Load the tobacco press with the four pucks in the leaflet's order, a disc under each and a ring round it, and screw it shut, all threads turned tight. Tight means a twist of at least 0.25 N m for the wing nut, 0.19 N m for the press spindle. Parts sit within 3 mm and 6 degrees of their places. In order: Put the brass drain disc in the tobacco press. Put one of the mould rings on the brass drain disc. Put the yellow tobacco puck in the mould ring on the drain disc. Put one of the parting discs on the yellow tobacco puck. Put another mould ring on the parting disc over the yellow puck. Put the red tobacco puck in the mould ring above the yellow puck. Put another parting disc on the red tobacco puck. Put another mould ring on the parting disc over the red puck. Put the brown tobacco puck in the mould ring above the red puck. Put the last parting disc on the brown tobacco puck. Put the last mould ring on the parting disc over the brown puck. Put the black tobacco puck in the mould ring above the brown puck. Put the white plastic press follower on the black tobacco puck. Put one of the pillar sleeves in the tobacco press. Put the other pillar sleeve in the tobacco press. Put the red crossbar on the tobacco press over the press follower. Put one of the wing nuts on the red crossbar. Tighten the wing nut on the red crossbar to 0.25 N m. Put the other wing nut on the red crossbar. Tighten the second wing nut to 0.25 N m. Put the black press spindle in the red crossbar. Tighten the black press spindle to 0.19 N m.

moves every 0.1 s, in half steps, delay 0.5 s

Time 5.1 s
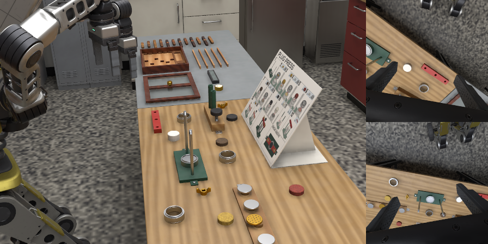C526 R446609561500600500448500586110e410574502 L448638635500600500448500586110e390593676

hold
B495500500
B481500500
B465500500
B455500500
B454500500
B463500500
B479500500
B495500497
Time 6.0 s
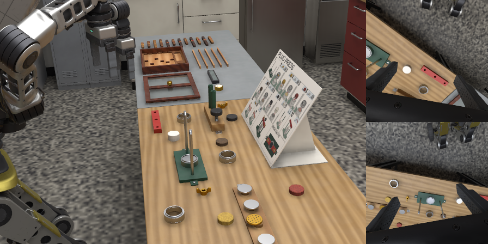C526 R443609559500600500448500586110e407574500 L445638632500600500448500586110e388593675

B506500490
B510500479
B513500468
L500500497 B515499459
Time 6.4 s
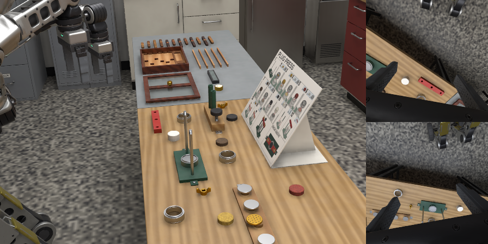C526 R426609549500600500448500586110e392574491 L428638623500600500448500586110e372593666

R501500499 B518499450
B521499442
R499500499 B524499434
R499500499 B526498428
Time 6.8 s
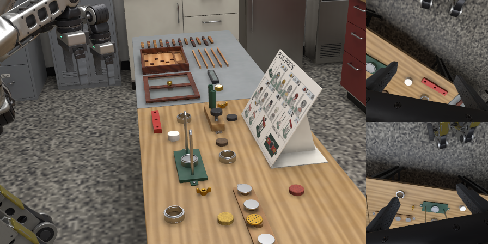C526 R428609547500600500452500588110e389574489 L433638620500600500452500588110e375593664

L500500497 B528498424
B529498421
B530498419
B530497418
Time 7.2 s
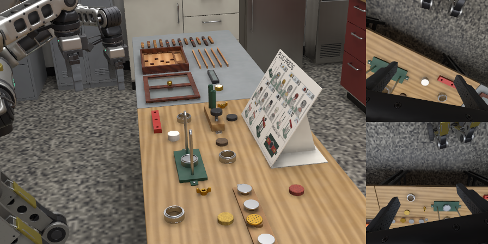C526 R429609537500600500464500593110e383574485 L443638609500600500464500593110e393593660

B530497419
B529498421
B527499425
B525499431
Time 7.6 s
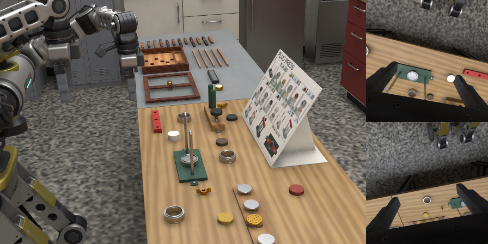C526 R427609519500600500488500599110e371574481 L459638585500600500489500599110e420593649

B523498437
R500500500 B521498444
L501500501 B518499453
B514500462
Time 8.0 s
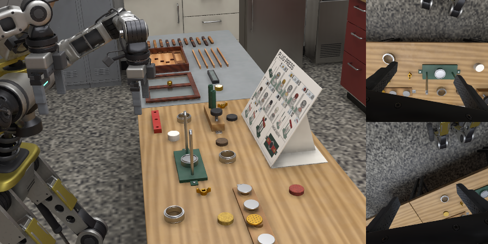C526 R423609505500600500509500600110e358574479 L468638562500600500510500600110e446593631

B510500472
R501500501 B506500482
L499500501 B503500494
L500500503 B506500507
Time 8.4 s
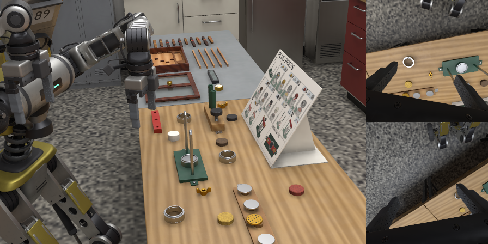C526 R415609492500600500530500595110e347574480 L471638539500600500530500595110e463593612

B515500521
B526501535
R507502499 L506502500 B536502549
B544502560
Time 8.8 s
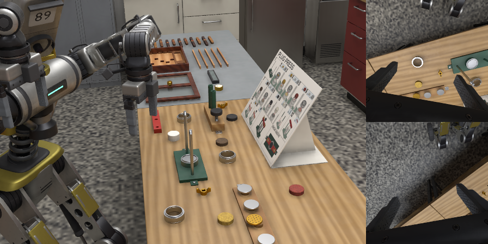C526 R412609488500600500537500593110e343574481 L472638531500600500537500593110e470593603

B550503567
R503500500 B553503572
B554504574
L501500501 B552504572
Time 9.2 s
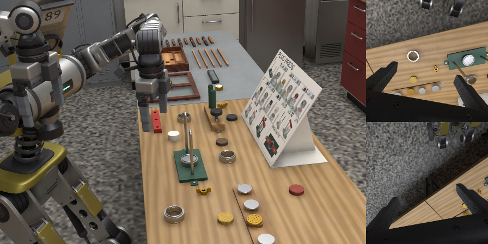C526 R422609488500600500532500595110e354574477 L479638534500600500532500595110e474593606

B548503567
B542502559
B535502548
B526501535
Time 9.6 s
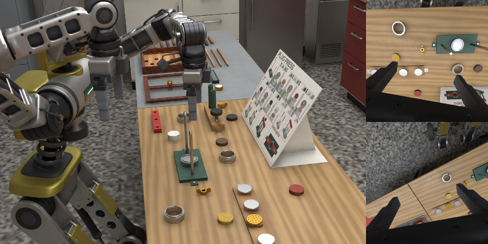C526 R460609493500600500513500599110e395573469 L507638549500600500513500599110e487593619

B515500521
R494500497 L497498497
L496498496
hold
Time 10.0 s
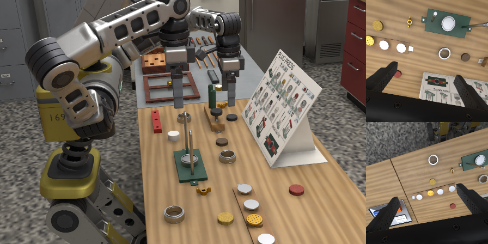C526 R500609507500600500491500600110e437573469 L533638572500600500491500600110e498593634

hold
hold
hold
hold
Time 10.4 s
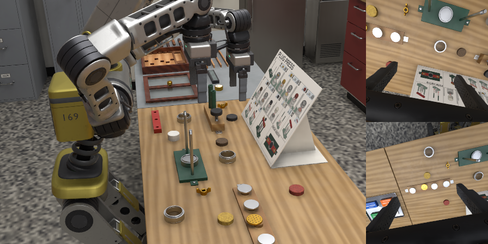C526 R508609512500600500486500599110e452573471 L539638579500600500486500599110e501593640

hold
R500500497500502500500
R502502490501506499500
R503504483504510499500
R506506477506516497500
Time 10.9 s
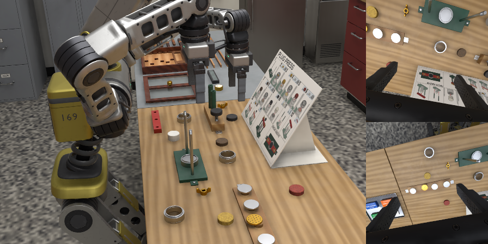C526 R508609512500600500486500599110e451574471 L538638578500600500486500599110e501593640

R508508470507520496500e485516484
R508510465507524496500e481520483
R508514459509528497500e482526478
R509520455511532497500e482534473
R511526451514534497500e482540470
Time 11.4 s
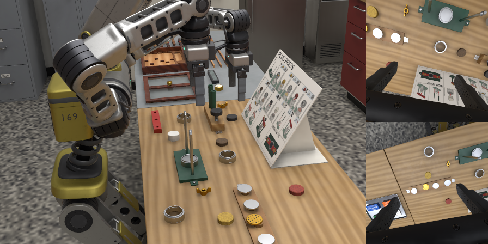C526 R508610509501600502491498600110e451575470 L538638578500600500486500599110e501593640

R510532449516536499500
R511538451516538502500
R514546454516538502500e491552470
R515554458515538505500e496558470
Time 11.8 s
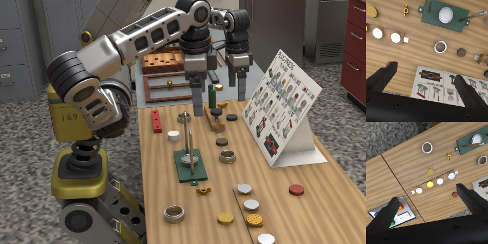C526 R510612502504600507507493599110e447580466 L538638578500600500486500599110e501594640

R515560464517538506500e501562472
R519566471517536509500e506564475
R523570481515534510500e515562478
R526574492515532513500e522564479
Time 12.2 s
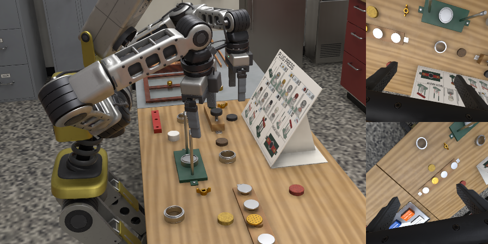C526 R512618492508598517533482593110e444589459 L538638578500600500486500599110e501593640

R527574502514528514500e527564482
R529574510511526514500e536558488
R532574519507524516500e540550492
R533570529504520516500e548548495
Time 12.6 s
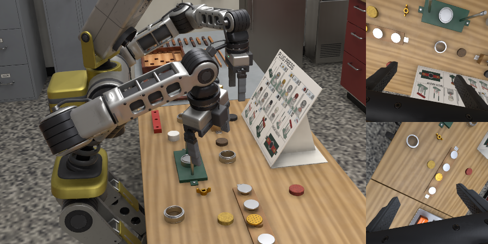C526 R515631484510596527558472577110e444602453 L538638578500600500486500599110e501593640

R532566536501518516500e551540498
R532560539498516513500e552532502
R530554540494514511500
R529550542491512511500
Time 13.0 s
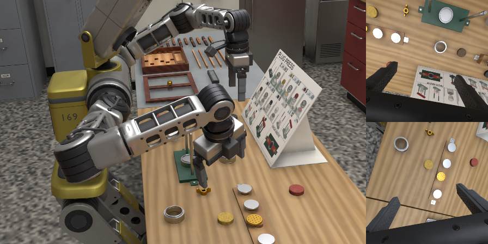C526 R521647484507593535576472559110e449615449 L538638578500600500486500599110e501593640

R527544540490510510500e555514511
R526538536487510507500e552500514 Le500494500
R525534532483510505500e548492515 Le499498499
R525530529480510502500e549490519
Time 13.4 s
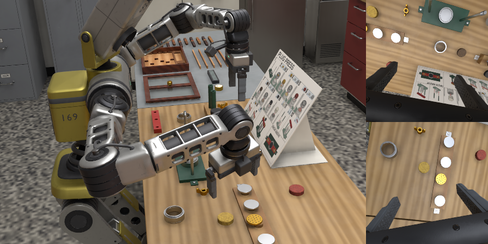C526 R529663492501593535587481546110e460624449 L538638578500600500486500599110e501594640

R524526525480508502500e548484518 Le499500501
R519520517482508501500e535482516
R518514510483508500500e531482515
R517512506484506498500e528484515
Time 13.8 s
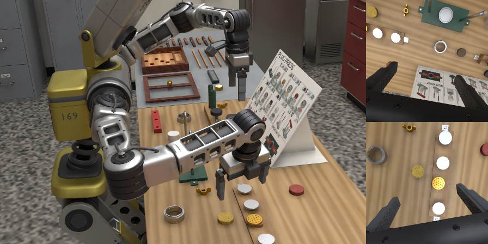C526 R534671499497595530590490542110e471627451 L538638578500600500486500599110e501593640

R514510503486506497500e520482512
R511506500486506497500e515480510
R510502499489504497500
R508502500492504497500
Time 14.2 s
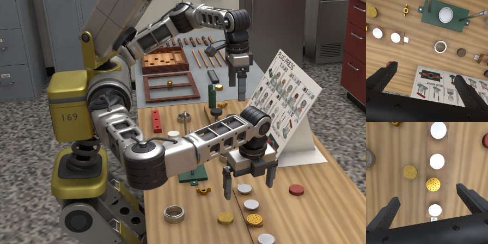C526 R539676504497599516593497536110e481624455 L538638578500600500486500599110e501593640

R506504500493504498500
R503502500
hold
hold
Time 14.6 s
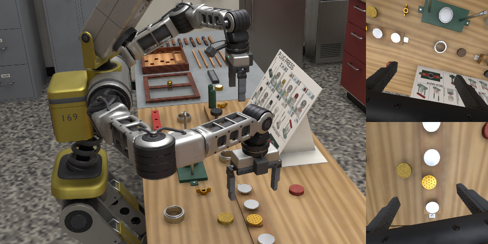C526 R542678504499600505595500532110e486620458 L538638578500600500486500599110e501593640

hold
R500518500500500500460
R500538500500500500460e504504501
R500556500500500500460e504506501
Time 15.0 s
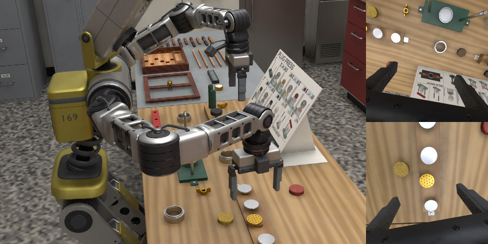C526 R543678504500600500595500530110e488619459 L538638578500600500486500599110e501593640

R500566500499500499488e504508501
R500566500
R500558500
R499542501
R499528501
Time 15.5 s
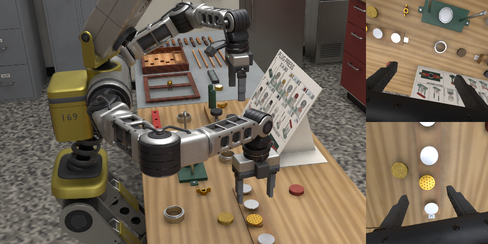C526 R543684504500600500595500530065e488620459 L538638578500600500486500599110e501593640

R500514500
hold
hold
hold
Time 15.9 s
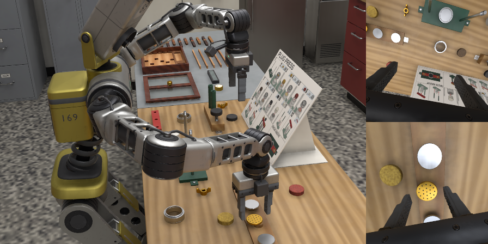C526 R543697504500600499595500530062e490622460 L538638578500600500486500599110e501593640

R500498500500500500478
hold
hold
hold
R500496500 L500502503
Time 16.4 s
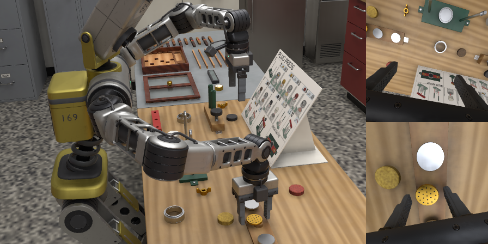C526 R543700504500600500595500530062e490623460 L538638578500600500486500599110e501593640

R500478503 L502508523
R497454508500502500500 L506518550
R491432534500508500500 L510530582
R485422565500512500500 L511540606
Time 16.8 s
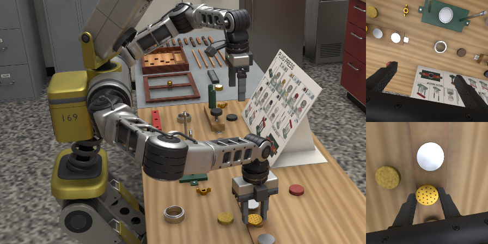C526 R543699504500600500595500530043e490623460 L538638578500600500486500599110e501593640

R477432594500516500500 L510544618
R471452611500520500500e553464546 L512544619
R468472620500520500500 L512544619
R466482621501518501500 L512544619
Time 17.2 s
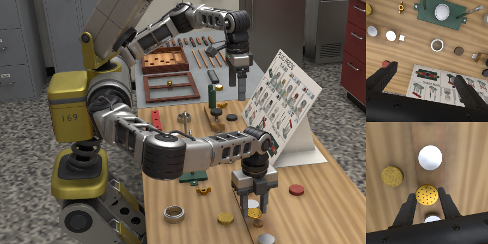C526 R543693506500600500596500528043e490622460 L539641585500600500486500599110e501594644

R464486621501516501500 L512544619
R462488619500516500500e561474586 L512542616e463526560
R457488619500518500500e553472593 L512540608e466524552
R450486615501520501500e545474596 L509536594e471520539
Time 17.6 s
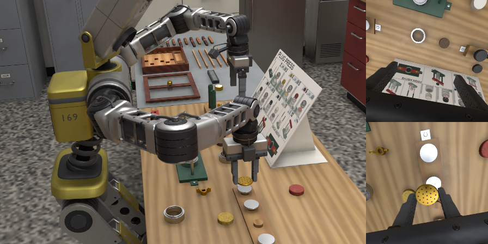C526 R538680526501600499599499516043e497617465 L542650610500600499486501599110e497600664

R437484608503516500500e535476594 L507526568
R424482597501514499500e526474594 L505516545
R409486582500514500500e518474588 L502506523
R401498567501516501500e511480581
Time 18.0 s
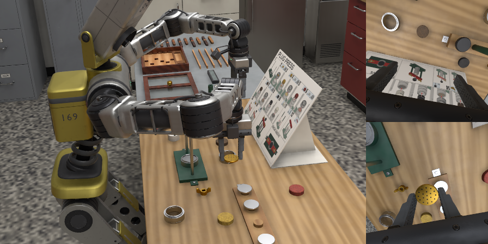C526 R530677552500600499600500504043e510611481 L545659635500600500486500599110e490607679

R414528546501518501500
R440556530500516500500
R469558514500512500500
R489542505501508501500
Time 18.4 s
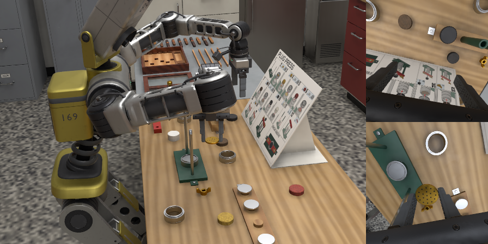C526 R519674572501600499600499493043e519605502 L546664648500600500486500599110e485610686

R499522501
R500508500
hold
hold
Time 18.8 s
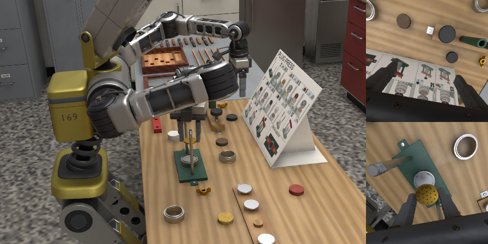C526 R500681584500600499598499481043e521604518 L547664649500600500486500599110e485610686

R501516501
R501532501
R501540501
R501538499
R500530500
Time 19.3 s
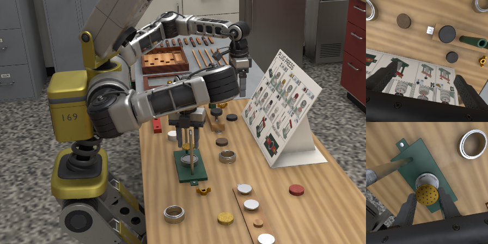C526 R500685584500600500598500478043e522607520 L547664649500600500486500599110e485610686

R500520500
R500510500
hold
hold
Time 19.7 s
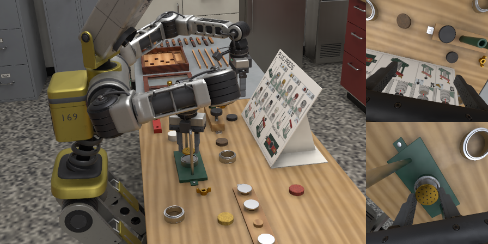C526 R500691584500600500598500478043e523610521 L547664649500600500486500599110e485610686

R500500500501500499510
hold
hold
hold
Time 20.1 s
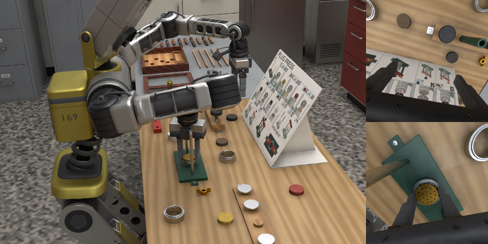C526 R500696584500600500598500478043e524613522 L547664649500600500486500599110e485610686

R500478500499502501500 L500502514499486504466
R500452500499504501500 L499504528498468510500
R501422499500508500500e486450486 L499506548495450515500
R501400496500514500500 L499506559493436518500
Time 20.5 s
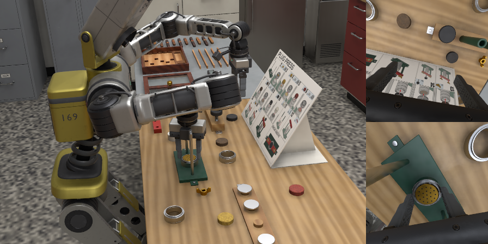C526 R500696584500600500598500478053e524613522 L547664648500600500486500599110e485610686

R504386490500518500500 L499508565490428518500
R507386482500520500500 L502508565488426517500
R513392465500522500500 L504506565486424514500
R518402447499524501500 L504506562481426512500
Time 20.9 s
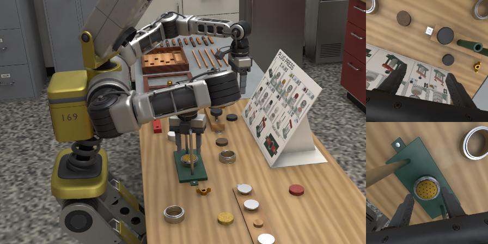C526 R500689584500600500597500476053e523611521 L547665653496600499471500596076e485611686

R527426424499524501500 L507508560481426510500
R534452406497522500500 L510508560480426508500
R537484395500520500500e457516392 L514508555479426504500
R538508392500518500500 L517510553479426501500
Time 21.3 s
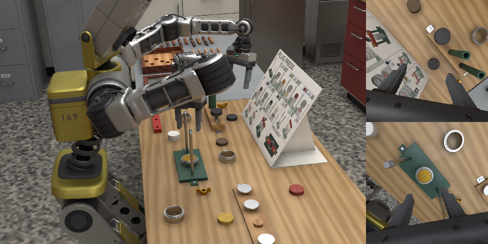C526 R501668582500600501594500465053e519598514 L547666665487598488431500573076e484614688

R539524390499520501500 L522510549479426498500
R539532393497520500500 L527512546479426495500e467514523
R533540407497516500500 L530512543480426491500e457512527
R526544426499512499500 L530514543482426490500e453514529
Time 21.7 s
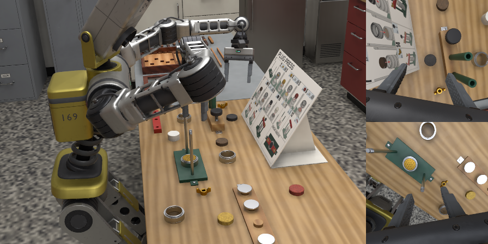C526 R507651564500600500586500449053e511594495 L549668679493593465402500518076e481618691

R516542454499510499500 L533516540482426487500e449512527
R509532478 L540518539483426486500e456514523
R504518493499502501500 L563536542489430486500e489520505
R501506499 L588552546492436486500e530522485
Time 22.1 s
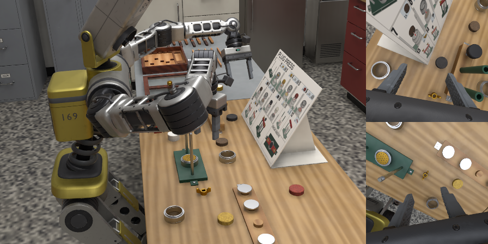C526 R515656542500600500578500437053e501603473 L554670690518586453407500464076e475622695

L596558530495446489500e556528471
L589552512497454489500
L565540498500468492500
L543526495501482496500
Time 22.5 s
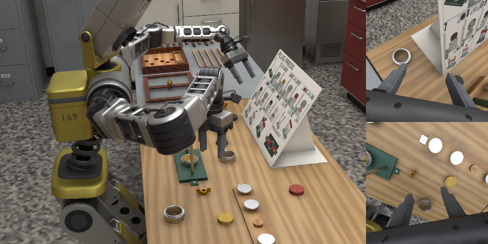C526 R517664533500600500574500433053e494610465 L561673697546579459434500425076e466624701

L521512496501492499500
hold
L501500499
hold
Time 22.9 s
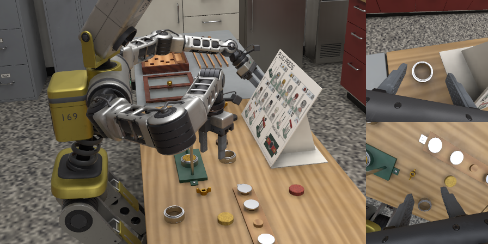C526 R517664533500600500574500433053e494610465 L581685703567572480473499404076e475630696

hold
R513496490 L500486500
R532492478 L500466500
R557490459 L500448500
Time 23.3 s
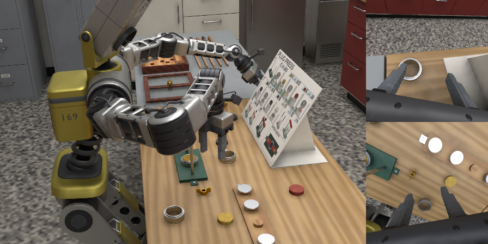C526 R517664533500600500574500433053e494610465 L585687703569571484478500402076e479632693

R579486444 L500442500
R590486433 L500436500
R596488430 L500430500
R589496434 L500412500
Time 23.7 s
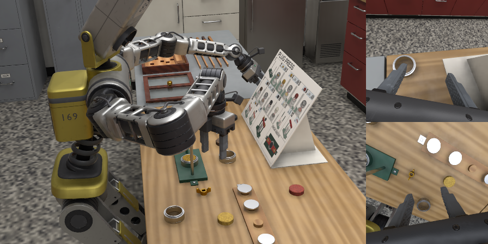C526 R519664532500600500574500433053e494610465 L585685703569571484478500402076e479631693

R580504442e510498507 L499392499
R557514459e510500507 L496378499
R533520477500500497500e507504504 L490376498
R516518490e500502500 L476384495
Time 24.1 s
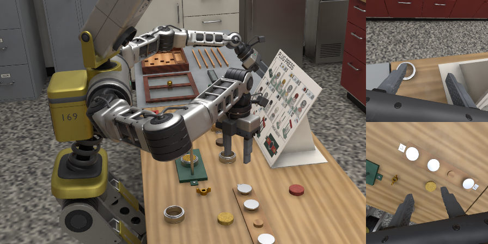C526 R533661521499600500574500433053e492613463 L585674703569571485478500402076e477625694

L458394493
L437450492e432476530
L421524490e406508546
L432578490e416532542
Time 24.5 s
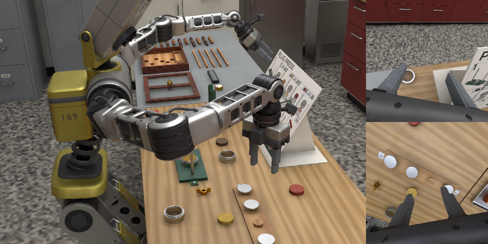C526 R550663508499600500574501433053e494613464 L584649702569571484478500402076e476616694

L456590492
L477578494
L490554498
L497530500
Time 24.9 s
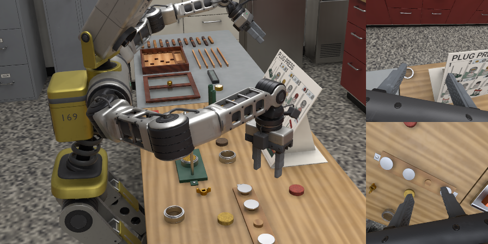C526 R551664508500600500574500433053e494613464 L576632701569571485478501402076e468608697

hold
hold
hold
B498500500
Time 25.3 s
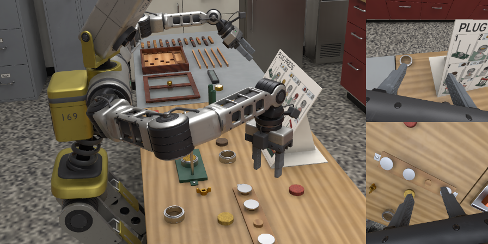C526 R552664508500600500574500433053e494613464 L565649700569571485478500402076e455614704

B489500500
B475500500
R496498499 B461500500
B449500501
B442500501
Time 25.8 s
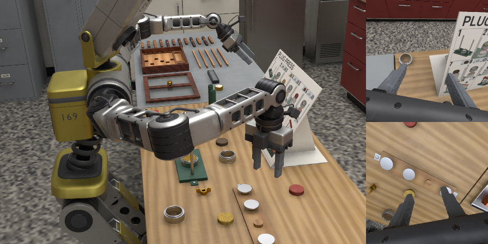C526 R551664508500600500574500433053e494613464 L565652700569571484478500403076e455616704

B440500501
B443500500
B450500500
B462500500
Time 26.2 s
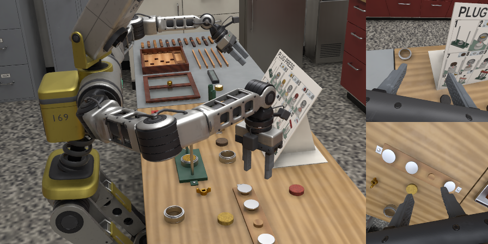C526 R543664506500600500574500433053e485613463 L556653698569571484478500403076e446615703

B476500501
hold
B500500506
B502500515
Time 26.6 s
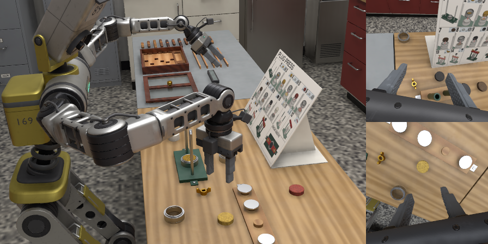C526 R521664503500600500574500433053e460613459 L534652696569571485478500402076e421616699

B500500526
R499498501 L497500503 B499500536
R500500503 L497500503 B499500545
B500500554
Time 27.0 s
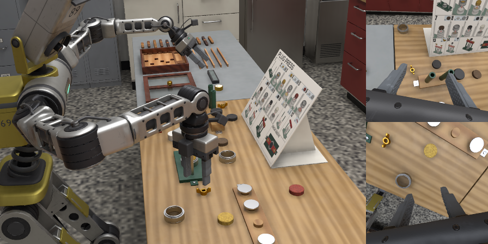C526 R506664501501600500574500433053e449613457 L519652694569571485478500402076e409616698

L499500501500498500500 B500500562
R501500501 L499500501 B500500568
B499500573
B500500578
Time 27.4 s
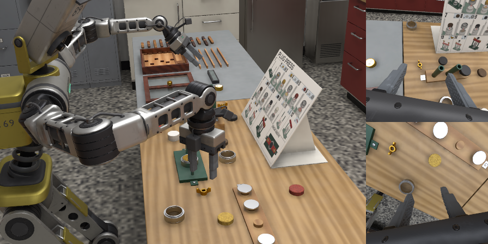C526 R511664510500600500579500438053e457613462 L511652703570571490485500401076e401616699

B500500581
B500500582
L500500500 B500500581
B500500580
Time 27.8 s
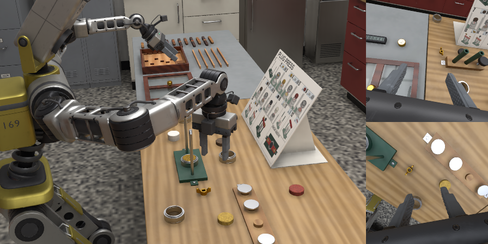C526 R520664534500600500588500453053e475613477 L485652723570571503504500400076e377616700

B500500578
B500500574
B500500568
B500500562
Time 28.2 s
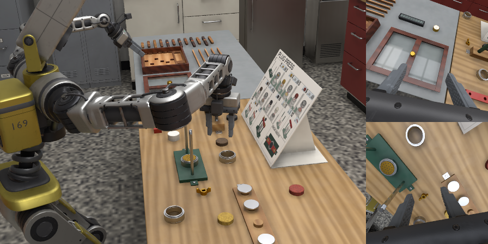C526 R525664567500600500597500475053e495613501 L446652742568571519527500404076e347616694

B500500554
B500500546
L503500500 B500500536
R500500497 B500500527
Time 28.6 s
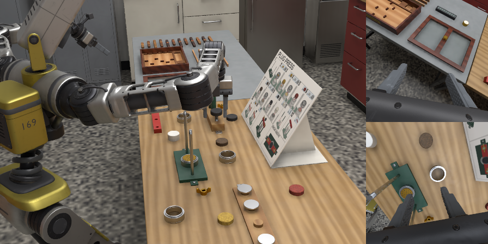C526 R522664595500600500600500495053e508613528 L409652751563571533546500411076e319616682

L503500500 B500500516
R503500497 L503500500500502500500 B502500507
R501500499 B510500501
L503500500500500500500 B525500500
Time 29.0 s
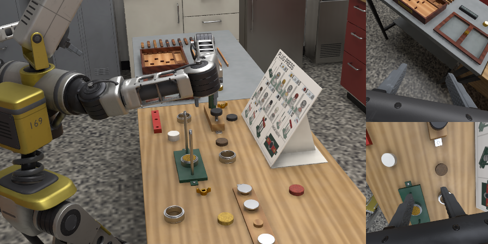C526 R515664621500600500599500515053e513613548 L374652752555571544562500422076e302616669

B541500500
B551500501
B553500501
B548500501
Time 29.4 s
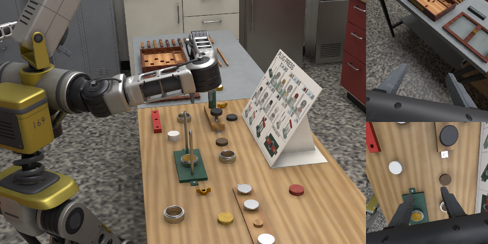C526 R512664627500600500598500520053e514613555 L365652751553571547566500425076e297616665

B536500500
B520500500
L497498497 B505500498
B499500491
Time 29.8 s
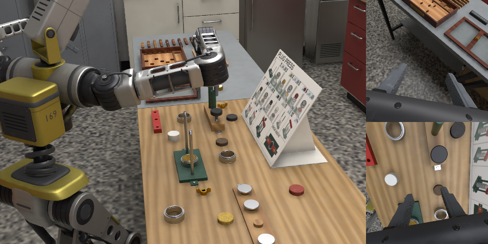C526 R518664638500600501598500520053e521613568 L371652762553571547566500425076e304616678

L499498499 B498500481
B500500470
R501500499 L504500501 B500500461
B500500452
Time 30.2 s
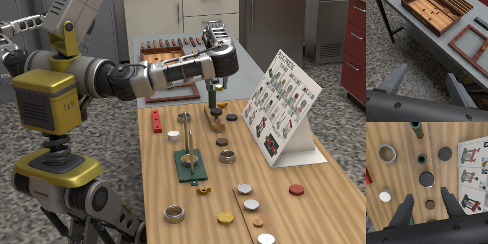C526 R527665655500600500598500520053e528613583 L379653779553571547566500425076e311616692

R501500499 L503500500 B500500444
R501500499 B501500437
L501500499 B501500430
L501500499 B500500425
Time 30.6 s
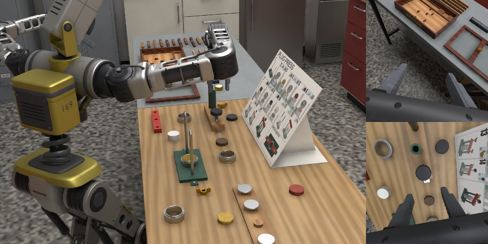C526 R529664648500600500599500515053e527613576 L388652779555571544562500422076e316616696

B500500422
B500500420
R500500500 B500500418
L500500500 B500500418
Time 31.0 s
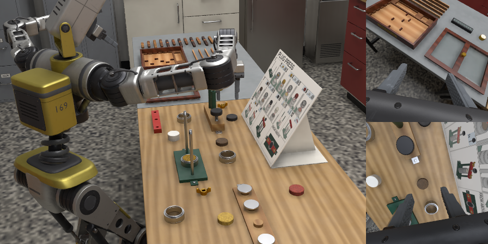C526 R536664626500600500600500499053e522613555 L418652779562571535549500413076e333616709

B500500419
R500500500 B500500423
B500500427
B500500432
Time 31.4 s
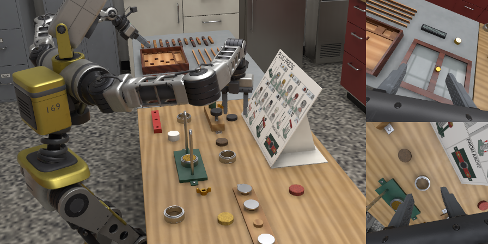C526 R539664595500600500597500476053e510613529 L459652770568571520528500404076e361615721

B500500438
L499500501 B500500446
B500500454
R500500503 B500500463
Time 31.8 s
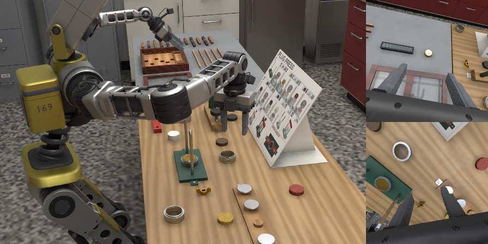C526 R535664562500600500589500454053e490613504 L499652751571571503504500400076e391615727

L499500501 B500500473
R501500501 B500500483
R501500501 L497500503 B501500493
B509500499
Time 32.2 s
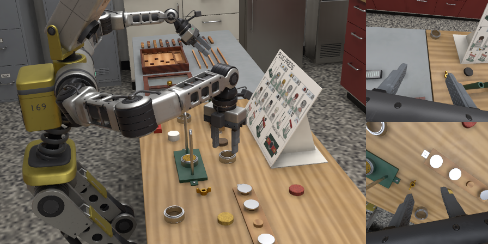C526 R526664537500600500579500438053e471613489 L526652730570571490485500401076e416615726

B524500501
R504502501 B540500500
L506504500 B549500499
B548500499
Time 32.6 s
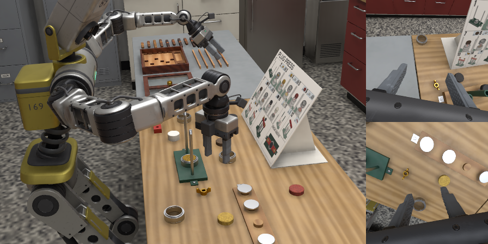C526 R520664527500600500573500432053e462613484 L536652719569571484477500403076e426616724

B538500500
B521500500
hold
hold
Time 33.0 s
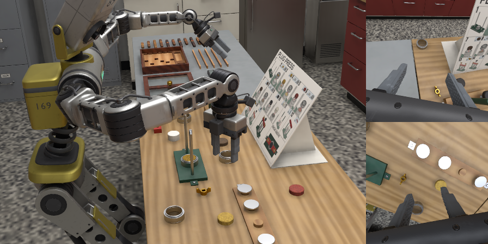C526 R529664528501600500573500432053e471613485 L545652720569571484477500403076e435616726

hold
hold
hold
hold
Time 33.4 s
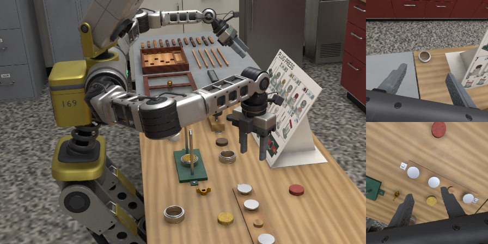C526 R546665530500600500573500431053e487613487 L562653722568571483477500403076e452616728

L518518496500494500500
L540540492500488500500
L562566487500482500500
L578580483500476500500
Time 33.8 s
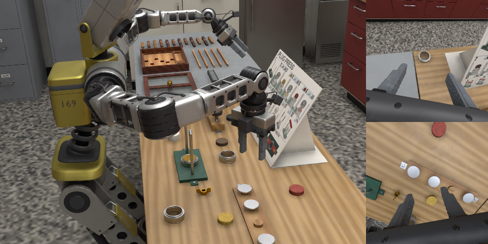C526 R545664530500600500573500431053e486613487 L561652722569571484477500403076e451616728

L587590481500472500500
L588592482501472499500
L582586485501474499500
L572574486501476499500
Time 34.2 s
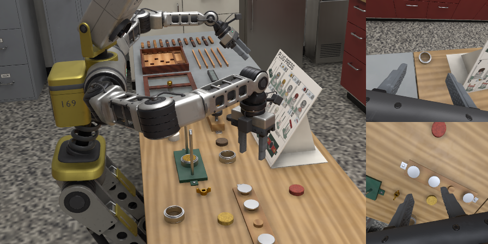C526 R545664530500600500573500431053e487613487 L564655721569571485479500402076e455616727

L553554488500482500500
L534534492500488500500
L516514499
L506504500
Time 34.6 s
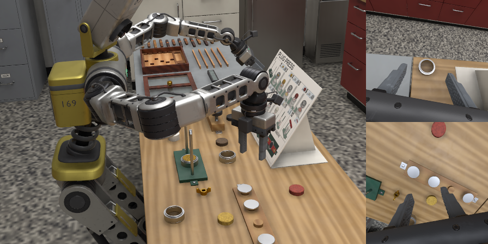C526 R545664530500600500573500431053e487613487 L582675717570571499499500400076e473619717

hold
hold
L500520503
L500540503
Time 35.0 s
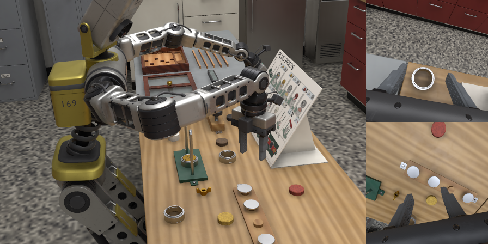C526 R545664530500600500573500431053e487613487 L594687714570571508512500401076e487626706

L500554503
L501552501
L500544500
L500532500501500499500
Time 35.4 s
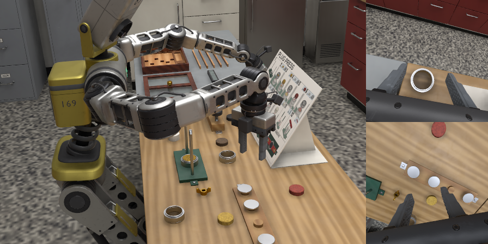C526 R545664530500600500573500431053e487613487 L595687714570571509513500401076e488627705

L501516501
hold
hold
hold
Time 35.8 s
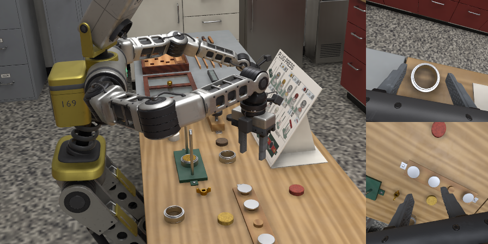C526 R545664530500600500573500431053e487613487 L595697715570571509513500401076e489633702

L500500500500500500478
hold
hold
hold
L500490500
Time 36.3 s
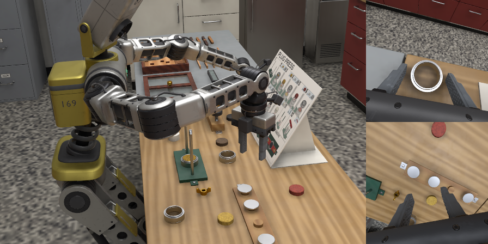C526 R545664530500600500573500431053e487613487 L595701715570571509513500401076e490636701

L500470500
L500448500
L499438501
L499436501e491452514
L500434500
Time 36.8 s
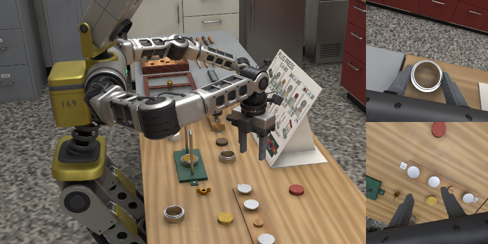C526 R545664530500600500573500431053e487613487 L595701715570570509513500401056e490636701

L501424499
L499406499500502500500
L496388493500504500500
L488380487
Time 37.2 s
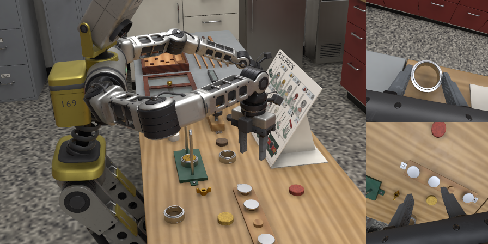C526 R545664530500600500573500431053e487613487 L595694715570571509513500401056e488630704

L478380474500504500500
L465386461500504500500
L452402444499504499500
L438424429500504500500e446440519
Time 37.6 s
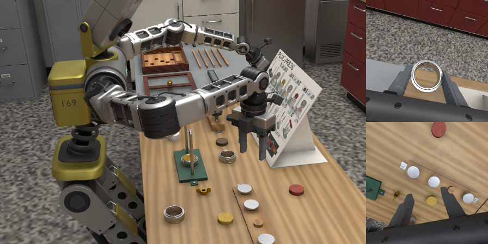C526 R545664530500600500573500431053e487613487 L595679715570571509513500401056e486620706

L427448418499504501500e446458522
L420468411499504501500e449478524
L416486406500504500500
L416498404500504500500
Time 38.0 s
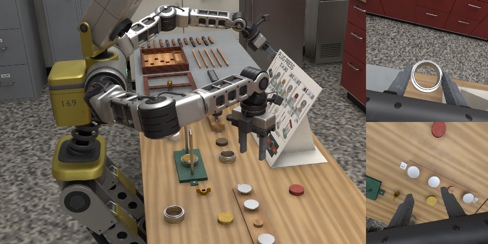C526 R545664530500600500573500431053e487613487 L591654711571570507510501400056e479607710

L416506404499504501500
L416508404499504501500
L419510401e492476491
L421510398499504501500e502470482
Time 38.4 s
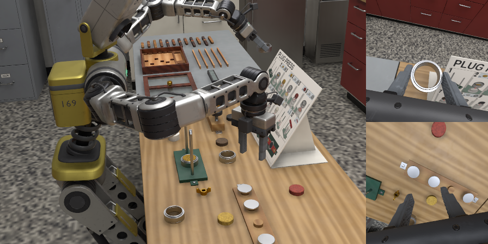C526 R545664530500600500573500431053e487613487 L577639695571570505507500400056e468598715

L423510397e513468473
L424510395500504500500e523466464
L429510391e532458450
L433508390499504501500e540454434
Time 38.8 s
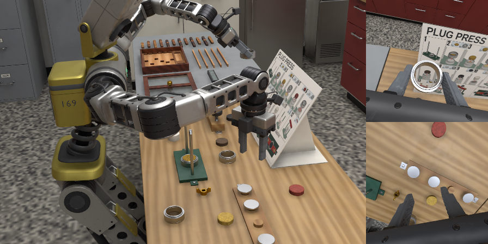C526 R545664530500600500573500431053e487613487 L559638676571570503505500400056e462595717

L437508388e545454420
L440510388500504500500e547456408
L444512384e546458395
L449510383500504500500e542466385
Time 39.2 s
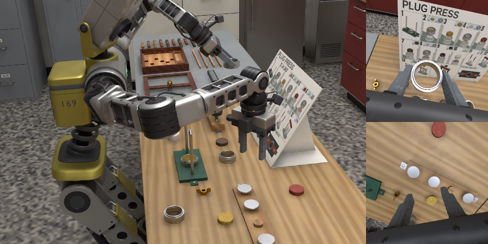C526 R545664530500600500573500431053e487613487 L540640652571570502502500400056e464588712

L451510383499504501500e536474379
L453516384499504501500e528484376
L456522390500504500500e522494379
L460528403500504500500e515504389
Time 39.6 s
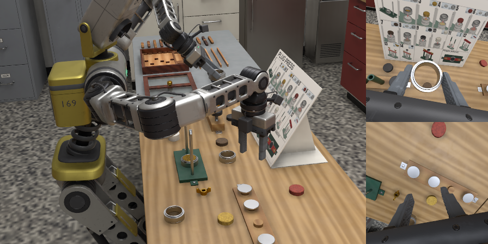C526 R545664530500600500573500431053e487613487 L526642629571570500500500400056e472579695

L470532429e512508414
L482532459
L493524481500502500500
hold
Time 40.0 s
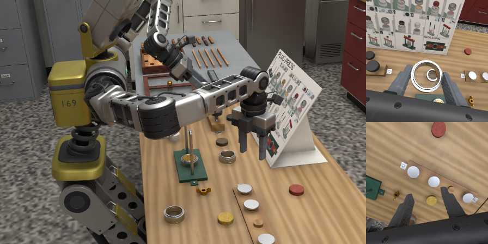C526 R545664530500600500573500431053e487613487 L515645604571570498498500400056e480573669

L500502500
hold
hold
B495500500
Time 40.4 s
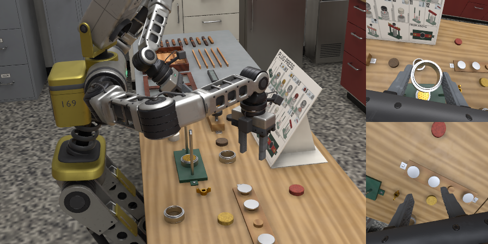C526 R545664530500600500573500431053e487613487 L508651588571570498496500400056e482574650

B483500500
B468500500
B458500500
B458500500
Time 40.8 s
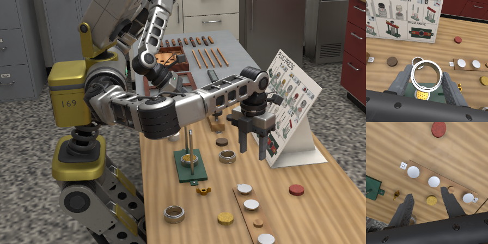C526 R545664530500600500573500431053e487613487 L508653588571571497496500400056e483575648

B468500500
hold
hold
hold
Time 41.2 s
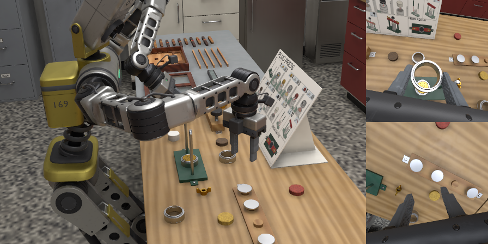C526 R539665529500600500573500431053e480613486 L502653587571571497496500400056e476575648

hold
hold
hold
hold
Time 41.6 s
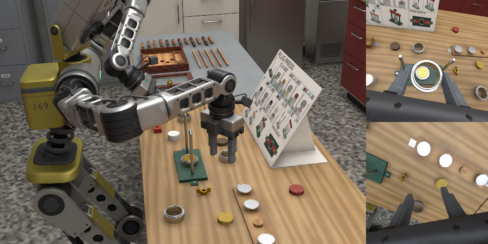C526 R524664527501600500573500431053e466613484 L488653585571570497495500400056e463575646

L500520500
L499546501
L497578500
L499598499
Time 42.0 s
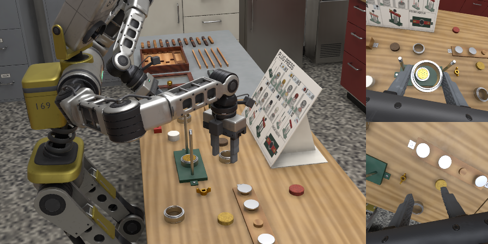C526 R525664527500600500573500431053e467613485 L489653585571571497495500400056e464575646

L499598499e540566458
L500586500e547580477
L499564501499500501500e543574495
L499540501e530558505
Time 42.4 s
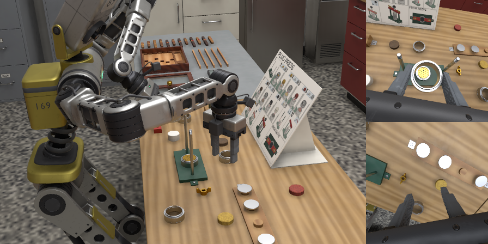C526 R525664527500600500573500431053e467613485 L489658585571571497496500400056e465577644

L500518500e515530505
Le504510501
hold
hold
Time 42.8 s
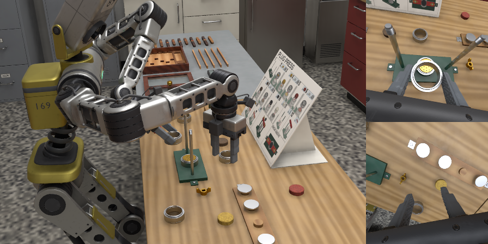C526 R526664527500600500573500431053e467613485 L489679585571571497496500400056e473590635

L516508499e511518512
L533518496e521540522
L545524495e526556530
L547526497e519548523
L538524497e511530512
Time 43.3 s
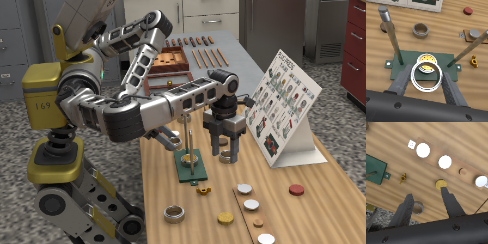C526 R525664527500600500573500431053e467613485 L489683585570571497496500400056e477598636

L526520498e504518501
L513518499e504520501
L504518499e506526503
L500516500e506528503
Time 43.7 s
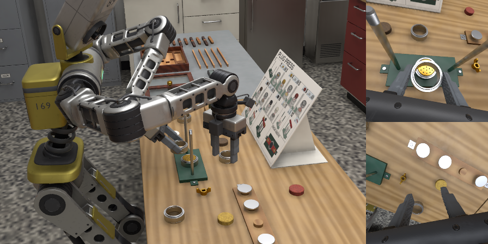C526 R525664527500600500573500431053e467613485 L493686585570571497496500400056e481605640

L500514500e506526506
L499508501e503516503
Le501510501
hold
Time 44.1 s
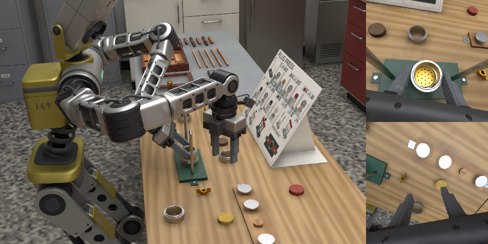C526 R525664527500600500573500431053e467613485 L501691584570571497495500400056e482611641

hold
L499504499500502500514
hold
hold
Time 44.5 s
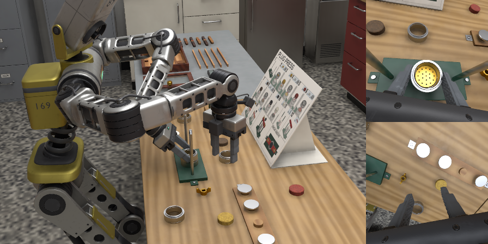C526 R525664528500600500573500431053e467613485 L501694584571571497496500400056e484615642

L499504499500500503500
hold
hold
hold
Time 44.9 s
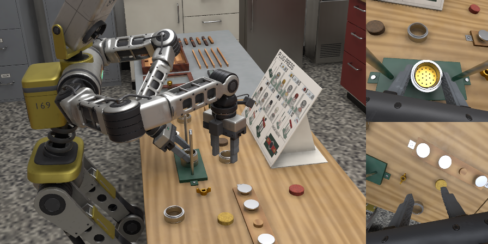C526 R525664527500600500573500431053e467613485 L501694584571570497496500400056e484616642

hold
R499518484500500500509 L500478500
R498538469 L497452500500500503500
R497564448 L489424497500500511500
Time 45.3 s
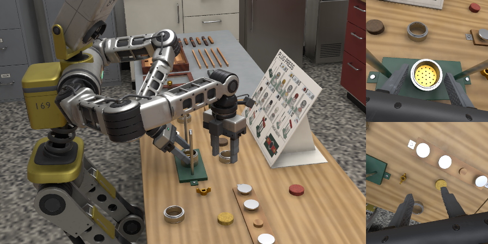C526 R525664527500600500573500431053e467613485 L501694584571571497495500400070e484616642

R497582436500498500500 L475406497501500521500e489440535
R494588439 L446404496501500527500e485440528
R495578452 L425416506501500527500
R498560472 L437436550501500530500
R500540486 L464456595502500531500
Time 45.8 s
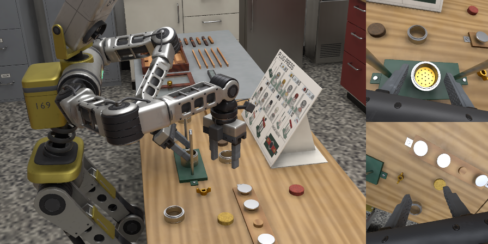C526 R525668524500600500573500431062e466615483 L500689584570571497495500400070e484613644

R500520497 L492470621502500534500
L507478626502500534500
L517484628501498533500
L521488629502498531500
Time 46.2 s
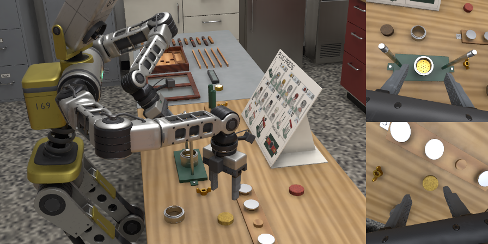C526 R524685512500600500573500432062e461621479 L490670584557582497495500400070e481602650

L521492629502500531500
L522494626501500533500
L520502616501500530500e442524570
L516512601504500524500
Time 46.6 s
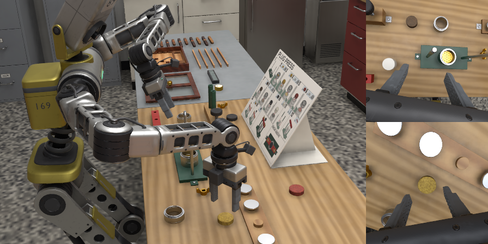C526 R524691510500600500573500432062e460623479 L487662607536593498495500400070e477601679

L511520570504500516500
L506524538501500510500
L503518514
L501506504501498501500
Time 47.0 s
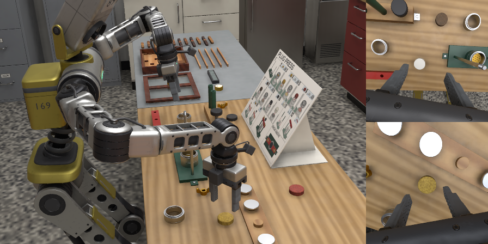C526 R524691510500600500573500432062e460623479 L492660633514599498495499400070e464608704

hold
hold
R501516501
R501532501
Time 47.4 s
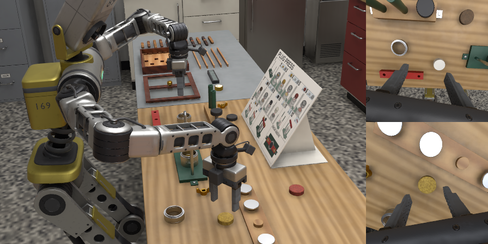C526 R524691510500600500573500432062e460623479 L494663648501600499495499400070e457612711

R503544500
R503544500
R501536501
R500524500
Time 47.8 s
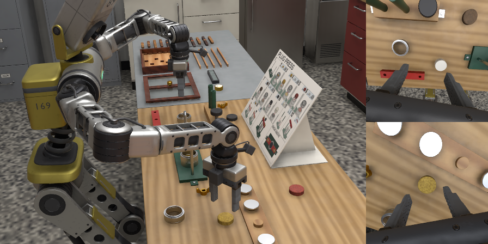C526 R524691510500600500573500432062e460623479 L495664650500600500496500400070e457613711

R500512500
hold
hold
hold
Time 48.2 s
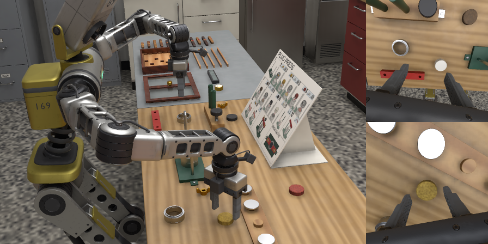C526 R525699511500600500573500432062e462625480 L495664650500600500496500400070e457613711

hold
R500500500500498500479
hold
hold
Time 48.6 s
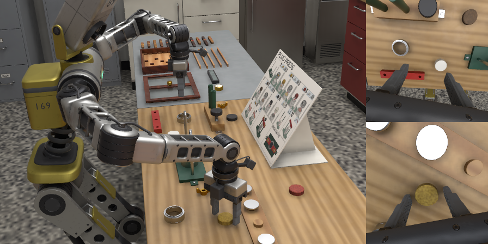C526 R525702511500600500573500432062e463625480 L495664650500600500496500400070e457613711

hold
R500496500
R500478500
R500456503500498500500e496484499
R500428514500492500500e496478499
R501406527500486500500e499472501
R500404552499482501500
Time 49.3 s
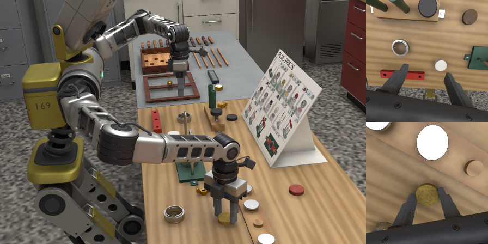C526 R525702511500600500574500433043e463625480 L495664650500600500496500400070e457613711

R503418578499480501500 L500500500
R504442599500480500500
R503462610500482500500
R502480617501484501500
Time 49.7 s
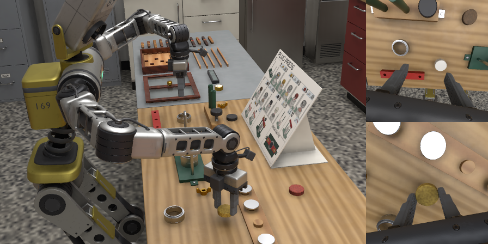C526 R525693512500600500576500435043e462623480 L495664650500600500496500400070e457613711

R499492620501484501500e561476563
R492498619500484500500
R485496617500482500500
R468496614501482501500
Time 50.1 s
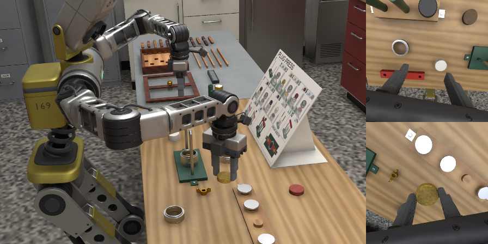C526 R525676527500600500584499446043e467617484 L495664650500600500496500400070e457613711

R453496607500484500500
R430496589501486499500
R414498572501486499500
R413512553501486501500e511490526
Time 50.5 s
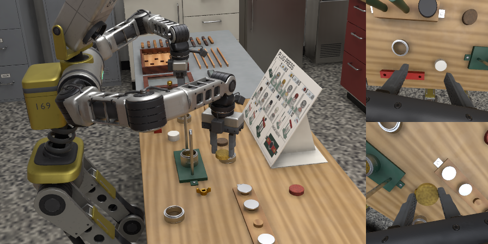C526 R525673552500600499590500456043e480612497 L495664650500600500496500400070e457613711

R427524540501486501500
R454532522501488501500
R479530509
R494518503500498500500
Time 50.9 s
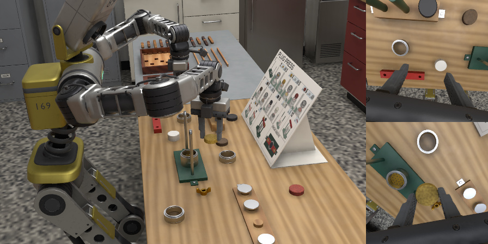C526 R518672573500600499594500466043e488610509 L495664650500600500496500400070e457613711

R499506501
hold
hold
R500518500
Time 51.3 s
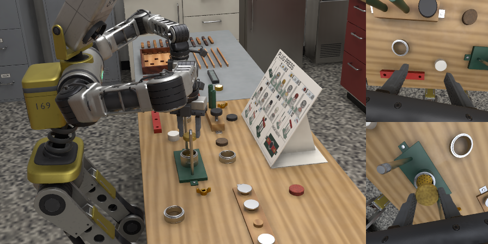C526 R501676584500600500597500477043e490609513 L495664650500600500496500400070e457613711

R500534500
R501540501
R501538501
R501530501
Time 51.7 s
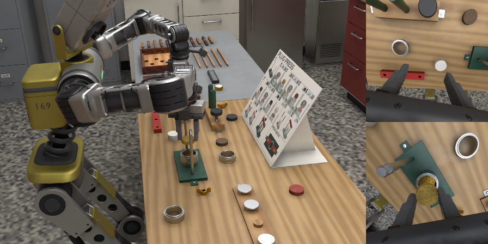C526 R500679584500600500598500478043e491610514 L495664650500600500496500400070e457613711

R500522500
R500516500
R500514500
R500508500
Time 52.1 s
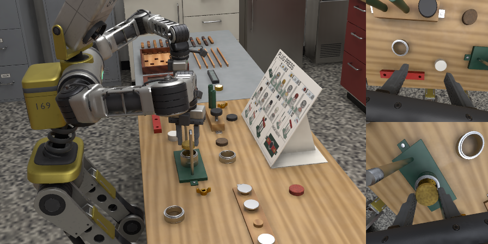C526 R500684584500600500598500478043e492613515 L495664650500600500496500400070e457613711

hold
hold
hold
R500500500500500500510
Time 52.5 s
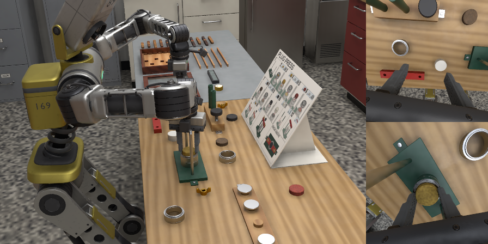C526 R500689584500600500598500478043e493616515 L495664650500600500496500400070e457613711

hold
hold
hold
hold
hold
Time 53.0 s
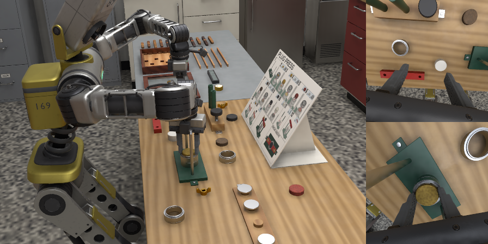C526 R500691584500600500598500478043e493617515 L495664650500600500496500400070e457613711

R500476500
R504448499500500500509
R513416493e486456488
R527402488e482452484
R556424471e482470478
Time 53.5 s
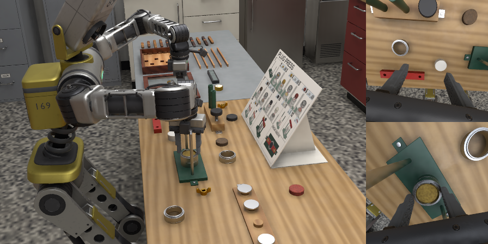C526 R500691584500600500598500478053e493617515 L495664650500600500496500400070e457613711

R584464455
R593506438
R589532425500500500500
R577542412
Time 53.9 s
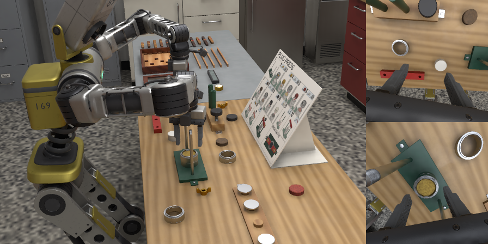C526 R500684584500600500598500478062e491612514 L495664650500600500496500400070e457613711

R567540402
R560536395
R553534391e474516461
R548532388
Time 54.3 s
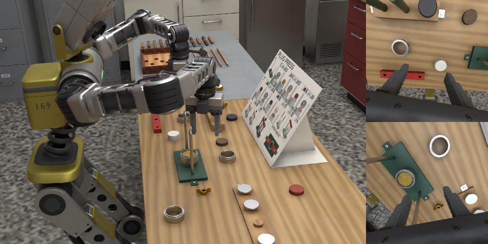C526 R516671575500600500598500478062e488609509 L495664650500600500496500400070e457613711

R545528391
R537526397
R531524412
R523516434
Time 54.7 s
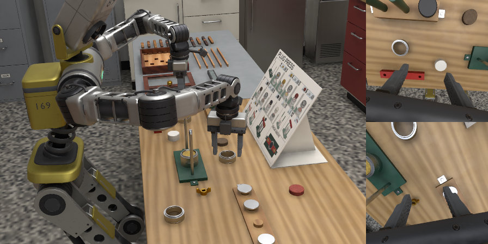C526 R531680555500600500598500478062e484616500 L495664650500600500496500400070e457613711

R515510458
R509504480
R503502494
hold
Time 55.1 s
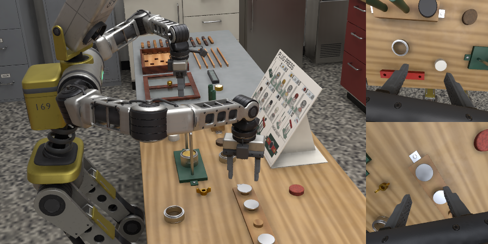C526 R540686531500600500598500478062e479620494 L495664650500600500496500400070e457613711

hold
R500514500
R500530503
R500542503
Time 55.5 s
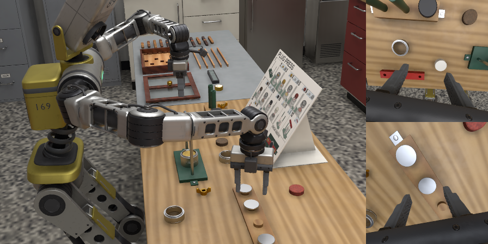C526 R543689521500600500598500478062e478622493 L495664650500600500496500400070e457613711

R500542503
R500534500
R500524500
R500512500
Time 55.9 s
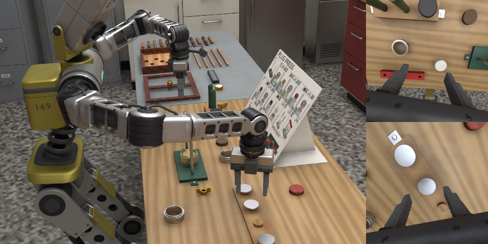C526 R543691521500600500598500478062e478622493 L495664650500600500496500400070e457613711

hold
hold
R500500500500500500479
hold
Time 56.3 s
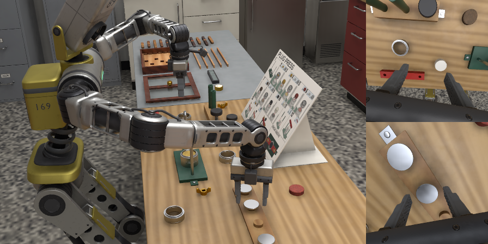C526 R543698521500600500598500478062e479625493 L495664650500600500496500400070e457613711

hold
hold
R500496500
R499478501
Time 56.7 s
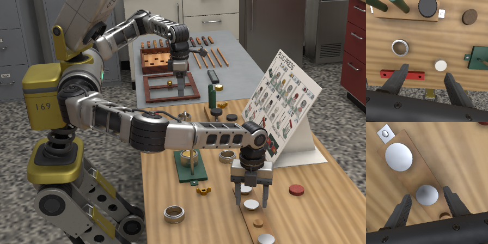C526 R543699521500600500598500478061e480626494 L495664650500600500496500400070e457613711

R497456506e497478497
R491432525e494466497
R483420549
R473432579
R467452598
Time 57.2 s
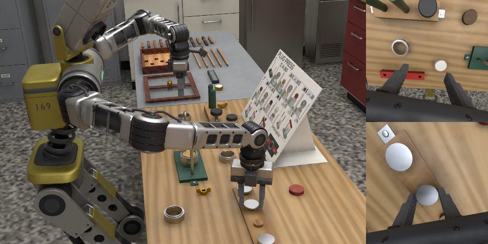C526 R543699521500600500598500478043e480626494 L495664650500600500496500400070e457613711

R461472610
R460482611
R454488611e526484539
R448488608e527478546
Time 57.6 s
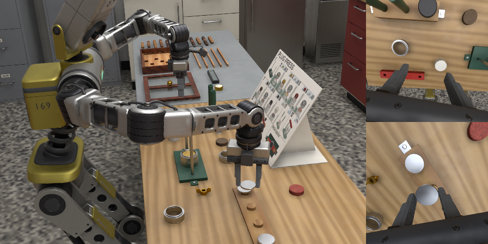C526 R541684529500600500598500478043e479620493 L495664650500600500496500400070e457613711

R437488602
R426486593
R414486580
R405488566
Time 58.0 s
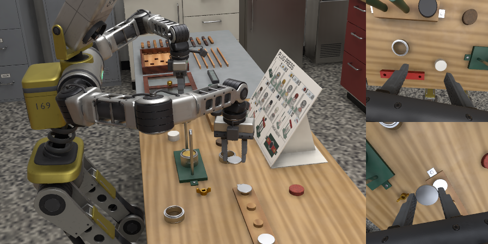C526 R533679552500600500598500478043e483616499 L495664650500600500496500400070e457613711

R411502552
R424516539
R451526524
R477528511
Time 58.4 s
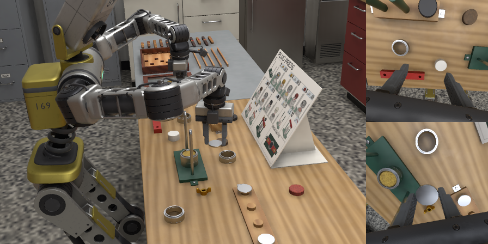C526 R519676573500600499598500478043e488612508 L495664650500600500496500400070e457613711

R494520503e503502503
hold
hold
hold
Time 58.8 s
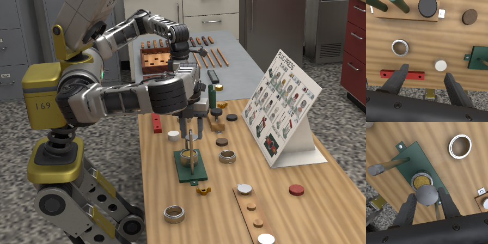C526 R502677584500600500598500478043e490610513 L495664650500600500496500400070e457613711

hold
hold
hold
hold
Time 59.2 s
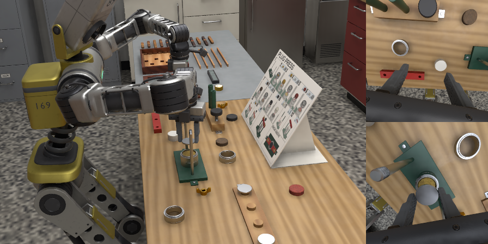C526 R500681584500600500598500478043e491611514 L495664650500600500496500400070e457613711

hold
R500516500
R500532500
R500540500
R500536500
R499528501
R500520500
hold
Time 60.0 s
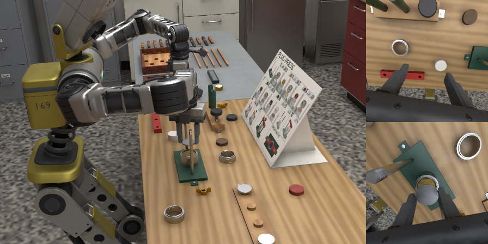C526 R500682584500600500598500478043e492612514 L495664650500600500496500400070e457613711

hold
hold
R500500500500500500510
hold
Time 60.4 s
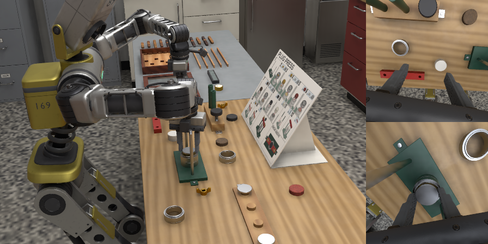C526 R500690585500600500598500478043e493616515 L495664650500600500496500400070e457613711

hold
hold
hold
hold
R501476501
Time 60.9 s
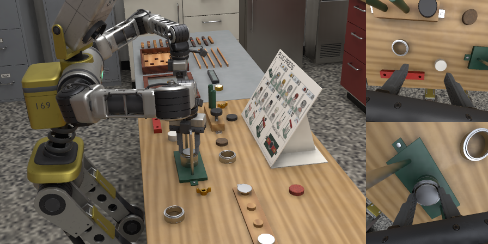C526 R500691585500600500598500478053e493616515 L495664650500600500496500400070e457613711

R508450503
R538434511
R570436521500500500523
R597468529
R610506533e520512556
R601536530e521526560
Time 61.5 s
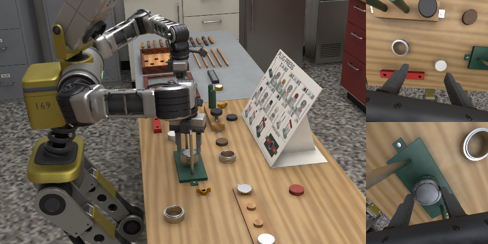C526 R500689585500600500598500478053e493616515 L495664650500600500496500400070e457613711

R583546526e517532553
R552546514e511528534
R525540506e505520517
R507524502
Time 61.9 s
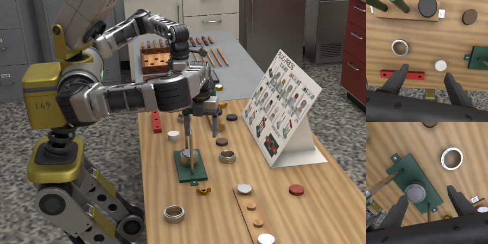C526 R514677588500600500598500478076e494612520 L495664650500600500496500400070e457613711

hold
R500502500
hold
R500504500
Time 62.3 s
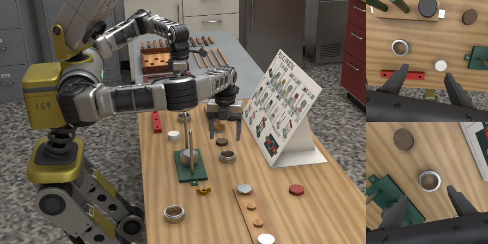C526 R531685593499600500598501478076e498617531 L495664650500600500496500400070e457613711

R500522500
R500540500
R503552500
R503552500
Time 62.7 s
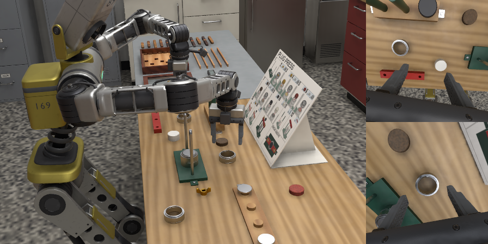C526 R532688594500600500598500478076e498619532 L495664650500600500496500400070e457613711

R500544500
R499532501
R500516500
hold
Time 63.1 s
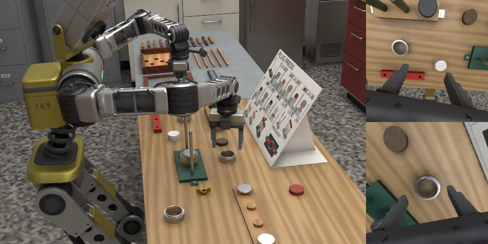C526 R532694594500600500598500478076e498621532 L495664650500600500496500400070e457613711

hold
hold
R500498500500500500478
hold
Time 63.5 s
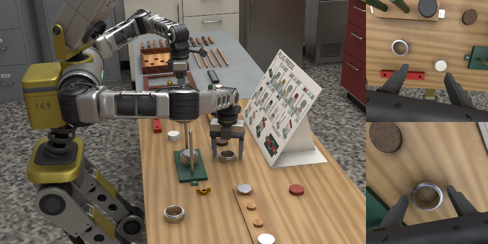C526 R532702594500600500598500478076e499626533 L495664650500600500496500400070e457613711

R500500500
hold
R500498500
R500480500
R499454501
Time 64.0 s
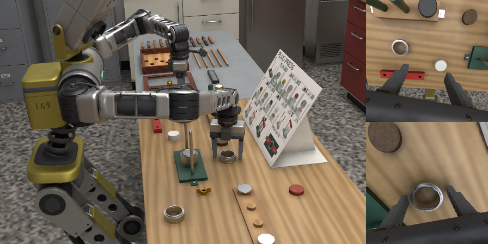C526 R532703594500600500598500478075e499626533 L495664650500600500496500400070e457613711

R493420498
R482398495
R461394488
R437406480e481442457
R411436471e477454447
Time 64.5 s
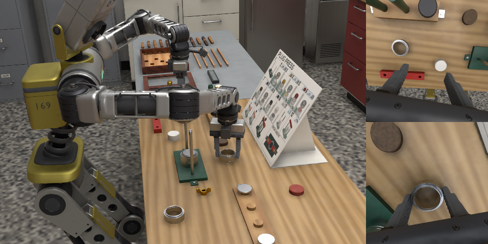C526 R532701593500600500598500478058e499626533 L495664650500600500496500400070e457613711

R395468468e476470443
R399500470e480488450
R414520474e485500462
R445530483
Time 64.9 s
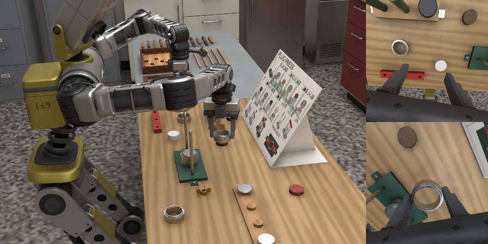C526 R528682592500600500598500478058e497616528 L495664650500600500496500400070e457613711

R473530492
R490520498
R497508500
hold
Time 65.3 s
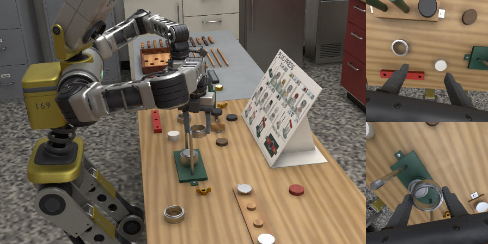C526 R506674586501600500598499478058e492609517 L495664650500600500496500400070e457613711

hold
R500514500
R500530500
R500536500
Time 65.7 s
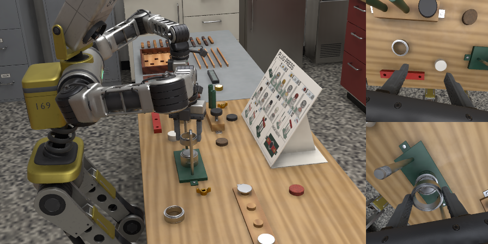C526 R500679584500600500598500478058e491610514 L495664650500600500496500400070e457613711

R500536500
R500528500501500499500
R500522500
R499516499
R500514500
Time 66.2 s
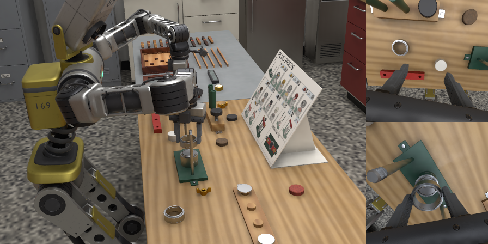C526 R500681584500600500598500478058e492612515 L495664650500600500496500400070e457613711

hold
hold
hold
R500504500500500500513
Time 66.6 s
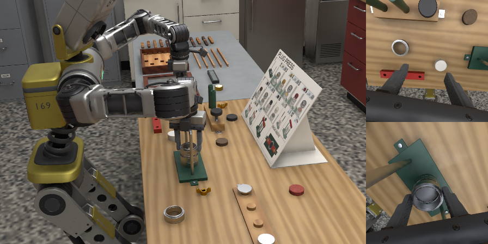C526 R500689584500600500598500478058e492615515 L495664650500600500496500400070e457613711

hold
hold
hold
hold
hold
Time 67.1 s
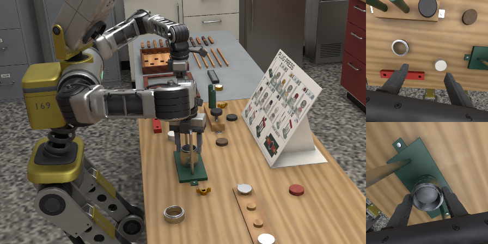C526 R500690584500600500598500478058e493616515 L495664650500600500496500400070e457613711

R500480500
R501456499500500500491
R509430495
R521416488e483458483
R553422474506504500500e477468467
R581442461513512499500
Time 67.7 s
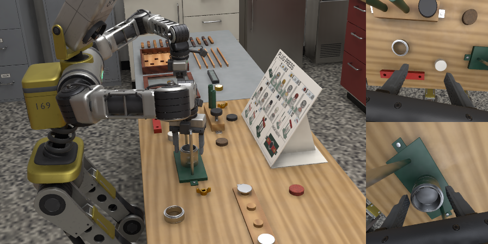C526 R500691584500600500598500478071e493617515 L495664650500600500496500400070e457613711

R599474450521520493500
R606500448527524491500
R607520450527524491500
R609528448524524491500
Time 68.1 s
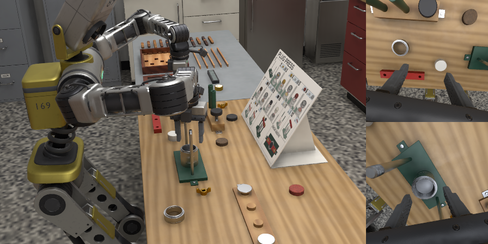C526 R501680584500600500598500478062e490610513 L495664650500600500496500400070e457613711

R606534448521522488500
R606536448521520488500e495528489
R606538448520520486500
R607538450520520486500
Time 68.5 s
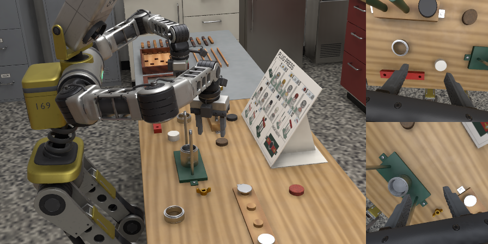C526 R521670573505599515594500466062e485612502 L495664650500600500496500400070e457613711

R606538448519520488500
R604536450517518486500
R596534455516518485500
R583530462513516488500
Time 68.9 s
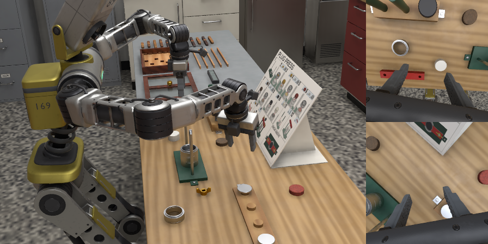C526 R544677562516594529587501451062e482620497 L495664650500600500496500400070e457613711

R560522473510512490500
R540514484507508493500
R520506495
hold
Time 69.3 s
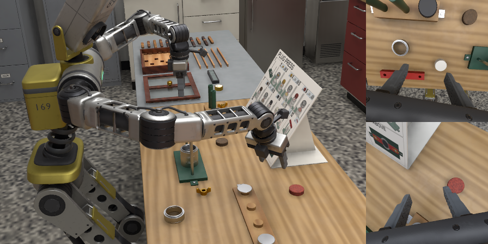C526 R566685550529588539580500440062e485627500 L495664650500600500496500400070e457613711

hold
hold
R500514500
R501530499
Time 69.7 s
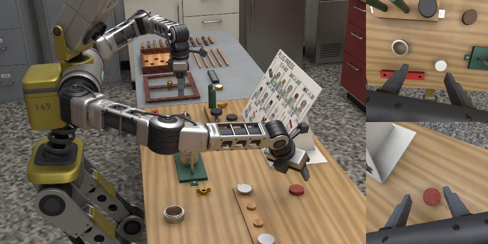C526 R579690543538582542574500433062e488634506 L495664650500600500496500400070e457613711

R501544501
R501546501
R500536500
R500524500
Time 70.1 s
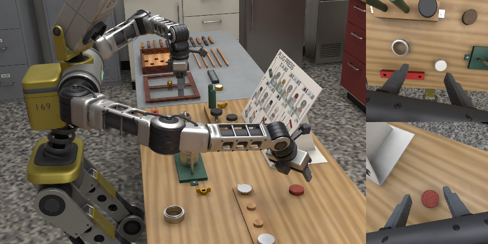C526 R580690543539582542574500432062e489634506 L495664650500600500496500400070e457613711

R499512501
hold
hold
hold
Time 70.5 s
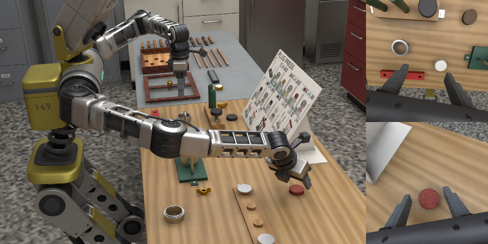C526 R580698543539582542574500432062e489638508 L495664650500600500496500400070e457613711

R500500500500500500479
hold
hold
hold
R499488501500496500500
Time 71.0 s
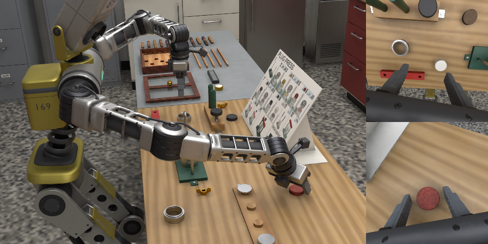C526 R580701543539582542574500432062e489640509 L495664650500600500496500400070e457613711

R496468504500490500500
R477450517500480500500
R448442536500466500500
R431446544500450500500
R431460544500436500500
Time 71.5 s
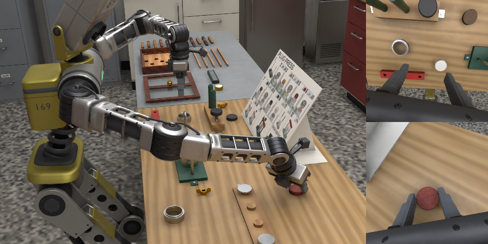C526 R580701543539582542574500432043e489640509 L495664650500600500496500400070e457613711

R433470542500426500500e510490513
R428472544501422501500e517488523
R424470545501422501500
R418472548500422500500
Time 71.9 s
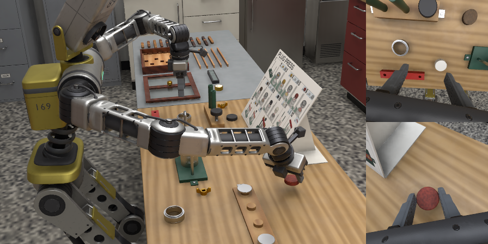C526 R575692547532582547583500444043e488636505 L495664650500600500496500400070e457613711

R413470551500422500500
R408468552500422500500
R408470549500422503500
R411472546500424503500
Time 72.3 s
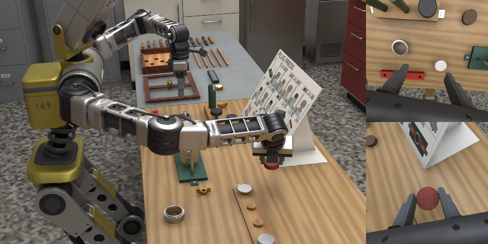C526 R563685555510582556599499484043e488633506 L495664650500600500496500400070e457612711

R417474544499424501500
R424478537500422500500
R433482531500422500500e519484548
R440486527500424500500e519478551
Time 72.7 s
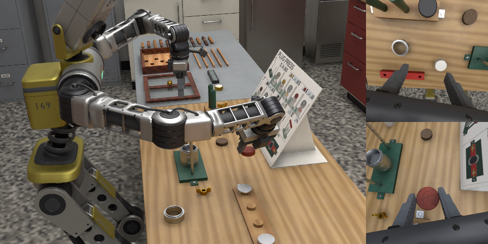C526 R543678567474582551589499546043e491631510 L495664650500600500496500400070e457613711

R441492529499432501500e513472548 Le500500500
R438498534500446503500e508472537
R446506530500460503500e505480528
R466512519500470500500e505490526
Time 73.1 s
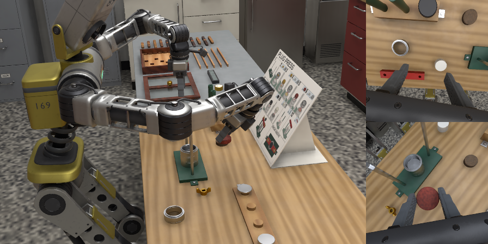C526 R527673575453582532556500583043e494629517 L495664650500600500496500400070e457613711

R486514508500482500500
R494508503500492500500
hold
hold
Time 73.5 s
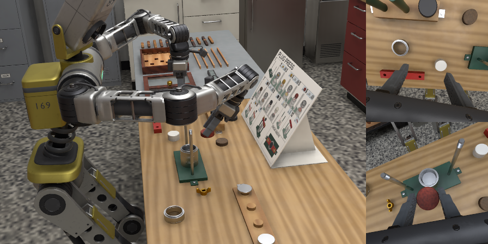C526 R512671583443582502503500600043e497624527 L495664650500600500496500400070e457613711

hold
R489512497
R473522495
R463528494
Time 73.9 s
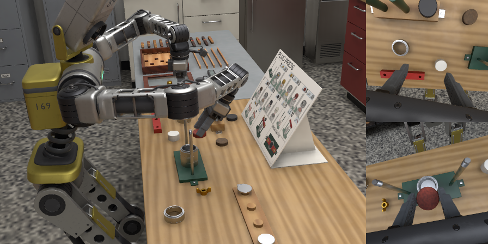C526 R507673585443582493487500599043e498623530 L495664650500600500496500400070e457613711

R463530494
R473526495
R486520497
R494518500
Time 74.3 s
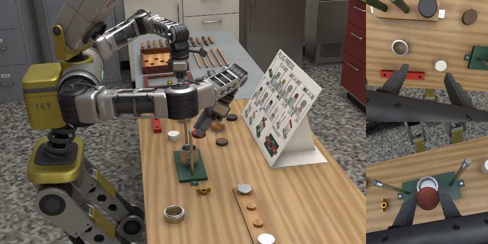C526 R506674585443582493487500599043e498623530 L495664650500600500496500400070e457613711

R499518499
R500516500
R500514500
R500508500
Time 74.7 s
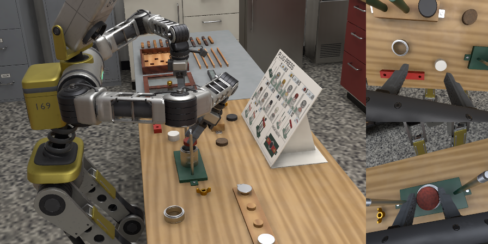C526 R500679584443582493487500599043e497626525 L495664650500600500496500400070e457613711

hold
hold
R500500500500500500510
hold
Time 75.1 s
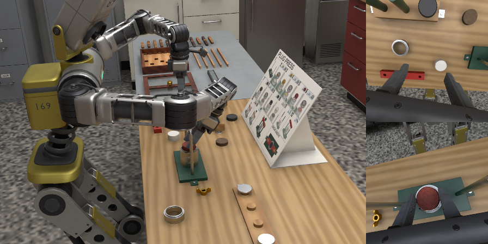C526 R499684584443582493487500599043e497628525 L495664650500600500496500400070e457613711

hold
hold
hold
hold
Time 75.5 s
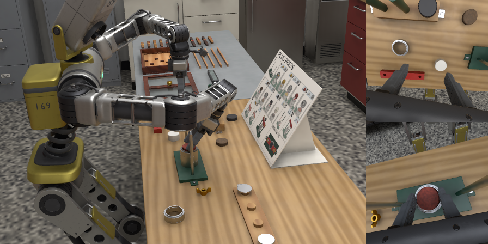C526 R499685584443582493487500599043e497628525 L495664650500600500496500400070e457613711

R506476500501500496500
R518456502502500490509
R559460507503500480500
R598480503503500475500e505472526
R610498470503500472500e500478503
R600510431503500469500
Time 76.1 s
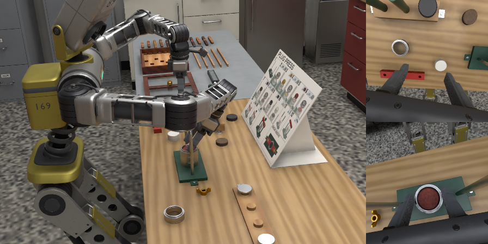C526 R499685584443582493487500599053e497628525 L495664650500600500496500400070e457613711

R585512401505500468500
R571512393505500468500
R562512388503500469500
R556516388503500469500
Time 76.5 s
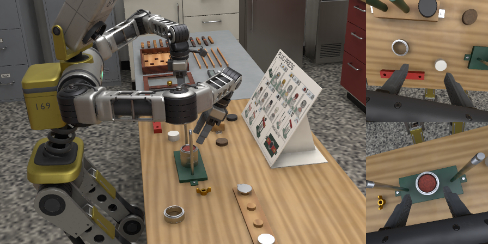C526 R507678585451587494487500599062e497623527 L495664650500600500496500400070e457613711

R550524396503500472500
R541532413503500475500e467508446
R527534444503500483500
R513530473502500490500
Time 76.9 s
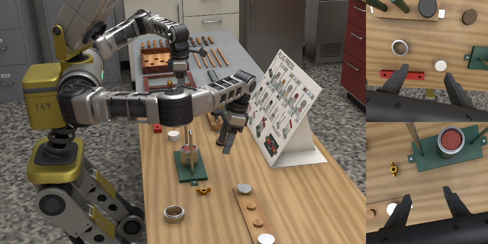C526 R529680566475597497487499599062e493621515 L495664650500600500496500400070e457613711

R506520492500500494500
hold
hold
hold
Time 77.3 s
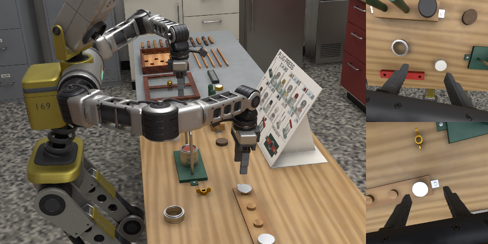C526 R539684544495600500487500599062e485623501 L495664649500600500496500400070e457613711

R499514501
R500530503
R500540503
R499542501
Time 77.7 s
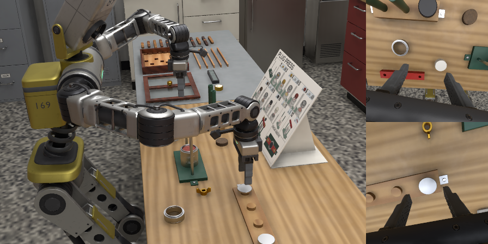C526 R541689541500600500487500599062e483624498 L495664650500600500496500400070e457612711

R499534501
R500524500
R501512501
hold
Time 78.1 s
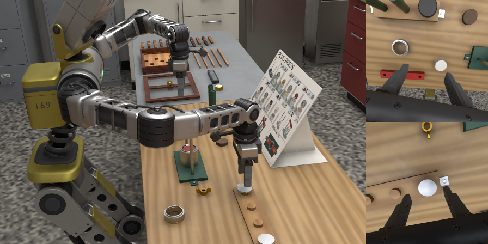C526 R541692541500600501487499599062e484625498 L495664650500600500496500400070e457612711

hold
hold
R500498500500500500479
hold
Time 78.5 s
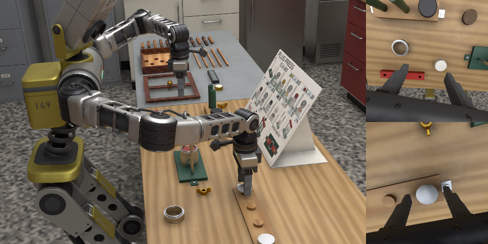C526 R541698541500600500487500599062e484628499 L495664650500600500496500400070e457612711

hold
hold
R500490500500502500500
R499470501499506501500
R491452522500516500500
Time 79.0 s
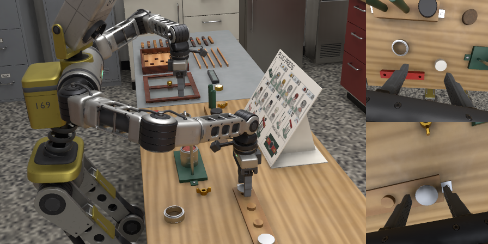C526 R541699541500600500487500599057e484629499 L495664650500600500496500400070e457612711

R479442553500530500500
R466446580500542500500
R460456597500552500500e521472533
R455466604500556500500
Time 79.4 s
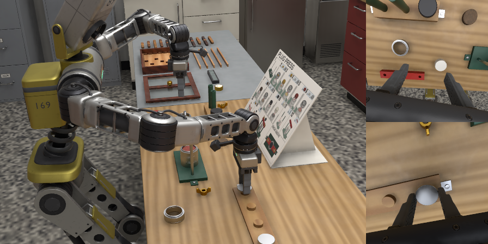C526 R541699541500600500488500599043e484628499 L495664650500600500496500400070e457612711

R453472607500554500500
R447472601500554500500
R439468595501556501500
R425462575501556501500
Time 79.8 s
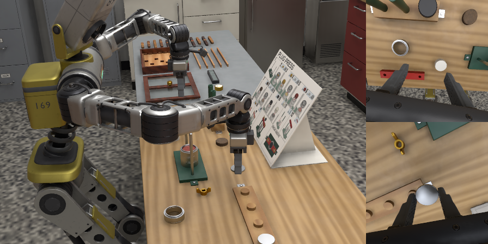C526 R536687554500600500513500599043e486624501 L495664650500600500496500400070e457612711

R410458548500552500500e501466516
R406464521500548500500e493468496
R414480503501548501500e489478486
R436502494501542501500
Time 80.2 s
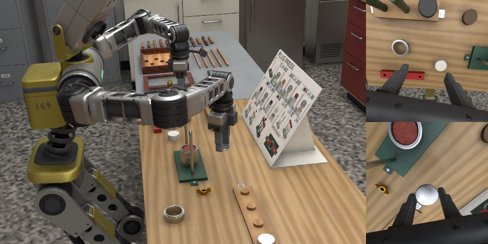C526 R525680576500600500551500586043e491619511 L495664650500600500496500400070e457613711

R466520494501530501500
R487522496500516500500
R496512499499506501500
hold
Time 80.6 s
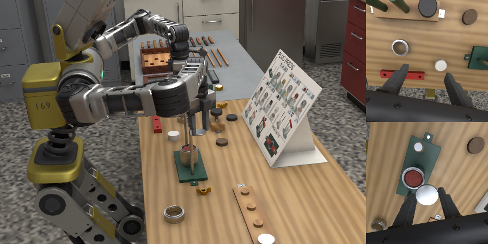C526 R507673585501600500578500562043e492613515 L495664650500600500496500400070e457613711

hold
hold
R501518499
R501534499
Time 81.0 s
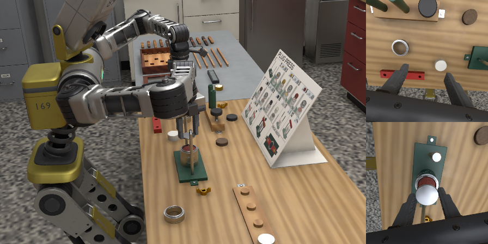C526 R500676584501600500589500546043e491613513 L495664650500600500496500400070e457613711

R501540499
R500536500
R500530500
R501520501
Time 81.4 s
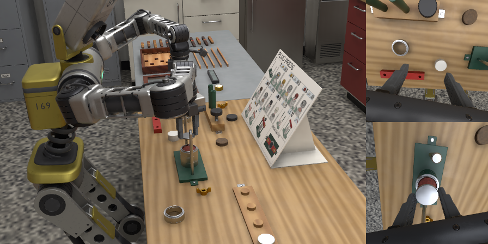C526 R500676584500600500589500546043e491613513 L495664650500600500496500400070e457613711

R500510500
hold
hold
hold
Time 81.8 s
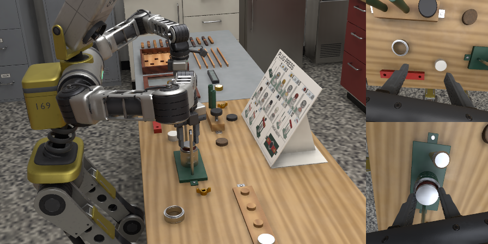C526 R500684584500600500589500546043e492617514 L495664650500600500496500400070e457613711

R500500500501500499510
hold
hold
hold
hold
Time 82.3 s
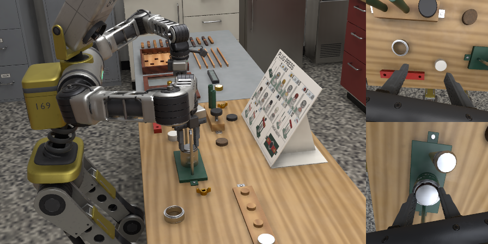C526 R500686584500600500589500546043e492619514 L495664650500600500496500400070e457613711

hold
R500476500500504500500 L500512511500516500506
R501448499500508500500 L501528527500534500500
R507416493500514500500 L499546545500556500500
R514396483499520501500e482448484 L499556557500570500500
R525390468499526501500 L499562559500578500500
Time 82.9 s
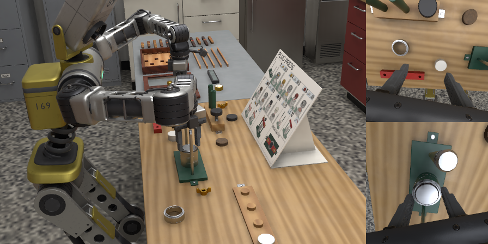C526 R500686584500600500589499546053e492619513 L495664650500600500496500400070e457613711

R536398451500528500500 L499562559500578500500
R551418432500528500500 L499558557500574500500
R562438418500528500500 L499552551500566500500e469516516
R568462409500526500500 L499538537500548500500
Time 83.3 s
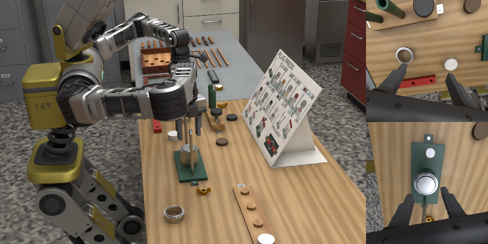C526 R501673583501600501592499539053e491614512 L495671656500600500466500406076e454617714

R571480404500524500500 L501524524500530500500
R574496401499524501500 L500512511500516500500
R574506401499524501500e483510477
R573520402499526499500e488510481
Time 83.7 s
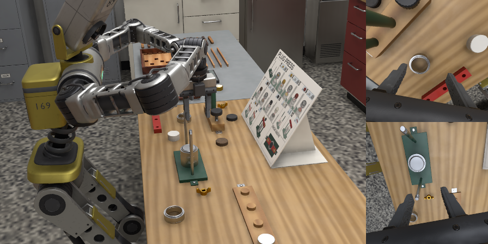C526 R510653571500600500598500520053e485606505 L495684669500600500422500437076e446624720

R571530407499528499500 L500498500
R560548423499524499500
R545560443499518499500
R526556467499512499500
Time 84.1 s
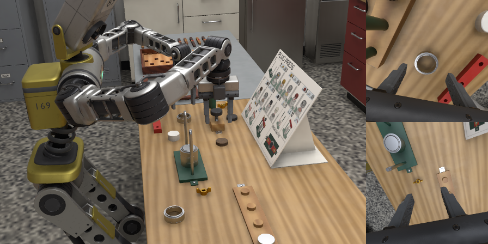C526 R523649553500600501600500504053e479608497 L495689673500600500411500454076e442625722

R512540486499508499500
R503522497
hold
hold
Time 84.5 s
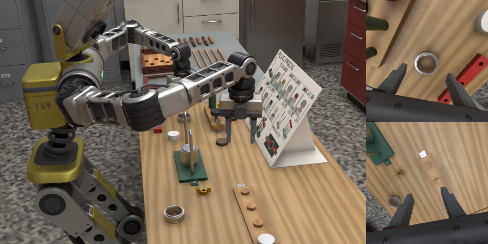C526 R538657532500600501599501483053e478611494 L495689673500600500411500454076e442625722

hold
L500520500
L501542501
L501554501
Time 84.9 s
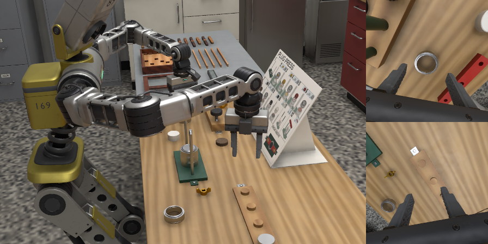C526 R540664529500600500598500478053e478615493 L495689673500600500411500454076e442625722

L500552500
L500542500
L500530500
L500516500
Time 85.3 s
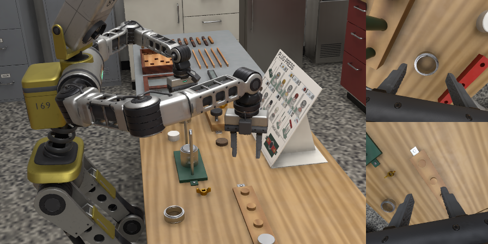C526 R540664529500600500598500478053e478615493 L495690673500600500411500454076e442626722

hold
hold
hold
L500500500500500500478
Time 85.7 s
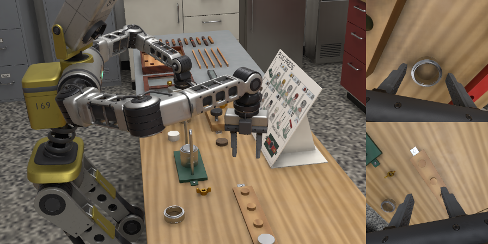C526 R540664529500600500598500479053e478615493 L495700673500600500411500454076e444629722

hold
hold
hold
L500488500
L501466499
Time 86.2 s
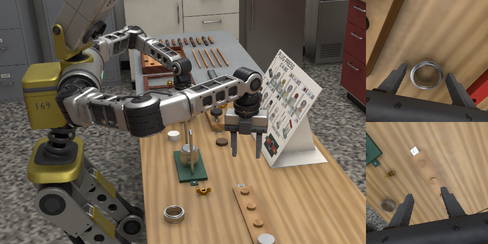C526 R540664529500600500598500479053e478615493 L495703673500600500411500454076e444630721

L509442480
Re500502500 L521422452e536468482
L531424426
L542438405
L546458392
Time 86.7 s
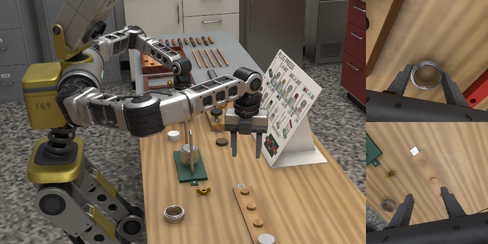C526 R540664529500600500598500479053e478615493 L495702673500600500411500454057e444630721

L548470388
L548476385
L548480385e573486408
L543482383e566482398
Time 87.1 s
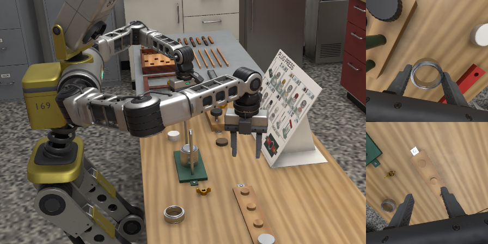C526 R540664529500600500598500479053e478615493 L499688664500600500411500454058e451624718

L538482381500500497500e554488398
L527480377e545494396
L514476379e535488395
L491472384
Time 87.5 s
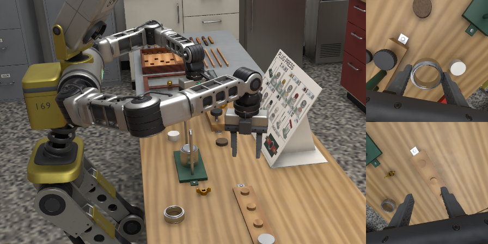C526 R540664529500600500598500479053e478615493 L507681644499600500411499454058e469622701

L460470392
L438476407
L432490424
L445508445
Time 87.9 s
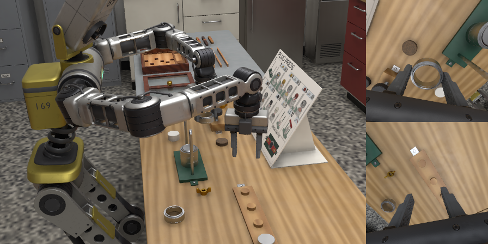C526 R540664529500600500598500479053e478615493 L515677618500600500411500454058e481619678

L468522470
L486522488
L497512497
hold
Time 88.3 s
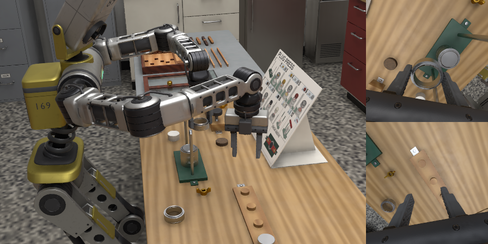C526 R540664529500600500598500479053e478615493 L508671592500600500411501454058e484616660

hold
hold
L500514500
L500528500
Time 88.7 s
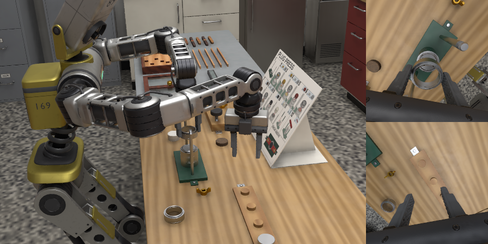C526 R540664529500600500598500479053e478615493 L500674584500600500411500454058e485617655

L499536499
L499534499
L499530499
L500522500
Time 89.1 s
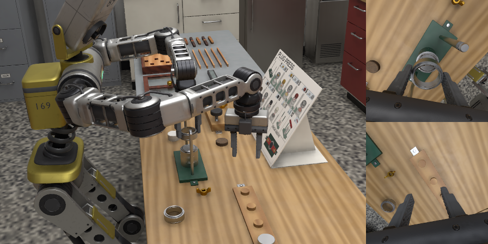C526 R540664529500600500598500479053e478615493 L500675584500600500411500454058e485617655

L500516500
L500512500
L500508500
hold
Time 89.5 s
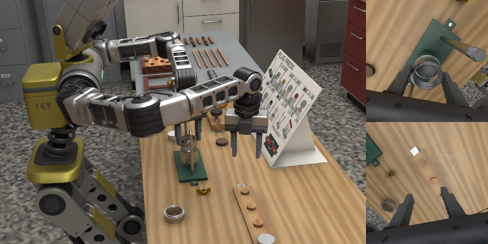C526 R540664529500600500598500479053e478615493 L500682584500600500411500454058e485620654

hold
L500502500500500500513
hold
hold
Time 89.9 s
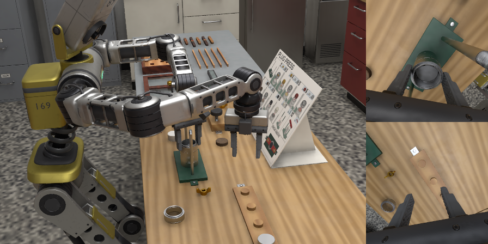C526 R540664529500600500598500479053e478615493 L500686584500600500411500454058e485622654

hold
hold
hold
R497504523500502500509 L500478500
R493510551 L498456507
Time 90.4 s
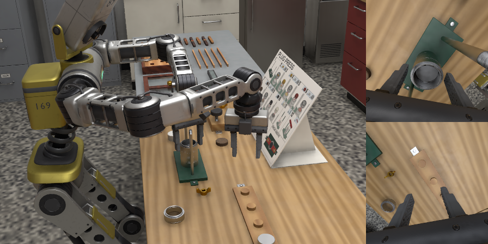C526 R540664529500600500598500479053e478615493 L500686584500600500411500454071e485623654

R490516582 L494440537
R487522604e532492542 L489438572
R485524617 L485446603
R483524618 L481460618
R483524618 L485472626
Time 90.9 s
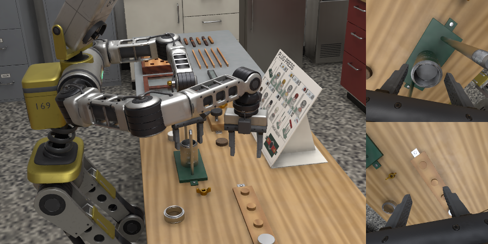C526 R540665532500600500597500478062e478615494 L500683584500600500411500454071e485622654

R483524618 L490478629
R483524618 L500478630
R483526618 L510478629
R483526618 L524480626
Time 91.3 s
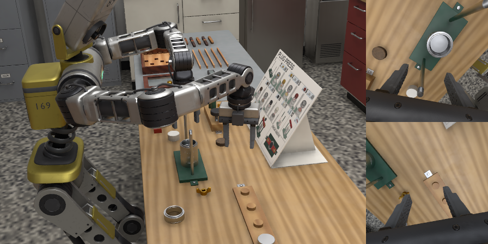C526 R537669554500600500597500478062e485614502 L498671601501600500411500454071e483615668

R483528618 L534480625
R485532617e515512602 L544480621e447500554
R485536614 L551482617e457498539
R487538602 L557486617
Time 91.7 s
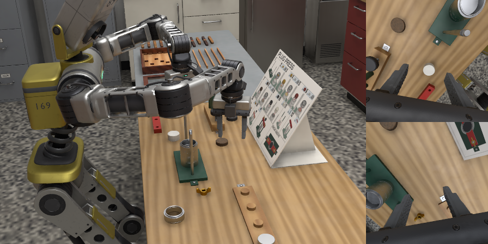C526 R534675580500600500597500478062e494615518 L497666627501600499411500454071e474614693

R488542583 L558490616
R493538554 L554500606
R497530528 L548510590
R500516508 L531522561
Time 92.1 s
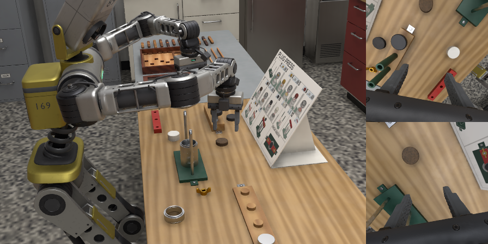C526 R531681605500600500597500478062e499618538 L505661654500600499411500454071e461615708

L516528531
L508518511
R500500500 L504506501
hold
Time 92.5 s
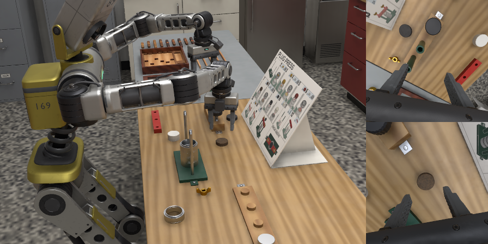C526 R529689620500600500597500478062e499623556 L516660674500600499411500454071e456616713

hold
hold
hold
R501516501
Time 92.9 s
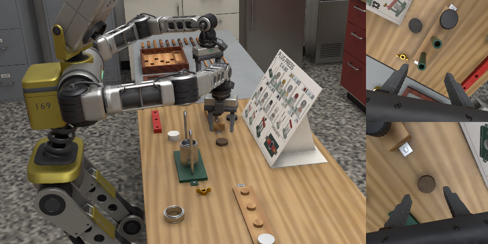C526 R529691621500600500597500478062e498624557 L521664683500600500411500454071e456618714

R500532503
R500544503
R500544503
R501536501
R501524501
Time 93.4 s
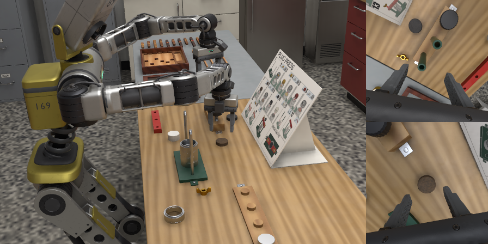C526 R529691621500600500597500478062e498624557 L521664683500600500411500454071e456618714

R500512500
hold
hold
hold
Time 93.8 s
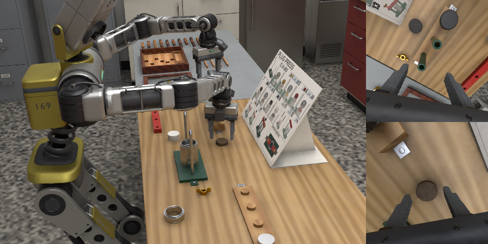C526 R529700622500600500597500478062e498629558 L521664683500600500411500454071e456618714

R500500500500500500479
hold
hold
hold
R500488500
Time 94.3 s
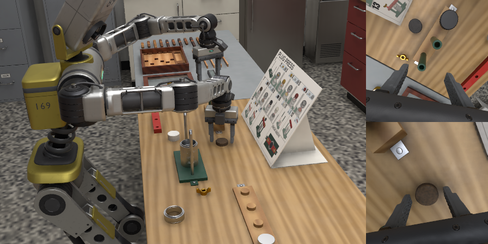C526 R529702622500600500597500478062e498631559 L521664683500600500411500454071e456618714

R499468499
R495446477
R490430446
R488428415
R482438398
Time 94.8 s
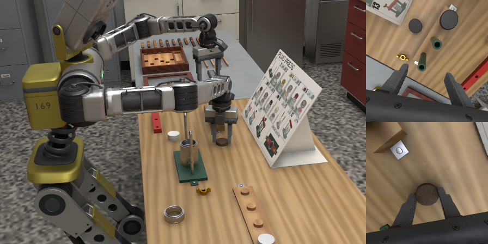C526 R529702622500600500597500478043e498631559 L521664683500600500411500454071e456618714

R472444393
R463444395
R447440410
R428434431e468458417
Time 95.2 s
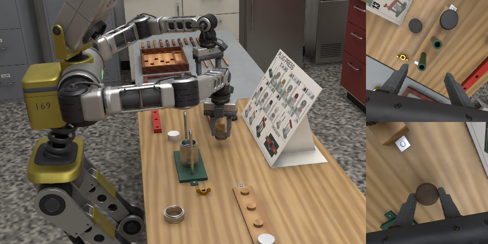C526 R528694619500600500598500478043e499624552 L521664683500600500411500454071e456618714

R416440456e470460440
R413456473e477470461 L499500501
R428484486
R458510493
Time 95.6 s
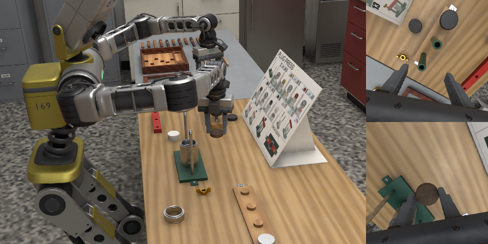C526 R523681598501600501598499478043e497616528 L521664683500600500411500454071e456618714

R482520498
hold
hold
hold
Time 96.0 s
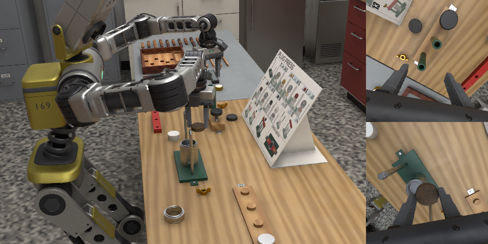C526 R506667585501600501597499478043e490609514 L521664683500600500411500454071e456618714

R501518501
R500536503
R500542503
R500536503
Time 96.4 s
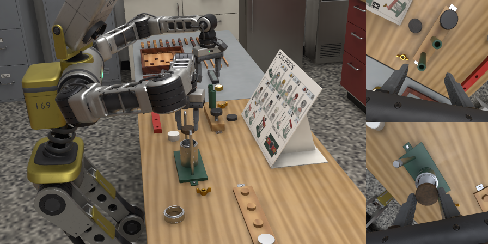C526 R500669584501600500597500478043e490609512 L521664683500600500411500454071e456618714

R500530503
R500522500
R500516500
R500514500
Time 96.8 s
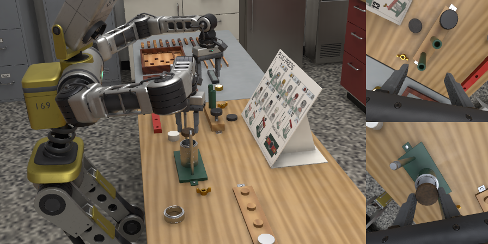C526 R500673584500600500597500478043e491611513 L521664683500600500411500454071e456618714

hold
hold
R500500500
hold
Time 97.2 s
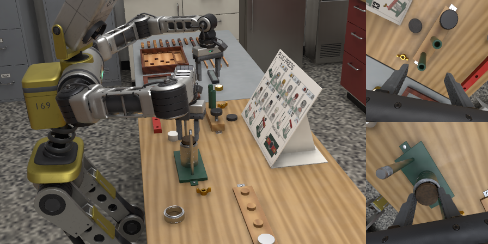C526 R500679585500600500598500478043e492614514 L521664683500600500411500454071e456618714

R500500500500500500510
hold
hold
hold
hold
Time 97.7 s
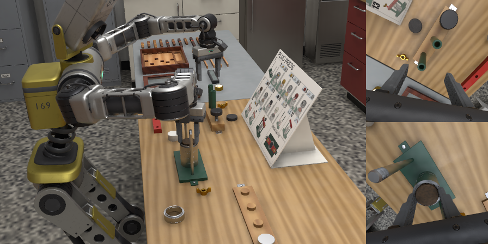C526 R500681585500600500597500478043e492615514 L521664683500600500411500454071e456618714

hold
R504478496
R516458490500500500509
R551460476
R583480456
R597498437e485504470
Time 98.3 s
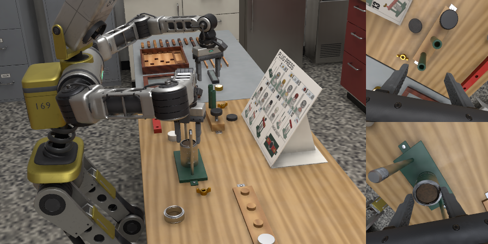C526 R500681585500600500597500478053e492615514 L521664683500600500411500454071e456618714

R593510424
R580512410
R566512398
R555510389
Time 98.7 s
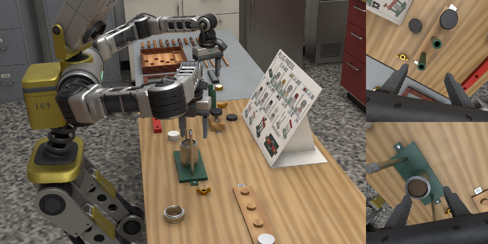C526 R505675582500600500598500478062e490613512 L521664683500600500411500454071e456618714

R546510386
R541508383
R536508382e467504463
R533508382
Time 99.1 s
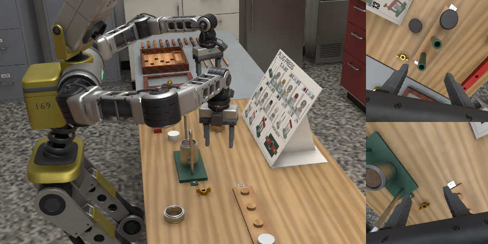C526 R525676563500600500598500478062e487615504 L521664683500600500411500454071e456618714

R532506383
R531508382
R531508382
R531512382
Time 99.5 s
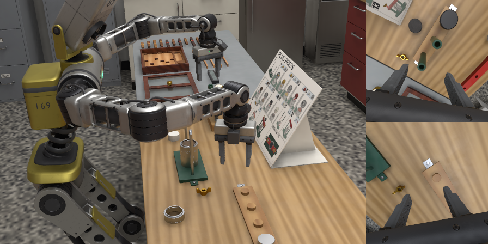C526 R534678542500600500598500478062e480619494 L521664683500600500411500454071e456618714

R531518385
R528524396
R524528413
R517530442
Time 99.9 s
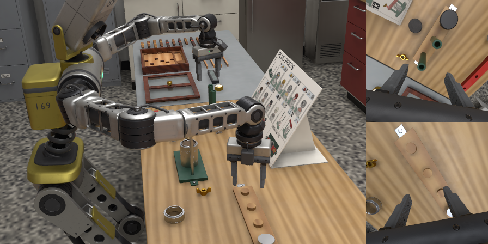C526 R541680513500600500597500478062e474620489 L521664683500600500411500454071e456618714

R510528471
R504518490
R501506499
hold
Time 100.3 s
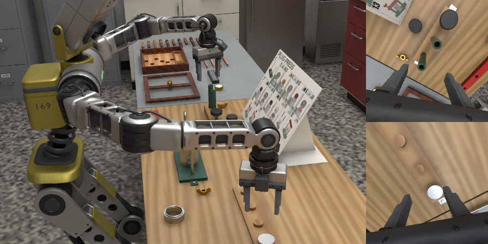C526 R547684490500600501597500478062e474623489 L521664683500600500411500454071e456618714

R501500501500498500500
hold
hold
R500514500
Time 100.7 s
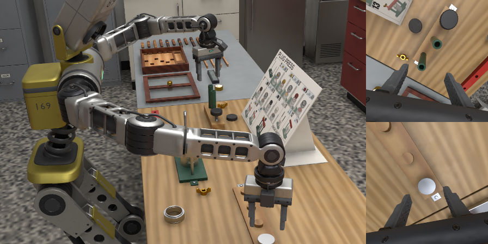C526 R548689484500600500598500478062e477626491 L521664683500600500411500454071e456618714

R499528501500502500500
R499540501
R499542501
R500536500
R500524500
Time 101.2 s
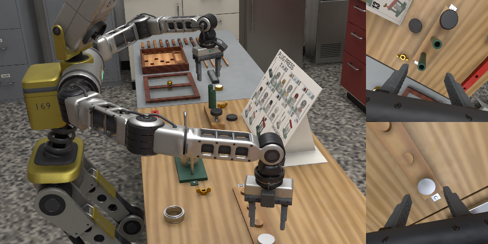C526 R548689484500600500598500479062e477626491 L521664683500600500411500454071e456618714

R500512500
hold
hold
R500500500500500500479
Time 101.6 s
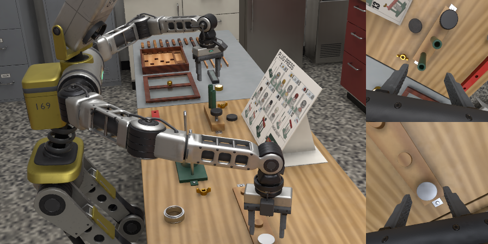C526 R548696484500600500598500478062e478629492 L521664683500600500411500454071e456618714

hold
hold
hold
R499496501
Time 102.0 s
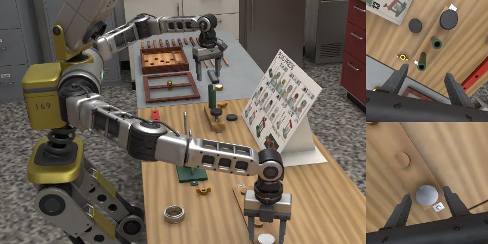C526 R548699484500600500598500478062e478630492 L521664683500600500411500454071e456618714

R499478504
R497458514e492472489
R488448551
R477450586
R472458610
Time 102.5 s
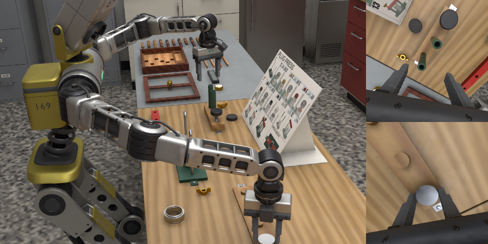C526 R548699484500600500598500478043e478630492 L521664683500600500411500454071e456618714

R469466618
R469474621
R468478620
R468480622e519482520
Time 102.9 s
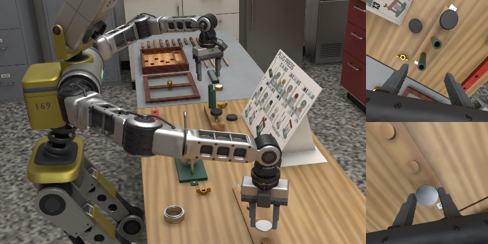C526 R547692489500600500598500478043e476626490 L521664683500600500411500454071e456618714

R469482624
R466482621
R464480621
R458478618
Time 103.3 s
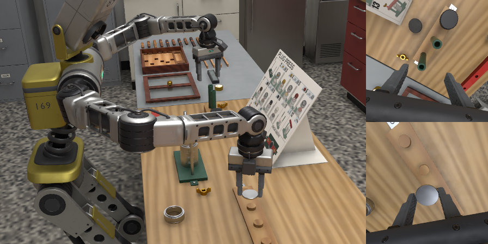C526 R540684516500600500598500478043e474622488 L521664683500600500411500454071e456618714

R455476615
R447472609e530476549
R437468605e527470551
R423462590
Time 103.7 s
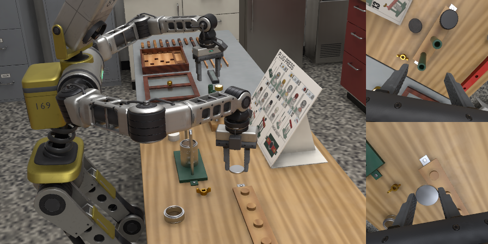C526 R534680542500600500598500478043e479619493 L521664683500600500411500454071e456618714

R412462576
R410472559
R418486545
R446508527
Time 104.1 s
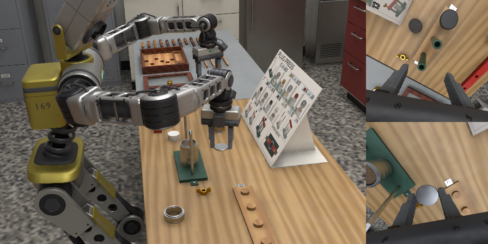C526 R524675566500600500598500478043e486615503 L521664683500600500411500454071e456618714

R473522512
R490518504
hold
hold
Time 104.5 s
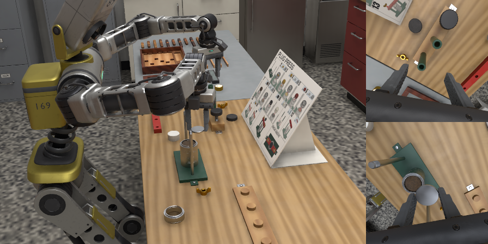C526 R508668580500600500598500478043e489610511 L521664683500600500411500454071e456618714

R500518500
R501534501
R500540500
R500536500
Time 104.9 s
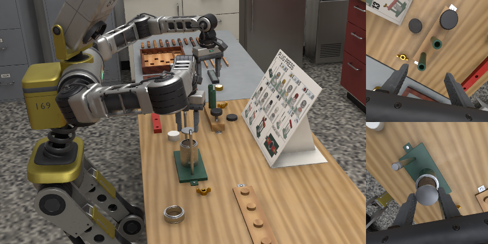C526 R500671584500600500598500478043e490610513 L521664683500600500411500454071e456618714

R500528500
R500520500
R500510500
hold
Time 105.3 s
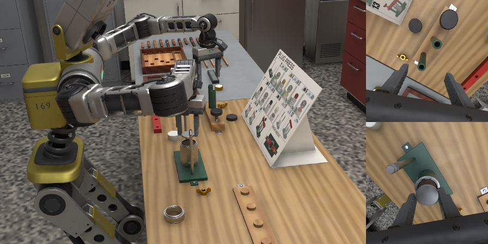C526 R500675585500600500598500478043e491612513 L521664683500600500411500454071e456618714

hold
R500500500499500501510
hold
hold
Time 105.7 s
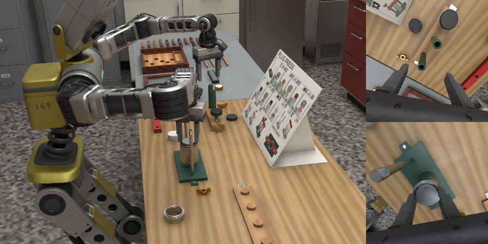C526 R500681585500600500598500478043e492615514 L521664683500600500411500454071e456618714

hold
hold
hold
R500478500
R500450497500500500523e492470494
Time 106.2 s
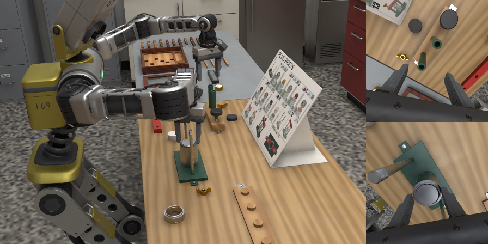C526 R500681585499600500598501478053e492615514 L521664683500600500411500454071e456618714

R499420490e485458487
R498400477e476454475
R494398456
R490412432500500500500
R485442406
R484470391
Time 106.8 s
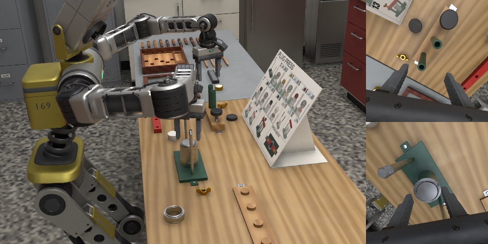C526 R500676584499600500598501478071e491612513 L521664683500600500411500454071e456618714

R483498384
R483516384
R483532384
R484542385
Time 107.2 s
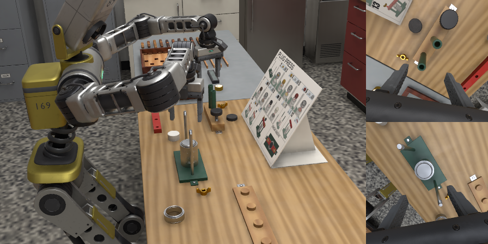C526 R499656575500600500598500478076e484605505 L521664683500600500411500454071e456618714

R484552391
R485562401
R488578412
R489588425
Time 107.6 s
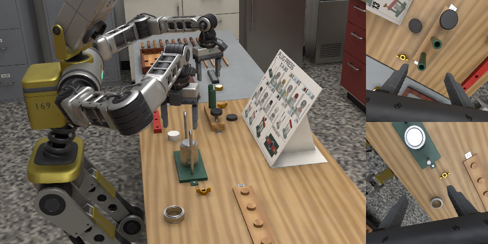C526 R495653555500600501598500478076e468611486 L521664683500600500411500454071e456618714

R491590447
R495584469
R499564484
R500542494
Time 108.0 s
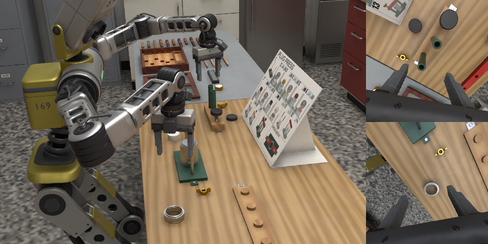C526 R491664529500600500598500478076e447623473 L521664683500600500411500454071e456618714

R499520499
hold
hold
hold
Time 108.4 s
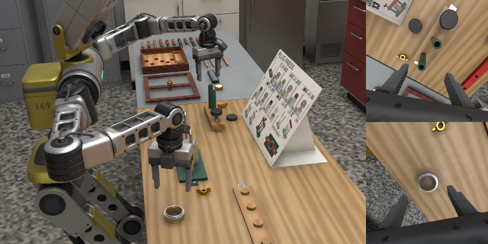C526 R489681517499600500598501478076e434628470 L521664683500600500411500454071e456618714

R501520501
R501540501
R501552501
R501552501
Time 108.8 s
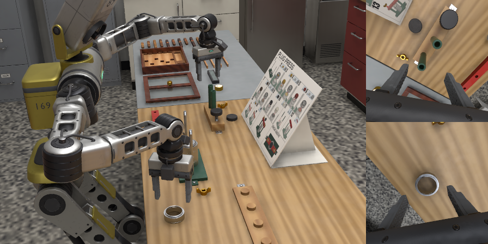C526 R489689516500600500598500478076e434628470 L521664683500600500411500454071e456618714

R499542501
R499530501
R500516500
hold
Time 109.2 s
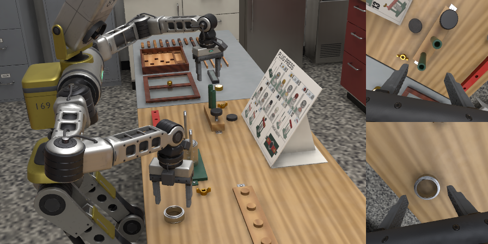C526 R489694516499600500598500478076e435628470 L521664683500600500411500454071e456618714

hold
hold
R500498500501500499478
hold
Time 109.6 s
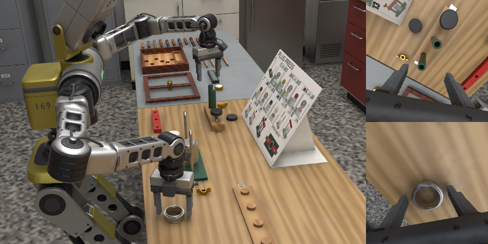C526 R489702516499600500598501478076e437628471 L521664683500600500411500454071e456618714

R500500500
hold
R500488500
R501466501
R503436509 L500500500
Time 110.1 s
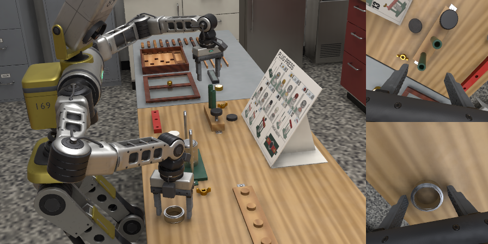C526 R489703516500600500598500478076e437628471 L521664683500600500411500454071e456618714

R502406520
R505390537
R509390555
R511398572
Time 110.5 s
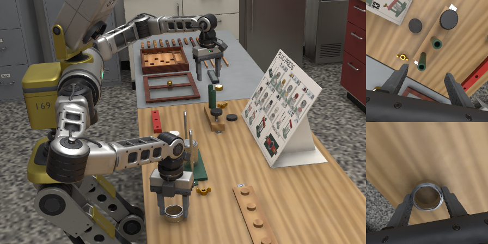C526 R489702516500600500598500478056e436628471 L521664683500600500411500454071e456618714

R512408582499500501500
R514416592e601458542
R515422599e602450554
R516430604e598444567
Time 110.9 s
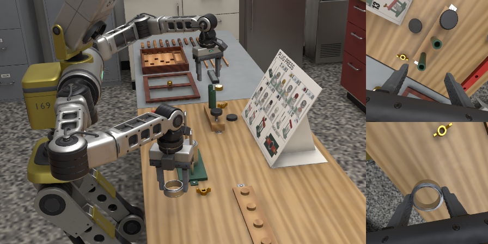C526 R490681522500600501598500478056e437627471 L521664683500600500411500454071e456618714

R516438609e592444578
R516450612
R517464616
R518494614
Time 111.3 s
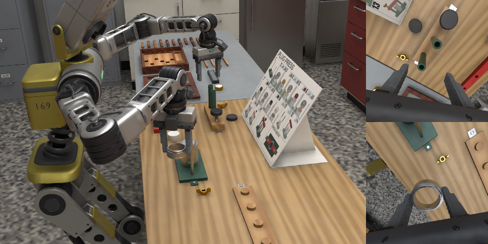C526 R493661540500600500598500478056e456621477 L521664683500600500411500454071e456618714

R515538605
R511572578
R508590545e528530537
R504584521e515530516
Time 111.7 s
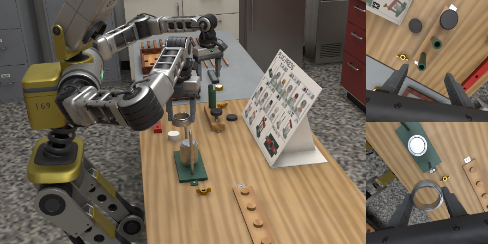C526 R496650560500600499597500478056e476609493 L521664683500600500411500454071e456618714

R501562507
R500536500
hold
hold
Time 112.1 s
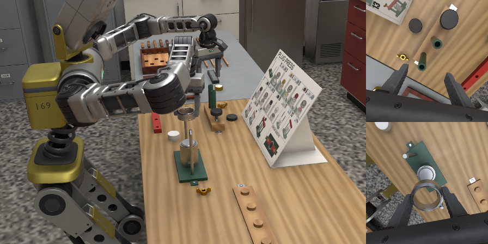C526 R500656582500600499597500478056e489608511 L521664683500600500411500454071e456618714

hold
R500514500
R501530499
R500538497
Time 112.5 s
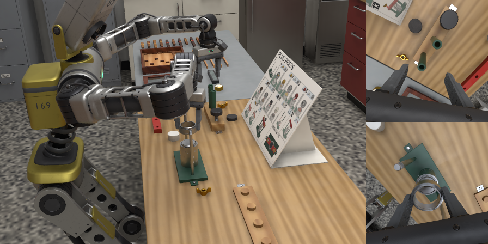C526 R500670585500600500598500478056e491613513 L521664683500600500411500454071e456618714

R500534497
R500528500
R500522500
R500518500
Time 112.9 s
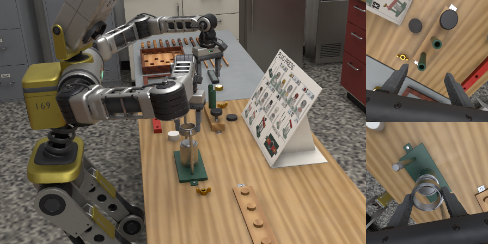C526 R500671585500600500598500478056e491614513 L521664683500600500411500454071e456618714

R500512500
R500506500
hold
hold
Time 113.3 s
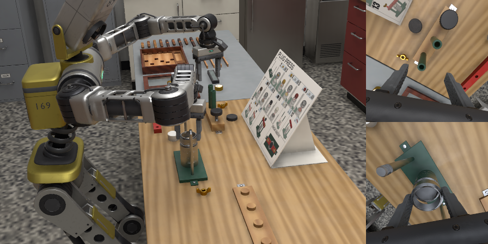C526 R500678584500600500598500478056e492618513 L521664683500600500411500454071e456618714

R500504500500500500514
hold
hold
hold
hold
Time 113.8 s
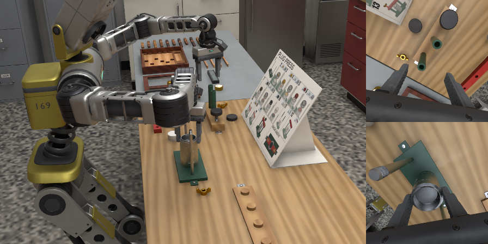C526 R500681584500600500598500478056e492619513 L521664683500600500411500454071e456618714

hold
R500478500500498500500 L511482495500502500491
R500454497500492500500 L523468489500508500500
R500424489500472500500 L527474485500534500500
R498406477500450500500 L527490488500562500500
R497406453500432500500 L530504488500578500500
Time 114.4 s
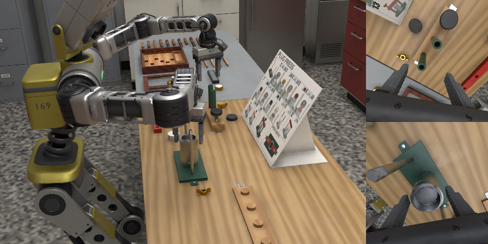C526 R500681584500600500598500478070e492619513 L521664683500600500411500454071e456618714

R496422426500424500500e457476438 L534508484500580500500
R495448402500422500500 L539514480500580500500
R494470387500424500500 L539520480500580500500
R494490378499428501500 L536530482500580500500
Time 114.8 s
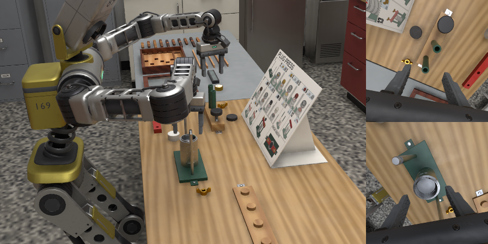C526 R500672583500600500599500487070e491616512 L524660681500600500407500464062e459616710

R493506374499430501500 L534538484500580500500
R493516377499428501500 L531554484500570500500
R494520384499426499500 L529570486500556500500
R494528398497436500500 L521588491500532500500
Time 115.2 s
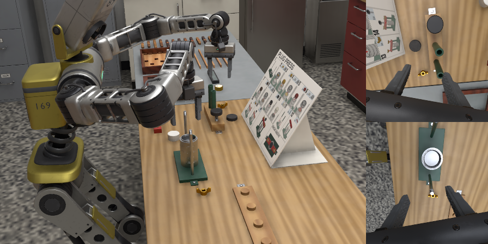C526 R499655566501600501589499545070e482611499 L532662677500600500404500528062e465617705

R493534415497452500500 L514596495
R497534445499468501500 L509578497500502497500
R499532470500478500500 L504550499
R500520489 L500522500
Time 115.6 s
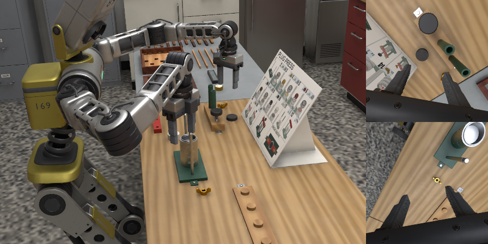C526 R497656540500600501554499584070e464619481 L539672673499600500432499573062e471621698

L500508500
R500500500
hold
L499502499
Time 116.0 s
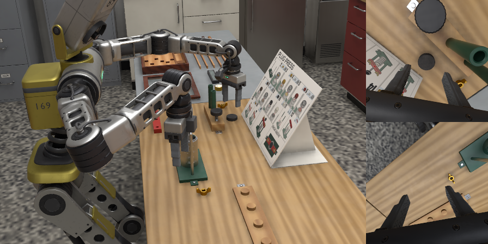C526 R496663525500600501525499597070e448624474 L542689672500600500440500580062e474629695

R500500500500498500500 L499514499
L500530500
L500542500
L500544500
L500536500
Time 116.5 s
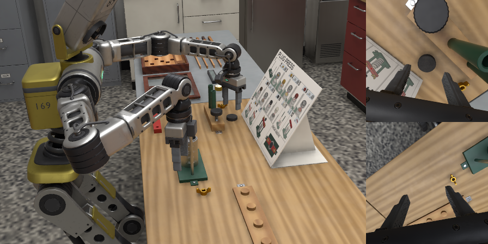C526 R496664524500600500522500597070e446624473 L542691672500600500439500580062e474631695

L500524500
L500512500
hold
hold
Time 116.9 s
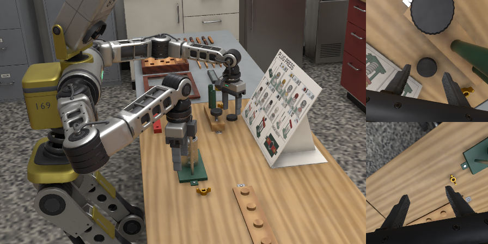C526 R496664524500600500521500598070e446624473 L542696672500600500439500580062e474633694

L500500500
L500500500500500500479
hold
hold
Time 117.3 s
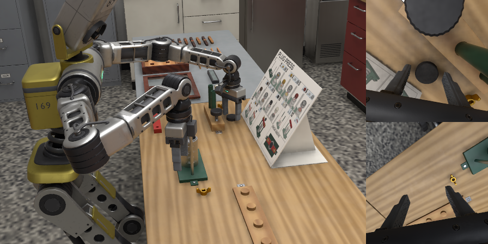C526 R496664524500600500521500598070e446624473 L542702672500600500439500580062e474636693

hold
L500496500
L500478500
L500454497
L497426486
L491406470
L484402446
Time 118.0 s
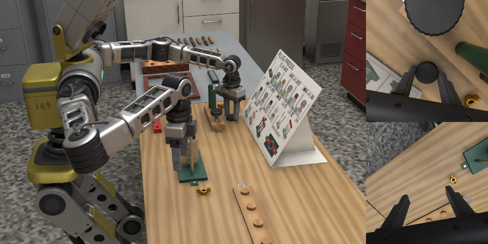C526 R496664524500600500521500598070e446624473 L542702672500600500439500580043e474636693

L480414425e507454487
L475434405
L471452395
L468466389
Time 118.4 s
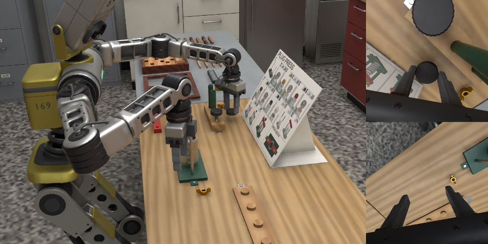C526 R496664524500600500521500598070e446624473 L542693671500600500439500579043e474632694

L468476386
L467482385
L464484385
L460482386
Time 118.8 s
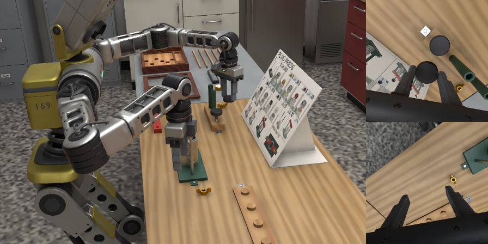C526 R496664524500600500521500598070e446624473 L538675656500600500439500579043e475623692

L457482389
L451480392
L444476396
L434474402
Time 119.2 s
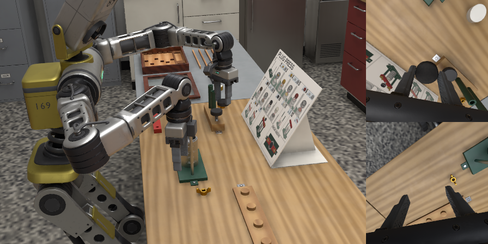C526 R496664524500600500521500598070e446624473 L530669632500600500439500579043e479620683

L427476412
L428488425
L438502438
L460518461
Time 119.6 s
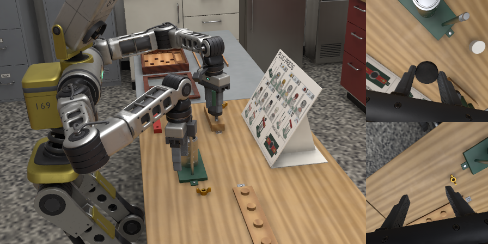C526 R496664524500600500521500598070e446624473 L521665608500600500439500579043e483617670

L481526483
L493520496
L499506499
hold
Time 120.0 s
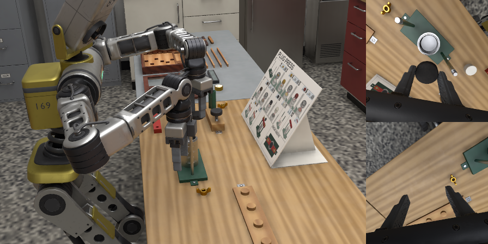C526 R496664524500600500521500598070e446624473 L506661590500600500439500579043e484614658

hold
hold
hold
L501500501
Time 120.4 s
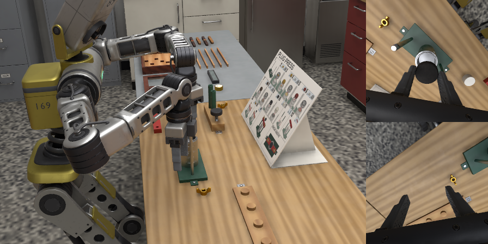C526 R496664524500600500521500598070e446624473 L500664585500600500439500579043e485616655

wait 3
L500516497
L499534496
L499542496
L499538499
L499528499
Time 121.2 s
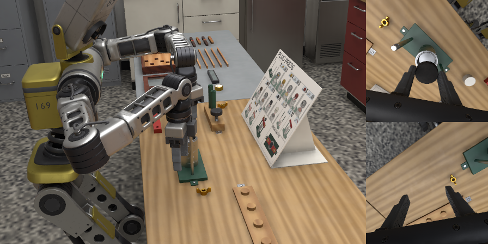C526 R496664524500600500521500598070e446624473 L500665585500600500439500580043e485616655

L500522500
L500516500
L500514500
L500508500
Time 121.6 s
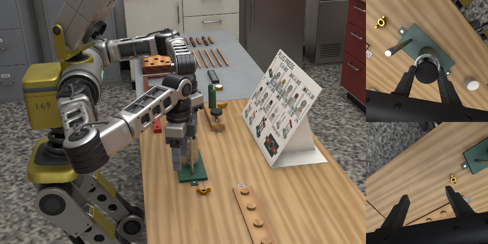C526 R496664524500600500521500598070e446624473 L500671584500600500439500579043e485618655

hold
hold
L500500500500500500510
hold
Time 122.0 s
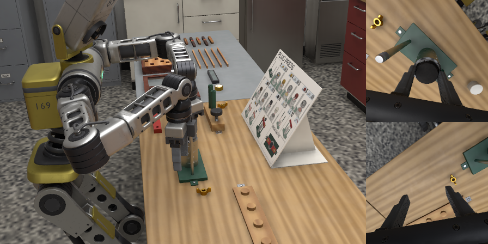C526 R496664524500600500521500598070e446624473 L500675584500600500439500580043e485621655

hold
hold
hold
hold
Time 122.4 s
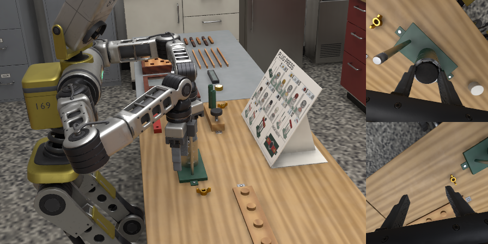C526 R496664524500600500521500598070e446624473 L500676584500600500439500580044e485622655

L496480504
L487460512500500500509e497472514
L460464536
L432482562
L421502579
L423518588
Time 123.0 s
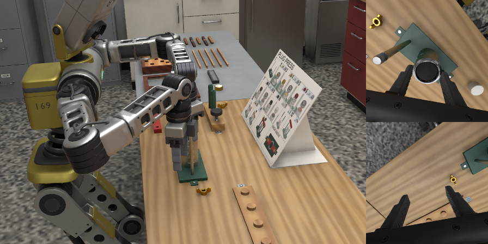C526 R496664524500600500521500598070e446624473 L500676584500600500439500580053e485622655

L441528598
L464532607
L494532612
L516534609
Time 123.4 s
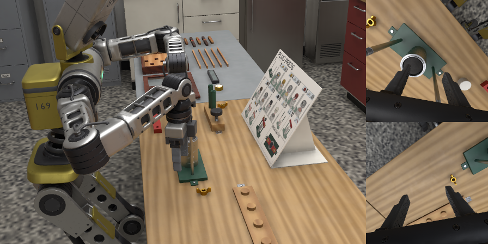C526 R496664524500600501521499598070e446625473 L492670591500600500439500580062e484617663

L526542594
L524550574
L515544544
L508534520
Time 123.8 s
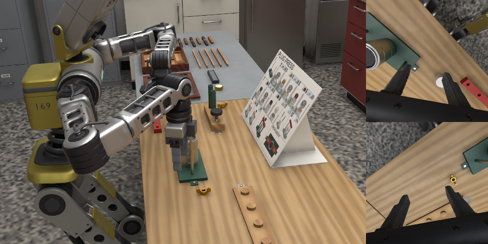C526 R496664524500600501521499598070e446625473 L480675612501600499439501580062e479620684

L503520506
hold
hold
hold
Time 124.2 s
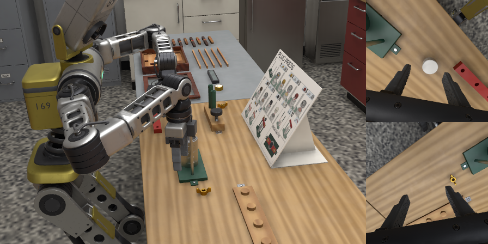C526 R496664524500600501521499598070e446625473 L485684631500600499439501580062e468626702

hold
L500518500e501500499
L499538501
L499550504
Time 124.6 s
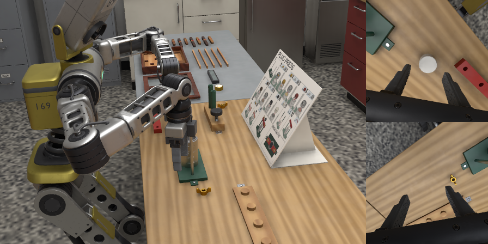C526 R496664524500600500521500598070e446625473 L486688634500600500439500580062e467628704

L499550504
L500542503
L500528500
L501514499
hold
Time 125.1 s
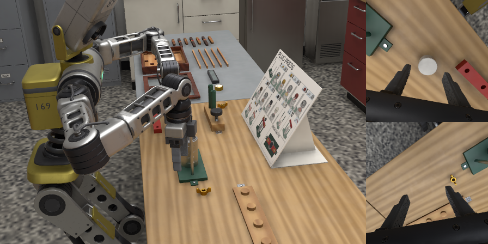C526 R496664524500600500521500598070e446625473 L485692634500600500439500580062e467629704

hold
hold
L500500500500500500479
hold
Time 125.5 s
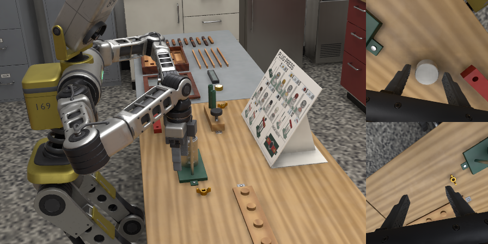C526 R496664524500600500521500598070e446625473 L485701635500600500439500580062e467634704

hold
hold
L500488500
L500466500
L500436500
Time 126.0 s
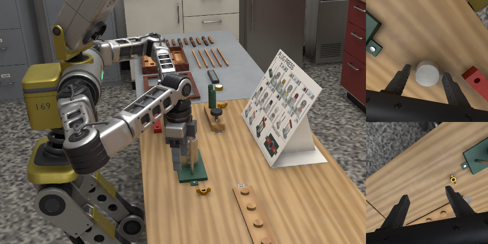C526 R496664524500600500521500598070e446625473 L485701634500600500439500580054e467634703

L500406497
L502386493
L503378486
L508380473e516436473
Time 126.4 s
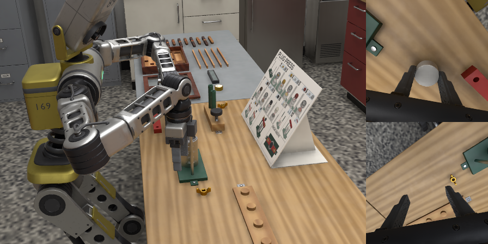C526 R496664524500600500521500598070e446625473 L485700635500600500439500580043e467634703

L514386459e525432454
L520400440
L524418418
L530442402
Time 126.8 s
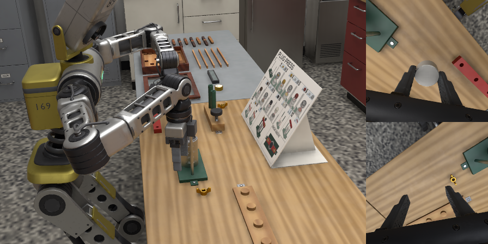C526 R496664524500600500521500598070e446625473 L486682634500600500439500580043e467625704

L535468389
L536494382
L536514382
L533536396
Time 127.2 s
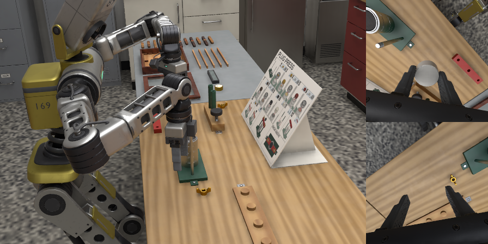C526 R496664524500600500521500598070e446624473 L489656623500600500439500580043e471611695

L526556420
L518562449
L510552476
L504534493
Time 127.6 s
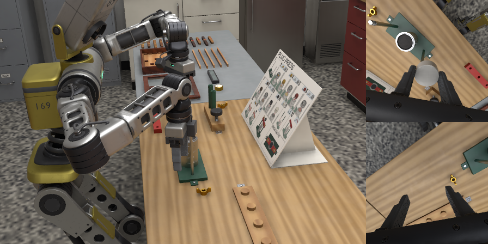C526 R496664524500600500521500598070e446624473 L495650599499600500439499580043e480606672

L501514499
hold
hold
L501516501
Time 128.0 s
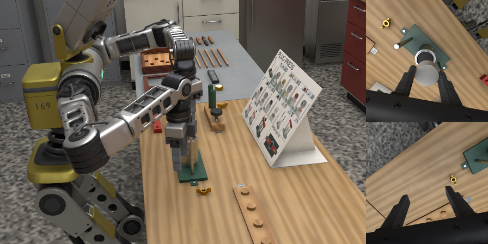C526 R496664524500600500521500598070e446624473 L499660585499600500439499580043e484610655

L501532501
L501538501
L500534500
L499530501
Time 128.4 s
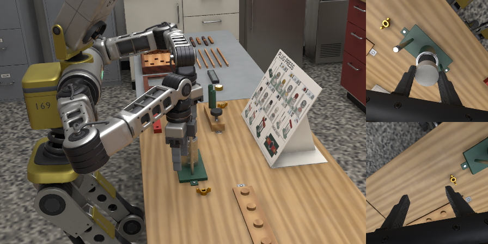C526 R496664524500600500521500598070e446624473 L500664584500600500439500580043e484612654

L500524500
L500516500
L500512500
L500508500
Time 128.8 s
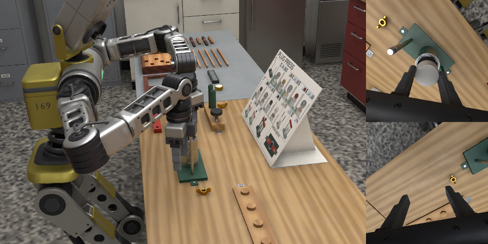C526 R496664524500600500521500598070e446624473 L500669584500600500439500580043e485615655

Le500496497
hold
hold
L500502500500500500514
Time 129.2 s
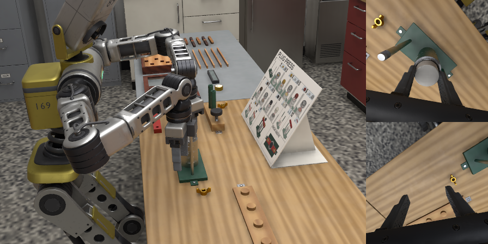C526 R496664524500600500521500598070e446624473 L500675584500600500439500580043e485618655

hold
hold
hold
hold
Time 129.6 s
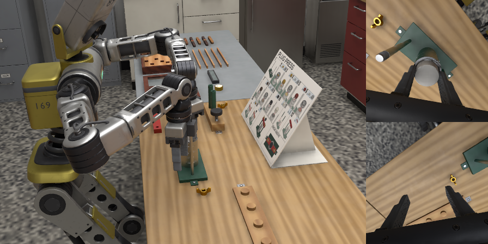C526 R496664524500600500521500598070e446624473 L500675584500600500439500580043e485617655

hold
L500480500
L500456500500500500483
L501430504
L504412513
L506400530
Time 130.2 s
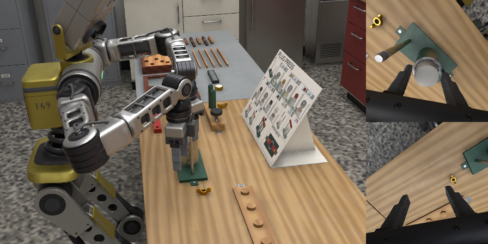C526 R496664524500600500521500598070e446624473 L500675584500600500439500580057e485618655

L509400550
L515418577
L521440597
L522468609
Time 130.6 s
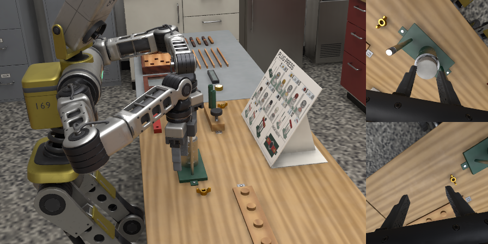C526 R496664524500600500521500598070e446624473 L500667584500600500439500580040e484613655

L523490614
L523510616
L523520616
L523526616e464518578
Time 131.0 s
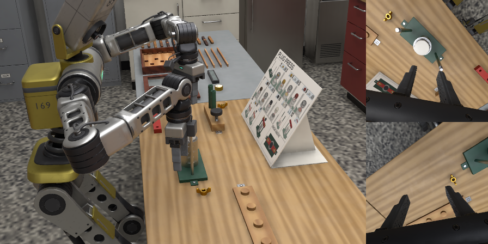C526 R496664524500600500521499598070e446624473 L502649592500600500439500580040e482604663

L525526615
L525526615
L525526615
L523528614
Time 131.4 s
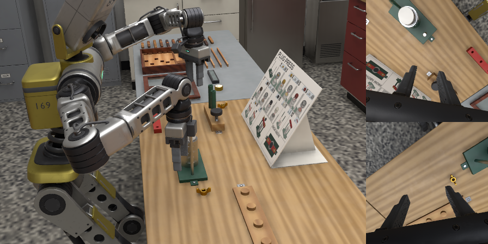C526 R496664524500600501521499598070e446624473 L508644618500600499439501580040e477606682

L523530614
L523534614
L522536609
L519540595
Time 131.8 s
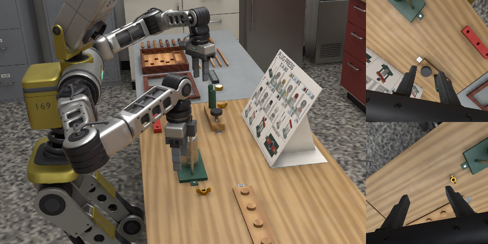C526 R496664524500600501521499598070e446625473 L513649643500600500440500580040e469610698

L517542578
L510538551
L507530527
L503516509
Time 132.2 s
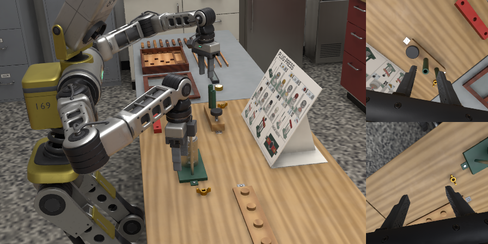C526 R496664524500600501521499598070e446625473 L519655667500600500439500580040e461616709

L501506501
hold
L500500500
L500502500
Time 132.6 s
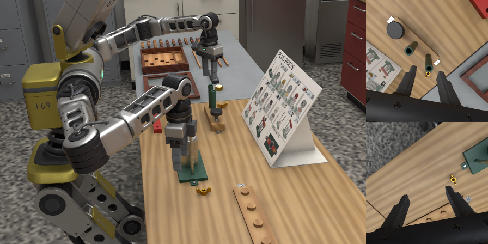C526 R496664524500600500521500598070e446625473 L522664684500600500439500580040e457620713

L500516503
L500534503
L500546503e497508503
L499546501e496512504
L499538501e497512503
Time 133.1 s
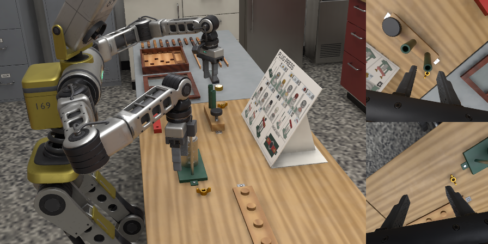C526 R496664524500600500521500598070e446625473 L522666685500600500439500580040e457621713

L500530500
L500516500
hold
hold
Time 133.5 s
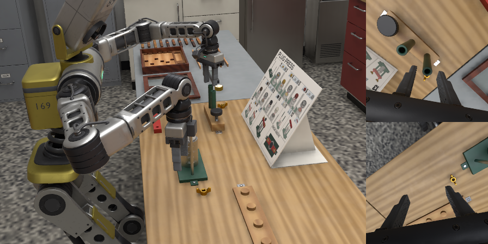C526 R496664524500600500521500598070e446625473 L523672686500600500439500580040e456623714

hold
L500500500500500500476
hold
hold
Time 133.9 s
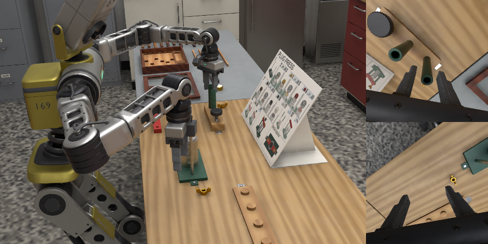C526 R496664524500600500521500598070e446624473 L522679686500600500439500580040e456625714

hold
L500490500
L500470500
L501450499
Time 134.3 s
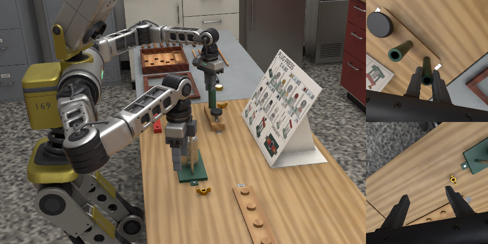C526 R496664524500600500521500598070e446624473 L522679686500600500439500580019e456625714

L501438499
L501422499
L500400497
L496386490
L495382480e510442479
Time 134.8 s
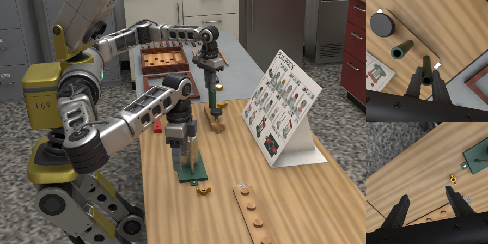C526 R496664524500600500521500598070e446624473 L522675686500600500439500580019e456624714

L491388464e505420473
L487394446e501408466
L483408428e499410459
L479426412e505432456
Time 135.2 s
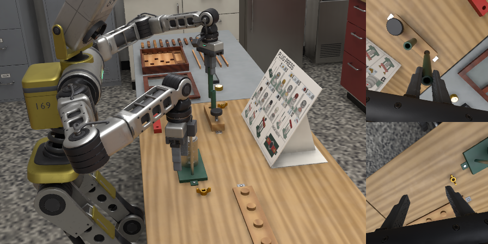C526 R496664524500600500521500598070e446624473 L522657685500600500439500580019e457618713

L477446398e512454458
L474466389e518468458
L473482385e522474457
L471492383e524478452
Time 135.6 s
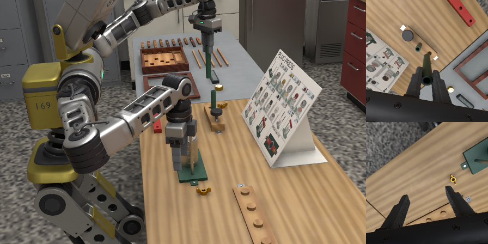C526 R496664524500600500521500598070e446624473 L520633676500600500439500580019e458603707

L471500383e525480448
L471504383e525482443
L471506383e524482435
L473510382e524484430
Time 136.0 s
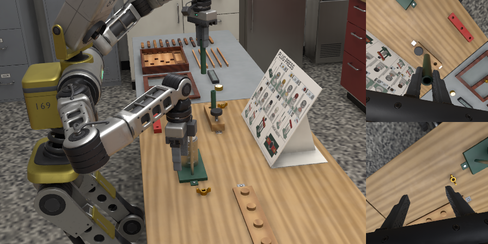C526 R496664524500600500521500598070e446624473 L514624654500600500439500580019e460591698

L475516391
L478522405
L483526430
L489526460
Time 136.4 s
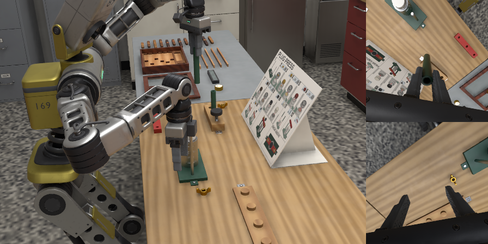C526 R496664524500600500521500598070e446624473 L508624630500600500439500579019e465587687

L495520483
L499510496
hold
L500498500
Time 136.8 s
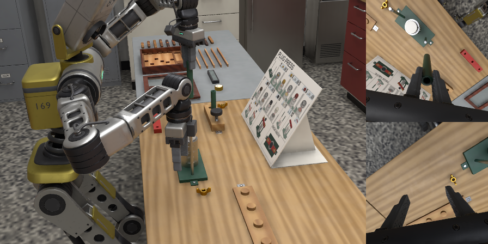C526 R496664524500600500521500598070e446624473 L502628608500600500439500580019e470584672

hold
L493502496
L482510487
L478514485
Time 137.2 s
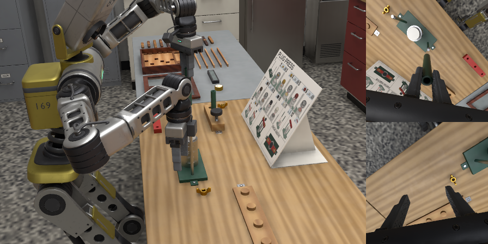C526 R496664524500600500521500598070e446624473 L501631604500600500439500580019e471586669

L485516490
L494518497
L499518499
L500524500
L500534500e504508501
L500550500e507512504
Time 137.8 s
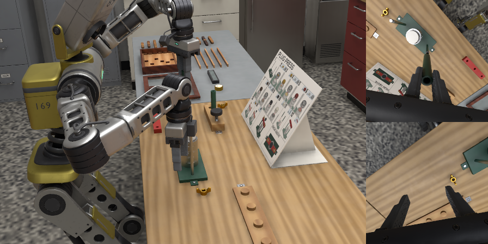C526 R496664524500600500521500598070e446624473 L498633602500600500439500580019e471586669

L500562500
L500570500
L500572500
L500572500
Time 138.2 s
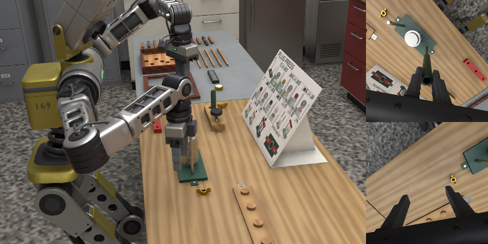C526 R496664524500600500521500598070e446624473 L498638601500600500439500580019e472587669

L500572500
L500570500
L500568500e511524495
L500558500
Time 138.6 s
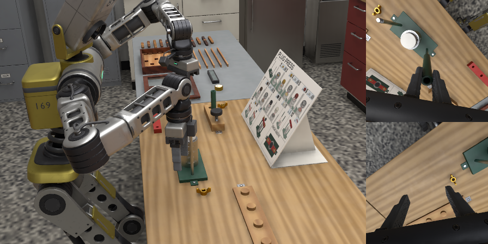C526 R496664524500600500521500598070e446624473 L498649601500600500439500580019e475591670

L500540500
L500522500
hold
hold
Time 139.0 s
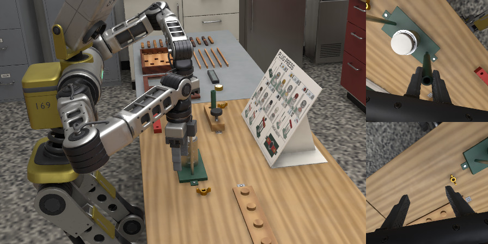C526 R496664524500600500521500598070e446624473 L498664602500600500439500580019e478598670

hold
L500502500500500500513
hold
hold
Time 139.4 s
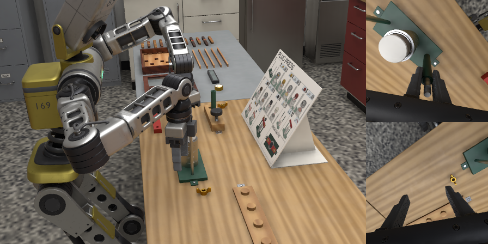C526 R496664524500600500521500598070e446624473 L498676601500600500439500580019e480602669

hold
hold
hold
L500480500
L500458500500498500508
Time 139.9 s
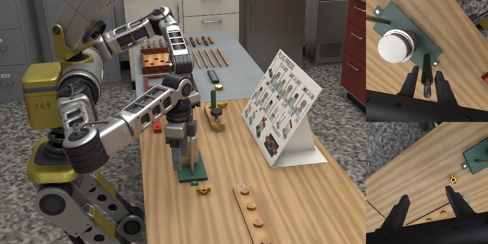C526 R496664524500600500521500598070e446624473 L498676601500600500439500580032e480602669

L500436503499490501500
L501426510497480503500
L512418533494464506500
L523418561491450508500
L532442586489440508500e462484576
L539476601489436508500e459498584
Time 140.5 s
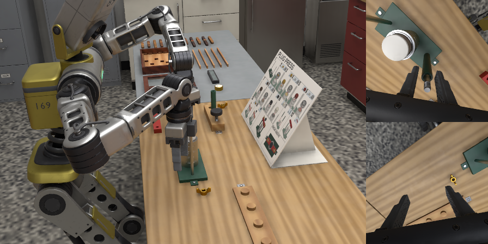C526 R496664524500600500521500598070e446624473 L498673601500600500439500580032e479600669

L542504610489438505500
L543518611490446504500
L542528610491452503500
L543534608492456500500
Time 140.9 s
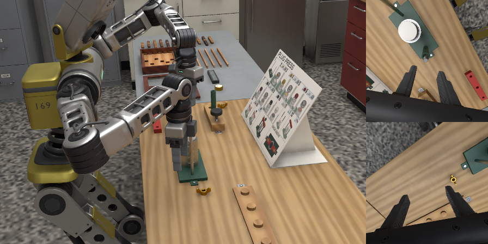C526 R496664524500600501521499598070e446624473 L500655608497600495421500562040e474594677

L543538608492458500500e464532554
L543536608492458500500e465526545
L539532598493462498500
L534528587493466498500
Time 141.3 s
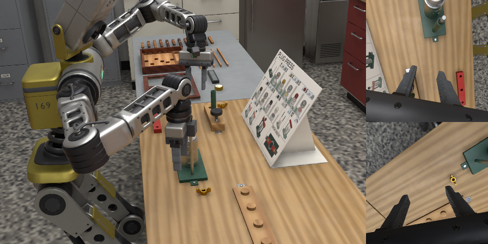C526 R496664524500600501521499598070e446624473 L509654631497599485402500522040e466597695

L524520563496476499500
L516512540499484499500
L510504519
L503502506500498500500
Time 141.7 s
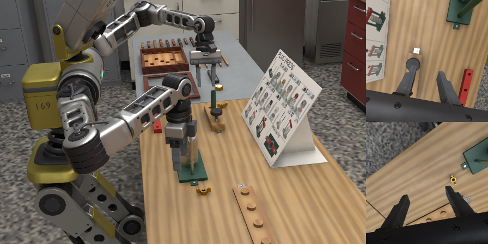C526 R496664524500600500521500598070e446625473 L519661654502598478401500490040e458604707

hold
hold
hold
hold
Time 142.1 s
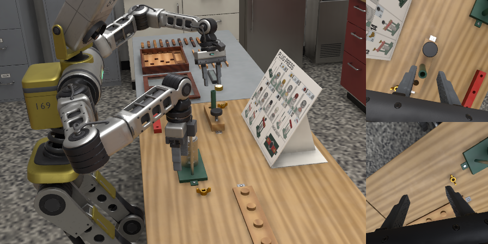C526 R496664524500600500521500598070e446625473 L524665668507597475404500471040e455608712

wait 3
L500516500
L501534501
L501548501
L501548501
L500540500
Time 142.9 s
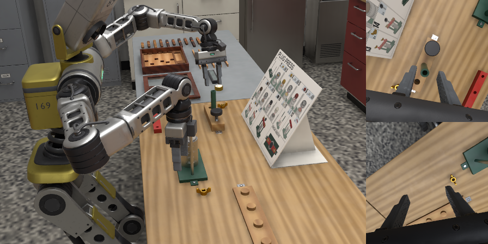C526 R496664524500600500521500598070e446625473 L525666669507597475405500470040e455608712

L500530500
hold
hold
L500500500
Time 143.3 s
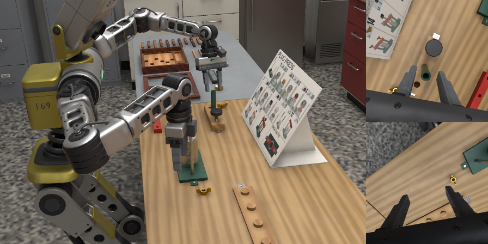C526 R496664524500600500521500598070e446625473 L525673669507597475405500470040e455610712

hold
hold
hold
L500500500500500500475
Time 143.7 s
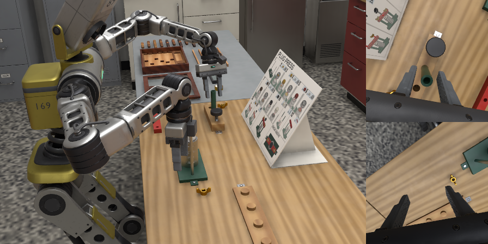C526 R496664524500600500521500598070e446625473 L525678669507597475405500470040e456613712

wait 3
L500490500
L500472500
L500450500e493476498
L499438499e492468497
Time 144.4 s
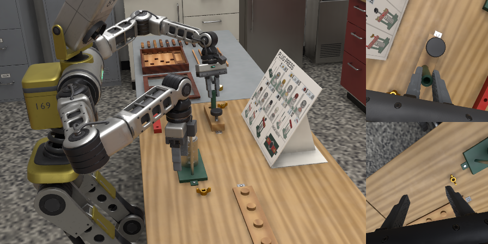C526 R496664524500600500521500598070e446625473 L525678669507597475405500470019e456613712

L496422490
L495404477
L491400456
L486406433
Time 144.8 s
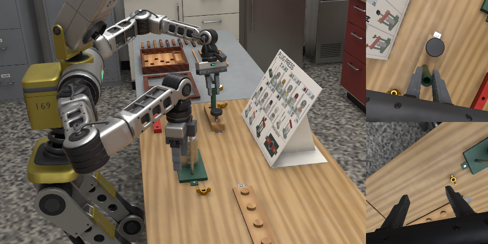C526 R496664524500600500521500598070e446625473 L525676669507597475405500470019e456612712

L479420415
L476434403
L474448395e518456458
L475458391e519456451
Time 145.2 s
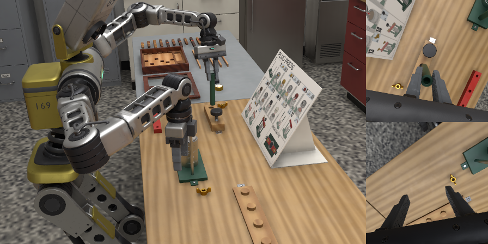C526 R496664524500600500521500598070e446624473 L524657666507597475405500470019e455605711

L473466388
L471472386
L474474386
L474474386
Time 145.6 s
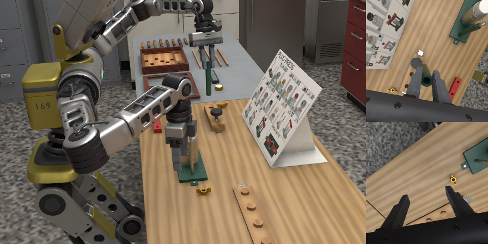C526 R496664524500600500521500598070e446624473 L519641647507597475405500470019e457597705

L473474385e517466423
L473476385
L473478385
L473482385
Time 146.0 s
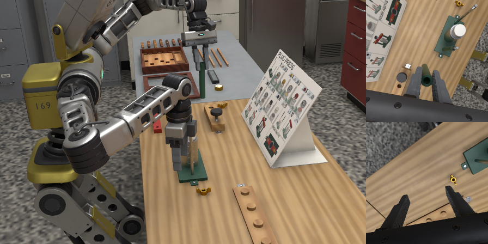C526 R496664524500600500521500598070e446624473 L514635626507597476405500470019e462589693

L474490392
L475498402
L482508426
L491516456
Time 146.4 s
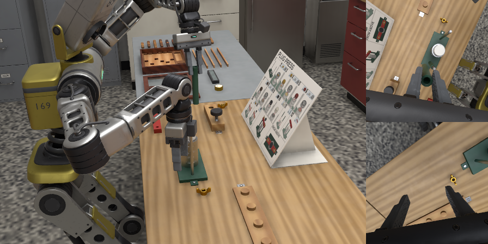C526 R496664524500600500521500598070e446625473 L507629599507597475405499470019e466582677

L496518482
L499510496
hold
L500498500
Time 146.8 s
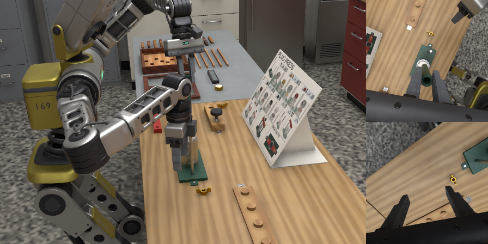C526 R496664524500600500521500598070e446625473 L502628579507597476405500470019e468580658

hold
L503500492
L509504475
L512510463501500499500
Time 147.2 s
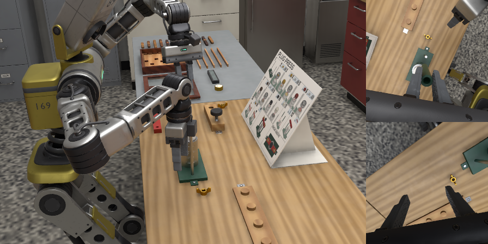C526 R496664524500600500521500598070e446625473 L500631573507597475405499470019e469580653

L512512466e501504463
L507514479
L503516492
L501518499
L500518500
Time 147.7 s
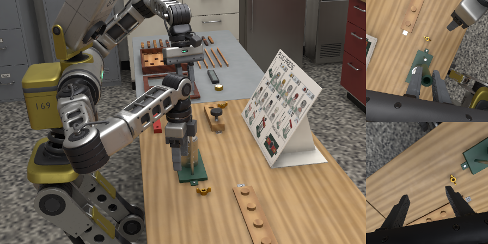C526 R496664524500600500521500598070e446625473 L501632569507597475404499470019e470581651

L500526500
L500542500
L500556500
L500564500
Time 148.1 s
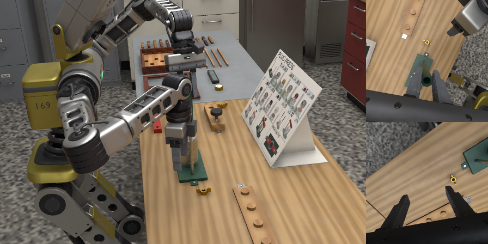C526 R496664524500600500521500598070e446624473 L503635565508597476405500470019e470582645

L500566500
L500568500
L500568500
L500568500
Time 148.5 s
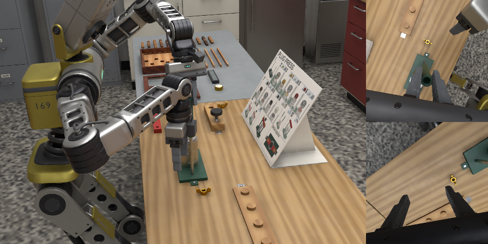C526 R496664524500600500521500598070e446624473 L503641565508597476405500470019e472584645

L500566500
L500564500e507520490
L500554500
L500536500
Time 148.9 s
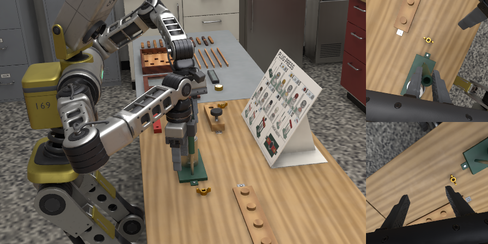C526 R496664524500600500521500598070e446624473 L503657565508597476405500470019e475589645

L500520500
hold
hold
L500500500500500500512
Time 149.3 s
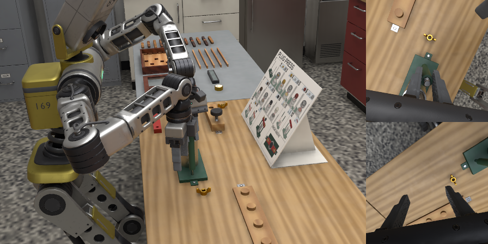C526 R496664524500600500521500598070e446624473 L503672565508597475404500470019e477595644

hold
hold
hold
hold
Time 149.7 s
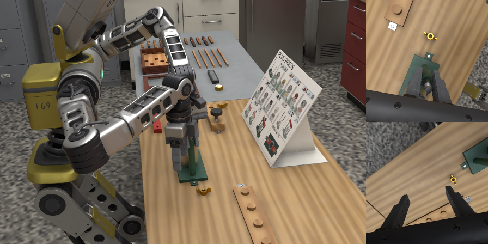C526 R496664524500600500521500598070e446625473 L503675565508597475405500470019e478597643

hold
L500480500
L499456501500500500519
L499432504
L494420514504502501500
L485414542506504503500
L474420574507506502500
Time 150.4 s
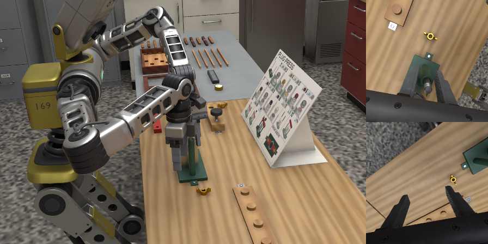C526 R496664524500600500521500598070e446625473 L503675565508597475405500470031e478597643

L464448604508506503500
L458480618510506504500e470468598
L455508624510506504500
L455524624508506503500
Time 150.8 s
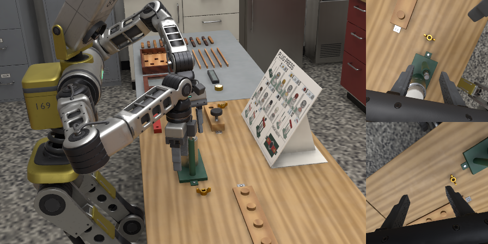C526 R496664524500600500521500598070e446625473 L502663566508597476404500471050e476591646

L456534625508506503500
L458538624508504503500e457510600
L457538622507504502500e449514597
L457538622507504502500e443522596
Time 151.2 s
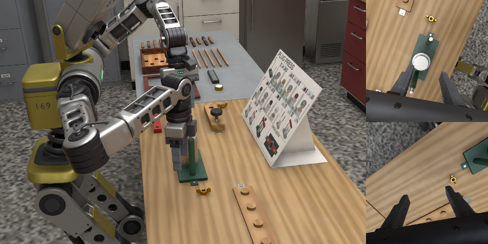C526 R496664524500600501521499598070e446625473 L497651583506598481403501474050e470583664

L457538622508504503500e437530596
L457540622508504503500e429540593
L457544619508504503500e422548589
L457548619508506503500e418570587
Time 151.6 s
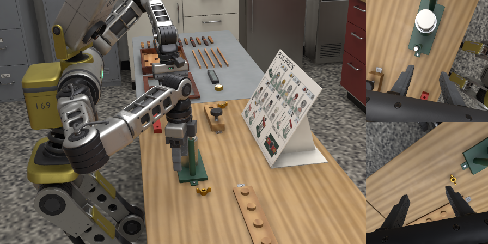C526 R496664524500600501521499598070e446625473 L488656609504599486402500478050e463583686

L458554615508506503500e413596583
L460564608508506503500e412614570
L466574591508504503500e423606549
L475576572507504502500e434580530
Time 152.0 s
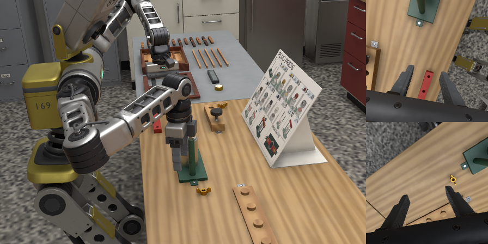C526 R496664524500600501521499598070e446625473 L480663635503600491402501481050e449589706

L484564544506502500500e466550511
L491546520
L497526506503500500500
hold
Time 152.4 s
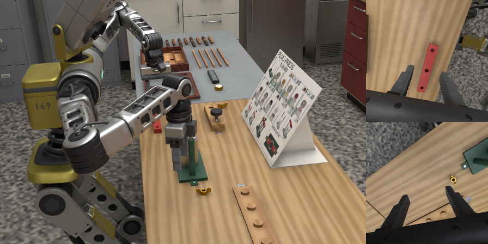C526 R496664524500600501521499598070e446625473 L471674659501600495401500485050e431609724

hold
hold
L501518501
L500536503
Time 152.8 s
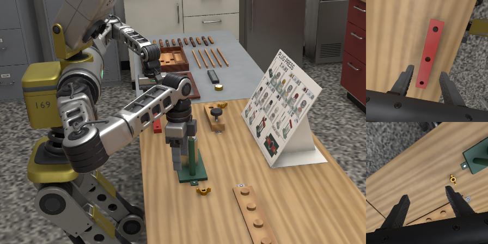C526 R496664524500600500521499598070e446624473 L467688672500600499401500487050e422621728

L500548503
L500550503e510518499
L500540500
L500528500
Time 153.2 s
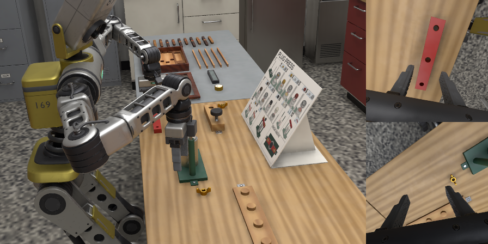C526 R496664524500600500521500598070e446624473 L467690672500600500401500487050e422621728

L500514500
hold
hold
L500498500500502500473
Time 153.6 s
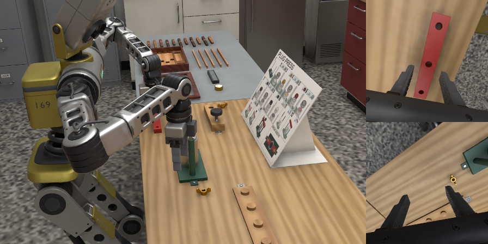C526 R496664524500600500521500598070e446624473 L467698673500600500401500487050e424623728

hold
L500500500500500500500
hold
L500496500
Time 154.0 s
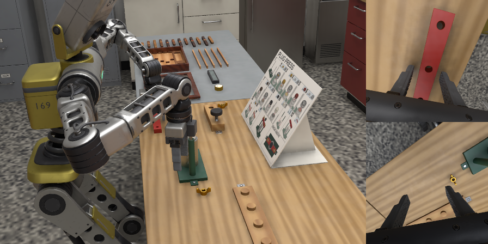C526 R496664524500600500521500598070e446624473 L467703673500600500401500487050e426624728

L501476499
L504448493
L512420466
L520402440
L526406414e593442466
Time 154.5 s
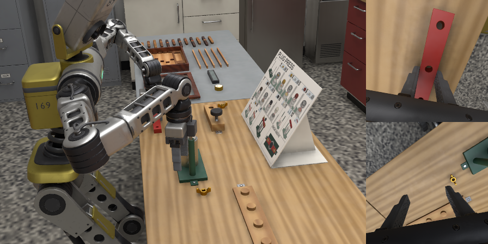C526 R496664524500600500521500598070e446624473 L467703673500600500401500488030e426624728

L530420399e613432444
L533434390e616434427
L533440385e608440416
L535446380e600448404
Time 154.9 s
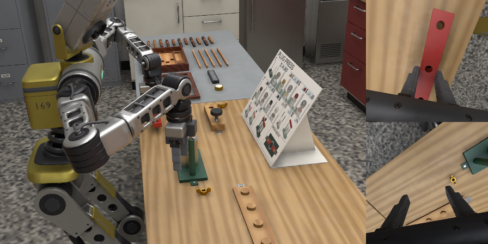C526 R496664524500600500521500598070e446624473 L468694670500600500401500487030e426622727

L536450379e587454397
L538452381e573462394
L538450381e560466389
L536450379e550472388
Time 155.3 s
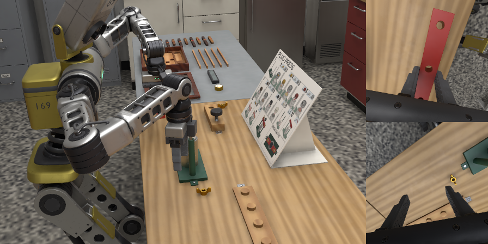C526 R496664524500600500521500598070e446625473 L472678653500600501401500487030e448609716

L536452379e540478386
L536456379e531484385
L538460381e522488384
L538468386e515496389
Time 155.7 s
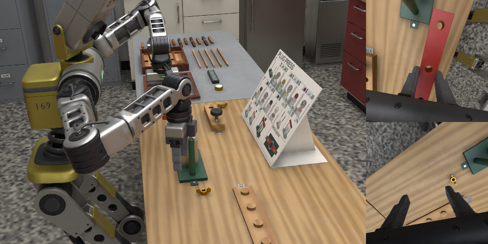C526 R496664524500600500521500598070e446625473 L480666625500600501401500488030e467599695

L533480399e508504398
L523500428e504510429
L514510459
L509508486
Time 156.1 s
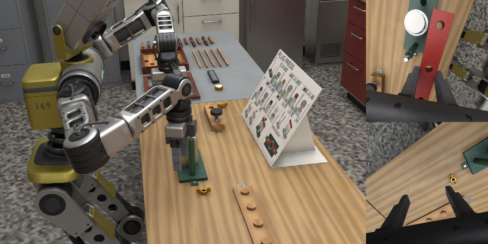C526 R496664524500600500521500598070e446625473 L486658603499600501401499488030e476594670

L506502497
hold
hold
hold
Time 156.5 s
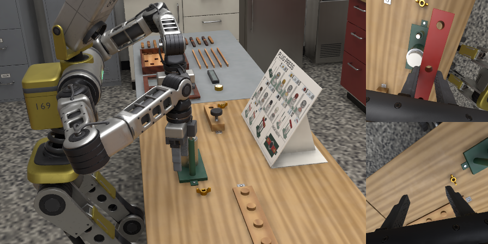C526 R496664524500600500521500598070e446625473 L493654579499600501401499488030e478595649

hold
L505498514
L515500530
L520504541
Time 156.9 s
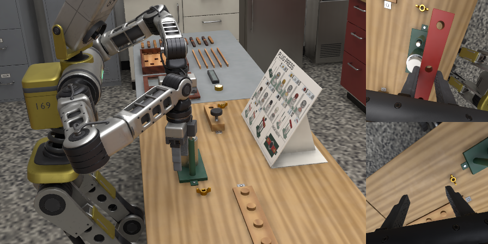C526 R496664524500600500521500598070e446624473 L494655577500600500401500488030e478596647

L519504543
L516506534
L512506524
L507510513
L501512504
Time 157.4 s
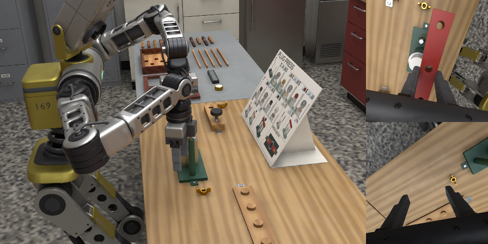C526 R496664524500600500521499598070e446624473 L495656580500600500401500487030e479596650

L499512499
L499508499
hold
L500498500
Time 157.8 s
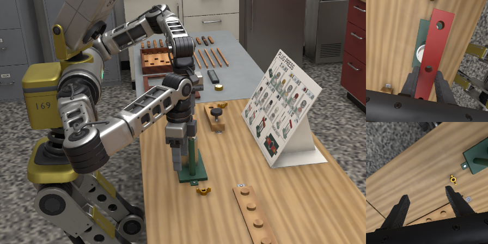C526 R496664524500600500521500598070e446624473 L499658587500600500401500487030e479597657

L500496500
hold
L500498500
L500512500
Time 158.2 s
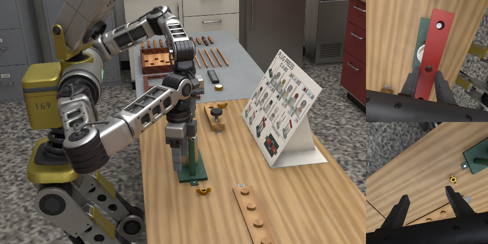C526 R496664524500600500521500598070e446624473 L499661588500600500401500487030e480599657

L500526500
L500528500
L499520499
L497510500
hold
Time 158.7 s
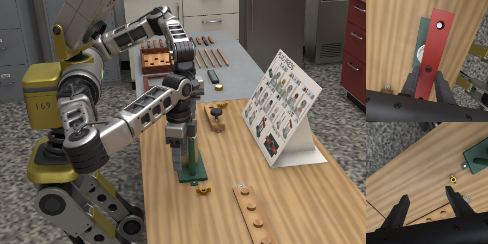C526 R496664524500600500521500598070e446624473 L499662588500600500401500487030e480599657

hold
L500502500500500500513
hold
hold
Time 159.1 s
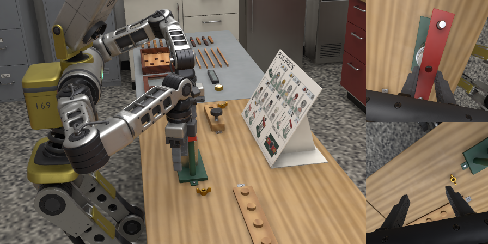C526 R496664524500600500521500598070e446624473 L499668588500600500401500487030e481602657

hold
hold
hold
L500480500500498500500
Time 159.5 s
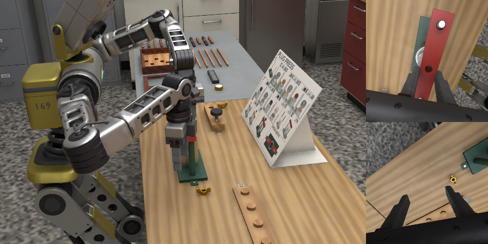C526 R496664524500600500521500598070e446624473 L499668588500600500401500488030e481602657

L501458504500496500500
L508440526500482500500
L515438553500466500497
L525458584500450500500
L530486604500442500500e476482579
L534508614500440500500
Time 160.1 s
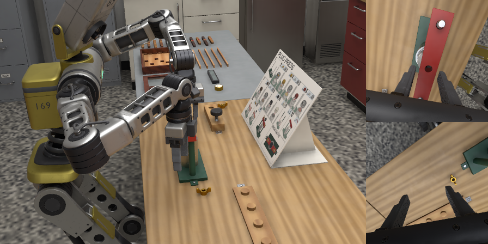C526 R496664524500600500521500598070e446624473 L499667588500600500401500487043e481601657

L534518614500444500500
L536526615501450501500
L533532615501454501500
L533534615500456500500
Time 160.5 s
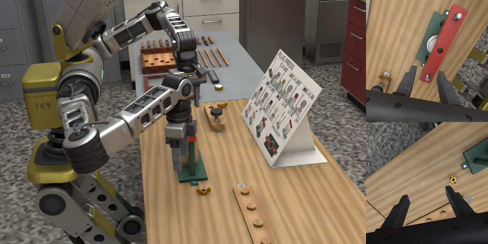C526 R496664524500600501521499598070e446624473 L503655598501600500406500465040e478596666

L533532612500456500500
L536532612501456499500e474520550
L534534614503458500500e474516542
L534534614501458501500
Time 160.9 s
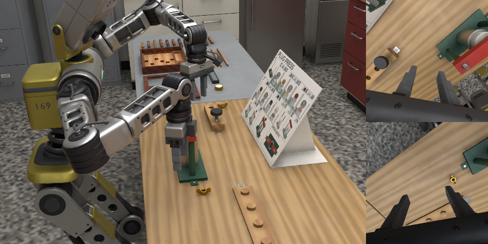C526 R496664524500600501521499598070e446625473 L509658619500600499426500433040e472596684

L533532612500456500500
L533534612501454499500
L533536612501450499500
L535540611500444500500
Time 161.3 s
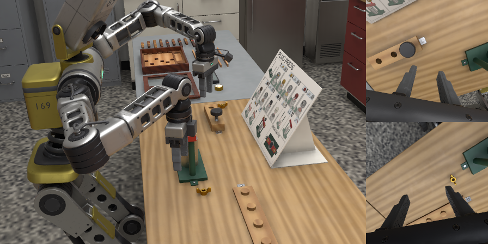C526 R496664524500600501521499598070e446624473 L518666646500600500455500411040e467601697

L533544607500440500500
L529546594501454499500
L522546578501472499500
L516540551501486499500
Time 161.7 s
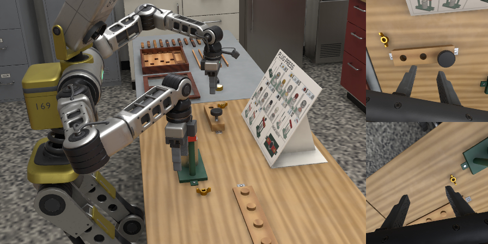C526 R496664524500600500521500598070e446625473 L524672668500600500482500402040e463606704

L508532526501490499500
L504518507
hold
hold
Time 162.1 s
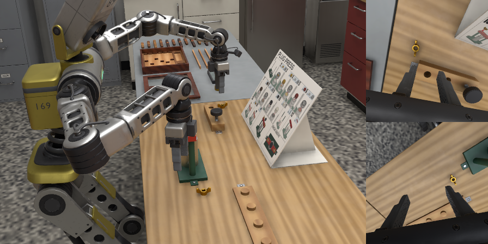C526 R496664524500600500521500598070e446625473 L532682693500600500525500403040e463613706

L500500500
L500504500
L501520501
L501540501499502501500e507514493
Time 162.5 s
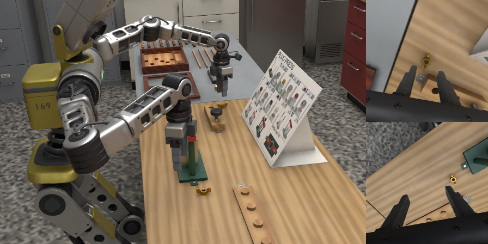C526 R496664524500600500521500598070e446625473 L535689700500600500533500406040e464618706

L501552501
L501552501500502500500
L501544501
L500530500
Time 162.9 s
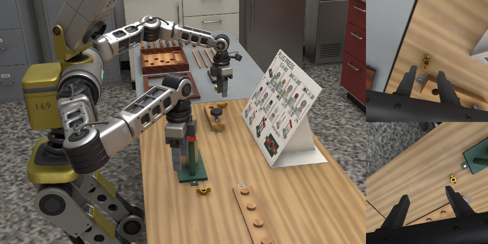C526 R496664524500600500521500598070e446625473 L535690701501600500533500406040e464618706

L500516500
hold
hold
hold
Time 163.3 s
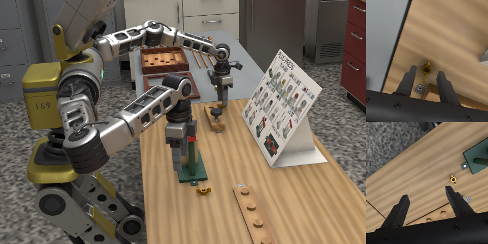C526 R496664524500600500521500598070e446624473 L535700701500600500532500405040e466622704

L500500500500500500474
hold
hold
hold
L500488500
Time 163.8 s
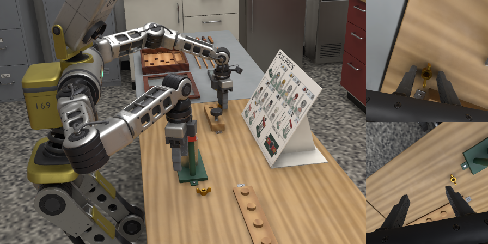C526 R496664524500600500521500598070e446624473 L535703701500600500532500405040e467625704

L500466500
L499434496
L496406487
L489390474
L481388457
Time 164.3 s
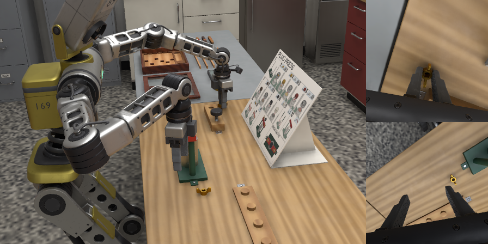C526 R496664524500600500521500598070e446624473 L535703701500600500532500405019e467625704

L473398437e482438501
L466412422500502503500
L461428407
L457444397
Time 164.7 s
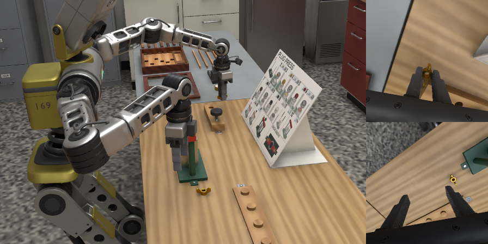C526 R496664524500600500521500598070e446624473 L535694700500600500532500405019e465618706

L456458390
L453470387
L453476384
L453480384
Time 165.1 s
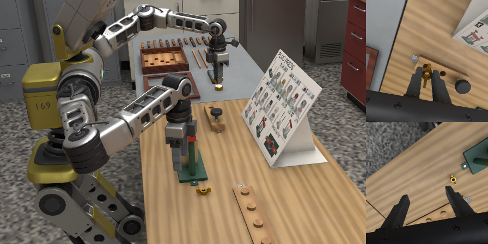C526 R496664524500600500521500598070e446624473 L530671690500600500532500405019e460606706

L453480384500502500500e518466458
L453482387e518462449
L451480386
L453482384
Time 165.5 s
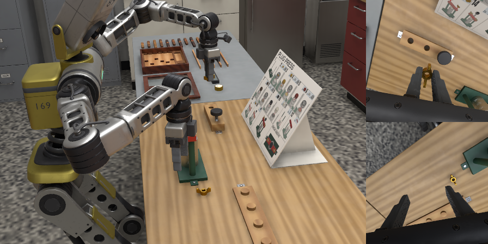C526 R496664524500600500521500598070e446624473 L520659665500600500531500405019e459598704

L453486384
L453488384
L454494392
L460504403
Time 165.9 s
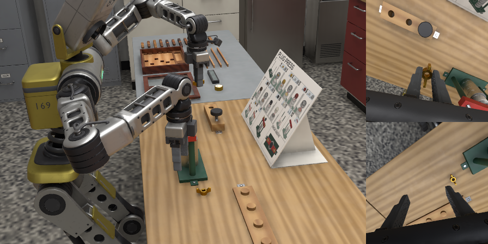C526 R496664524500600500521500598070e446624473 L509655641500600501530501405019e463591695

L470514426
L481522454
L491518479
L499510493
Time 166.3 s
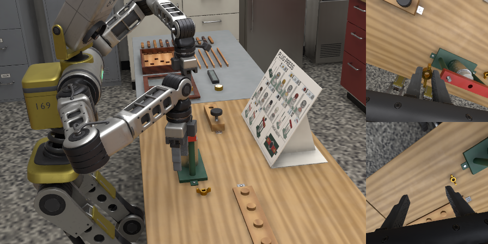C526 R496664524500600500521500598070e446625473 L500652619500600501530501405019e467586680

hold
L500500500
hold
L510502504
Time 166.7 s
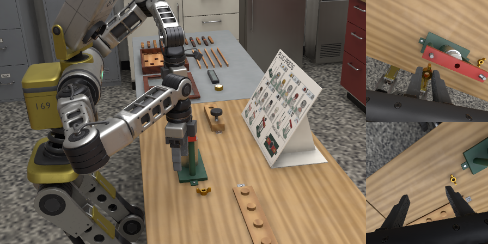C526 R496664524500600500521500598070e446625473 L491654600500600501530501405019e471584668

L528506512
L536512515
L529516510
L517518506
L507518502499502499500
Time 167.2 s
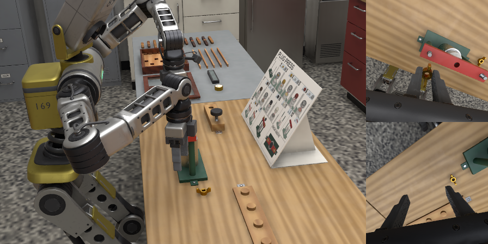C526 R496664524500600500521500598070e446625473 L491655599500600500530500405019e471585667

L501518499
L500518500
L500514500
hold
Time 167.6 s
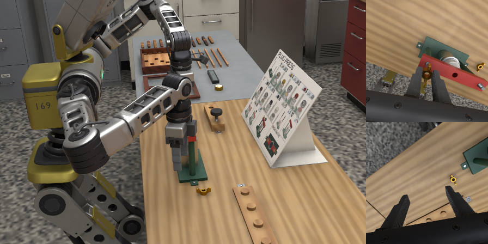C526 R496664524500600500521500598070e446625473 L497657601499600500530501405019e473587668

hold
L500502500500548500500e504506501
L500502500500596500500
L500502500500616500500
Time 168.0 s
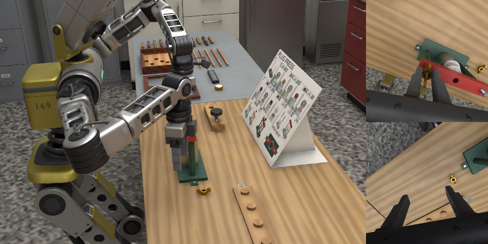C526 R496664524500600500521500598070e446625473 L498662602500600500529500404019e474589668

L500502500500618500500
L500502500500620500500
L500502500500620500500
L500502500500618500500e508524506
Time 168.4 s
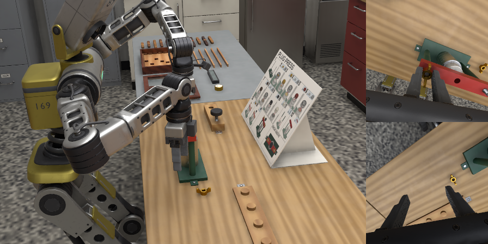C526 R496664524500600500521500598070e446624473 L498662602500600500517500401019e474590668

L501502501500618500500
L501502501500620500500
L501502501500620500500
L501502501500618500500
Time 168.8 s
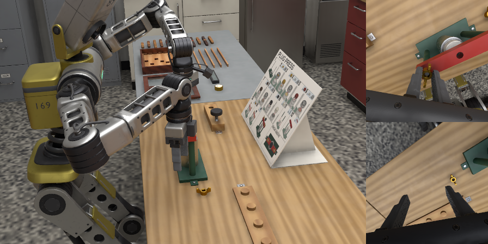C526 R496664524500600500521500598070e446624473 L498662602500600500436500423019e477596670

L501502501500610500500e504516501
L501502501500572500500
hold
hold
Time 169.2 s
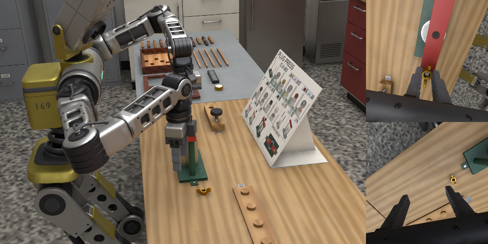C526 R496664524500600500521500598070e446624473 L498662601500600500400500499019e479601671

hold
L501502501500500500539
hold
hold
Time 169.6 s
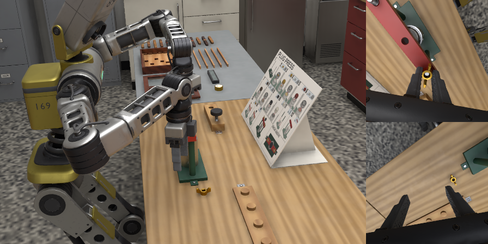C526 R496664524500600500521500598070e446625473 L498662601500600500425500566019e480605672

hold
L507498496
L519494493
L534494498500496500500
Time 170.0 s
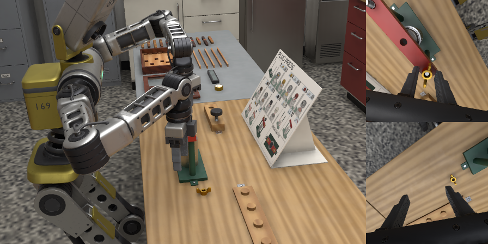C526 R496664524500600500521500598070e446625473 L498662602500600500427500568030e480605672

L547498508500488500500
L548502507500484500500
L541502491500482500500
L525500471500482500500
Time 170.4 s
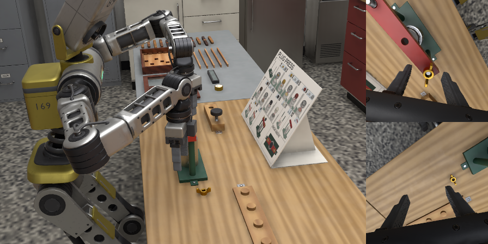C526 R496664524500600500521500598070e446625473 L499662601500600500427500568058e480605671

L508500453500482500500
L487500449499484499500
L467500460500484497500
L458500479499482499500
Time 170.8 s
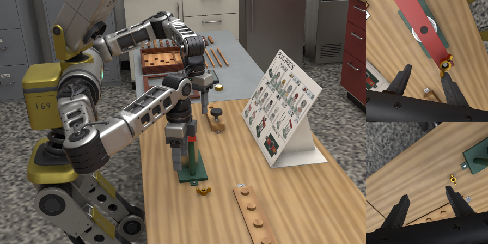C526 R496664524500600500521500598070e446625473 L508662602500600500421500561058e481606669

L457500505500482500500
L470498529500482500500
L482498551499482501500
L504500559499482501500
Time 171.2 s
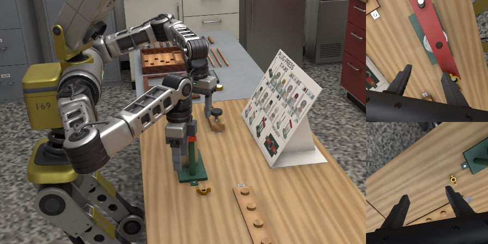C526 R496664524500600500521500598070e446625473 L509662594499600500415499552058e482606661

L526502559501482501500
L539502543504484501500
L545500518501484501500
L540500489500484500500
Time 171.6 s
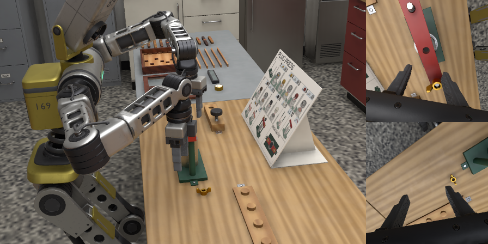C526 R496664524500600500521500598070e446625473 L501662594501600500409500541057e481604664

L532500467501482499500e508494456
L512500452501482499500
L490500449500482497500
L471500461499482499500
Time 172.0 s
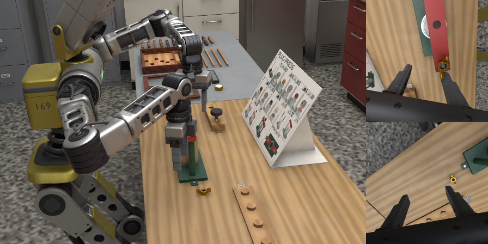C526 R496664524500600500521500598070e446625473 L506662605500600500404500527058e480605673

L459500481500482500500
L459500509500484500500
L463500533499484501500
L476500550499482501500
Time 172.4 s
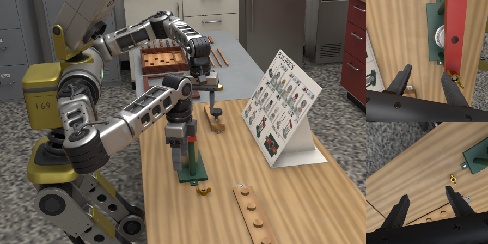C526 R496664524500600500521500598070e446625473 L511662599500600501401500515058e481605665

L496500562500482500500
L516502560501482501500
L532502542501484501500
L539500512501484501500
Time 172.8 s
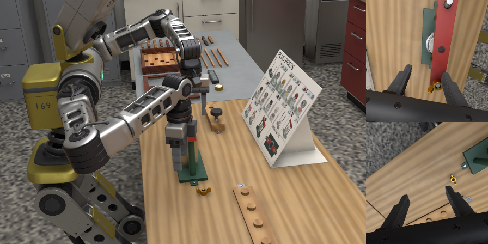C526 R496664524500600500521500598070e446625473 L503662597501600500400501502057e481603664

L543500490501482499500
L535500467500482500500
L517500448500482500500
L494500448500482500500
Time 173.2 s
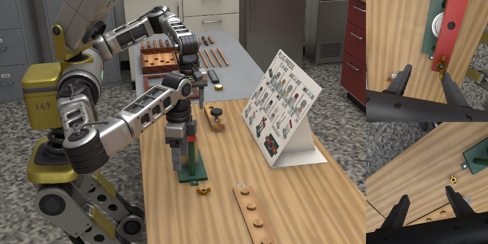C526 R496664524500600500521500598070e446625473 L504662608500600499401500489058e478602675

L475500463499484499500
L462500487499484499500
L453500509500482500500e490480521
L456500532500482500500
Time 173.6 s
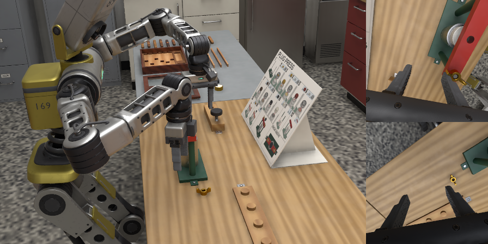C526 R496664524500600500521500598070e446625473 L511663605499600500403499476058e480603671

L466500554500482500500
L485502562501484501500
L509502553500484503500
L528500532500482503500
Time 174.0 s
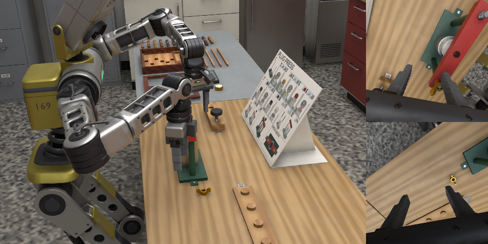C526 R496664524500600500521500598070e446625473 L507663599500600500406500466057e480602666

L541500514501482501500
L544500488501484499500
L539502463501484499500
L522500451500482500500
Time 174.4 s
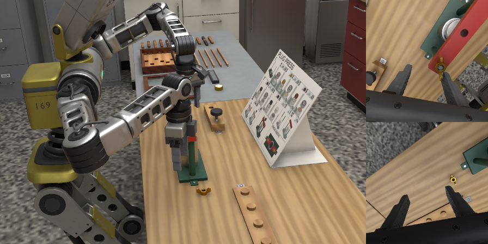C526 R496664524500600500521500598070e446624473 L501663609501600500412500453058e477599676

L500500453499482499500
L475500468499482499500
L458500485499482499500
L455500488500486500500
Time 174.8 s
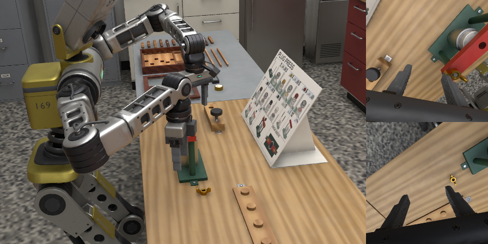C526 R496664524500600500521500598070e446624473 L507663611500600500418500443058e477601676

L462502484
L472502488
L477500502
L484500512
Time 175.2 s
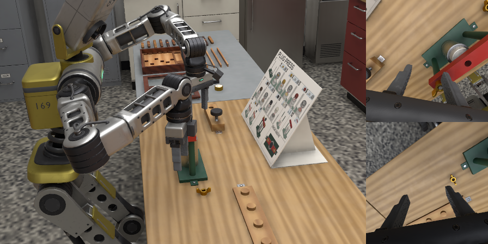C526 R496664524500600500521500598070e446624473 L507663602500600500427500432057e479600668

L491500508
hold
L500500500
hold
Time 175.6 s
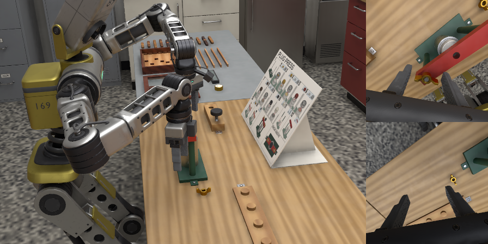C526 R496664524500600500521500598070e446624473 L499663600500600500430500429058e479599668

hold
hold
L501502501
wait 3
L500498500500498500500
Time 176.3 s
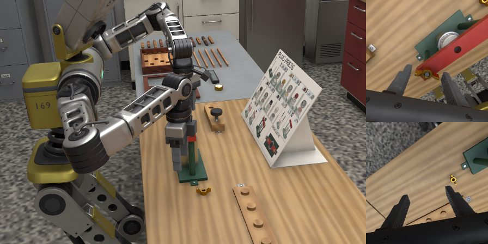C526 R496664524500600500521500598070e446624473 L498663602500600500430500429058e478598670

L500500500500498500476
L500500500
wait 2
L501500501500504500500
L501500501500532500500e499500501
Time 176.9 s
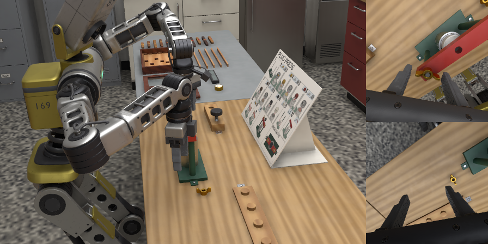C526 R496664524500600500521500598070e446624473 L498663602500600500430500428058e478598670

L501500501500564500500
L501500501500582500500
L501500501500584500500
L501500501500584500500
L501500501500578500500
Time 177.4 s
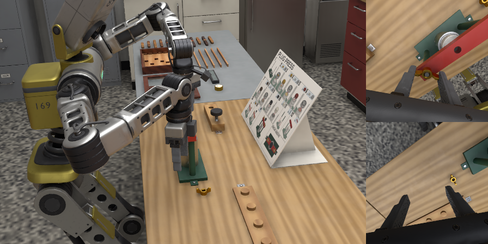C526 R496664524500600500521500598070e446624473 L498663602500600500430500429043e478598670

L501500501500550500500
L503500503500520500500
hold
L503500503500504500500
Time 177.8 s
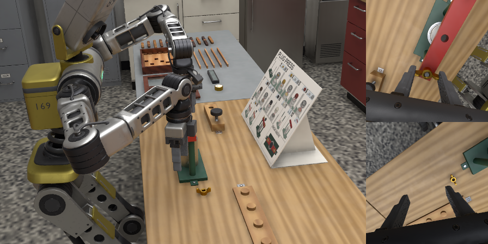C526 R496664524500600500521500598070e446625473 L498663601500600500404500474043e479601671

hold
hold
L501500501500502500514
hold
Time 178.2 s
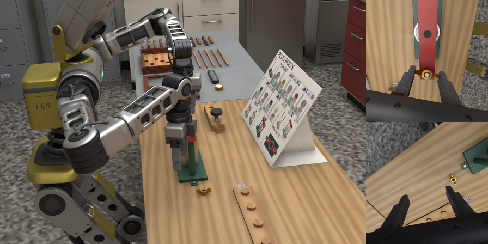C526 R496664524500600500521499598070e446625473 L498663601500600500400500510043e480603671

L501500501
hold
hold
hold
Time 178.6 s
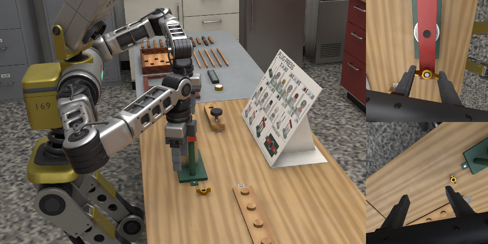C526 R496664524500600500521499598070e446625473 L498663601500600500401500510043e480603671

hold
hold
hold
L499500499
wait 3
R511518514500496500470 L500482500
R523538533500488500500 L501464504
R536564552499480501500e557496525 L507454527
R547578563500476500500e574502534 L512456555
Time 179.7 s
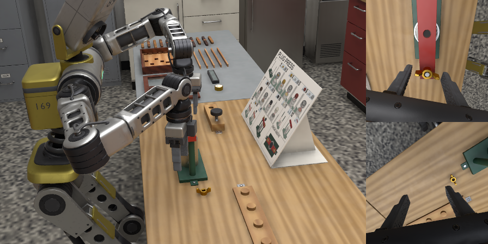C526 R496664524500600500521500598070e446625473 L498663602500600500401500511057e480603671

R548580567499476499500 L518470582
R543574562500478500500 L522490601e467502579
R532554544501484499500 L523504611e463510583
R521534530501490499500 L523510611e462518578
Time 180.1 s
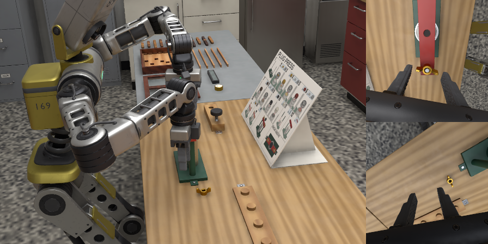C526 R499670528500600500516500599040e450625474 L498658602500600500401500511057e479602672

R510516516501494499500 L523516608e462524570
L523524605e461524563
R501500499 L521530591
L516534571
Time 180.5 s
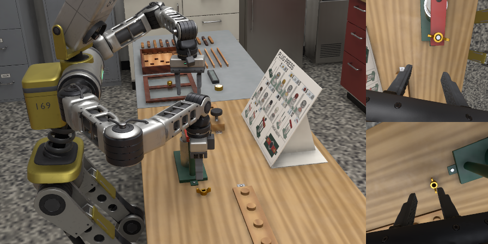C526 R509686541499600500499500600040e466627482 L502654621500600500401500511057e474600685

L510534543
L505528520
L500516506
hold
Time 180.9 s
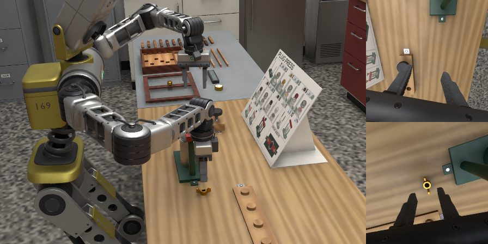C526 R510689544500600500496500600040e470628485 L508657643500600500401500511057e466605700

L500500500
hold
R500502500
R500520500499496499500
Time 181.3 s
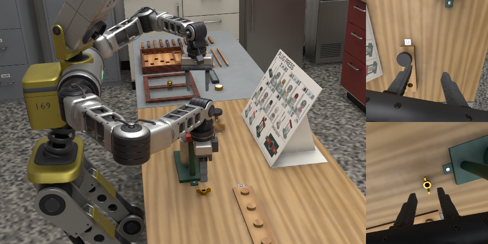C526 R511689544500600500496500600040e470628485 L510663651500600500401500511057e462609706

R499540501499494499500
R499552501500494500500
R500552500
R500544500500498500500
R499530501
R500516500
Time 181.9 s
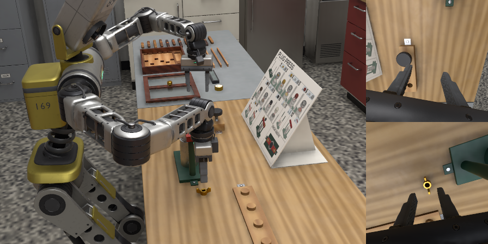C526 R511691544500600500495500600040e470629485 L509664651500600500401500511057e462610706

R500506500
hold
hold
R500498500500500500474
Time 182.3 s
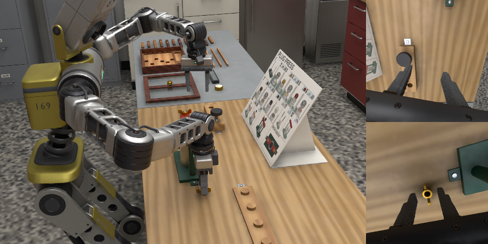C526 R510701544500600500492500600040e470632486 L509664651500600500401500511057e462610706

hold
R500500500
hold
R500488500
R500466500
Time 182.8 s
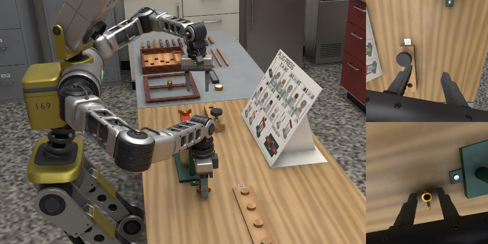C526 R510703544500600500492500600040e471633486 L509664651500600500401500511057e462610706

R500436500
R501406501500498500500
R500386503e499458499 Le501500499
R500378506499498501500
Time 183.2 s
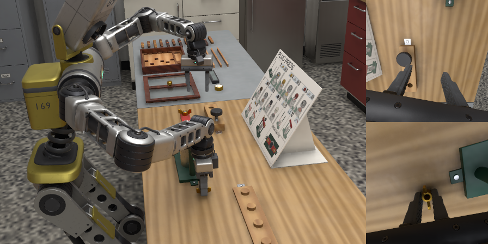C526 R510703544500600500492500600019e471633486 L509664651500600500401500511057e462610706

R498378513499498501500
R498380521
R499388540500496500500
R497404564
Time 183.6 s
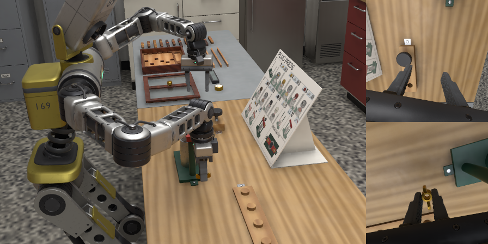C526 R511690544501600500491500600019e470629485 L509664651500600500401500511057e462610706

R494438581e548458559
R495480588500498500500e547472560
R497512572e537490550
R498530541
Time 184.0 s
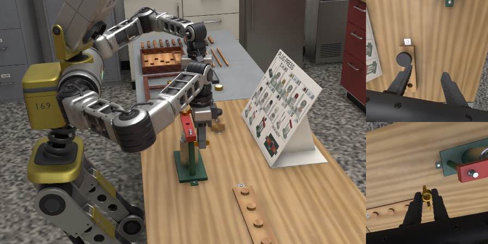C526 R510661548500600500490500599019e472620487 L509664651500600500401500511057e462610706

R500526514
R499514501501500501500
hold
R500500500
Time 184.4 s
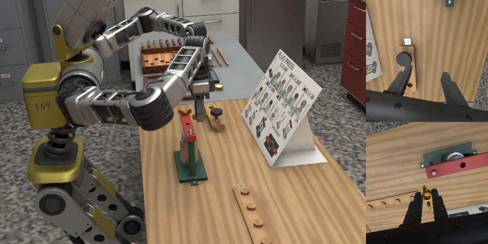C526 R510651564500600499487501599019e482612498 L509664652500600500401500511057e462609706

hold
R490502498
R472506497
R463512496
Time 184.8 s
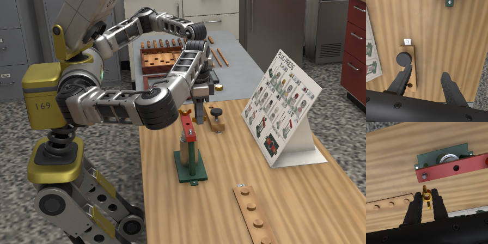C526 R509655568500600500487500599019e484613502 L509664651500600500401500511057e462610706

R469516497
R482518498
R493518498
R500518500
R500518500
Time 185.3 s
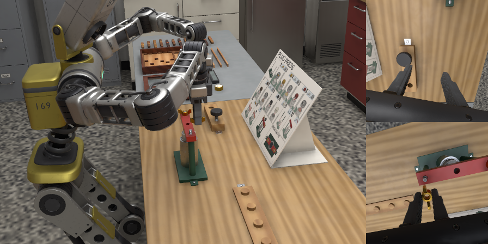C526 R507656567500600500487500599019e484614500 L509664651500600500401500511057e462610706

R500514500
hold
hold
hold
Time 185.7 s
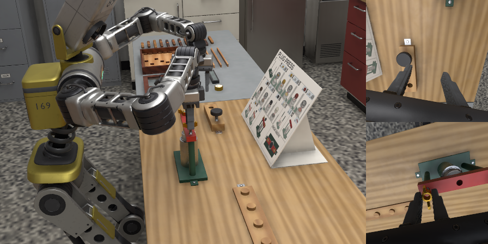C526 R502659567500600500487500599019e483615499 L509664651500600500401500511057e462610706

R500502500500548500500
R500502500500596500500e497488500
R500502500500616500500
R500502500500618500500
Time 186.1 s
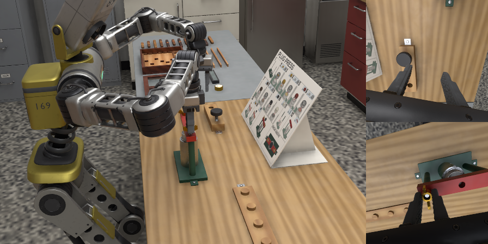C526 R502662567500600500487500599019e483617498 L509664651500600500401500511057e462610706

R500502500500620500500
R500502500500620500500
R500502500500620500500e497488500
R500502500500620500500
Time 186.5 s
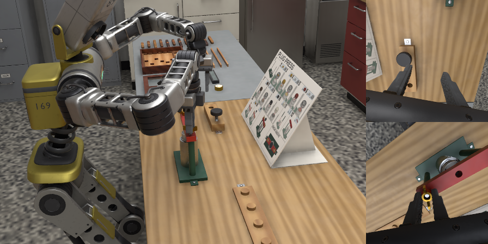C526 R502662567500600500521500598019e483616498 L509664651500600500401500511057e462610706

R500502500500620500500
R500502500500618500500e497490500
R500502500500618500500
R500502500499612501500
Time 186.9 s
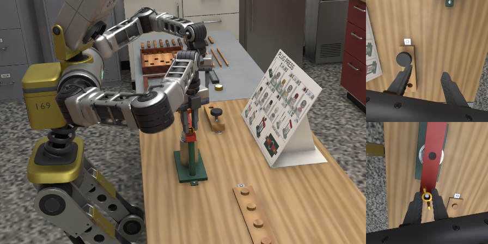C526 R502662567500600500593500537019e482614498 L509664651500600500401500511057e462610706

R500502500499572501500
hold
R500502500500504500500
hold
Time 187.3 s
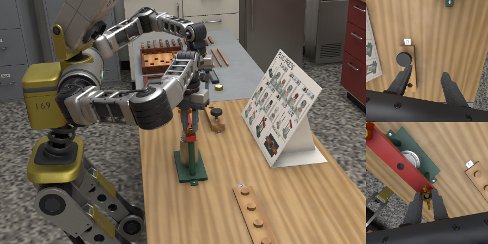C526 R502662567500600500593500463019e481612498 L509664651500600500401500511057e462610706

R500502500500500500539
hold
hold
hold
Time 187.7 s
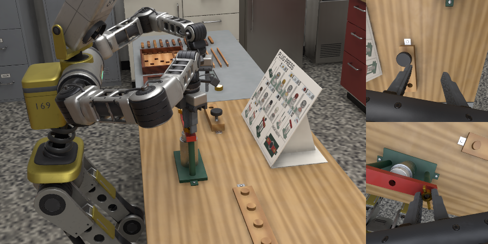C526 R502662567500600500561500420019e481611498 L509664651500600500401500511057e462610706

R501500499
R511496495
R524494491500498500500e497496497
R540496495500492500500e504494507
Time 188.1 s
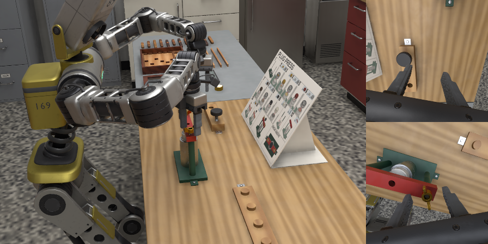C526 R502663567499600500560500420058e481611498 L509664651500600500401500511057e462610706

R548498501500486500500
R544500494500484500500
R532500478500484500500
R515500461500484497500
R495500452500484497500
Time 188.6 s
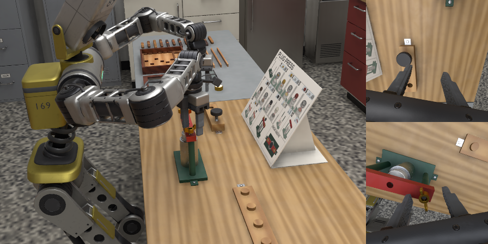C526 R505662566499600500561500421058e481611498 L509664651500600500401500511057e462610706

R473502457499484499500
R458502471499484501500
R455500493500482500500
R464500515500482500500
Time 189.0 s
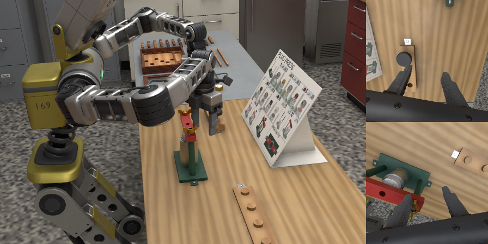C526 R513662565499600500568501427059e482611499 L509664652500600500401500511057e462609706

R478500538499484501500
R492500552500484503500
R516500557501484501500
R536500552501484499500e534488547
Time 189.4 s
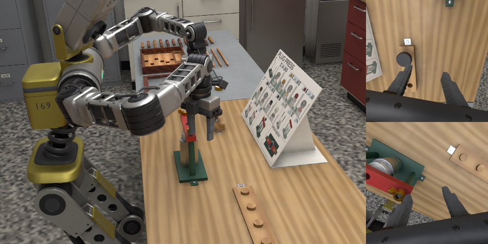C526 R509662556500600500577500436058e476613492 L509664651500600500401500511057e462610706

R546500533500484500500
R545500509500484500500
R536502485501484499500
R528502468501484499500
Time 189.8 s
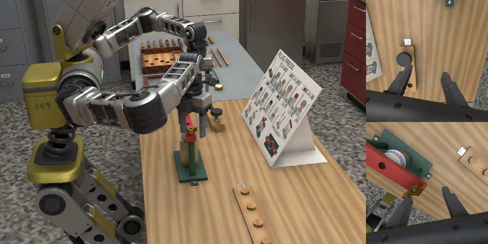C526 R504662562500600499584500446058e479612495 L509664651500600500401500511057e462609706

R508502453501484499500
R485500447500484500500
R468500458499484499500
R461500482499484499500
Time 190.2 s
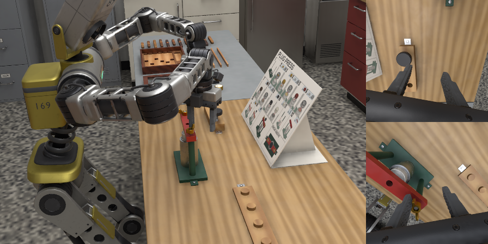C526 R512662569499600499590501457059e485611503 L509664652500600500401500511057e462609706

R462500509500482500500
R467500526499482501500
R479500548500482503500
R496502565500484503500
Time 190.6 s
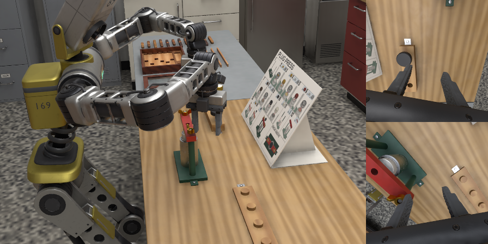C526 R515662563500600501594501467058e481613497 L509664652500600500401500511057e462609706

R517502561501484501500e536490552
R532500544501484499500e526490542
R538498516501484499500
R538500497500484500500
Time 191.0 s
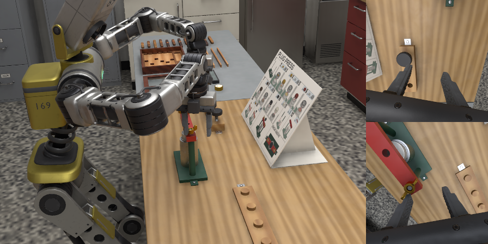C526 R507662561501600500598499480058e479613495 L509664651500600500401500511057e462610706

R535500472500484500500
R522502454500484500500
R501502446500484500500
R483502453499484499500
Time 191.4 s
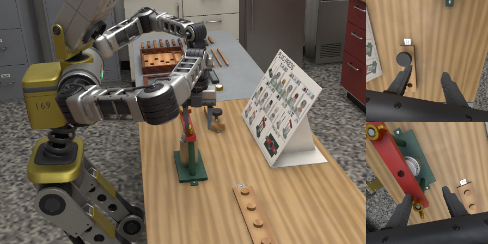C526 R508663572499600500600501491058e486612504 L509664652500600500401500511057e462609706

R468500472499484499500
R460500496500484500500
R459500520499482501500
R462500542499482501500
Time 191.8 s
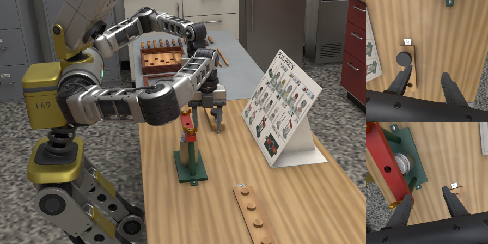C526 R516662568499600500600501504058e485613503 L509664652500600500401500511057e462609706

R479500556500484500500
R497502561501484501500
R515502550501484501500e526492544
R529500530500484500500
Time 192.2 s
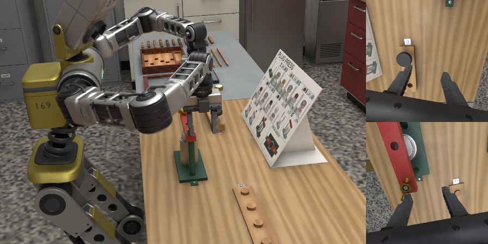C526 R510663562500600500599500516058e481614497 L509664651500600500401500511057e462609706

R539498506501484499500
R544500485501484499500
R533500462501484499500
R517500448500484500500
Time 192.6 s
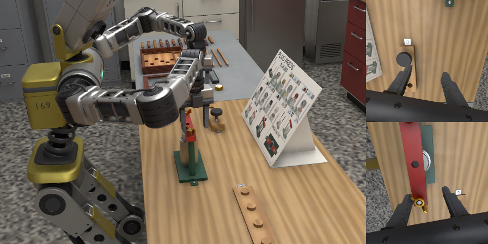C526 R506663571500600500596500527058e486613504 L509664651500600500401500511057e462609706

R497500450500484500500
R478502466500484500500
R462502487499484499500
R455502499497484500500
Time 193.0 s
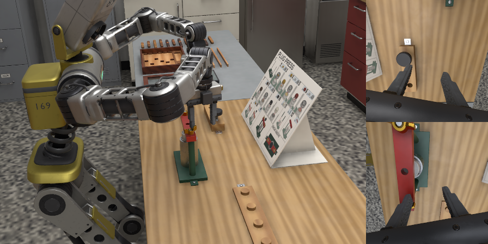C526 R512663576500600499592501538059e488613508 L509664652500600500401500511057e462610706

R459502498499490501500
R466502491
R475500499
R481500512
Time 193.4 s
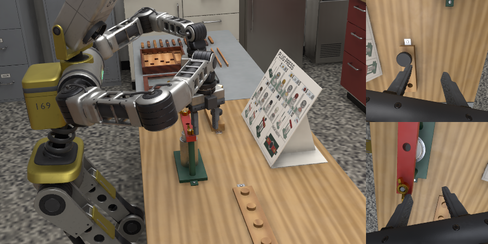C526 R513663566500600500587500550058e484615500 L509664651500600500401500511057e462610706

R491500514
R497500506
hold
hold
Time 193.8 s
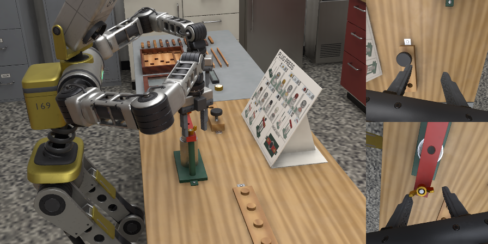C526 R505663565500600499583500556058e482615497 L509664651500600500401500511057e462610706

hold
R500500500500500500476
hold
hold
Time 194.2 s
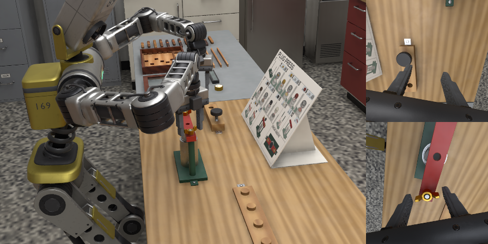C526 R502663567500600499583501556058e482615498 L509664652500600500401500511057e462610706

R500500500
R500500500500506500500
R500500500500534500500e499490501
R500500500500564500500
R500500500500578500500
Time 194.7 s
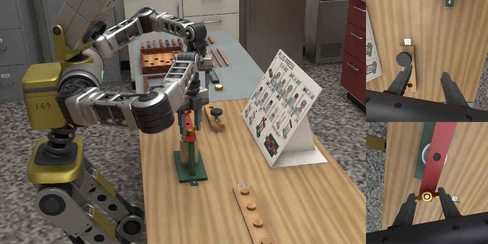C526 R502663567500600500583500556043e482615498 L509664651500600500401500511057e462610706

R500500500500582500500
R500500500500582500500
R500500500500576500500e497490500
R500500500500550500500
hold
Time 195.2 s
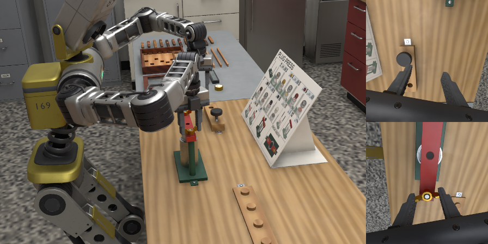C526 R502663567500600500594500535043e482613498 L509664651500600500401500511057e462609706

hold
hold
R500500500500502500514
hold
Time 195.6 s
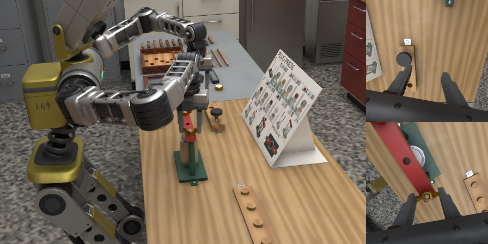C526 R502663567500600500598500478043e482612498 L509664651500600500401500511057e462610706

hold
hold
hold
hold
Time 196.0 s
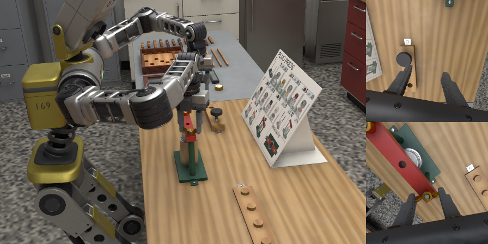C526 R502663567500600500596500471043e481612498 L509664651500600500401500511057e462610706

R500480500 L511510503500488500507
R503460494 L527522508500474500500
R516452468 L545538509500456500500
R531458434 L556548510500444500500
R544472408 L555548511500444500500
R550490394 L548542509500452500500
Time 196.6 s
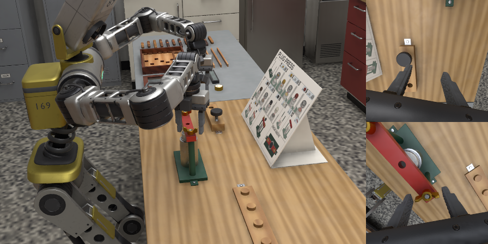C526 R502663567500600500595500470057e481612498 L509664651500600500401500511057e462610706

R553502388 L535530508500464497500
R553508388e460514464 L524518505500476497500
R552514389 L511508503
R552518392 L504504501500498500500
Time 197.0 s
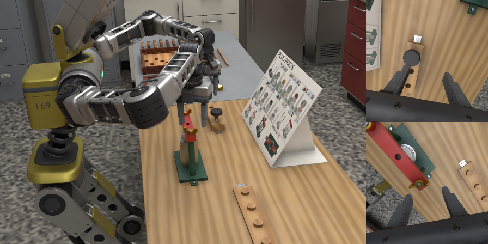C526 R505654560500600500595500470057e478610494 L518671653500600500402500482064e466613703

R547528402
R540534417
R525536448
R513530473
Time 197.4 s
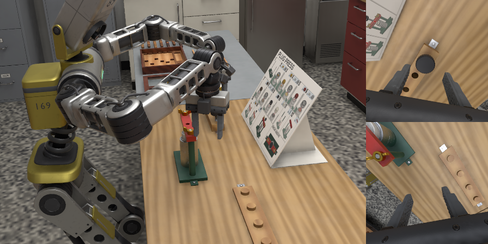C526 R516654537499600500595501470057e469614485 L526678655500600500411500455064e469616700

R506518492
hold
hold
hold
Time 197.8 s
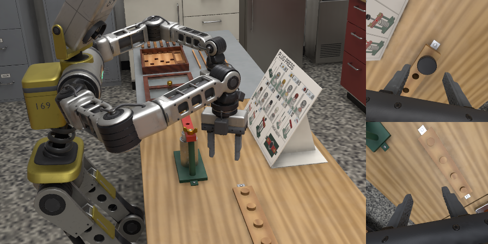C526 R526659516499600500595501470057e464618482 L526679655500600500411500454064e470616699

hold
L500514500
L500532500
L499542501
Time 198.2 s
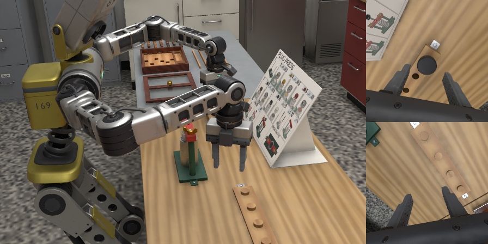C526 R527663512499600500595501470057e464619481 L526679655500600500411500454064e470616699

L499542501
L500534500
L500526500e504506496
L500514500
L500504500
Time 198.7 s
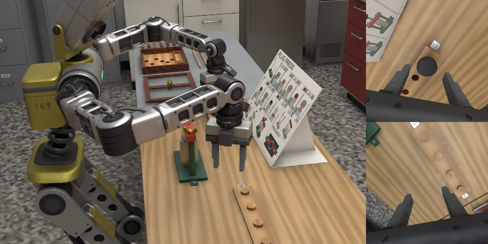C526 R527663512500600500595500470057e464619481 L526682655500600500411500454064e470618699

R500500500
hold
L500500500500500500475
hold
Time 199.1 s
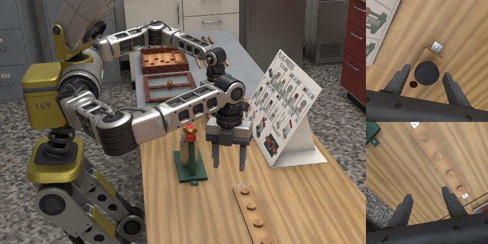C526 R527663513500600500595500470057e464619481 L526688655500600500411500454064e471621699

hold
hold
L500496500
L500480500
L500460500500498500500
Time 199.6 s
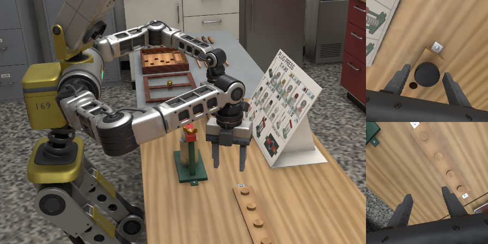C526 R527663513500600500595500470057e464619481 L526690655500600500411500454059e471621699

L500444500500492500500
L499434496500484500500
L496416484500464500500
L491400470500444500500
L484400452501432501500
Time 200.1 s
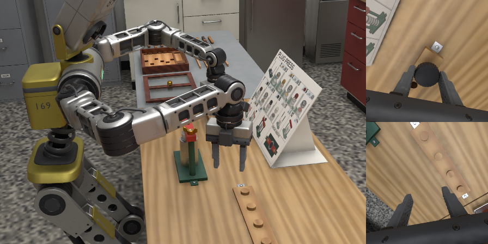C526 R527663513500600500595500470057e464619481 L526689655500600500411500454045e470620699

L477412439501430501500e506444466
L476428429500430500500e505444462
L473440423500428500500e508454459
L471448415500426500500e509460452
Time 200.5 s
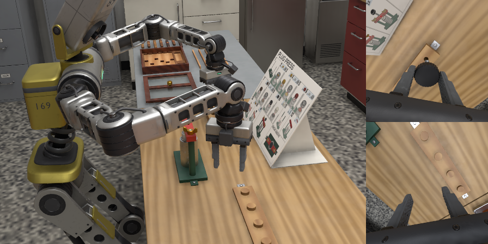C526 R527663513499600500595500470057e464619481 L526674654500600500418500442045e469614699

L469452407500426500500e510458444
L465456400500428500500
L463458395500428500500
L463464392500428500500
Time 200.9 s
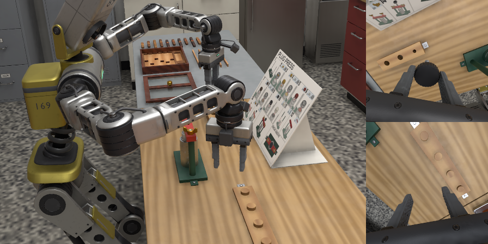C526 R527663513499600500595500470057e464619481 L522657644500600500451500413045e470602693

L464468393500428500500
L467474402499426499500
L469480410499426499500
L472490419499426501500
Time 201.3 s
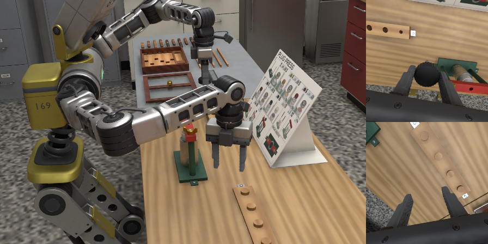C526 R527663513499600500595500470057e464619481 L515645622500600500509500400045e472593681

L475500425499428501500
L476518429500436500500
L477532439500446500500
L485538459499460499500
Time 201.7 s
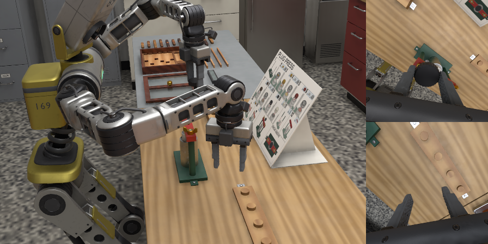C526 R527663512500600500595500470057e464619481 L507638600500600501558500419045e472585663

L495532483499474499500
L499518496500488500500
hold
hold
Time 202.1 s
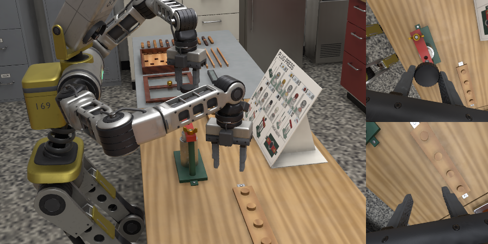C526 R527663513499600500595500470057e464619481 L501637586500600500588500453045e470582649

hold
L502506517
L506512533
L506516533
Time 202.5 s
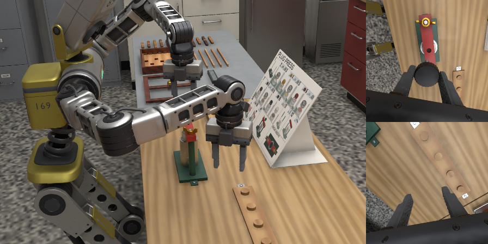C526 R527663513500600500595500470057e464619481 L499644578500600500597500477045e470583644

L504516521
L501516510500500500500
L501516504
L501516501
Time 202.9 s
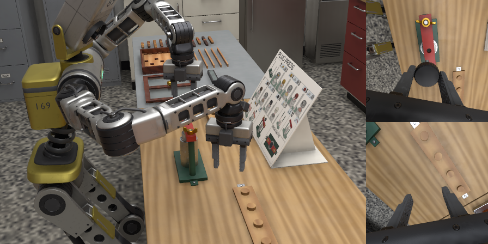C526 R527663512500600500595500470057e464619481 L499645579500600500597500478045e470583645

L500514500
hold
hold
L500500500
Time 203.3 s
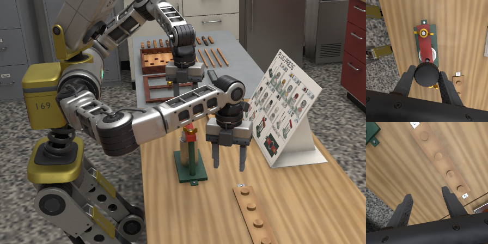C526 R527663513500600500595500470057e464619481 L500648584500600500597500478045e471583650

hold
L500502500
L500508500
L500514500e500500497
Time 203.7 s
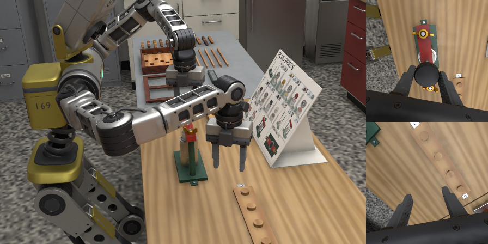C526 R527663513500600500595500470057e464619481 L500651584500600500598500478045e472584650

L500516500e500500497
L500514500
hold
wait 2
L499502501500546500500
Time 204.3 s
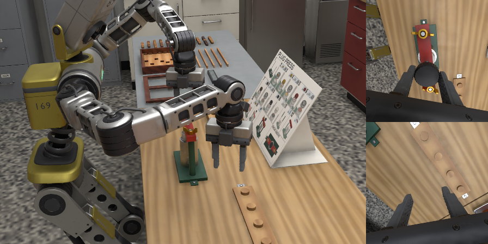C526 R527663513500600500595500470057e464619481 L500653584500600500598500478045e472584650

L499502501500592500500
L499502501500612500500
L499502501500616500500
L499502501500616500500
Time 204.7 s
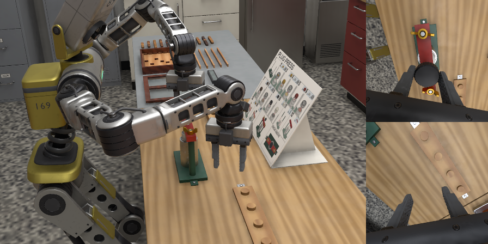C526 R527663513500600500595500470057e464619481 L500655584500600500597500478045e472585649

L499502501500616500500
L499502501500616500500
L499502501500616500500
L499502501501614501500
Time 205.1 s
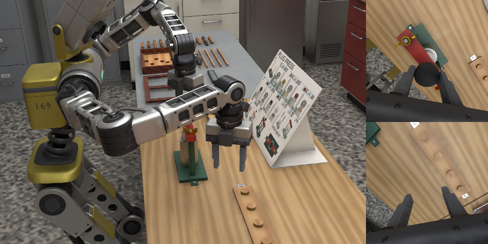C526 R527663512500600500595500470057e464619481 L500655584500600500566500425045e475588651

L499502501501614501500
L499502501500616500500
L499502501500616500500
L499502501501614501500
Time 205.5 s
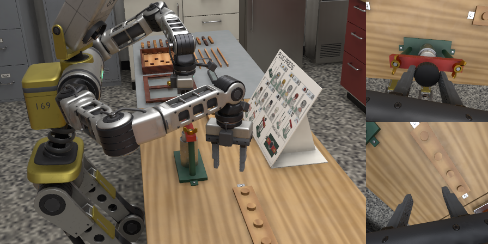C526 R527663512500600500595500470057e464619481 L500655584500600500487500401045e478594653

L500502503501614501500e506516500
L500502503500614500500
L500502503500614500500
L500502503500614500500
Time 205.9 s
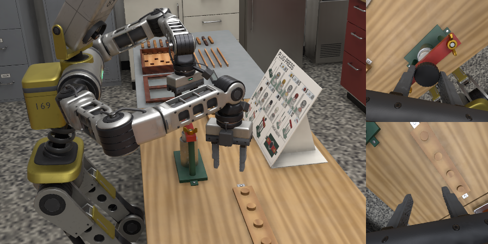C526 R527663512500600500595500470057e464619481 L500655584500600500418500443045e480600654

L500502503500616500500
L500502503500614500500
L501502501500614500500
L501502501500614500500
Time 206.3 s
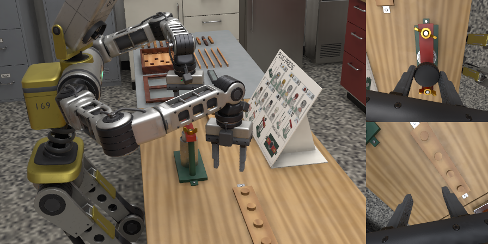C526 R527663512500600500595500470057e464619481 L500655584500600500403500523045e482604654

L501502501500614500500
L500502500500614500500
L500502500500616500500
L500502500500616500500
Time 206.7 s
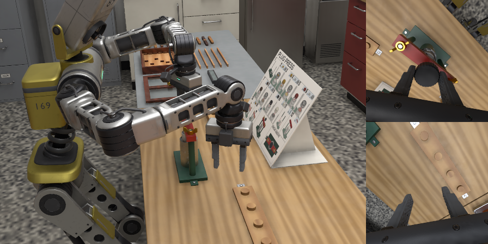C526 R527663512500600500595500470057e464619481 L500655584500600500452500588045e483607655

L500502500500606500500
L500500500500568500500
hold
hold
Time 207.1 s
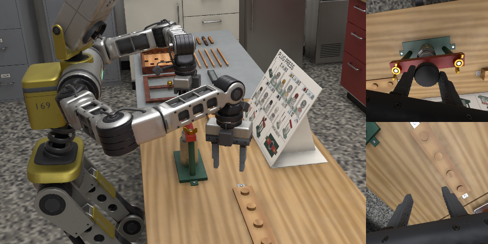C526 R527663513500600500595500470057e464619481 L500655584500600500523500597045e484611654

hold
L500502500500500500513
hold
hold
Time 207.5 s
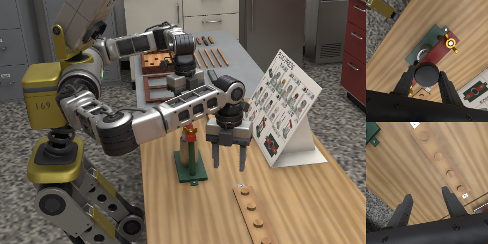C526 R527663513500600500595500470057e464619481 L500655584500600500581500559045e484613654

hold
L500500500500474500500
L500500500500426500500
L500498500500390500500e496482504
L500498500500380500500
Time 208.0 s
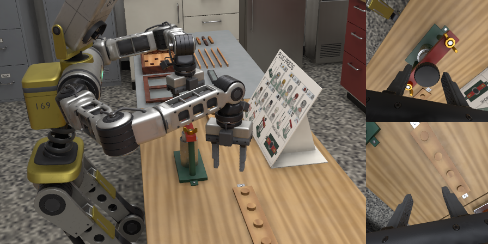C526 R527663513500600500595500470057e464619481 L500655584500600500582500557058e484613654

L500500500500378500500
L501500501500378500500
L500500500500378500500
L500500500500378500500
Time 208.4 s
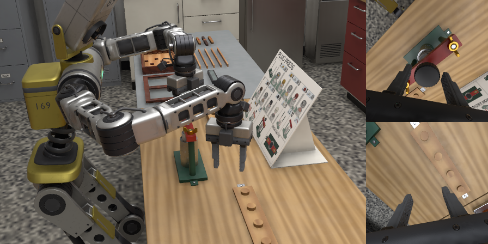C526 R527663513500600500595500470057e464619481 L500656584500600500566500575058e484612654

L500500500500378500500
L500500500500378500500
L500498500500378500500
L500498500500378500500e492474500
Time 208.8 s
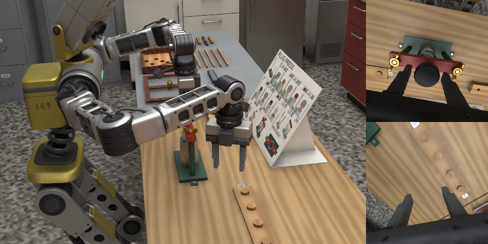C526 R527663513500600500595500470057e464619481 L500655584500600500483500599058e483609654

L500500500500378500500
L500500500500378500500
L500500500500378500500
L500500500501378499500
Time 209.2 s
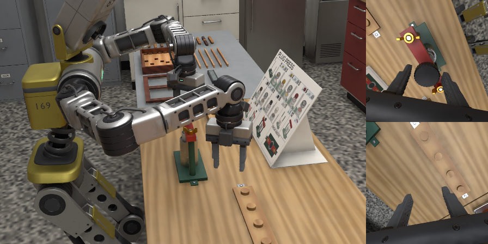C526 R527663513500600500595500470057e464619481 L500655584500600500412500548058e482606654

L499498499501378499500
L499500499500378500500
L500500500500378500500
L500500500500378500500
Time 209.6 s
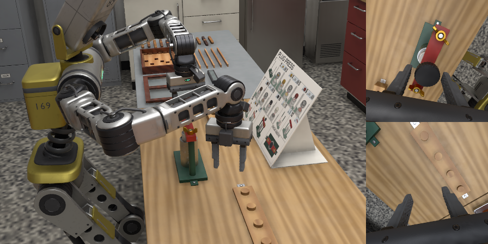C526 R527663513500600500595500470057e464619481 L500655584500600500404500472058e481601654

L500500500500378500500
L500500500500378500500e482466493
L501498501500378500500
L500498500500378500500
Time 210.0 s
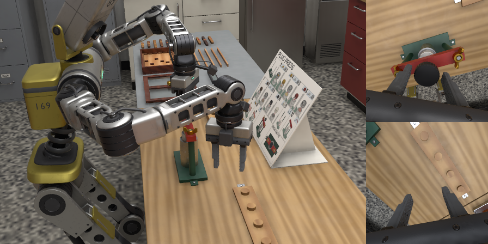C526 R527663513500600500595500470057e464619481 L500655584500600500462500408058e479596653

L500500500500404500482
L499500501500452500500
hold
hold
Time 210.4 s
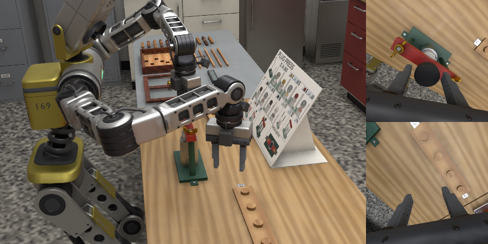C526 R527663513500600500595500470057e464619481 L500655584500600500558500418058e476591652

L500500500500528500500
L500500500500574500495
L500500500500608500500
L500500500500620500500
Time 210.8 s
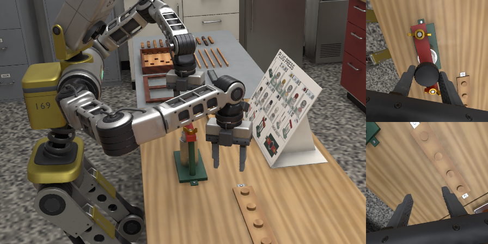C526 R527663513500600500595500470057e464619481 L500655584500600500595500469045e473586650

L500500500500620500500
L499500501500620500500
L499500501500620500500
L499500501500620500500
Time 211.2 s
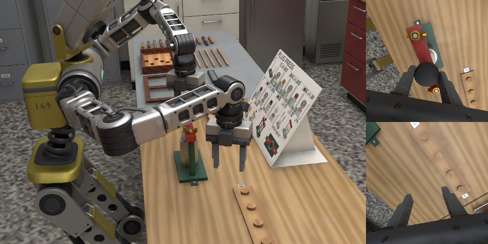C526 R527663513500600500595500470057e464619481 L500655584500600500591500458044e474588651

L500500500500620500500
L500500500500622500500
L500500500500622500500
L499500501500620500500
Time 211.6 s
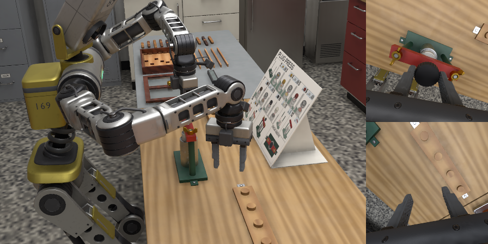C526 R527663513500600500595500470057e464619481 L500655584500600500516500401044e478594653

L499500501500620500500
L499500501500622500500
L500500500500622500500e504512499
L500500500500620500500
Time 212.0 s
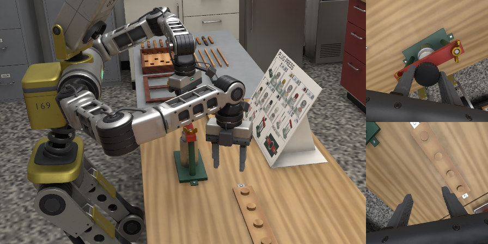C526 R527663513500600500595500470057e464619481 L500655584500600500433500425044e480599654

L500500500500620500500
L500500500500620500500
L500500500500622500500
L500500500500622500500
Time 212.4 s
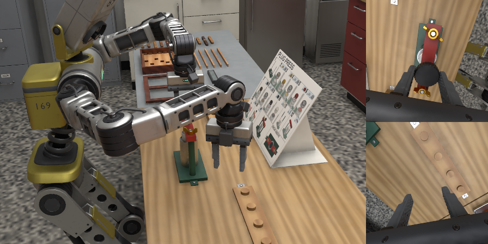C526 R527663512500600500595500470057e464619481 L500655584500600500400500504044e482604654

L500500500500620500500
L500500500500620500500
L500500500500622500500
L500500500500622500500
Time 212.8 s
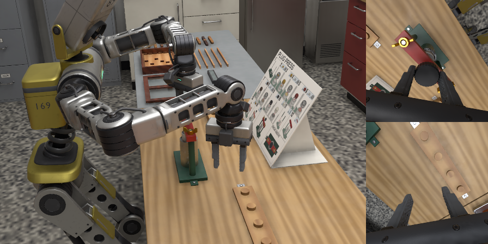C526 R527663513500600500595500470057e464619481 L500655584500600500431500573044e483607654

L500500500500594500500
L500500500500546500500
hold
L500500500500502500500
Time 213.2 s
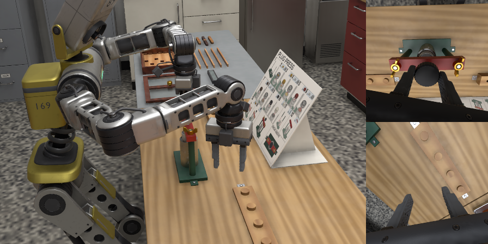C526 R527663513500600500595500470057e464619481 L500655584500600500513500599044e484611654

hold
hold
L500500500500500500513
hold
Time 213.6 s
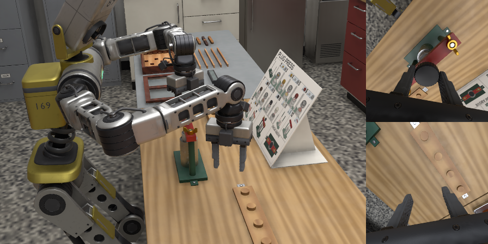C526 R527663513500600500595500470057e464619481 L500655584500600500577500564044e484613654

hold
hold
L500500500500474500500
L500500500500426500500
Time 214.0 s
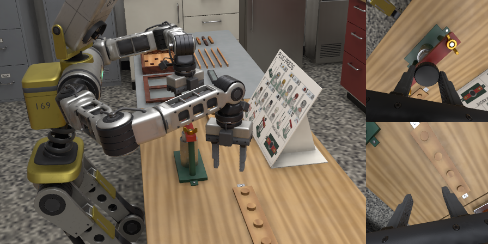C526 R527663513500600500595500470057e464619481 L500655584500600500578500563045e484613654

L500500500500392500500
L500500500500382500500
L500500500500380500500
L500500500500378500500e496482501
L501500501500378500500
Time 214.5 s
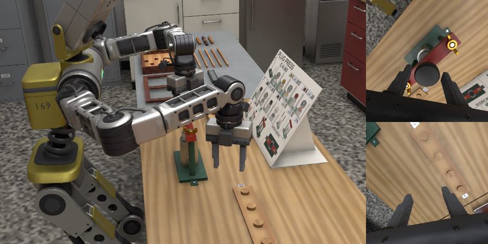C526 R527663513500600500595500470057e464619481 L500655584500600500574500568057e484613654

L500500500500380500500
L500500500500380500500
L500500500500380500500
L500500500500380500500
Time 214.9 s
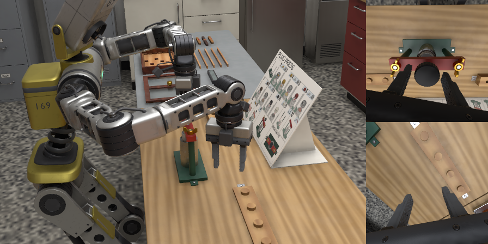C526 R527663513500600500595500470057e464619481 L500655584500600500500500600057e484610654

L500498500500380500500e492474500
L500500500500380500500
L500498500500378500500
L500500500500378500500
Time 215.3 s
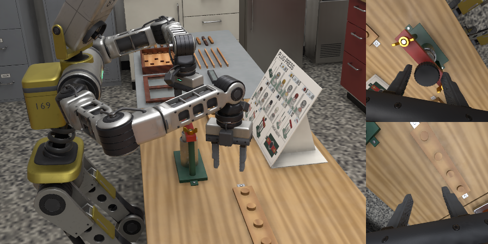C526 R527663513500600500595500470057e464619481 L500655584500600500422500563057e483607654

L500500500501380499500
L500500500501380499500
L500500500500380500500
L500500500499380499500
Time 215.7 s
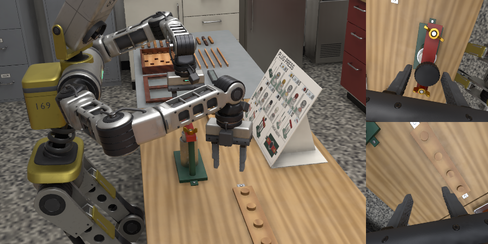C526 R527663513500600500595500470057e464619481 L500655584500600500402500480057e481602654

L500500500500380500500
L500500500500380500500
L500500500500380500500
L499500501500380500500
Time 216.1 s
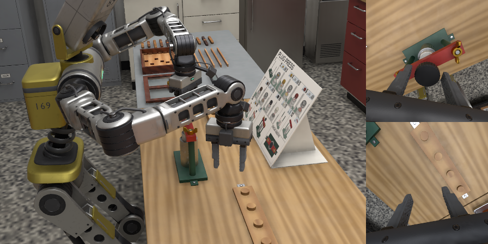C526 R527663513500600500595500470057e464619481 L500655584500600501444500417057e480598653

L500498500500380500500e479466487
L500498500500406500482
L499500499500452500500
hold
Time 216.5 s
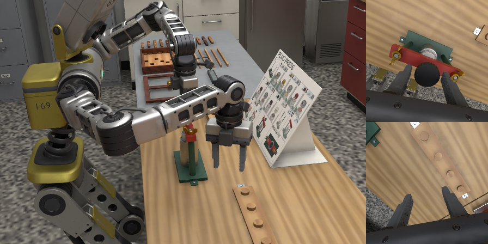C526 R527663513500600500595500470057e464619481 L500655584500600500539500408057e477593653

hold
L500500500500528500500
L500502500500574500500
L500502500500608500500
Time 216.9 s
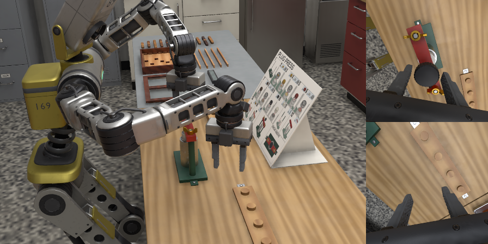C526 R527663513499600500595500470057e464619481 L500655584500600500591500459057e474587651

L500502500500620500500
L500502500500622500500
L499502501500620500500
L499502501500620500500
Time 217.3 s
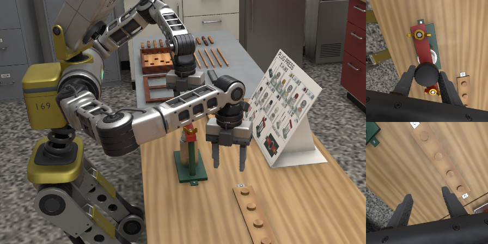C526 R527663513500600500595500470057e464619481 L500655584500600500593500464045e474587651

L499502501501622501500
L499502501501622501500
L499502501500622500500
L499502501500622500500
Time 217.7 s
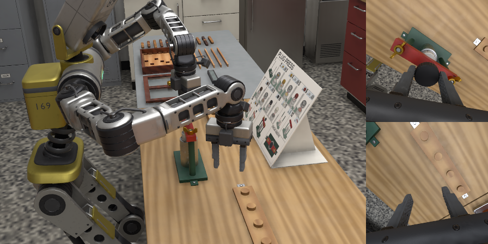C526 R527663513500600500595500470057e464619481 L500655584500600500537500407045e477593653

L499502501501620501500
L499502501501620501500
L500502503500620500500e506514503
L500502503500622500500
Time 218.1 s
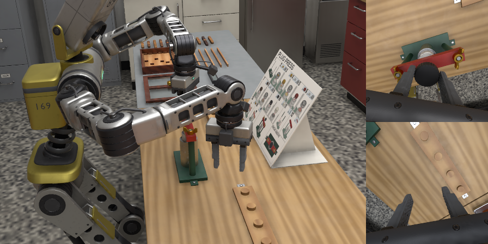C526 R527663513500600500595500470057e464619481 L500655584500600500451500413045e480599654

L500502503500622500500
L500502503500620500500
L500500503500620500500
L501500501500620500500
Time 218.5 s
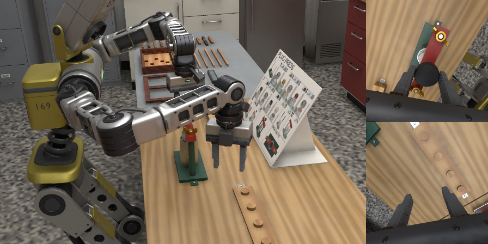C526 R527663512500600500595500470057e464619481 L500655584500600500402500482045e482604654

L501500501500620500500
L501500501500622500500
L501500501500622500500
L501500501500620500500
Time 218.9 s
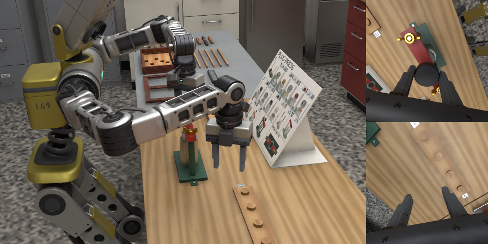C526 R527663512500600500595500470057e464619481 L500655584500600500424500565045e483607654

L501500501500620500500
L500500500500594500500
L500500500500548500500
hold
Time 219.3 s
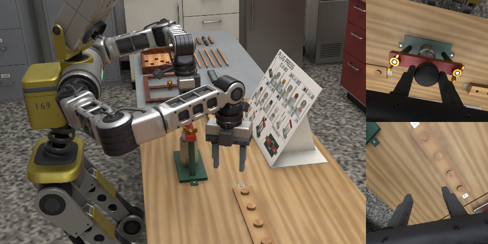C526 R527663513500600500595500470057e464619481 L500656584500600500502500600045e484610654

hold
L500500500500500500513
hold
hold
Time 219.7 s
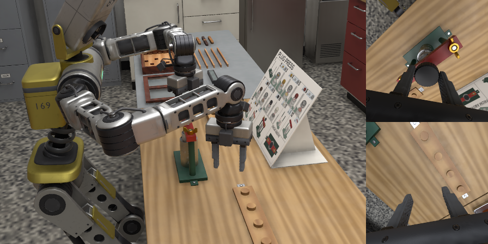C526 R527663513500600500595500470057e464619481 L500656584500600500574500567045e484613654

hold
L500500500500492500500
L500500500500450500500
L500500500500406500500
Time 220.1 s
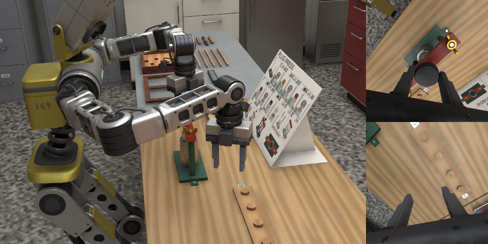C526 R527663513500600500595500470057e464619481 L500656584500600500578500562056e484613654

L500500500500384500500
L500500500500380500500
L500500500500380500500e496480501
L500500500500380500500
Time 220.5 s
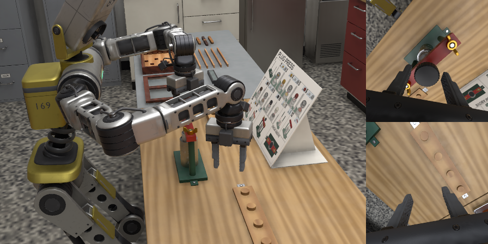C526 R527663513500600500595500470057e464619481 L500656584500600500574500567058e484613654

L500500500500378500500
L500500500500378500500
L501500501501380499500
L500500500500380500500
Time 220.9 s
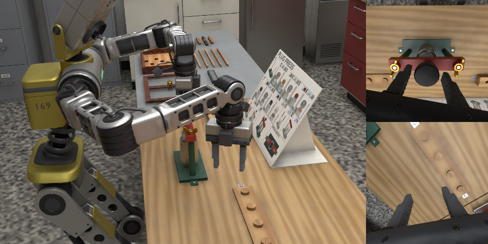C526 R527663513500600500595500470057e464619481 L500656584500600500511500599058e484611654

L500500500499380499500
L500500500500380500500
L500500500500380500500
L500500500500380500500
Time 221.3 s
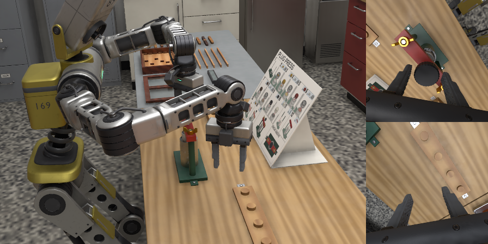C526 R527663513500600500595500470057e464619481 L500656584500600500422500563058e483607654

L500500500500380500500e490474498
L500500500500378500500
L499500499500378500500
L499500499500380500500
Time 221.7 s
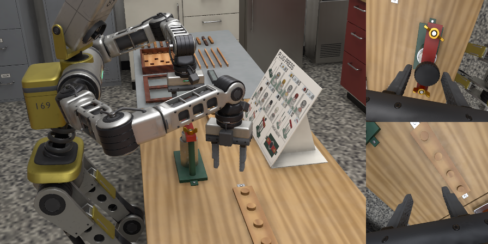C526 R527663513500600500595500470057e464619481 L500656584500600500402500480058e482604654

L500498500501380499500
L500500500500380500500
L500500500500380500500
L501500501500380500500
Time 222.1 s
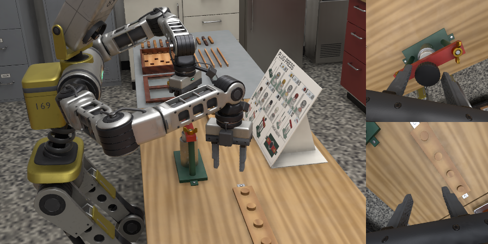C526 R527663513499600500595500470057e464619481 L500656585500600500444500417058e480599654

L500500500500380500500
L500500500500388500481
L500498500500428500500
L500500500500472500500
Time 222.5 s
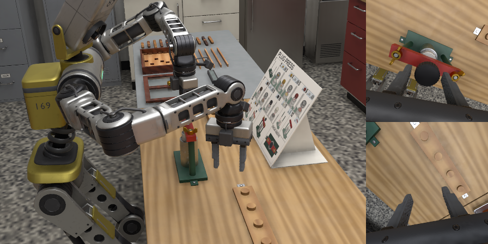C526 R527663513500600500595500470057e464619481 L500656584500600500528500404058e478594653

hold
L500500500500508500500
L500500500500550500500
L500500500500594500500
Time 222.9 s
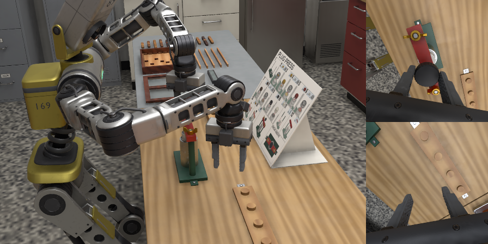C526 R527663513500600500595500470057e464619481 L500656584500600500594500466045e475589651

L500500500500616500500
L500500500500620500500
L499500501500622500500e511520506
L499500501500622500500
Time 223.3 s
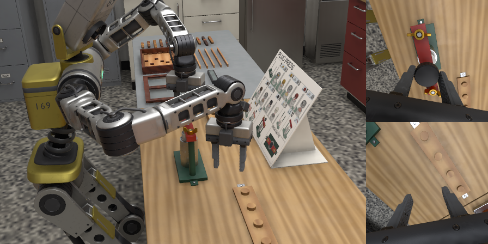C526 R527663513500600500595500470057e464619481 L500656584500600500595500469045e475588651

L499500501500620500500
L499500501500620500500
L499500501500620500500
L499500501501622501500
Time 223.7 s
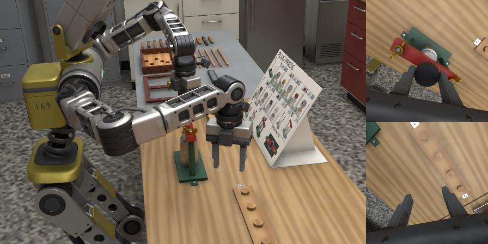C526 R527663513500600500595500470057e464619481 L500656584500600500537500407045e478594653

L499500501500622500500
L499500501500620500500
L499500501500620500500
L499500501500620500500
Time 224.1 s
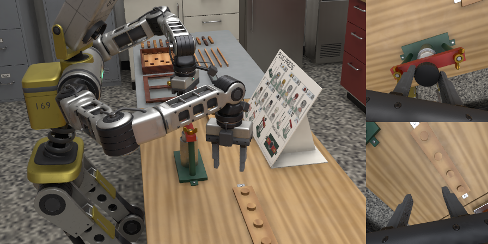C526 R527663512500600500595500470057e464619481 L500656584500600500451500413045e480598654

L500500503500622500500
L500500503500622500500
L500500503500620500500
L501500501500620500500
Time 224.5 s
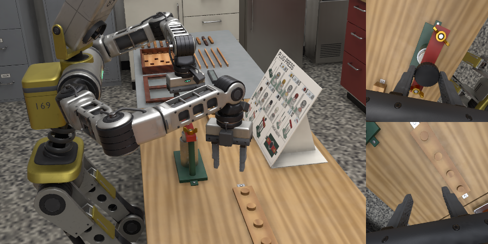C526 R527663512500600500595500470057e464619481 L500656584500600500402500482045e482603654

L501500501500622500500
L501500501500620500500
L501500501500620500500
L501500501500620500500
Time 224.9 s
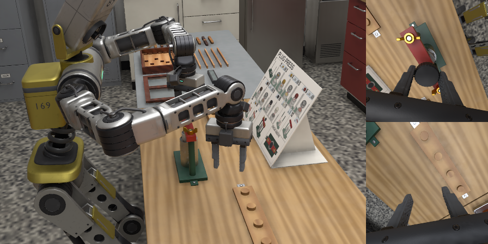C526 R527663512500600500595500470057e464619481 L500656584500600500424500565045e483608655

L500500500500622500500
L500500500500614500500
L500500500500572500500
hold
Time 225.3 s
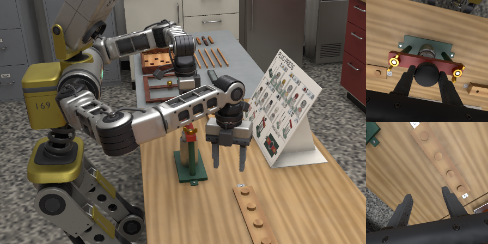C526 R527663512500600500595500470057e464619481 L500656584500600500502500600045e484611654

L500498500500504500500
hold
L500498500500500500513
hold
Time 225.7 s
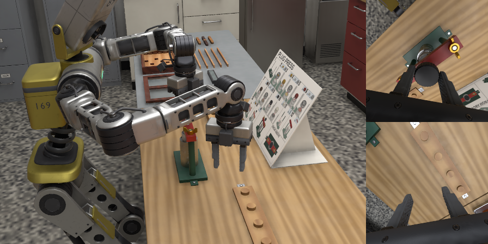C526 R527663513500600500595500470057e464619481 L500656584500600500575500566045e484613654

hold
hold
L500502500500492500500
L500502500500452500500
L500500500500408500500e497484500
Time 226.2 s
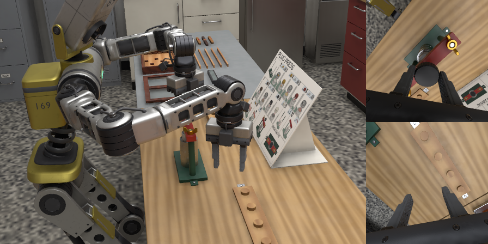C526 R527663513500600500595500470057e464619481 L500656584500600500578500563050e484614654

L500500500500384500500
L500500500500380500500
L500500500500380500500
L500498500500378500500
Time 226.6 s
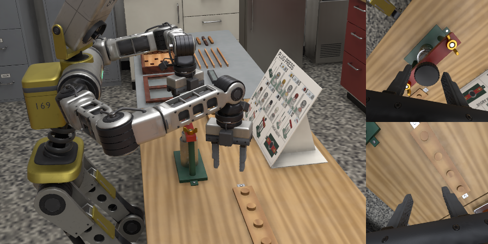C526 R527663513500600500595500470057e464619481 L500656584500600500577500564058e484614654

L500500500500378500500
L500500500500380500500
L500500500500380500500
L500500500500380500500
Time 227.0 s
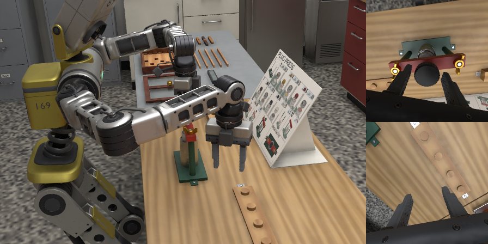C526 R527663513500600500595500470057e464619481 L500656584500600500511500599058e484611654

L500500500500380500500
L500498500501380499500
L500500500501380499500e492474500
L500500500500380500500
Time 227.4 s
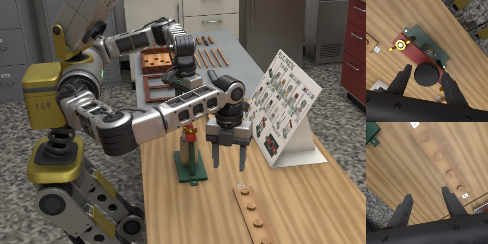C526 R527663513500600500595500470057e464619481 L500656584500600500438500579058e483608654

L500500500500380500500
L500500500500378500500
L500500500499378499500
L499500501500380500500
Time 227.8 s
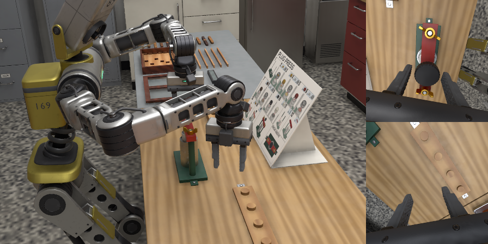C526 R527663513500600500595500470057e464619481 L500656584500600500400500491058e482605654

L500500500500380500500
L500500500500380500500
L500500500500380500500
L500500500500380500500e483468488
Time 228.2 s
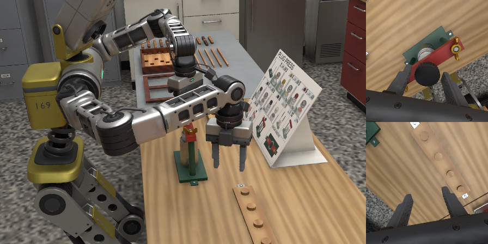C526 R527663513500600500595500470057e464619481 L500656584500600500435500424058e480600654

L500498500500380500500
L500498500500388500481
L500500500500428500500
hold
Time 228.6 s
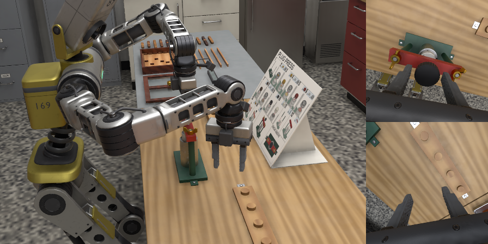C526 R527663513500600500595500470057e464619481 L500656584500600500528500404058e478595653

hold
L500500500501508501500
L500500500500550500500
L500502500500594500500
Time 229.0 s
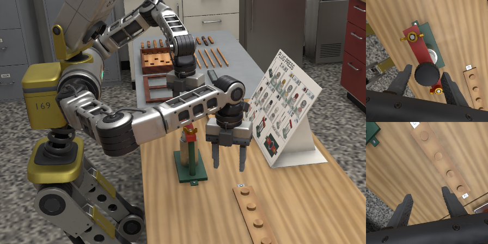C526 R527663512499600500595500470057e464619481 L500656584500600499587500450057e475589651

L500502500501616501500
L500502500500620500500
L499502501500620500500
L499502501501620501500
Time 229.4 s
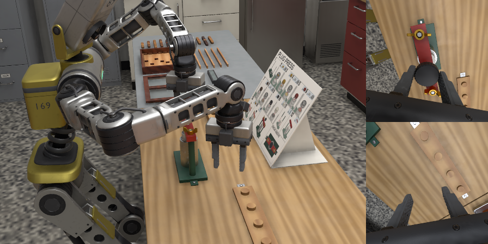C526 R527663513500600500595500470057e464619481 L500656584500600500595500470045e475588651

L499502501501622501500
L499502501500622500500
L499502501500620500500
L499502501501620501500
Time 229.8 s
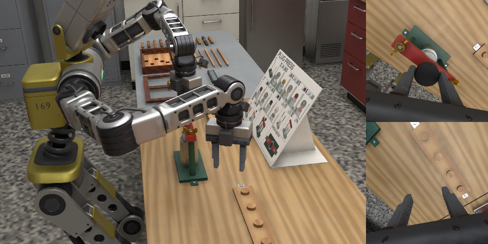C526 R527663513500600500595500470057e464619481 L500656584500600500556500417045e478593653

L499500501500620500500
L499500501500622500500
L499500501500622500500
L500500503500620500500
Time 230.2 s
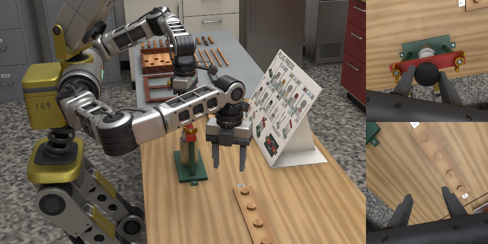C526 R527663512500600500595500470057e464619481 L500656584500600500460500408045e480599654

L500500503500620500500
L500500503500620500500
L500500503500622500500e503508497
L501500501500622500500
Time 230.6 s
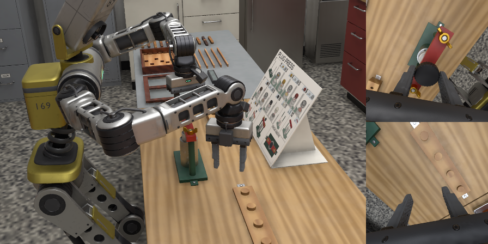C526 R527663512499600500595500470057e464619481 L500656584500600500404500472045e482604654

L501500501500620500500
L501500501500620500500
L501500501500620500500
L501500501500620500500
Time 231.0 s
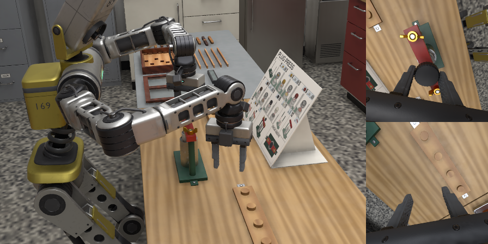C526 R527663512500600500595500470057e464619481 L500656584500600500418500557045e483608654

L501500501500620500500
L500500500500614500500
L500500500500572500500
L500500500500528500500
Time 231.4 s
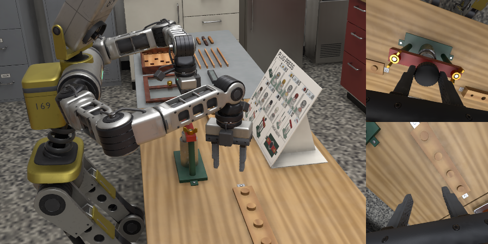C526 R527663513500600500595500470057e464619481 L500656584500600500481500598045e484611654

hold
hold
L500500500500500500513
hold
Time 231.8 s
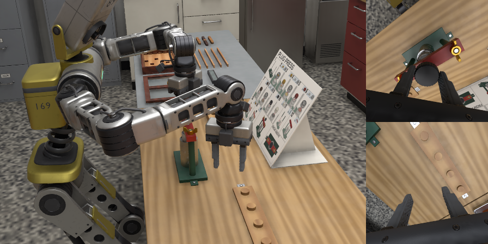C526 R527663513500600500595500470057e464619481 L500656584500600500570500571045e484613654

hold
hold
L500500500500492500500
L500500500500452500500
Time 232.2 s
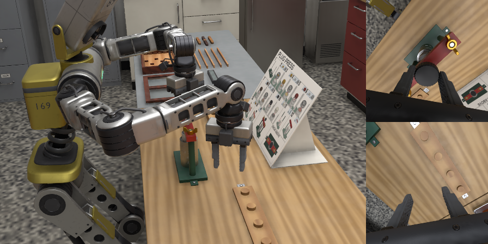C526 R527663513500600500595500470057e464619481 L500656584500600500579500562045e484614654

L500500500500410500500
L500500500500388500500
L500500500500384500500
L500500500500384500500
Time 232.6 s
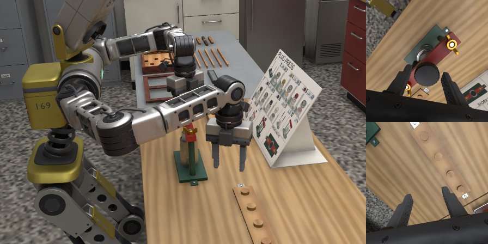C526 R527663513500600500595500470057e464619481 L500656584500600500579500562058e484613654

L500500500500386500500
L500500500500386500500
L500500500500384500500e496480501
L500500500500384500500
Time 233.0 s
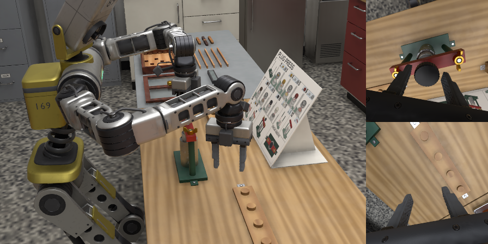C526 R527663513500600500595500470057e464619481 L500656584500600500525500597058e484612654

L500500500500384500500
L500500500500384500500
L500500500501386499500
L500500500501386499500
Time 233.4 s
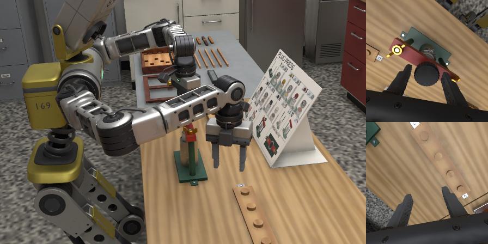C526 R527663513500600500595500470057e464619481 L500656584500600500444500583058e484610654

L500500500499384499500
L500500500499384499500
L500500500500384500500
L500500500500386500500
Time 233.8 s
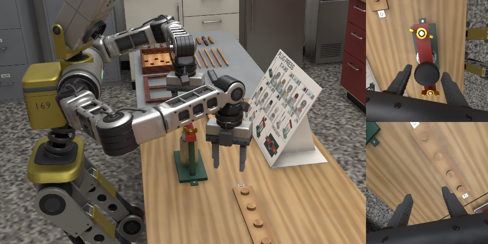C526 R527663513500600500595500470057e464619481 L500656584500600500401500513058e483606654

L500498500500386500500e489474497
L500500500500384500500
L500500500500384500500
L500500500500384500500
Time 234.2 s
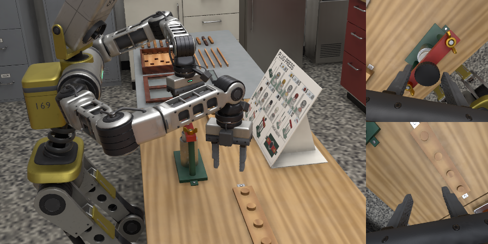C526 R527663513500600500595500470057e464619481 L500656584500600500425500434058e481603654

L500500500500386500500
L499500499500386500500
L500498500500384500500
L500500500500384500500
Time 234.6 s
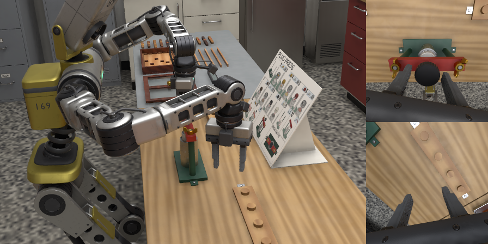C526 R527663513499600500595500470057e464619481 L500656584500600500489500401058e479598654

L500500500500392500482
L500500500500432500500
L500500500500474500500
hold
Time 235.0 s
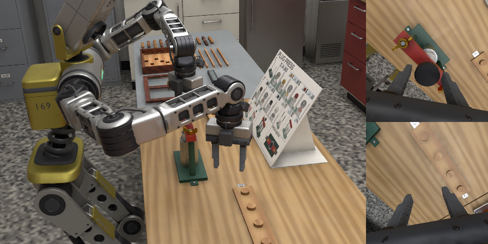C526 R527663513500600500595500470057e464619481 L500656584500600500574500433058e477593653

L500500500500508500500
L500500500500550500494
L500500500500594500500
L500500500500616500500
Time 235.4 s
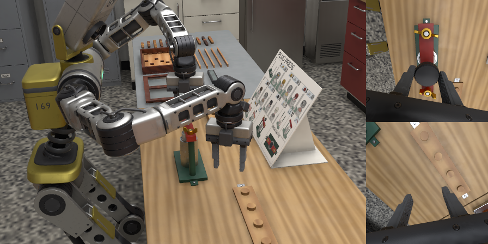C526 R527663513500600500595500470057e464619481 L500656584500600500599500489045e474588651

L500500500500620500500
L500500500500622500500
L499500501500622500500
L499500501500620500500
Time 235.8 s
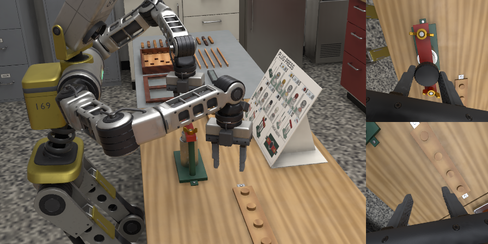C526 R527663513500600500595500470057e464619481 L500656584500600500594500466045e475589651

L500500500500620500500
L500500500500622500500e507516502
L500500500500622500500
L499500501500620500500
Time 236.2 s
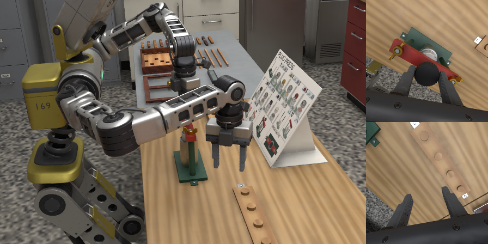C526 R527663513500600500595500470057e464619481 L500656584500600500534500406045e478595653

L499500501500620500500
L499500501500620500500
L500500500500622500500
L500500500500622500500
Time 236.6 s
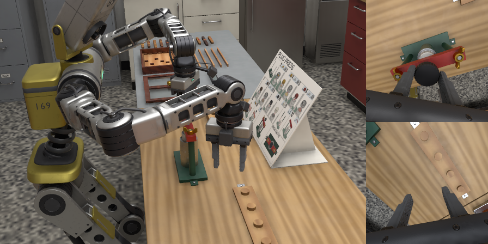C526 R527663513500600500595500470057e464619481 L500656584500600500448500414045e480600654

L500500500500620500500
L500500500500620500500
L500500500500620500500
L500500500500622500500
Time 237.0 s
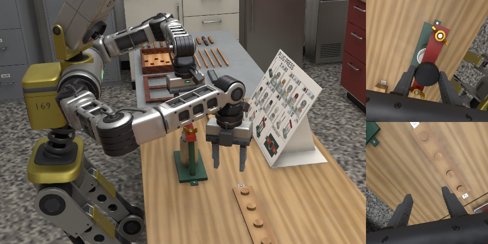C526 R527663512499600500595500470057e464619481 L500656584500600500401500485045e482604654

L500500500500622500500
L500500500500620500500
L500500500500620500500
L500500500500620500500
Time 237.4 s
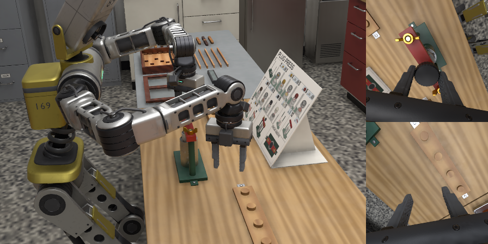C526 R527663513500600500595500470057e464619481 L500657584500600500426500567045e483608654

L500500500500614500500
L500500500500574500500
L500500500500530500500
hold
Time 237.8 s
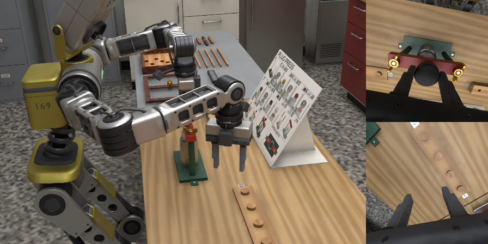C526 R527663513500600500595500470057e464619481 L500657584500600500494500600045e484612654

hold
L499500501500544500500
L499500501500580500500
L500500500500564500500
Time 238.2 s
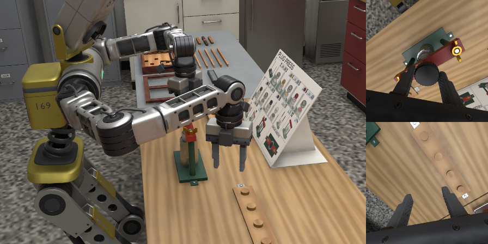C526 R527663513500600500595500470057e464619481 L500657584500600500563500577045e484614654

hold
hold
hold
L500500500500502500513
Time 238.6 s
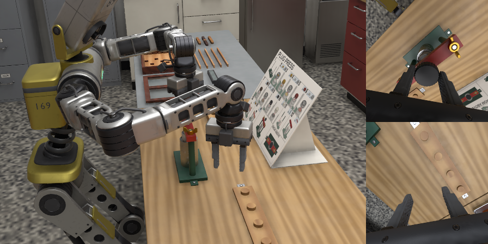C526 R527663513500600500595500470057e464619481 L500657584500600499578500563045e484614654

hold
hold
hold
L500500500500474500500
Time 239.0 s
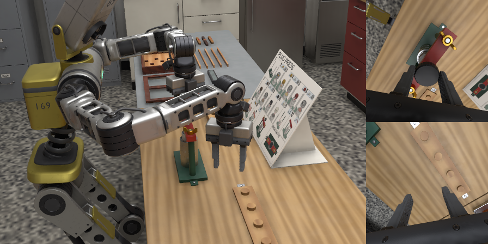C526 R527663513500600500595500470057e464619481 L500657584500600500588500547045e484615654

L500500500500430500500
L500500500500398500500
L500500500500388500500
L501500501500386500500e497482500
L500500500500384500500
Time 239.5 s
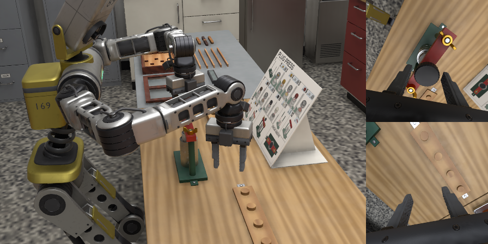C526 R527663513500600500595500470057e464619481 L500657584500600500589500546058e484615654

L500500500500410500482
L500500500500456500500
hold
hold
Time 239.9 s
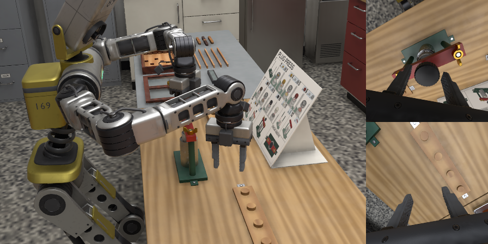C526 R527663513500600500595500470057e464619481 L500657584500600500543500590058e484613654

L500500500500524500500
L500500500500570500495
L500500500500604500500
L499500501500618500500
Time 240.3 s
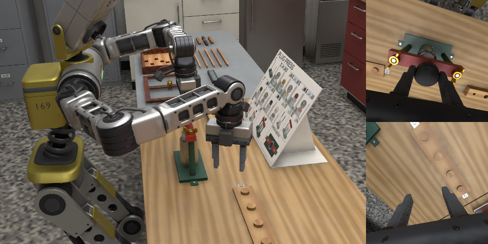C526 R527663513500600500595500470057e464619481 L500657584500600500485500599045e484611654

L499500501501596501500
L499500501501550501500
hold
hold
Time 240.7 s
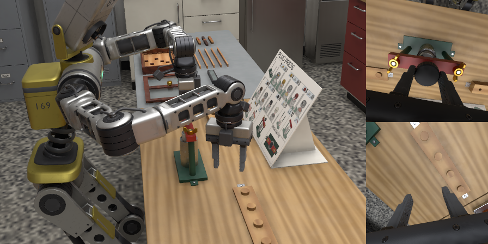C526 R527663513500600500595500470057e464619481 L500657584500600500496500600045e484611654

L499500501500502500513
hold
hold
hold
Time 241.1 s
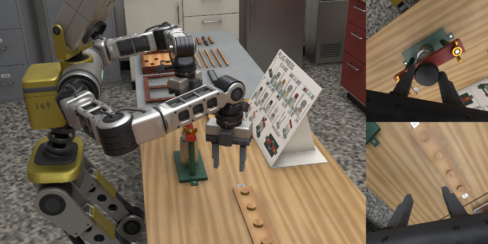C526 R527663513500600500595500470057e464619481 L500657584500600500562500579045e484613654

hold
hold
L500480500
L500460506500498500500
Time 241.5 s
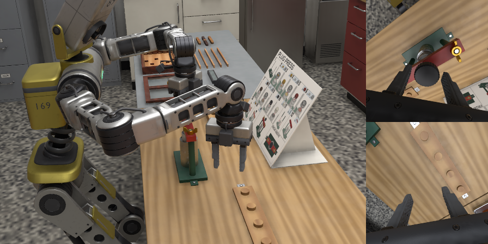C526 R527663513500600500595500470057e464619481 L500657584500600500563500578058e484613654

L498452535500488500500
L494458569500476500500e484458568
L491472595500456500500e477458594
L488484606500440500500
L486496613500436500500
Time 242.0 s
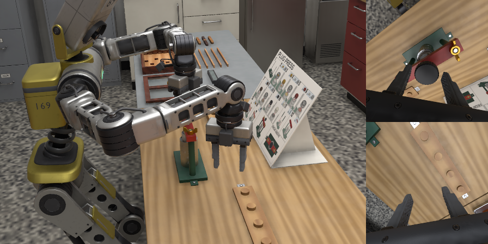C526 R527663513500600500595500470057e464619481 L500655584500600500563500578058e484613654

L488500620501438501500
L486504621501442501500
L486506621501446501500
L486506621500448500500e434510596
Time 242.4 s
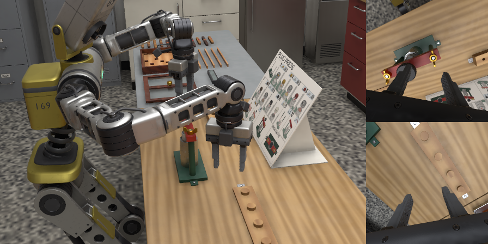C526 R527663513500600500595500470057e464619481 L498646600500600500543500590058e481605666

L486506621500448500500e426510590
L486508621501446501500
L488510620501444501500
L488514617501438501500
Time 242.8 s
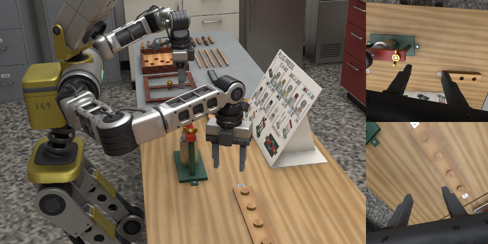C526 R527663513500600500595500470057e464619481 L496646625500600500500500600058e473605689

L488518612501434501500
L490524599501450501500
L491528583500468500500
L495528555501480499500
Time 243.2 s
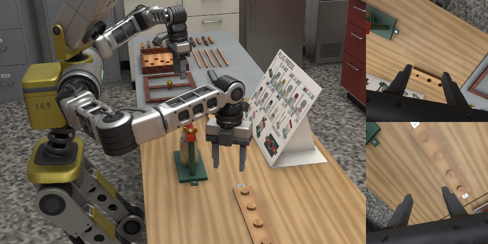C526 R527663513500600500595500470057e464619481 L494648651500600500461500592058e458609709

L497526528501486499500
L498516510
L500506503
hold
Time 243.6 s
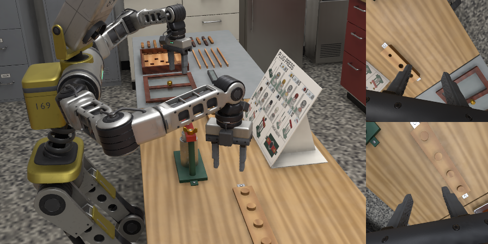C526 R527663513500600500595500470057e464619481 L492652673500600500428500569058e442614721

hold
hold
hold
hold
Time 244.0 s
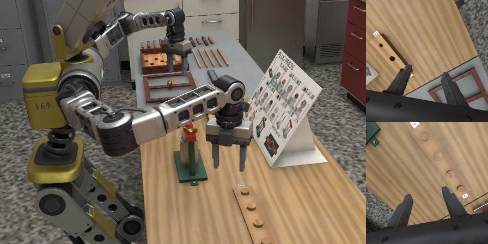C526 R527663513500600500595500470057e464619481 L491657679500600500422500563058e436618724

hold
hold
hold
hold
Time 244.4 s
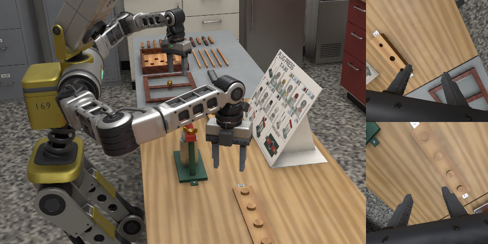C526 R527663513500600500595500470057e464619481 L491657679500600500422500563058e436618724

hold
hold
hold
hold
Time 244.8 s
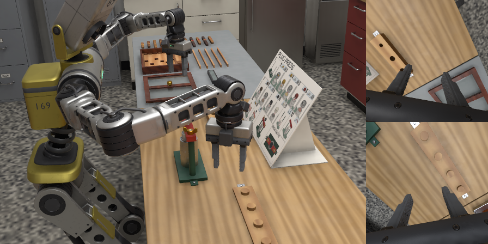C526 R527663513500600500595500470057e464619481 L491657679500600500422500563058e436618724

done
